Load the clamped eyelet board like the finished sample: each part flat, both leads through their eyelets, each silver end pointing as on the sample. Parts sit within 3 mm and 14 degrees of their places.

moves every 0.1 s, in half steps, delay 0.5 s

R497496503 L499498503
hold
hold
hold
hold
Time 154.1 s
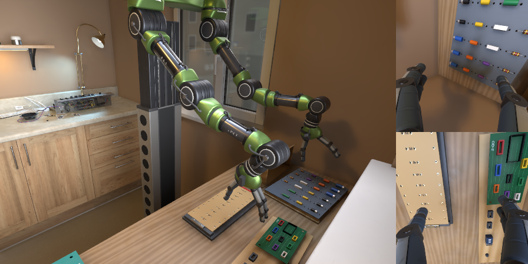C521 R543631417500600500575500434126t500425646i512574647m488574647e498545463 L641619491536588469434548558126t500575645i512426647m488426647e567556556

hold
hold
L496498501
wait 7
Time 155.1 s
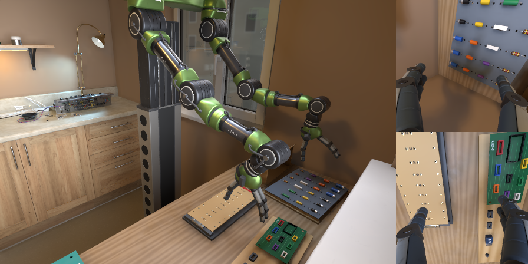C521 R543631417500600500575500434126t500425646i512574647m488574647e499545463 L640619491536588469434548558126t500575645i512426647m488426647e567556556

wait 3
Rt500501500i500499500m500499500 Lt500499500i500501500m500501500
R502496499497502497500t500509500i500491500m500491500 L497494503t500491500i500509500m500509500
R510492492492504495500t500512500i500488500m500488500 L495486504t500488500i500512500m500512500
R522484485486510492500t500511500i500489500m500489500 L489468506t500489500i500511500m500511500
R535476478482520492500t500510499i500490499m500490499 L484448508499502498500t500489500i500511500m500511500
R551466470476532488500t500511500i500489500m500489500 L482420503493502492500t500489500i500511500m500511500
R563458464470542483500t500511500i500489500m500489500 L485396493485502482500t500489500i500511500m500511500
R571452463467550480500t500512500i500488500m500488500 L487376483475504473500t500489500i500511500m500511500
R573450466468554478500t500511498i500489497m500489497 L487366477470504466500t500489498i500511497m500511497
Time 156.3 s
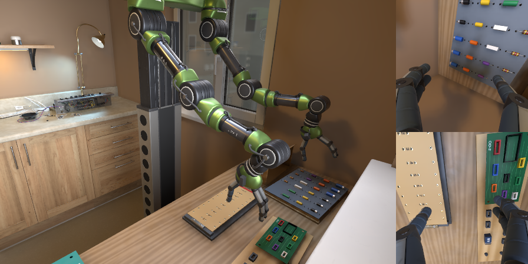C521 R545631416501600498574498433112t500435646i512564647m488564647e498545463 L640618491536588469434548558113t500566646i512436647m488436647e566556556

R571452473473560478500t500511494i500489493m500489493 L478362481467506463500t500489494i500511493m500511493
R568454481476562477500t500512488i500488487m500488487 L467360485467506463500t500488489i500512488m500512488
R562456488483564477500t500512485i500488486m500488486 L450364493468508465500t500487485i500512486m500512486
R558460495487566477500t500511489i500489490m500489490 L437368498468508467500t500489489i500511490m500511490
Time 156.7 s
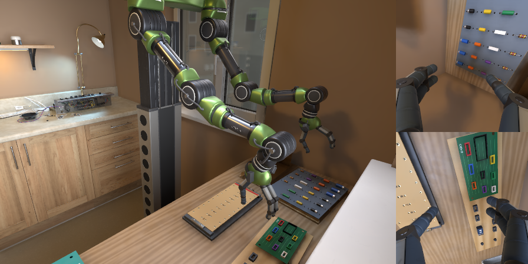C521 R553626410506598483561483422088t500447646i512552647m488552647e500545464 L638605491540584464437554556088t500553646i512448647m488448647e563560558

R555462505494566479500t500511494i500490495m500490495 L420378504472510470500t500489494i500511495m500511495
R552464513499568479500t500510498i500490499m500490499 L408386506472512472500t500490498i500510499m500510499
R548466520503568480500t500513500i500488500m500488500 L398404508476514477500t500488499i500511499m500511499
R546470526507568478500t500505498i500496499m500496499 L391422505478516481500t500494497i500504498m500504498
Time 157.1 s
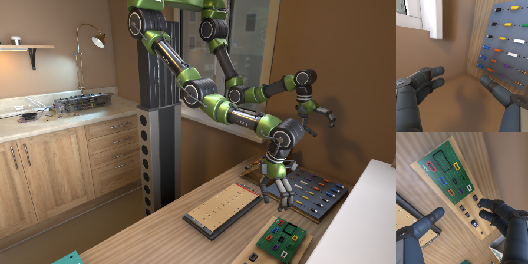C521 R565618405509593465529464411057t500462638i512536638m488536638e501544465 L635582487554567449452574546058t500539638i512463638m488463638e556565562

R546472532511566479500t500502500i500498500m500498500 L398448502484514487500t500497500i500503500m500503500
R544476539515566482500t500503499i500498499m500498499 L413468496488514492500t500496498i500503499m500503499
R545478545519564482500t500511495i500492497m500492497 L440484495494510496500t500489495i500509497m500509497
R543480552523564483500t500501500i500499500m500499500 L464492496t500499500i500501500m500501500
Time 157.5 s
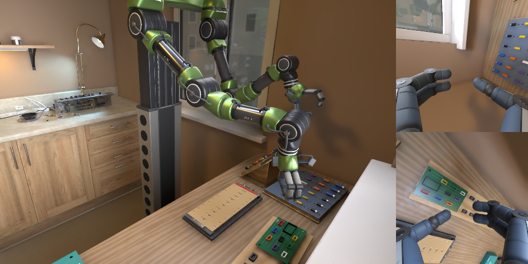C521 R575612405505591459490460409032t500475630i512524631m488524631e504543466 L622562488560548436467588535032t500526630i512476631m488476631e548571567

R543484557528562483500t500507497i500494498m500494498 L484498497499504498500t500494497i500505498m500505498
R542486561531562486500t500497503i500502502m500502502 L494498500t500504504i500498502m500498502
R539488564534558487500t500504499i500497499m500497499
R537490565534554489500t500497503i500501502m500501502 Lt500504503
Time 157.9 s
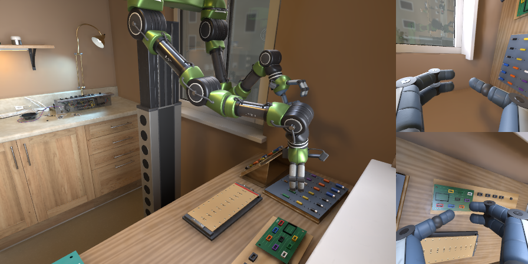C521 R582608410500593464453468418022t500480629i512519630m488519630e505543468 L607553488558537428477593529021t500519628i512481630m488481630e539575572

R531494559531546491500i500501501m500501501
R525496548528536494500
R514498533519524495500
R508498521512514498500t500499500
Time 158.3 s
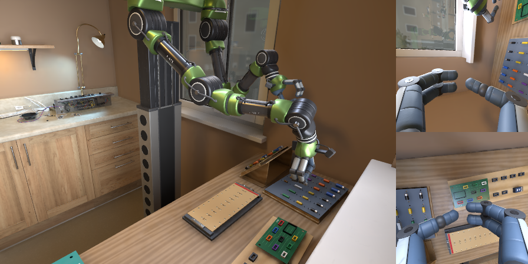C521 R590606419498598479424485436013t500485627i512515629m488515629e507543470 L604553487557536426478593529013t500515627i512485629m488485629e538575573

hold
hold
hold
hold
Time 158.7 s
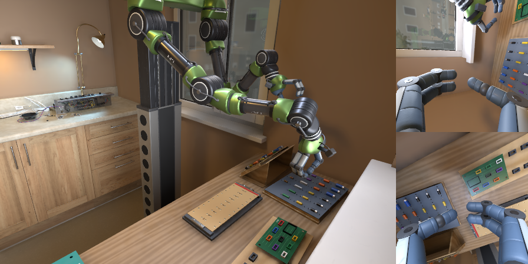C521 R596605428499600496410498456015t500483630i512516630m488516630e508542472 L604553487557536426478593529018t500518629i512483630m488483630e538575573

hold
hold
R493496503 L497498503
L495496504
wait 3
L498500501
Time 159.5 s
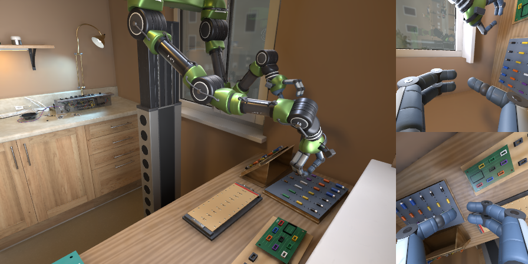C521 R597605430500600500408500460016t500483630i512516630m488516630e509542472 L604553487557536426478593529018t500518629i512483630m488483630e538575573

hold
B500501504
B498502516
L499498503 B496505533
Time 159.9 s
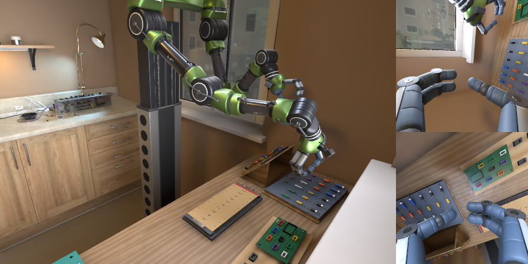C521 R596605430500600500408500460016t500483630i512516630m488516630e508543472 L603552487557536426478593529018t500518629i512483630m488483630e537575573

R498496507 B495507550
B494510561
B493510566
B493510564
B494508556
B495506541
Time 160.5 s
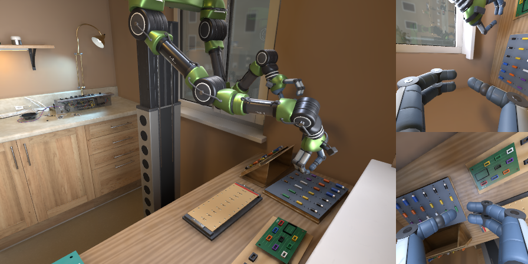C521 R602605436500600500410501456016t500483630i512516630m488516630e512543475 L607553493560536429477593528018t500518629i512483630m488483630e537576577

B497503522
hold
hold
hold
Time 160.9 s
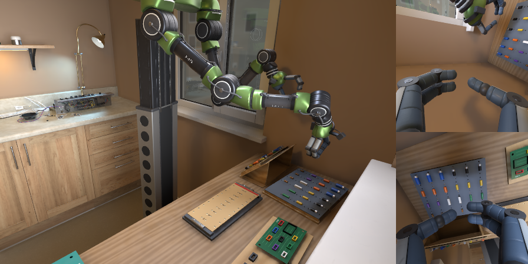C521 R625605469500600500420500440016t500483630i512516630m488516630e529543490 L619552526572536440472593523018t500518629i512483630m488483630e535576595

hold
hold
hold
hold
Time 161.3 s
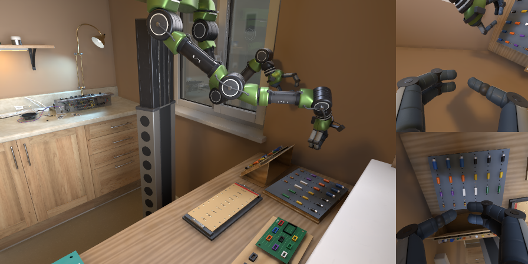C521 R632605484500600500425500434016t500483630i512516630m488516630e535543497 L622552541576536446471593521018t500518629i512483630m488483630e533575602

hold
hold
hold
R498498501
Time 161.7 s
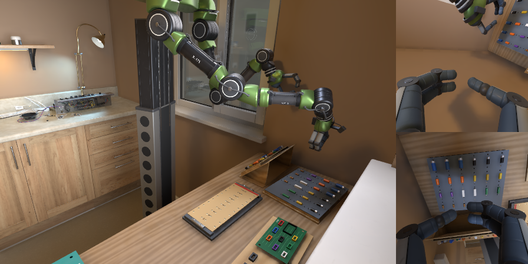C521 R632605482500600500425500434016t500483630i512516630m488516630e535543497 L622552539576536446471593521018t500518629i512483630m488483630e533575602

hold
hold
R496502501 L496504501
R496514501e504510499 L496516501e504516499
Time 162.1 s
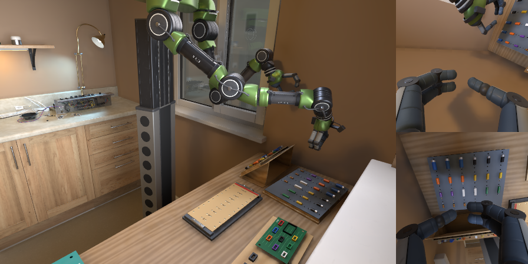C521 R632605483500600500425500434016t500483630i512516630m488516630e535543497 L622552540576536446471593521018t500518629i512483630m488483630e533575602

R496532500e504530499 L498534501e504534499
R496552500e504544499 L498552501e502550499
R496566501e506548498 L498564501e497556503
R498564501e506546498 L498562501e497556503
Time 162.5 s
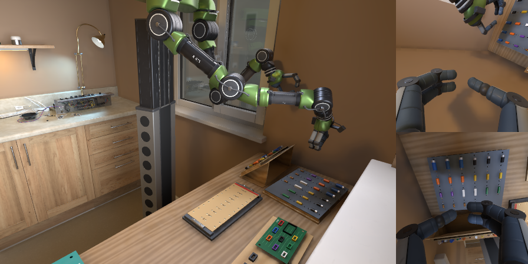C521 R632605483500600500425500434016t500483630i512516630m488516630e535543497 L622552540576536446471593521018t500518629i512483630m488483630e533575602

R496558501e506546498 L498560501e498556501
R496550501e504548499 L496552501e504554499
R496548501e504548499 L496552501e504554499
R496552501e506548498 L496552501e504554499
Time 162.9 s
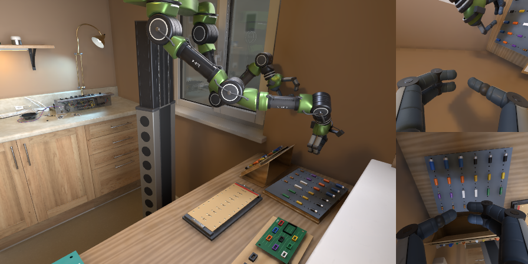C521 R632611483500600500425500434016t500483630i512516630m488516630e535547497 L622558540576536446471593521018t500518629i512483630m488483630e533580602

R498546501e504548499 L498546501e507552495
R498534501e504544499 L498534501e512544493
hold
hold
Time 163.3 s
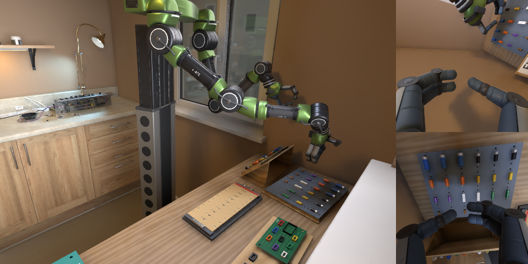C521 R632621483500600500425500434016t500483630i512516630m488516630e535556497 L622568540576536446471593521018t500518629i512483630m488483630e532589603

hold
hold
hold
hold
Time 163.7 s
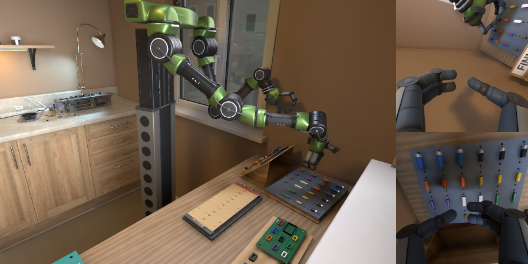C521 R632628483500600500425500434016t500483630i512516630m488516630e535565497 L622576540576536446471593521018t500518629i512483630m488483630e533598602

R496498506
R494498513
R489498534501500497500
R486498554503500497500
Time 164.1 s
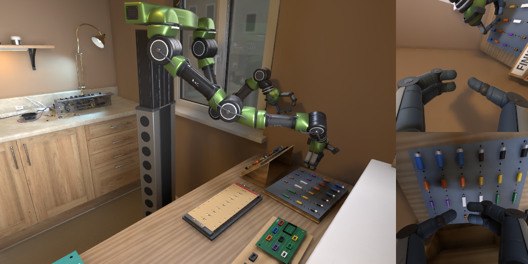C521 R632629483500600500425500434016t500483630i512516630m488516630e535567497 L622576540576536446471593521018t500518629i512483630m488483630e533599602

R481500580504500494500
R477502594506500493500
R476518596
R480536584505502496500
R486568561
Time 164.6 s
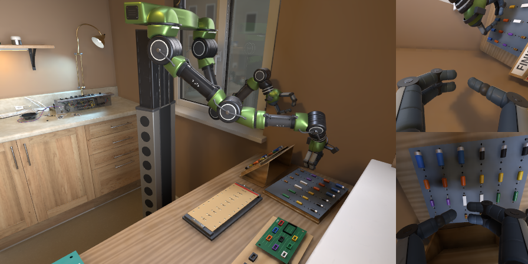C521 R631629484501600500425500434016t500483630i512516630m488516630e534568498 L622576539576536446471593521018t500518629i512483630m488483630e533599602

R490590536503500497500
R494588517
R496564506
R496534501
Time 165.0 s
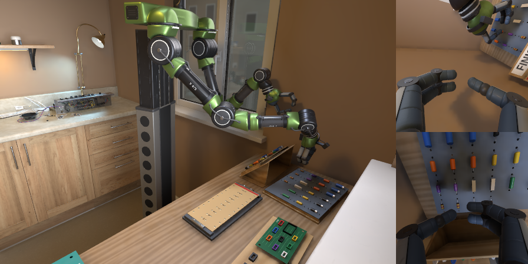C521 R629629498504600503425505434016t500483630i512516630m488516630e529577504 L622576540576536446471593521018t500518629i512483630m488483630e533599602

hold
hold
hold
hold
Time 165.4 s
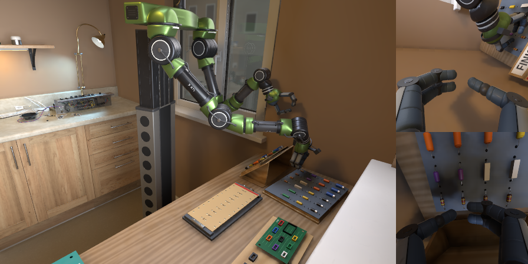C521 R627642506505600504425506435016t500483630i512516630m488516630e526580508 L622576540576536446471593521018t500518629i512483630m488483630e533599602

hold
hold
R498498501
R498500501
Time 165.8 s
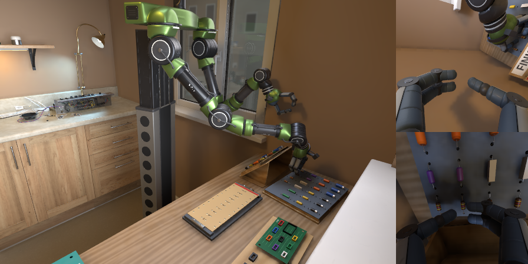C521 R627647506505600504425507435016t500483630i512516630m488516630e526579508 L622576540576536446471593521018t500518629i512483630m488483630e533599602

R498506501
R498512501
R500518500
R500520500
R498522501
R496522500
R496518500
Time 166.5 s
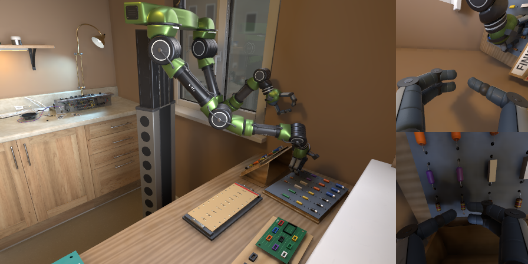C521 R627647506505600504425507435016t500483630i512516630m488516630e526579508 L622576540576536446471593521018t500518629i512483630m488483630e533599602

R497514499
hold
R498504501
hold
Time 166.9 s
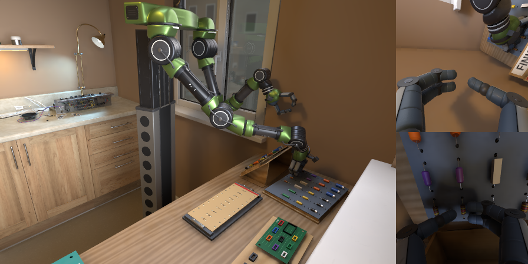C521 R628651506505600504425507435016t500483630i512516630m488516630e528578507 L622576540576536446471593521018t500518629i512483630m488483630e533599602

hold
hold
R496502501
R496500501t500504500i500497501m500497501
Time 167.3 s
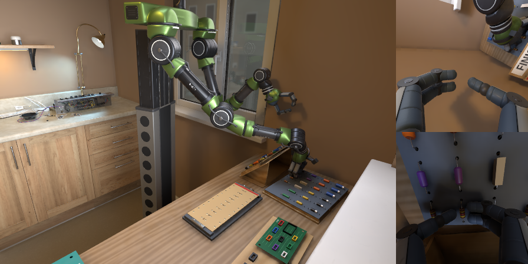C521 R628653506506600504425507435016t500483629i512516630m488516630e528577507 L621576540576536446471593521018t500518629i512483630m488483630e533599602

Rt500505500i500496501m500496501
hold
Rt500505500i500495500m500495500
Rt500505500i500495500m500495500
Rt500505500i500495500m500495500
Rt500501500i500499500m500499500
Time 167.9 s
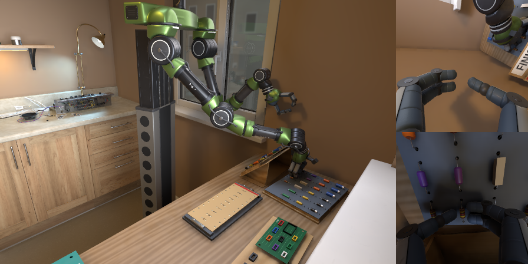C521 R628653506506600504425507435014t500484629i512515630m488515630e528577507 L622576540576536446471593521018t500518629i512483630m488483630e533599602

Rt500502499i500499499m500499499
Rt500503497i500498498m500498498
hold
Ri500497499m500497499
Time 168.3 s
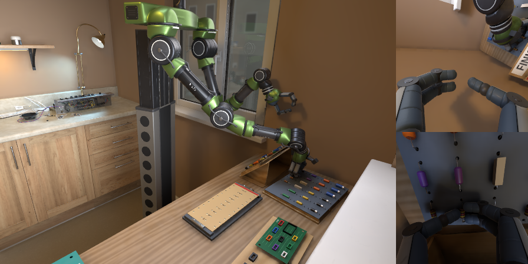C521 R628653506506600504425507435004t500489630i512510631m488510631e528578507 L622576540576536446471593521018t500518629i512483630m488483630e533599602

Rt500503499
hold
hold
R496498501
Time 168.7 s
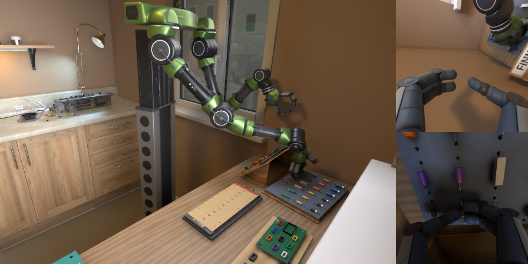C521 R628653506506600504425507435003t500490629i512510630m488510630e528578507 L622576540576536446471593521018t500518629i512483630m488483630e533599602

hold
hold
R498498501
hold
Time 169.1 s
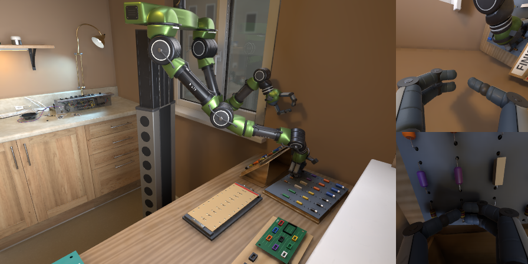C521 R627653506506600504425507435003t500490629i512510631m488510630e528578507 L622576540576536446471593521018t500518629i512483630m488483630e533599602

R498496501
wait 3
Rt500504498i500496498m500496498
R496496501i500496497
Rt500505497i500495497m500495497
hold
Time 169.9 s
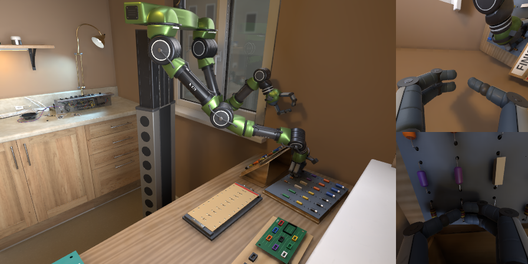C521 R628652506505600504425507435003t500490629i512510631m488510631e528578507 L622576540576536446471593521018t500518629i512483630m488483630e533599602

R498496501
hold
hold
R498494501
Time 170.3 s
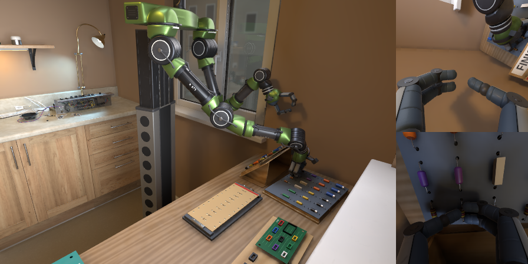C521 R627652506505600504425507435002t500491629i512510631m488510630e528578507 L622576540576536446471593521018t500518629i512483630m488483630e533599602

R498488501t500503499
R498476501
R496462500
R492450496
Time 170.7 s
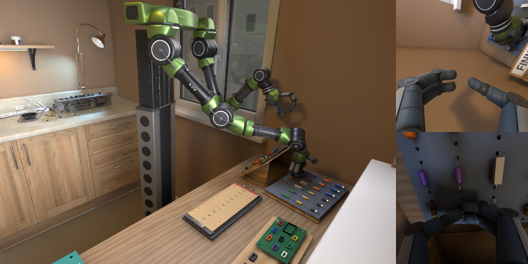C521 R627652506505600504425507435001t500492628i512509631m488510631e528578507 L622576540576536446471593521018t500518629i512483630m488483630e533599602

R487446488501500502500
R474450471
R458460452499498503500
R436476432497498503500
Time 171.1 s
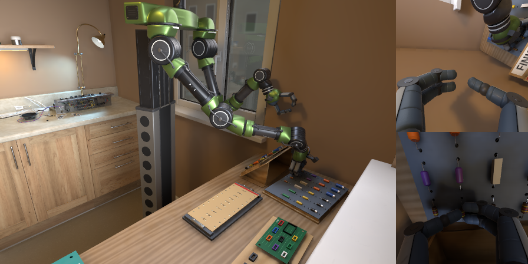C521 R628650506506600504425507434001t500491628i512509631m488510631e527578507 L622576540576536446471593521018t500518629i512483630m488483630e533599602

R420486419
R408494408497498503500
R401498407497498503500
R397500406496496506500
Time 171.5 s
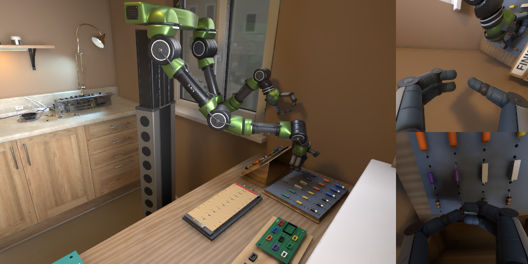C521 R625642503505600504425507435001t500492628i512509631m488509630e525580507 L622576540576536446471593521018t500518629i512483630m488483630e533599602

R394500410496496506500
R392498412496498506500
R389498415496498506500
R386498419496498506500t500502499i500494496
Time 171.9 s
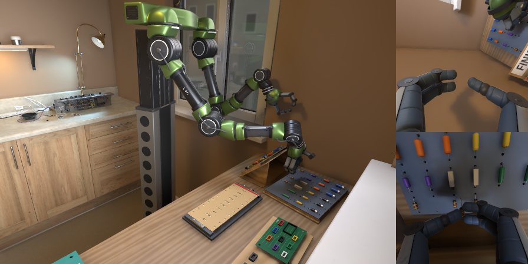C521 R613640490504600503425505434001t500492628i512509631m488509630e516587503 L622576540576536446471593521018t500518629i512483630m488483630e533599602

R385500421496498506500
R384500424495498504500
R385500426495496504500
R383498426496496506500
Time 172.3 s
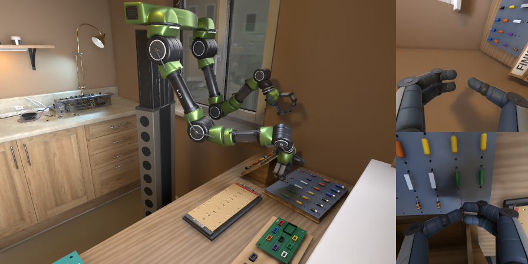C521 R595640476501600501426502432001t500492628i512509631m488509630e505593500 L622576539576536446471593521018t500518629i512483630m488483630e533599602

R382498429496498506500
R380498430496498506500
R380500432496498506500
R384504435495498504500
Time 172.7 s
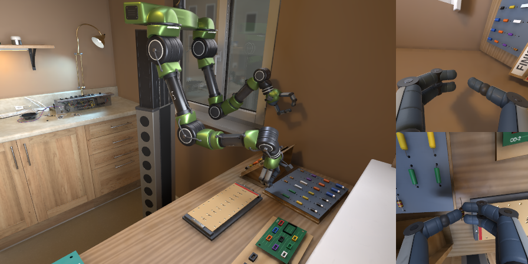C521 R576640463499600499427498431001t500491628i512509631m488509630e494597499 L622576539576536446471593521018t500518629i512483630m488483630e533599602

R388508440495498504500
R402514449495498504500
R423520459
R449522472t500502500m500495497
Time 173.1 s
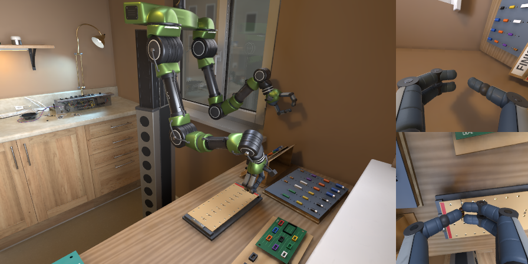C521 R557640451497600497428495430001t500491628i512509631m488509630e485600499 L622576539576536446471593521018t500518629i512483630m488483630e533599602

R469522486
R485516495499500503500
hold
R498502501
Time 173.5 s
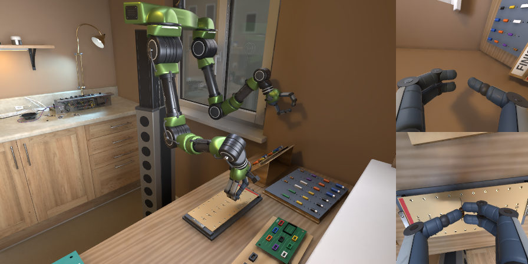C521 R539641441495600494429493429001t500491628i512509631m488509630e479601499 L621576539576536446471593521018t500518629i512483630m488483630e533599602

Rt500502500m500499501
Rt500501500i500496498m500502502
Ri500497498
hold
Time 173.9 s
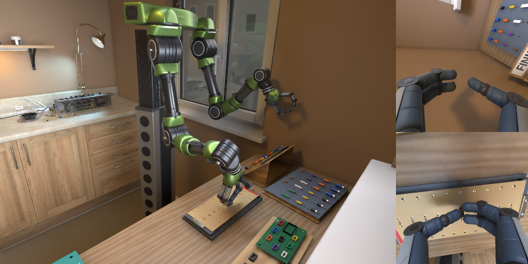C521 R534645438494600494430491429000t500491629i512509630m488507629e476602500 L622576539576536446471593521018t500518629i512483630m488483630e533599602

hold
hold
hold
hold
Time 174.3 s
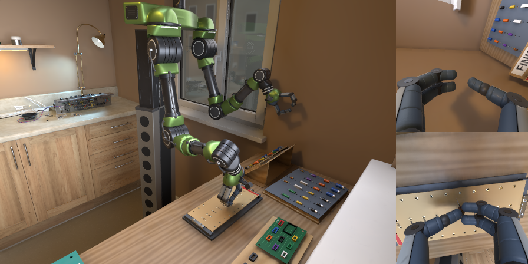C521 R534645438494600493430491429000t500491629i512508630m488506629e476602500 L622576539576536446471593521018t500518629i512483630m488483630e533599602

hold
hold
R501500502
hold
hold
R499498503
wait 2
R499498503504502505500
R500498500508504510500
R500500500511504513500
R499500498512506515500
R499500498512506515500
R499498498512506515500
R500498500512506515500
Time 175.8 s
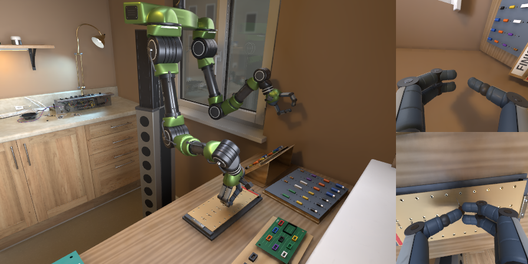C521 R534645438493600494430491430000t500491629i512509630m488507629e477602500 L622576539576536446471593521018t500518629i512483630m488483630e533599602

R500498500512506515500
R500498500512506515500
R499500498513506517500
R499500498512506515500
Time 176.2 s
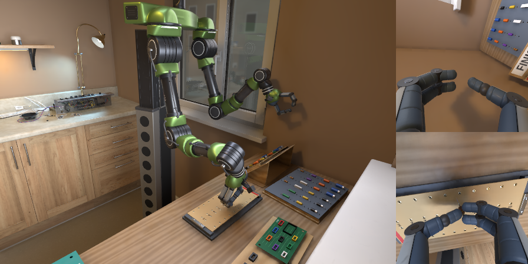C521 R534646438486599501428490431000t500491629i512509630m488507629e480600495 L622576539576536446471593521018t500518629i512483630m488483630e533599602

R499500498512506515500
R499500498512506515500
R500502500510506515500
R500500500
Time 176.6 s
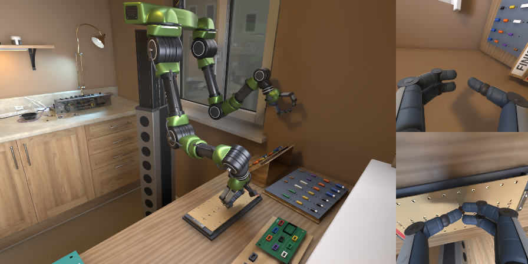C521 R534646438477597508427489433000t500491629i512509630m488507629e483598491 L622576539576536446471593521018t500518629i512483630m488483630e533599602

hold
R500498500501502502500
R499498503
hold
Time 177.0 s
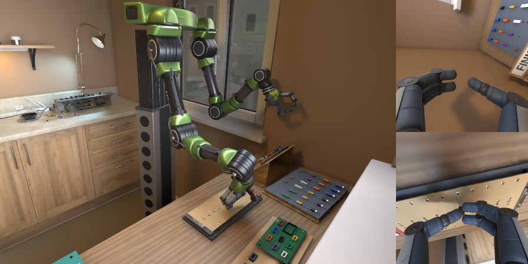C521 R534646437470594516426487434000t500491629i512509630m488507629e487596487 L622576539576536446471593521018t500518629i512483630m488483630e533599602

hold
L499498503
R499488503e501488497 L499488503e502488499
R499472503e501472497 L499472503e502472499
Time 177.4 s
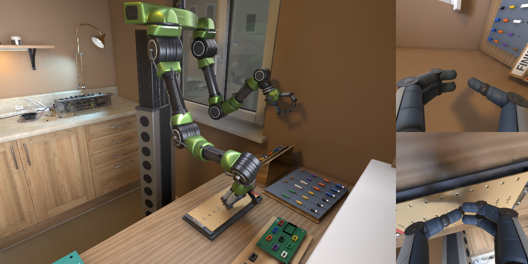C521 R534646437466592520425486435000t500491629i512509630m488507629e489594485 L622576539576536446471593521018t500518629i512483630m488483630e533599602

R499452503e501454497 L499454503e502456499
R499444503e501446497 L499446503e502446499
R499450503e501448497 L497450503e500448500
R499466503e501462497 L497466503e500464500
hold
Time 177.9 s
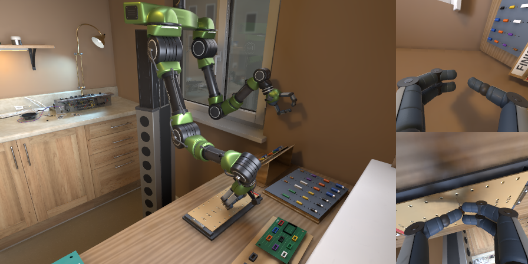C521 R534646437465592520425486436000t500491629i512509630m488507629e489594484 L622576539576536446471593521018t500518629i512483630m488483630e533599602

L499494503
hold
hold
hold
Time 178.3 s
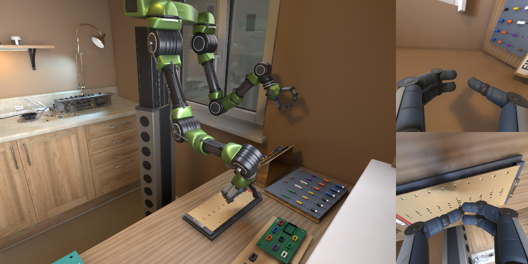C521 R534638437466592520425486436000t500491629i512509630m488507629e489587484 L622568539576536446471593521018t500518629i512483630m488483630e533591602

hold
hold
R499502503500500504500
R499508503500502511500
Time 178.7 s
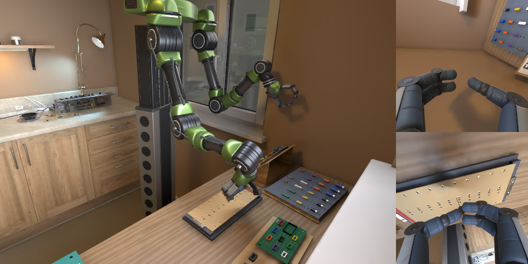C521 R534636437465592520425486436000t500491629i512509630m488507629e489584484 L622566539576536446471593521018t500518629i512483630m488483630e533589602

R501516502498504518500
R501522504496504525500
R503528503497504531500
R503532503497506531500
R501532504497506527500
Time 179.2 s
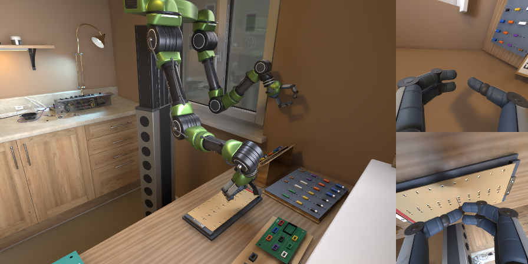C521 R534637437464591520425485436000t500491629i512509630m488507629e489584484 L621566539576536446471593521018t500518629i512483630m488483630e533589602

R500528504496504517500
R499524503
R499516503499500503500
R499510503
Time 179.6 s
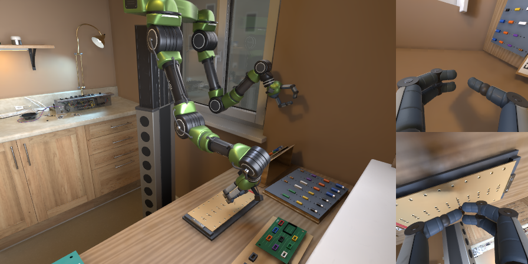C521 R534641437452585520426473438000t500491629i512509630m488507629e492582483 L622566539576536446471593521018t500518629i512483630m488483630e533589602

hold
hold
R499498503
hold
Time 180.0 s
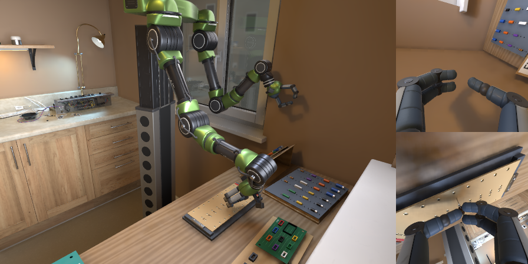C521 R535645437444581520428465440000t500491629i512509630m488507629e497580480 L622566539576536446471593521018t500518629i512483630m488483630e533589602

hold
hold
hold
R499500503502500499500
R498500501504500499500
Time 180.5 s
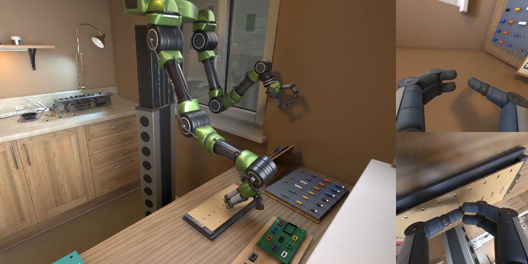C521 R535646438444580520428465440000t500491629i512509630m488507629e497579480 L622566539576536446471593521018t500518629i512483630m488483630e533589602

R498502501
R498502501
hold
R499502503
R499502503
R499502503
R499502503
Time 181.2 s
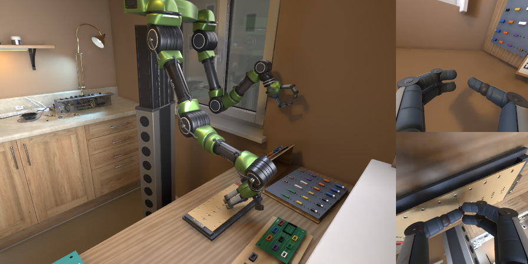C521 R534647437445580522428467439000t500491629i512509630m488507629e497579479 L622566539576536446471593521018t500518629i512483630m488483630e533589602

hold
R499502503
hold
R499502503
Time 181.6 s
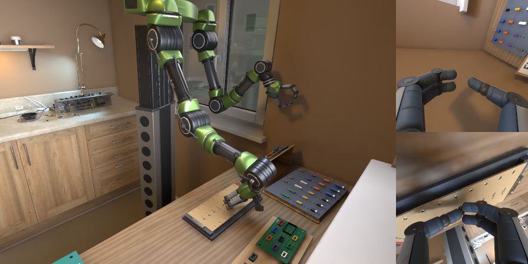C521 R534647437445580522428467439000t500491629i512509630m488507629e497579479 L621566539576536446471593521018t500518629i512483630m488483630e533589602

hold
hold
hold
R497500503
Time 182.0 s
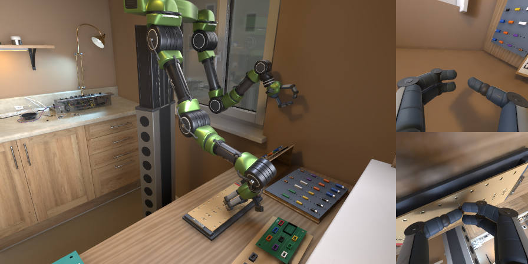C521 R534648437445580522428467439000t500491629i512509630m488507629e497579479 L622566539576536446471593521018t500518629i512483630m488483630e533589602

R497502503
R497504503
R499504503i500498499
R498502501i500499500
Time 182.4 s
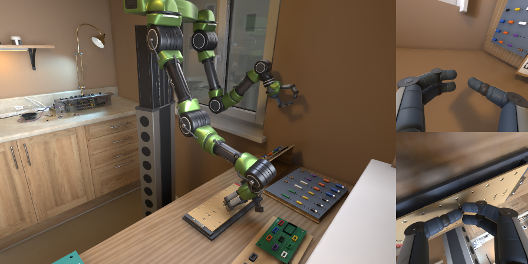C521 R535649437445580522428467439000t500491629i512509630m488507629e497578479 L622566539576536446471593521018t500518629i512483630m488483630e533589602

Rt500499500i500501500m500501500
Rt500497500i500502500m500503500
Rt500496500i500504500m500504500
Rt500494500i500505500m500505500
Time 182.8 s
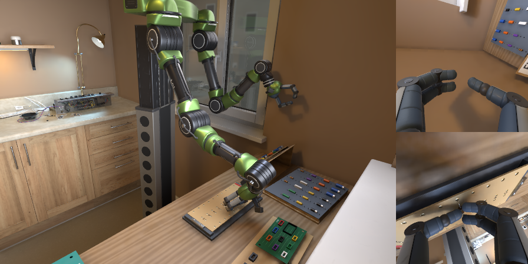C521 R534649438445580522428467439000t500491629i512509630m488507629e497578479 L622566539576536446471593521018t500518629i512483630m488483630e533589602

Rm500505501
hold
hold
hold
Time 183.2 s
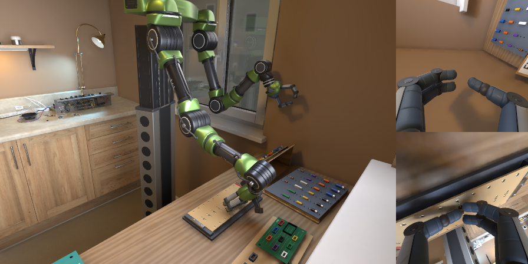C521 R534650437445580522428467439002t500490629i512510631m488508629e498578479 L622566539576536446471593521018t500518629i512483630m488483630e533589602

R499490503m500501500
R499482503
R499456503
R499434503
R507424497493500494500
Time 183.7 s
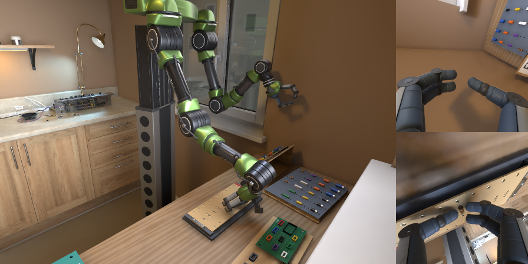C521 R534650437445580522428467439011t500485629i512514631m488513630e498578479 L622566539576536446471593521018t500518629i512483630m488483630e533589602

R516428492486500486500
R524434489480500480500
R528436489476500477500
R540440498478500474500
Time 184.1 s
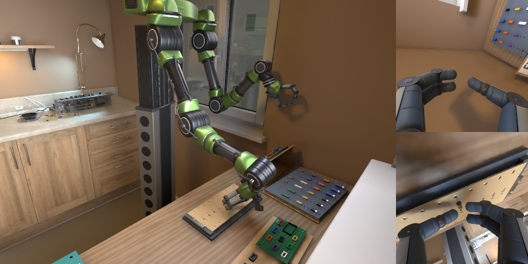C521 R534646437445581522428467439012t500485629i512514631m488514630e497579479 L622566539576536446471593521018t500518629i512483630m488483630e533589602

R552448508479500472500
R563462521484498474500
R566478533489496476500
R567490543497496482500
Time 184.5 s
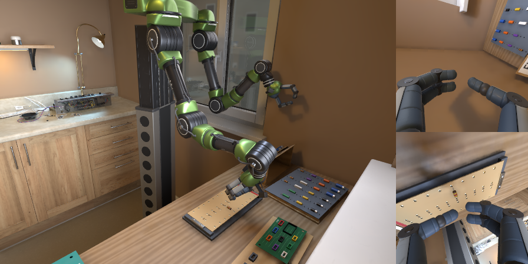C521 R537634435451586515425468442012t500485629i512514631m488514630e495581482 L621566539576536446471593521018t500518629i512483630m488483630e533589602

R563498549501496487500
R560500552508496493500
R556502554509498496500
R555502554510498498500
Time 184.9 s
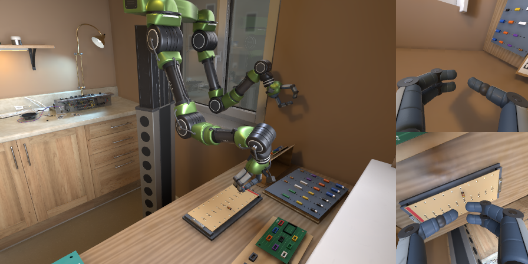C521 R546627436465593505421473445012t500485629i512514631m488514630e493583486 L621566539576536446471593521018t500518629i512483630m488483630e533589602

R555502554511498500500
R555502554509498501500
R555500554510498503500
R556500554507498502500
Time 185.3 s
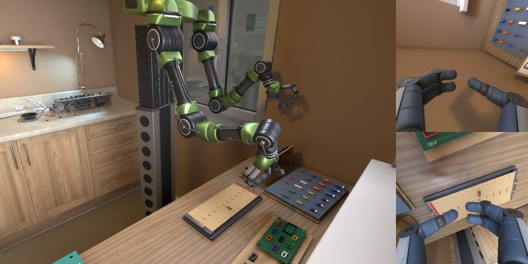C521 R557627444471596505421479443012t500485629i512514631m488514630e496583489 L622566539576536446471593521018t500518629i512483630m488483630e533589602

R556500552507498502500
R558500551506498498500
R559500550
R561498550502498495500
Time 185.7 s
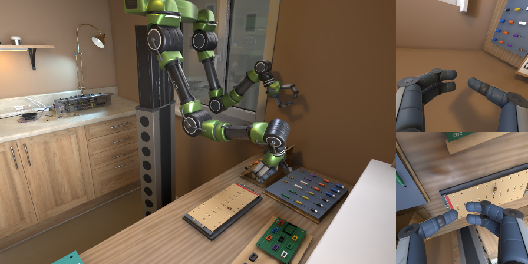C521 R566627452471595510422482441012t500485629i512514631m488514630e500582489 L622566539576536446471593521018t500518629i512483630m488483630e533589602

R562498552
R561498550500498494500
R562498552499498492500
R562498552498498490500
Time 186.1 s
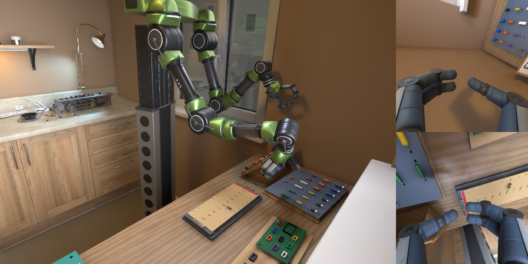C521 R576628460470594513422483439012t500485629i512514631m488514630e506579490 L622566539576536446471593521018t500518629i512483630m488483630e533589602

R562498552498498490500
R562496552498498488500
R560498552498498488500
R561496554497498486500
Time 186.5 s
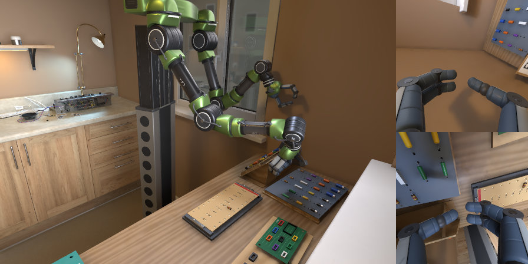C521 R587628468472595513423485438012t500485629i512514631m488514630e512576491 L622566539576536446471593521018t500518629i512483630m488483630e533589602

R560498557497498486500
R558498557497500486500
R558498557498500488500
R555498556497500486500
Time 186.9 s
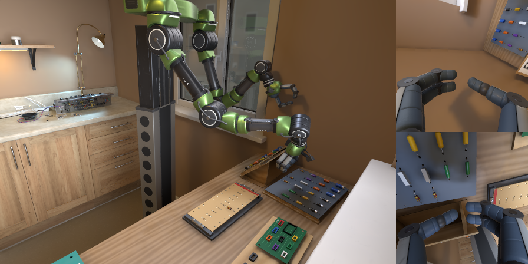C521 R598628476477597512423489437012t500485629i512514631m488514630e517573494 L622566539576536446471593521018t500518629i512483630m488483630e533589602

R555498556497498486500
R554498559497498486500
R554496559497498486500
R552498559497498486500
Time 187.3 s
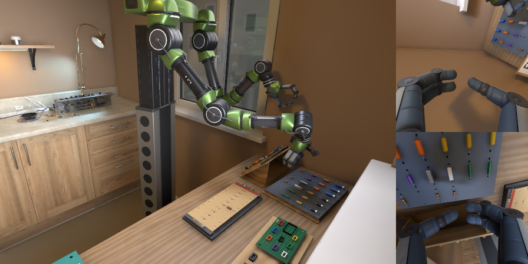C521 R608628485484598510423493437012t500485629i512514631m488514630e521571497 L622566539576536446471593521018t500518629i512483630m488483630e533589602

R550498560497498486500
R550498560498498488500
R551498562498498488500
R548498561498498488500
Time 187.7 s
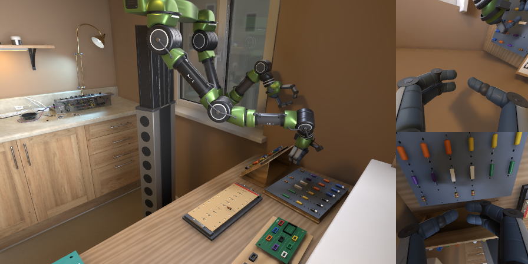C521 R618627494490599508423498436012t500485629i512514631m488514630e525569501 L622566540576536446471593521018t500518629i512483630m488483630e533589602

R545496558498498488500
R538498550498500488500
R530496540498500490500
R517498528
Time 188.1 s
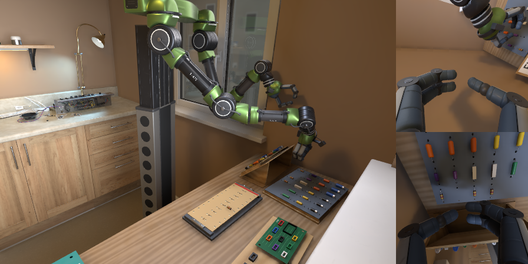C521 R627628503497600506424502436012t500485629i512514631m488514630e529566505 L622566540576536446471593521018t500518629i512483630m488483630e533589602

R510496515
hold
R499498503
hold
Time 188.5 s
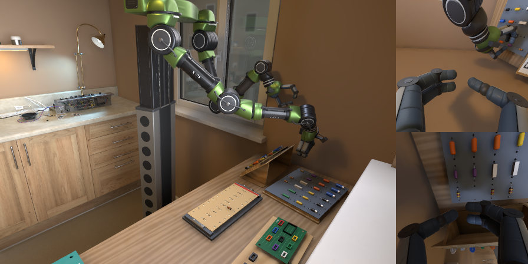C521 R635628512503600505424505435012t500485629i512514631m488514630e534562509 L622566540576536446471593521018t500518630i512483630m488483630e533589602

hold
hold
hold
R494498500
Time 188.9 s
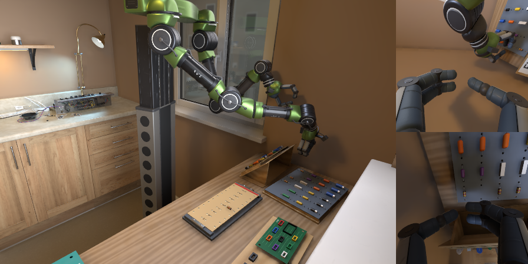C521 R637627515505600504424507435012t500485629i512514631m488514630e536560511 L622566540576536446471593521018t500518629i512483630m488483630e533589602

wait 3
R497498499 L498500501
R497506499e504504499 L498508501e504508499
R497522499e504520499 L498524501e504524499
R496542500e504538499 L498542501e502542499
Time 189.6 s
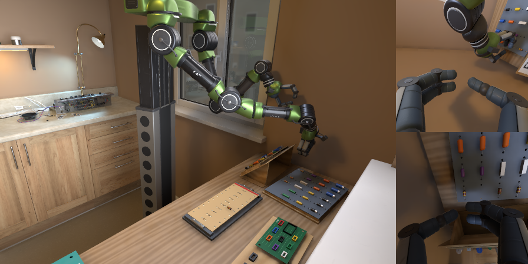C521 R637628515505600504424507435012t500485629i512514631m488514630e535560511 L622566540576536446471593521018t500518629i512483630m488483630e533589602

R496558500e506546498 L497558499e498554501
R498566501e506548498 L497566499e495558504
R498562501e506548498 L497564499e496558501
R498556501e506550498 L496558501e500556500
R496552501e504552499 L496552501e504554499
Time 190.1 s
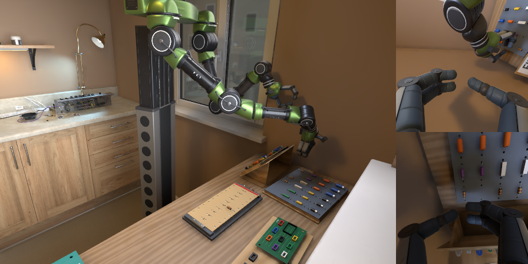C521 R637630515505600504424507435012t500485629i512514631m488514630e535562511 L622568540576536446471593521018t500518629i512483630m488483630e533590602

R496544500e502554499 L496544501e509552495
R496528500e502542499 L498528501e511540494
hold
hold
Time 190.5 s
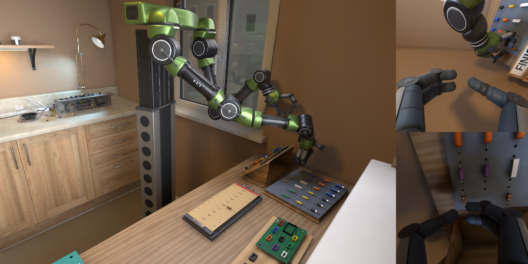C521 R637640515505600504424507435012t500485629i512514631m488514630e536570511 L622579539576536446471593521018t500518629i512483630m488483630e532600603

hold
R496500501
hold
hold
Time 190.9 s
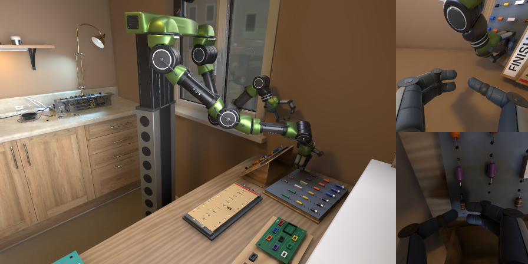C521 R637647515505600504424507435012t500485629i512514631m488514630e535579511 L622586540576536446471593521018t500518629i512483630m488483630e533608602

R497508499 L497500499
R497518499
R497526499
R497526499
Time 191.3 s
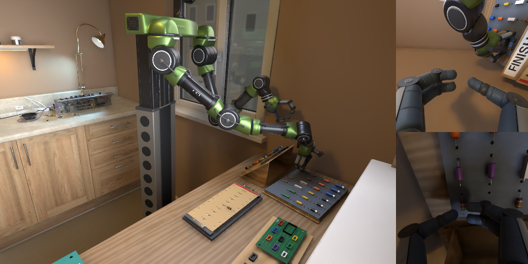C521 R637647515505600504424507435012t500485629i512514631m488514630e535581511 L622586540576536446471593521018t500518629i512483630m488483630e533609602

R497520499
R497512499
hold
hold
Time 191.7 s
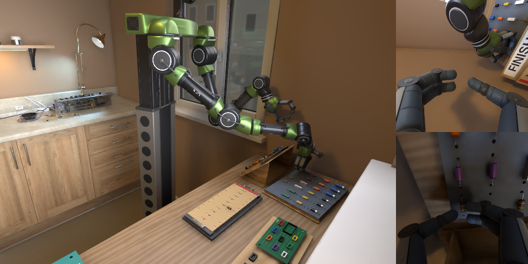C521 R637649515505600504424507435012t500485629i512514631m488514630e535580511 L622586540576536446471593521018t500518629i512483630m488483630e533609602

hold
Rt500505500i500495500m500496500
hold
Rm500496500
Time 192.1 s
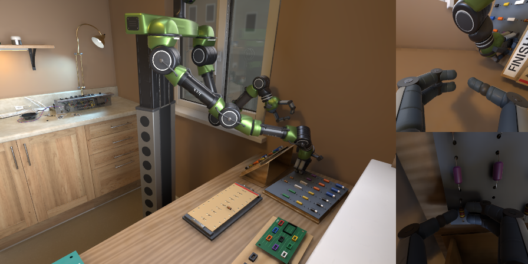C521 R637653514505600504424507435012t500485629i512514630m488514630e537579510 L622586540576536446471593521018t500518629i512483630m488483630e533609602

Rt500505500i500495500m500496500
Rt500501500i500499500m500500501
Rt500502498i500499499m500499499
Rt500503497i500498498m500498498
Ri500497498m500497498
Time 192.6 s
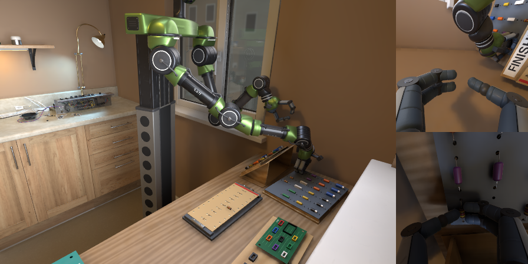C521 R637653514505600504424507435005t500489629i512510630m488511630e537578510 L622586540576536446471593521018t500518630i512483630m488483630e533609602

Ri500497499
Rt500503499
hold
hold
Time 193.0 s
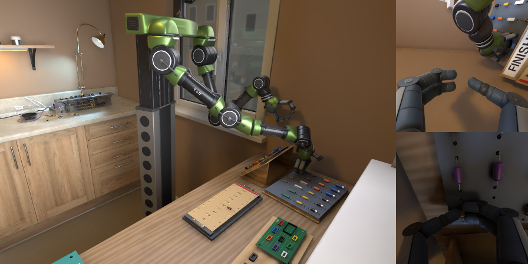C521 R637653514505600504424507435004t500489629i512510630m488510630e537578510 L622586540576536446471593521018t500518629i512483630m488483630e533609602

hold
R496498501
hold
R496496501
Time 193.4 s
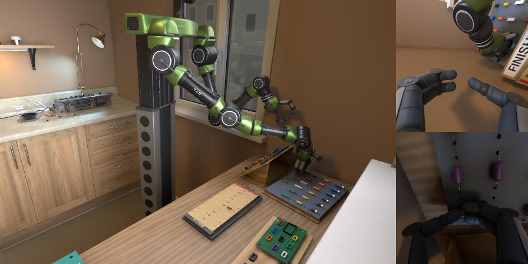C521 R637653514505600504424507435003t500490628i512509630m488510630e537579510 L622586540576536446471593521018t500518629i512483630m488483630e533609602

hold
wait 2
R497496499
hold
hold
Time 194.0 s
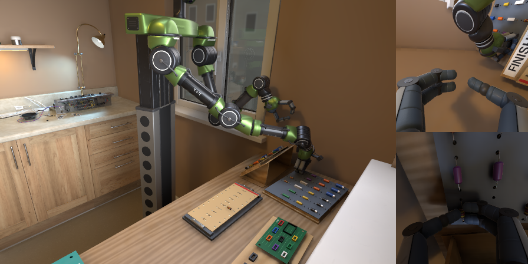C521 R637653514505600504424507435003t500490629i512509630m488510630e537579510 L622586540576536446471593521018t500518629i512483630m488483630e533609602

hold
R496496501
hold
R496496501
hold
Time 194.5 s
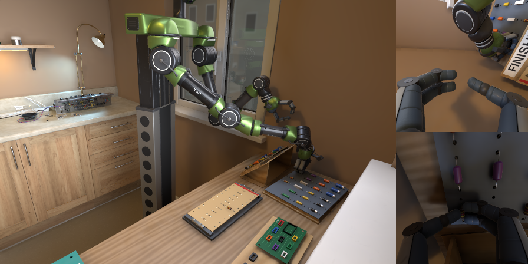C521 R637652514505600504424507435002t500490629i512509631m488510630e537579510 L622586540576536446471593521018t500518629i512483630m488483630e533609602

R497496499i500496497
R497494499
R497492499
R496488501
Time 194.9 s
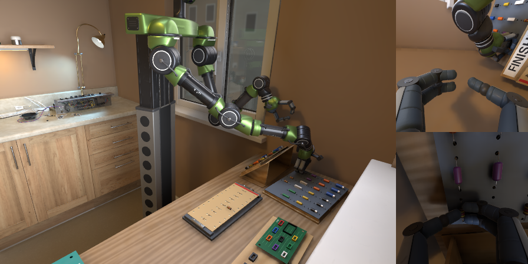C521 R637652514505600504424507435002t500490629i512509631m488510630e536579510 L622586540576536446471593521018t500518629i512483630m488483630e533609602

R496486501
R496484501
R496484501
R496488501t500503499m500497499
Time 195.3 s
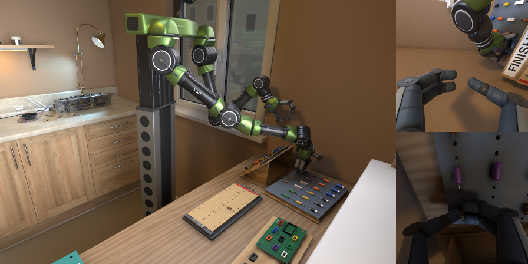C521 R637652514505600504424507435002t500491628i512509630m488510630e537579510 L622586540576536446471593521018t500518629i512483630m488483630e533609602

hold
hold
Ri500495497
Rm500497498
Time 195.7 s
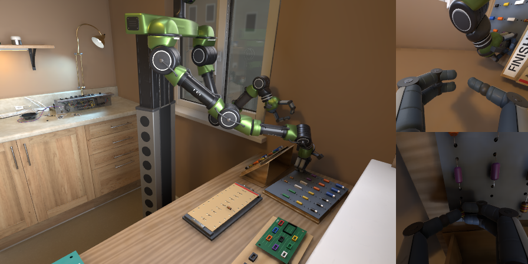C521 R637650514505600504424507435002t500491628i512509630m488510630e536580510 L622586540576536446471593521018t500518629i512483630m488483630e533609602

hold
R497494499
R497488499501498497500
R497474497500498496500
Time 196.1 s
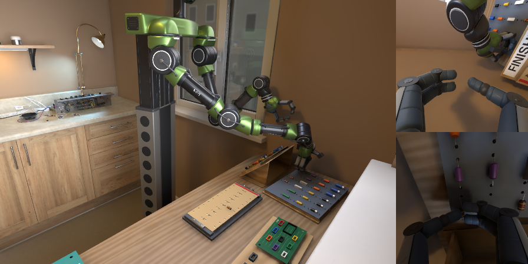C521 R637649515505600504424507435001t500491628i512509630m488509630e536580511 L622586540576536446471593521018t500518630i512483630m488483630e533609602

R495458491500494494500
R492450479499488492500
R488456462498478490500
R478470442496466489500
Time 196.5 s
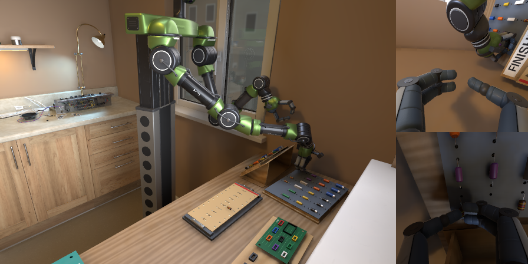C521 R637649515505600504424507435001t500491628i512509630m488509630e536580511 L622586540576536446471593521018t500518629i512483630m488483630e533609602

R471484421493454488500
R462490403489442487500
R453494392484430485500
R446494384477424483500
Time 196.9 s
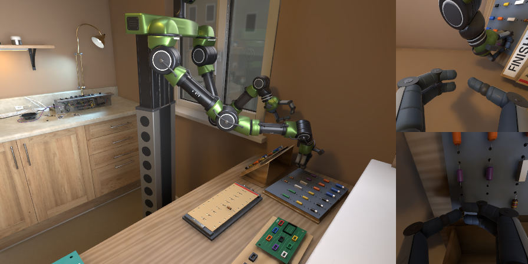C521 R637644513508600504427509433001t500491628i512509630m488509630e534582510 L622586540576536446471593521018t500518629i512483630m488483630e533609602

R439494382471420481500
R433494384465420481500
R428492388458420479500
R423494390452422480500
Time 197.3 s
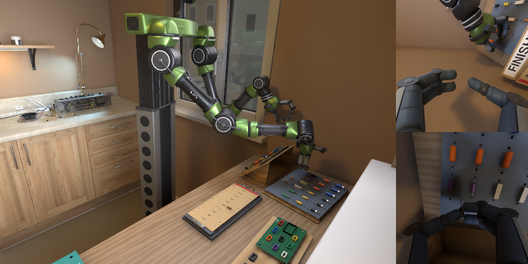C521 R633640502514599503445510417001t500491628i512509630m488509630e531584504 L622586540576536446471593521018t500518629i512483630m488483630e533609602

R418492394446422482500
R413494398441424484500
R407494400434428488500
R400496405431430492500
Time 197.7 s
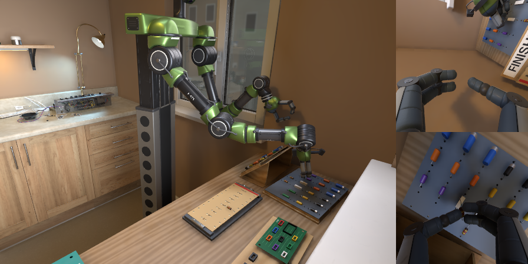C521 R624639483524597497486500401001t500491628i512509630m488509630e526587496 L622586539576536446471593521018t500518629i512483630m488483630e533609602

R394496410429432499500
R386496412430434507500
R379496417432434517500
R372498422436436528500
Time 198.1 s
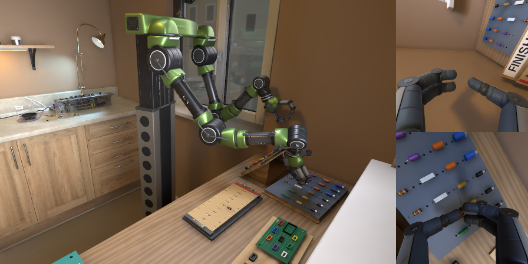C521 R611638465539591484527472408001t500491628i512509630m488509630e516594494 L622586539576536446471593521018t500518629i512483630m488483630e533609602

R366500428444434538500
R361502432451434546500
R358502436459432551500
R355504439469428554500
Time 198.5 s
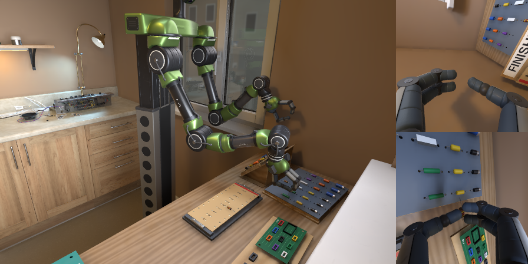C521 R595638449551580469557441442001t500491628i512509630m488509630e502603497 L622586539576536446471593521018t500518630i512483630m488483630e533609602

R352504442478426555500
R352504447486424554500
R355504450494424551500
R364506455500426545500
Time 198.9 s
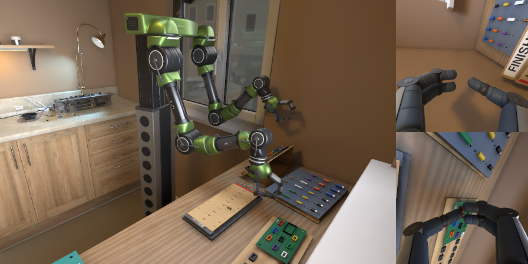C521 R573638437550578463581442488001t500491628i512509630m488509630e490609501 L622586539576536446471593521018t500518630i512483630m488483630e533609602

R376510461508432540500t500502500m500496498
R397516470514442531500
R420522481518454525500
R443526491518468519500
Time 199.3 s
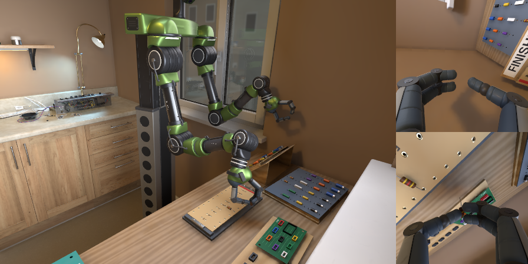C521 R550639428540587470590469530001t500491628i512509630m488509630e481612504 L622586539576536446471593521018t500518629i512483630m488483630e533609602

R464526501516480515500
R479520506515490511500
R488514509512496510500
R494506507509500507500
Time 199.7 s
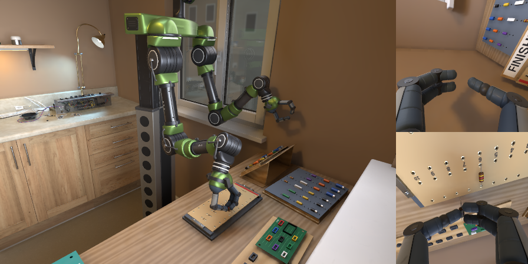C521 R529641422527595487577487563001t500491629i512509630m488509630e475613504 L622586539576536446471593521018t500518630i512483630m488483630e533609602

hold
hold
hold
hold
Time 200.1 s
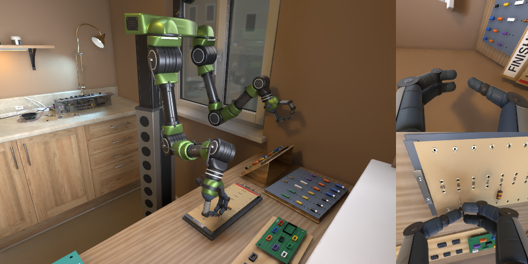C521 R521645421519598501568486572002t500490629i512509630m488509630e475612502 L622586539576536446471593521018t500518629i512483630m488483630e533609602

hold
R501498502
R501498504
hold
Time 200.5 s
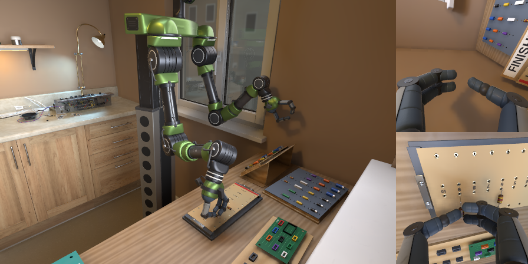C521 R520646422516599505568486572002t500490629i512509630m488509630e476612501 L622586539576536446471593521018t500518629i512483630m488483630e533609602

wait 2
R498498505491498499500
R496500506482498498500
R496502506
R498506505
R499506503496500500500
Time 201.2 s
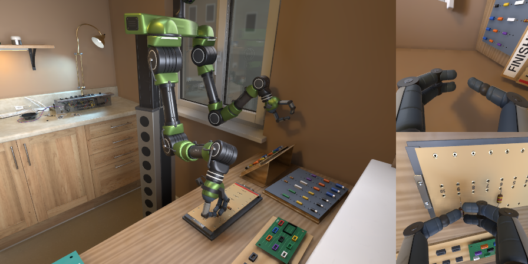C521 R520646422516599505568486572002t500490629i512509630m488509630e476612501 L622586539576536446471593521018t500518630i512483630m488483630e533609602

R499508503
R498506501
R499506503
R499504503
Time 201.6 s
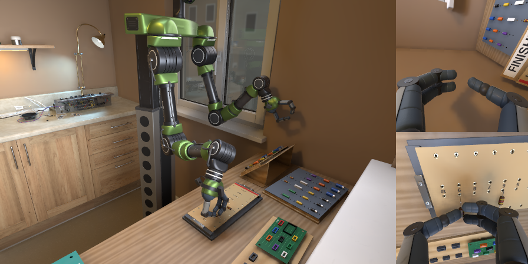C521 R520647423516599498567490573002t500490629i512509630m488509630e474613504 L622586539576536446471593521018t500518630i512483630m488483630e533609602

R499504503
R499504503
R498504501
hold
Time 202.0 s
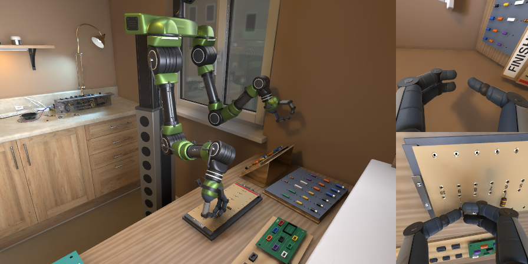C521 R520648423516599497567491573002t500490629i512509630m488509630e473613505 L622586539576536446471593521018t500518629i512483630m488483630e533609602

hold
hold
R499502503
R499506503
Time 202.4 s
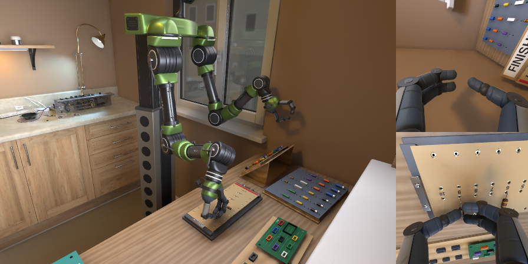C521 R520649423516599497567491573002t500490629i512509630m488509630e473613505 L622586539576536446471593521018t500518630i512483630m488483630e533609602

R499508503
Ri500496498m500497498
R499502503t500501499i500499499m500499499
Rt500499500i500501500m500501500
Rt500497500i500502500m500502500
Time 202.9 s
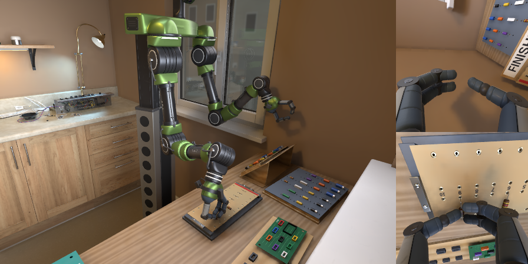C521 R520650423516599497567491573002t500490629i512509630m488509630e473613505 L622586539576536446471593521018t500518629i512483630m488483630e533609602

Rt500496500i500504500m500504500
Rt500496500i500504500m500504500
Rt500497500
hold
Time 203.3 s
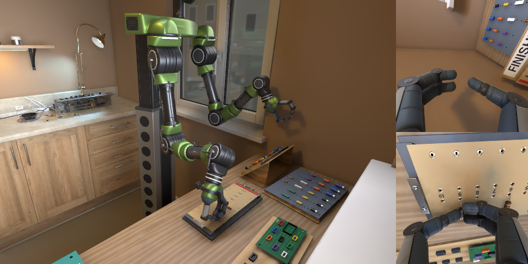C521 R520651423516599497567491573002t500490629i512509631m488509630e473613506 L622586539576536446471593521018t500518629i512483630m488483630e533609602

hold
hold
hold
hold
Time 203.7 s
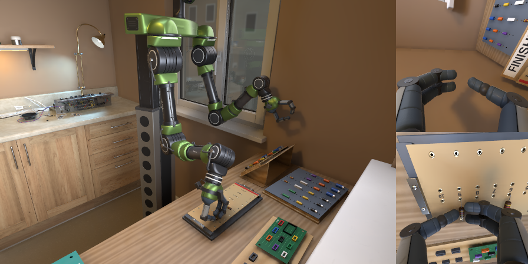C521 R520651423516599497567491573009t500486629i512513631m488513630e473613506 L622586539576536446471593521018t500518629i512483630m488483630e533609602

R498470501 L500498500
R498438501 L504498492496500501500
R500396500 L514500475491498504500
R499380503 L526500454486496507500
R498402505 L541504427478494515500
R496442506m500501500 L552508404471492519500
R493478511 L557514385466490528500
R490494514 L558520376463486533500
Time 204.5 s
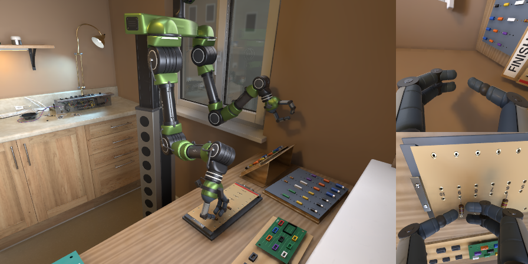C521 R520647423516599497567491573011t500485629i512514631m488514630e473613505 L622586539576536446471593521018t500518629i512483630m488483630e534609602

R490498514 L554526371464484541500
L549532368464482546500
L541540369466478551500
L531548373468476557500
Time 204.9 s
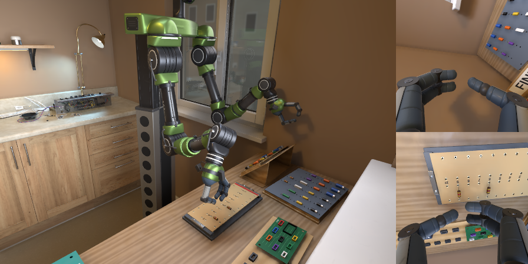C521 R520631423516599496567491573011t500485629i512514631m488514630e476612501 L628587528575535445464593510018t500518629i512483630m488483630e539606597

L520554382471474560500
L511558391474472563500
L498562403479472563500
L487566413483470564500
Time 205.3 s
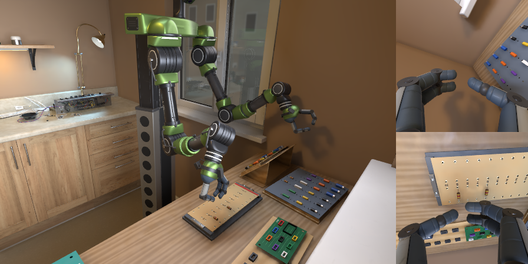C521 R519631425516599497567491573012t500485629i512514631m488514630e476612502 L637591507572540444445583489018t500518630i512483630m488483630e548599587

L476568426488470564500
L467572435492470565500
L459570447496470563500
L455568459501470559500
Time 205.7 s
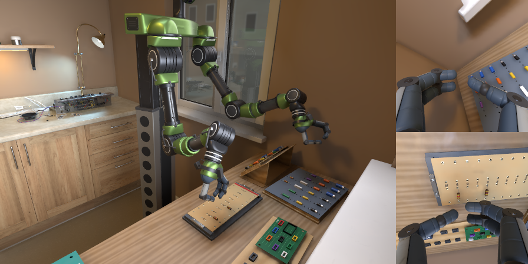C521 R519631425516599497567491573012t500485629i512514631m488514630e475612502 L641600487565554446425558468018t500518630i512483630m488483630e556588577

L456558474502474551500
L460548483503478542500
L469532492502486527500
L480518499502492516500
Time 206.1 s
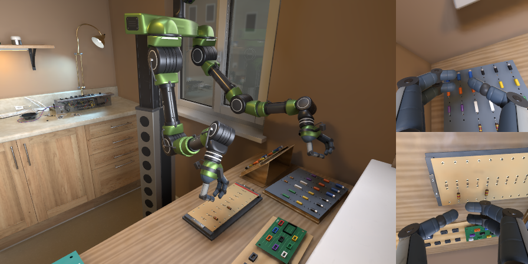C521 R519631425516599497567491573012t500485629i512514631m488514630e475612502 L638612473551571452417526451018t500518630i512483630m488483630e562578568

hold
L495500504
hold
hold
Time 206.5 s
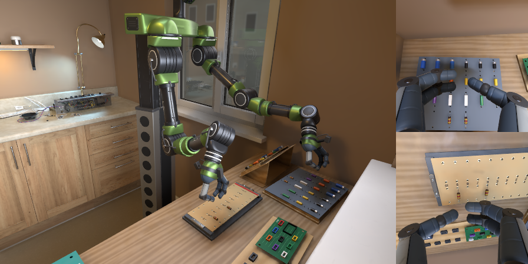C521 R519631425516599497567491573012t500485629i512514631m488514630e475612502 L631622467534585460422502438018t500518630i512483630m488483630e564569563

hold
hold
L498496507
hold
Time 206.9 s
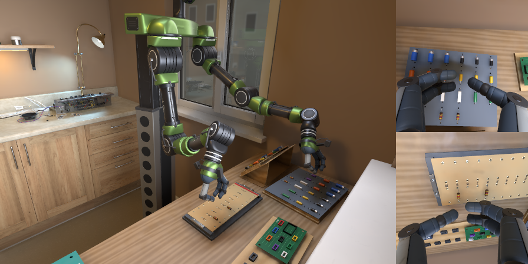C521 R519631425516599497567491573012t500485629i512514631m488514630e475612502 L628625467529588462424497435018t500518630i512483630m488483630e565567561

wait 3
L500498504
L500498506
L501496508 B500500498
L502496512500498500500 B500500497
L503498514 B500500496
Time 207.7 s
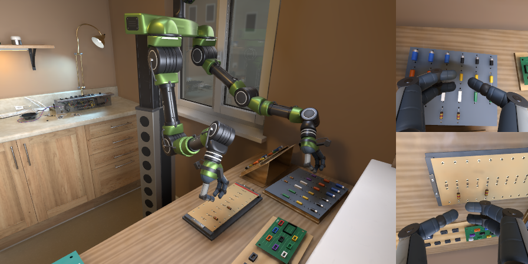C521 R519631425516599497567491573012t500485629i512514631m488514630e475612502 L628625467529588462424497435018t500518630i512483630m488483630e565567562

L506498515 B500500496
L506498517500498500500 B500500495
L510496520500496500500 B500500494
L510498522 B500500493
L512496526500496500500 B500500492
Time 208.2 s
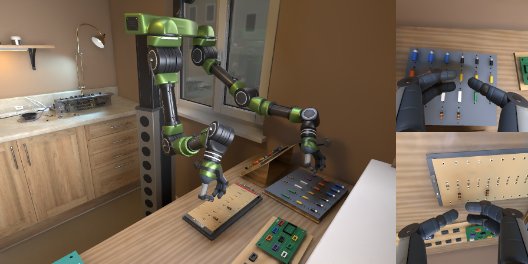C521 R518631424516599497568491573012t500485629i512514631m488514630e475612502 L628625467529588462424497435018t500518630i512483630m488483630e565568562

L513498529500496500500 B500500492
L516498530500496500500 B500500491
L519498533500494500500 B499499490
L519496533 B499499489
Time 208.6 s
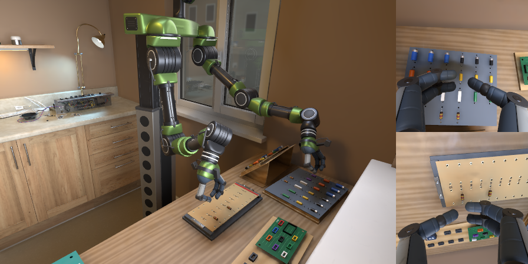C521 R516631424516599496569491572012t500485629i512514631m488514630e474612502 L628625467529588462424497435018t500518630i512483630m488483630e565569562

L520498537500494500500 B500500488
L521498539499494498500 B500500488
L525500544500492500500 B500500487
L525498544500492500500 B500499486
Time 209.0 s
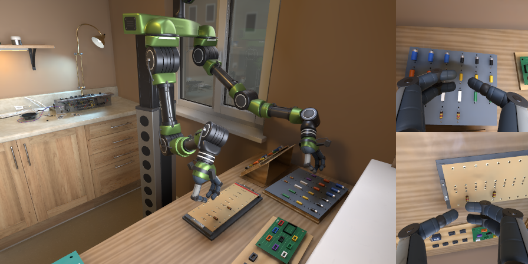C521 R512631423516599496571491570012t500485629i512514631m488514630e472612502 L628625467529588462424497436018t500518630i512483630m488483630e565571562

L526498546500492500500 B500500485
L528498547500492500500 B499500485
L529498549500492500500 B499500484
L529498555500492500500 B500499483
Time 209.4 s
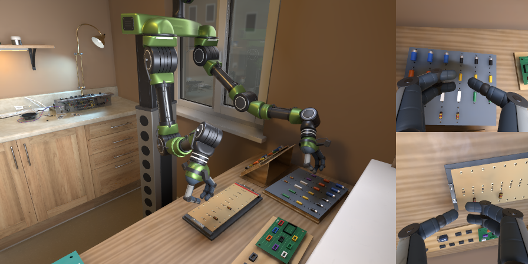C521 R506631421516599496573491568012t500485629i512514631m488514630e469612502 L628625467529588462423497436018t500518630i512483630m488483630e565574561

L532496556500492500500 B500499482
L534498556500490500500 B500500482
L534500558500490500500 B500500481
L535498559500490500500 B500500481
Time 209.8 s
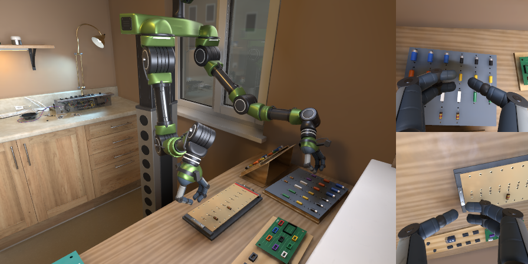C521 R499631419516599495576491565012t500485629i512514631m488514630e466612502 L628625466529588462424497436018t500518630i512483630m488483630e564578561

L538498563500490500500 B499499480
L538498563500490500500 B499499479
L539498564499488498500 B500499479
L540498566499488498500 B500500479
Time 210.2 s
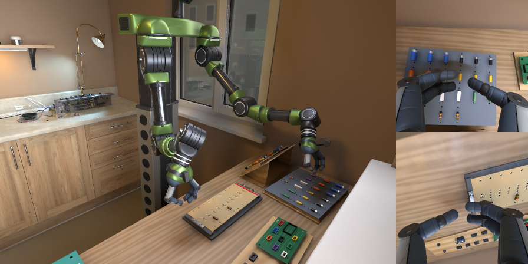C521 R491631418516599494579491561012t500485629i512514631m488514630e462612502 L628625466529588462424497436018t500518629i512483630m488483630e564581561

L543500569500488500500 B500500478
L543498569500488500500 B499500477
L542498572500488500500 B499499477
L542498572500488500500 B499499477
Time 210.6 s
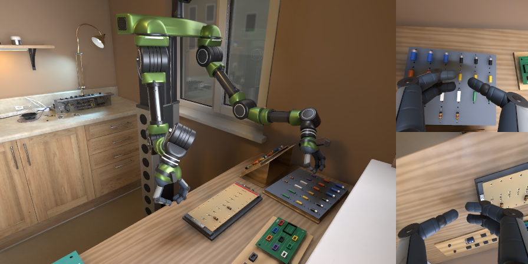C521 R481631417515599493582491556012t500485629i512514631m488514630e457612502 L627625466528588462423497436018t500518630i512483630m488483630e564584560

L543498574500488500500 B500499476
L545498575500488500500 B500500475
L547498574500488500500 B500500475
L548500576500488500500 B500500475
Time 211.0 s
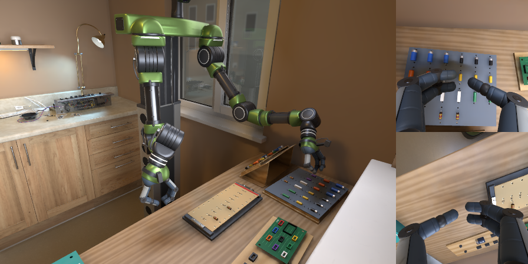C521 R471631416515599492586491551012t500485629i512514631m488514630e453612503 L628625466529588462424497436018t500518630i512483630m488483630e564588560

L548498578500486500500 B500499475
L547498579500486500500 B499499475
L547498579500486500500 B499499474
L547498579500486500500 B499500474
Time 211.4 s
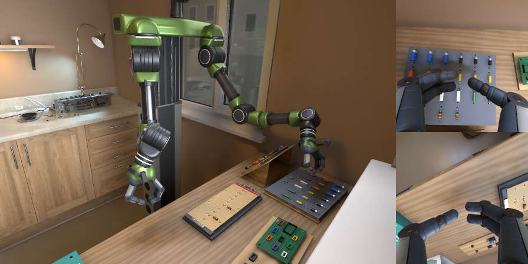C521 R459631416514599491589491544012t500485629i512514631m488514630e447612504 L627625466529588462423497436018t500518629i512483630m488483630e564591559

L547498581500486500500 B500500474
L550500582500486500500 B500500474
L552498581500486500500 B500499473
L550500582502486499500 B499499473
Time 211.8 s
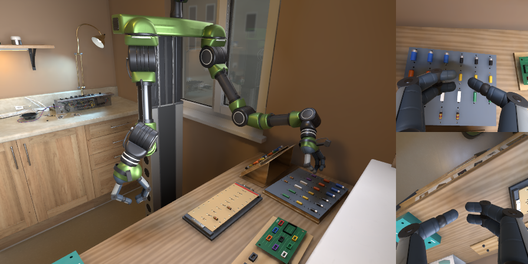C521 R447631417513599490592491538012t500485629i512514631m488514630e442612505 L628625467529588461424497436018t500518629i512483630m488483630e563593558

L547498581502486499500 B499499474
L548498582500486500500 B499500474
L550498582500486500500 B500499473
L551500584500486500500 B500499473
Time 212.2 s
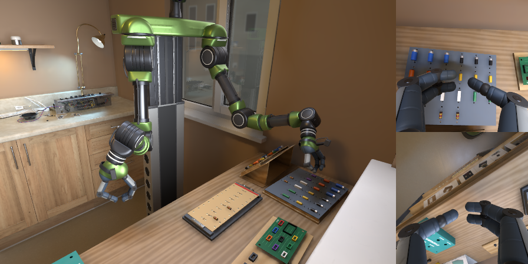C521 R435631419513599489595491531012t500485629i512514631m488514630e436612507 L628625467529588461424496435018t500518630i512483630m488483630e563596557

L552498581500486500500 B500499473
L549498580500486500500 B499500474
L549498580500486500500 B499500473
L548498582500486500500 B499500474
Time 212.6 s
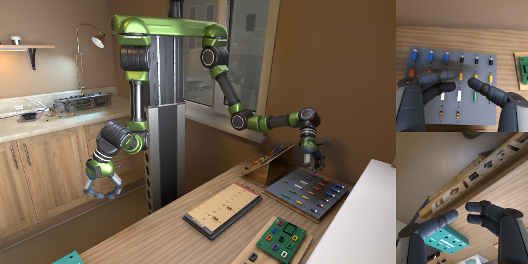C521 R422631422512599488597491523012t500485629i512514631m488514630e430612510 L628625467529588462424497435018t500518630i512483630m488483630e562598555

L548498582499486498500 B500499474
L549500580501488497500 B500499474
L548500578502488499500 B500499474
L548498576502488499500 B499500474
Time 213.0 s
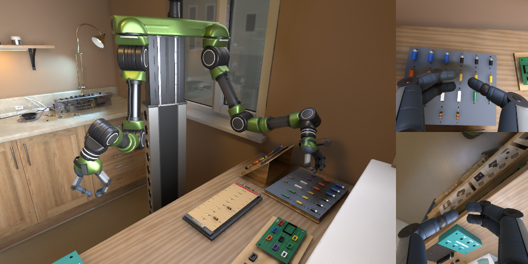C521 R410631425511599487598491516012t500485629i512514631m488514630e425612512 L628625467529588462424496435018t500518629i512483630m488483630e562600553

L547498579500486500500 B499500475
L547498579500486500500 B499500475
L546498577500486500500 B500499475
L545498575500488500500 B500499475
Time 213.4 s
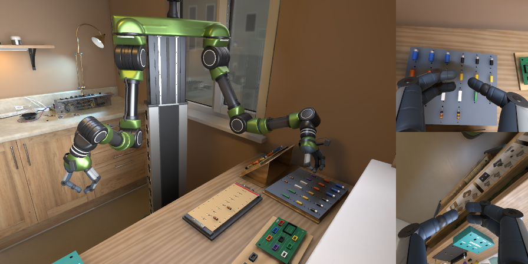C521 R399631430510599487599491508012t500485629i512514631m488514630e420612516 L628625467529588461424497435018t500518630i512483630m488483630e560602552

L544500571500488500500 B500499476
L544498571500488500500 B500500477
L542498572500488500500 B500500477
L542498572500488500500 B499499477
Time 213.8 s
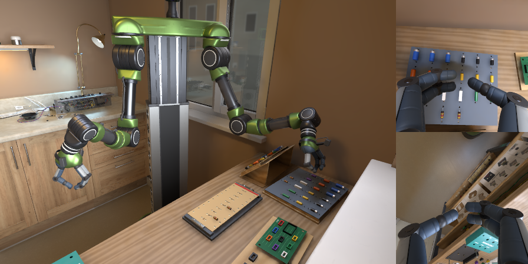C521 R388631436509599486600491501012t500485629i512514631m488514630e415612519 L628625468529588462424497435018t500518630i512483630m488483630e560603550

L541500570500488500500 B499499478
L540498568500488500500 B499499478
L539498564500488500500 B500500479
L538498563502488499500 B500500479
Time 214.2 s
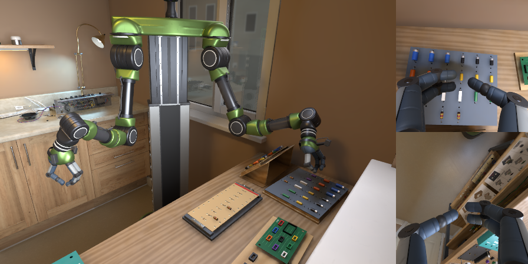C521 R378631441508599485599491494012t500485629i512514631m488514630e411612523 L629625467529588461424497435018t500518630i512483630m488483630e559603548

L538498561502490499500 B500500480
L538498561500490500500 B499499480
L536498561500490500500 B500499481
L532498558500490500500 B500500482
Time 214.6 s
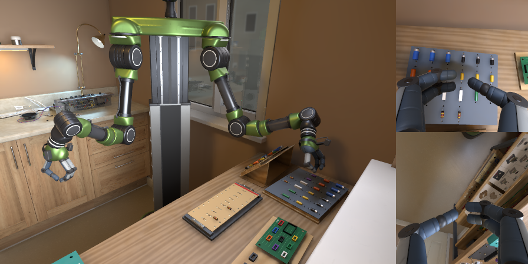C521 R369631447507599485599491488012t500485629i512514631m488514630e407612527 L628625468529588461424496435018t500518630i512483630m488483630e558604546

L531498555500490500500 B500500483
L532500552500490500500 B499500483
L530500553500492500500 B500499483
L530498551499492498500 B500500484
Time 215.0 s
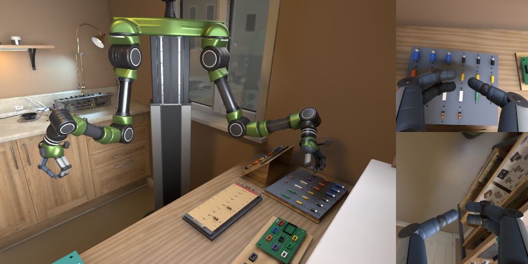C521 R362631453506599484598491482012t500485629i512514631m488514630e404612530 L629625468529588462424497435018t500518630i512483630m488483630e557605544

L526498548499492498500 B500500485
L525498544500492500500 B499500486
L524498542502492499500 B499499487
L524498540502494499500 B500499487
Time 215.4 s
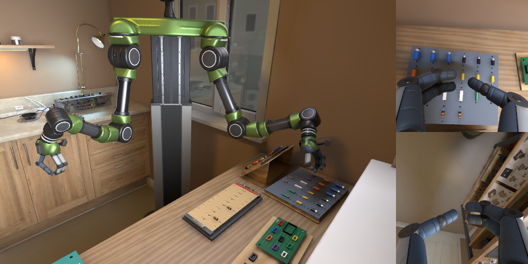C521 R355631458505599484597491477012t500485629i512514631m488514630e402612533 L629625468529588462424496435018t500518630i512483630m488483630e556605542

L523498538500494500500 B500500488
L520498535500494500500 B500500489
L519498533500494500500 B500500490
L518498532500494500500 B500500490
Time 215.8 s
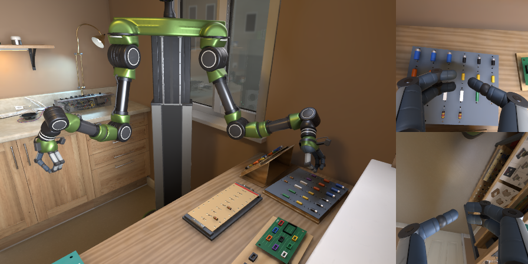C521 R350631463504599484596491473012t500485629i512514631m488514630e400612536 L629625469529588462424496435018t500518630i512483630m488483630e555605541

L515498529 B500500491
L514498527500496500500 B500500492
L514498525500496500500 B500500493
L512498521 B500500494
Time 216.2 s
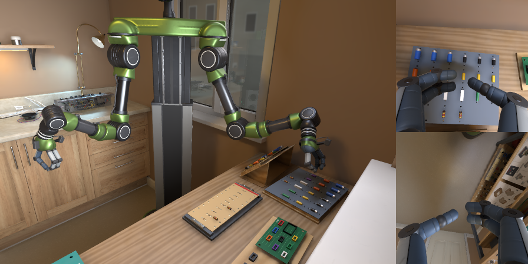C521 R346631467504599484595491470012t500485629i512514631m488514630e398612538 L629625469529588462424497435018t500518630i512483630m488483630e555605540

L509500518 B500499495
L508498516500498500500 B500499496
L505498513 B499500496
L504498511
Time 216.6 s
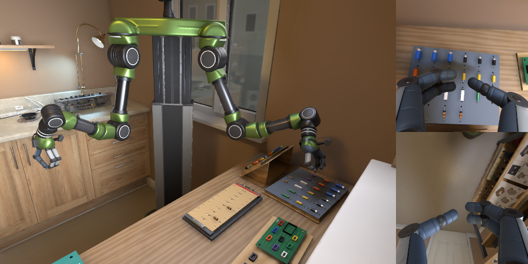C521 R343631470503599484594491467012t500485629i512514631m488514630e397612540 L629625469529588462425497434018t500518630i512483630m488483630e554605539

L503498507500498500500 B500500498
L503498507
hold
L499498503
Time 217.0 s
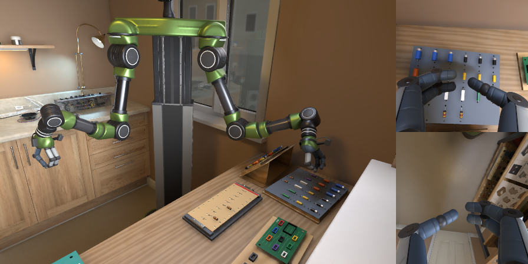C521 R342631472503599484594491466012t500485629i512514631m488514630e396612541 L630625469529588462424497435018t500518630i512483630m488483630e554605539

hold
hold
L498498501
L495498498503500501500
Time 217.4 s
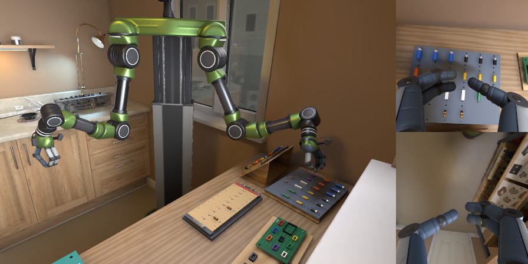C521 R341631473503599484593491465012t500485629i512514631m488514630e396612542 L630625470529588462425497434018t500518630i512483630m488483630e554605538

L485498489507500506500
L475496478511502513500
L460496462518502519500
L449496451522502524500
L442496441526502529500
L436498438528502530500
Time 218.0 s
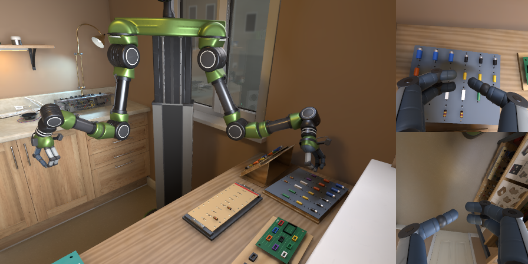C521 R341631472503599484593491465012t500485629i512514631m488514630e396612542 L630625470529588463425497434018t500518630i512483630m488483630e554605538

L436508438528504530500
L438524442528504528500
L447552449522502526500
L457578459518502521500
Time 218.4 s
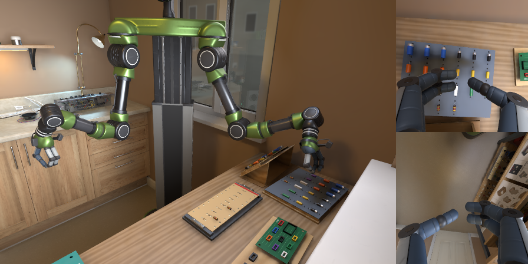C521 R341631472503599484593491465012t500485629i512514631m488514630e396612542 L624625465521593470425496434018t500518630i512483630m488483630e556603534

L471594474512500515500
L482594485
L492572496503500503500
L496548500
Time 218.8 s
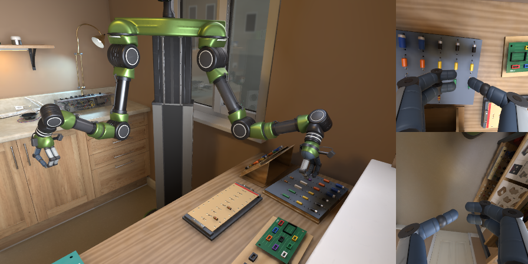C521 R341631472503599484593491465012t500485629i512514631m488514630e396612542 L614626455505599486424494435018t500518630i512483630m488483630e559598525

hold
hold
hold
hold
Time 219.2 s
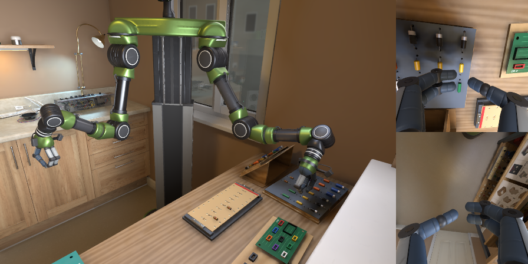C521 R341631472503599484593491465012t500485629i512514631m488514630e396612542 L608640449495600495425493435018t500518630i512483630m488483630e559597520

L499498503
hold
hold
hold
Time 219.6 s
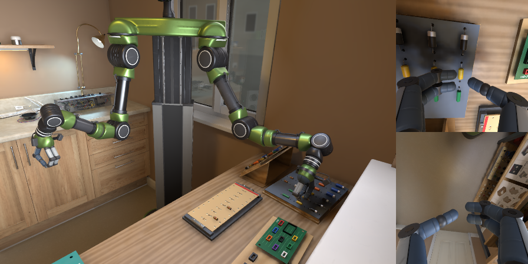C521 R341631472503599484593491465012t500485629i512514631m488514630e396612542 L607646449494600495425493435018t500518630i512483630m488483630e559597520

hold
L496498500
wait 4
L499506503
L499514503498502501500
L497520503
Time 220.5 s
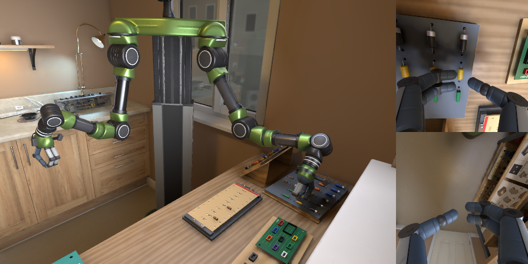C521 R341631472503599484593491465012t500485629i512514631m488514630e396612542 L607646449494600495425493435018t500518630i512483630m488483630e559597520

L499522503
L499522503
L499522503
L499518503
L499514503
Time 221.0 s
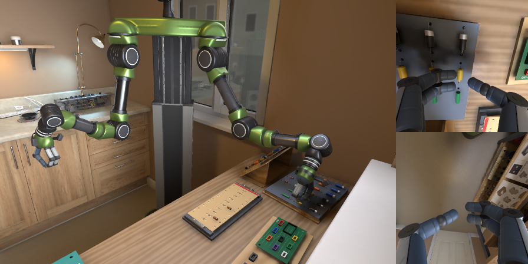C521 R341631472503599484593491465012t500485629i512514631m488514630e396612542 L607648449494600495424492435018t500518629i512483630m488483630e559597520

L499508503
hold
hold
hold
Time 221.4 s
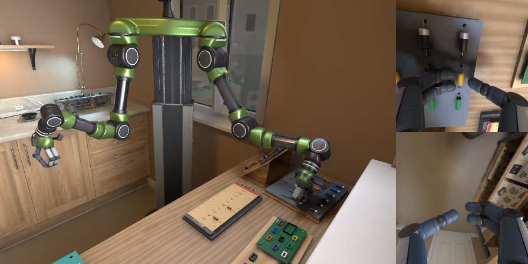C521 R341631472503599484593491465012t500485629i512514631m488514630e396612542 L607652449494600495424492435018t500518630i512483630m488483630e559597520

L498502501i500499501m500499501
L498500501t500496500i500503501m500503501
Lt500495500i500504501m500504501
Lt500495500
Lt500495500i500504500m500504500
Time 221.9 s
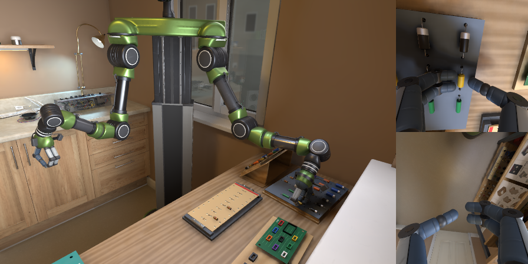C521 R341631473503599484593491465012t500485629i512514631m488514630e396612542 L607653449494600495424492435017t500518629i512484630m488484630e559597520

Lt500495500i500505500m500504500
Lt500501500i500502500m500502500
Lt500499499m500501500
Li500500499
Lt500498499
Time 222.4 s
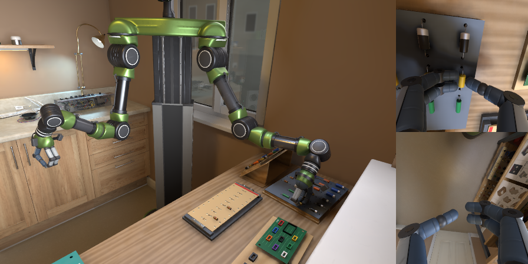C521 R341631472503599484593491465012t500485629i512514631m488514630e396612542 L607653449494600495424492435009t500514629i512487630m488487630e559597520

hold
hold
L499496503
L499488503
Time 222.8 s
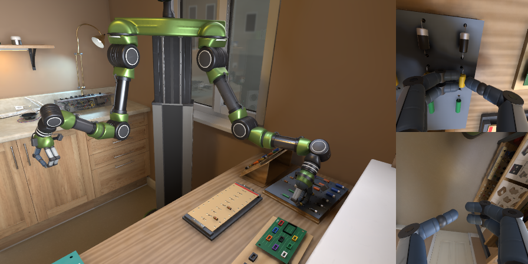C521 R341631472503599484593491465012t500485629i512514631m488514630e396612542 L607653449494600495424492435007t500513629i512489630m488488630e559597520

L499472503
L497452503
L491440504
L482438504500498500500
L460450508
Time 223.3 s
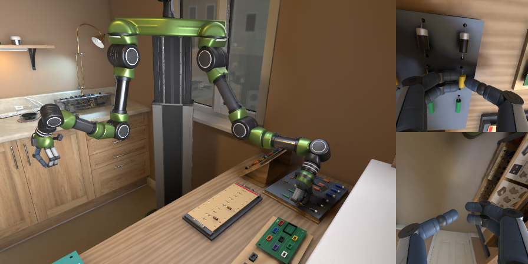C521 R341631472503599484593491465012t500485629i512514631m488514630e396612542 L607653449494600495424492435008t500513629i512488630m488488630e559597520

L437466515
L410482521498498501500
L388492525499496503500
L371496527499496503500
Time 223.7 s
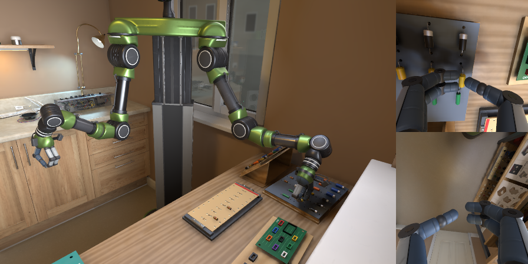C521 R341631472503599484593491465012t500485629i512514631m488514630e396612542 L607647449494600495424492435008t500512629i512488630m488488631e558597520

L365498527499496503500
L363498528499496503500
L361500528499496503500
L361500528497496503500
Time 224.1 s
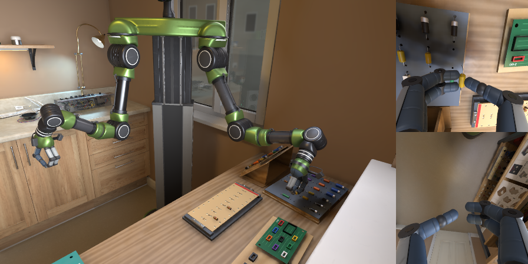C521 R341631472503599484593491465012t500485629i512514631m488514630e396612542 L598640451494600494425492435008t500512629i512488630m488488631e553601524

L363500528497496503500
L367504528497496503500
L373508526499496503500
L391516524499496503500
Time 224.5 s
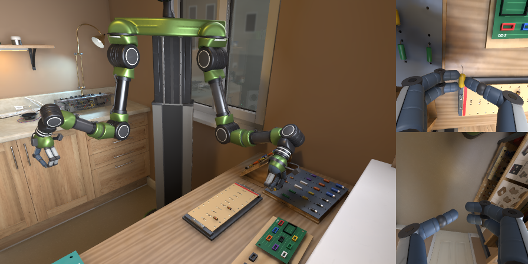C521 R341631472503599484593491465012t500485629i512514631m488514630e396612542 L577640455494600493426491433008t500512629i512488630m488488631e538609533

L413520520
L444524515499498503500
L469522507i500501500m500502498
L486516503
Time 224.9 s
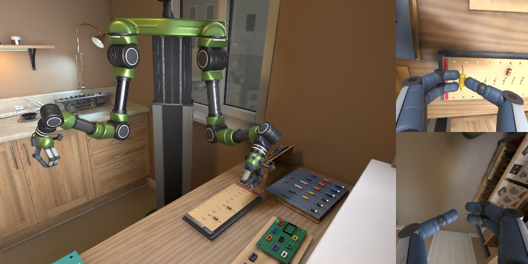C521 R341631472503599484593491465012t500485629i512514631m488514630e396612542 L555640460493599492428489431008t500512629i512488630m488488631e526613544

L496510501
hold
hold
Lm500501500
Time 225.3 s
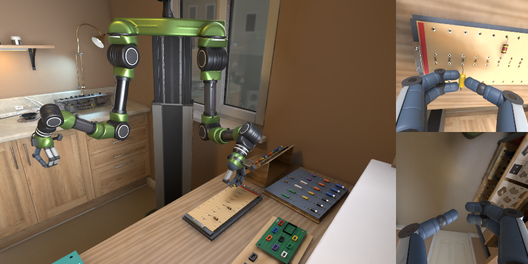C521 R341631472503599484593491465012t500485629i512514631m488514630e396612542 L539643463492599492429489430008t500512629i512488630m488488631e519614554

hold
hold
hold
hold
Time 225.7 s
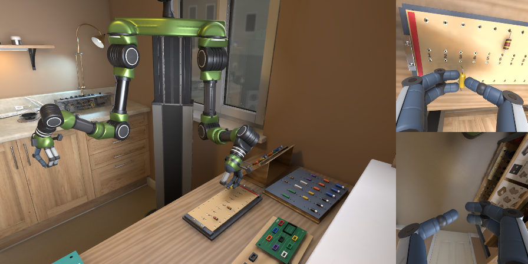C521 R341631472503599484593491465012t500485629i512514631m488514630e396612542 L537646463492599491430488430007t500512629i512488630m488489629e518615555

hold
hold
hold
hold
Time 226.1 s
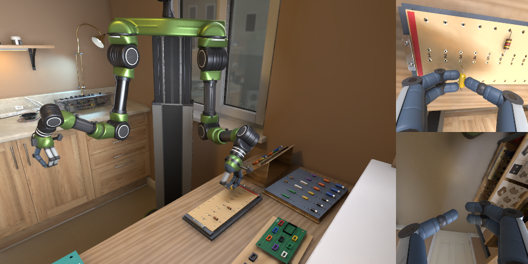C521 R341631472503599484593491465012t500485629i512514631m488514630e396612542 L537646463492599491430488430007t500512629i512488630m488488630e518615555

L501500502
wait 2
L503506501495502504500
L505510502493504509500
L505514502493504509500
L503510501
L501508502
L501508502498500501500
L501506502
L501506502
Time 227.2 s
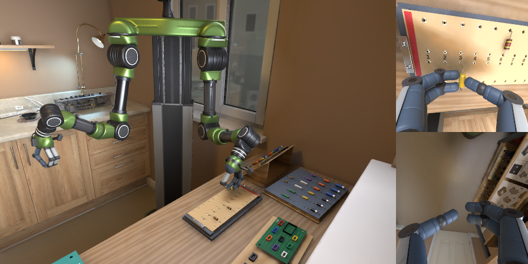C521 R341631472503599484593491465012t500485629i512514631m488514630e396612542 L538647463489599489429484431007t500512629i512488630m488488630e518615556

L501504502
L501506502
L501506502
hold
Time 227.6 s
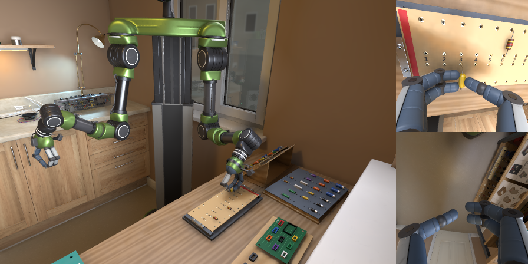C521 R341631472503599484593491465012t500485629i512514631m488514630e396612542 L538648463487598488429482432007t500512629i512488630m488488630e517615556

L501502502
hold
hold
L501502502
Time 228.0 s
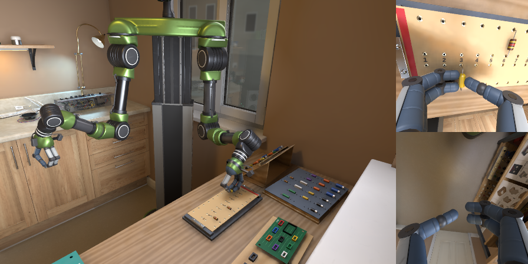C521 R341631472503599484593491465012t500485629i512514631m488514630e396612542 L538650463487598488429482432007t500512629i512488630m488488630e517615556

L501506502
hold
L501506502m500501500
Lt500499500m500501500
Lt500501500i500499500m500499500
Lt500502500i500497500m500498500
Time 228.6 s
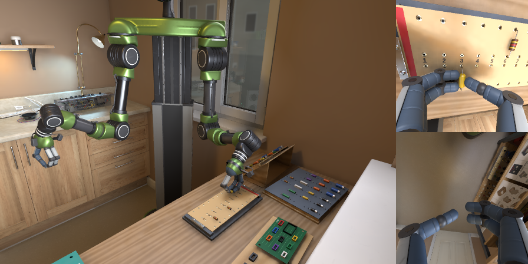C521 R341631472503599484593491465012t500485629i512514631m488514630e396612542 L538650463487598488429482432007t500512629i512488630m488488630e517615557

hold
Lm500498500
Lt500501500
hold
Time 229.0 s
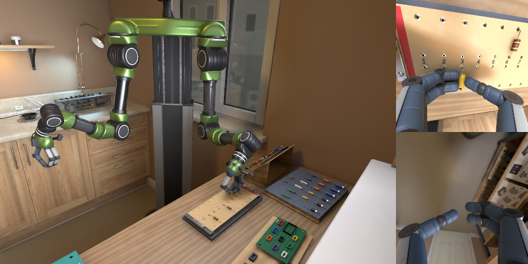C521 R341631472503599484593491465012t500485629i512514631m488514630e396612542 L538651463487598487429482432007t500513629i512488630m488488630e517615557

Lm500498501
Li500498502
hold
hold
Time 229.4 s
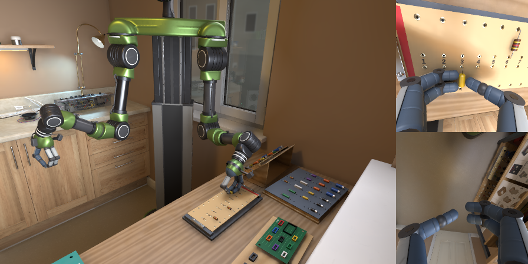C521 R341631472503599484593491465012t500485629i512514631m488514630e396612542 L538651463487598488429482432010t500514629i512486629m488487630e517615557

L501498502
L501492502
L501480502i500498501
L503468501i500498501
L512458498500500500500t500501500i500500499
L526456495
L551464487502502499500
L573476479503502497500
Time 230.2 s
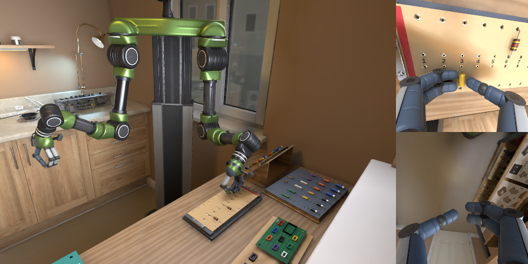C521 R341631472503599484593491465012t500485629i512514631m488514630e396612542 L538651463487598488429482432013t500515630i512485631m488485630e517615557

L598488472503502497500
L613494466503502497500
L625498464503502497500
L630498464504502494500
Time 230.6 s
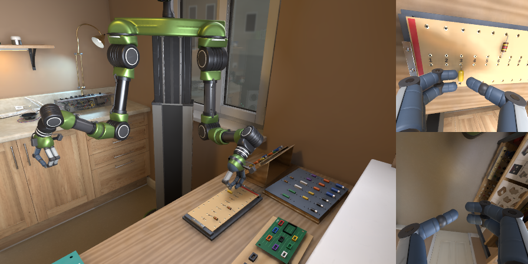C521 R341631472503599484593491465012t500485629i512514631m488514630e396612542 L540644462487598488429482432014t500516630i512485630m488485630e518615555

L630498464504502494500
L630498464504502494500
L629496462502502495500
L629496462502502495500
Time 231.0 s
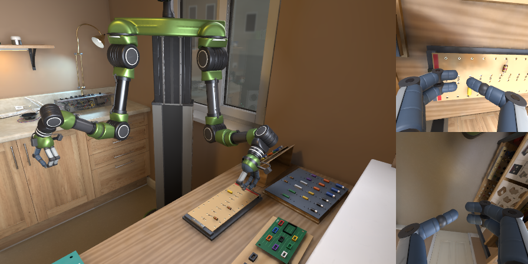C521 R341631472503599484593491465012t500485629i512514631m488514630e396612542 L556642457488599489428484432014t500516630i512485630m488485630e525613545

L629496462502502495500
L627498463504502494500
L625502464504502494500
L618506467
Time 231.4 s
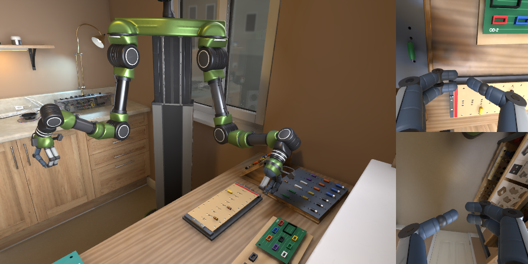C521 R341631472503599484593491465012t500485629i512514631m488514630e396612542 L577643451491599492427488433014t500516630i512485630m488485630e538609532

L603514472502502495500
L581520478
L553522487
L528520494
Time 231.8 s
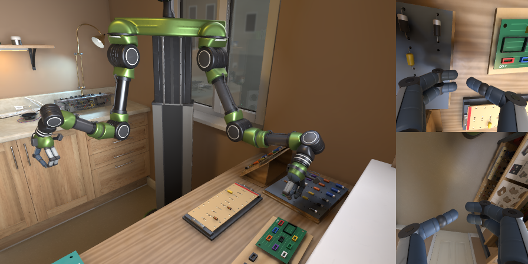C521 R341631472503599484593491465012t500485629i512514631m488514630e396612542 L598643444493600494426491434014t500516630i512485630m488485630e553600521

L510514498
L503508501
hold
hold
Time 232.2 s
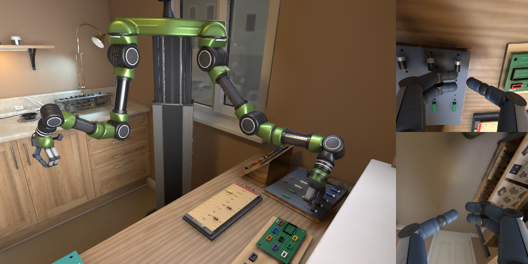C521 R341631472503599484593491465012t500485629i512514631m488514630e396612542 L615645439495600496425493434014t500516630i512485630m488485630e566587512

hold
hold
hold
L496496501
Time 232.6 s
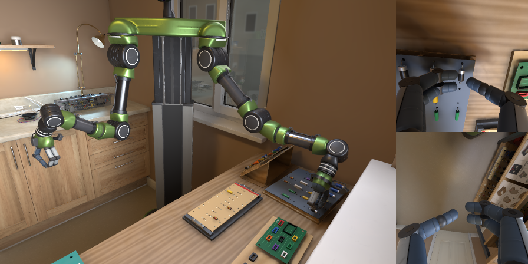C521 R341631472503599484593491465012t500485629i512514631m488514630e396612542 L617648438495600496425494435014t500516630i512485630m488485630e569583510

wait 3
L497508503
L496516501
L496522501
L498522501
L499518503
L499512503
hold
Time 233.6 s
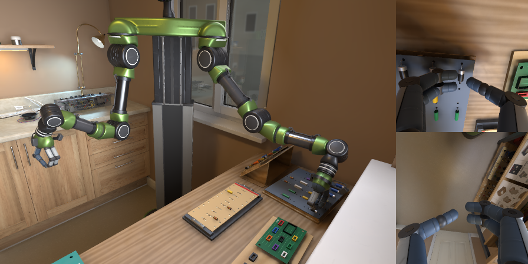C521 R341631472503599484593491465012t500485629i512514631m488514630e396612542 L617648438495600496425494434014t500516630i512485630m488485630e569583510

hold
hold
Lt500495500i500504500m500505500
hold
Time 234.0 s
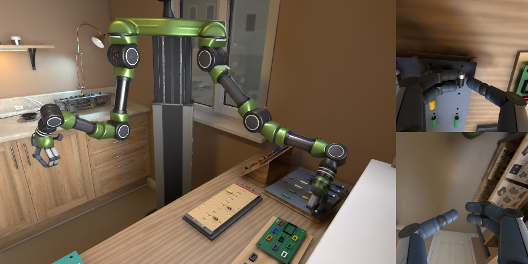C521 R341631472503599484593491465012t500485629i512514631m488514630e396612542 L617652438495600496425494435014t500516630i512485630m488485630e570583509

Lt500495500i500504500
Lt500499500i500499500m500500499
Lt500498498i500501499m500501499
hold
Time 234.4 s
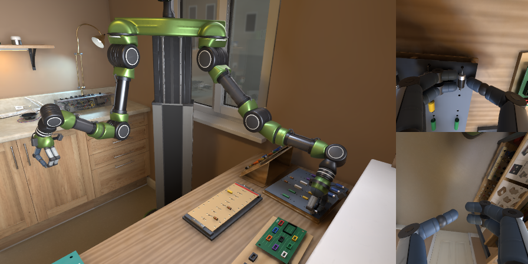C521 R341631472503599484593491465012t500485629i512514631m488514630e396612542 L617653438495600496425494435014t500516629i512485630m488485630e570583509

Lt500497498i500503499m500503499
hold
hold
L499496503
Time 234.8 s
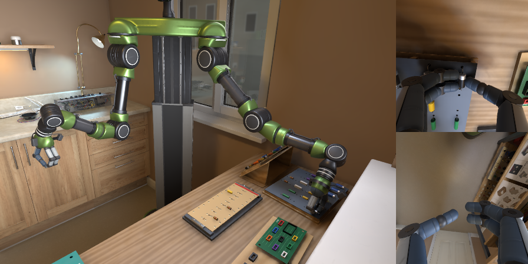C521 R341631472503599484593491465012t500485629i512514631m488514630e396612542 L617653438495600496425494435009t500513630i512486630m488487630e570583509

L499490503
L499472503
L496454501
L492442501
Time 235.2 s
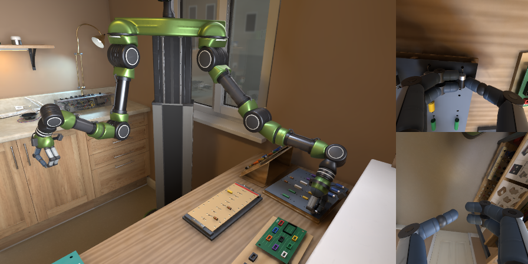C521 R341631472503599484593491465012t500485629i512514631m488514630e396612542 L617653438495600496425494434008t500513629i512487630m488488630e570583509

L481440501
L461452500
L437468496
L410484493
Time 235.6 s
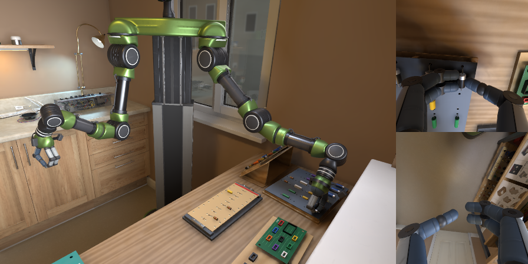C521 R341631472503599484593491465012t500485629i512514631m488514630e396612542 L617651438495600496425494434008t500513629i512487630m488488630e570583509

L388492491499498503500
L372496490
L366498490499496503500
L364498489
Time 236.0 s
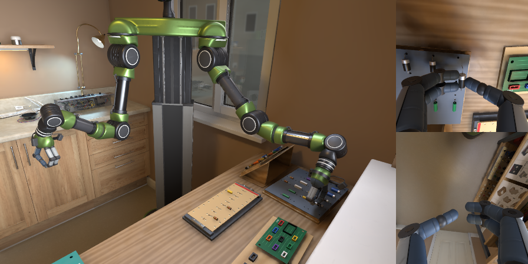C521 R341631472503599484593491465012t500485629i512514631m488514630e396612542 L614642438495600495425494434008t500513629i512487630m488488630e567586511

L364498489499496503500
L364498489
L364500489497498503500
L364500489497498503500
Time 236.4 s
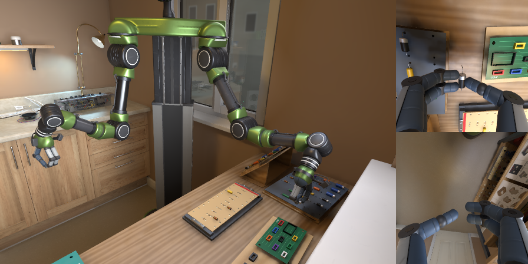C521 R341631472503599484593491465012t500485629i512514631m488514630e396612542 L596641436495600495425493434008t500513629i512487630m488488630e556595514

L364498489
L364498489499496503500
L364498489
L364500489499496503500
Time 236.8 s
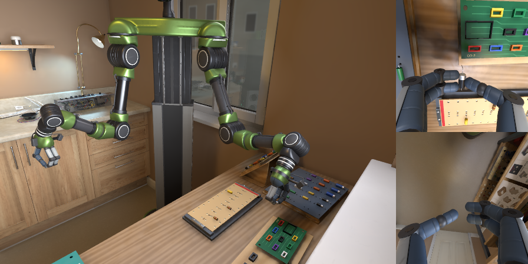C521 R341631472503599484593491465012t500485629i512514631m488514630e396612542 L574641434494600495427492432008t500513629i512487630m488488630e544603519

L364500489
L365498488496498501500
L366500490496498501500
L368502490497496503500
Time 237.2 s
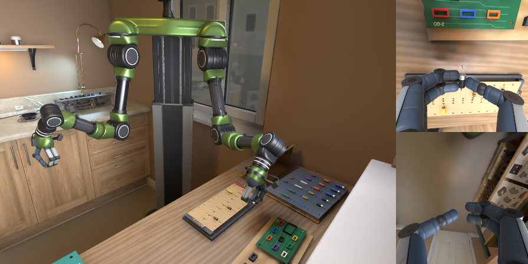C521 R341631472503599484593491465012t500485629i512514631m488514630e396612542 L551641432493600494428491431008t500513629i512487630m488488630e533607524

L375508491
L392514491
L414520494
L444524498498498501500
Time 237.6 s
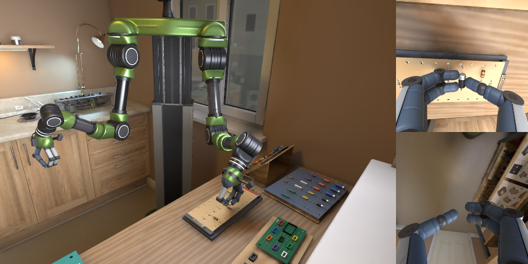C521 R341631472503599484593491465012t500485629i512514631m488514630e396612542 L526641430493599493429490430008t500513629i512487630m488488630e524610528

L468522499
L487516500
L496508501
L501504502
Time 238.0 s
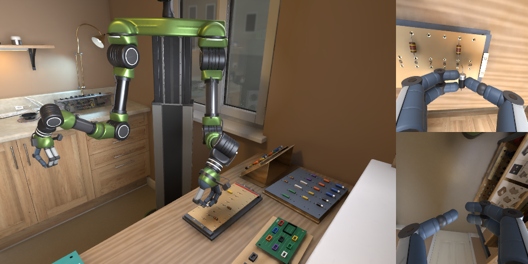C521 R341631472503599484593491465012t500485629i512514631m488514630e396612542 L509643429492599492430489429008t500513629i512487630m488488630e520611529

hold
hold
hold
hold
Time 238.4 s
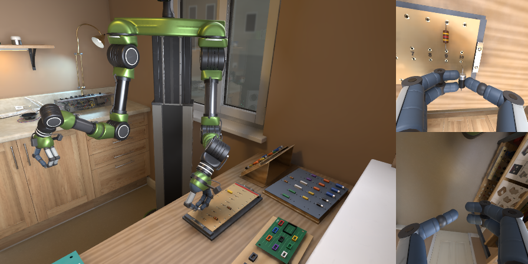C521 R341631472503599484593491465012t500485629i512514631m488514630e396612542 L503646428492599491431488429008t500513629i512487630m488488630e518611531

hold
L503498501
hold
L503500501
L503500503
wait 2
L501498502t500498500i500502499
L501498502500502500500
L502500499500506500500
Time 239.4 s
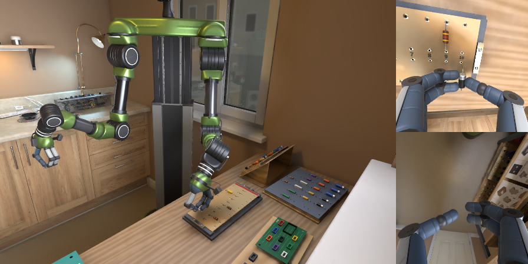C521 R341631472503599484593491465012t500485629i512514631m488514630e396612542 L503647428492599491431488429008t500513629i512487630m488488630e518611531

L502502499500510500500
L502504499
L502506499
L501506502
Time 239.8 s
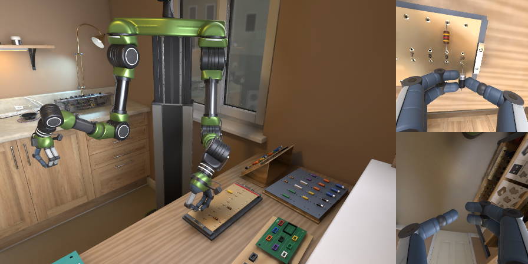C521 R341631472503599484593491465012t500485629i512514631m488514630e396612542 L504647429492599491431488429008t500513629i512487630m488488630e518611531

L501506502
L501506502
L501506502
L501506502
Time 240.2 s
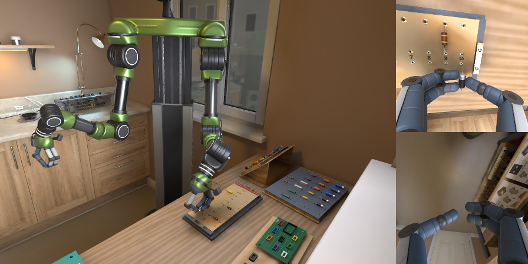C521 R341631472503599484593491465012t500485629i512514631m488514630e396612542 L504647428492599492428488432008t500513630i512487630m488488630e518611530

L501506502
hold
L501504502
hold
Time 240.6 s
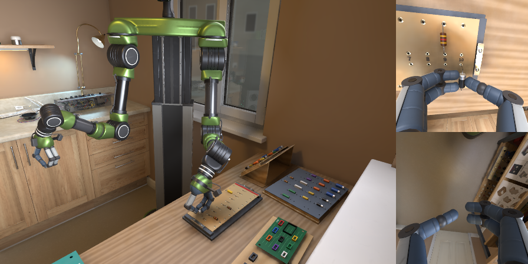C521 R341631472503599484593491465012t500485629i512514631m488514630e396612542 L504648428492599492428488432008t500513630i512487630m488488630e518611530

hold
hold
L501502502
L501506502
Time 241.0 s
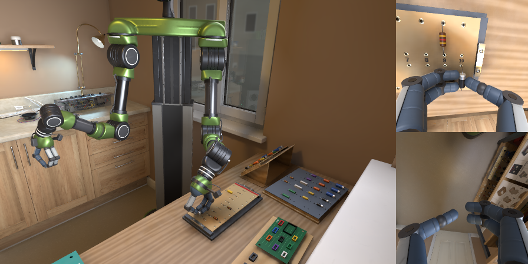C521 R341631472503599484593491465012t500485629i512514631m488514630e396612542 L504649428492599492428488432008t500513630i512487630m488488630e518611530

L501508502
L501506502m500501500
Lt500499500i500501500
Lt500501500i500499500m500499500
Lt500502500i500498500m500498500
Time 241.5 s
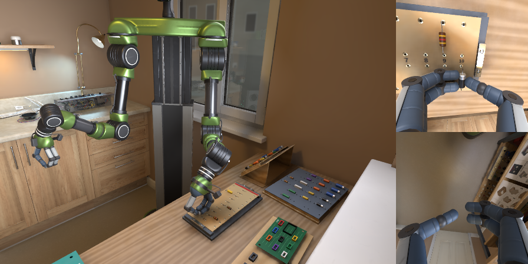C521 R341631472503599484593491465012t500485629i512514631m488514630e396612542 L504650428492599492428488432008t500513630i512487630m488488630e518611530

Lt500503500i500497500m500497500
hold
Li500499500
Li500501500
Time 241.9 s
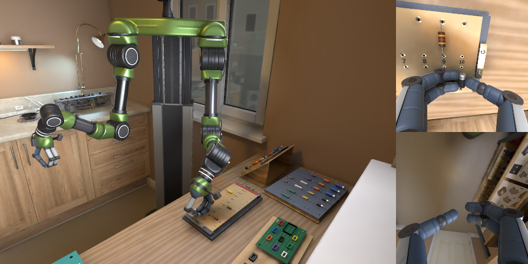C521 R341631472503599484593491465012t500485629i512514631m488514630e396612542 L504651428492599492428488432008t500513630i512487630m488488631e518611530

Li500501500
hold
hold
L501496502
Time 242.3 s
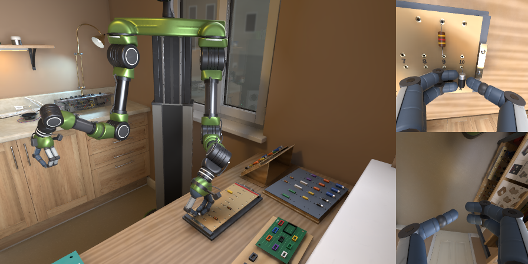C521 R341631472503599484593491465012t500485629i512514631m488514630e396612542 L504651428492599492428488432013t500516630i512485630m488486631e518611530

L501492502
L501478504
L503466503t500501499i500499500m500499500
L513456506
L526454512502500499500
L550464520
L575476530
L599488538504500499500
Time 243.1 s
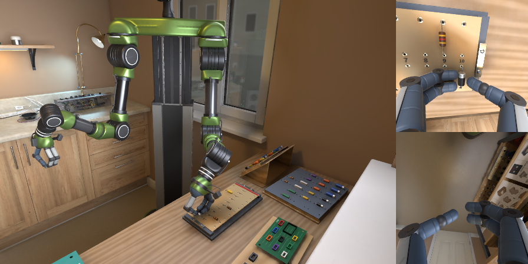C521 R341631472503599484593491465012t500485629i512514631m488514630e396612542 L504649428492599492428488432014t500516630i512486630m488485631e518611530

L615494545503502497500
L624496547503502497500
L628500550503502497500
L630500550503502497500
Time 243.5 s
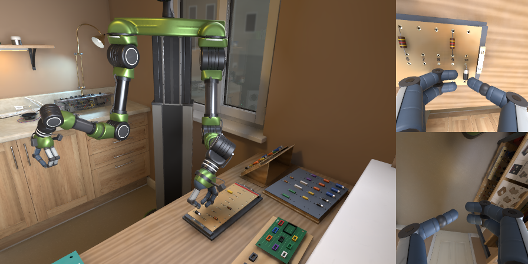C521 R341631472503599484593491465012t500485629i512514631m488514630e396612542 L509643430492599492428489432016t500517629i512485630m488485631e519611530

L630500550503500497500
L630498550503500497500
L630498550505500496500
L630498550
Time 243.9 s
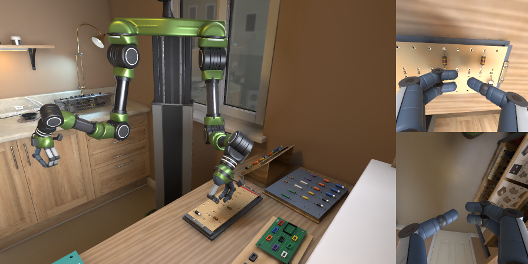C521 R341631472503599484593491465012t500485629i512514631m488514630e396612542 L527642436493600493427490432016t500517629i512485630m488484631e523611532

L630498550504502494500
L630500550
L628500550502502495500
L629498548503500497500
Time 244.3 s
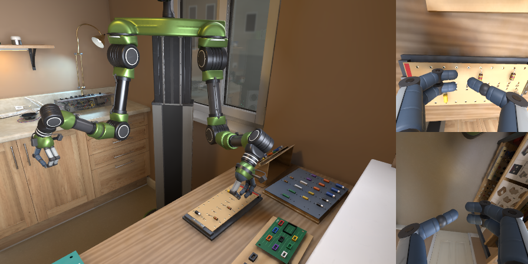C521 R341631472503599484593491465012t500485629i512514631m488514630e396612542 L548642444494600495427492432016t500517629i512485630m488484631e528611534

L628498550505500496500
L630498550
L628498550503502497500
L628498550502502495500
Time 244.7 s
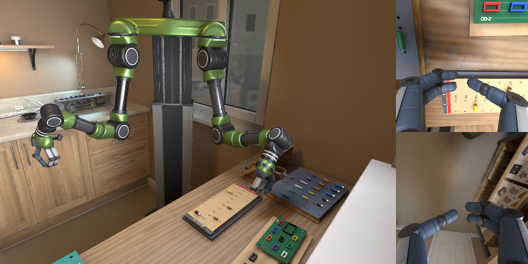C521 R341631472503599484593491465012t500485629i512514631m488514630e396612542 L570642451496600497426495433016t500517629i512485630m488484631e534610532

L627498549502502495500
L627498549
L627498549503500497500
L625502549505500496500
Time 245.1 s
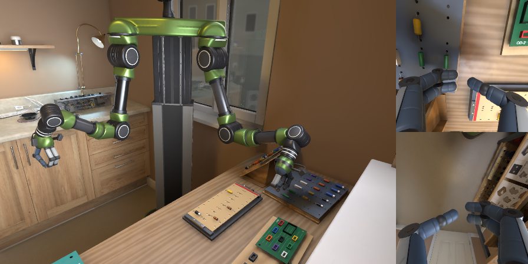C521 R341631472503599484593491465012t500485629i512514631m488514630e396612542 L591642459498600499426497433016t500517629i512485630m488484631e544607530

L618506548
L601512541502502495500
L580518532
L551520522
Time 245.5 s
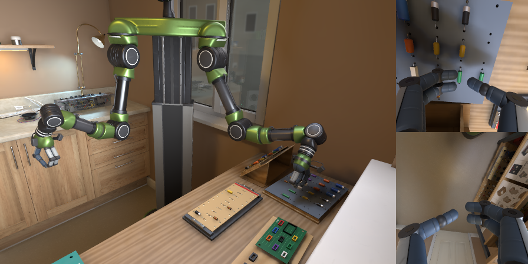C521 R341631472503599484593491465012t500485629i512514631m488514630e396612542 L612642466500600499425499434016t500517629i512485630m488484631e555602528

L528520513501500497500
L512514508
L503508503
hold
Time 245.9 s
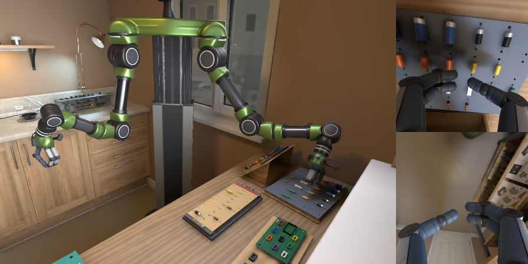C521 R341631472503599484593491465012t500485629i512514631m488514630e396612542 L632644473501600502425502434016t500517629i512485630m488484631e568594527

hold
hold
hold
hold
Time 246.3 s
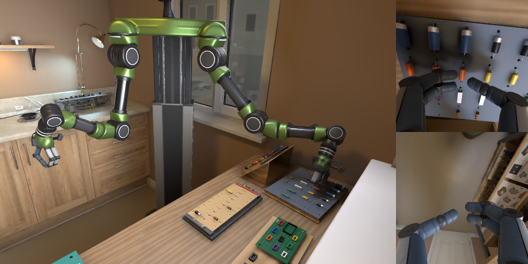C521 R341631472503599484593491465012t500485629i512514631m488514630e396612542 L637647475502600502425503434016t500517629i512485630m488484631e573590527

L496498501
L494498502
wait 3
L499506503
L499516503
L499522503
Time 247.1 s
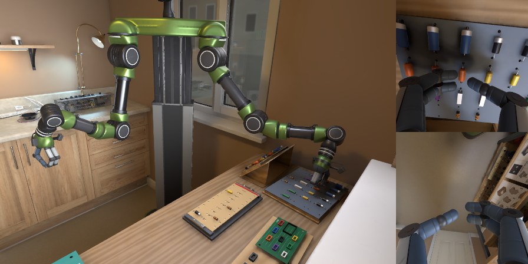C521 R341631472503599484593491465012t500485629i512514631m488514630e396612542 L637647475502600502425503434016t500517629i512485630m488484631e573590527

L499524503
L498518501
L498512501
hold
hold
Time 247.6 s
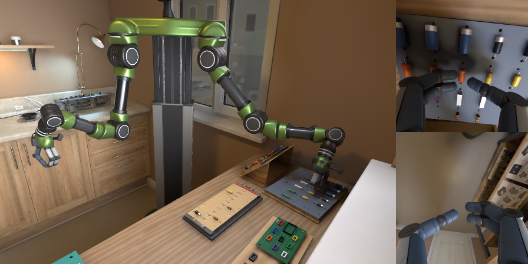C521 R341631472503599484593491465012t500485629i512514631m488514630e396612542 L637649475502600502425503434016t500517629i512485630m488484631e573591527

L499500503
Lt500495500i500505500m500505500
hold
Lm500505500
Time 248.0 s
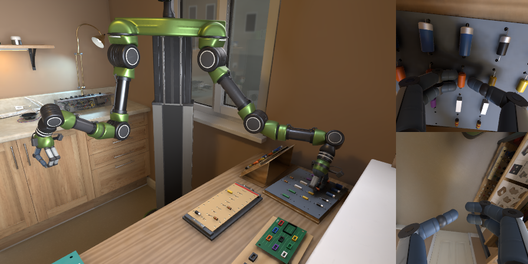C521 R341631472503599484593491465012t500485629i512514631m488514630e396612542 L637652475502600502425503434016t500517629i512485630m488484631e573590527

Lt500501500i500500499m500501500
Lt500498499i500501499m500502499
Lt500498498m500502498
Li500502499
Lt500497499
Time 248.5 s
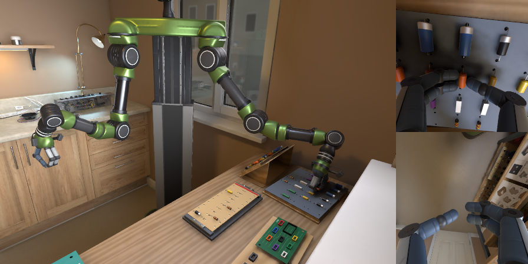C521 R341631472503599484593491465012t500485629i512514631m488514630e396612542 L637652475502600502425503434010t500514629i512487631m488487631e573590526

hold
hold
L499494503
L499488503
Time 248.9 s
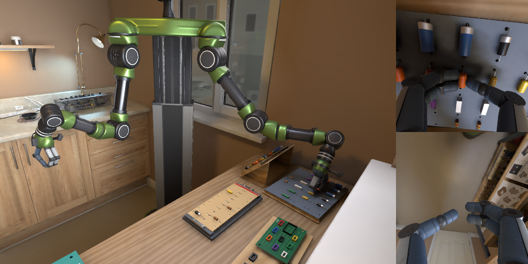C521 R341631472503599484593491465012t500485629i512514631m488514630e396612542 L637652475502600502425503434010t500514629i512487630m488488631e573590527

L499472503
L496456501
L491444499
L483442494
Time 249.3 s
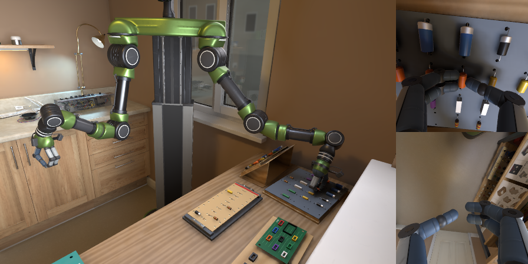C521 R341631472503599484593491465012t500485629i512514631m488514630e396612542 L637653475502600502425503434009t500514629i512487630m488488630e573590527

L465452485
L444468476
L420482464500498500500
L400492454502498499500
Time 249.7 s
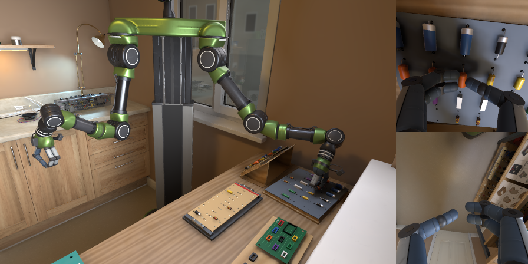C521 R341631472503599484593491465012t500485629i512514631m488514630e396612542 L637649475502600502425503434009t500514629i512487630m488488630e573591527

L386496447
L378498443502498499500
L376498442
L376498444500498500500
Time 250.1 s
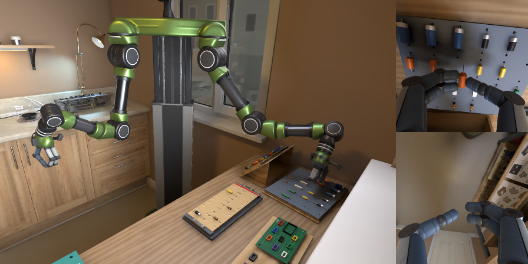C521 R341631472503599484593491465012t500485629i512514631m488514630e396612542 L632641473503600502425503434009t500514629i512487630m488488630e570593526

L376498444499496498500
L376498444
L376498444502498499500
L376498444502498499500
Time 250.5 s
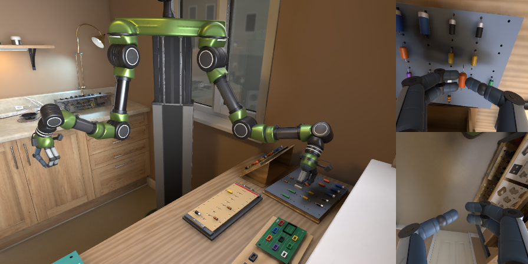C521 R341631472503599484593491465012t500485629i512514631m488514630e396612542 L615641465503600503425504434009t500514629i512487630m488488630e558599526

L378498443
L378500443500498500500
L378500443500498500500
L378500443500498500500
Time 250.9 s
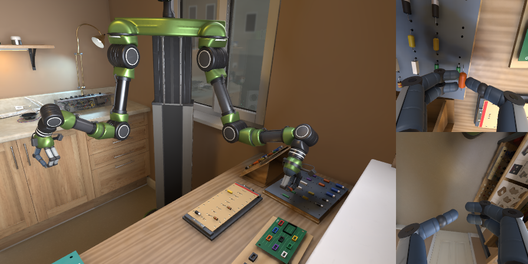C521 R341631472503599484593491465012t500485629i512514631m488514630e396612542 L595641455504600503427505432009t500514629i512487630m488488630e547604526

L378498441500498500500
L378498443500498500500
L378498443500498500500
L378498443500498500500
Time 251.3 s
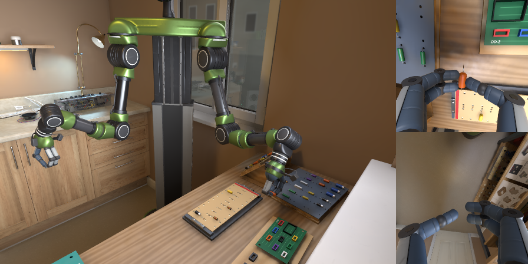C521 R341631472503599484593491465012t500485629i512514631m488514630e396612542 L575641446505600505427507432009t500514629i512487630m488488630e539607525

L378498443500498500500
L378500443499498498500
L381504444501498497500
L386508447
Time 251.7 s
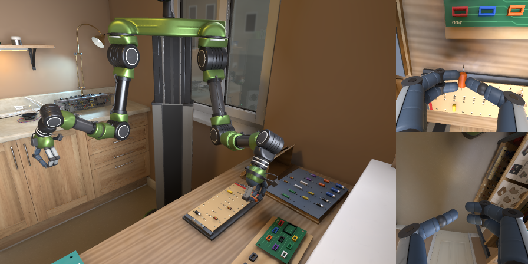C521 R341631472503599484593491465012t500485629i512514631m488514630e396612542 L555641437505600505428508431009t500514629i512487630m488488630e532607523

L402514455500498500500
L423520465
L449522478
L472520489
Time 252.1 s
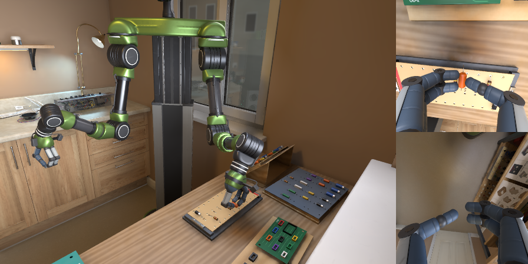C521 R341631472503599484593491465012t500485629i512514631m488514630e396612542 L535641427506600506429509430009t500514629i512487630m488488630e526606518

L488516496
hold
hold
hold
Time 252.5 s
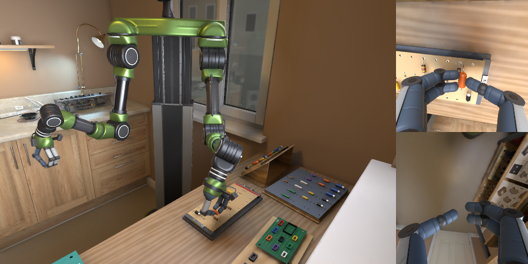C521 R341631472503599484593491465012t500485629i512514631m488514630e396612542 L518643419507600507430510429009t500514629i512487630m488488630e520604513

hold
hold
hold
L503500503
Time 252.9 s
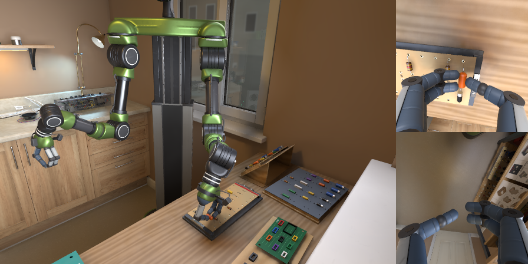C521 R341631472503599484593491465012t500485629i512514631m488514630e396612542 L514646418507600507430509429009t500514629i512487630m488488630e519603512

L505500502
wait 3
L503500503493498505500
L503502503489496511500
L505506502489498511500
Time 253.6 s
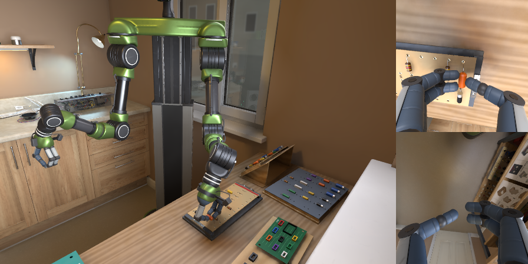C521 R341631472503599484593491465012t500485629i512514631m488514630e396612542 L514646418507600506430509429009t500514629i512487630m488488630e519603512

L503508503
L503506501
L501506502
L501506502t500497498m500501500
L501506502
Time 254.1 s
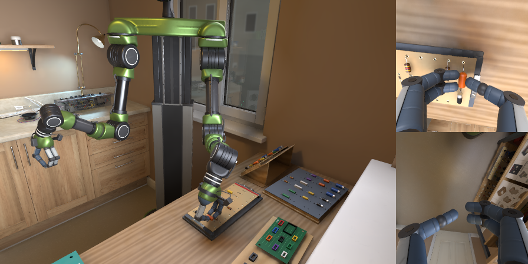C521 R341631472503599484593491465012t500485629i512514631m488514630e396612542 L514647418504600504430506429009t500514629i512487630m488488630e520604513

L501506502
L501504502
L501504504
L501504502
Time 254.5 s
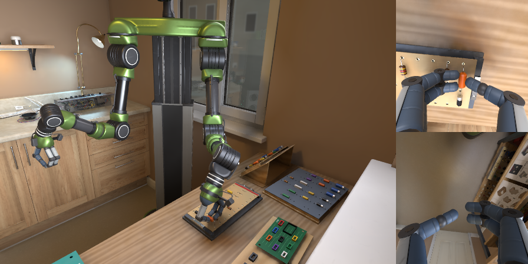C521 R341631472503599484593491465012t500485629i512514631m488514630e396612542 L515648418501600501430502428009t500514629i512487630m488488630e520605515

hold
hold
hold
L501500502
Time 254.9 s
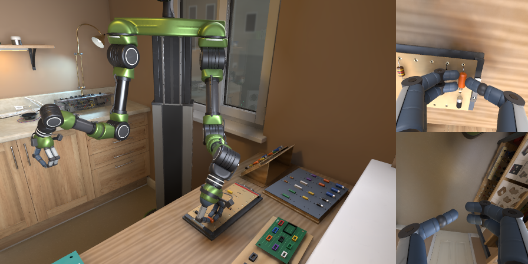C521 R341631472503599484593491465012t500485629i512514631m488514630e396612542 L515649418501600501430502428009t500513629i512487630m488487631e520605515

L501502502t500498499
Lt500499500i500501500m500501500
L499502503t500501500i500499500m500499500
Lt500502500i500498500m500498500
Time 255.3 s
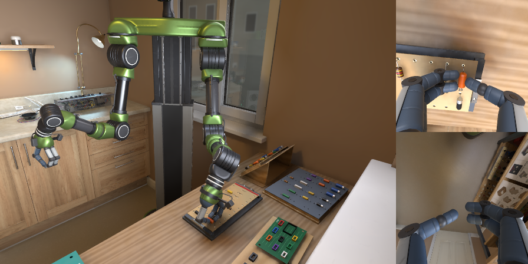C521 R341631472503599484593491465012t500485629i512514631m488514630e396612542 L515650418501600501430502428009t500513629i512487630m488487631e520605515

hold
hold
Li500499500m500498500
Lt500501500
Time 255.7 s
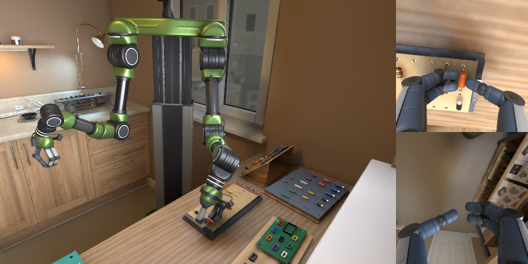C521 R341631472503599484593491465012t500485629i512514631m488514630e396612542 L515650418501600501430502428009t500514629i512487630m488487631e520605515

Li500499500m500499499
hold
Lt500501501
hold
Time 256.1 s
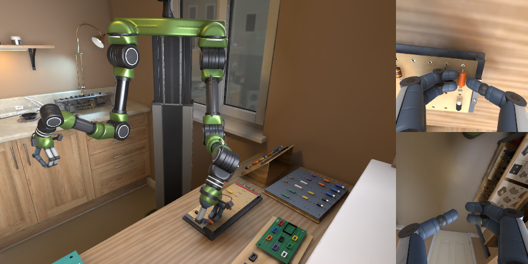C521 R341631472503599484593491465012t500485629i512514631m488514630e396612542 L515650418501600501430502428013t500515629i512486630m488485631e520605515

hold
L501496502
L501490502
L503478501
L503466503
L514458508
L526456514
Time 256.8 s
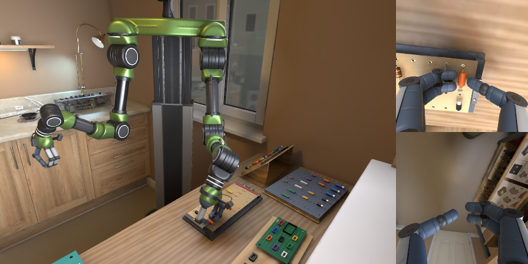C521 R341631472503599484593491465012t500485629i512514631m488514630e396612542 L515650418501600501430502428015t500517630i512485630m488484630e520605515

L550466524498500501500
L575476534
L599488548499502503500
L617494555
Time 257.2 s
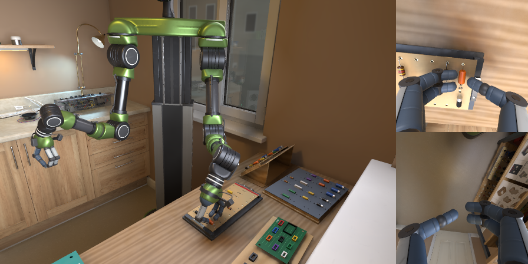C521 R341631472503599484593491465012t500485629i512514631m488514630e396612542 L515648418501600501430502428016t500517630i512485630m488484630e520605515

L627498559499504503500
L629498560
L629500560498504501500
L629498560498502501500
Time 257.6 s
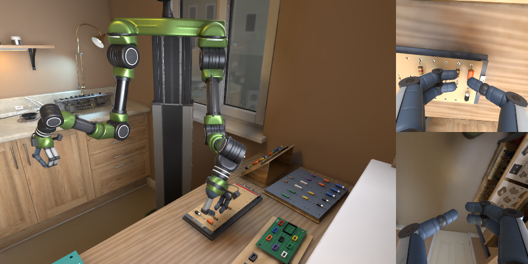C521 R341631472503599484593491465012t500485629i512514631m488514630e396612542 L521642420501600500430501428016t500517630i512485630m488484630e522606517

L629498560497502503500
L630498562499504503500
L630500562499504503500
L629500560498504501500
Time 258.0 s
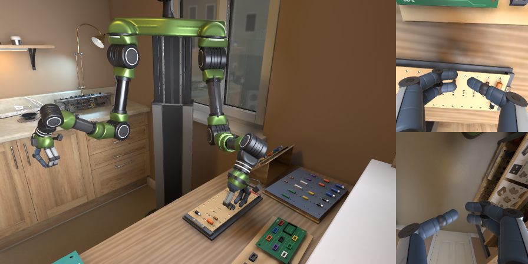C521 R341631472503599484593491465012t500485629i512514631m488514630e396612542 L541641429500600500429500430016t500517630i512485630m488484630e528607522

L631500560498502501500
L629498560498502501500
L629498560498502501500
L629498560499504503500
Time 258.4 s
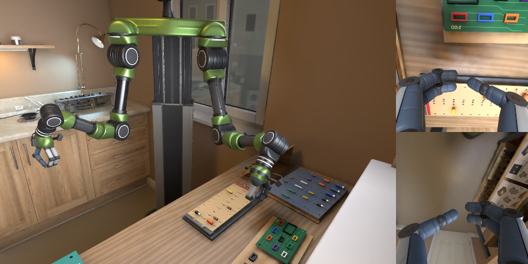C521 R341631472503599484593491465012t500485629i512514631m488514630e396612542 L562641438498600498428497431016t500517630i512484630m488484630e535607525

L630498562
L629498560499504503500
L625502560
L619508556498502501500
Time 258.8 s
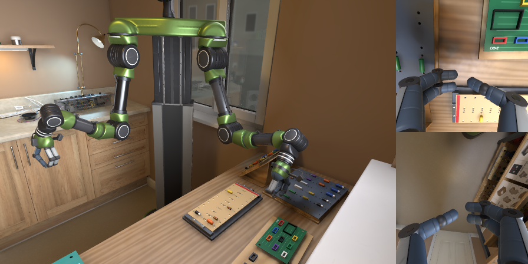C521 R341631472503599484593491465012t500485629i512514631m488514630e396612542 L584641447497600497427496432016t500517630i512484630m488484630e544605525

L602516549498502501500
L581522540
L553526527
L530524517
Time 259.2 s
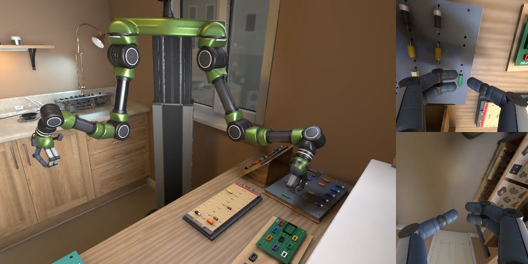C521 R341631472503599484593491465012t500485629i512514631m488514630e396612542 L605641457495600496426494433016t500517630i512484630m488484630e555601525

L512518508
hold
hold
L499500503
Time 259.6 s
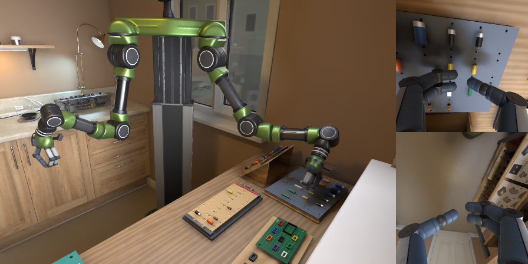C521 R341631472503599484593491465012t500485629i512514631m488514630e396612542 L623644464494600495425492435016t500517630i512484630m488484630e567594525

hold
hold
hold
hold
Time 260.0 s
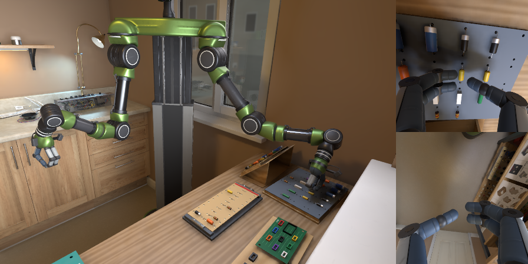C521 R341631472503599484593491465012t500485629i512514631m488514630e396612542 L627648466494600495425492435016t500517630i512484630m488484630e570592525

hold
L496496501
hold
hold
L496498501
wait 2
L499508503500502500500
L499518503
L499524503
L498522501
L498516501
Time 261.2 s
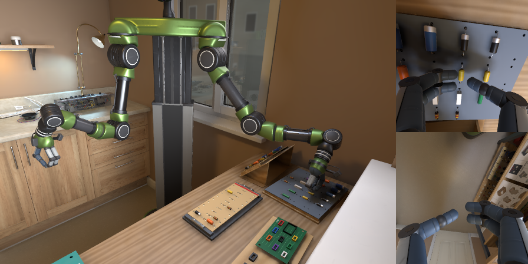C521 R341631472503599484593491465012t500485629i512514631m488514630e396612542 L627648466494600495425493435016t500517630i512484630m488484630e569592525

L498512501
L499506503
hold
hold
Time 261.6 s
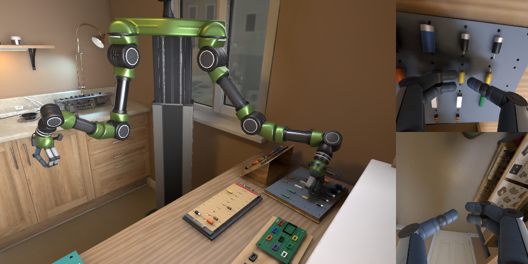C521 R341631472503599484593491465012t500485629i512514631m488514630e396612542 L627650466494600496424493435016t500517630i512484630m488484630e570592525

Lt500495500i500504501m500504501
hold
Lt500495500i500505501m500504501
Lt500495500i500505500m500505500
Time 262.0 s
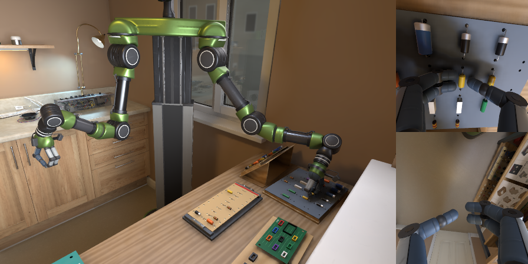C521 R341631472503599484593491465012t500485629i512514631m488514630e396612542 L627653466494600495424493435015t500517630i512485630m488484630e570592525

Lt500499500i500501500m500501500
Lt500498498i500501499m500501499
hold
hold
hold
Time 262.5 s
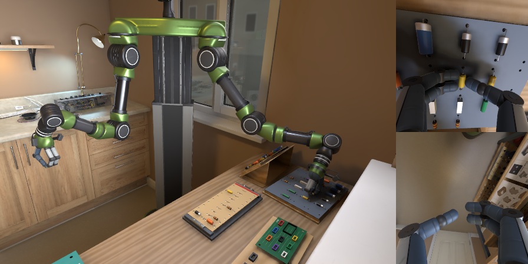C521 R341631472503599484593491465012t500485629i512514631m488514630e396612542 L627653466494600495424493435008t500513630i512488631m488487631e570592525

hold
L498496501
L498490501
L498474501
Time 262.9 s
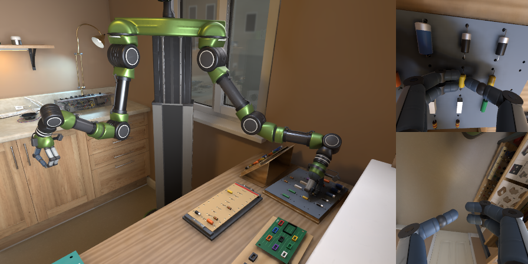C521 R341631472503599484593491465012t500485629i512514631m488514630e396612542 L627653466494600495424493435007t500513629i512489630m488488630e570592525

L496456501
L492442501
L482440498
L463452492
L441468486
L414484477498500501500
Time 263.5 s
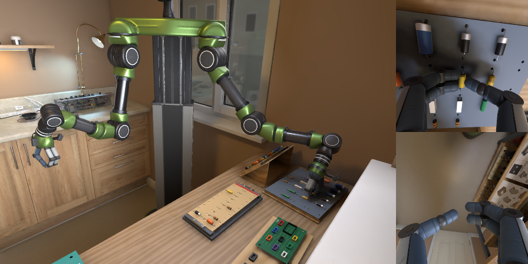C521 R341631472503599484593491465012t500485629i512514631m488514630e396612542 L627652466494600496424493435007t500513629i512489630m488488630e570592525

L393492472498498501500
L379496468
L372498467499498503500
L370498465499498503500
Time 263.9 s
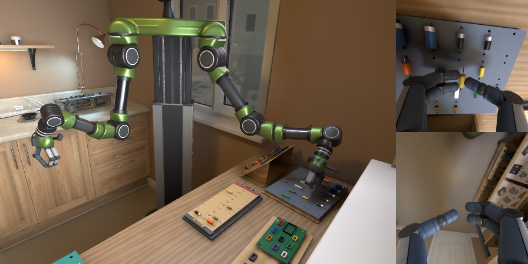C521 R341631472503599484593491465012t500485629i512514631m488514630e396612542 L625643466494600495424493435007t500512629i512489631m488488630e568593525

L370498465499498503500
L370498465499496503500
L370498465
L370498465
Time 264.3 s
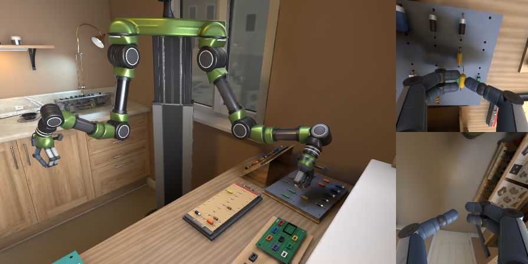C521 R341631472503599484593491465012t500485629i512514631m488514630e396612542 L610641461495600495425492435007t500512629i512489631m488488630e557600527

L372498465498498501500
L372500465
L372500465499496503500
L370500465
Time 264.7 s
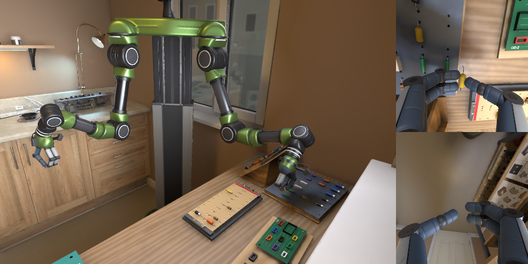C521 R341631472503599484593491465012t500485629i512514631m488514630e396612542 L588641456494600494426492434007t500512629i512489631m488488630e545606529

L372498465
L372500465498498501500
L372498465496498501500
L370500465
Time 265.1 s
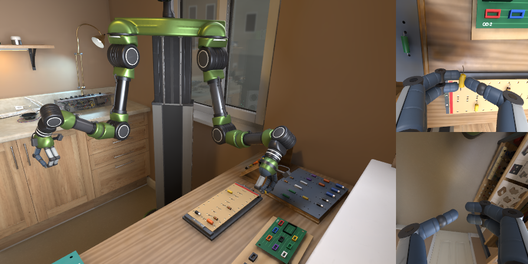C521 R341631472503599484593491465012t500485629i512514631m488514630e396612542 L567641450494600494427491433007t500512629i512489631m488488630e535610533

L372498465497496503500
L376502465
L381508468
L398516474
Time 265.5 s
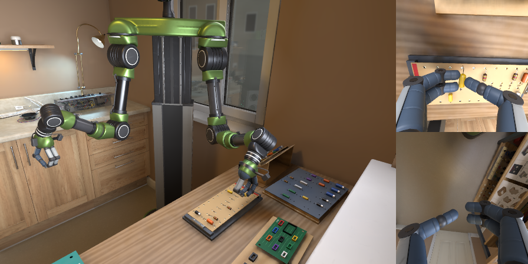C521 R341631472503599484593491465012t500485629i512514631m488514630e396612542 L546641444493600494428491432007t500512629i512489631m488488630e528611535

L418520480
L446522486499498503500
L469522492
L487516499
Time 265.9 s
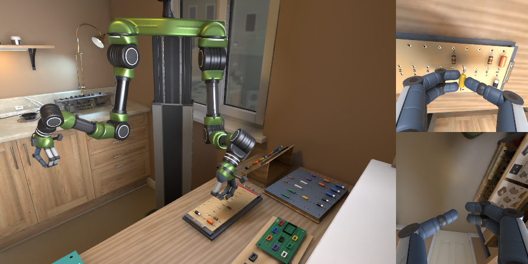C521 R341631472503599484593491465012t500485629i512514631m488514630e396612542 L525641438493599493429490430007t500512629i512489631m488488630e522612535

L496510501
hold
hold
hold
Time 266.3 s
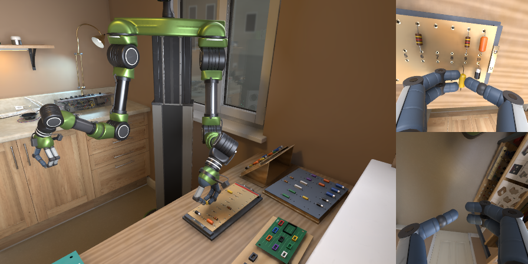C521 R341631472503599484593491465012t500485629i512514631m488514630e396612542 L510644434492599493429489430007t500512629i512489631m488488630e519612534

hold
hold
L503500501
L503500503
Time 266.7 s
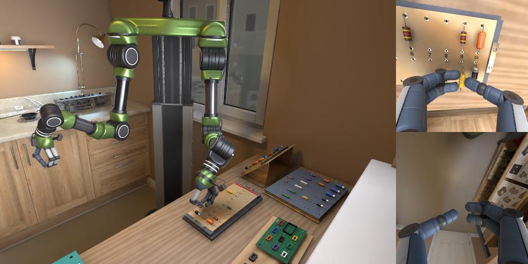C521 R341631472503599484593491465012t500485629i512514631m488514630e396612542 L508646434492599492430489430007t500512629i512489631m488488630e519612535

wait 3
L504500499500496500500
L504502499502494499500
L504504499
L502506499
L503506501
L501506502
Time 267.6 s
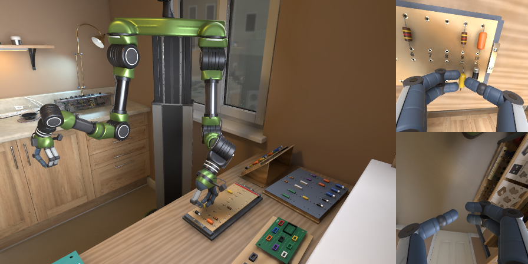C521 R341631472503599484593491465012t500485629i512514631m488514630e396612542 L508647434491599492430488430007t500512629i512489631m488488630e519612535

L501506502
L501506502
L501506502
L501506502
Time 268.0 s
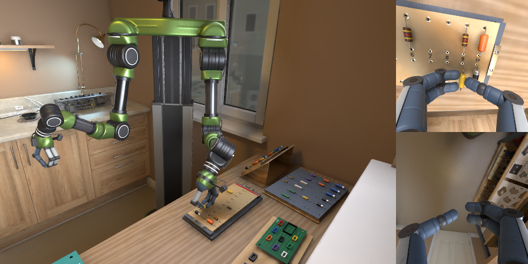C521 R341631472503599484593491465012t500485629i512514631m488514630e396612542 L509647433492599493432489428007t500512629i512489631m488488630e519612535

L501506502
L501504502t500499500i500502498
hold
hold
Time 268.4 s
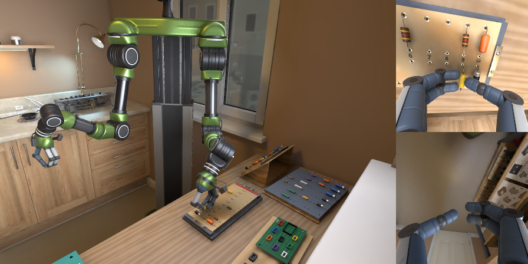C521 R341631472503599484593491465012t500485629i512514631m488514630e396612542 L509649433492599493432489428007t500512629i512489631m488488630e519612535

hold
L501502502
L501506502
L501508502
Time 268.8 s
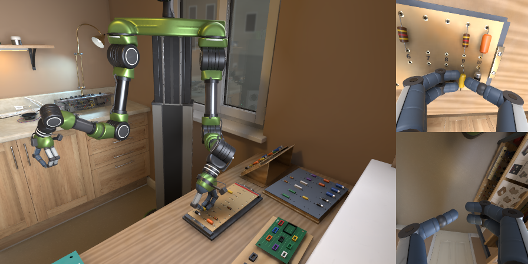C521 R341631472503599484593491465012t500485629i512514631m488514630e396612542 L509650433492599493432489428007t500513629i512489630m488488630e519612535

Li500501500
Lt500499500i500501500
Lt500501500i500499500m500499500
Lt500502500i500498500m500498500
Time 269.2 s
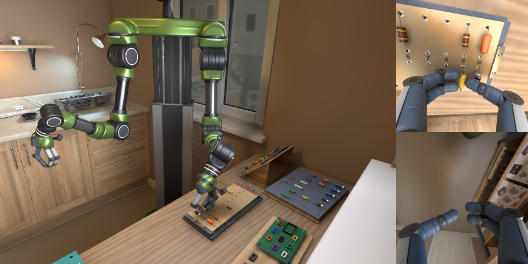C521 R341631472503599484593491465012t500485629i512514631m488514630e396612542 L509650433492599493432489428007t500513630i512489629m488488630e519612535

Lt500502500
Lm500498500
Lt500501500i500499500m500499500
Li500499500
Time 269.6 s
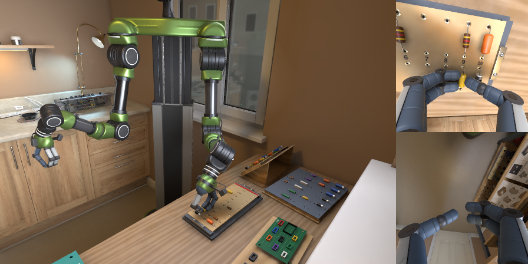C521 R341631472503599484593491465012t500485629i512514631m488514630e396612542 L509651433492599493432489428007t500513630i512489630m488488630e519612535

hold
hold
hold
L501496502
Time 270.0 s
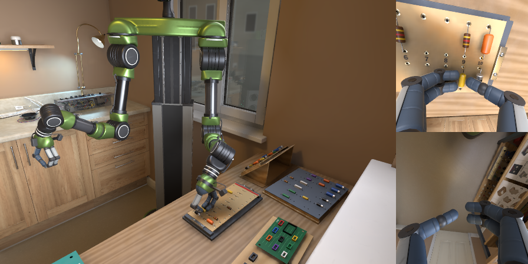C521 R341631472503599484593491465012t500485629i512514631m488514630e396612542 L509651433492599493432489428011t500515630i512487630m488486630e519612535

L501492502
L501480502
L503468503i500499501
L513458506
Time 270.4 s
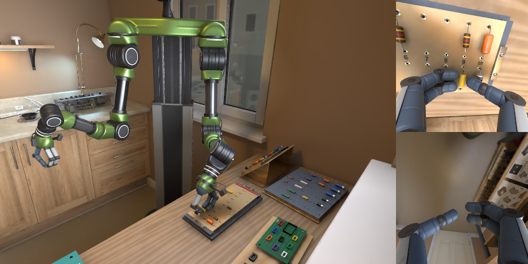C521 R341631472503599484593491465012t500485629i512514631m488514630e396612542 L509651433492599493432489428012t500515630i512486630m488486630e519612535

L529456508
L554464514
L581476521500502500500
L606486527
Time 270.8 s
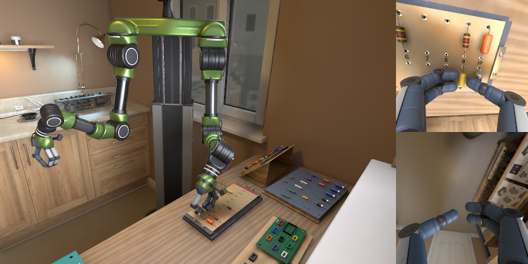C521 R341631472503599484593491465012t500485629i512514631m488514630e396612542 L509650433492599493432489428012t500515630i512486630m488486630e519612535

L623494533502504499500
L634498533502504499500
L639500534
L639500535501504497500
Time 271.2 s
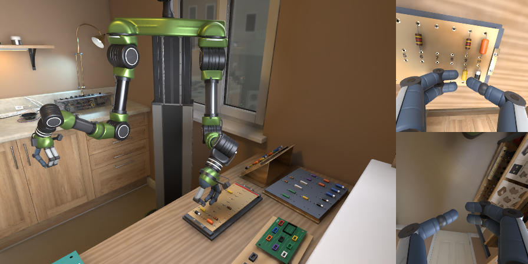C521 R341631472503599484593491465012t500485629i512514631m488514630e396612542 L512644434492599493432489428013t500515630i512486631m488486630e520612534

L639498535501504497500
L639498535501504497500
L639498535501504497500
L639500535501504497500
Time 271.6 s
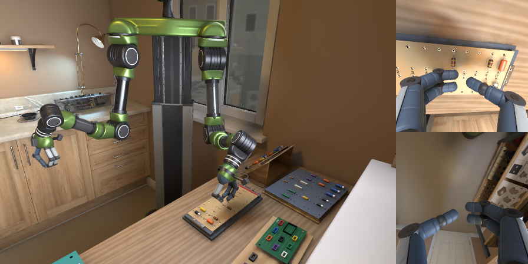C521 R341631472503599484593491465012t500485629i512514631m488514630e396612542 L531642438492599493430489429013t500515630i512486631m488486630e524612534

L639498535
L639498535501504497500
L637498536
L637498536501504497500
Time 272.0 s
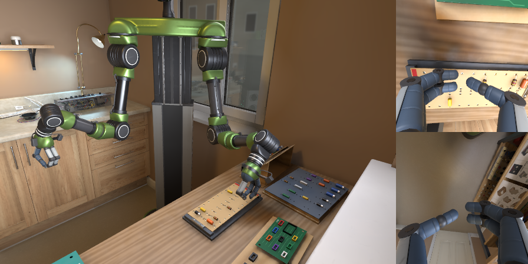C521 R341631472503599484593491465012t500485629i512514631m488514630e396612542 L554642443492600494429490430013t500515630i512486631m488486630e531610532

L637498536
L635502535501504497500
L628506533499504498500
L609514530
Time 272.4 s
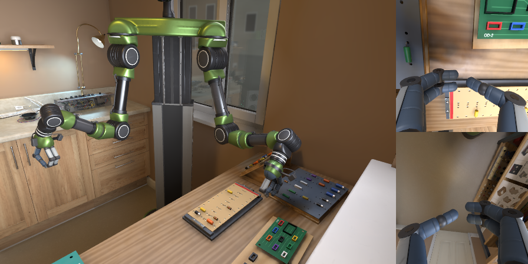C521 R341631472503599484593491465012t500485629i512514631m488514630e396612542 L577642448493600494427491432013t500515630i512486631m488486630e540607529

L588520523499502498500
L558522517
L531520510
L513514506
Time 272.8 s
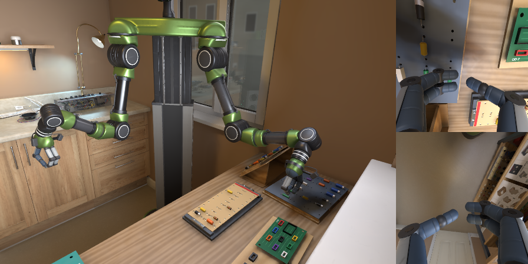C521 R341631472503599484593491465012t500485629i512514631m488514630e396612542 L600642453493600495426492433013t500515630i512486631m488486630e553602525

L503508503
hold
hold
hold
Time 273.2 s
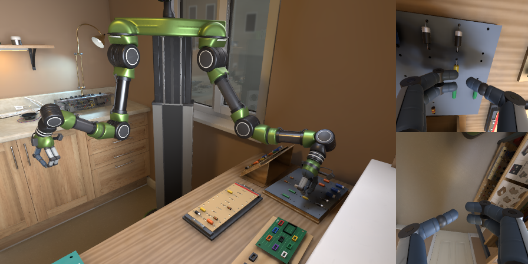C521 R341631472503599484593491465012t500485629i512514631m488514630e396612542 L616645457494600495425492435013t500515630i512486631m488486630e563596523

hold
hold
hold
L496496501
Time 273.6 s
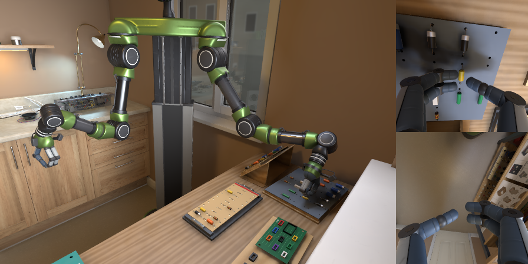C521 R341631472503599484593491465012t500485629i512514631m488514630e396612542 L618648458494600495425492435013t500515630i512486631m488486630e564595523

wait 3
L499508503500502500500
L499518503
L499524503
L499522503
L499518503
L499512503
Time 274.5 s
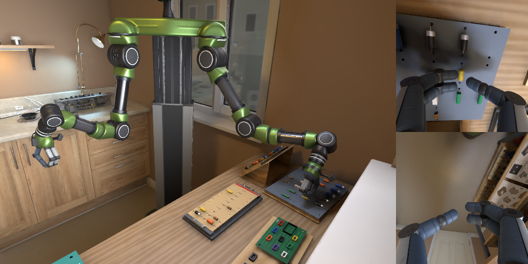C521 R341631472503599484593491465012t500485629i512514631m488514630e396612542 L617648458494600495425492435013t500515630i512486631m488486630e564595523

hold
L498502501
hold
Lt500495499i500505500m500505500
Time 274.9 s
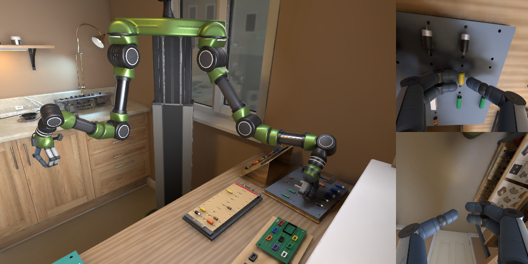C521 R341631472503599484593491465012t500485629i512514631m488514630e396612542 L617651458494600495424492435013t500515630i512486631m488486630e564595523

Lt500495500
Lt500495500
Lt500499500i500500499m500499500
Lt500498498i500501499m500501499
hold
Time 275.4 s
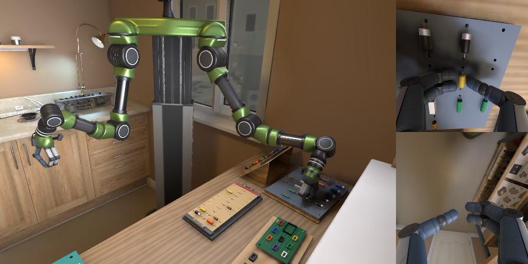C521 R341631472503599484593491465012t500485629i512514631m488514630e396612542 L617653458494600495424492435013t500515630i512486630m488486630e564595523

hold
Lt500499499
hold
hold
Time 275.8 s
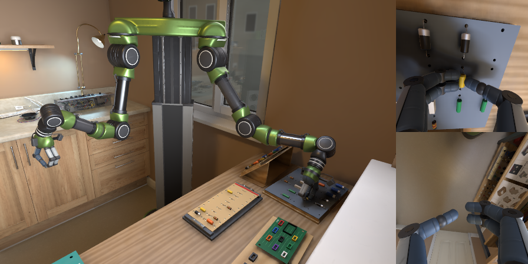C521 R341631472503599484593491465012t500485629i512514631m488514630e396612542 L617652457494600495424492435007t500512630i512489631m488488631e564595523

L499496503
L499488503
L499472503
L498456501
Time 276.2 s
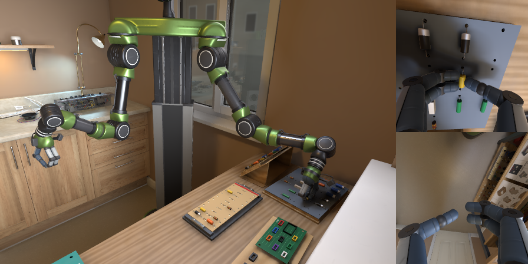C521 R341631472503599484593491465012t500485629i512514631m488514630e396612542 L617653457494600495424492435007t500512629i512488630m488488630e564595523

L494444500
L482442496
L460454489
L437468481
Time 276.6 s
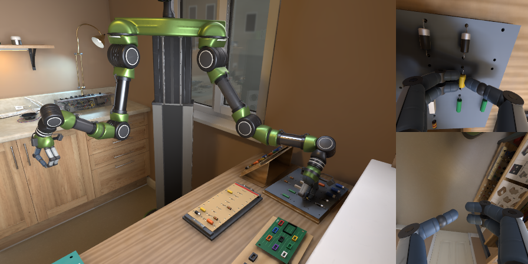C521 R341631472503599484593491465012t500485629i512514631m488514630e396612542 L617652458494600495424492435007t500513629i512488630m488488630e564595523

L408484472500498500500
L386492464
L369498459501496502500
L364498457
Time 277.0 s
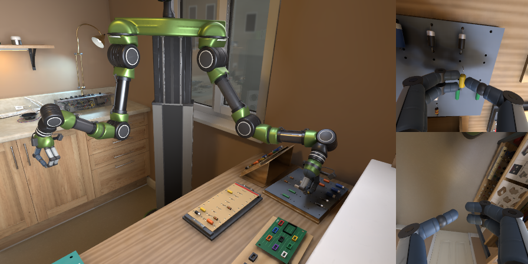C521 R341631472503599484593491465012t500485629i512514631m488514630e396612542 L616644457494600495424492435007t500513629i512488630m488488630e563595523

L362498456499496503500
L362498456498496501500
L360498456
L362498456498496501500
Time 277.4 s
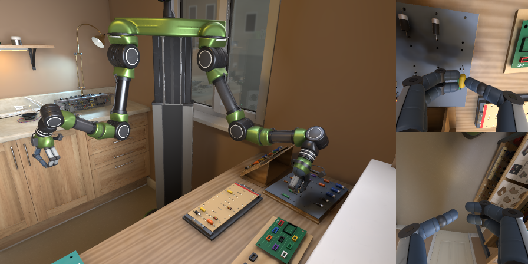C521 R341631472503599484593491465012t500485629i512514631m488514630e396612542 L601641452495600495425493435007t500513629i512488630m488488630e556600524

L362498456
L362500456499496503500
L362500456
L362500456498496501500
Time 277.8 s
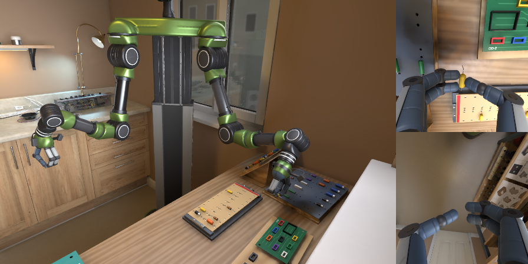C521 R341631472503599484593491465012t500485629i512514631m488514630e396612542 L579641445494600495426492433007t500513629i512488630m488488630e544605525

L366502456498496501500
L372508460
L391514466
L413520473498498501500
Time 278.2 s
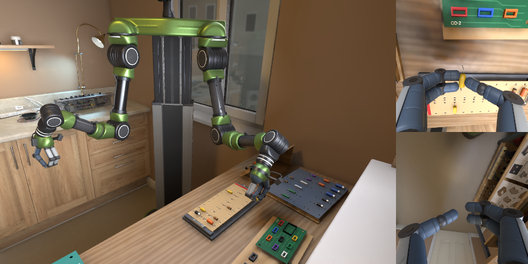C521 R341631472503599484593491465012t500485629i512514631m488514630e396612542 L556641438494600494428492431007t500513629i512488630m488488630e534608527

L442522483
L467522491
L486516497
L496510500
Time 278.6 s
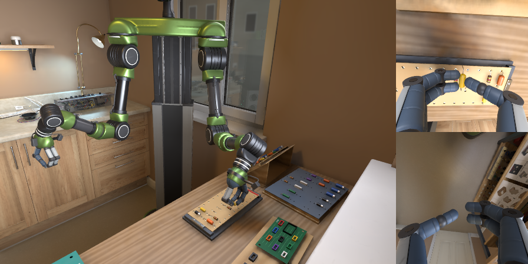C521 R341631472503599484593491465012t500485629i512514631m488514630e396612542 L534642431494600494429492430007t500513629i512488630m488488630e527609527

hold
hold
hold
hold
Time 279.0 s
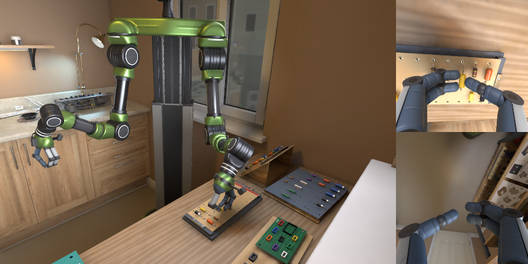C521 R341631472503599484593491465012t500485629i512514631m488514630e396612542 L524646428494600494430491429007t500513629i512488630m488488630e523610527

hold
hold
L503500503
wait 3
L503504501499500503500
L502508499500498504500
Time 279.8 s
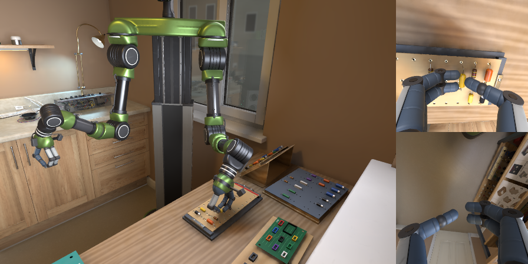C521 R341631472503599484593491465012t500485629i512514631m488514630e396612542 L524647428494600493430491430007t500513629i512488630m488488630e523610527

L503510501
L503510501
L503508501
L501508502
L501506502
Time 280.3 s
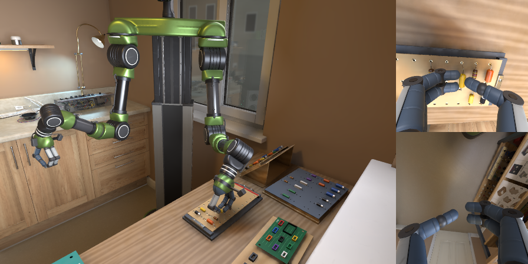C521 R341631472503599484593491465012t500485629i512514631m488514630e396612542 L524647428493600493430491430007t500513629i512488630m488488630e523610527

hold
L501502502
hold
hold
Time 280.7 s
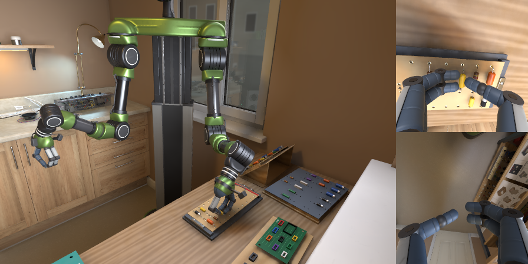C521 R341631472503599484593491465012t500485629i512514631m488514630e396612542 L525649427492599493430490429007t500513629i512488630m488488630e524610527

hold
L501502502
L501506502
L501508502
Lt500499500
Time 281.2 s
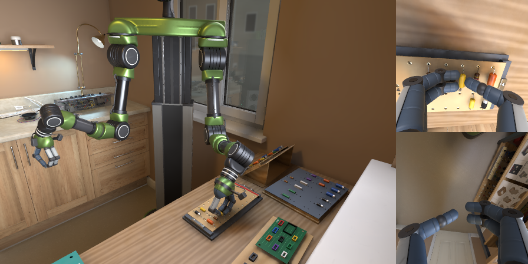C521 R341631472503599484593491465012t500485629i512514631m488514630e396612542 L525650427492599493430490429007t500513629i512488630m488488630e524610527

Li500501500m500501500
L499500503t500501500i500499500m500499500
Lt500502500i500497500m500497500
hold
L501498502i500498500
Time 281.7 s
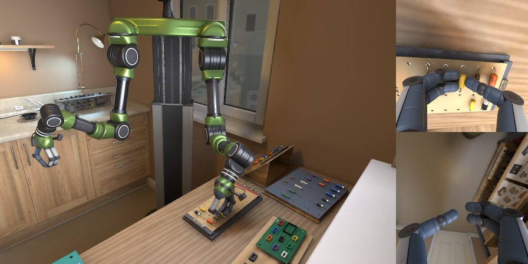C521 R341631472503599484593491465012t500485629i512514631m488514630e396612542 L525651427492599493430490429007t500513629i512488630m488488630e524610528

hold
hold
L501496502
L501490502
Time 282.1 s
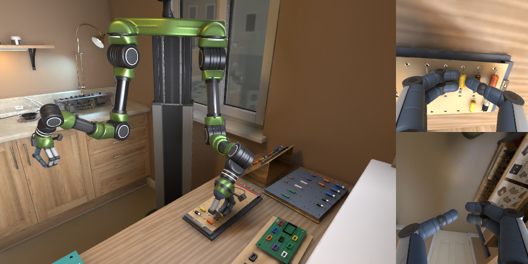C521 R341631472503599484593491465012t500485629i512514631m488514630e396612542 L525651427492599493430490429009t500514630i512488630m488487630e523610528

L501478502t500501500
L503466503i500499500m500499500
L512458504
L526456507500502500500t500501500
L551464511502502499500
L575474517
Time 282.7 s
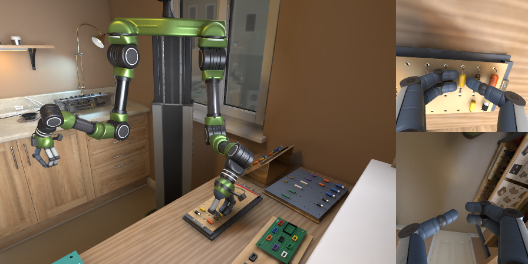C521 R341631472503599484593491465012t500485629i512514631m488514630e396612542 L525651428492599493430490429012t500515630i512486630m488485630e523610528

L600486522501502497500
L616494525501502497500
L626498528503504497500
L630498528
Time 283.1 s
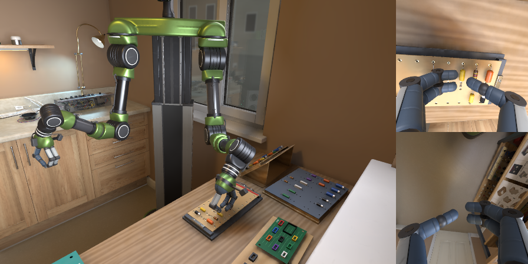C521 R341631472503599484593491465012t500485629i512514631m488514630e396612542 L526645428492599493430490429014t500516630i512485630m488485630e524609527

L632498527503504497500
L632498527
L632498527503502497500
L631500530503502497500
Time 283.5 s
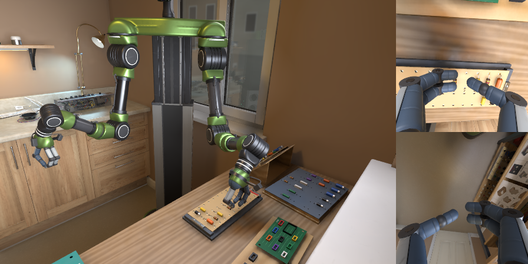C521 R341631472503599484593491465012t500485629i512514631m488514630e396612542 L540642430493600494429491430015t500516630i512485630m488485630e528609525

L630498528503502497500
L630498528502504495500
L630498528
L630498528
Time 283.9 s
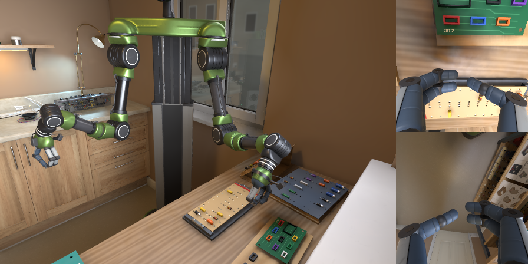C521 R341631472503599484593491465012t500485629i512514631m488514630e396612542 L562642434494600495428492431015t500516630i512485630m488485630e536606523

L631498530503502497500
L630498528503502497500
L628502527502504495500
L621506527
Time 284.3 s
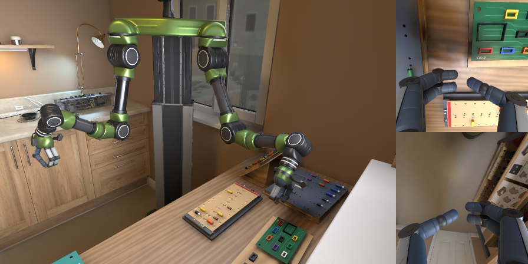C521 R341631472503599484593491465012t500485629i512514631m488514630e396612542 L583642438495600497427495432015t500516630i512485630m488485630e546602519

L603514523
L582518520501502497500
L552520513
L529518508
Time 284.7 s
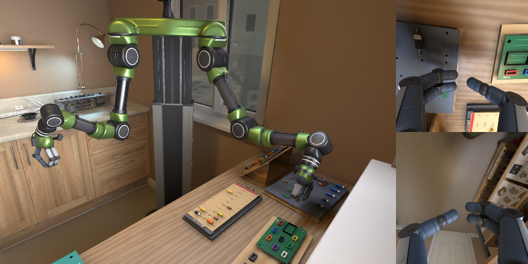C521 R341631472503599484593491465012t500485629i512514631m488514630e396612542 L605642442497600498426496433015t500516630i512485630m488485630e559595516

L510514505
L503508503
L501502502
hold
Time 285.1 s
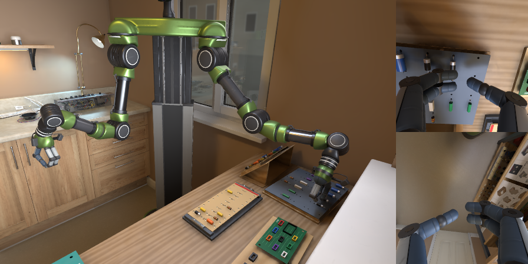C521 R341631472503599484593491465012t500485629i512514631m488514630e396612542 L623644445498600499425498434015t500516630i512485630m488485630e571584513

hold
hold
hold
hold
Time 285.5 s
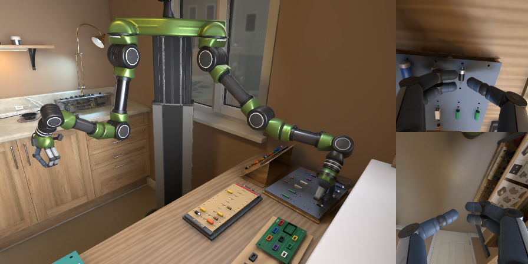C521 R341631472503599484593491465012t500485629i512514631m488514630e396612542 L627647446499600499424499435015t500516630i512485630m488485630e574581512

L494496502
hold
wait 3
L499506503
L499516503
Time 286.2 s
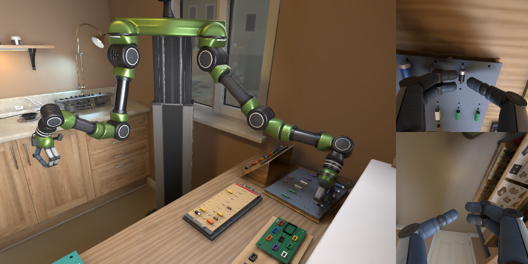C521 R341631472503599484593491465012t500485629i512514631m488514630e396612542 L627648446499600499424499435015t500516630i512485630m488485630e574581512

L499522503
L497522503
L498518501
L496512501
L498506501
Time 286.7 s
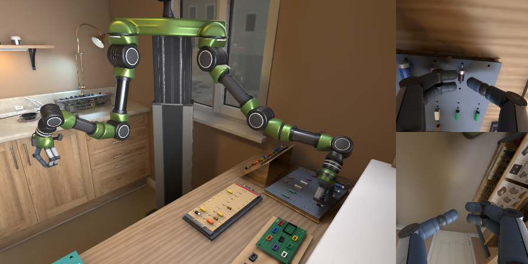C521 R341631472503599484593491465012t500485629i512514631m488514630e396612542 L627649446499600499424499435015t500516630i512485630m488485630e574581512

hold
hold
Lt500496500i500504500m500504500
Lt500495500i500505500m500505500
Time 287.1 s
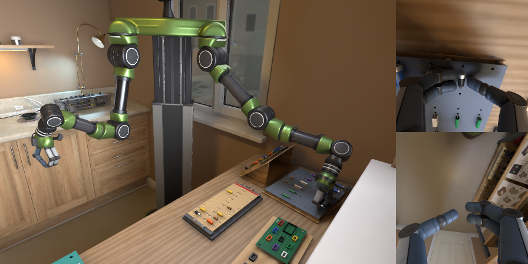C521 R341631472503599484593491465012t500485629i512514631m488514630e396612542 L627652446499600499424499435015t500516630i512485630m488485630e574580511

hold
Lt500500501i500501500m500501500
Lt500498499i500501499m500501499
Lt500498498
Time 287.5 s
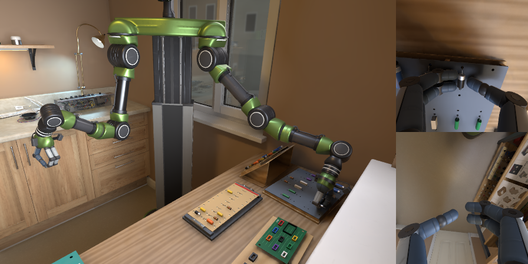C521 R341631472503599484593491465012t500485629i512514631m488514630e396612542 L627652446499600499424499435014t500516629i512485630m488485630e575580511

Lt500496498i500503499m500503499
hold
Lt500497499
hold
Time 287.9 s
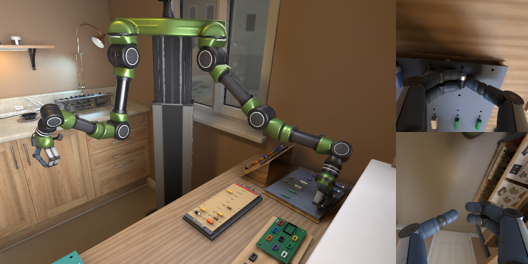C521 R341631472503599484593491465012t500485629i512514631m488514630e396612542 L627652446499600499424499435009t500513630i512488631m488488631e575580511

hold
L499494503
L499488503
L499472503
L497456503
L490444502
L481442501
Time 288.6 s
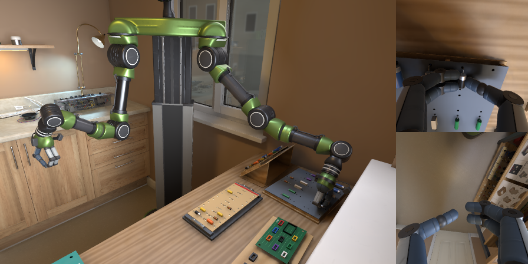C521 R341631472503599484593491465012t500485629i512514631m488514630e396612542 L627653446499600499424499435008t500513629i512488631m488488631e575580511

L457454495
L433468491
L403482485500498500500
L380490483
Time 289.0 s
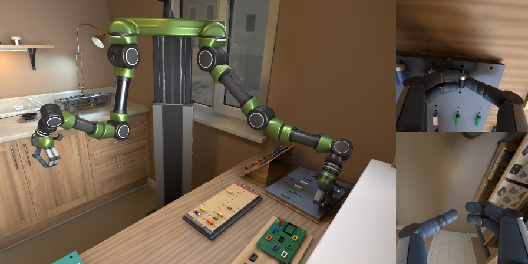C521 R341631472503599484593491465012t500485629i512514631m488514630e396612542 L627649446499600499424499435007t500513629i512488631m488488631e574581512

L363496481500496500500
L356498481
L354498480501496502500
L354498480499496503500
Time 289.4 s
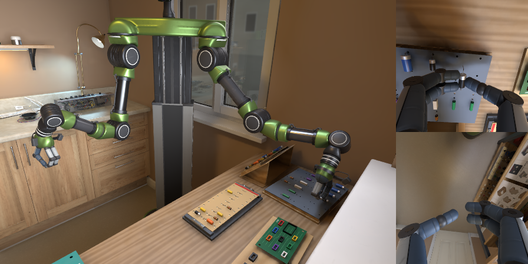C521 R341631472503599484593491465012t500485629i512514631m488514630e396612542 L622642446499600499424499435007t500513629i512488631m488488631e569586513

L354498480
L354500480499496503500
L354498480
L354498480500496500500
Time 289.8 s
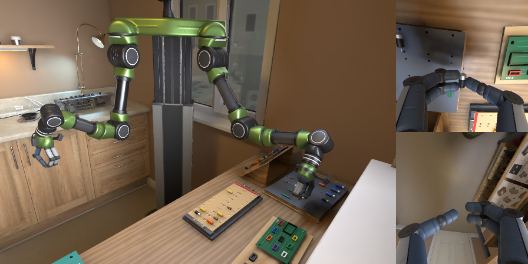C521 R341631472503599484593491465012t500485629i512514631m488514630e396612542 L601641442500600499425499433007t500513629i512488631m488488631e555597517

L354498480
L356500479498496501500
L358504480
L365508482499496503500
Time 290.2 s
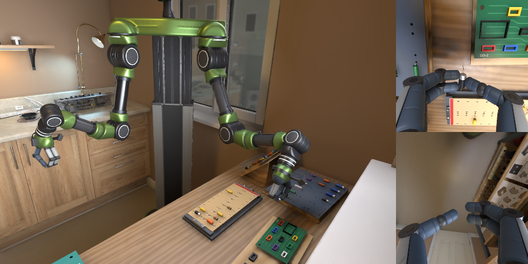C521 R341631472503599484593491465012t500485629i512514631m488514630e396612542 L578641439499600499427499432007t500513629i512488631m488488631e542604521

L385514483
L408520488
L440524493
L464522496
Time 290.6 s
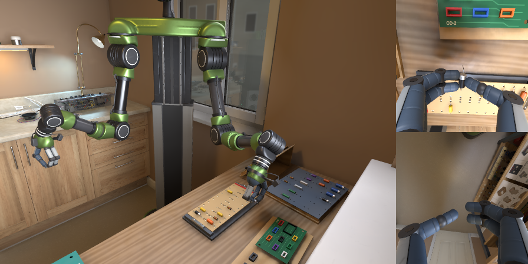C521 R341631472503599484593491465012t500485629i512514631m488514630e396612542 L554641436499600499428499430007t500513629i512488631m488488631e532608525

L485516499
L496510500
hold
hold
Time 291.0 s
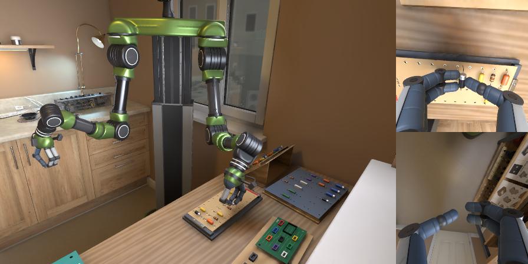C521 R341631472503599484593491465012t500485629i512514631m488514630e396612542 L534643433499600499429498429007t500513629i512488631m488488631e525610527

hold
hold
hold
hold
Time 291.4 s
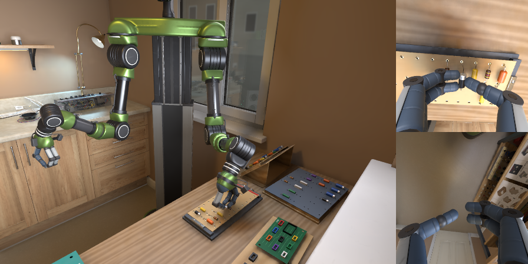C521 R341631472503599484593491465012t500485629i512514631m488514630e396612542 L529646432498600499429498429007t500513629i512488631m488488631e524610528

L503498503
hold
hold
L501500502
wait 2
L503500501497498503500
L503502501496498506500
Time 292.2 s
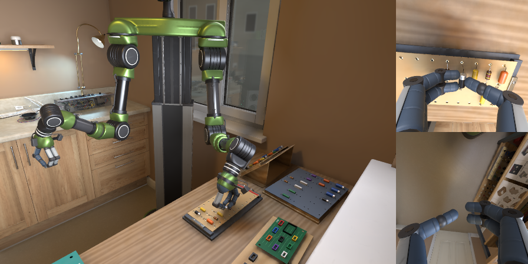C521 R341631472503599484593491465012t500485629i512514631m488514630e396612542 L529646432498600499429498429007t500513629i512488631m488488631e524610528

L503504501
L503506501
L501506502
L501508502
L501506502
L501506502
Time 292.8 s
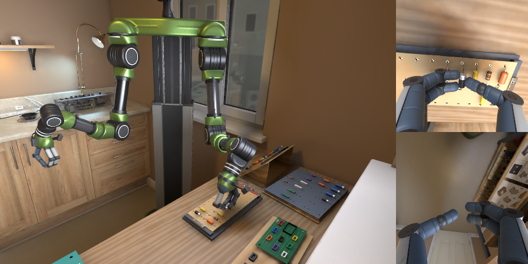C521 R341631472503599484593491465012t500485629i512514631m488514630e396612542 L529647432497600498430496429007t500513629i512488631m488488631e524610529

L501504504
L501504504
L501504502
L501504502
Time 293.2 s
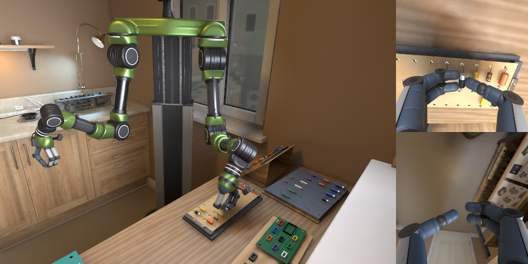C521 R341631472503599484593491465012t500485629i512514631m488514630e396612542 L530648432496600497430495429007t500513629i512488631m488488631e524610529

hold
hold
hold
hold
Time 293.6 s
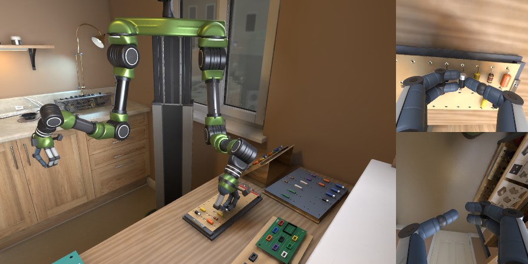C521 R341631472503599484593491465012t500485629i512514631m488514630e396612542 L530649432496600497430495429007t500513629i512488631m488488631e524610529

Lt500499500m500502499
Li500501500m500501500
Lt500501500i500499500m500499500
Lt500502499i500497500m500498500
Lt500503500i500497500m500497500
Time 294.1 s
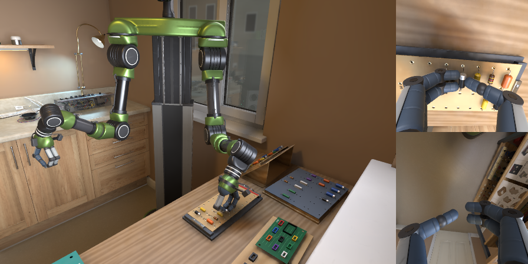C521 R341631472503599484593491465012t500485629i512514631m488514630e396612542 L530650432496600497430495429007t500513629i512488631m488488631e524610529

Lt500502500
hold
hold
hold
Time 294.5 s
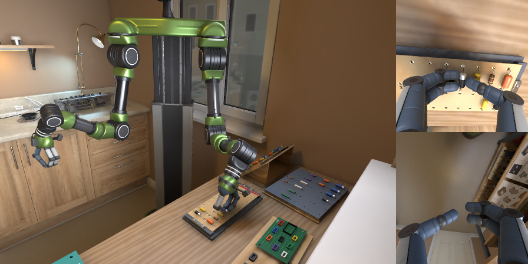C521 R341631472503599484593491465012t500485629i512514631m488514630e396612542 L530650432496600497430495429009t500514630i512488631m488488631e524610529

hold
hold
hold
L500496500
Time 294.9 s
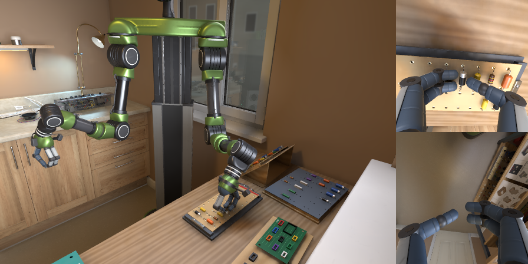C521 R341631472503599484593491465012t500485629i512514631m488514630e396612542 L530650432496600497430495429013t500516630i512485631m488485631e524610529

L500492500
L501480502
L501468504
L512458508
L524456512
L549464522
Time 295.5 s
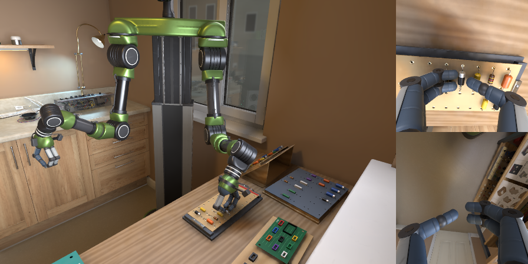C521 R341631472503599484593491465012t500485629i512514631m488514630e396612542 L530650432496600497430495429014t500516630i512485631m488485631e524610529

L572476533498502501500
L598488545498504501500
L613494552
L623498554500504500500
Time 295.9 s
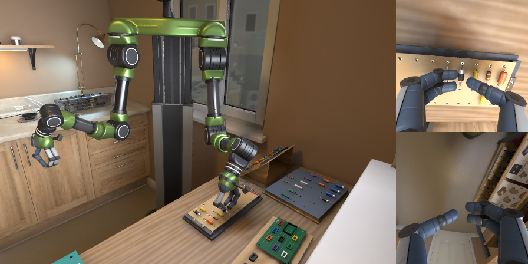C521 R341631472503599484593491465012t500485629i512514631m488514630e396612542 L530646433496600497430495429014t500516630i512485631m488485631e524610529

L625498556500504500500
L628500557500506500500
L626500557
L626500557500506500500
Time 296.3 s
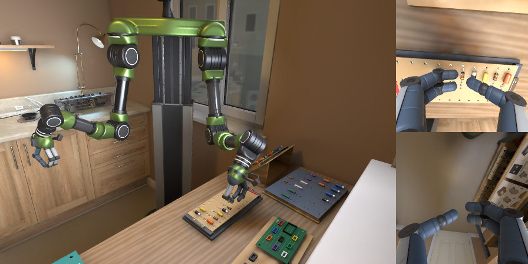C521 R341631472503599484593491465012t500485629i512514631m488514630e396612542 L540641437496600496430494429014t500516630i512485631m488485631e527610530

L626500557
L624502556500504500500
L618510554500504500500
L600518546
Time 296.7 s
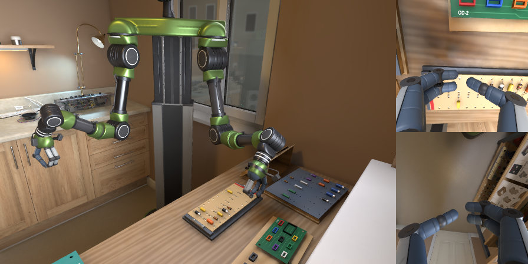C521 R341631472503599484593491465012t500485629i512514631m488514630e396612542 L560641445495600496428493431014t500516630i512485631m488485631e533610531

L580526536499504498500
L552528525
L530526517
L512520508
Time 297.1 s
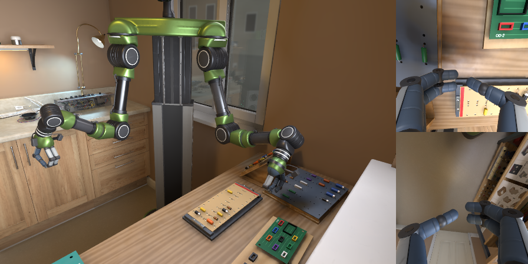C521 R341631472503599484593491465012t500485629i512514631m488514630e396612542 L581641454494600496426493433014t500516630i512485631m488485631e541608530

L504512505500500500500
hold
hold
hold
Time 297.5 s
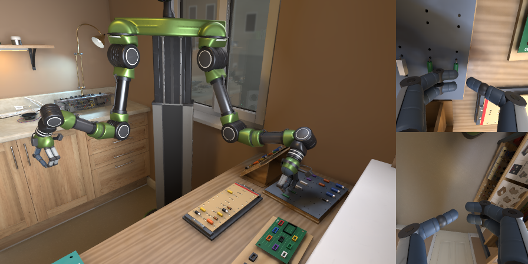C521 R341631472503599484593491465012t500485629i512514631m488514630e396612542 L596645460494600495425492435014t500516630i512485631m488485631e548605530

L498508501
L498518501
L496524501
L499524503
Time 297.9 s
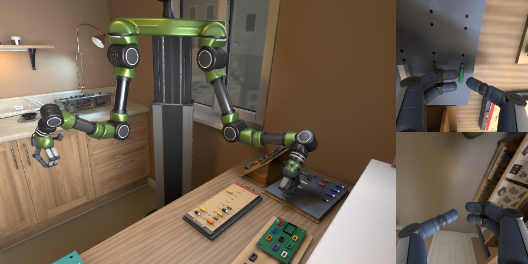C521 R341631472503599484593491465012t500485629i512514631m488514630e396612542 L598648461494600495424493435014t500516630i512485631m488485631e549605530

L499518503
L499514503
hold
hold
Li500499500
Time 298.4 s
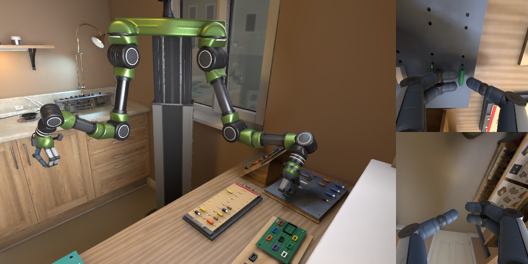C521 R341631472503599484593491465012t500485629i512514631m488514630e396612542 L598650460494600495425493435014t500516630i512485631m488485631e549605530

Lt500496500i500504500m500504500
Lt500495500i500505500m500505500
Lt500495500
Lt500495500i500505500m500505500
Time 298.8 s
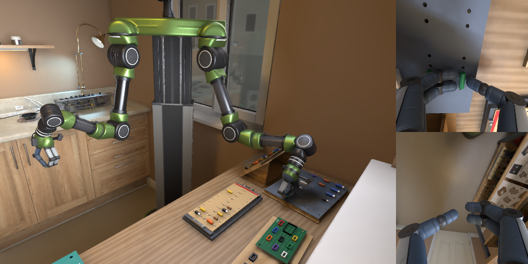C521 R341631472503599484593491465012t500485629i512514631m488514630e396612542 L598653461494600495425493435013t500516630i512486631m488485631e548605530

Lt500499499i500500499m500501499
Li500500499m500500499
hold
hold
hold
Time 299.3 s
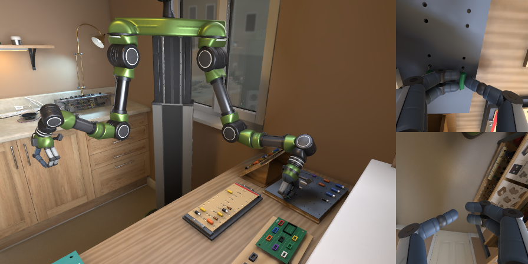C521 R341631472503599484593491465012t500485629i512514631m488514630e396612542 L598653460494600495424493435006t500512630i512489631m488489631e548605530

hold
L499498503
L499494503
L499490503
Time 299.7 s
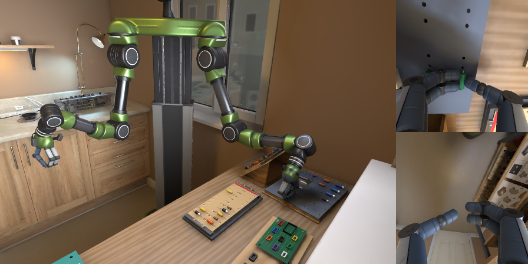C521 R341631472503599484593491465012t500485629i512514631m488514630e396612542 L598653460494600495424493435006t500512629i512489630m488489630e548605530

L501486502
L501482502
L501484502
L499486503
L496492506
L492496507
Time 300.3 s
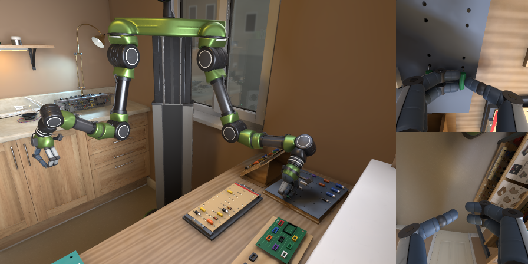C521 R341631472503599484593491465012t500485629i512514631m488514630e396612542 L598652461494600495425493435007t500512629i512489630m488489630e548605530

L493504509
L494508507
L497512503
L499512503
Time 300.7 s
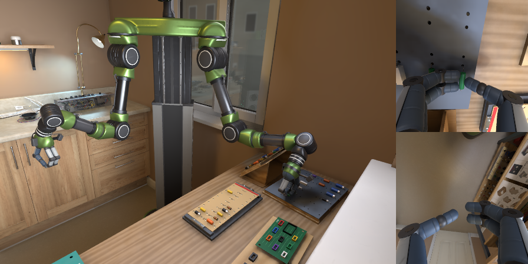C521 R341631472503599484593491465012t500485629i512514631m488514630e396612542 L598650461494600495425493435007t500512629i512489630m488489630e549605530

hold
hold
hold
hold
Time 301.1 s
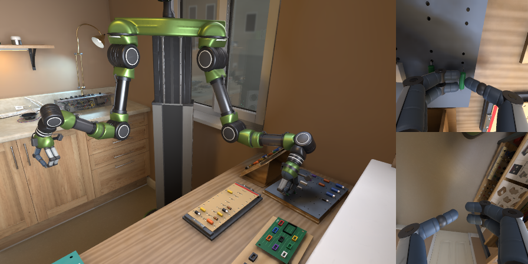C521 R341631472503599484593491465012t500485629i512514631m488514630e396612542 L597650461494600495425493435007t500512629i512489630m488489630e548606531

hold
hold
L498496501
L498492501
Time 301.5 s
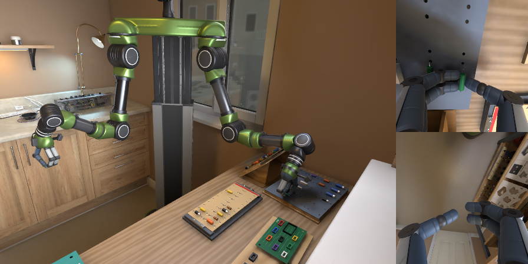C521 R341631472503599484593491465012t500485629i512514631m488514630e396612542 L597652462494600495425493435007t500512629i512488630m488488630e548606531

L500482500
L499470503
L494458500
L485452499
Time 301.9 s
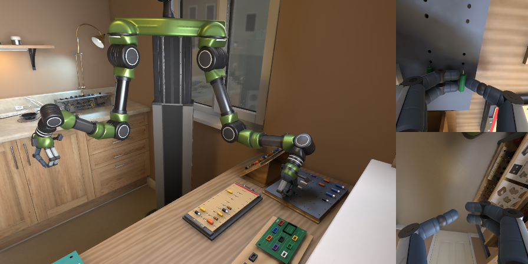C521 R341631472503599484593491465012t500485629i512514631m488514630e396612542 L597652462494600495425493435007t500513629i512488630m488488630e547606531

L467456491
L446464486500498500500
L419478479500496500500
L398488474
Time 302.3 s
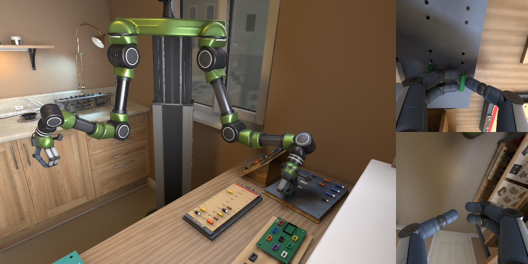C521 R341631472503599484593491465012t500485629i512514631m488514630e396612542 L597650461494600495425493435007t500513629i512488630m488488630e548606531

L384496471500496500500
L377498469502494499500
L377498469
L377500469500494500500
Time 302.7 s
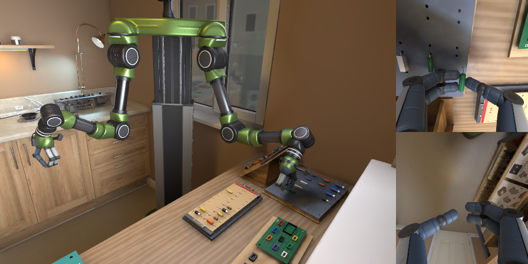C521 R341631472503599484593491465012t500485629i512514631m488514630e396612542 L593643460495600495425493435007t500513629i512488630m488488630e546606531

L381502468500494500500
L386508470
L403514474500496500500
L422520480
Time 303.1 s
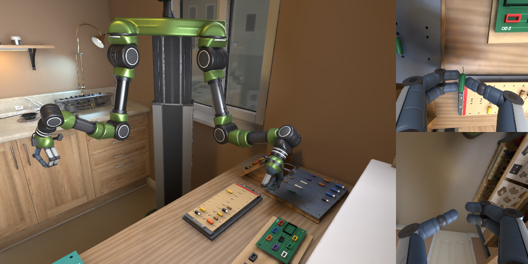C521 R341631472503599484593491465012t500485629i512514631m488514630e396612542 L575642456495600496426494433007t500513629i512488630m488488630e537610534

L449522489
L470522494500498500500
L487516499
L496510500
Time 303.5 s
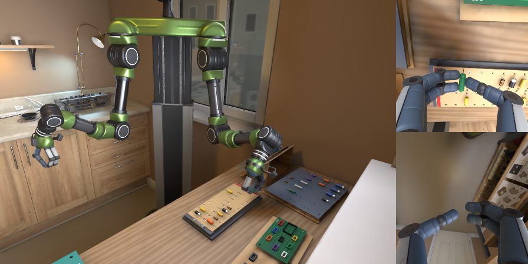C521 R341631472503599484593491465012t500485629i512514631m488514630e396612542 L555642450496600496429495430007t500513629i512488630m488488630e529612537

L498504501498500501500
L501502502
hold
hold
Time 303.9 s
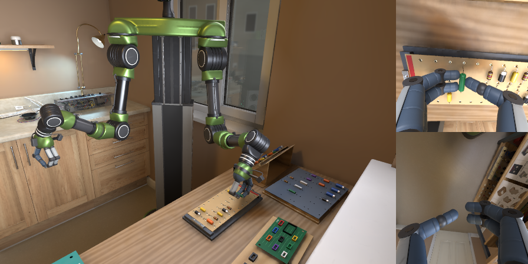C521 R341631472503599484593491465012t500485629i512514631m488514630e396612542 L545646448496600497429495429007t500513629i512488630m488488630e525613539

hold
L500502500502500499500
L502506499
L501508497
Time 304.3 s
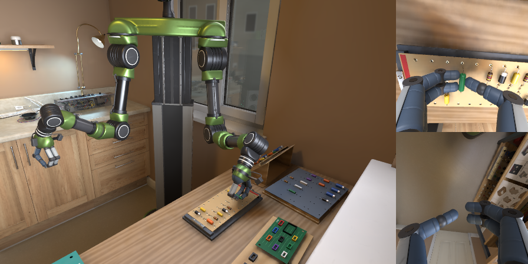C521 R341631472503599484593491465012t500485629i512514631m488514630e396612542 L544647448496600496430495429007t500513629i512488630m488488630e525613539

L502508499
L501508502
L501506502
L501506502
L501506502
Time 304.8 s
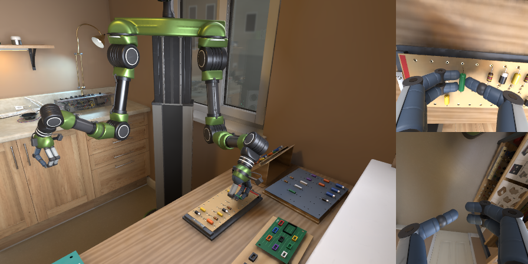C521 R341631472503599484593491465012t500485629i512514631m488514630e396612542 L544648447496600497430495429007t500513629i512488630m488488630e525613539

L501506502
L499506503
L499504503
L499504503
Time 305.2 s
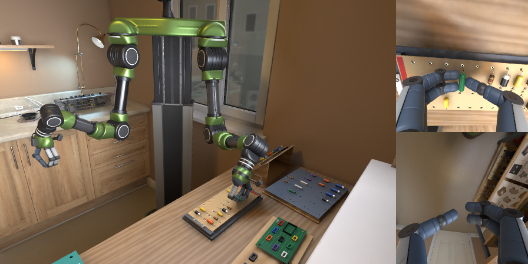C521 R341631472503599484593491465012t500485629i512514631m488514630e396612542 L544649447496600497430495429007t500513629i512488630m488488630e525613539

hold
hold
L501500502
hold
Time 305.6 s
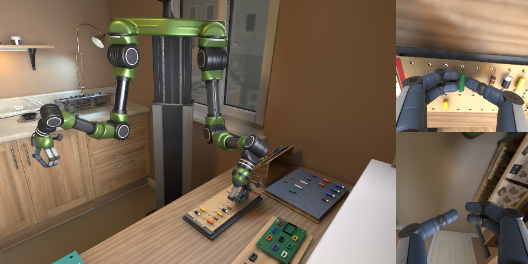C521 R341631472503599484593491465012t500485629i512514631m488514630e396612542 L545650447496600497430495429007t500513629i512488630m488488630e525613539

hold
L501500502
L501502502t500499500
hold
Lt500501500i500499500m500499500
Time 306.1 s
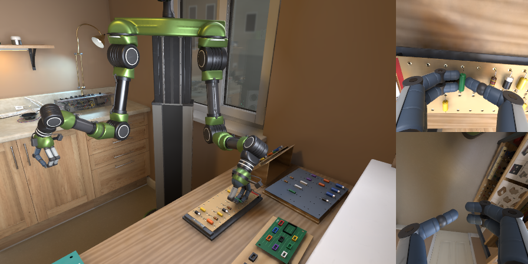C521 R341631472503599484593491465012t500485629i512514631m488514630e396612542 L544651447496600497430495429007t500513629i512488630m488488630e525613539

Lt500502500i500498500m500498500
hold
hold
hold
hold
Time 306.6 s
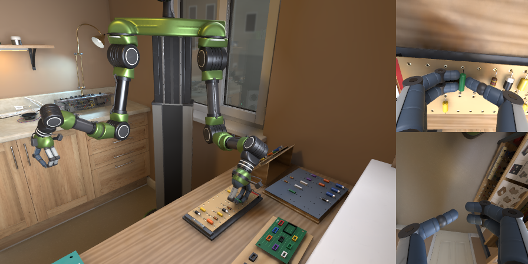C521 R341631472503599484593491465012t500485629i512514631m488514630e396612542 L544651447496600497430495429008t500513630i512488630m488488630e525613539

Lt500501500
hold
hold
hold
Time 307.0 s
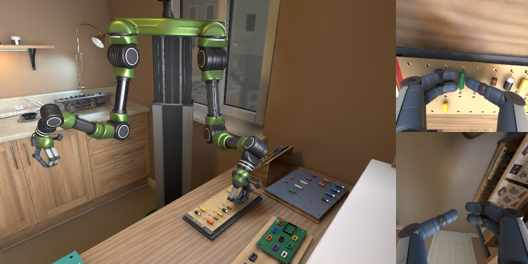C521 R341631472503599484593491465012t500485629i512514631m488514630e396612542 L545651447496600497430495429011t500514629i512487630m488486630e525613539

L501494502
L501490502
L501476502
L501466502499500498500t500502500i500498500m500498500
L506456500495504498500
L512454498490508495500
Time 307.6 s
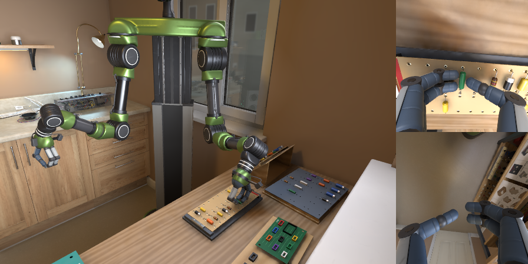C521 R341631472503599484593491465012t500485629i512514631m488514630e396612542 L544651447496600497430495429012t500515629i512486630m488486630e525613539

L527460498485520493500
L542470497479532491500
L561482498475546484500
L577488499472558476500
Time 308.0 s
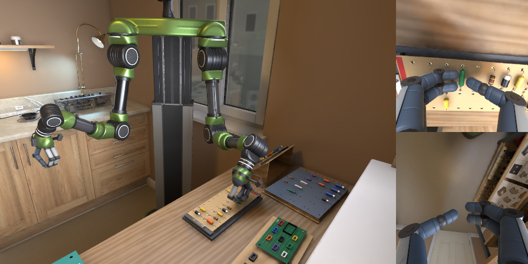C521 R341631472503599484593491465012t500485629i512514631m488514630e396612542 L545649447497600497430495429012t500516629i512486630m488486630e525613539

L591492502473568467500
L600492505474574459500
L607492507475576452500
L610492508479576444500
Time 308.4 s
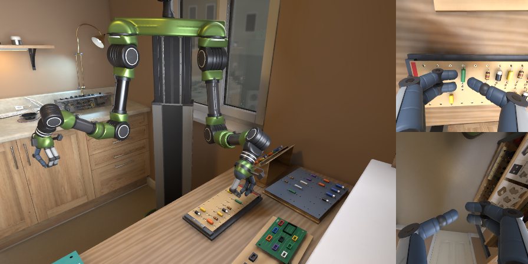C521 R341631472503599484593491465012t500485629i512514631m488514630e396612542 L548642447499599490423493436016t500517629i512485630m488484630e526612538

L609492511483574438500
L609492512489572431500
L609490517497568429500
L608492521505564428500
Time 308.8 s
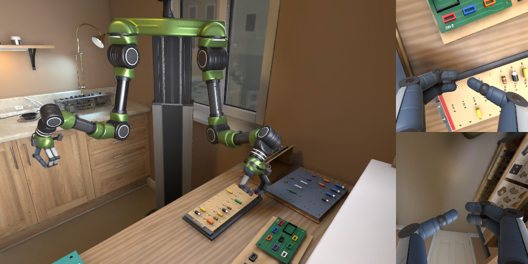C521 R341631472503599484593491465012t500485629i512514631m488514630e396612542 L562641446508596473405499468016t500517629i512485630m488484630e530612537

L606494527517562432500
L605496529527560434500
L603498534537560439500
L599498538544560445500
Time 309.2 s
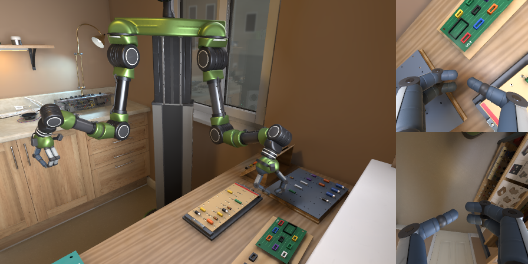C521 R341631472503599484593491465012t500485629i512514631m488514630e396612542 L580639446523586455405529507016t500517629i512485630m488484630e534611535

L595500543552562455500
L592500547557562464500
L588502552562564472500
L584502554563566481500
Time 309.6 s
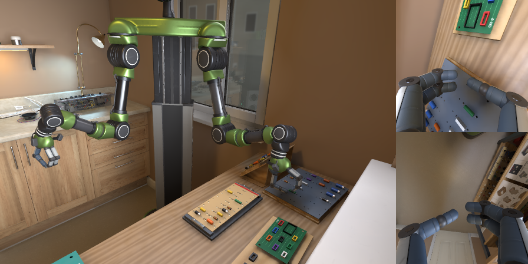C521 R341631472503599484593491465012t500485629i512514631m488514630e396612542 L599638450538577449431561540016t500517629i512485630m488484630e536610534

L581502557563568487500
L579504558562572494500
L576504559558574500500
L574504562553576506500
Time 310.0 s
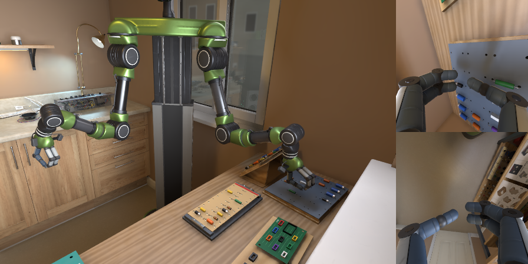C521 R341631472503599484593491465012t500485629i512514631m488514630e396612542 L615639456542578454469560574016t500517629i512485630m488484630e541608530

L570504561548576510500
L565506561544576514500
L557508556535572515500
L550510548528564517500
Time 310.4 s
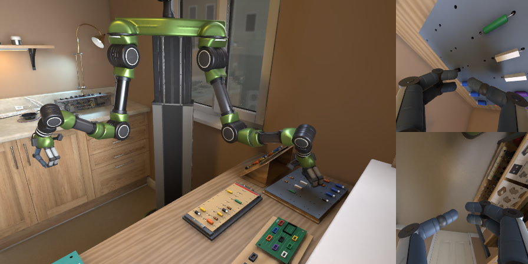C521 R341631472503599484593491465012t500485629i512514631m488514630e396612542 L629640464535588468507531595016t500517629i512485630m488484630e548604525

L536518540522550518500
L525522531517538517500
L508526522513524517500
L499522515509514514500
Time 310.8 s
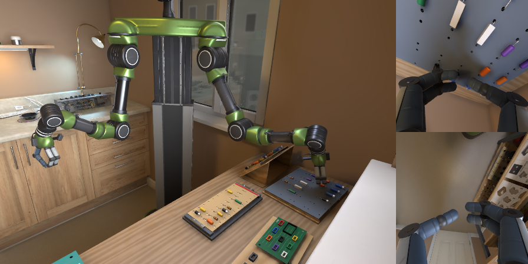C521 R341631472503599484593491465012t500485629i512514631m488514630e396612542 L640641474520596483546506588016t500517629i512485630m488484630e556600524

L495516508507506512500
L494508507505502509500
L495502504
hold
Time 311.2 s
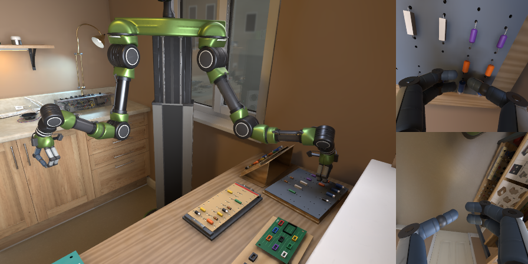C521 R341631472503599484593491465012t500485629i512514631m488514630e396612542 L647644481506600493572500570016t500517629i512485630m488484630e562597524

hold
hold
hold
hold
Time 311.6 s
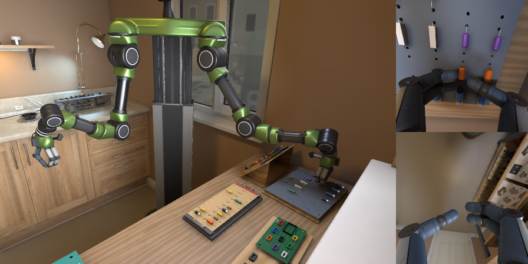C521 R341631472503599484593491465012t500485629i512514631m488514630e396612542 L647647483499600498576503565016t500517629i512485630m488484630e564595523

L496498501
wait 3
L499506503
L499514503
L499522503
L498522501
L498518501
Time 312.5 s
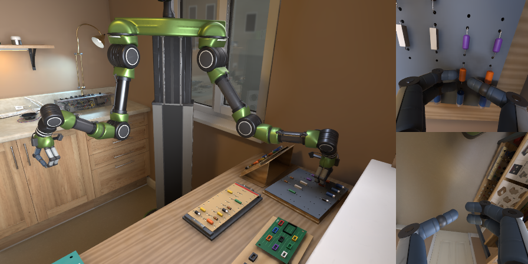C521 R341631472503599484593491465012t500485629i512514631m488514630e396612542 L647647483498600498576503565016t500517629i512485630m488484630e564595523

L498512501
hold
hold
hold
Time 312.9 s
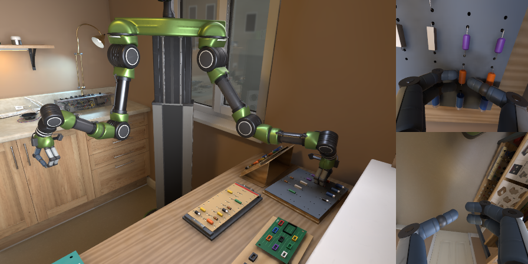C521 R341631472503599484593491465012t500485629i512514631m488514630e396612542 L647650483498600498576503565016t500517629i512485630m488484630e564595523

Lt500496500i500504500m500504500
Lt500495500i500505500m500505500
hold
Lt500501500i500502500m500502500
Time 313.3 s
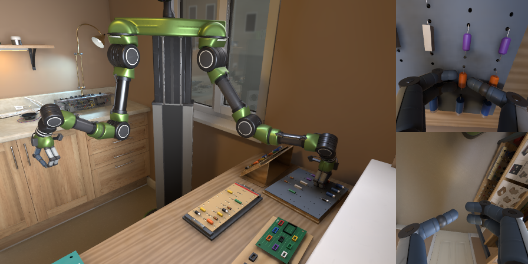C521 R341631472503599484593491465012t500485629i512514631m488514630e396612542 L647652483498600498576503565016t500517629i512485630m488484630e564595523

Lt500498499i500501499m500501499
Lt500497498
Lt500496498i500502499m500502499
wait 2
L499494503
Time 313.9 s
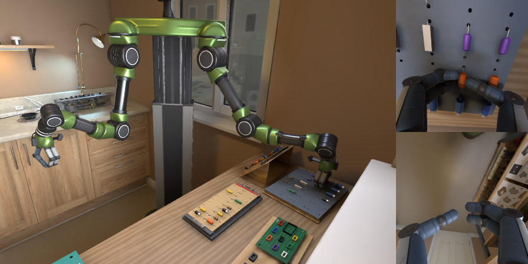C521 R341631472503599484593491465012t500485629i512514631m488514630e396612542 L647652483498600498576503565010t500515630i512488631m488488631e564595523

L499488503
L499472503
L498456501
L497444499497498497500
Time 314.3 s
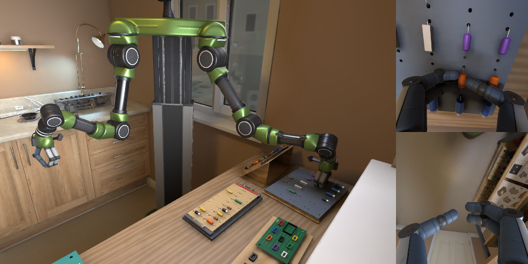C521 R341631472503599484593491465012t500485629i512514631m488514630e396612542 L647652483498600498576503565009t500514629i512488631m488487631e564595523

L496442495495494493500
L491452488491484488500
L484466480487474483500
L470480471482460481500
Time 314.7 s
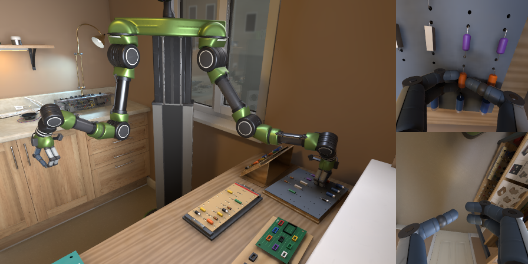C521 R341631472503599484593491465012t500485629i512514631m488514630e396612542 L647650483498600498576503565009t500514629i512488631m488487631e564595523

L456488461477448479500
L441490452469436480500
L432492444463428482500
L426492440454422485500
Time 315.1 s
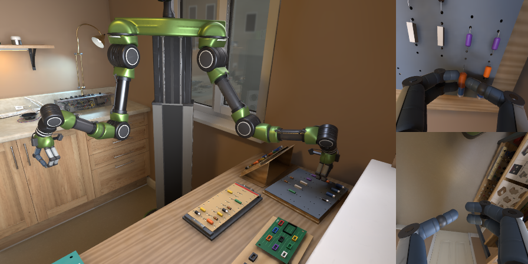C521 R341631472503599484593491465012t500485629i512514631m488514630e396612542 L646642482502600495573502569009t500514629i512488631m488487631e563596523

L422492440449422489500
L417492439442422494500
L416492440438424500500
L414492440436426507500
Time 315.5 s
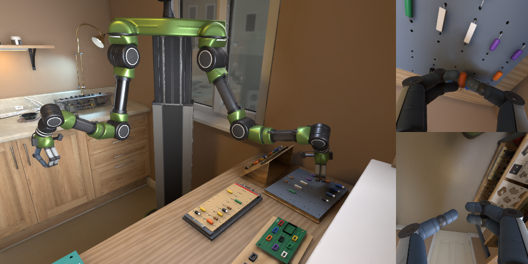C521 R341631472503599484593491465012t500485629i512514631m488514630e396612542 L639640475517597484550506587009t500514629i512488631m488487631e557599523

L412492441435430516500
L407494445437432526500
L403496447440436533500
L399496452448436543500
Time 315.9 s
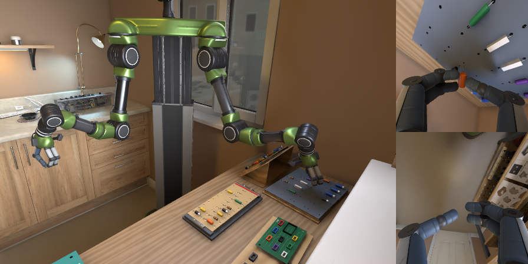C521 R341631472503599484593491465012t500485629i512514631m488514630e396612542 L627638464533588468510531595009t500514629i512488631m488488631e549603525

L396498456452438550500
L391500460462436559500
L390500464471436564500
L387502467482434566500
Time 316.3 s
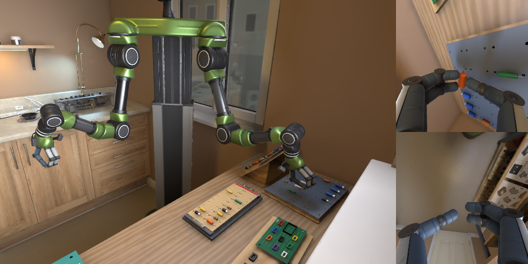C521 R341631472503599484593491465012t500485629i512514631m488514630e396612542 L612637454542578453471561574009t500514629i512488631m488488631e541608530

L385502473491432567500
L384504475499430566500
L383504480503428565500
L383504484510426560500
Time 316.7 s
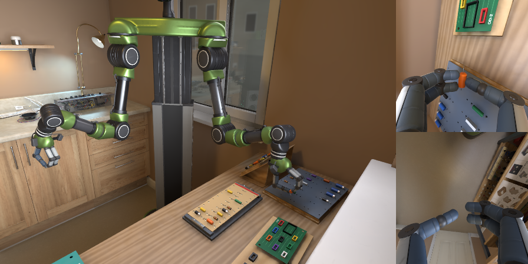C521 R341631472503599484593491465012t500485629i512514631m488514630e396612542 L595637447539576449432561540009t500514629i512488631m488488631e535610533

L382504488514424555500
L385504490518422549500
L390506492520422542500
L400508495522426535500
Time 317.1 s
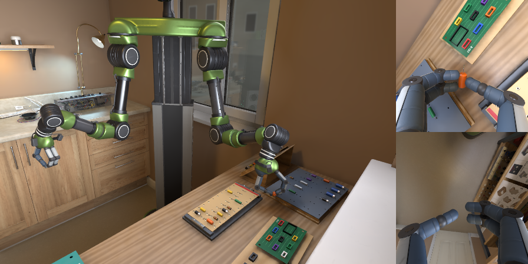C521 R341631472503599484593491465012t500485629i512514631m488514630e396612542 L576638442527587458405532506009t500514629i512488631m488488631e533610534

L412512499521436528500
L430518503522448519500
L449524506520462514500t500498499i500503498m500502498
L469526507518476508500
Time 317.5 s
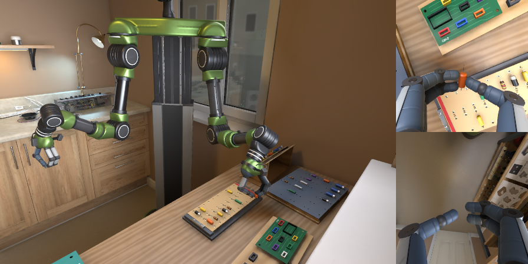C521 R341631472503599484593491465012t500485629i512514631m488514630e396612542 L557639441514596475406505465009t500514629i512488631m488488631e529611534

L483524511517486504500
L491516510512494504500
L497510510511498502500
hold
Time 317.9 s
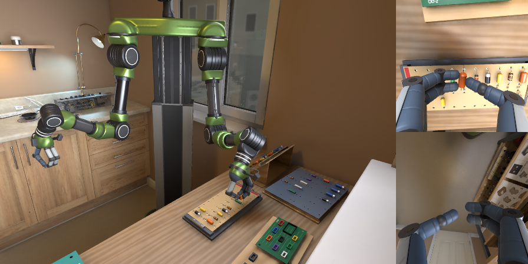C521 R341631472503599484593491465012t500485629i512514631m488514630e396612542 L543642441506599491424499435009t500514629i512488631m488488631e525612535

hold
hold
hold
hold
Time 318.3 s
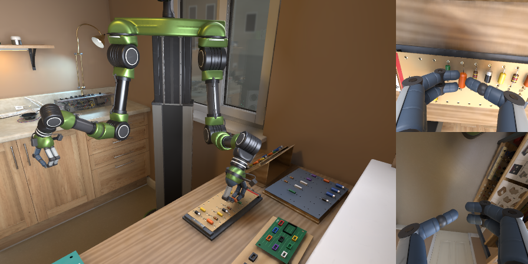C521 R341631472503599484593491465012t500485629i512514631m488514630e396612542 L539646442503600501430503429009t500514629i512488630m488488630e524612534

hold
L501500504
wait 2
L503506501500498500500
L504512500
L504514500
L503512501
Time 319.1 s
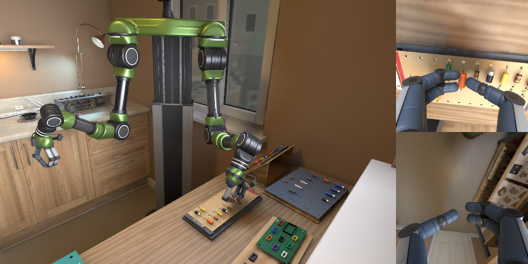C521 R341631472503599484593491465012t500485629i512514631m488514630e396612542 L539646443503600503430504429009t500514629i512488630m488488630e525611533

L501508502
L501508502
L501506502
L501506502
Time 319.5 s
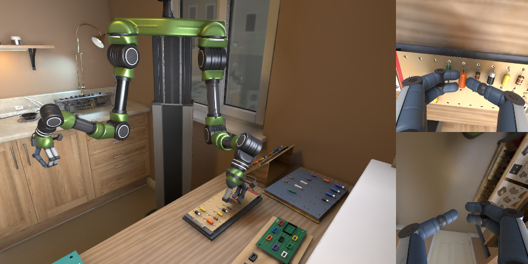C521 R341631472503599484593491465012t500485629i512514631m488514630e396612542 L540647443503600503430504429009t500514629i512488630m488488630e525611533

hold
hold
hold
hold
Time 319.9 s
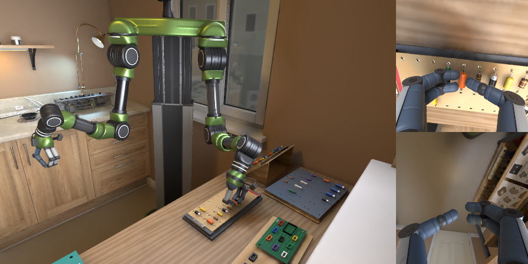C521 R341631472503599484593491465012t500485629i512514631m488514630e396612542 L540649443503600503430504428009t500514629i512488630m488488630e525611534

L499500503
L499502503i500501499m500501500
L498502501t500499500i500501500
Lt500501500i500499500m500499500
Lt500502500i500498500m500498500
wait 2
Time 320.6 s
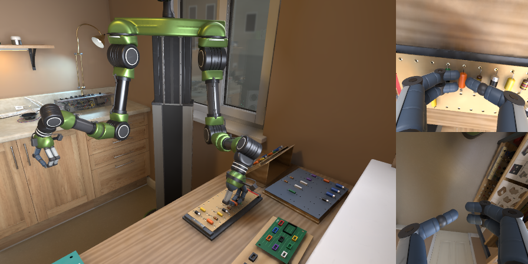C521 R341631472503599484593491465012t500485629i512514631m488514630e396612542 L540650443503600503430504428009t500514629i512488630m488488630e525612534

L501498502t500501500i500499500m500499500
Li500499500
Lm500499500
Li500499500
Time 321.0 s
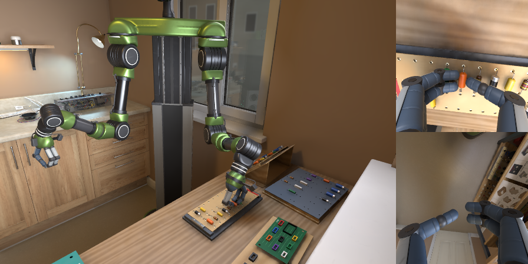C521 R341631472503599484593491465012t500485629i512514631m488514630e396612542 L540650442503600503430504428011t500515629i512487630m488487630e524612534

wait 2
L501496502
L501490502
L501478502
L501466502t500503500i500497500m500497500
L506458500497504499500
L515456499493510498500
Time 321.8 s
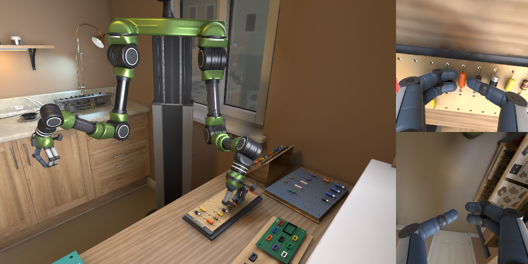C521 R341631472503599484593491465012t500485629i512514631m488514630e396612542 L540650442503600503430504428015t500516629i512485630m488485630e524612534

L530464500485520495500
L545474500480532492500
L565484503476546488500
L583490505474560482500
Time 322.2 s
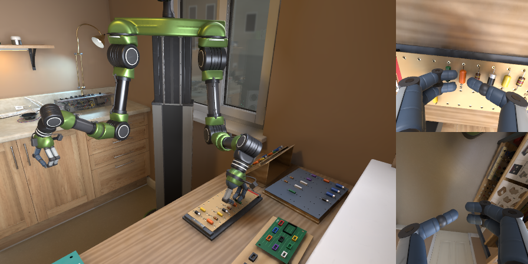C521 R341631472503599484593491465012t500485629i512514631m488514630e396612542 L540647442503600503430504429017t500518629i512484630m488484630e525611533

L599492508473570474500
L610494508473576467500
L617492510476578458500
L619492511478578453500
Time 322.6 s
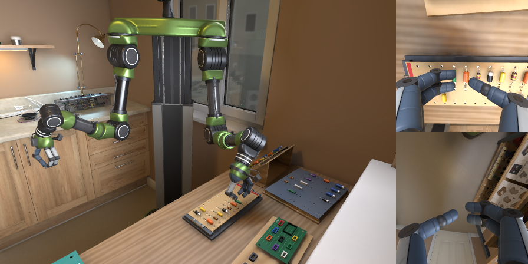C521 R341631472503599484593491465012t500485629i512514631m488514630e396612542 L545641442506600494422501437020t500519629i512482630m488482630e526611533

L618492513483576444500
L619492515488574440500
L618492518495572436500
L619492522503570435500
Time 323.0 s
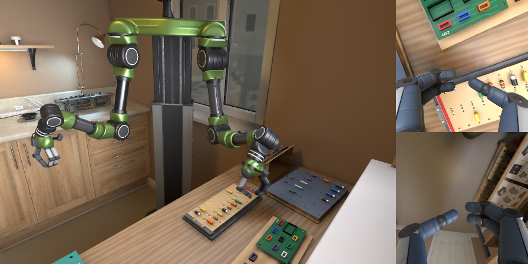C521 R341631472503599484593491465012t500485629i512514631m488514630e396612542 L561640442514596475405506471020t500519629i512482630m488482630e529611533

L618494524512566436500
L616496529522564438500
L613498533532564443500
L610498536542562448500
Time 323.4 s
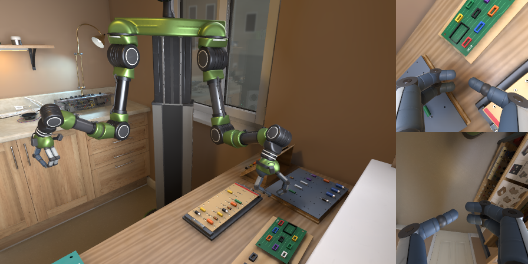C521 R341631472503599484593491465012t500485629i512514631m488514630e396612542 L581639443527586457407535510020t500519629i512482630m488482630e534610533

L606500539550564456500
L603500542557564464500
L600500546560566473500
L597500547563566481500
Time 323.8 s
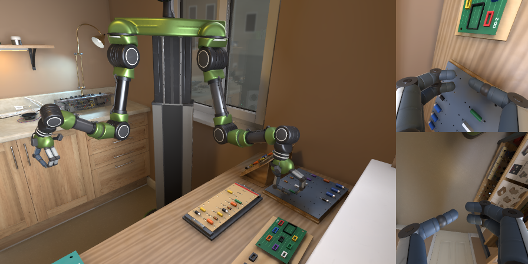C521 R341631472503599484593491465012t500485629i512514631m488514630e396612542 L601638446539577449435562544020t500519629i512482630m488482630e538609531

L594502546562570488500
L592502547562572494500
L590504547558574500500
L590502547555576503500
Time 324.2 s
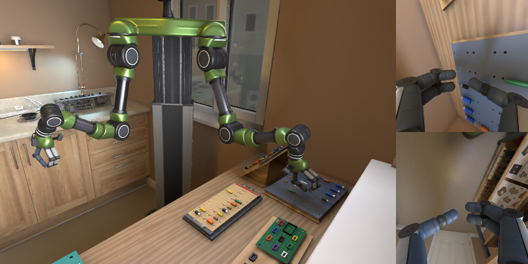C521 R341631472503599484593491465012t500485629i512514631m488514630e396612542 L618638452540580456473557578020t500519629i512482630m488482630e544606527

L587504544547576506500
L584504543544576509500
L576508538537572512500
L566510535531564514500
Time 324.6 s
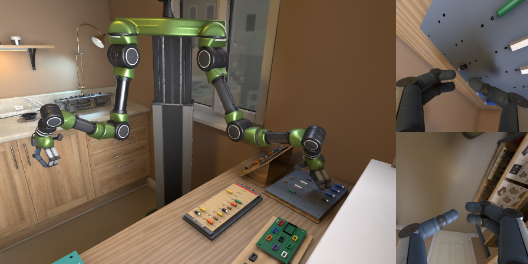C521 R341631472503599484593491465012t500485629i512514631m488514630e396612542 L634639460532590471511527596020t500519629i512482630m488482630e553600520

L549518529523550515500
L534524523516538515500
L518526515512524515500
L508524510509514514500
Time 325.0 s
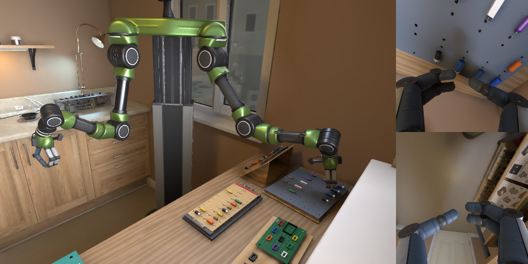C521 R341631472503599484593491465012t500485629i512514631m488514630e396612542 L648640467518597486550503586020t500519629i512482630m488482630e563593517

L500516504506506511500
L495510504505502509500
hold
hold
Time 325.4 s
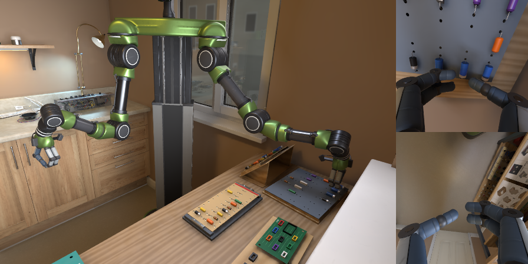C521 R341631472503599484593491465012t500485629i512514631m488514630e396612542 L657644471507600496573498569020t500519629i512482630m488482630e571586515

hold
hold
hold
hold
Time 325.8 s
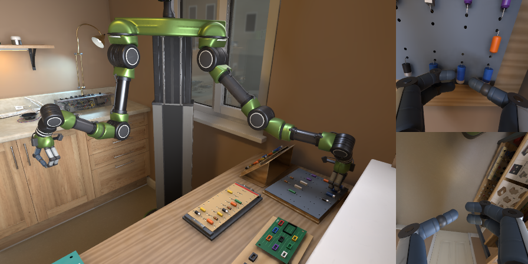C521 R341631472503599484593491465012t500485629i512514631m488514630e396612542 L657647472500600500576500565020t500519629i512482630m488482630e575581513

hold
L496496501
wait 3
L498506501
L496514501
L496520501
L496522501
L499518503
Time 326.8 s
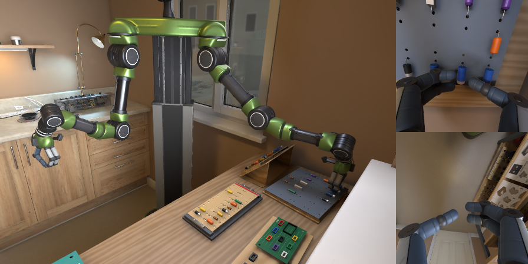C521 R341631472503599484593491465012t500485629i512514631m488514630e396612542 L657647472500600500576500565020t500519629i512482630m488482630e575581513

L499512503
L499506503
hold
hold
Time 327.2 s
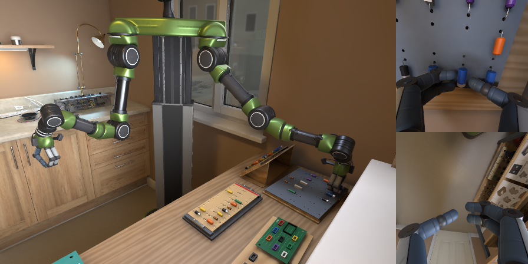C521 R341631472503599484593491465012t500485629i512514631m488514630e396612542 L656650472500600500576500565020t500519629i512482630m488482630e575580512

Lt500496500i500504500m500504500
Lt500495500i500505500m500505500
Lt500495500
Lt500495500i500505500m500505500
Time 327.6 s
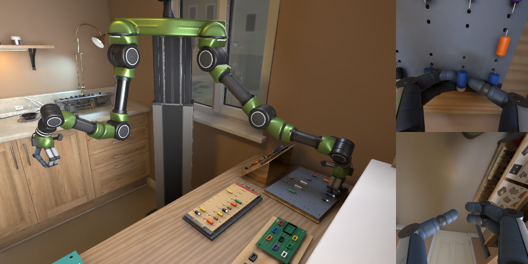C521 R341631472503599484593491465012t500485629i512514631m488514630e396612542 L657652472500600500576500565020t500519629i512482630m488482630e576579512

Lt500499499i500501500m500501500
Lt500497498i500501499m500501499
hold
Lt500496498i500503498m500503498
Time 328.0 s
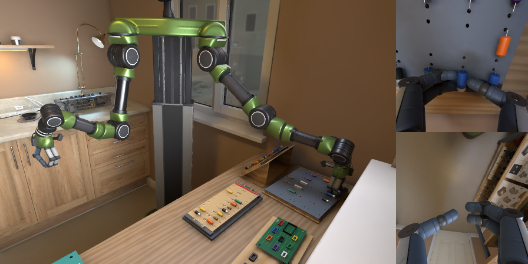C521 R341631472503599484593491465012t500485629i512514631m488514630e396612542 L657652472500600500576500565014t500516630i512485630m488485630e576579512

Li500503499m500503499
hold
hold
L499492503
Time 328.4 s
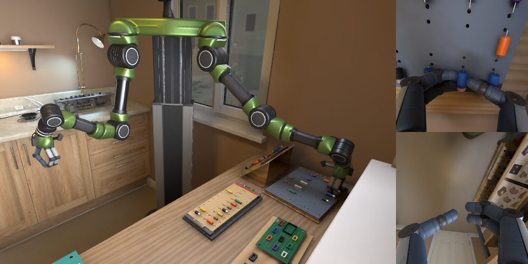C521 R341631472503599484593491465012t500485629i512514631m488514630e396612542 L657652472500600500576500565013t500515630i512485631m488485631e576579512

L499486503
L499472503
L496458501499498498500
L496446500499496496500
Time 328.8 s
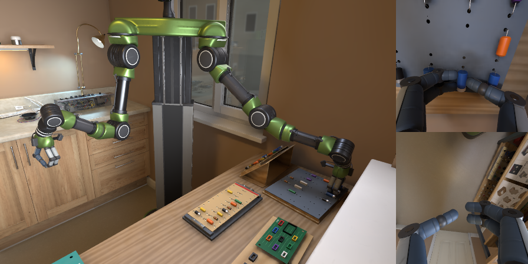C521 R341631472503599484593491465012t500485629i512514631m488514630e396612542 L657652472500600500576500565012t500515629i512486631m488486631e576579512

L495442498495494493500
L489452493491486488500
L481466490487476483500
L466480483484460480500
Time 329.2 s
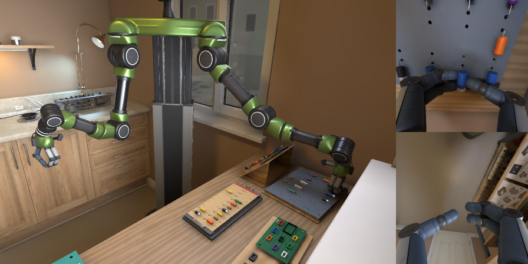C521 R341631472503599484593491465012t500485629i512514631m488514630e396612542 L657649472500600500575500566012t500515629i512486631m488486631e575580513

L454488479479448478500
L439490474473434478500
L429492471465426481500
L422490469458420484500
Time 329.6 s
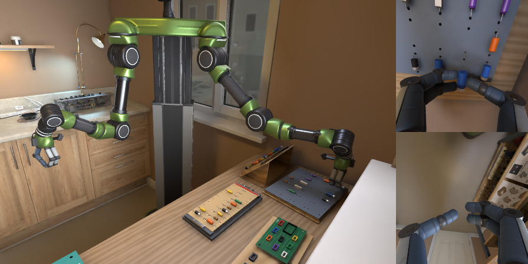C521 R341631472503599484593491465012t500485629i512514631m488514630e396612542 L656642471504600497572499569012t500515629i512486631m488486631e573583514

L419492466452420486500
L416492465447422490500
L416492465442424494500
L416490465436426500500
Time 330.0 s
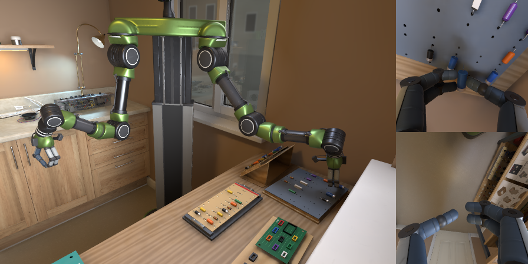C521 R341631472503599484593491465012t500485629i512514631m488514630e396612542 L649640467519597488549501587012t500515629i512486631m488486631e566590515

L415492466434430507500
L411492467434432516500
L406494467434436525500
L403494470439438536500
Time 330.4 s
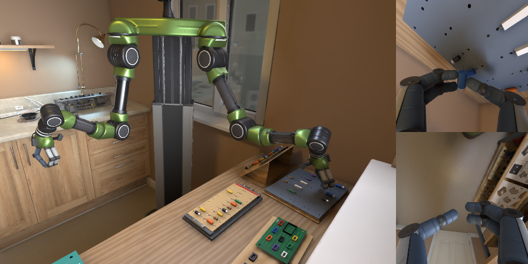C521 R341631472503599484593491465012t500485629i512514631m488514630e396612542 L636639461535590474507525597012t500515629i512486631m488486631e556597518

L400496473444442544500
L397498477452442554500
L394500478459442562500
L390502481468442569500
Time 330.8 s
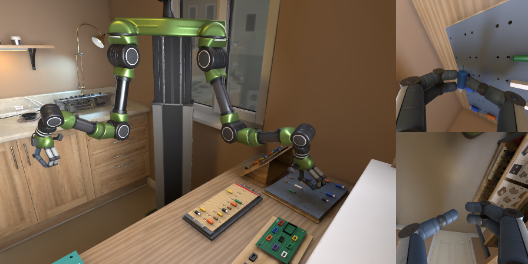C521 R341631472503599484593491465012t500485629i512514631m488514630e396612542 L622637455545579459470557577012t500515629i512486631m488486631e547604525

L388502486478440572500
L387504489488438575500
L384504492496434576500
L385506496504432573500
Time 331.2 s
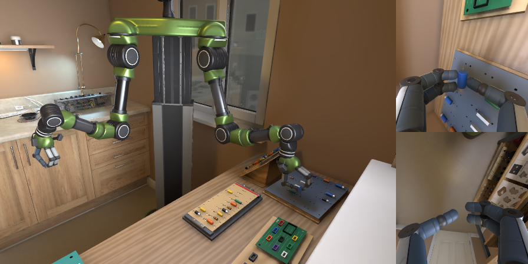C521 R341631472503599484593491465012t500485629i512514631m488514630e396612542 L603637450540577450429561537012t500515629i512486631m488486631e539609533

L384506499509428569500
L385506500513426563500
L388508503517426558500
L398510506522430547500
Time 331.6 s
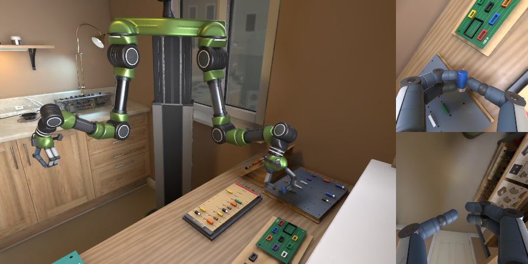C521 R341631472503599484593491465012t500485629i512514631m488514630e396612542 L587638448526584453406533507012t500515629i512486631m488486631e536610535

L412514510525438538500
L430520511526450529500
L447524513525462521500
L465526515523476515500t500498499i500503498m500503498
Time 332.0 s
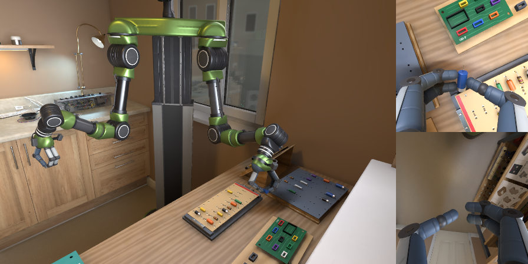C521 R341631472503599484593491465012t500485629i512514631m488514630e396612542 L568639448509593465405497468012t500515629i512486631m488486631e531612539

L478524517519486510500
L489518515515494507500
L494512513512498504500
hold
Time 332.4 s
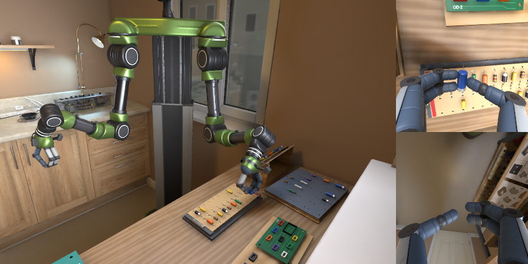C521 R341631472503599484593491465012t500485629i512514631m488514630e396612542 L553642450499598480424486437012t500515629i512486631m488486631e525613543

hold
hold
L501498502
hold
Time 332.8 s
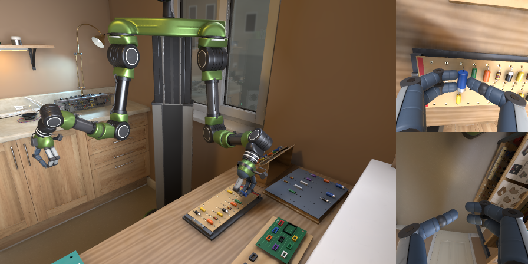C521 R341631472503599484593491465012t500485629i512514631m488514630e396612542 L549646452494599490430489429012t500515629i512486630m488486630e524613543

hold
hold
hold
L503500501
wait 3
L501504502
L501510502499500498500
L501512502
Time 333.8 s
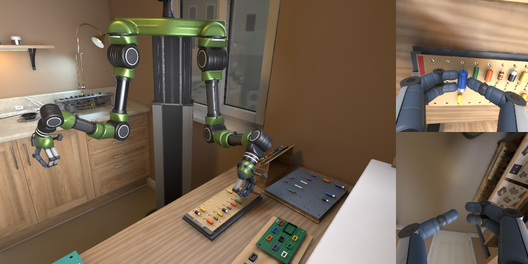C521 R341631472503599484593491465012t500485629i512514631m488514630e396612542 L549646453494600493430490429012t500515629i512486630m488486630e525613543

L501512502
L501508502
L501508502
L500506500
L500506500
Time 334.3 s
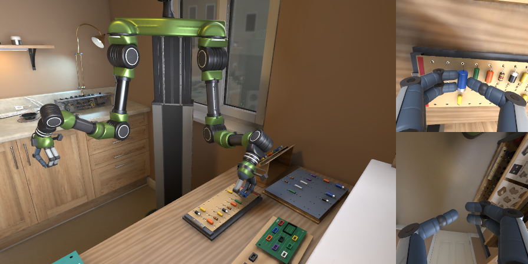C521 R341631472503599484593491465012t500485629i512514631m488514630e396612542 L550647453494600493430490429012t500515629i512486630m488486630e525613543

hold
hold
hold
L501502502
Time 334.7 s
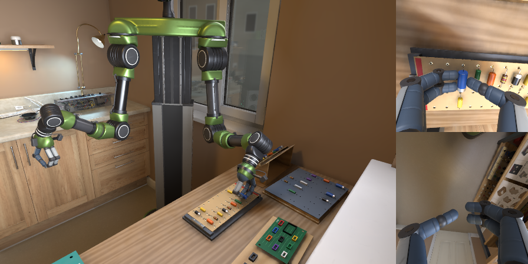C521 R341631472503599484593491465012t500485629i512514631m488514630e396612542 L550649453494600493430491429012t500515629i512486630m488486630e525613543

L501506504
L501508504
Li500502500m500502500
Lt500499500i500501500m500501500
Lt500501500i500499500m500499500
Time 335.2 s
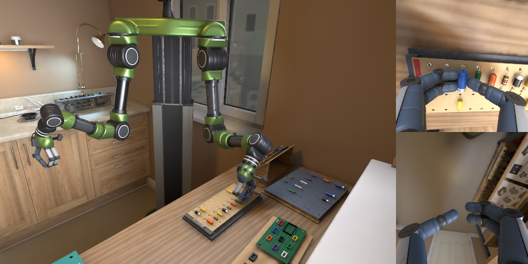C521 R341631472503599484593491465012t500485629i512514631m488514630e396612542 L550650452495600493430491429012t500515629i512486630m488486630e525613543

L499500503t500502500i500498500m500498500
hold
hold
Lt500501500
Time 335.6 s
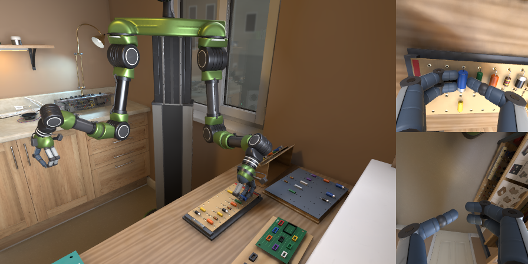C521 R341631472503599484593491465012t500485629i512514631m488514630e396612542 L550651452495600493430491429012t500516629i512486630m488486630e524613544

Li500499500m500499500
hold
hold
L501496502
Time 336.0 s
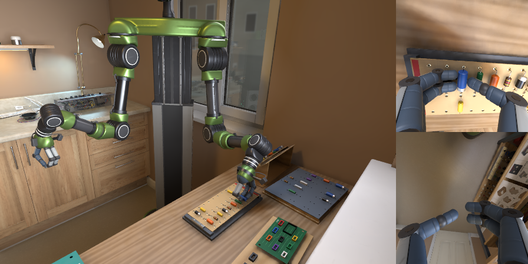C521 R341631472503599484593491465012t500485629i512514631m488514630e396612542 L550651453495600493430491429016t500517630i512484630m488484630e524613544

L501490502
L501478502
L503466501498502501500t500499500
L506458498495504498500t500497498i500502499m500502499
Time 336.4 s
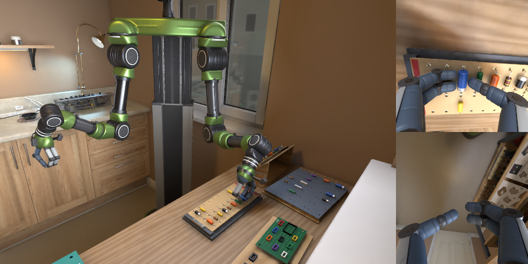C521 R341631472503599484593491465012t500485629i512514631m488514630e396612542 L550651453495600493430491429018t500518630i512483631m488483631e524613544

L511456496490510495500t500499500i500501500m500501500
L521464492485520493500t500498499i500502500m500502500
L531474491479532489500t500498499i500502499m500502499
L547484489474548482500t500501500i500500501m500500501
L557490487472560476500t500500501
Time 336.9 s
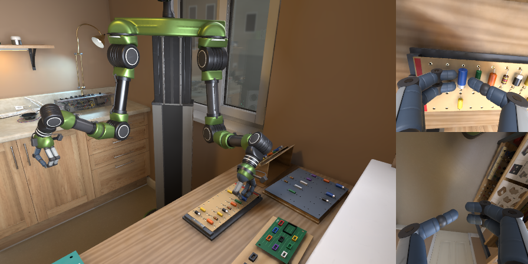C521 R341631472503599484593491465012t500485629i512514631m488514630e396612542 L550648453494600492430491429018t500518630i512483631m488483631e525613543

L570490487471570468500i500500501m500500501
L576492486472574459500
L581490487473576450500
L581490487475576443500
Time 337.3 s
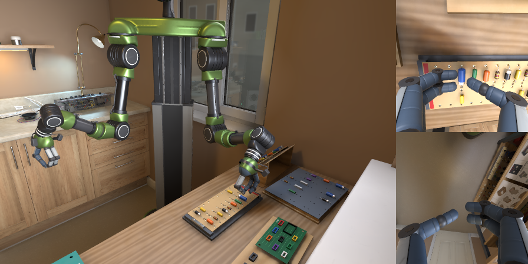C521 R341631472503599484593491465012t500485629i512514631m488514630e396612542 L553642451497599485423488437014t500516629i512485630m488485630e526613542

L579490490479574437500
L581490493484570434500
L580492498492568428500
L579492500499564428500
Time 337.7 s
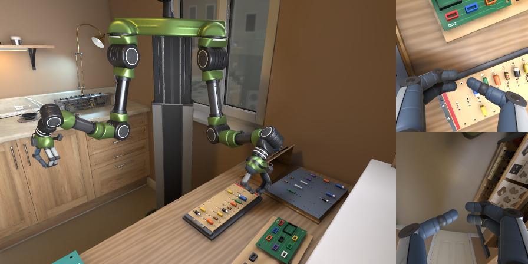C521 R341631472503599484593491465012t500485629i512514631m488514630e396612542 L563641448504595469405494470014t500516630i512485631m488485631e530612539

L576494504509562428500
L576494508519560431500
L574496515529558434500
L570498521536558437500
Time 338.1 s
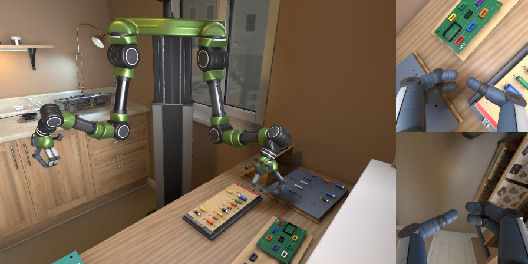C521 R341631472503599484593491465012t500485629i512514631m488514630e396612542 L577639445518586452404526510014t500516630i512485631m488485631e533611536

L568498528545558445500
L563498532552558451500
L559500538557560459500
L557502543562562466500
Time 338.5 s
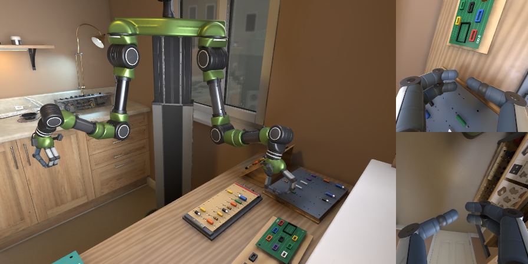C521 R341631472503599484593491465012t500485629i512514631m488514630e396612542 L590638445532577444431559541014t500516630i512485631m488485631e534610535

L552504549566566475500
L548504555566568482500
L543506559565570491500
L540506562563572496500
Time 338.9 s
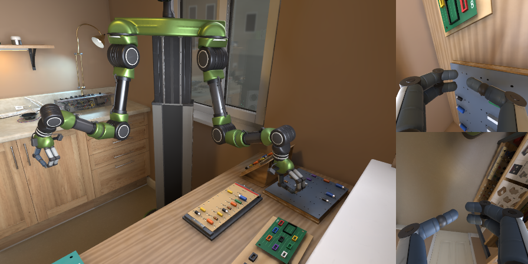C521 R341631472503599484593491465012t500485629i512514631m488514630e396612542 L602638449539577449471563572014t500516630i512485631m488485631e536609531

L536506563558572502500
L531506565554570508500
L524510564545566513500
L517514558538558516500
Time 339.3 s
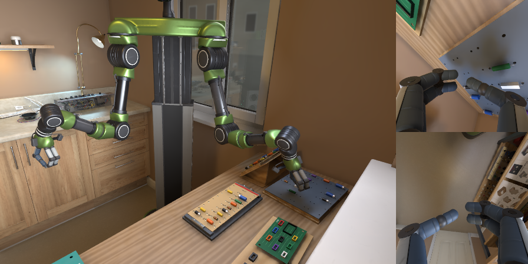C521 R341631472503599484593491465012t500485629i512514631m488514630e396612542 L611639456537585463511535593014t500516630i512485631m488485631e539607527

L508520550530546519500
L502526540524534519500
L496526529520520518500
L492524520515512516500
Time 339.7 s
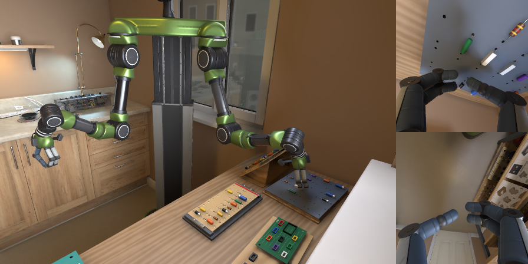C521 R341631472503599484593491465012t500485629i512514631m488514630e396612542 L617641466526595481548504587014t500516630i512485631m488485631e541607527

L490516514512504515500
L491510510509502512500
L494504507
hold
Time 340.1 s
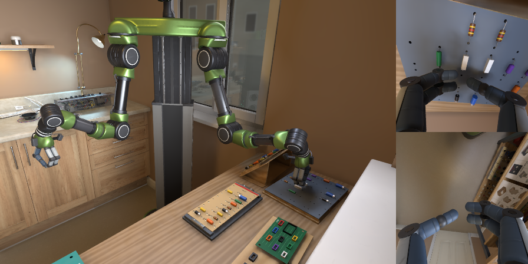C521 R341631472503599484593491465012t500485629i512514631m488514630e396612542 L619644475513599494571495570014t500516630i512485631m488485631e543607528

hold
hold
L499508503
L499516503
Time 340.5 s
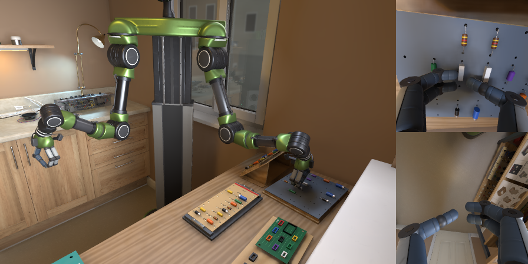C521 R341631472503599484593491465012t500485629i512514631m488514630e396612542 L618647477504600502575496566014t500516630i512485631m488485631e544606528

L499524503
L498524501
L498518501
L498512501
L499506503
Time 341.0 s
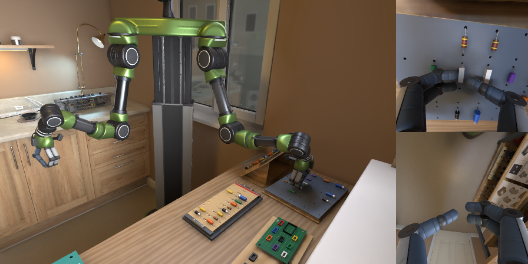C521 R341631472503599484593491465012t500485629i512514631m488514630e396612542 L618648478503600503576496565014t500516630i512485631m488485631e544606527

hold
hold
Lt500496500i500505500m500505500
Lt500495500
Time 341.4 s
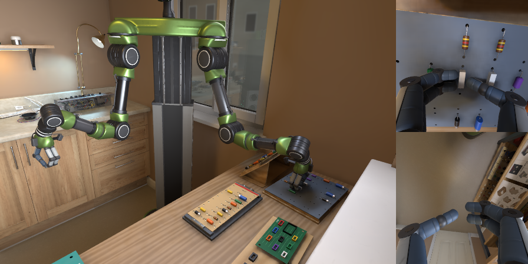C521 R341631472503599484593491465012t500485629i512514631m488514630e396612542 L617652478503600503575496565014t500516630i512485631m488485631e544606528

Lt500495500i500505500m500505500
Lt500499500i500501500m500501500
Lt500498498i500502498m500502498
hold
Lt500497498i500503498m500503498
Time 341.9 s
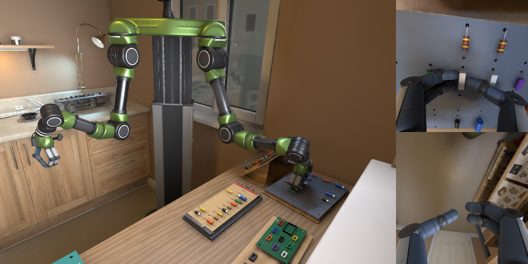C521 R341631472503599484593491465012t500485629i512514631m488514630e396612542 L617653478503600503575496565010t500514630i512487631m488487631e544606528

hold
hold
L499494503
L499488503
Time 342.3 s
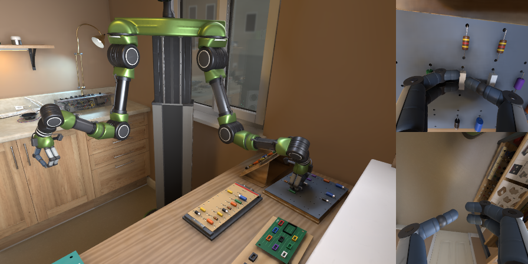C521 R341631472503599484593491465012t500485629i512514631m488514630e396612542 L617653478503600503575496565007t500513629i512489631m488489631e544606528

L499472503
L501458502499500498500
L501446497496498495500
L504442492492494490500
L503452484488486485500
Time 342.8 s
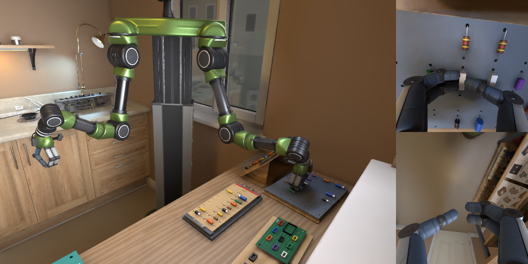C521 R341631472503599484593491465012t500485629i512514631m488514630e396612542 L617652478503600503576496565007t500512629i512489631m488489631e544606528

L502464476482478481500
L496478465475466478500
L490486457467454476500
L484490446459440477500
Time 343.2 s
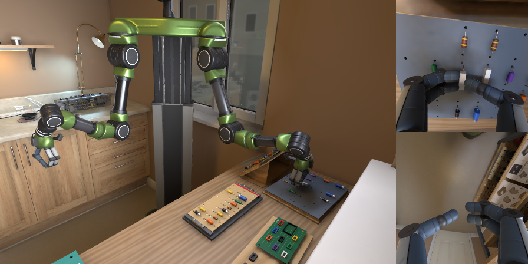C521 R341631472503599484593491465012t500485629i512514631m488514630e396612542 L618646478504600502575496566007t500512629i512489631m488489631e544606528

L478492442452432480500
L473490440446426486500
L469490441440426493500
L466490442434426499500
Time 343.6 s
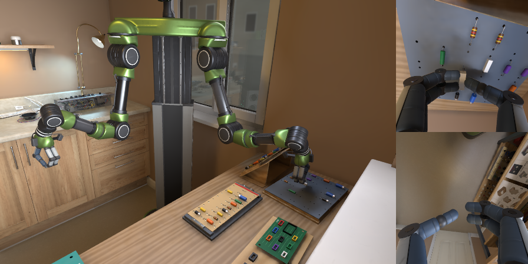C521 R341631472503599484593491465012t500485629i512514631m488514630e396612542 L618640473515598492565496576007t500512629i512489631m488489631e543606527

L463492446430428507500
L456492450429430516500
L452492456431432526500
L447494462437436536500
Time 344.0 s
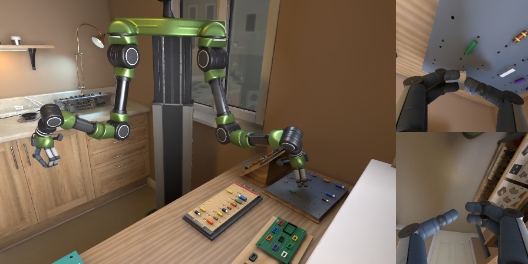C521 R341631472503599484593491465012t500485629i512514631m488514630e396612542 L615639463532591475533514593007t500512629i512489631m488489631e540607527

L445494467440438546500
L441496473448440554500
L437498479454440560500
L433500487462440565500
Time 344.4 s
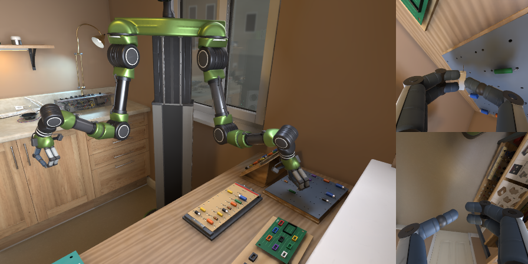C521 R341631472503599484593491465012t500485629i512514631m488514630e396612542 L608638453542580457494550586007t500512629i512489631m488489631e538608529

L429502492471440571500
L426502498481440573500
L424502503488438575500
L422504508498436575500
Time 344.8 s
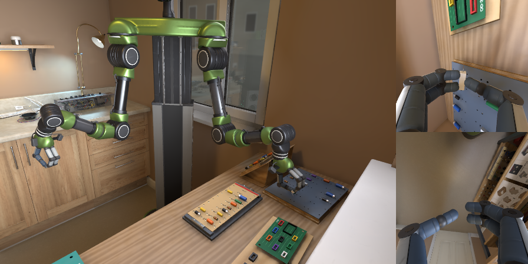C521 R341631472503599484593491465012t500485629i512514631m488514630e396612542 L599637447540574446452567557007t500512629i512489631m488489631e536610532

L421506512505432575500
L421506517511430570500
L420506521516428565500
L421506523520426559500
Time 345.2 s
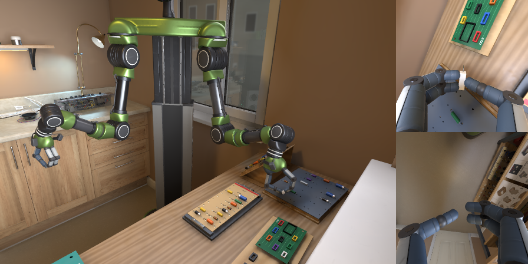C521 R341631472503599484593491465012t500485629i512514631m488514630e396612542 L587637446528580447415547524007t500512629i512489631m488489631e535610535

L424506524521426552500
L429510527523430545500
L438514528524438536500
L450520527525450527500
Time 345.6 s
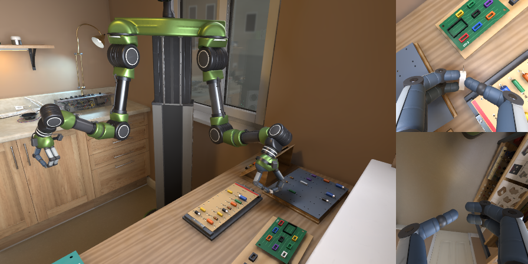C521 R341631472503599484593491465012t500485629i512514631m488514630e396612542 L574639448512590457401508488007t500512629i512489631m488489631e533611538

L462524523522464519500
L475526520520478514500
L484526519519488510500
L491518516515494507500
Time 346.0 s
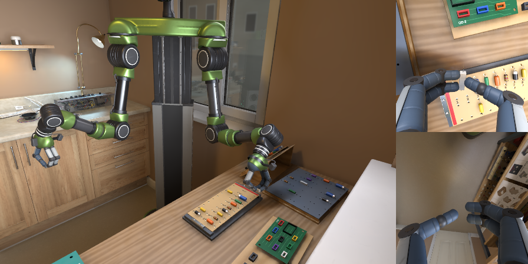C521 R341631472503599484593491465012t500485629i512514631m488514630e396612542 L562640452500596472415486449007t500512629i512489631m488489631e528613543

L494512513512498504500
hold
L500502504504500500500
hold
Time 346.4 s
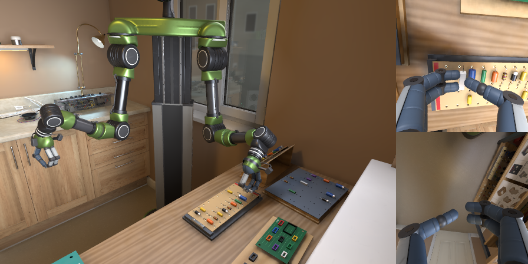C521 R341631472503599484593491465012t500485629i512514631m488514630e396612542 L555644456494599484429485431007t500512629i512489631m488489631e524614546

L501498502
hold
hold
L501504502498500501500
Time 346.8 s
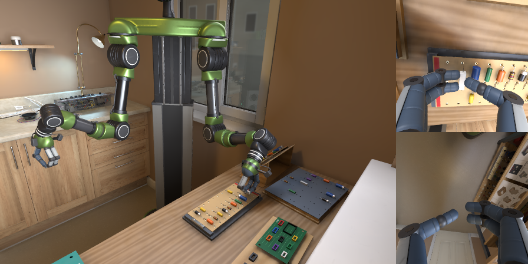C521 R341631472503599484593491465012t500485629i512514631m488514630e396612542 L554646458492599491430488429007t500512629i512489631m488489631e525614545

L503510501498502501500
L503512501
L503510501
L500508500
L500506500
L498506501
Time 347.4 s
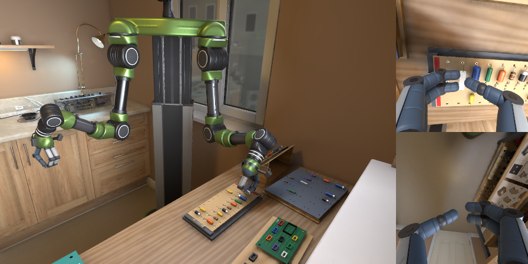C521 R341631472503599484593491465012t500485629i512514631m488514630e396612542 L554646458492599491430488429007t500512629i512489631m488489631e525614545

L499506503
hold
L501502502
hold
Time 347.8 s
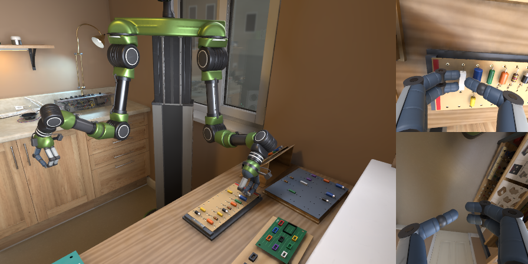C521 R341631472503599484593491465012t500485629i512514631m488514630e396612542 L555648458492599491430487430007t500512629i512489631m488489631e525614545

hold
hold
Lt500498499i500502499m500502499
Lt500499500i500501500m500501500
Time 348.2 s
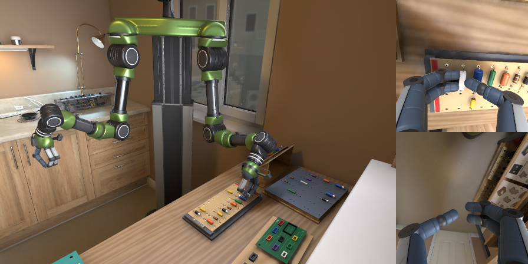C521 R341631472503599484593491465012t500485629i512514631m488514630e396612542 L555650458492599491430488430007t500512629i512489631m488489631e525614546

Lt500501500i500499500m500499500
Lt500502500i500498500m500498500
Lt500502500i500498500m500498500
hold
Li500499500m500499500
Li500499500m500499500
hold
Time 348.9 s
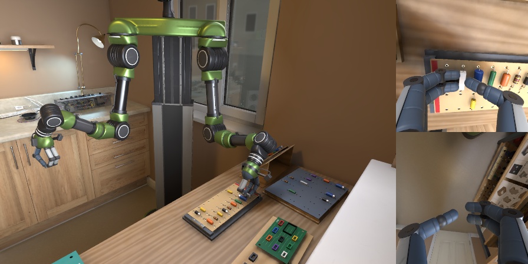C521 R341631472503599484593491465012t500485629i512514631m488514630e396612542 L555650457492599491430488430007t500513629i512488631m488488631e525614545

hold
L501496504
L501490504
L501478504
L503466501t500504500i500496500m500496500
L511458502499500498500
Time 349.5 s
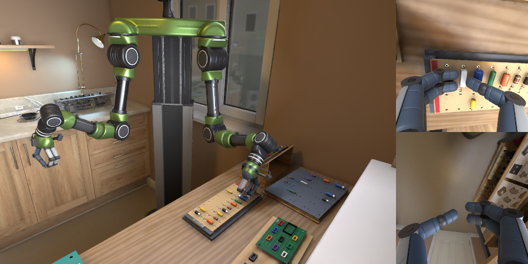C521 R341631472503599484593491465012t500485629i512514631m488514630e396612542 L555650457492599491430488430012t500515629i512486631m488486631e525614545

L525456504
L551466504499500496500
L575476506499502496500
L601488507500502494500
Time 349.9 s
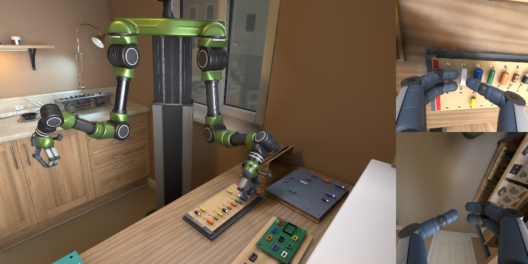C521 R341631472503599484593491465012t500485629i512514631m488514630e396612542 L555648458492599491430488430012t500515629i512486631m488486631e525614545

L618494507500502494500
L628498505499502492500
L631498507499502492500
L632498506500502489500
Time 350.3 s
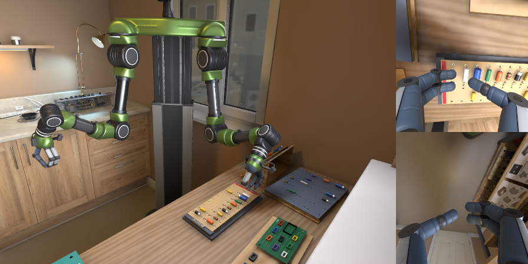C521 R341631472503599484593491465012t500485629i512514631m488514630e396612542 L560642458493599490430488430019t500519629i512482631m488482631e527613543

L631498507501502491500
L631498507500502489500
L631498509499502492500
L632498510498504490500
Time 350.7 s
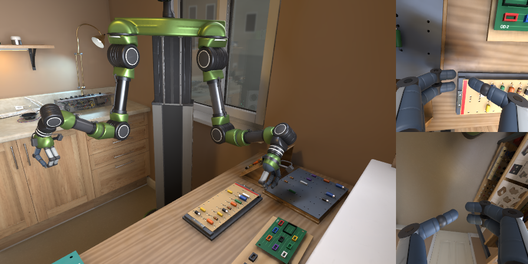C521 R341631472503599484593491465012t500485629i512514631m488514630e396612542 L579641458496599490428490431020t500519629i512482631m488482631e535611537

L633496512498504490500
L631496513498502490500
L630498516498502490500
L627502519499502492500
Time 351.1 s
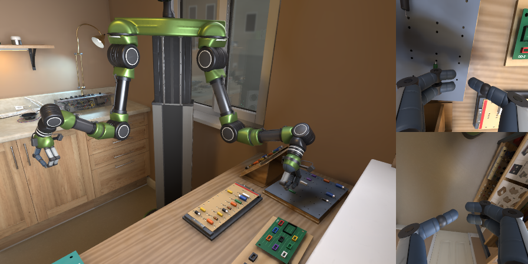C521 R341631472503599484593491465012t500485629i512514631m488514630e396612542 L600641459501599490427494432020t500519629i512482631m488482631e547606531

L619508522499502492500
L602514522499502492500
L580522519
L552524513
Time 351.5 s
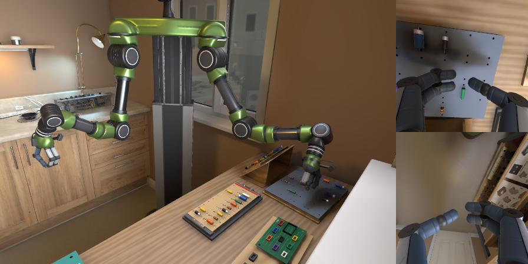C521 R341631472503599484593491465012t500485629i512514631m488514630e396612542 L622641460505599489426496433020t500519629i512482631m488482631e560599527

L529524508
L513516506
L503510503499500498500
hold
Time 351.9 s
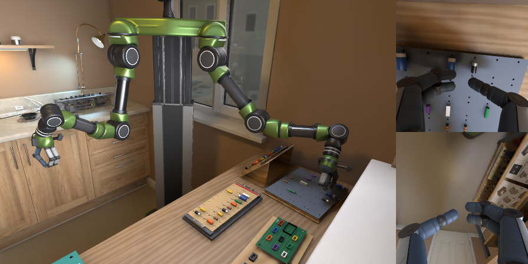C521 R341631472503599484593491465012t500485629i512514631m488514630e396612542 L642643462509599488425499434020t500519629i512482631m488482631e574588524

hold
hold
hold
hold
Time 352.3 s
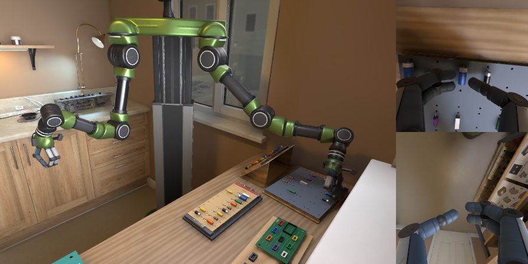C521 R341631472503599484593491465012t500485629i512514631m488514630e396612542 L647647463510599488425500434020t500519629i512482631m488482631e579583523

hold
L494496502
hold
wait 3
L499508503
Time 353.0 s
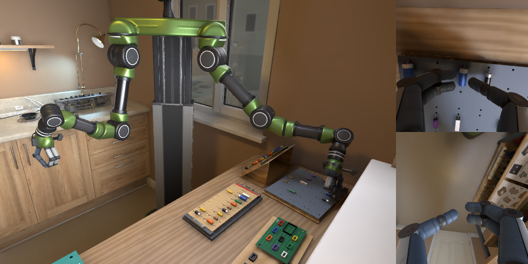C521 R341631472503599484593491465012t500485629i512514631m488514630e396612542 L647647463511599488425500434020t500519629i512482631m488482631e579583523

L498516501
L498524501
L498522501
L498518501
L499512503
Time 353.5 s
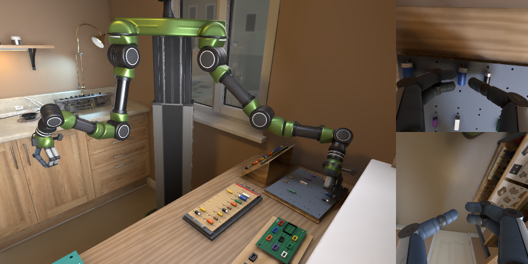C521 R341631472503599484593491465012t500485629i512514631m488514630e396612542 L647647463510599488425500434020t500519629i512482631m488482631e579584523

hold
hold
hold
Lt500496500i500505500m500504500
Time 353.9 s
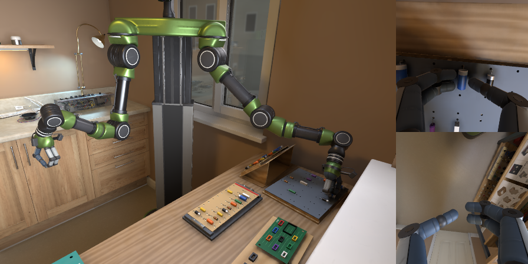C521 R341631472503599484593491465012t500485629i512514631m488514630e396612542 L647651463510599488425500434020t500519629i512482631m488482631e579583523

Lt500495500m500505500
Li500505499
Lt500501500m500502500
Lt500498499m500501499
Lt500497498
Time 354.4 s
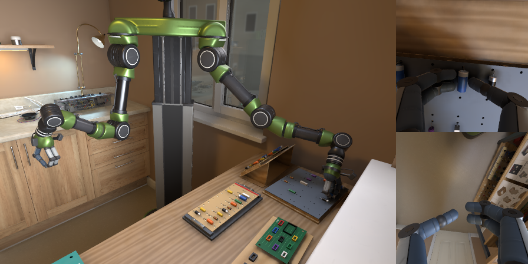C521 R341631472503599484593491465012t500485629i512514631m488514630e396612542 L647652463511599488425500434019t500519629i512482631m488483630e580582523

Lm500501499
hold
hold
L498494501
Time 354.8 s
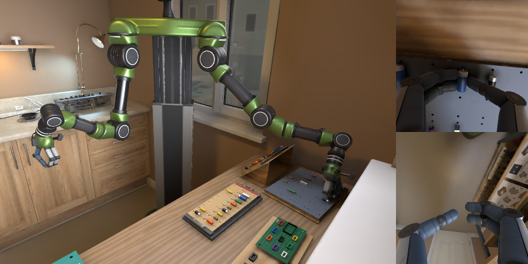C521 R341631472503599484593491465012t500485629i512514631m488514630e396612542 L647652463510599488425500434013t500516630i512486631m488486631e580582523

L498486501
L498470501
L496456501
L491444504
L482442503
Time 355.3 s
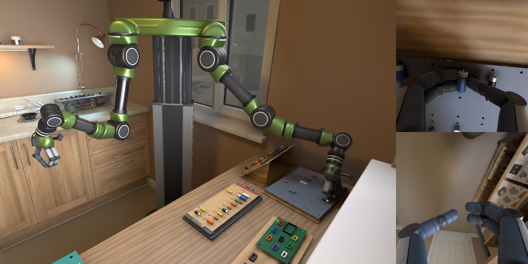C521 R341631472503599484593491465012t500485629i512514631m488514630e396612542 L647652463510599488425500434013t500515629i512486631m488485630e580582523

L461452500
L438468495
L410482487499498503500
L390492479
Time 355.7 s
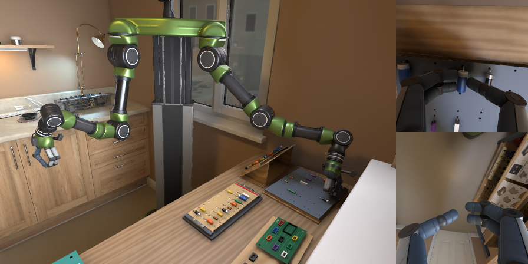C521 R341631472503599484593491465012t500485629i512514631m488514630e396612542 L647648463511599488425500434013t500515629i512486631m488485630e579583523

L374496472497496503500
L371498469
L368498466497496503500
L367498464497496503500
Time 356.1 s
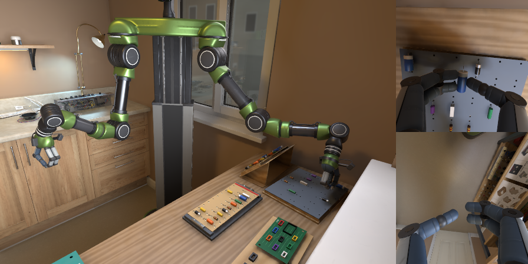C521 R341631472503599484593491465012t500485629i512514631m488514630e396612542 L641641463511599488425500434013t500515629i512486631m488485630e574588524

L366498467497496503500
L365498471497496503500
L364500480
L365500488497496503500
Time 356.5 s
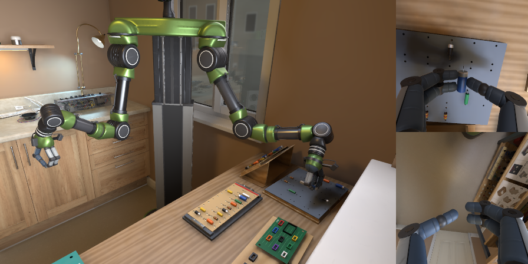C521 R341631472503599484593491465012t500485629i512514631m488514630e396612542 L621640458510599487426498433013t500515629i512486631m488485630e561598527

L365500504
L368500517497496503500
L374502534
L383508546497496503500
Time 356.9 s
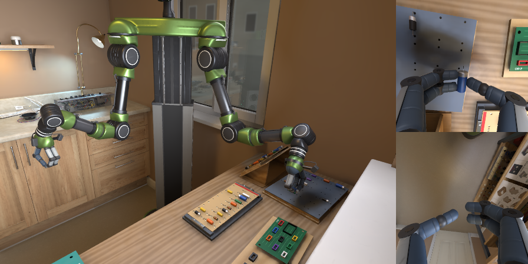C521 R341631472503599484593491465012t500485629i512514631m488514630e396612542 L599640453509599486428497431013t500515629i512486631m488485630e547606530

L403514549
L425520545
L452522533499500503500
L474522521
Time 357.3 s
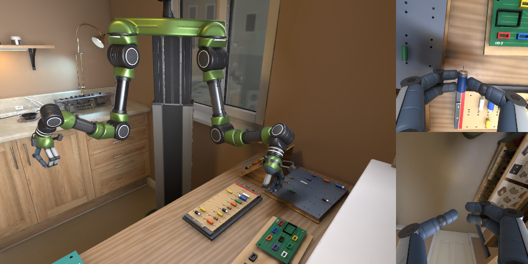C521 R341631472503599484593491465012t500485629i512514631m488514630e396612542 L577641454508599485429495430013t500515629i512486631m488485630e534611537

L489518511
hold
hold
hold
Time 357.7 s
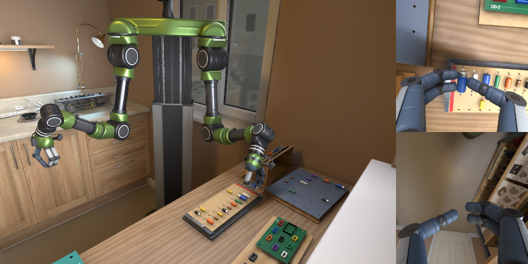C521 R341631473503599484593491465012t500485629i512514631m488514630e396612542 L562643461507598484430494429013t500515629i512486631m488485630e523614549

L501500502
hold
hold
hold
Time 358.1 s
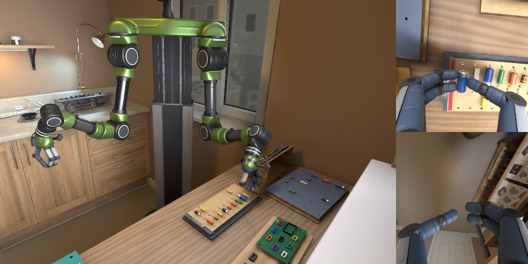C521 R341631472503599484593491465012t500485629i512514631m488514630e396612542 L559646463507598484430493429013t500515629i512486631m488485630e520614553

hold
L503500501
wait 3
L500504500501498497500
L500510500503498497500
L500512500503498497500
L500512500
L500508500
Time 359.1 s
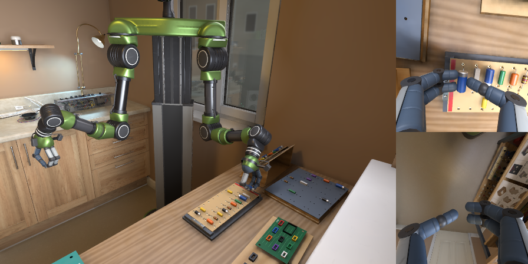C521 R341631472503599484593491465012t500485629i512514631m488514630e396612542 L560646463507598484430493429013t500515629i512486631m488485630e520614553

L501508502
L501506502
L501506502
hold
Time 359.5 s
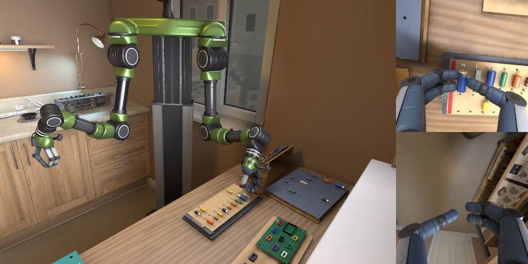C521 R341631472503599484593491465012t500485629i512514631m488514630e396612542 L560648462508599485431495428013t500515629i512486631m488485630e520614553

hold
hold
L499502503
L499504503
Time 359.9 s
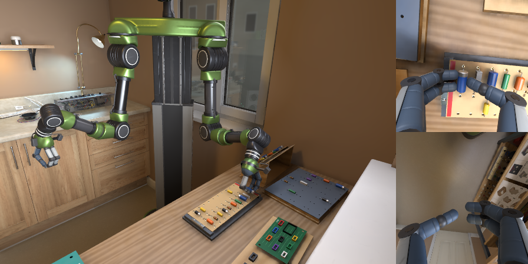C521 R341631472503599484593491465012t500485629i512514631m488514630e396612542 L560649462508599485431495428013t500515629i512486631m488485630e520614553

L501506502
L501504502t500498500
Lt500499500i500501500m500501500
Lt500501500i500499500m500499500
Lt500502500i500498500m500498500
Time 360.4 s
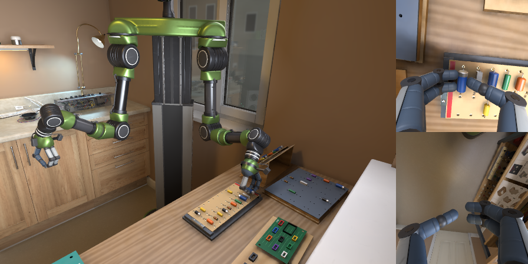C521 R341631472503599484593491465012t500485629i512514631m488514630e396612542 L560650462508599485431495428013t500515629i512486631m488485630e520614553

hold
hold
Li500499500
hold
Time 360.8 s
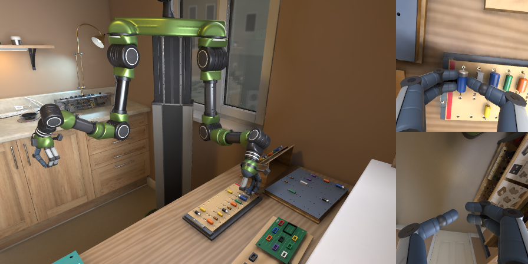C521 R341631472503599484593491465012t500485629i512514631m488514630e396612542 L560650462508599485431495428013t500516630i512486631m488485630e520614553

Lt500501499
hold
hold
hold
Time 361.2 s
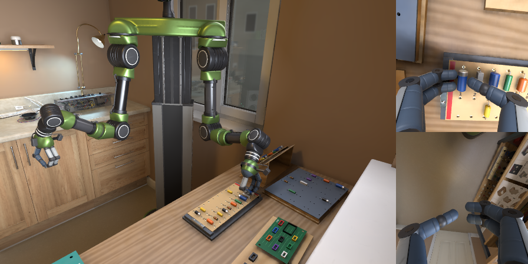C521 R341631472503599484593491465012t500485629i512514631m488514630e396612542 L560650462508599485431495428016t500517629i512484631m488484630e520614553

hold
R501498502
R501490502e499490498 L501490502e500492500
R501474502e499476498 L501476502e500476500
R501456502e499458498 L501456502t500500501i500499500e500460500
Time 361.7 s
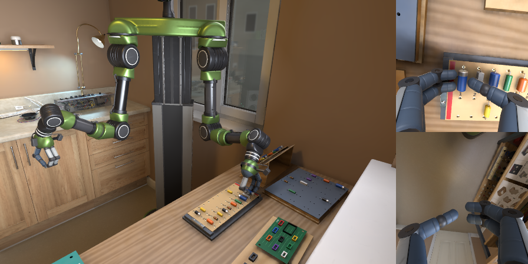C521 R341631472503599484593491465012t500485629i512514631m488514630e396612542 L560650462508599485431495428017t500518628i512484631m488483630e520614553

R501440502e499448496 L501440502e502448499
R499434503e498444494 L501432504e501444497
R499434503e498444494 L501434502e501444497
R501440502e499444496 L501440502e500446500
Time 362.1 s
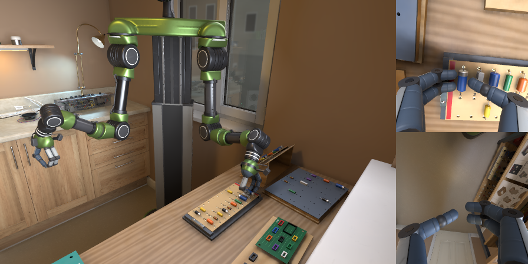C521 R341631472503599484593491465012t500485629i512514631m488514630e396612542 L560650462508599485431495428018t500518628i512484631m488483630e520614553

R501446502e500446500 L501446502e500446500
R501446502e500446500 L501446502e500446500
R501452502e501446502 L501452502e498446501
R501462502e504452505 L499464503e499450503
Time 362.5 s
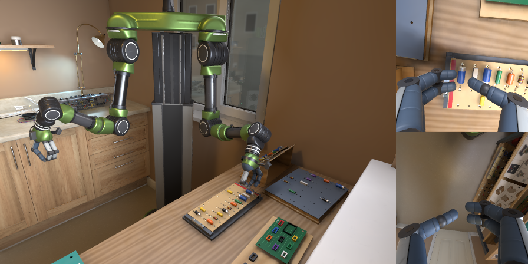C521 R341622472503599484593491465012t500485629i512514631m488514630e396605541 L560642462508599485431495428018t500518629i512483631m488483630e520607553

R501480502
hold
hold
hold
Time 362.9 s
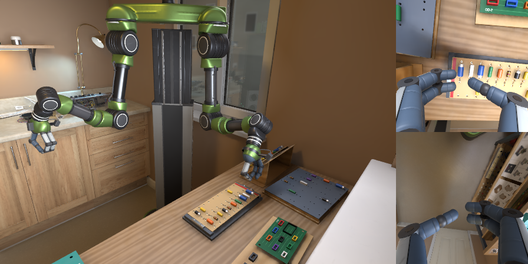C521 R341613472503599484593491465012t500485629i512514631m488514630e396596541 L560632462508599485431495428018t500518629i512483631m488483630e520598553

L504498499
L511498496
L528498489
L547498482501502502500t500497500i500503499m500502500
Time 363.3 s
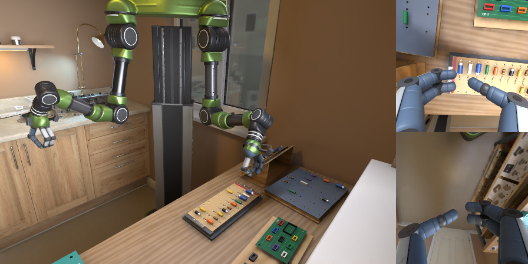C521 R341608472503599484593491465012t500485629i512514631m488514630e396590542 L560628462508599485431495428018t500518629i512483631m488483630e520592553

L576498474t500498499i500502499m500501500
L599498474503502503500t500498500i500503499m500502500
L618498486504504505500t500499499
L628498505505504507500t500501500i500500501m500499500
L625498537505506507500t500498500i500501500m500501500
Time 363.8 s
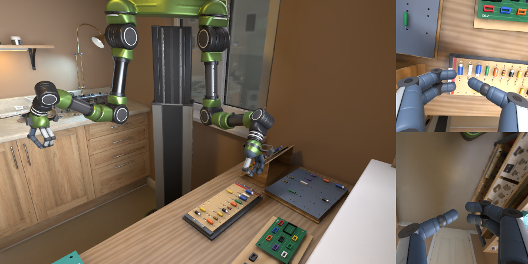C521 R341608472503599484593491465012t500485629i512514631m488514630e396590542 L561628462508599485431495428018t500518629i512483631m488483630e520592552

R500498504 L613500567505506507500t500498499i500502499m500502499
L597508594505506507500i500502499
L582518610507504506500t500500501i500500501m500500501
L572530618507504506500i500499501m500499501
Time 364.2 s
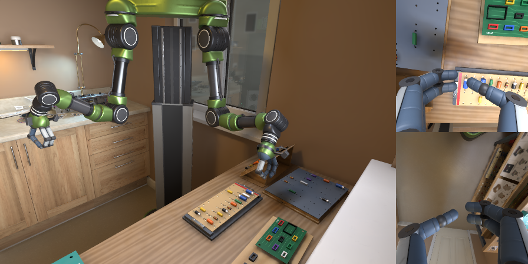C521 R341608472503599484593491465012t500485629i512514631m488514630e396590542 L575628457506599487430495429014t500516629i512485630m488485630e529590542

L566542620507506506500m500499501
L565552617507506506500
L566560608507506506500
L563560589506504504500
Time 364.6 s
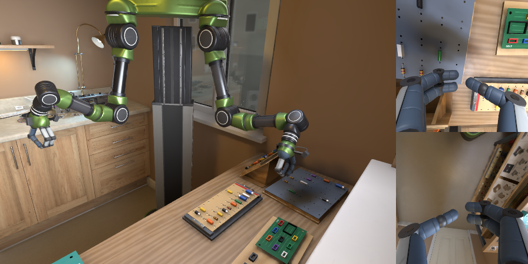C521 R341608472503599484593491465012t500485629i512514631m488514630e396590542 L594629465502599489428494431011t500514628i512486630m488486630e540587538

L555556567
L540544543503502501500
L522534526
L511520511
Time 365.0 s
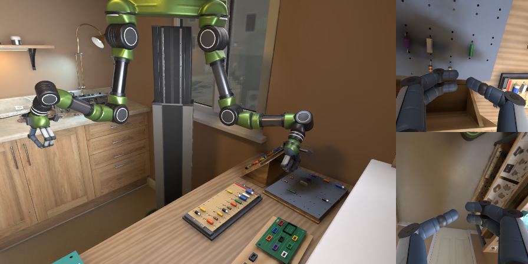C521 R341608472503599484593491465012t500485629i512514631m488514630e396590542 L606635484498600492426493433012t500515630i512486631m488486631e545587541

L502512506
hold
hold
hold
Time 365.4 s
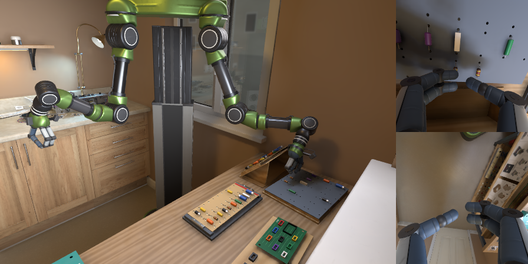C521 R341608472503599484593491465012t500485629i512514631m488514630e396590542 L616645496495600495425493434012t500515630i512486631m488486631e552584543

hold
hold
L498498501
hold
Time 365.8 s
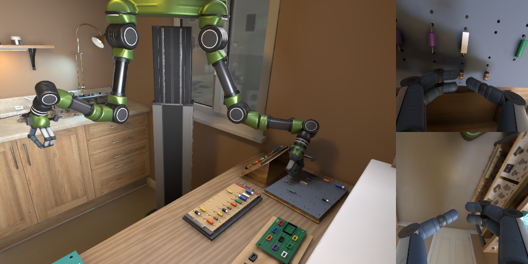C521 R341608472503599484593491465012t500485629i512514631m488514630e396590542 L617647497495600495425493435012t500515630i512486631m488486631e553584543

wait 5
L497508503
L497516503500502500500
L497524503
L499524503
L501518502
L501512502500500500500
hold
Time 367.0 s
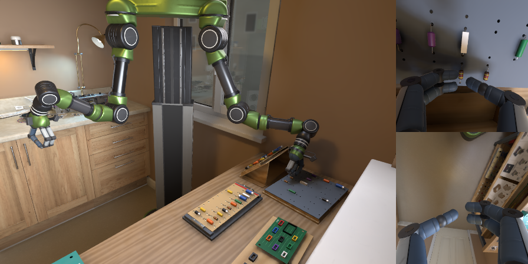C521 R341608472503599484593491465012t500485629i512514631m488514630e396590542 L617648497495600495425493435012t500515630i512486631m488486631e553584543

hold
hold
L498500501t500496500i500504500m500504500
Lt500495500i500505500m500505500
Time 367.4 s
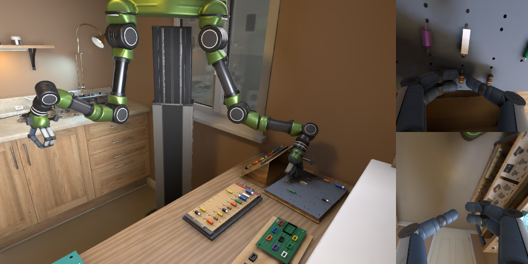C521 R341608472503599484593491465012t500485629i512514631m488514630e396590542 L617652498495600495424493435012t500515630i512486631m488486631e554584542

Lt500495500i500505500m500505500
Lt500495500i500505500m500505500
Lt500499500i500501500m500501500
Lt500497498i500502499m500502499
Lt500497497i500502498m500502498
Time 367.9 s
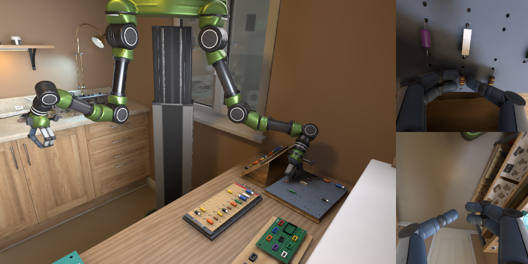C521 R341608472503599484593491465012t500485629i512514631m488514630e396590542 L617653498495600495424493435011t500514630i512486631m488486631e554583542

Lt500495497i500504498m500503498
Lt500496498
hold
hold
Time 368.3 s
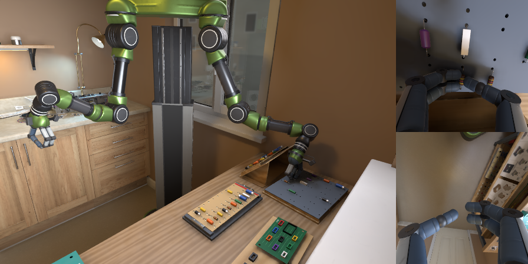C521 R341608472503599484593491465012t500485629i512514631m488514630e396590542 L617652497495600495424493435003t500511630i512490631m488490631e554583542

L499498503500496500500
L501498502500494500500
L501498502500494500500
hold
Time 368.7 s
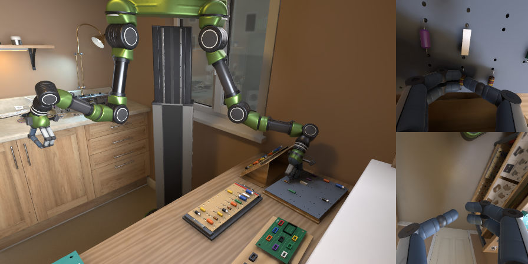C521 R341608472503599484593491465012t500485629i512514631m488514630e396590542 L617653497495600495424493435003t500510629i512490631m488490631e554583542

hold
hold
L499498503t500496498i500503498m500504498
hold
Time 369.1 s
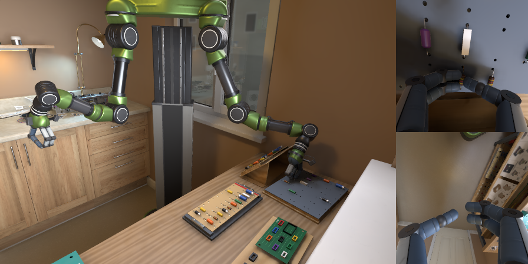C521 R341608472503599484593491465012t500485629i512514631m488514630e396590542 L617653497495600495425493434002t500510629i512491631m488490631e554584542

Lt500495498i500504498m500505498
L499496503
hold
hold
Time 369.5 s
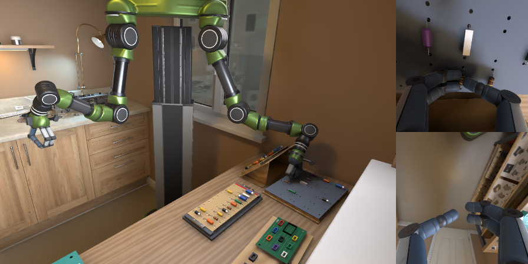C521 R341608472503599484593491465012t500485629i512514631m488514630e396590542 L617652497495600495426493433002t500509629i512491631m488490631e554584543

hold
hold
hold
L499496503t500497498i500505496m500505496
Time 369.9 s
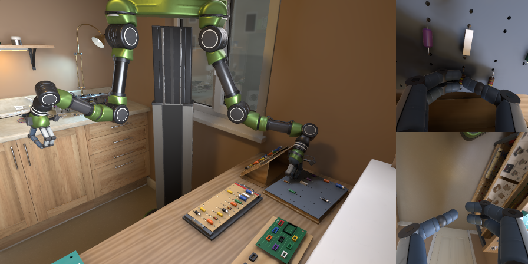C521 R341608472503599484593491465012t500485629i512514631m488514630e396590542 L617652498495600495426493433001t500509629i512491631m488490631e554584543

hold
hold
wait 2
L498496501
hold
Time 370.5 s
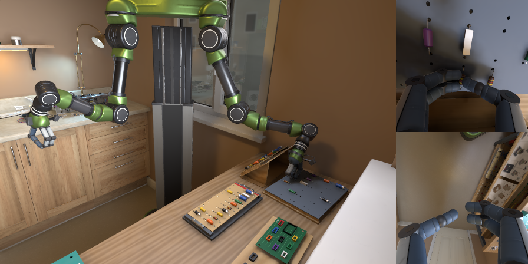C521 R341608472503599484593491465012t500485629i512514631m488514630e396590542 L617652498495600495426493433001t500509629i512491631m488491631e554584543

L498494501
L499490503
L499480503
L498468501
L494456496
L489450489
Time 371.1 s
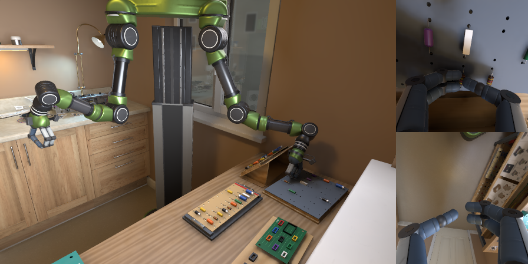C521 R341608472503599484593491465012t500485629i512514631m488514630e396590542 L617652498495600495426493433001t500509629i512491630m488491631e553584543

L479454472
L465464453
L449476432500498500500
L432486416
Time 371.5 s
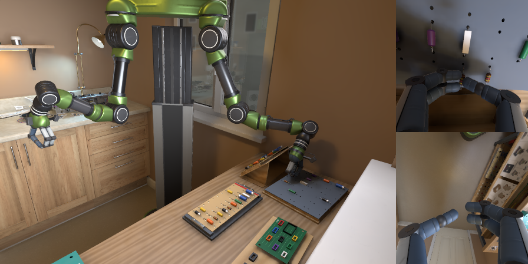C521 R341608472503599484593491465012t500485629i512514631m488514630e396590542 L617648498495600495426493433001t500509629i512491630m488491630e553584543

L419494409
L409498406500498500500
L404498408
L401498411
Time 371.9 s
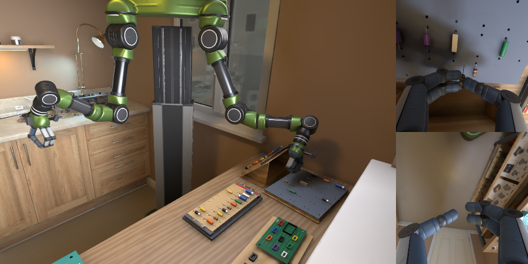C521 R341608472503599484593491465012t500485629i512514631m488514630e396590542 L614641492495600495426493433001t500509629i512491630m488491630e551585542

L396498417
L394500422500498500500
L389498426
L387498431499498498500
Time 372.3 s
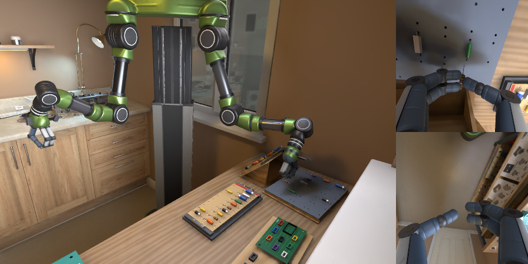C521 R341608472503599484593491465012t500485629i512514631m488514630e396590542 L601641478495600496427494432001t500509629i512491630m488491630e545586539

L383498437
L381498440
L379500445500498500500
L379498449t500497500m500506497
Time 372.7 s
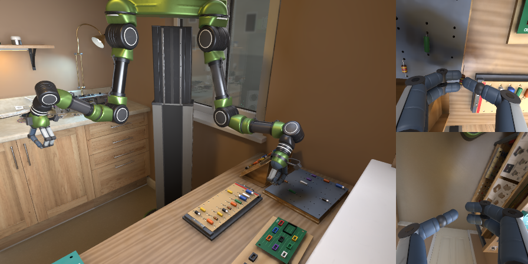C521 R341608472503599484593491465012t500485629i512514631m488514630e396590542 L584641464496600497427495431001t500509629i512491630m488491630e537588538

L374500455
L373498458498498501500
L373498462
L372500467498498501500
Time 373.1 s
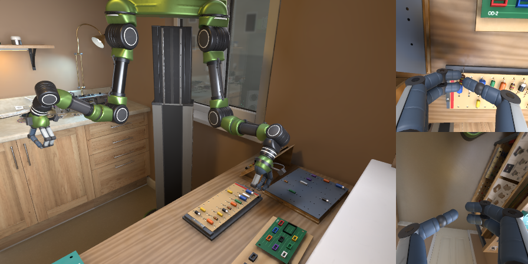C521 R341608472503599484593491465012t500485629i512514631m488514630e396590542 L564640453497600497428496431001t500509629i512491630m488491630e531589538

L375504470500498500500
L379508475
L396514479
L418520486
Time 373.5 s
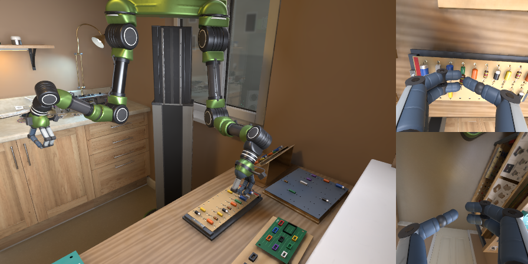C521 R341608472503599484593491465012t500485629i512514631m488514630e396590542 L544640446497600497429496430002t500510630i512491630m488491631e525590539

L446522492
L469520497
L487516499
hold
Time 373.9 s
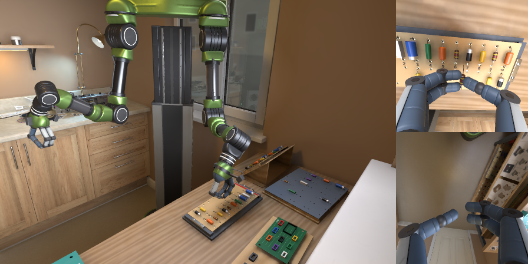C521 R341608472503599484593491465012t500485629i512514631m488514630e396590542 L523641441498600497429497429002t500510630i512491630m488491631e521590540

L500504500
hold
hold
hold
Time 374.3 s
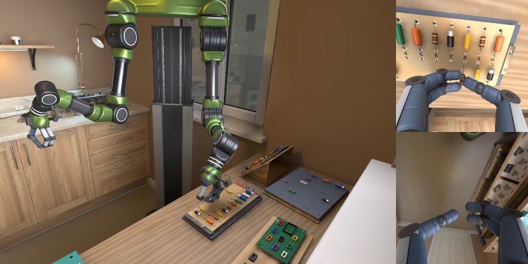C521 R341608472503599484593491465012t500485629i512514631m488514630e396590542 L514645439498600497429496429002t500510630i512491630m488491631e519590539

hold
Lt500496497i500505497m500505496
hold
L503500503
hold
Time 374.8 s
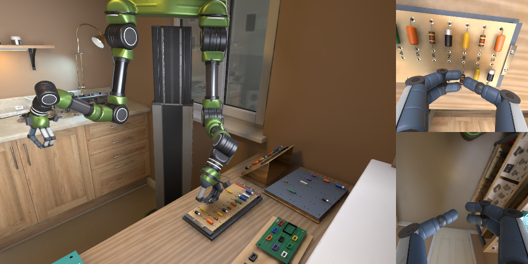C521 R341608472503599484593491465012t500485629i512514631m488514630e396590542 L514646439497600497429496429002t500510630i512491630m488491631e519590539

hold
hold
L501504502498498501500
L503510501
L502512499496498501500
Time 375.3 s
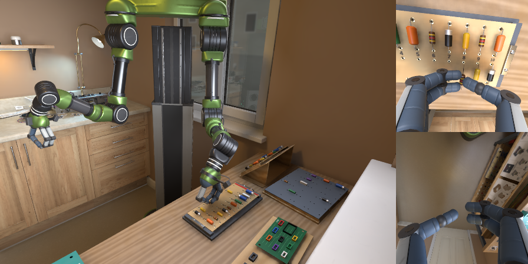C521 R341608472503599484593491465012t500485629i512514631m488514630e396590542 L514646439497600497429496429002t500509629i512491630m488491630e519590539

L502512499
L500508500
L501508502
L501506502
L501506502
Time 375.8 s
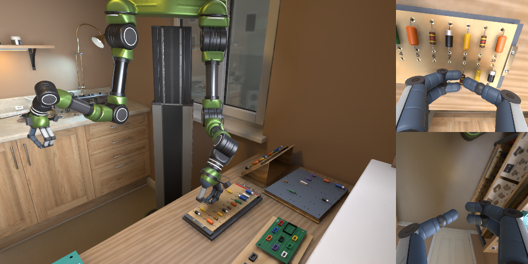C521 R341608472503599484593491465012t500485629i512514631m488514630e396590542 L514647439497600497430496429001t500509629i512491630m488491630e519591540

hold
hold
hold
L501502502
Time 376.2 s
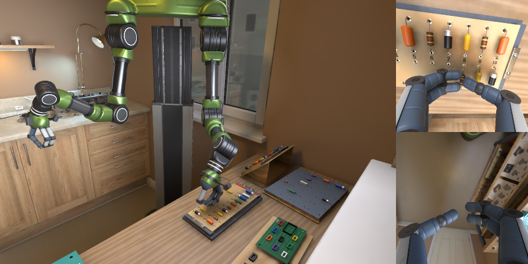C521 R341608472503599484593491465012t500485629i512514631m488514630e396590542 L514649439497600495430494429001t500509629i512491630m488491630e519591540

L501506502
L501508502
L500506500t500498499i500504498m500504497
L501502502t500499500i500501499m500501499
L501500504t500501500i500499500m500499500
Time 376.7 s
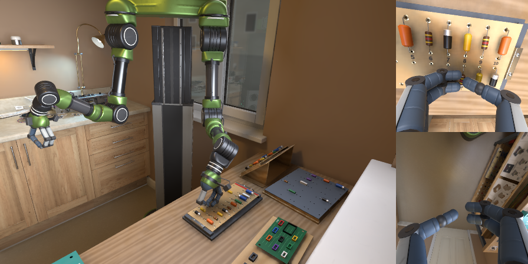C521 R341608472503599484593491465012t500485629i512514631m488514630e396590542 L514650439497600495430494429001t500509629i512491630m488491630e519591540

Lt500502500i500498500m500498500
Lt500504500i500496500m500496500
Lt500504500i500496500m500496500
hold
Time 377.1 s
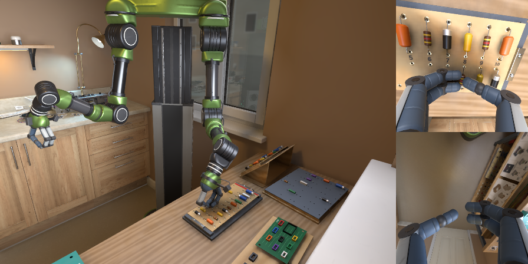C521 R341608472503599484593491465012t500485629i512514631m488514630e396590542 L514651439497600495430494429002t500510629i512491630m488491630e519591540

hold
Lt500501500
hold
hold
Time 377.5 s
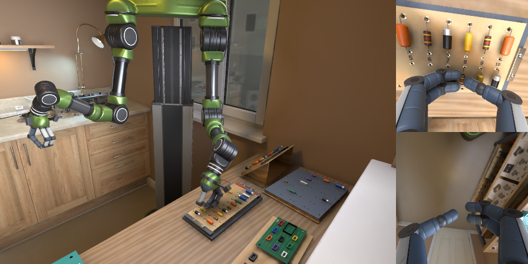C521 R341608472503599484593491465012t500485629i512514631m488514630e396590542 L514651439497600495430494429005t500512629i512489630m488489630e519591540

L501496502
L501490502
L501478502
L503468503
L513460506
L528458511
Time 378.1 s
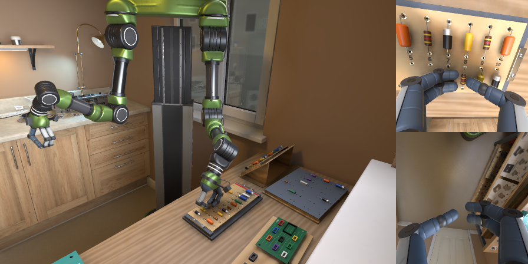C521 R341608472503599484593491465012t500485629i512514631m488514630e396590542 L514651439497600495430494429012t500515629i512486631m488486630e519591540

L552464519
L577476529501502502500
L601488537
L619494543501504502500
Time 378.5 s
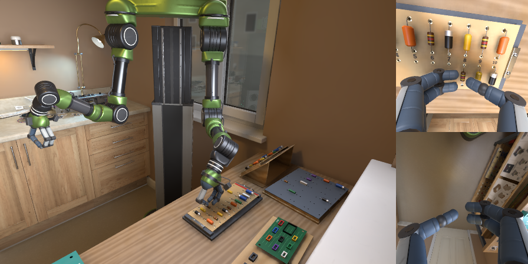C521 R341608472503599484593491465012t500485629i512514631m488514630e396590542 L515648439497600495430494429012t500515629i512486631m488486630e519591540

L628498546500504500500
L631498547
L633500546500504500500
L633498548
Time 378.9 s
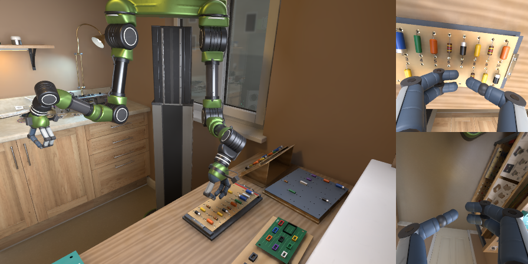C521 R341608472503599484593491465012t500485629i512514631m488514630e396590542 L523642442496600495430494429012t500515629i512486631m488486630e520591541

L633500548500504500500
L633498548
L633500548500504500500
L633498548
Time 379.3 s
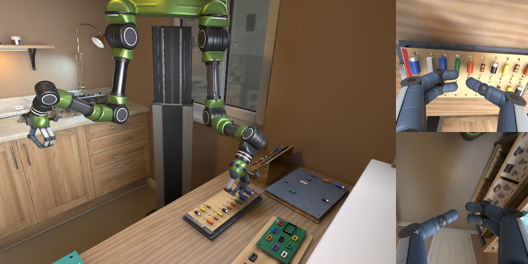C521 R341608472503599484593491465012t500485629i512514631m488514630e396590542 L544642448495600495428493430012t500515629i512486631m488486630e523591542

L633498548500504500500
L633498546
L630502545
L623508544502502499500
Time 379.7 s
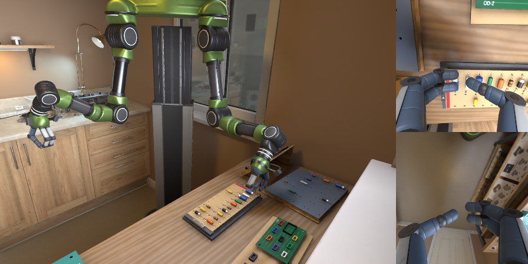C521 R341608472503599484593491465012t500485629i512514631m488514630e396590542 L566642456495600495427493432012t500515629i512486631m488486630e529590540

L605514540502504499500
L583520533
L555522522
L533520513
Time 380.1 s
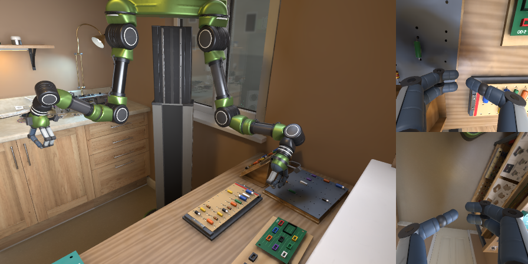C521 R341608472503599484593491465012t500485629i512514631m488514630e396590542 L588642463494600495426492433012t500515629i512486631m488486630e539587536

L513514506
L503508503
hold
hold
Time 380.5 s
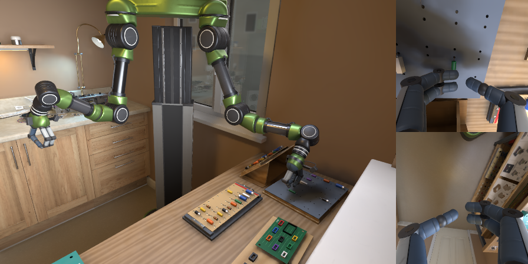C521 R341608472503599484593491465012t500485629i512514631m488514630e396590542 L605645468494600495425492435012t500515629i512486631m488486630e550583533

hold
hold
hold
hold
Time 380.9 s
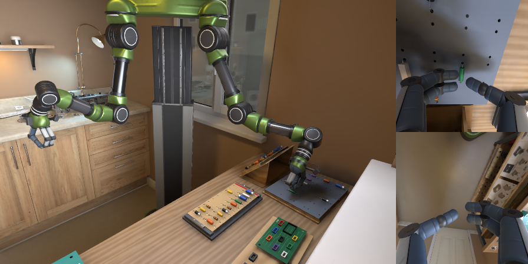C521 R341608472503599484593491465012t500485629i512514631m488514630e396590542 L608647469494600496425493435012t500515629i512486631m488486630e554581532

L496498501
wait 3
L499508503
L499518503
L499524503
L499524503
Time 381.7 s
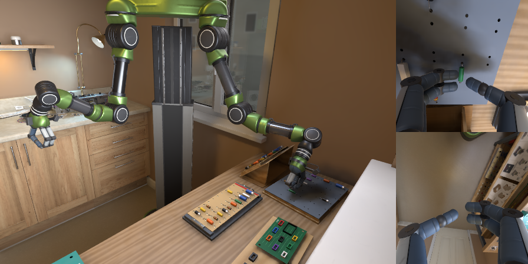C521 R341608472503599484593491465012t500485629i512514631m488514630e396590542 L607647469494600496425493435012t500515629i512486631m488486630e553581532

L501518502
L501514502
hold
hold
hold
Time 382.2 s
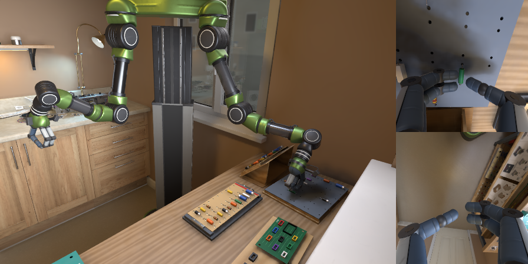C521 R341608472503599484593491465012t500485629i512514631m488514630e396590542 L607650469494600496425493435012t500515629i512486631m488486630e554581532

Lt500496500i500504500m500505500
L498500501498502501500
Lt500496500i500504500
Lt500500501i500499500m500499500
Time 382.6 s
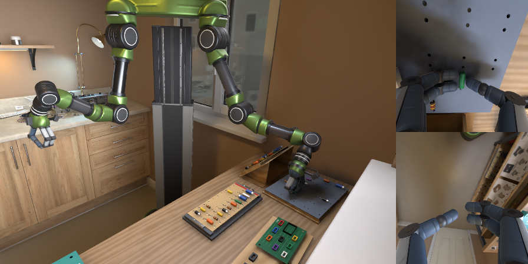C521 R341608472503599484593491465012t500485629i512514631m488514630e396590542 L607653469494600496425493435012t500515629i512486630m488486630e554581531

L499500503500500500500t500499499i500500499m500500499
hold
Li500501500m500501500
hold
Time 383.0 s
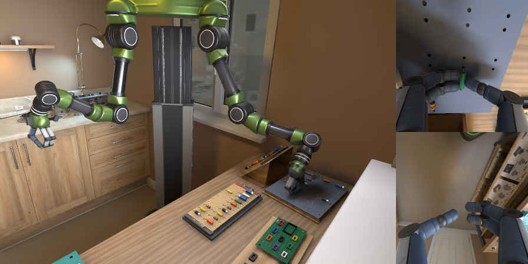C521 R341608472503599484593491465012t500485629i512514631m488514630e396590542 L607653469494600495424493435006t500512629i512489630m488489630e554581531

hold
L499498503
L499496503
L499492503
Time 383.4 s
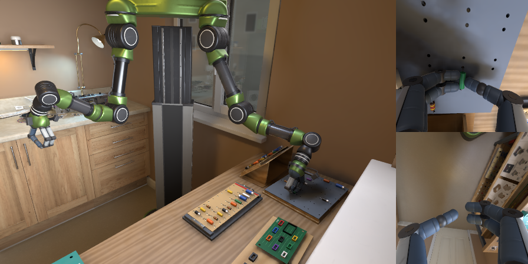C521 R341608472503599484593491465012t500485629i512514631m488514630e396590542 L607653469494600495424492435007t500512629i512488630m488489630e554581531

L498490501
L498486501
L498484501
L499484503
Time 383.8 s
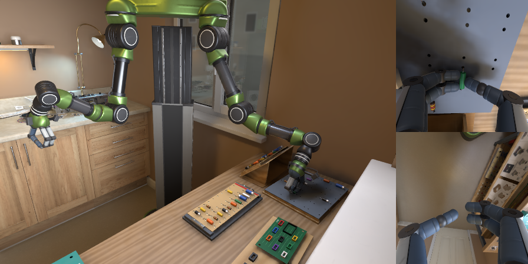C521 R341608472503599484593491465012t500485629i512514631m488514630e396590542 L607653469494600495424492435006t500512629i512489630m488489630e554581531

L501486502t500499500
L502492499
L505496496
L504502494
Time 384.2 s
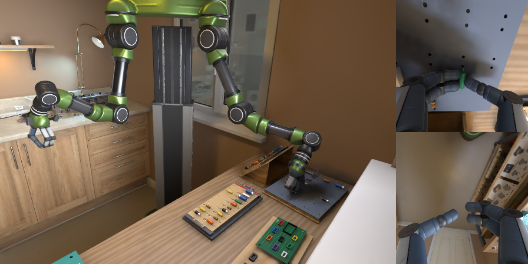C521 R341608472503599484593491465012t500485629i512514631m488514630e396590542 L607651469494600495424492435007t500512629i512488630m488489631e554581531

L503508497i500501499
L502510499
L501510502
L499508503
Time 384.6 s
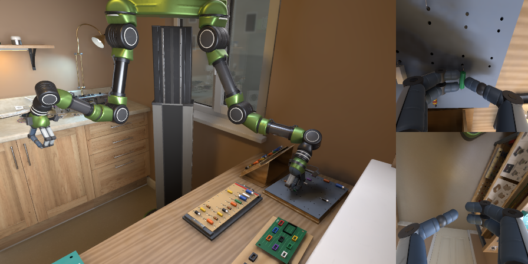C521 R341608472503599484593491465012t500485629i512514631m488514630e396590542 L608650469494600495424492435006t500512629i512488631m488489631e554581532

hold
hold
hold
L499502503
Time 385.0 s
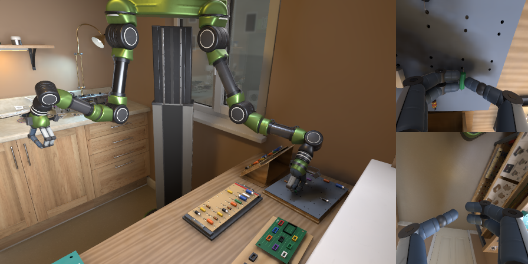C521 R341608472503599484593491465012t500485629i512514631m488514630e396590542 L608651468494600495424492435006t500512629i512489630m488489631e555580531

L499498503
L499486503
L499474503
L494460500
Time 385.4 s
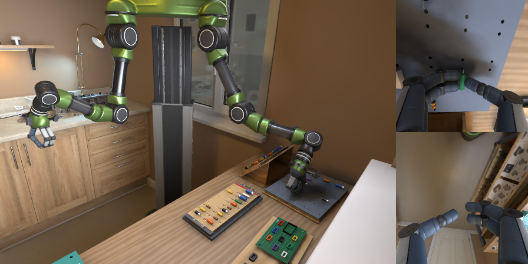C521 R341608472503599484593491465012t500485629i512514631m488514630e396590542 L608651468494600495424492435006t500512629i512489630m488489631e555580530

L485452499
L463456492
L439466485500498500500
L410480476
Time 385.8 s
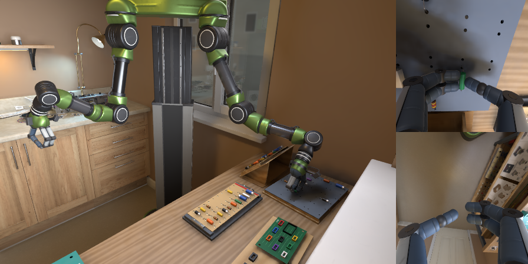C521 R341608472503599484593491465012t500485629i512514631m488514630e396590542 L608650468494600495424492435007t500513629i512489630m488489631e555580531

L390488469500496500500
L376494465i500500501m500502499
L370496465500496500500
L365498465
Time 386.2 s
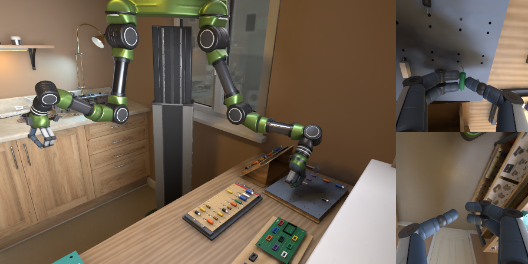C521 R341608472503599484593491465012t500485629i512514631m488514630e396590542 L605643467494600495424492435007t500513629i512489630m488489631e553582532

L365498465500496500500
L365500465
L367500464500496500500
L366498462
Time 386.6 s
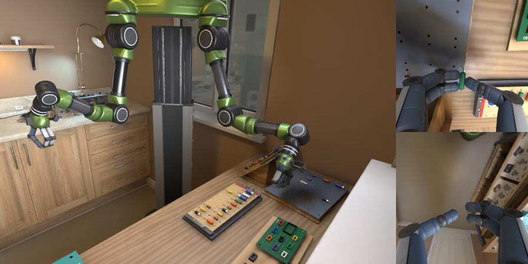C521 R341608472503599484593491465012t500485629i512514631m488514630e396590542 L588642462495600495425493434007t500513629i512488630m488489631e542586535

L366498462500496500500i500502499
L367498464
L367500464
L372504465498498501500
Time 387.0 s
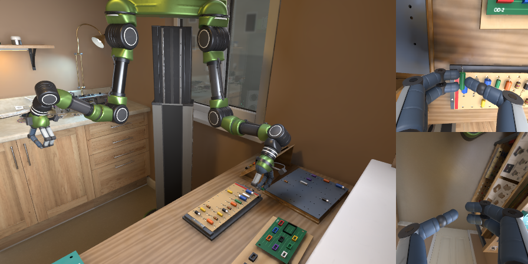C521 R341608472503599484593491465012t500485629i512514631m488514630e396590542 L566642456495600496427494432007t500513629i512488631m488489631e531590540

L377508467498496501500
L396514473
L415520478
L444522487
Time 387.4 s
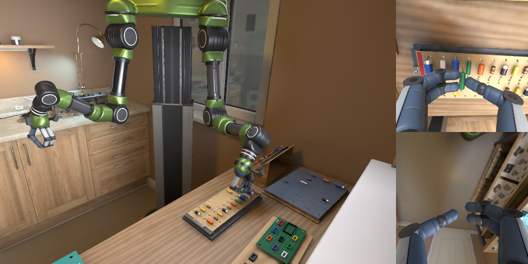C521 R341608472503599484593491465012t500485629i512514631m488514630e396590542 L544642450496600496428495431007t500513630i512489631m488489631e524591543

L467522493
L486516497
L496510500
hold
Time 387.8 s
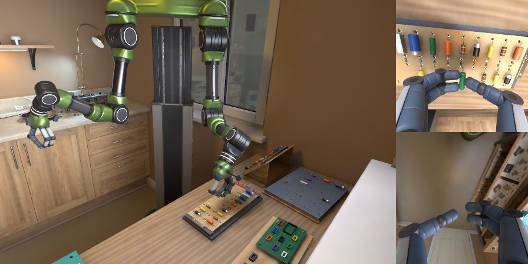C521 R341608472503599484593491465012t500485629i512514631m488514630e396590542 L524643445496600496429495430007t500513630i512489631m488489631e520591544

hold
hold
hold
hold
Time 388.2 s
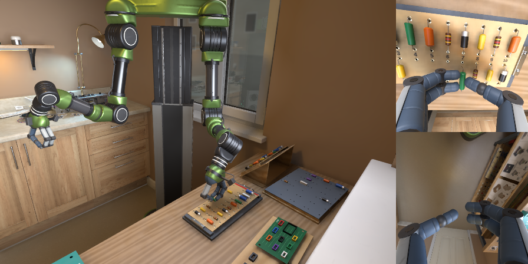C521 R341608472503599484593491465012t500485629i512514631m488514630e396590542 L518647444496600496429494430007t500513630i512489631m488489631e519591544

L503500503
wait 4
L499500498498502501500
L499502496
L499504496496504501500
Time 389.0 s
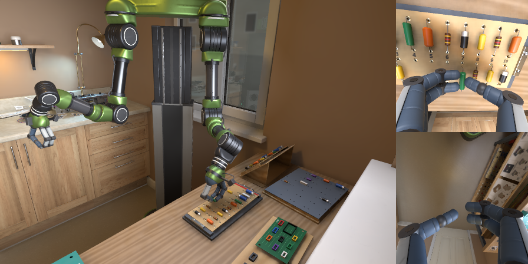C521 R341608472503599484593491465012t500485629i512514631m488514630e396590542 L518647444496600496429494430007t500513630i512489631m488489631e519591544

L499506498498502501500
L503506501
L503506501
L503506501
L501506502
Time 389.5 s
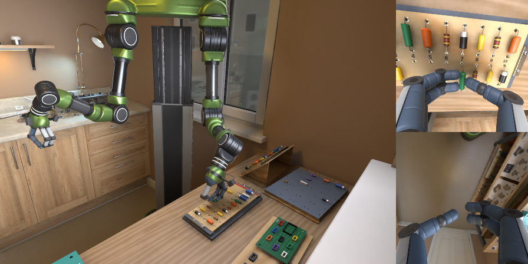C521 R341608472503599484593491465012t500485629i512514631m488514630e396590542 L518647443496600495429493430007t500513630i512489631m488489631e519591544

L501506504
L501504504
L501504504
L501504502
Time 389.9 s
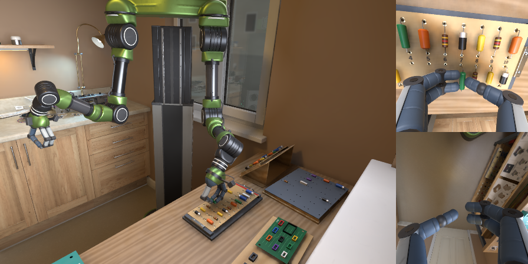C521 R341608472503599484593491465012t500485629i512514631m488514630e396590542 L518649443495600494428493431007t500513630i512489631m488489631e519591544

hold
hold
hold
L501500504
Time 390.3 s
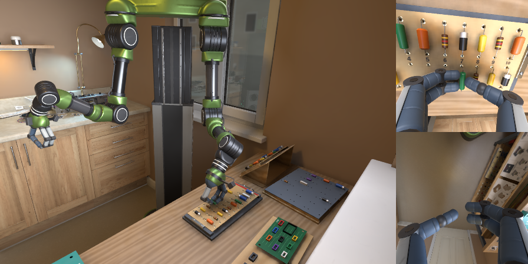C521 R341608472503599484593491465012t500485629i512514631m488514630e396590542 L519650443495600494428493431007t500513630i512489631m488489631e519591544

L502500506
L505500507
hold
L504502505
hold
L501504502
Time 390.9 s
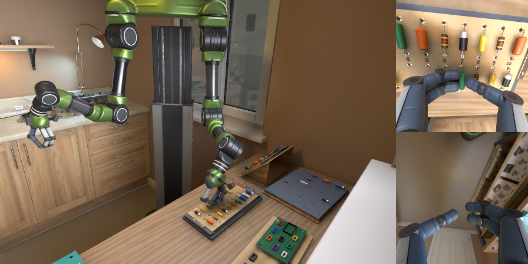C521 R341608472503599484593491465012t500485629i512514631m488514630e396590542 L519650443495600494428493431007t500513630i512489631m488489631e519591544

Lm500501499
L500502500t500499500i500501500m500501500
Lt500501500i500499500m500499500
L501500502t500503500i500497500m500497500
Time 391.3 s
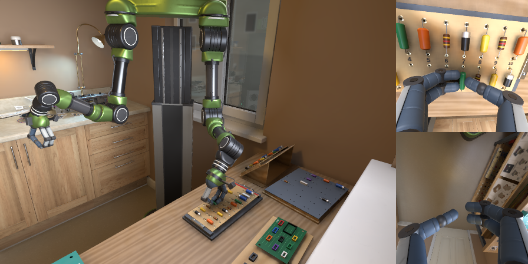C521 R341608472503599484593491465012t500485629i512514631m488514630e396590542 L519650443495600494428493431007t500513630i512489631m488489631e519591544

hold
Lm500497500
hold
hold
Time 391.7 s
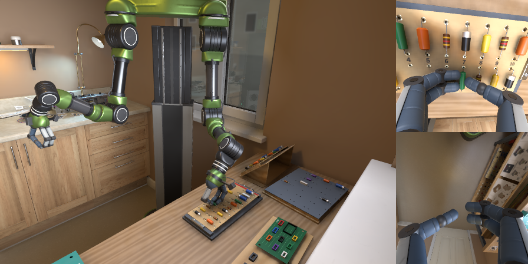C521 R341608472503599484593491465012t500485629i512514631m488514630e396590542 L519651444495600494428493431006t500513630i512489631m488489630e519591544

L501496502
L501490502
L501478502
L503466503
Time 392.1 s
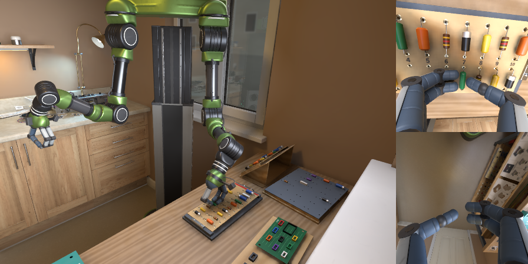C521 R341608472503599484593491465012t500485629i512514631m488514630e396590542 L519651444495600494428493431012t500515630i512486631m488486630e519591544

L512458504
L526456507
L550466513
L575476517
L598488523500502500500
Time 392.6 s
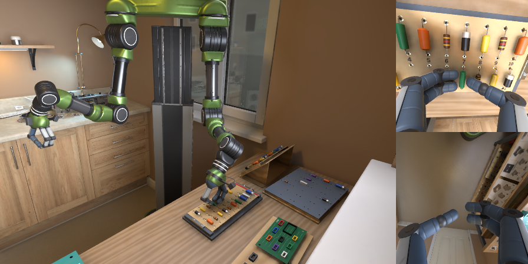C521 R341608472503599484593491465012t500485629i512514631m488514630e396590542 L519650443495600494428493431013t500516630i512486631m488486631e519591544

L614494526
L625498530
L628498533500502500500
L629498537
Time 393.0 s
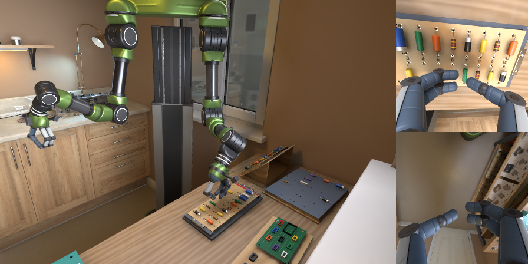C521 R341608472503599484593491465012t500485629i512514631m488514630e396590542 L522644444495600494428493431013t500516630i512486631m488486631e520591544

L627500542502502499500
L626498545502502499500
L623498550502502499500
L621498555
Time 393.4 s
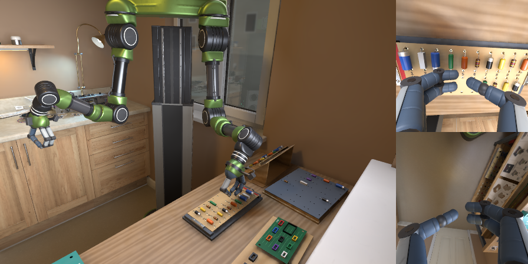C521 R341608472503599484593491465012t500485629i512514631m488514630e396590542 L540642448495600494428492431013t500516630i512486631m488486631e523591543

L617500563502502499500
L613500569
L609498575500504500500
L604498583
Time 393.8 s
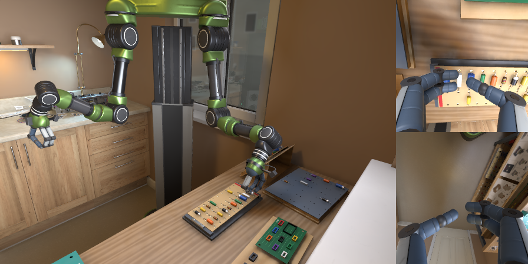C521 R341608472503599484593491465012t500485629i512514631m488514630e396590542 L561642453495600495427492432013t500516630i512486631m488486631e528590540

L599498589
L590502592501502497500
L579508592
L563516583
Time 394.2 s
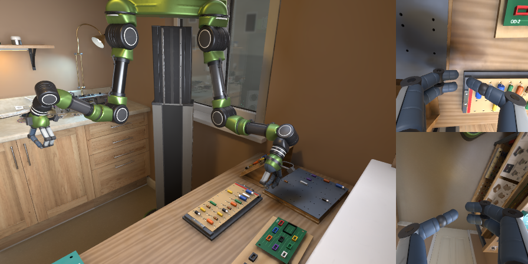C521 R341608472503599484593491465012t500485629i512514631m488514630e396590542 L580642462494600495426492433013t500516630i512486631m488486631e535588538

L547520570
L531522548
L518520530
L507516514
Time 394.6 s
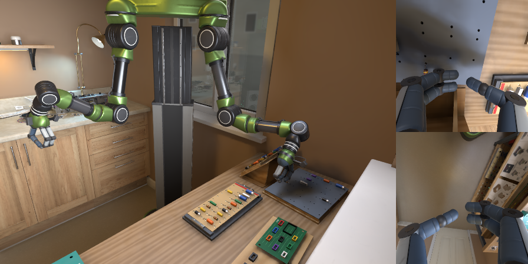C521 R341608472503599484593491465012t500485629i512514631m488514630e396590542 L597642476494600494425492434013t500516630i512486631m488486631e542587539

hold
L499504503
hold
hold
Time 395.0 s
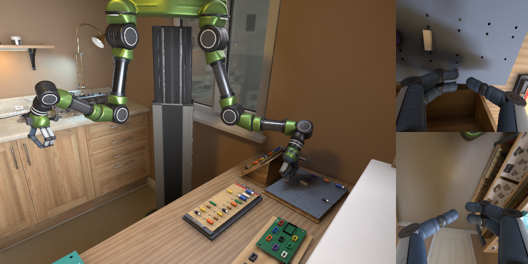C521 R341608472503599484593491465012t500485629i512514631m488514630e396590542 L607645487495600495425493434013t500516630i512486631m488486631e546586542

hold
hold
hold
hold
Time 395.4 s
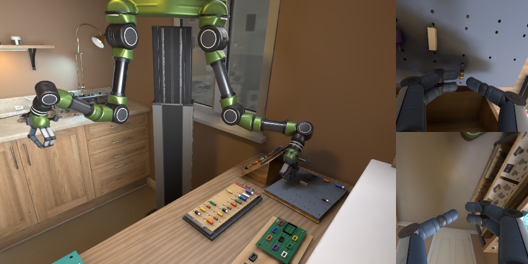C521 R341608472503599484593491465012t500485629i512514631m488514630e396590542 L608648489495600495425493434013t500516630i512486631m488486631e547586542

hold
hold
L498498501
hold
L496498501
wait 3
L501508502500502500500
L501516502500504500500
L501524502
L499524503
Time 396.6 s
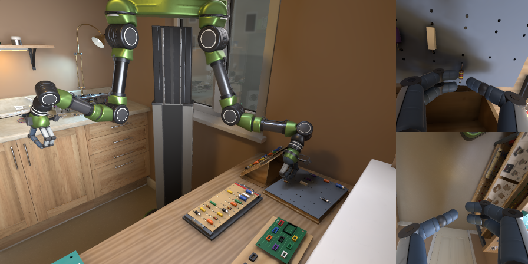C521 R341608472503599484593491465012t500485629i512514631m488514630e396590542 L607648489495600495425493434013t500516630i512486631m488486631e546586542

L499518503
L499512503
hold
hold
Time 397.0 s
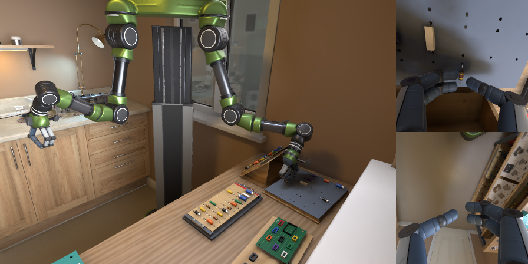C521 R341608472503599484593491465012t500485629i512514631m488514630e396590542 L607649489495600496424493435013t500516630i512486631m488486631e547586542

hold
Lt500495500i500505500m500505500
hold
Lt500495500i500505500m500505500
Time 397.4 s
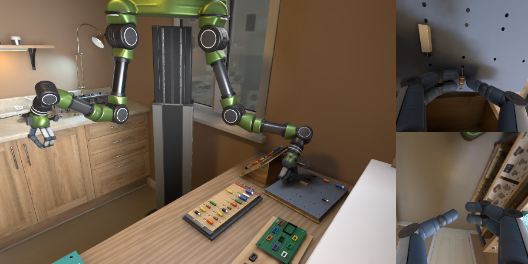C521 R341608472503599484593491465012t500485629i512514631m488514630e396590542 L607652489495600496424493436013t500516630i512486631m488486631e547586541

Lt500495500i500505500m500505500
Lt500499499i500501499m500500499
Lt500497498i500502499m500502499
Lt500497497i500502498m500502498
Lt500496498m500503499
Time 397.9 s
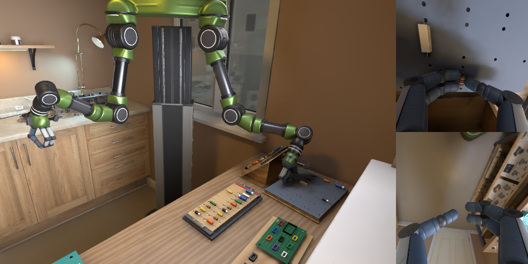C521 R341608472503599484593491465012t500485629i512514631m488514630e396590542 L607653489495600496424493436005t500512630i512490631m488489631e547586541

hold
Li500503499
hold
hold
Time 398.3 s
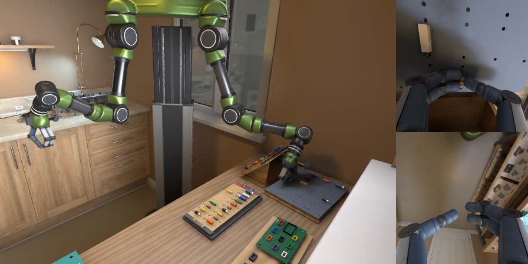C521 R341608472503599484593491465012t500485629i512514631m488514630e396590542 L607653489495600496424493436004t500511629i512491631m488490631e547586541

L499500503500494500500
L499500503500490500500
hold
hold
hold
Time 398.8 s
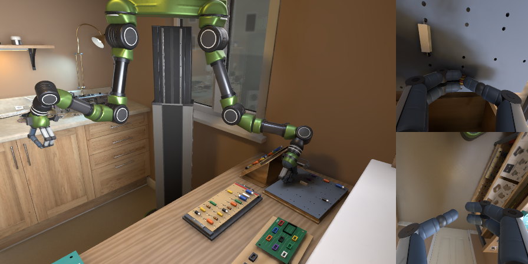C521 R341608472503599484593491465012t500485629i512514631m488514630e396590542 L607653489495600496424493436003t500510629i512491631m488490631e547586541

hold
L501498502
hold
L501496502
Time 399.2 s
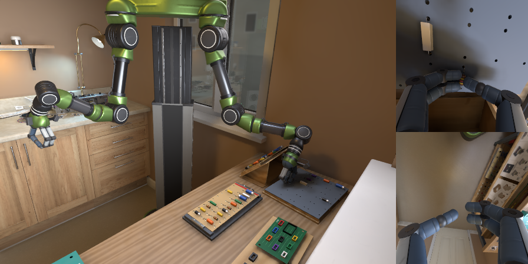C521 R341608472503599484593491465012t500485629i512514631m488514630e396590542 L607653489495600495426493433003t500510629i512491631m488490631e547586542

hold
L498496501
Li500503498m500504498
hold
Lt500496498i500505497m500505497
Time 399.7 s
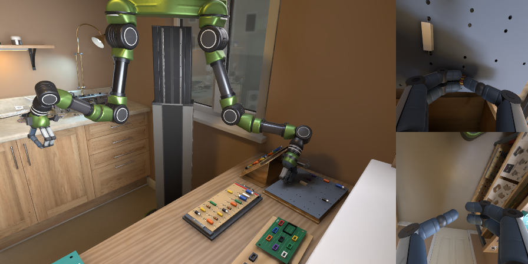C521 R341608472503599484593491465012t500485629i512514631m488514630e396590542 L607652489495600495427493432002t500510629i512491631m488490631e547586542

L499496503
hold
hold
hold
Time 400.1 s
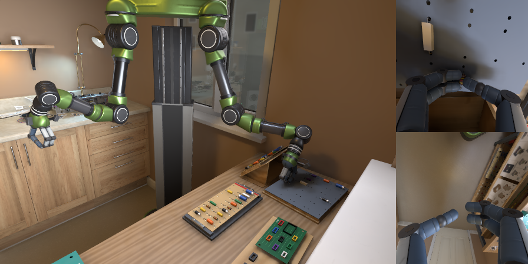C521 R341608472503599484593491465012t500485629i512514631m488514630e396590542 L607652489495600495427493432002t500510629i512491631m488491631e547586542

hold
hold
L501496502
hold
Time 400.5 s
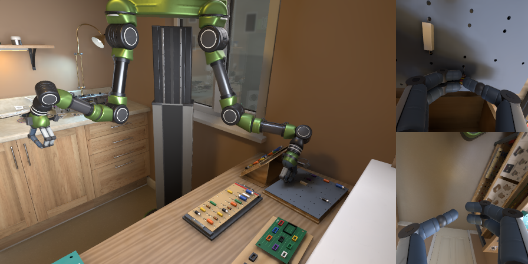C521 R341608472503599484593491465012t500485629i512514631m488514630e396590542 L607652489495600495427493432001t500509629i512491631m488491631e546586542

L501494502
L498490501
L498480501
L498468501
L494456496
L491450488
L479454472
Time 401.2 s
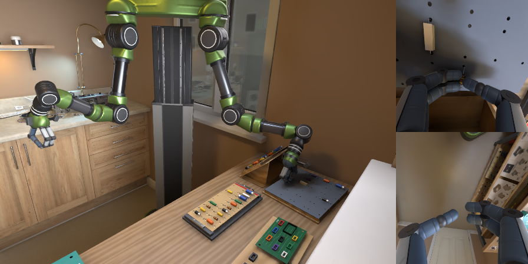C521 R341608472503599484593491465012t500485629i512514631m488514630e396590542 L608651489495600495427493432001t500509629i512491631m488491631e547586542

L469464452500498500500
L450476429502498499500
L437488412
L421494404
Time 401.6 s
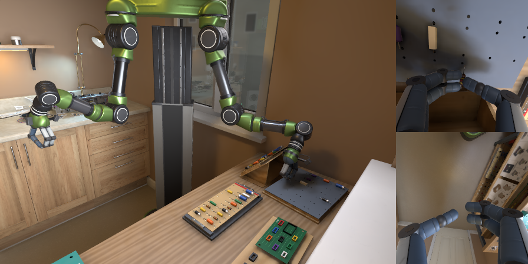C521 R341608472503599484593491465012t500485629i512514631m488514630e396590542 L607646489495600495427493432001t500509629i512491631m488491631e546586542

L411498405501498497500
L399498414
L389498426501498497500
L382498446
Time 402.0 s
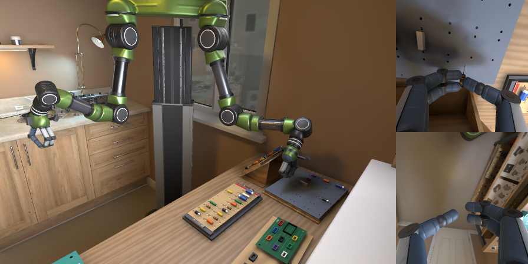C521 R341608472503599484593491465012t500485629i512514631m488514630e396590542 L602641480495600496427494432001t500509629i512491631m488491631e544587541

L374498466501498497500t500497499m500505496
L370500489
L369500510
L375502530500498500500
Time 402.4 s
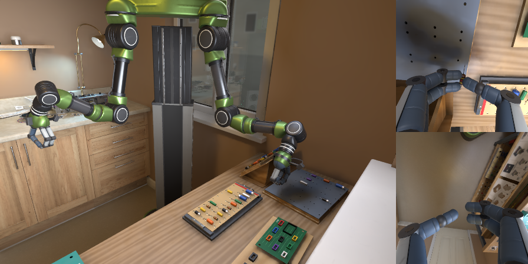C521 R341608472503599484593491465012t500485629i512514631m488514630e396590542 L587641465497600498428496431001t500509629i512491631m488491631e539588537

L384508543
L404514547502498499500
L426520543
L452522531
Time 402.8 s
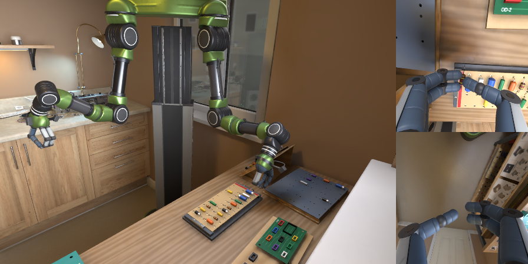C521 R341608472503599484593491465012t500485629i512514631m488514630e396590542 L567641460499600498428498430001t500510629i512491631m488491630e530590541

L473522519
L488518509
hold
hold
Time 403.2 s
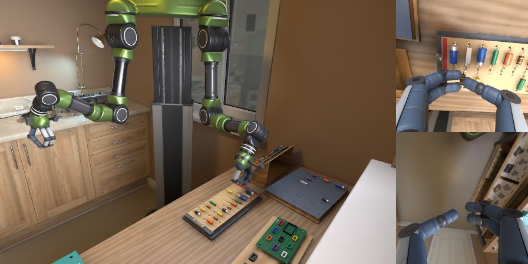C521 R341608472503599484593491465012t500485629i512514631m488514630e396590542 L548642466499600499429499430001t500510629i512491631m488491630e519592553

hold
hold
hold
L501500502
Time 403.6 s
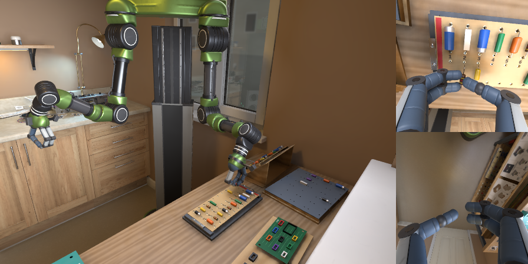C521 R341608472503599484593491465012t500485629i512514631m488514630e396590542 L544646469499600499429499430001t500510629i512491631m488491630e516592558

L501500504
Lt500497499i500506496
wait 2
L502502499501492497500
L501502497500488496500
L501506497500488496500
L500506500
L503508501
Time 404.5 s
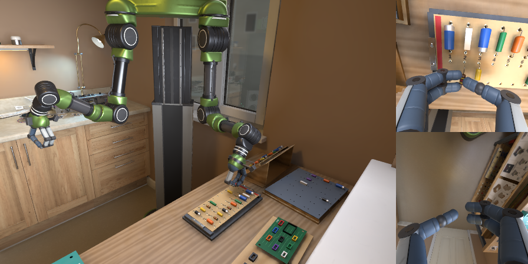C521 R341608472503599484593491465012t500485629i512514631m488514630e396590542 L543646469499600499429499430001t500510629i512491631m488491630e516592559

L501506502500498500500
L501506502
L500506500
L500506500
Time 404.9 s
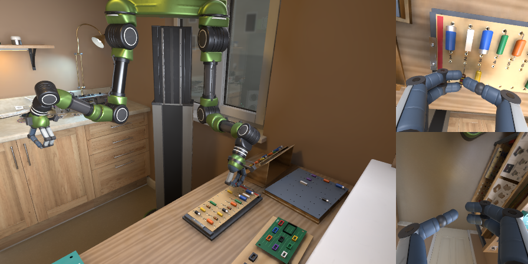C521 R341608472503599484593491465012t500485629i512514631m488514630e396590542 L544647469501600500432500426001t500510629i512492631m488491630e516592559

L500506500
L501504502
L501504502
hold
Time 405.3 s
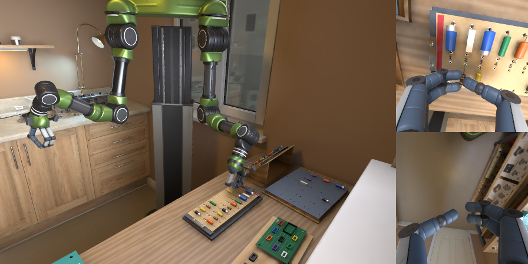C521 R341608472503599484593491465012t500485629i512514631m488514630e396590542 L544648469501600500434501425001t500510629i512492631m488491630e516592559

hold
hold
L501502502
L501506502
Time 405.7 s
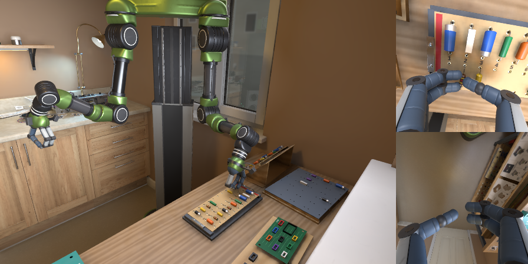C521 R341608472503599484593491465012t500485629i512514631m488514630e396590542 L544649469501600500434501425001t500510629i512492631m488491630e516592559

L501508502
L501506502t500498500i500504497m500504498
L501504504t500499500i500502499m500501499
Lt500501500i500499500m500499500
Lt500502500i500498500m500498500
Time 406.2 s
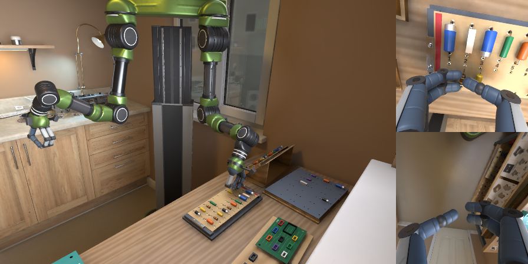C521 R341608472503599484593491465012t500485629i512514631m488514630e396590542 L544649469501600500434501425001t500510629i512492631m488491630e516592559

L501500504t500504500i500496500m500496500
Lt500504500i500495500m500496500
hold
Li500498500
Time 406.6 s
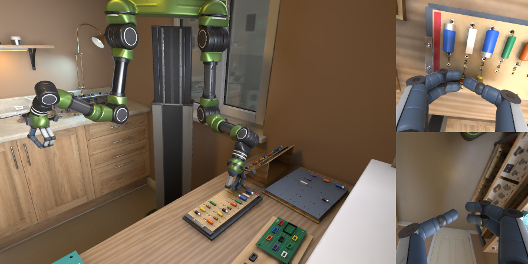C521 R341608472503599484593491465012t500485629i512514631m488514630e396590542 L544651469501600500434501425002t500510630i512491631m488491631e516592559

Lt500501500i500499500
hold
hold
L501496502
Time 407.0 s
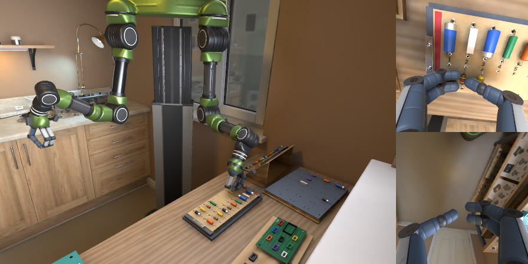C521 R341608472503599484593491465012t500485629i512514631m488514630e396590542 L544651469501600500434501425009t500514629i512488631m488487631e516592559

L501490502
L501478502
L503466501500502500500t500502500i500498500m500498500
L506458500497504499500
L513456495495508498500
L524466491490518497500
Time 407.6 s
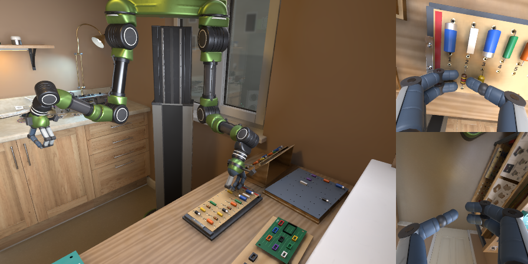C521 R341608472503599484593491465012t500485629i512514631m488514630e396590542 L544651469501600500434501425012t500515629i512486631m488486631e516592559

L539476485487528494500
L557486481484542491500
L574492476484554487500
L589494475483566483500
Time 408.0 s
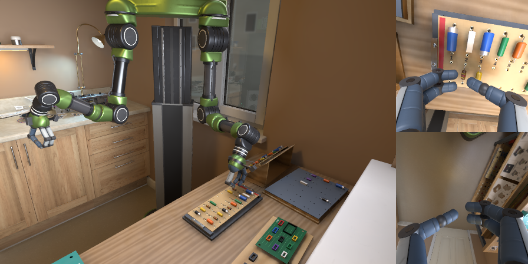C521 R341608472503599484593491465012t500485629i512514631m488514630e396590542 L544646469502600499433501426015t500517629i512485631m488485631e516592559

L600494475483572477500
L606494480485578471500
L610494485487580466500
L610494493492582460500
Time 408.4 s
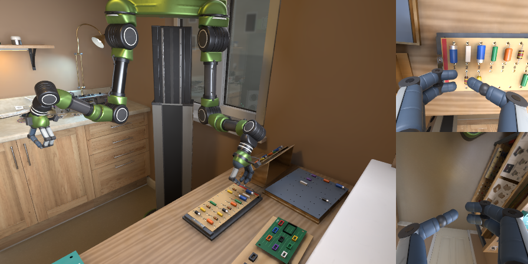C521 R341608472503599484593491465012t500485629i512514631m488514630e396590542 L551642466504600492421498438016t500517630i512484631m488484631e517592556

L611494499495582457500
L609494506500582453500
L609492512505582451500
L608494520512580451500
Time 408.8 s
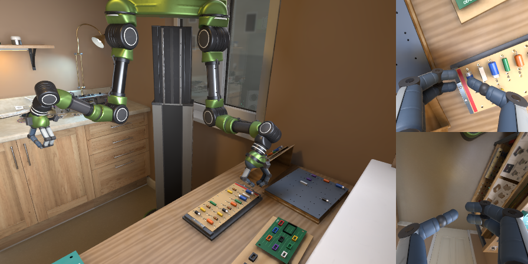C521 R341608472503599484593491465012t500485629i512514631m488514630e396590542 L567641461511597479403506474016t500517630i512484631m488484631e524591547

L607494524519580452500
L606496531529578457500
L603498536535578463500
L601500541542576469500
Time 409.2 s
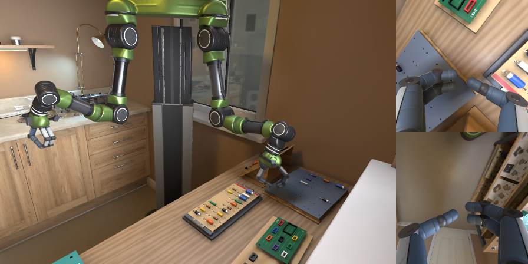C521 R341608472503599484593491465012t500485629i512514631m488514630e396590542 L586640460522592468406529519016t500517630i512484631m488484631e532589540

L599500546547576476500
L595502550549578484500
L594502552550578490500
L593502555547580495500
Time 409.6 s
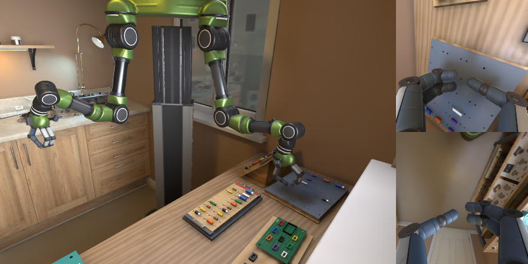C521 R341608472503599484593491465012t500485629i512514631m488514630e396590542 L604640464530589465434546560016t500517630i512484631m488484631e538587535

L593502555545580500500
L593502555542582504500
L593502555538582505500
L591502556533582507500
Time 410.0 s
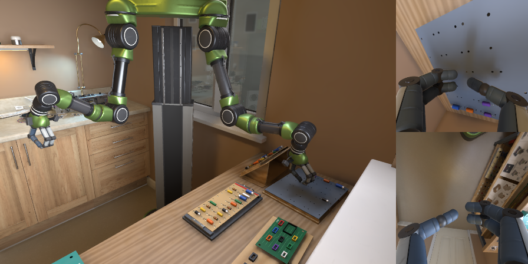C521 R341608472503599484593491465012t500485629i512514631m488514630e396590542 L620640471529593475473533591016t500517630i512484631m488484631e545584529

L589502554529582508500
L580506549523576511500
L571510542519566510500
L555516533512552510500
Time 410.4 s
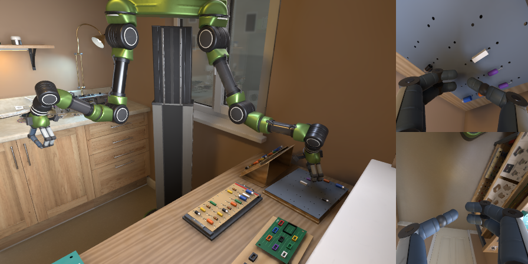C521 R341608472503599484593491465012t500485629i512514631m488514630e396590542 L635641480520597488517509598016t500517630i512484631m488484631e554579525

L541522525510538509500
L525524516505524509500
L514522510505514507500
L504516505502506506500
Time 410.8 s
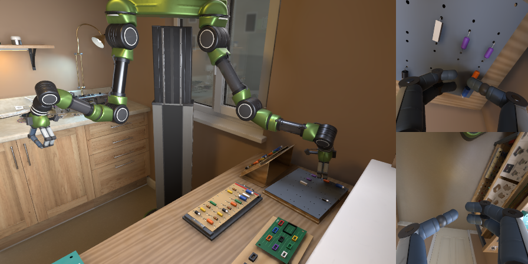C521 R341608472503599484593491465012t500485629i512514631m488514630e396590542 L650642488511599497558496581016t500517630i512484631m488484631e562574524

L501508502501502504500
hold
hold
hold
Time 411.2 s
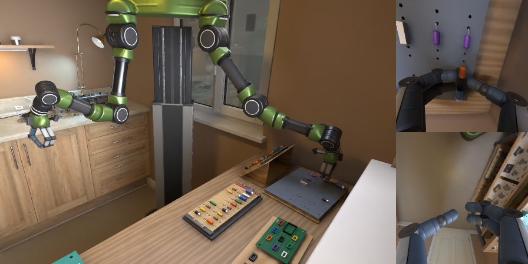C521 R341608472503599484593491465012t500485629i512514631m488514630e396590542 L657646492504600501574496567016t500517630i512484631m488484631e569569524

hold
hold
hold
L496496501
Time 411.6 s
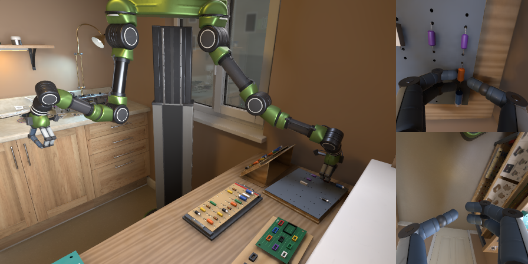C521 R341608472503599484593491465012t500485629i512514631m488514630e396590542 L657648492502600502575497566016t500517630i512484631m488484631e572567523

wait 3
L496506501
L496516501
L496522501
L496522501
L496518501
L498512501
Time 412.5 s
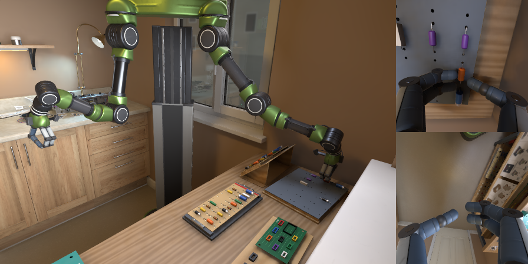C521 R341608472503599484593491465012t500485629i512514631m488514630e396590542 L657647492502600502575497566016t500517630i512484631m488484631e572567523

L499506503
hold
hold
Lt500496500i500504500m500504500
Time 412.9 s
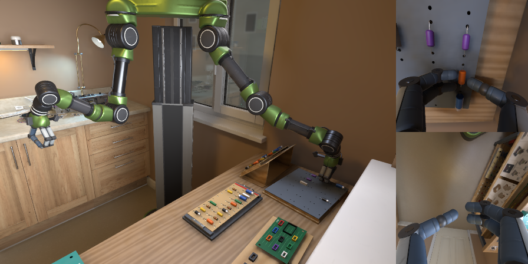C521 R341608472503599484593491465012t500485629i512514631m488514630e396590542 L657651492502600502575497566016t500517630i512484631m488484631e573566522

Lt500495500i500505500m500505500
Li500505500m500505500
Lt500499500i500501500m500501500
Lt500498499i500501499m500501499
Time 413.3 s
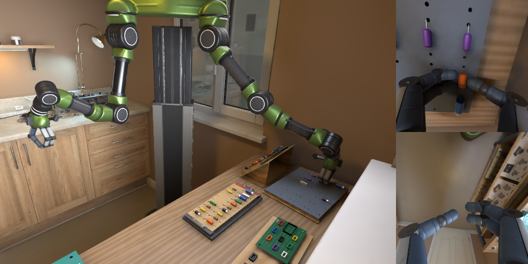C521 R341608472503599484593491465012t500485629i512514631m488514630e396590542 L657653492502600502575497566016t500517629i512484631m488484631e574564521

Lt500497498i500502498m500502498
Li500503498m500503498
hold
hold
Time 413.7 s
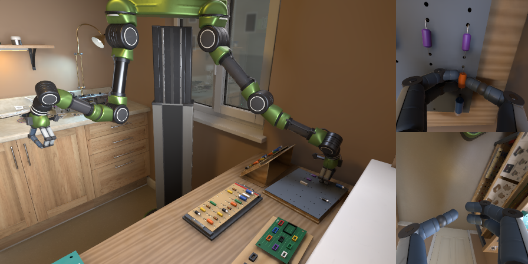C521 R341608472503599484593491465012t500485629i512514631m488514630e396590542 L657652492502600502575497566010t500514630i512487631m488487631e574564521

L498494501
L498488501
L498472501
L496456501
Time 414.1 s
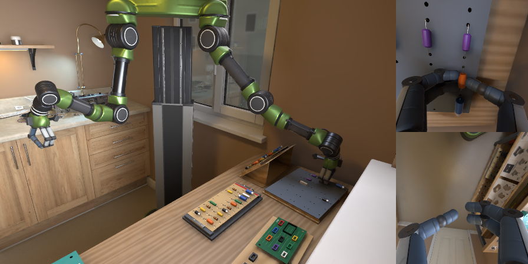C521 R341608472503599484593491465012t500485629i512514631m488514630e396590542 L657653492502600502575497566009t500514629i512487631m488487630e574564521

L494444500499498498500
L489442498498496494500
L479452491496486489500
L466468483493476486500
L446482471490460485500
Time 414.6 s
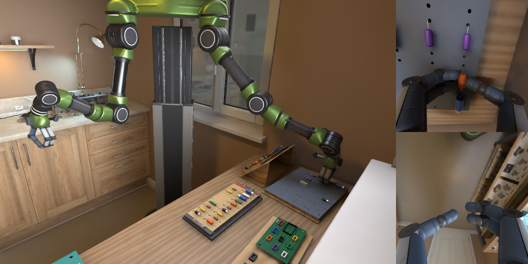C521 R341608472503599484593491465012t500485629i512514631m488514630e396590542 L657650492502600502575497566009t500514629i512487631m488487630e573565522

L430488462485448482500
L413492449478434482500
L400494444475426484500
L392492440467420487500
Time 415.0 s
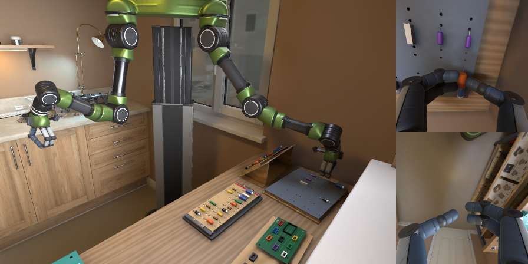C521 R341608472503599484593491465012t500485629i512514631m488514630e396590542 L655642490506600500572495569009t500514629i512487631m488487630e568570524

L388492440462418489500
L386492440457418493500
L386494440452420497500
L384494441448422504500
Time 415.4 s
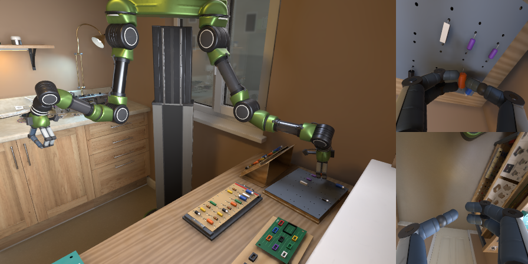C521 R341608472503599484593491465012t500485629i512514631m488514630e396590542 L644640484517598494548497587009t500514629i512487631m488487630e560576525

L383494444445424512500
L382494446444426521500
L380494449446428527500
L377496450450430538500
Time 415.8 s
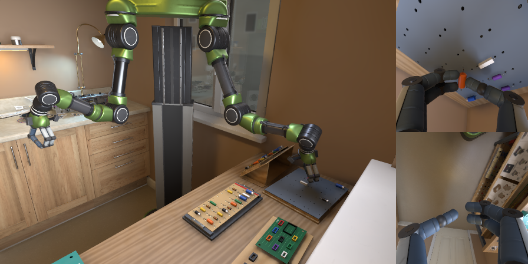C521 R341608472503599484593491465012t500485629i512514631m488514630e396590542 L626639473528595484505516599009t500514629i512487631m488487630e549581526

L374498453457430546500
L373500458465430556500
L373500462474430561500
L372502465483430564500
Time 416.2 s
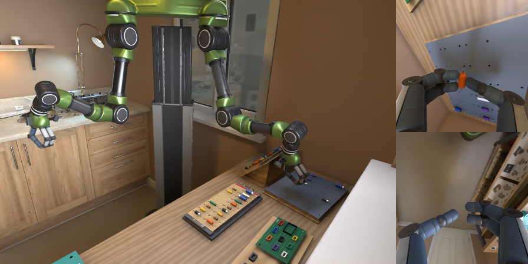C521 R341608472503599484593491465012t500485629i512514631m488514630e396590542 L607638464533589469463542583009t500514629i512487631m488487630e540586531

L369502470490428564500
L369504474498426563500
L368504477503424561500
L369504481508422557500
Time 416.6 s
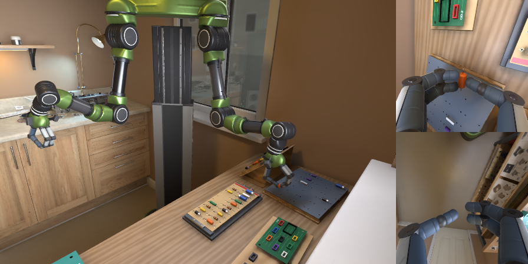C521 R341608472503599484593491465012t500485629i512514631m488514630e396590542 L586638457525589461425543550009t500514629i512487631m488487630e533589537

L368504483511420553500
L369504487515420546500
L374504488517422539500
L384508492518428532500
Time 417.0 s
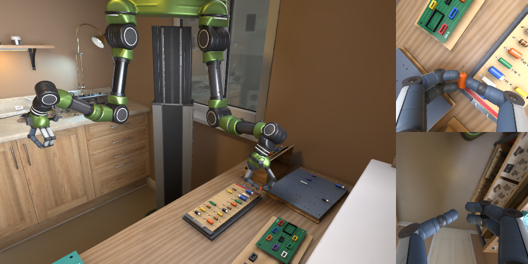C521 R341608472503599484593491465012t500485629i512514631m488514630e396590542 L565639452509593465402515512009t500514629i512487631m488487630e529590540

L398512495517436523500
L420518498517448517500
L442524500517462511500
L466524500515476507500
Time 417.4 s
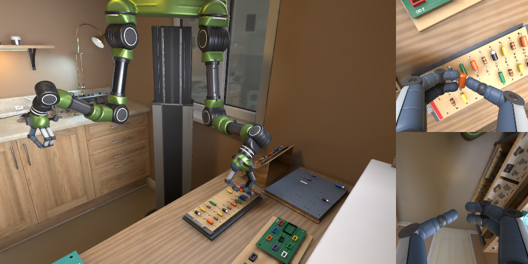C521 R341608472503599484593491465012t500485629i512514631m488514630e396590542 L543640450497596474406488468009t500514629i512487631m488487630e523591546

L481524501514486503500
L491516499511494502500
L498510501509498501500
hold
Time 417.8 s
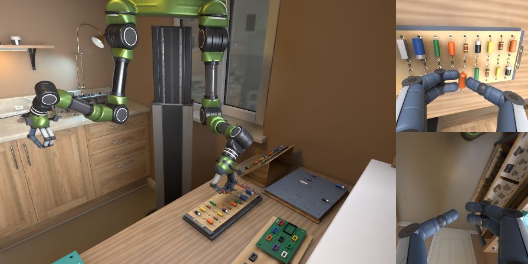C521 R341608472503599484593491465012t500485629i512514631m488514630e396590542 L527642449493598482425483437009t500514629i512487631m488487630e519592552

hold
hold
hold
hold
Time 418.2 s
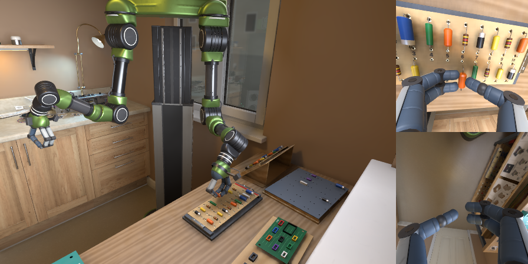C521 R341608472503599484593491465012t500485629i512514631m488514630e396590542 L523646449492599490431487429009t500514629i512487631m488487630e519592551

hold
L503500501
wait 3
L502504499502502499500
L503510497504502499500
L503512497
L502512499
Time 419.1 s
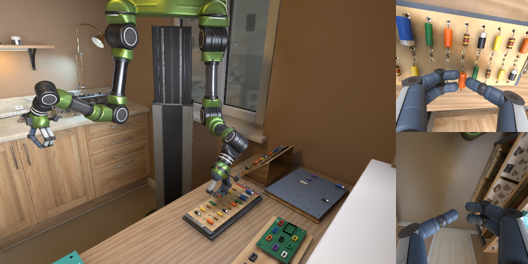C521 R341608472503599484593491465012t500485629i512514631m488514630e396590542 L523646449492599491431488429009t500514629i512487631m488487630e519592550

L500508500
L501506502
L501506502
L501506502
hold
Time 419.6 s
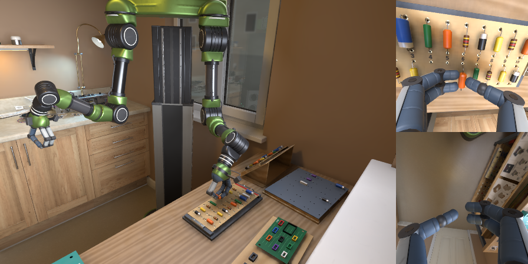C521 R341608472503599484593491465012t500485629i512514631m488514630e396590542 L524648449492599493430489429009t500514629i512487631m488487630e519592549

Lt500496498i500502500m500502500
hold
hold
L501502502
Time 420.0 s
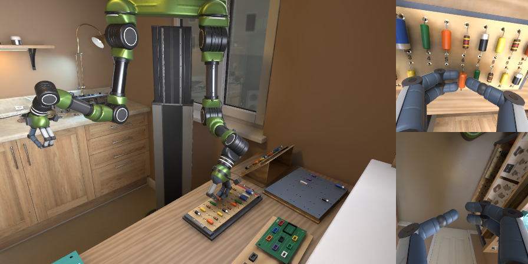C521 R341608472503599484593491465012t500485629i512514631m488514630e396590542 L524649448492599493430490429009t500514629i512487631m488487630e519592549

L501506504
L501508502
L501506502t500498499
Lt500499500i500501500m500501500
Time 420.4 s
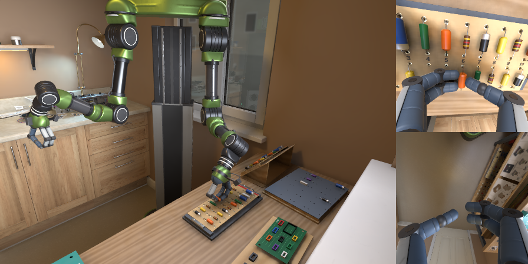C521 R341608472503599484593491465012t500485629i512514631m488514630e396590542 L524650448492599493430490429009t500513629i512487631m488487631e519592548

Lt500501500i500499500m500499500
L501500504t500502500i500498500m500498500
Lt500503500i500497500m500497500
hold
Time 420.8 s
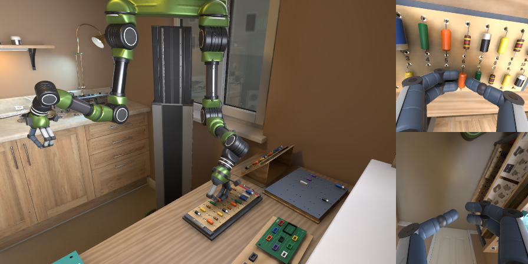C521 R341608472503599484593491465012t500485629i512514631m488514630e396590542 L524651448492599493430490429009t500513629i512487631m488487631e519592548

hold
Li500498500m500498500
Lt500500499
Li500498500
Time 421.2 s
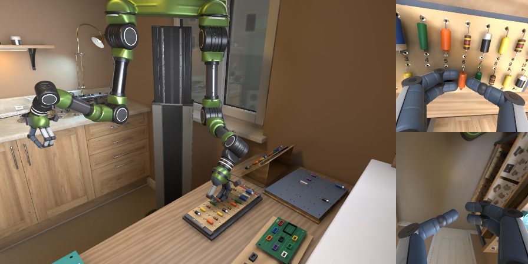C521 R341608472503599484593491465012t500485629i512514631m488514630e396590542 L524651448492599493430490429011t500515630i512486631m488486631e519592548

Li500498501
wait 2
L501496502
L501492502
L501480502
L501466502i500501500
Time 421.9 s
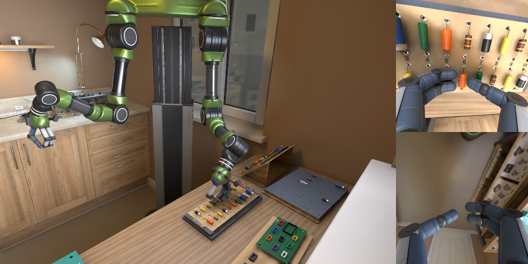C521 R341608472503599484593491465012t500485629i512514631m488514630e396590542 L524651449492599493430490429016t500516629i512484631m488484631e519592549

L505456502497504499500t500500501m500501500
L513456501496510500500i500502499
L526464501490520497500i500501499
L541474502486532497500
L558486502483546494500
L574492504481558488500
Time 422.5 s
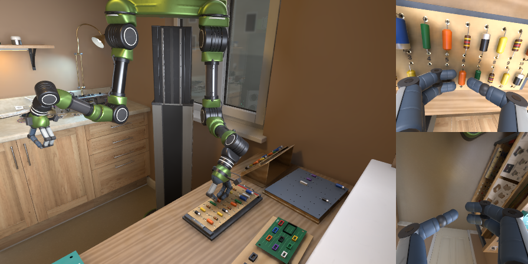C521 R341608472503599484593491465012t500485629i512514631m488514630e396590542 L524649449492599493430490429016t500516629i512483632m488483631e519592549

L588494506478568482500
L596494507476574477500
L601494507478578470500
L602494509478580465500
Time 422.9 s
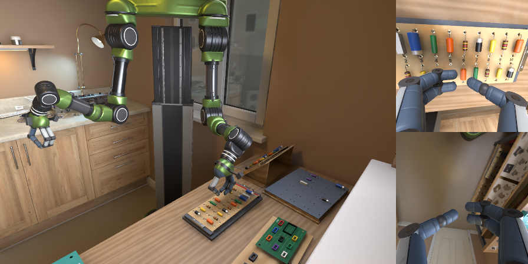C521 R341608472503599484593491465012t500485629i512514631m488514630e396590542 L527642448493599490424488437015t500517630i512484631m488484631e520592548

L602492511480580458500
L601492513482580453500
L603492517487578447500
L601492518492576443500
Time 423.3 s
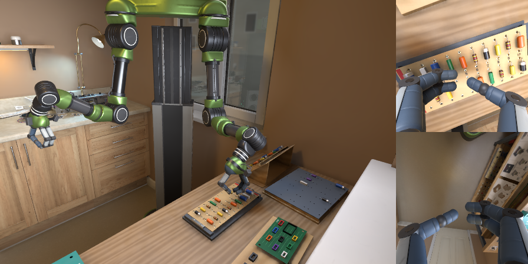C521 R341608472503599484593491465012t500485629i512514631m488514630e396590542 L540641449495598480406489469015t500517630i512484631m488484631e523591544

L600492522499574441500
L599494525505572440500
L599494529514572441500
L598496534522570445500
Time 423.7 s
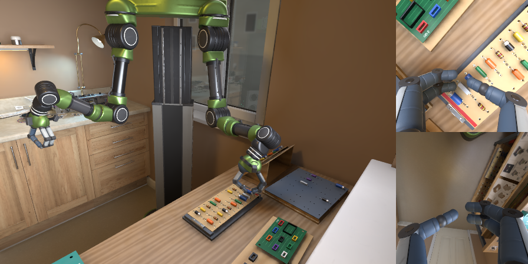C521 R341608472503599484593491465012t500485629i512514631m488514630e396590542 L557641449504595468401509513015t500517630i512484631m488484631e528590539

L596498539531572452500
L593500542540572457500
L590502547547572465500
L589502550549574471500
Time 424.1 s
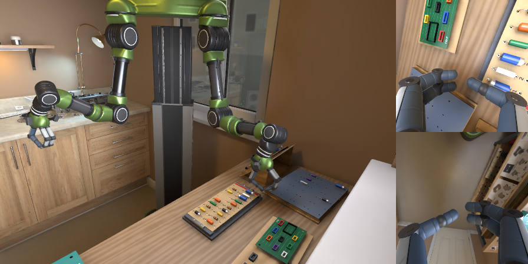C521 R341608472503599484593491465012t500485629i512514631m488514630e396590542 L574640452518590460423539551015t500517630i512484631m488484631e530589537

L589504554552574479500
L586504558550576486500
L583504561550578492500
L580504564546578498500
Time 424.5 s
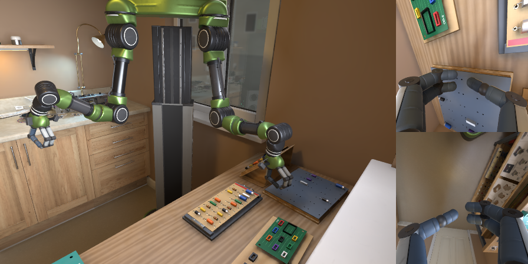C521 R341608472503599484593491465012t500485629i512514631m488514630e396590542 L590639458528589463463546581015t500517630i512484631m488484631e532588535

L576504567543578501500
L573504569538576505500
L565506565531570510500
L556512558526560512500
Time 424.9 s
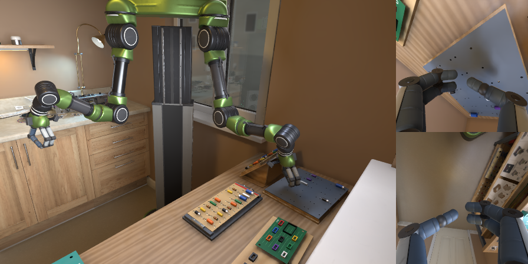C521 R341608472503599484593491465012t500485629i512514631m488514630e396590542 L605640466527593476506523597015t500517630i512484631m488484631e537586531

L544518548520546514500
L530524536516534513500
L519524523511522513500
L509522514509514512500
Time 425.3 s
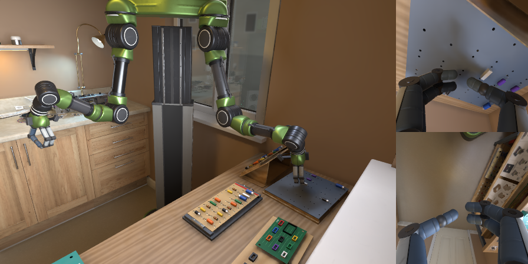C521 R341608472503599484593491465012t500485629i512514631m488514630e396590542 L618641476519598489547500588015t500517630i512484631m488484631e541585531

L505516507506506511500
L501510504505502507500
hold
hold
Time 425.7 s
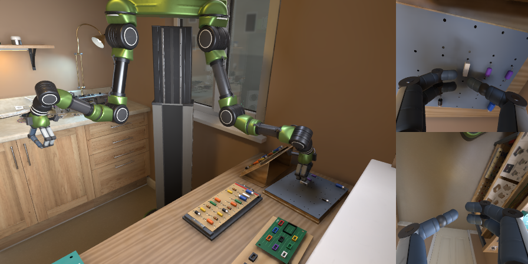C521 R341608472503599484593491465012t500485629i512514631m488514630e396590542 L626644485510599498571494570015t500517630i512484631m488484631e544585532

hold
L498498501500500500500
hold
L498504501
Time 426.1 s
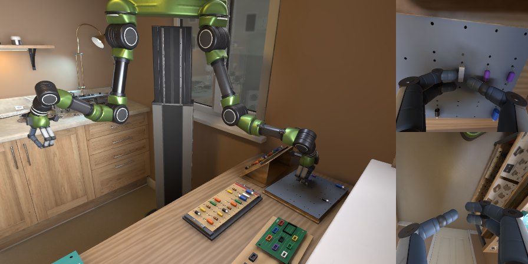C521 R341608472503599484593491465012t500485629i512514631m488514630e396590542 L627647486503600502576496565015t500517630i512484631m488484631e548583530

L496512501
L496520501
L497524503
L499522503
L499516503
hold
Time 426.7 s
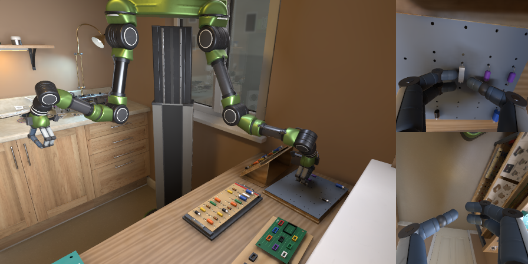C521 R341608472503599484593491465012t500485629i512514631m488514630e396590542 L627648486503600503576496565015t500517630i512484631m488484631e548583530

L499504503
hold
Lt500496500i500504500m500505500
Lt500495500i500505500
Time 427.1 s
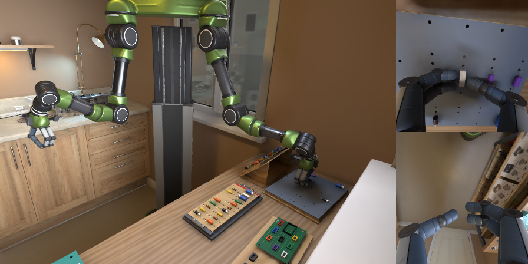C521 R341608472503599484593491465012t500485629i512514631m488514630e396590542 L627651486503600503576496565015t500517630i512484631m488484631e548583530

Lt500495500i500505500m500505500
Lt500495500i500505500m500506500
Lt500499499i500501499m500501499
Lt500498498i500502498m500502498
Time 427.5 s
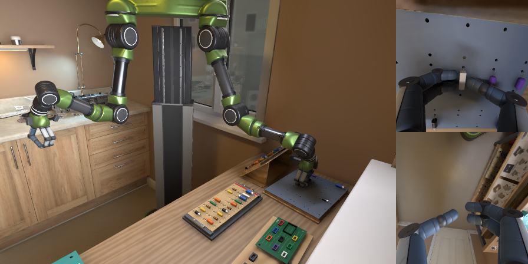C521 R341608472503599484593491465012t500485629i512514631m488514630e396590542 L627653486503600503576496565015t500516630i512484631m488484631e548583530

hold
Lt500496499i500503499m500503499
Lt500497499
hold
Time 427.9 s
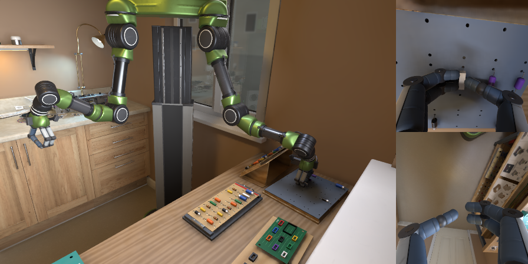C521 R341608472503599484593491465012t500485629i512514631m488514630e396590542 L627652486503600503576496565007t500512630i512488631m488489632e548583530

hold
L499496503
L499488503
L501472502
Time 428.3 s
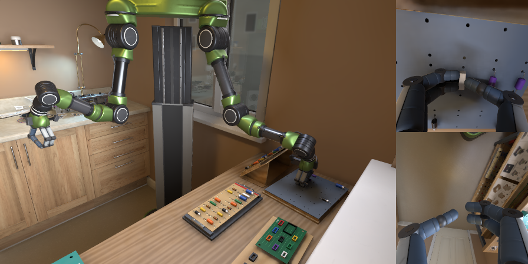C521 R341608472503599484593491465012t500485629i512514631m488514630e396590542 L627653486503600503576496565006t500512629i512488631m488489631e548583530

L500456500
L497446499499498498500
L494444496496494495500
L489454489492488490500
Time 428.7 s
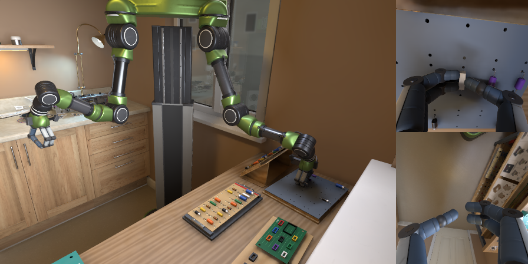C521 R341608472503599484593491465012t500485629i512514631m488514630e396590542 L627653486503600503576496565006t500512629i512489631m488489631e548583530

L482468479489478487500
L470482466485466484500
L459490453481452484500
L447492443475440484500
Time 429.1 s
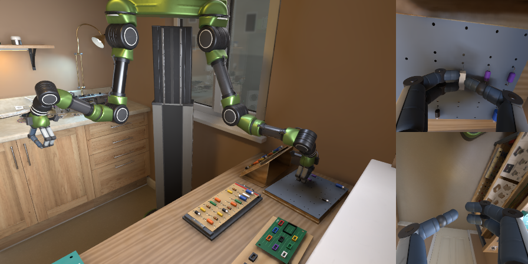C521 R341608472503599484593491465012t500485629i512514631m488514630e396590542 L627646486504600502575496566006t500512629i512489631m488489631e547583530

L436492438469432486500
L429492437462424489500
L424492441457422493500
L420492445452420499500
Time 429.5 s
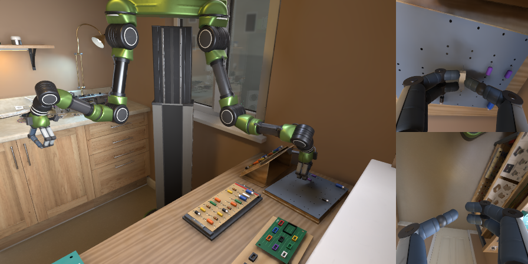C521 R341608472503599484593491465012t500485629i512514631m488514630e396590542 L624641482511599497566495575006t500512629i512489631m488489631e545584531

L415494449449420506500
L414494453447422513500
L412494458446422520500
L409494463448424528500
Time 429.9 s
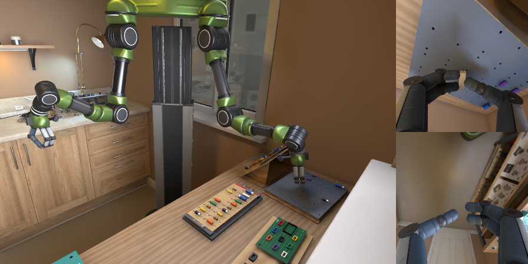C521 R341608472503599484593491465012t500485629i512514631m488514630e396590542 L614640471522596485532507594006t500512629i512489631m488489631e541585529

L407496469451424535500
L405498474459426543500
L402498479467426549500
L401500481475426554500
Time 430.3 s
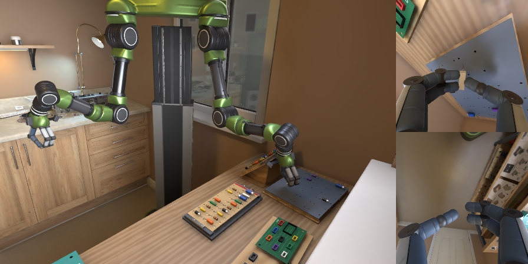C521 R341608472503599484593491465012t500485629i512514631m488514630e396590542 L600639463530591470488534593006t500512629i512489631m488489631e536587532

L401500486483426558500
L401502488490426559500
L400502490496426559500
L401504492505424558500
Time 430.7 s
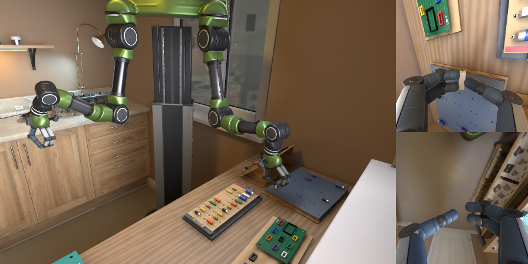C521 R341608472503599484593491465012t500485629i512514631m488514630e396590542 L585639457528587460445549568006t500512629i512489631m488489631e530589538

L400504495510422554500
L401504497514420548500
L399504499514418544500
L401504499517418539500
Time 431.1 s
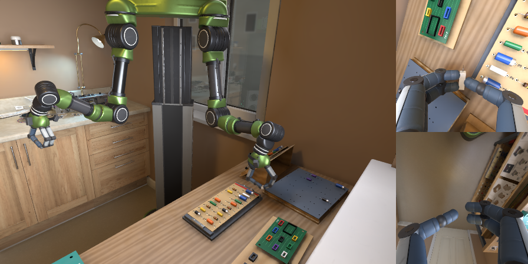C521 R341608472503599484593491465012t500485629i512514631m488514630e396590542 L568639455517591462411530533006t500512629i512489631m488489631e527590542

L404504500517420534500
L412506499519426527500
L423512499518434519500
L440518499518448513500
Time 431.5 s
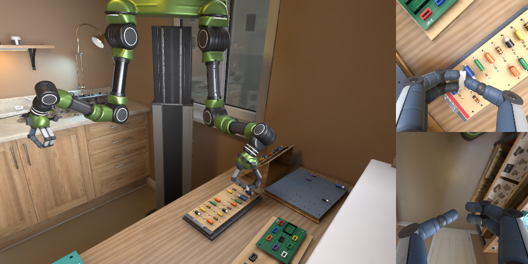C521 R341608472503599484593491465012t500485629i512514631m488514630e396590542 L552640454504596472400502491006t500512629i512489631m488489631e524591545

L455524500516462509500
L472524500513476506500
L485522499512486504500
L496516500510494503500
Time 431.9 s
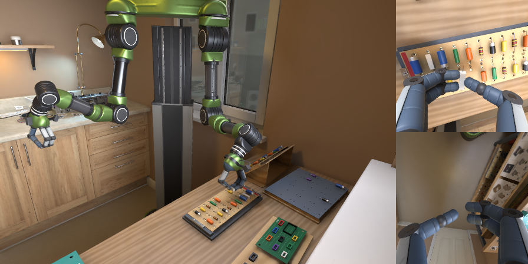C521 R341608472503599484593491465012t500485629i512514631m488514630e396590542 L536641454497598483415488449006t500512629i512489631m488489631e519592552

L500510500507498502500
hold
hold
hold
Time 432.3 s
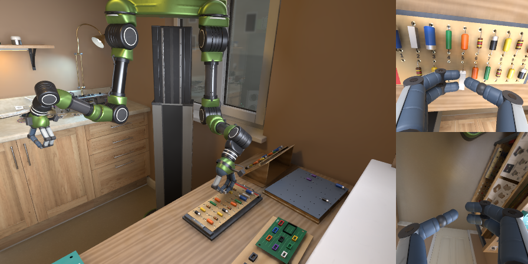C521 R341608472503599484593491465012t500485629i512514631m488514630e396590542 L529645454495599491429490431006t500512629i512489631m488489631e518592554

L503500501505502496500
L503502501508504493500
L502504499
L500506500
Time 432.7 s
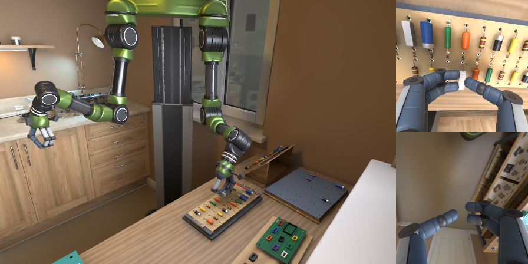C521 R341608472503599484593491465012t500485629i512514631m488514630e396590542 L528647454495600495430493429006t500512629i512489631m488489631e519592552

L501508502501502497500
L501508502
L501506502
L501506502
L501504502
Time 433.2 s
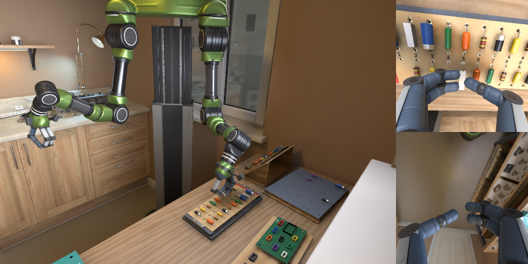C521 R341608472503599484593491465012t500485629i512514631m488514630e396590542 L529647454497600498429497430006t500512629i512489631m488489631e519592550

L501506502
hold
L501504502t500498499i500503498m500503497
L501502502
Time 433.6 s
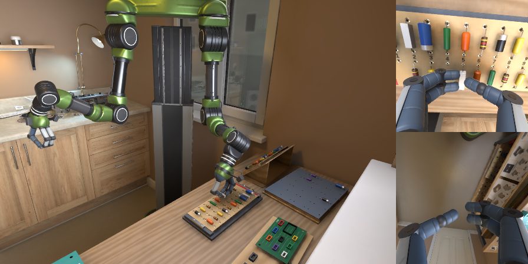C521 R341608472503599484593491465012t500485629i512514631m488514630e396590542 L529648453498600499428498430006t500512629i512489631m488489631e519592550

hold
hold
hold
L501500502
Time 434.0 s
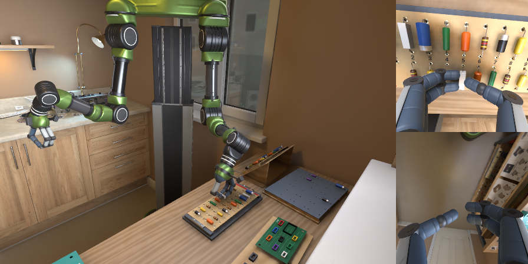C521 R341608472503599484593491465012t500485629i512514631m488514630e396590542 L529649453498600499428498431006t500512629i512489631m488489631e519592550

Li500502499m500502499
Lt500499500i500501500m500501500
Lt500501500i500499500m500499500
Lt500502500i500498500m500498500
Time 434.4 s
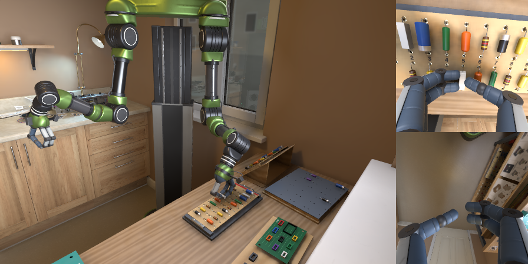C521 R341608472503599484593491465012t500485629i512514631m488514630e396590542 L529650453498600499428498431006t500512629i512489630m488489630e519592550

Lt500502500i500498500
hold
Li500499500m500499500
hold
Lm500499500
hold
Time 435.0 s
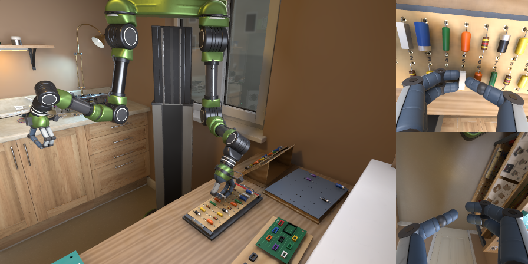C521 R341608472503599484593491465012t500485629i512514631m488514630e396590542 L529650453498600499428498431009t500514630i512488631m488488630e519592550

L501500502
hold
hold
L501496502
L501490502
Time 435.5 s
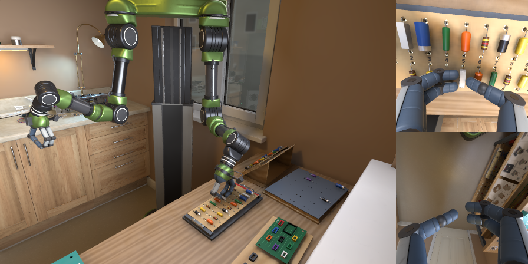C521 R341608472503599484593491465012t500485629i512514631m488514630e396590542 L529650453498600499428498431011t500515630i512486631m488487630e519592550

L501474504
L503456503t500504500i500496500m500496501
L509430501496504500500
L516408498490510497500m500496500
L533392496483520496500
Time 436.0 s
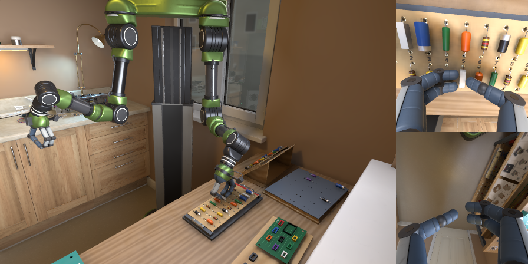C521 R341608472503599484593491465012t500485629i512514631m488514630e396590542 L529650453498600499428498431012t500515630i512486631m488486630e519592550

L551388498478532491500
L575396500474546486500
L595412503471558479500
L615436504471568468500
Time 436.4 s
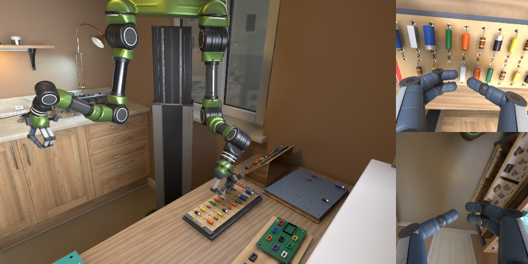C521 R341608472503599484593491465012t500485629i512514631m488514630e396590542 L529644453499600498428498431016t500517630i512484631m488484631e519592550

L627458508471574457500
L634476510474574448500
L638484510478574440500
L639490512484572434500
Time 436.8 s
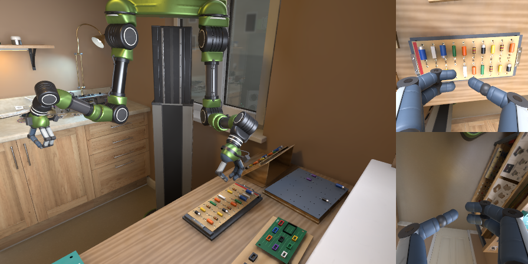C521 R341608472503599484593491465012t500485629i512514631m488514630e396590542 L536627452501599487418493443020t500519630i512482631m488482630e520592549

L640492514490570429500
L637494519501566427500
L638494521509562426500
L638494525520560428500
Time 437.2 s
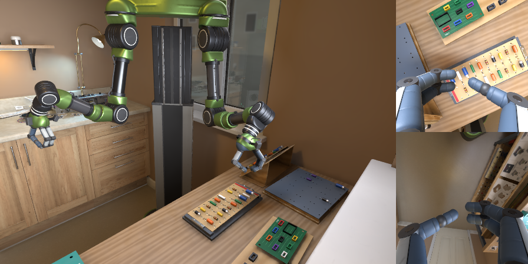C521 R341608472503599484593491465012t500485629i512514631m488514630e396590542 L556618452512594467402506480020t500519630i512482631m488482630e524591545

L635498529530560433500
L633498531541560440500
L630500535549560449500
L627500538556560460500
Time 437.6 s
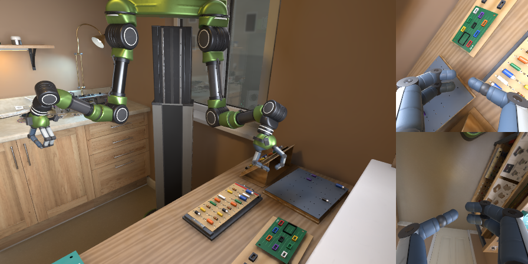C521 R341608472503599484593491465012t500485629i512514631m488514630e396590542 L579617454530582452410542516020t500519630i512482631m488482630e528590543

L622500542561562469500
L619502543562566477500
L617502544563568485500
L614504543559572493500
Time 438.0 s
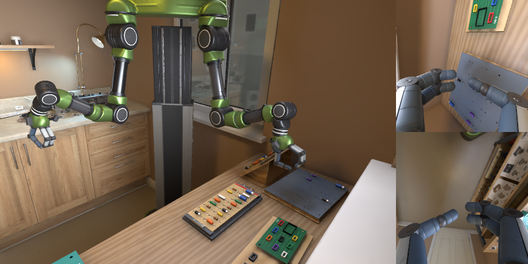C521 R341608472503599484593491465012t500485629i512514631m488514630e396590542 L602616457542575449443566549020t500519630i512482631m488482630e534589538

L612502543558574500500
L610504542553576504500
L610502542548578508500
L607504541542578510500
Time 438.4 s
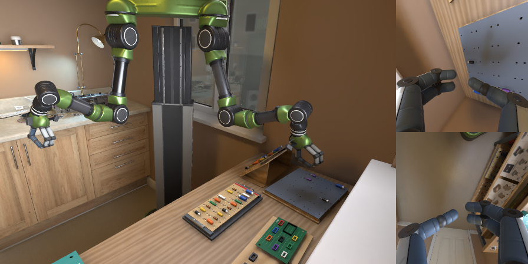C521 R341608472503599484593491465012t500485629i512514631m488514630e396590542 L622617463541581458479553582020t500519630i512482631m488482630e544584531

L604502538537578514500
L594502535529572515500
L582500531523564517500
L562500524516552515500
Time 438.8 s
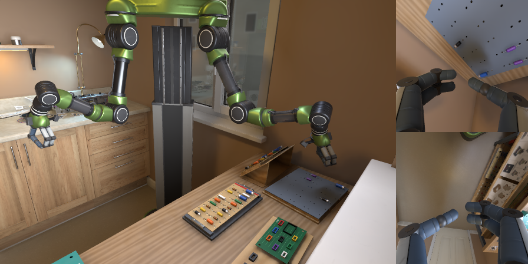C521 R341608472503599484593491465012t500485629i512514631m488514630e396590542 L641618470528592472517524596020t500519630i512482631m488482630e557577524

L543500518512538515500
L522500513509524514500
L510498509507514512500
L500498506505506509500
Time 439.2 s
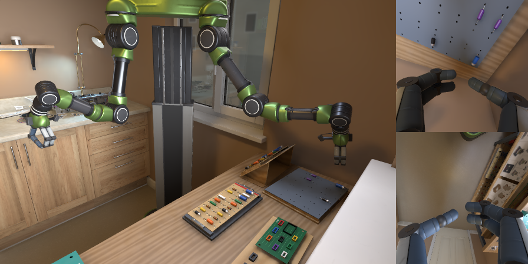C521 R341608472503599484593491465012t500485629i512514631m488514630e396590542 L658619476511598485556507583020t500519630i512482631m488482630e571566520

L497496503505502507500
hold
L496496501501500502500
hold
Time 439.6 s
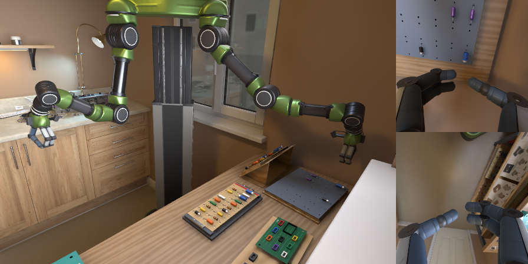C521 R341608472503599484593491465012t500485629i512514631m488514630e396590542 L667619480499600492574506567020t500519630i512482631m488482630e580556518

hold
hold
hold
hold
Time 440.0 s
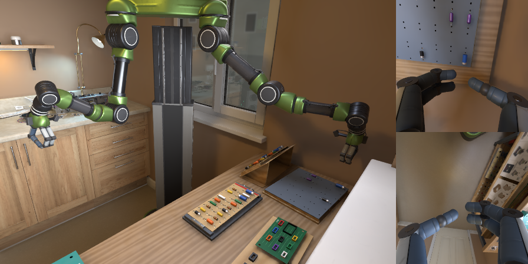C521 R341608472503599484593491465012t500485629i512514631m488514630e396590542 L667619480494600495575508565020t500519630i512482631m488482630e583552516

L494496502
hold
hold
L497498503
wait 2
R499504503 L499500503
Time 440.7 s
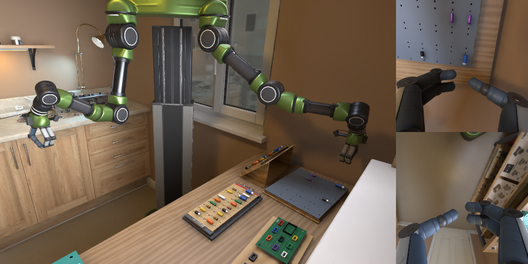C521 R341608472503599484593491465012t500485629i512514631m488514630e396590542 L666619480494600495575508565020t500519630i512482631m488482630e583552517

R499514503e499514498 L499512503e501512497
R499530503e499532498 L496528501e501530497
R499548503e499548498 L496546501e499546498
R498562501e501554502 L496560501e501552497
R496566501e501556502 L499562503e501550497
R496562501e501556502 L499558503e501552497
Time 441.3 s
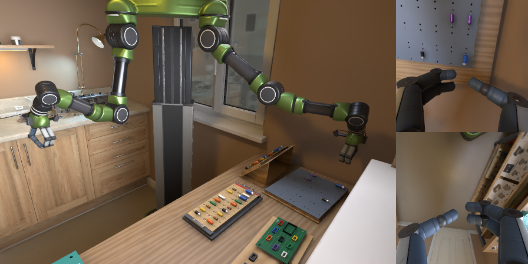C521 R341608472503599484593491465012t500485629i512514631m488514630e396590542 L666620480494600495575508565020t500519630i512482631m488482630e583553517

R497558503e500556500 L499554503e501552497
R499556503e500556500 L497554503e501554497
R499554503e499556498 L497554503e501554497
R499554503e499556498 L496552501e499554498
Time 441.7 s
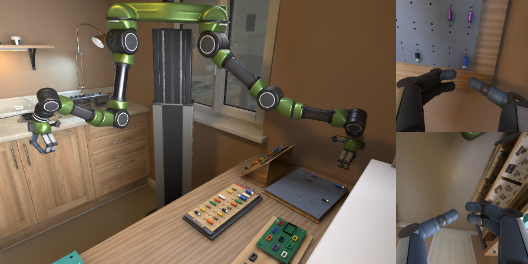C521 R341616472503599484593491465012t500485629i512514631m488514630e396596542 L666628480494600495575508565020t500519630i512482631m488482630e583558517

R499552503e499554498 L498550501e499554498
R499546503e498554494 L498542501e499556498
R496532501e495542493 L499528503e500546500
hold
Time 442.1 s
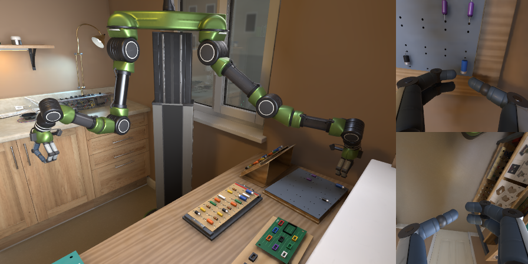C521 R341626472503599484593491465012t500485629i512514631m488514630e396605542 L666637480494600495575508565020t500519630i512482631m488482630e583567516

R496504501
hold
hold
L497508503
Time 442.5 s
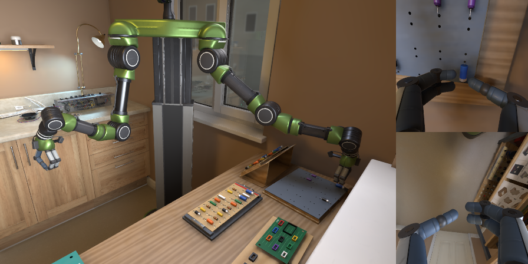C521 R341635472503599484593491465012t500485629i512514631m488514630e396614542 L666646480494600495575508565020t500519630i512482631m488482630e583576516

L496518501
L496526501
L498524501
L499518503
L499512503
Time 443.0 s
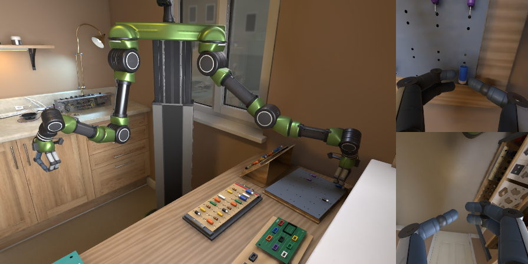C521 R341636472503599484593491465012t500485629i512514631m488514630e396617542 L666647480494600495575508565020t500519630i512482631m488482630e583580517

hold
hold
hold
Lt500496500i500505500m500504500
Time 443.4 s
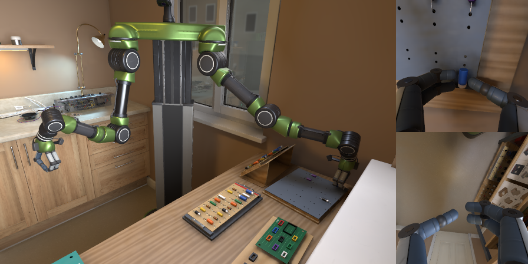C521 R341636472503599484593491465012t500485629i512514631m488514630e396617542 L666650480494600495575508565020t500519630i512482631m488482630e583579516

Lt500495500m500505500
Lt500495500i500505500
Lt500501500i500501500m500505500
Lt500498499i500502499m500501499
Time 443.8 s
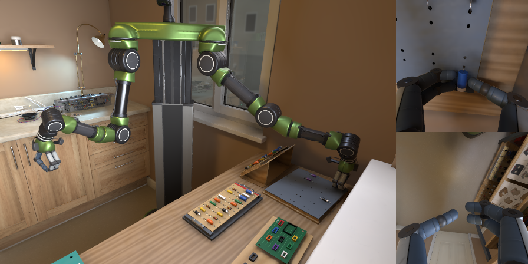C521 R341636472503599484593491465012t500485629i512514631m488514630e396617542 L666652480494600495575508565019t500519630i512482631m488482630e584579516

Lt500497498i500503498m500501499
Li500502498
Li500503499m500502499
hold
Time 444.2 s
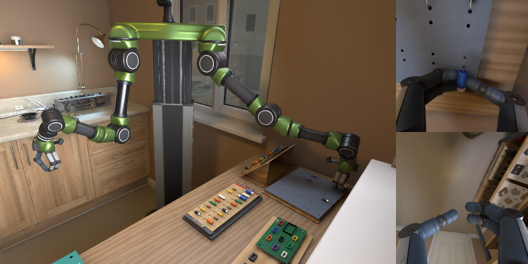C521 R341636472503599484593491465012t500485629i512514631m488514630e396617542 L666652480494600495575508565013t500515630i512486631m488485631e584579516

hold
L498494501
L499488503
L499472503
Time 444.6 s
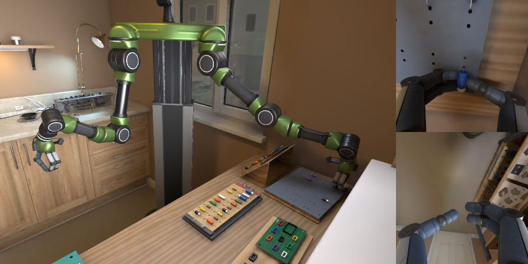C521 R341636472503599484593491465012t500485629i512514631m488514630e396617542 L666652480494600495575508565013t500515629i512486631m488485631e584579516

L497456503
L496444500499496496500
L494442496495494493500
L485454489494484489500
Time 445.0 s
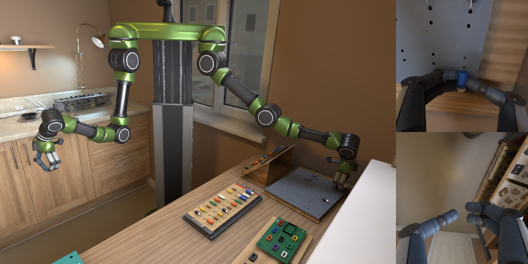C521 R341636472503599484593491465012t500485629i512514631m488514630e396617542 L666652480494600495575508565012t500515629i512486631m488485631e584579516

L476468481491476486500
L458482473487460481500
L442488464482448479500
L424492456473436480500
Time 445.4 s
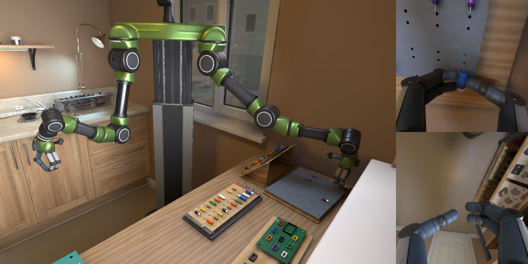C521 R341636472503599484593491465012t500485629i512514631m488514630e396617542 L666646480495600495575508566012t500515629i512486631m488485631e583581517

L411492450467428480500
L402492449460422483500
L398492449454420485500
L396492449447420490500
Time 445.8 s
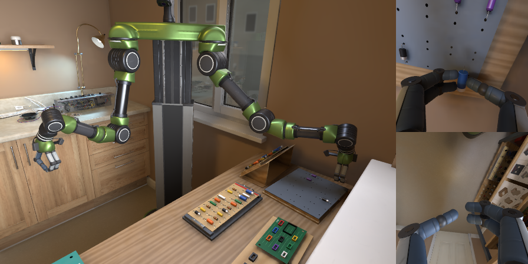C521 R341636472503599484593491465012t500485629i512514631m488514630e396617542 L662641477504599489564506576012t500515629i512486631m488485631e578586517

L393492448442422494500
L390492451437426502500
L388492452434428507500
L383494456434432516500
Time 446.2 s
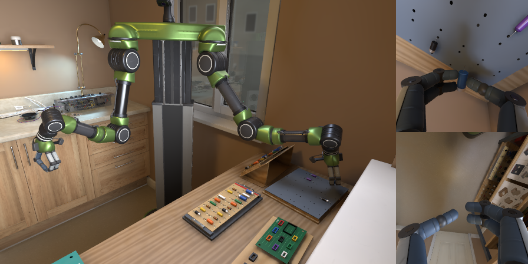C521 R341636472503599484593491465012t500485629i512514631m488514630e396617542 L648639468523594475531517594012t500515629i512486631m488485631e566597519

L380494459435434526500
L378496465441436535500
L372496467447438546500
L370500472454438554500
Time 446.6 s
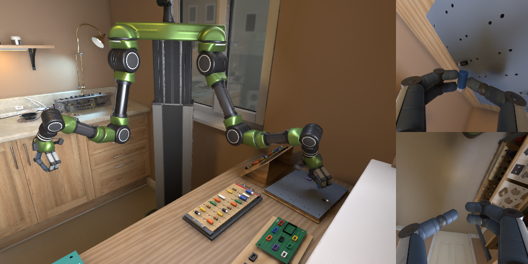C521 R341636472503599484593491465012t500485629i512514631m488514630e396617542 L631638459540583460491547588012t500515629i512486631m488485631e552606523

L365500476461438562500
L363502483471436566500
L361502488482436571500
L359504493491434572500
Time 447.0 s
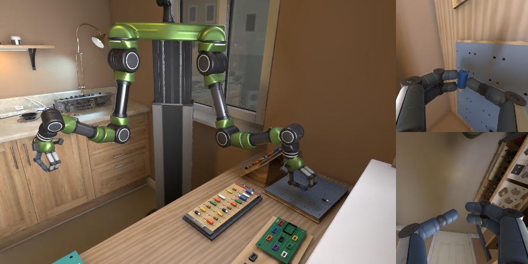C521 R341636472503599484593491465012t500485629i512514631m488514630e396617542 L612637453546573449454569556012t500515629i512486631m488485631e541613531

L356504498499430571500
L356504503506428566500
L358506508511426564500
L360506514517424556500
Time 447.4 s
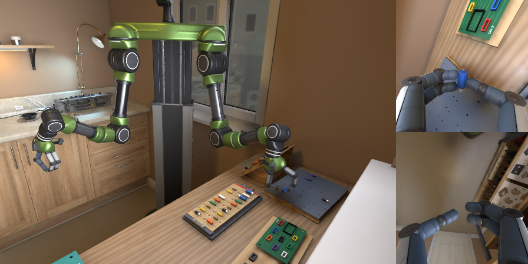C521 R341636472503599484593491465012t500485629i512514631m488514630e396617542 L590637449540577450419555520012t500515629i512486631m488485631e533616537

L366506518521424550500
L377508520524428540500
L393512523525436531500
L415520523524450523500
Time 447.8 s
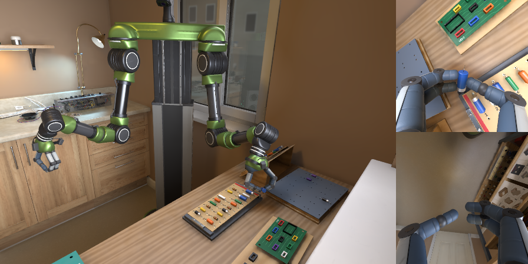C521 R341636472503599484593491465012t500485629i512514631m488514630e396617542 L566638449526589463404521484012t500515629i512486631m488485631e528618540

L436526524523462515500
L461526521521476509500
L477524519519486506500
L489516517515494505500
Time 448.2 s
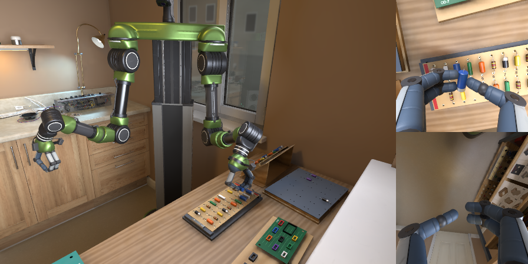C521 R341636472503599484593491465012t500485629i512514631m488514630e396617542 L545640453512598482416501446012t500515629i512486631m488485631e522619545

L496510512512498504500
L499504509
hold
hold
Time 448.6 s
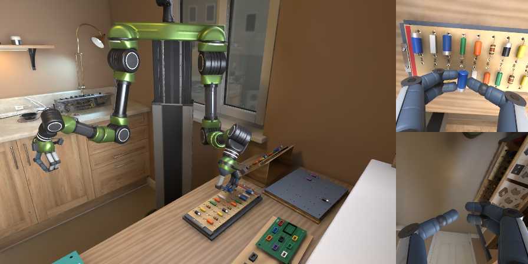C521 R341636472503599484593491465012t500485629i512514631m488514630e396617542 L534644457506600497429503430012t500515629i512486631m488485631e520619548

hold
L501500502
hold
L503502501
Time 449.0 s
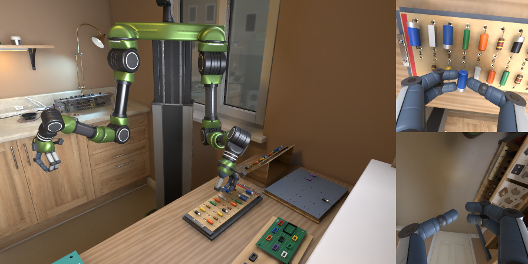C521 R341636472503599484593491465012t500485629i512514631m488514630e396617542 L533646459504600504430506429012t500515629i512486631m488485631e520619547

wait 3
L503500501502496495500
L504502500505494492500
L504504500505494492500
L503506501
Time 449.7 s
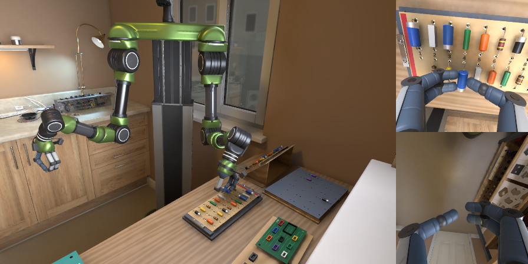C521 R341636472503599484593491465012t500485629i512514631m488514630e396617542 L533646459504600504430506429012t500515629i512486631m488485631e520619547

L501508502
L501508502
L501506502t500498500i500503498
L501506502
L501506502
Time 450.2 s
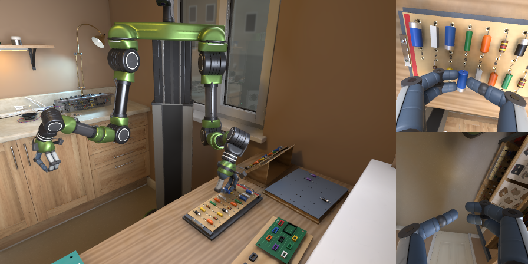C521 R341636472503599484593491465012t500485629i512514631m488514630e396617542 L534647459507600507432510427012t500515629i512486631m488485631e520619546

L501506502
L501504502
L501504502
hold
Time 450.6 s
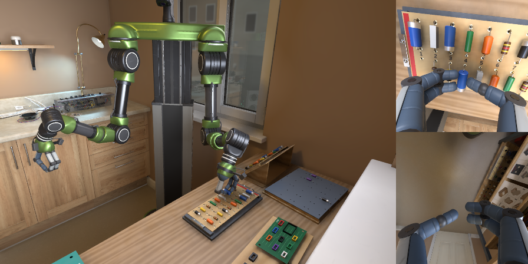C521 R341636472503599484593491465012t500485629i512514631m488514630e396617542 L534648458508599507432511427012t500515629i512486631m488485631e520619546

hold
hold
hold
Lt500498499i500502499
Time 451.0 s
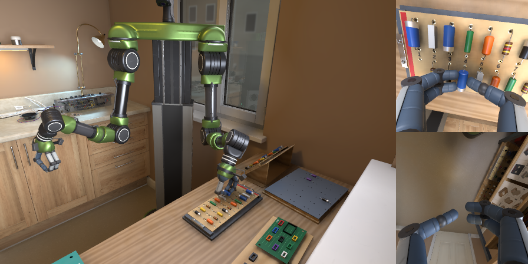C521 R341636472503599484593491465012t500485629i512514631m488514630e396617542 L534649458508599507432511427013t500516630i512487631m488485630e520619547

Lt500499500i500501500m500501500
Lt500501500i500499500m500499500
L501500504t500502500i500498500m500498500
Lt500503500i500497500m500497500
hold
Lm500499500
hold
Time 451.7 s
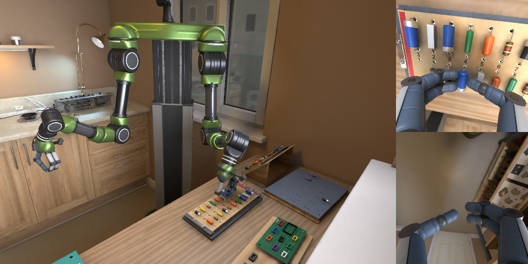C521 R341636472503599484593491465012t500485629i512514631m488514630e396617542 L534650458508599507432511427013t500516630i512486631m488485631e520619547

hold
Lt500502501
hold
Lt500503501
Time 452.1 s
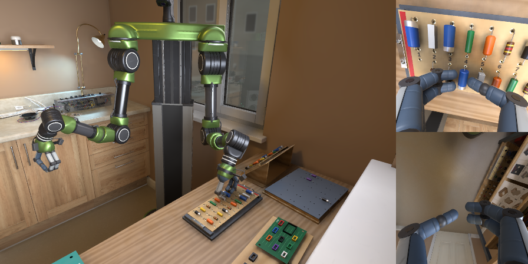C521 R341636472503599484593491465012t500485629i512514631m488514630e396617542 L534650459508599507432511427017t500517630i512484631m488483631e520619547

hold
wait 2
Lt500503501
L500498500
L500494500
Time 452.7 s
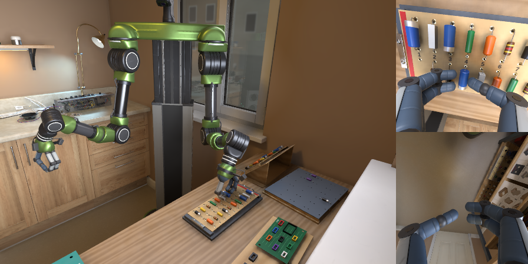C521 R341636472503599484593491465012t500485629i512514631m488514630e396617542 L534650459508599507432511427018t500518630i512483631m488483631e520619547

L500486500
L501474502
L503462501497502499500t500498499i500502499m500501499
L507456497493506498500t500495498i500503499m500502499
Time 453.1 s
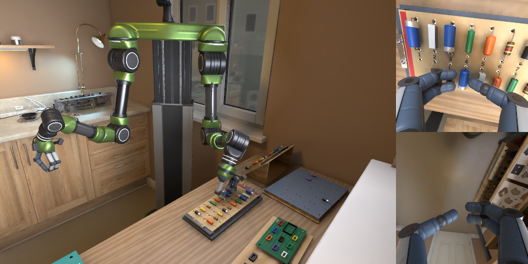C521 R341636472503599484593491465012t500485629i512514631m488514630e396617542 L534650459508599507432511427018t500518630i512483631m488483631e520619547

L521458492489516498500t500496499i500501500m500502500
L534468487483526496500t500498499i500501500m500501500
L551478483478540491500m500499500
L568488481474554486500t500499500m500501500
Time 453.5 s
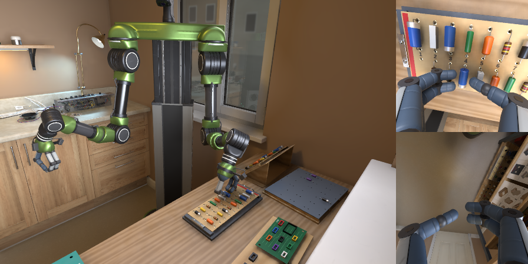C521 R341636472503599484593491465012t500485629i512514631m488514630e396617542 L534648458508599507432511427021t500521631i512483631m488483631e520619546

L582492480471566481500
L595494479469574475500
L602492477470578466500
L607492477471580457500
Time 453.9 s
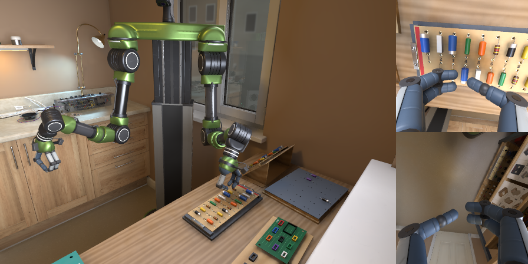C521 R341636472503599484593491465012t500485629i512514631m488514630e396617542 L537641457510600501428508432015t500517629i512485631m488484630e521619544

L607492479475580450500
L609492483479578444500
L610492485486574439500
L608492487493570434500
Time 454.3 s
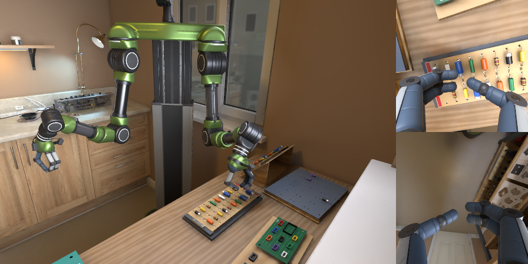C521 R341636472503599484593491465012t500485629i512514631m488514630e396617542 L549640453515597481409506458014t500516629i512485631m488485630e523618543

L607492488500568432500
L606494492511566432500
L605496495520562435500
L604496499530560438500
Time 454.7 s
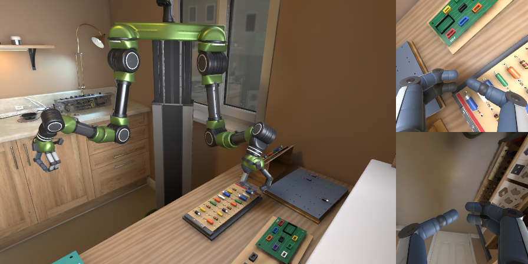C521 R341636472503599484593491465012t500485629i512514631m488514630e396617542 L567638448525587458404527499014t500516629i512485631m488485630e527618540

L601498503538558443500
L596498507547558448500
L593498508556558456500
L590500511563560464500
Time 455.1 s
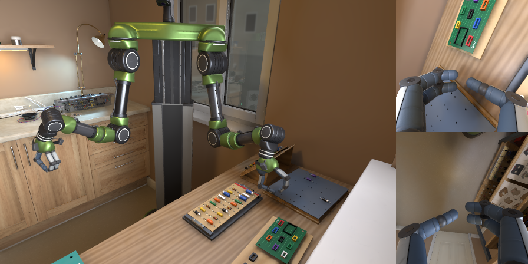C521 R341636472503599484593491465012t500485629i512514631m488514630e396617542 L585637445536574443426560532014t500516629i512485631m488485630e531617537

L588500512567562473500
L585502515570564480500
L584502518570568487500
L580504519569570491500
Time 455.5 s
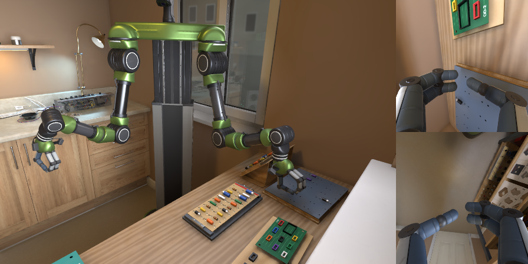C521 R341636472503599484593491465012t500485629i512514631m488514630e396617542 L602637445541572444465569563014t500516629i512485631m488485630e537614531

L576504521565572497500
L573504519561574503500
L567508520554572508500
L558512519547566510500
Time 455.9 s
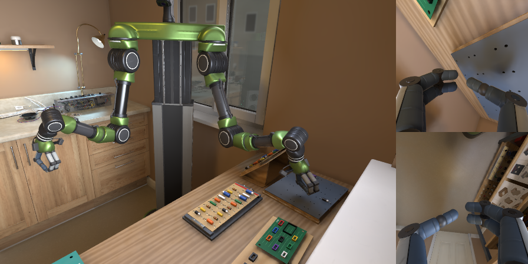C521 R341636472503599484593491465012t500485629i512514631m488514630e396617542 L616638447537583458503545589014t500516629i512485631m488485630e545608521

L546520519537556514500
L530526517530544517500
L517530517523530517500
L503530514519518516500
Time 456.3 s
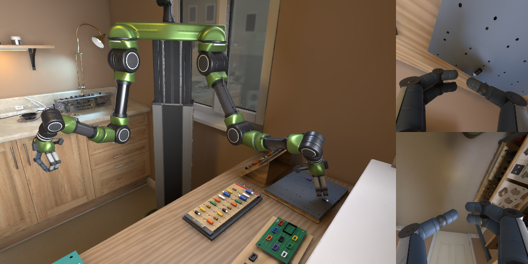C521 R341636472503599484593491465012t500485629i512514631m488514630e396617542 L629639450527594478541510591014t500516629i512485631m488485630e553600512

L496526512514508514500
L493516509511504511500
L492508507
hold
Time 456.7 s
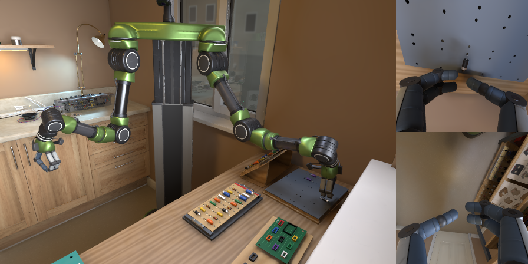C521 R341636472503599484593491465012t500485629i512514631m488514630e396617542 L638642453515599494569494572014t500516629i512485631m488485630e560594508

L495498504501500502500
L497498503
hold
hold
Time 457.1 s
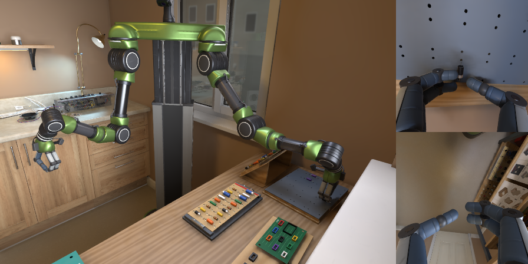C521 R341636472503599484593491465012t500485629i512514631m488514630e396617542 L638647455506600503575494565014t500516629i512485631m488485630e563590506

hold
hold
L496496501
hold
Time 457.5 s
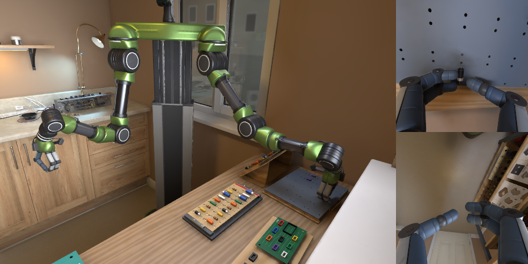C521 R341636472503599484593491465012t500485629i512514631m488514630e396617542 L637648455504600504576494565014t500516629i512485631m488485630e563590506

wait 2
L496506501
L496516501
L496522501
L498522501
L499516503
L499512503
L499506503
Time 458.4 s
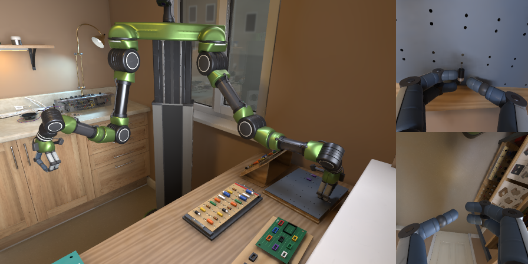C521 R341636472503599484593491465012t500485629i512514631m488514630e396617542 L637648455504600504576494565014t500516629i512485631m488485630e563590506

hold
hold
Lt500496500i500504500m500504500
Li500505500
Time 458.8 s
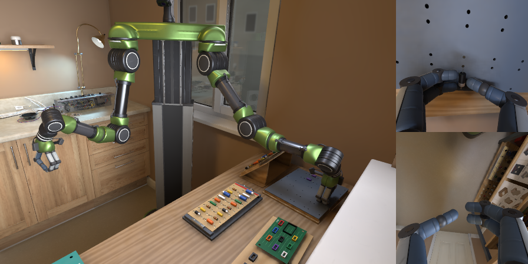C521 R341636472503599484593491465012t500485629i512514631m488514630e396617542 L637652455504600504576494565014t500516629i512485631m488485630e563590505

Lt500496500i500505500m500505500
Lt500499500i500501500m500500501
Lt500498498i500501499m500501499
Lt500497498
Lt500496498i500503498m500503498
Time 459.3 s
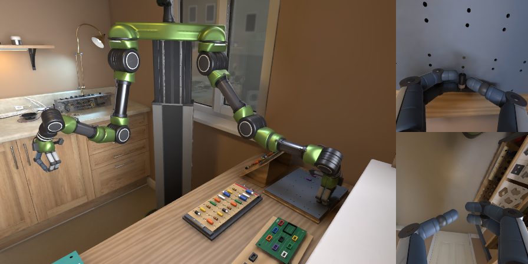C521 R341636472503599484593491465012t500485629i512514631m488514630e396617542 L637653455504600504576494565013t500515629i512486631m488486630e563590505

Lt500497499
hold
hold
L499494503
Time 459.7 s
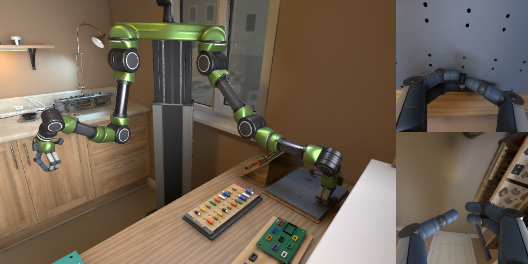C521 R341636472503599484593491465012t500485629i512514631m488514630e396617542 L637652455504600504576494565009t500514630i512488631m488488631e563590505

L499488503
L499472503
L498456501499500498500
L499444498496498495500
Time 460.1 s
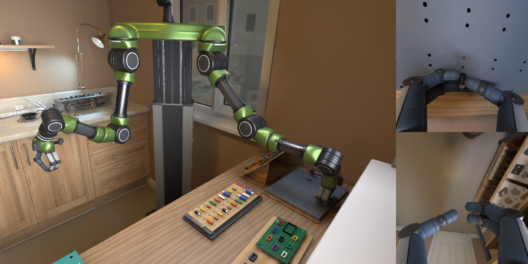C521 R341636472503599484593491465012t500485629i512514631m488514630e396617542 L637653455504600504576494565008t500513629i512488630m488488630e563590505

L499442496492494490500
L493452494485484484500
L486464492480474480500
L474478488473460478500
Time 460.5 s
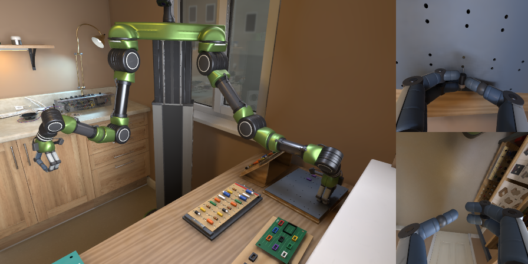C521 R341636472503599484593491465012t500485629i512514631m488514630e396617542 L637651455504600504576494565008t500513629i512488630m488488630e563590506

L464484484466448478500
L452490480458434479500
L443490479451426482500
L436490477442424488500
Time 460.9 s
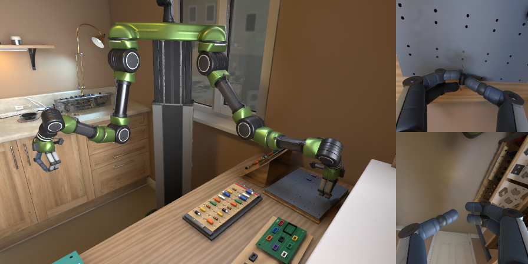C521 R341636472503599484593491465012t500485629i512514631m488514630e396617542 L637643454509600500573493568008t500513629i512488630m488488630e562592507

L433490476435424492500
L431490475431426498500
L430490477427428506500
L426490479427434517500
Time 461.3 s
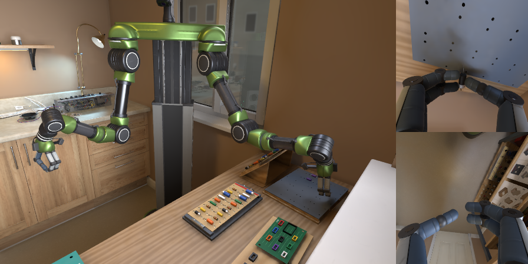C521 R341636472503599484593491465012t500485629i512514631m488514630e396617542 L632640451522597487552499585008t500513629i512488630m488488630e556597510

L421492483429438527500
L419494488432440536500
L416496491438442545500
L412496499446444555500
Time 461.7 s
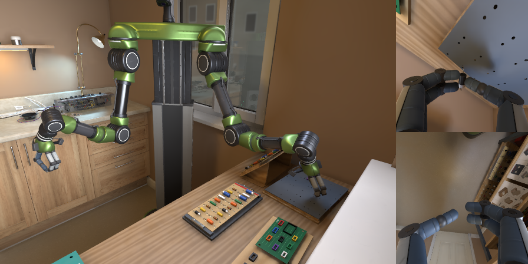C521 R341636472503599484593491465012t500485629i512514631m488514630e396617542 L622638446538587468514529595008t500513629i512488630m488488630e548604515

L409498502452446561500
L405498510461446568500
L406500516469446571500
L404502523479444576500t500497498i500502500m500502500
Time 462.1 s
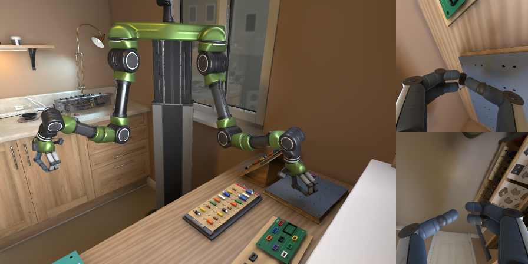C521 R341636472503599484593491465012t500485629i512514631m488514630e396617542 L610637443543575450476563574008t500513629i512488630m488488630e541611524

L403504532489440579500
L401506539498436580500
L404506545506434579500
L404508553513430574500
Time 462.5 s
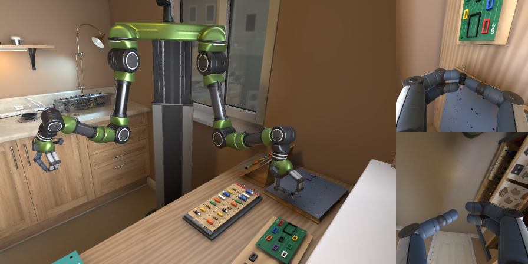C521 R341636472503599484593491465012t500485629i512514631m488514630e396617542 L595637443537573442436565541008t500513629i512488630m488488630e536614532

L407508558517428568500
L409508564522428560500
L415508568524430553500
L425510567527434543500
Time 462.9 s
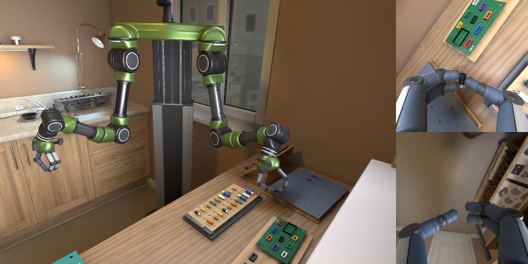C521 R341636472503599484593491465012t500485629i512514631m488514630e396617542 L579637447523581446406533509007t500513629i512488631m488488631e532617539

L435514565529442536500
L448520556528454528500
L463526548527466520500
L475528535523478515500
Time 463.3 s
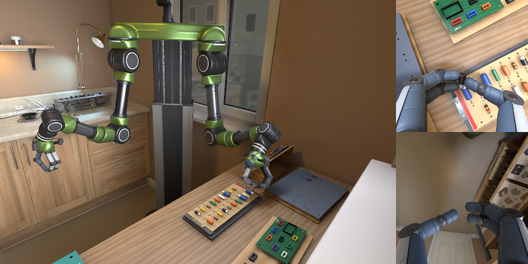C521 R341636472503599484593491465012t500485629i512514631m488514630e396617542 L563639456508591460404496471007t500513629i512488631m488488631e525619547

L485526527521488509500
L490518519515494507500
L495512515512498504500
L499504509508500504500
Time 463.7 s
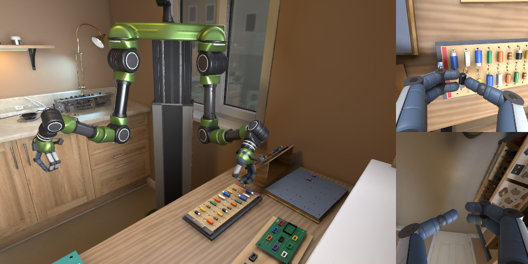C521 R341636472503599484593491465012t500485629i512514631m488514630e396617542 L552641467498597476422483439007t500513629i512488631m488488631e518620556

hold
hold
hold
hold
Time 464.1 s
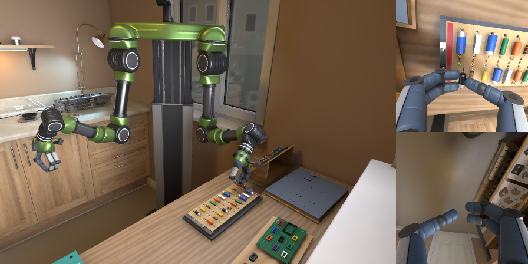C521 R341636472503599484593491465012t500485629i512514631m488514630e396617542 L548646472493599488430487430007t500513629i512488631m488488631e516620558

hold
L501500502
Lt500498500i500503498m500503498
hold
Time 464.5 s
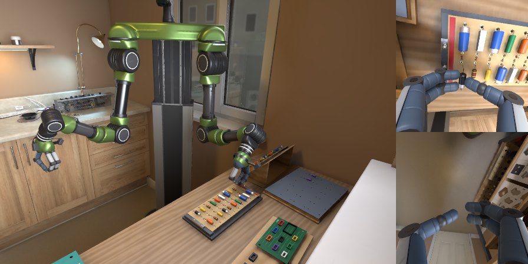C521 R341636472503599484593491465012t500485629i512514631m488514630e396617542 L548646473492599491430488429007t500513629i512488631m488488631e517620557

L501500502
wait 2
L503504501
L502508499498498501500
L502512499
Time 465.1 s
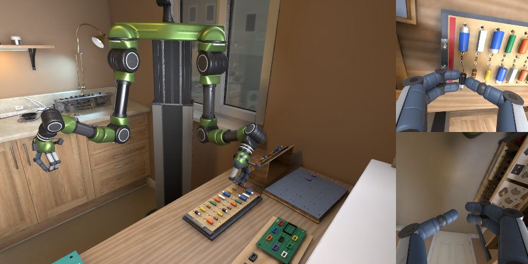C521 R341636472503599484593491465012t500485629i512514631m488514630e396617542 L548646473492599491430488429007t500513630i512489631m488489630e517620557

L503510501
L501510502
L501508502
L501508502
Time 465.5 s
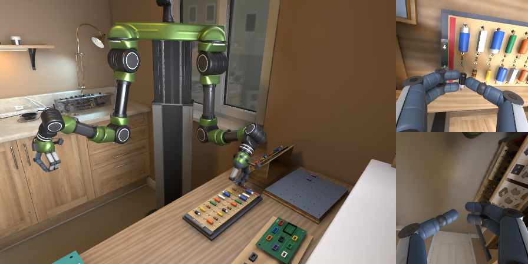C521 R341636472503599484593491465012t500485629i512514631m488514630e396617542 L548647473492599491430488429007t500513630i512489630m488489630e517620557

L501506502
hold
hold
Lt500497498i500501499m500502499
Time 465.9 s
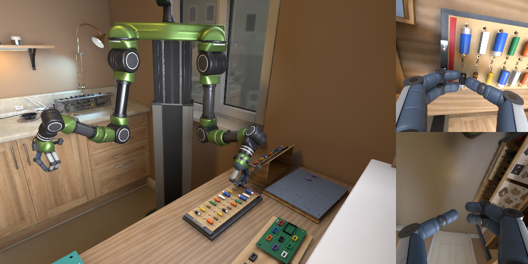C521 R341636472503599484593491465012t500485629i512514631m488514630e396617542 L548649473492599490431487429007t500513630i512489630m488489630e516620558

hold
hold
L501502502
L501506502
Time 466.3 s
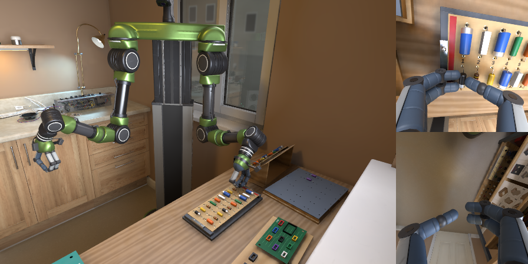C521 R341636472503599484593491465012t500485629i512514631m488514630e396617542 L548650473492599490431487429007t500513630i512489630m488489630e516620558

L501508502
Lt500498499i500502500m500501500
L501504502t500499500i500501500
Lt500501500i500499500m500499500
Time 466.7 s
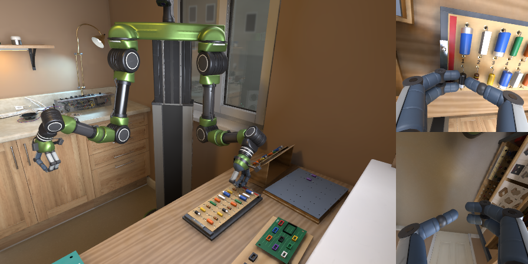C521 R341636472503599484593491465012t500485629i512514631m488514630e396617542 L548650473492599490431487429007t500513629i512488630m488489630e516620558

Lt500502500i500497500m500498500
Lt500503500m500497500
hold
Li500497501
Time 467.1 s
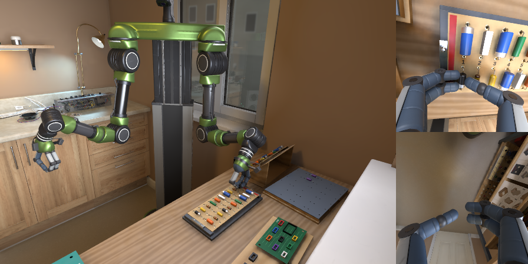C521 R341636472503599484593491465012t500485629i512514631m488514630e396617542 L548651473492599490431487429007t500513629i512488631m488488630e516620558

hold
Li500497501
Li500496501
hold
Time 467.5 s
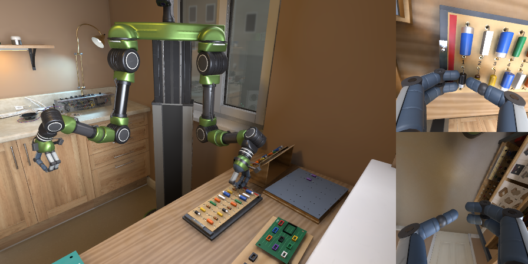C521 R341636472503599484593491465012t500485629i512514631m488514630e396617542 L548651473492599490431487429011t500515630i512487630m488486631e516620558

hold
L501492502i500497502
L501478502i500497502
L501444502
L501408502i500501500
L497376503
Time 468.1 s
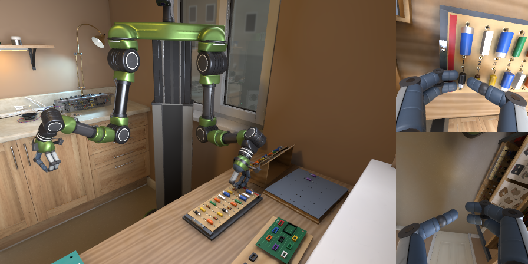C521 R341636472503599484593491465012t500485629i512514631m488514630e396617542 L548651473492599490431487429014t500516630i512486629m488485631e516620558

L492366507t500504500i500498500m500496500
L480386516t500512500i500489500m500487500
L467416525t500520505i500480505m500479505
L453452535t500525515i500478514m500478514
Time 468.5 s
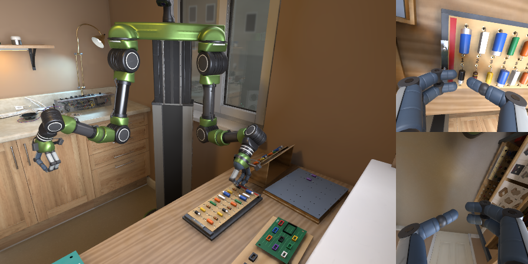C521 R341636472503599484593491465012t500485629i512514631m488514630e396617542 L548646473492599490431487429015t500516630i512483631m488485631e516620558

L443476543i500485513m500485513
L441492541
L448498539i500495504m500494504
L463500527t500501501i500496502
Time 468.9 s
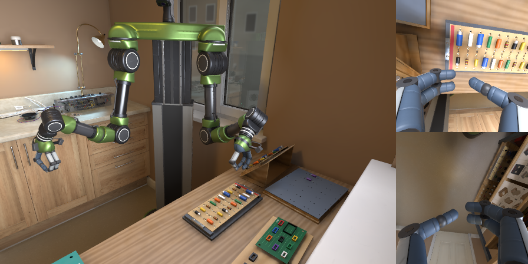C521 R341636472503599484593491465012t500485629i512514631m488514630e396617542 L546626474492599490431487429027t500523630i512479631m488479631e521619552

L478500517
L490500508m500499501
hold
hold
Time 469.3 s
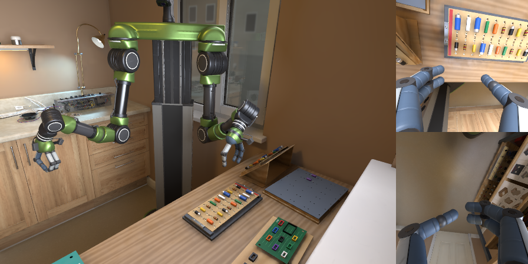C521 R341636472503599484593491465012t500485629i512514631m488514630e396617542 L538622480492599490431487429068t500545644i512460645m488460644e517620556

hold
hold
hold
hold
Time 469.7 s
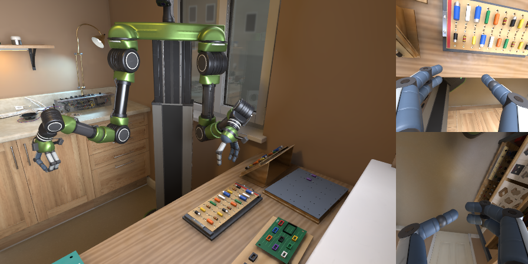C521 R341636472503599484593491465012t500485629i512514631m488514630e396617542 L534622483492599490431487429073t500545645i512456646m488455646e515619561

hold
hold
hold
hold
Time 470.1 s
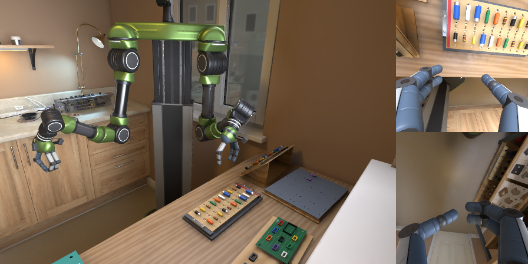C521 R341636472503599484593491465012t500485629i512514631m488514630e396617542 L534622483492599490431487429073t500545645i512456646m488456647e514619561

hold
hold
hold
hold
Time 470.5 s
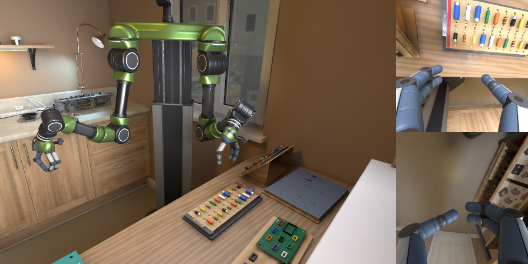C521 R341636472503599484593491465012t500485629i512514631m488514630e396617542 L534622483492599490431487429073t500545645i512456646m488456647e514619561

done
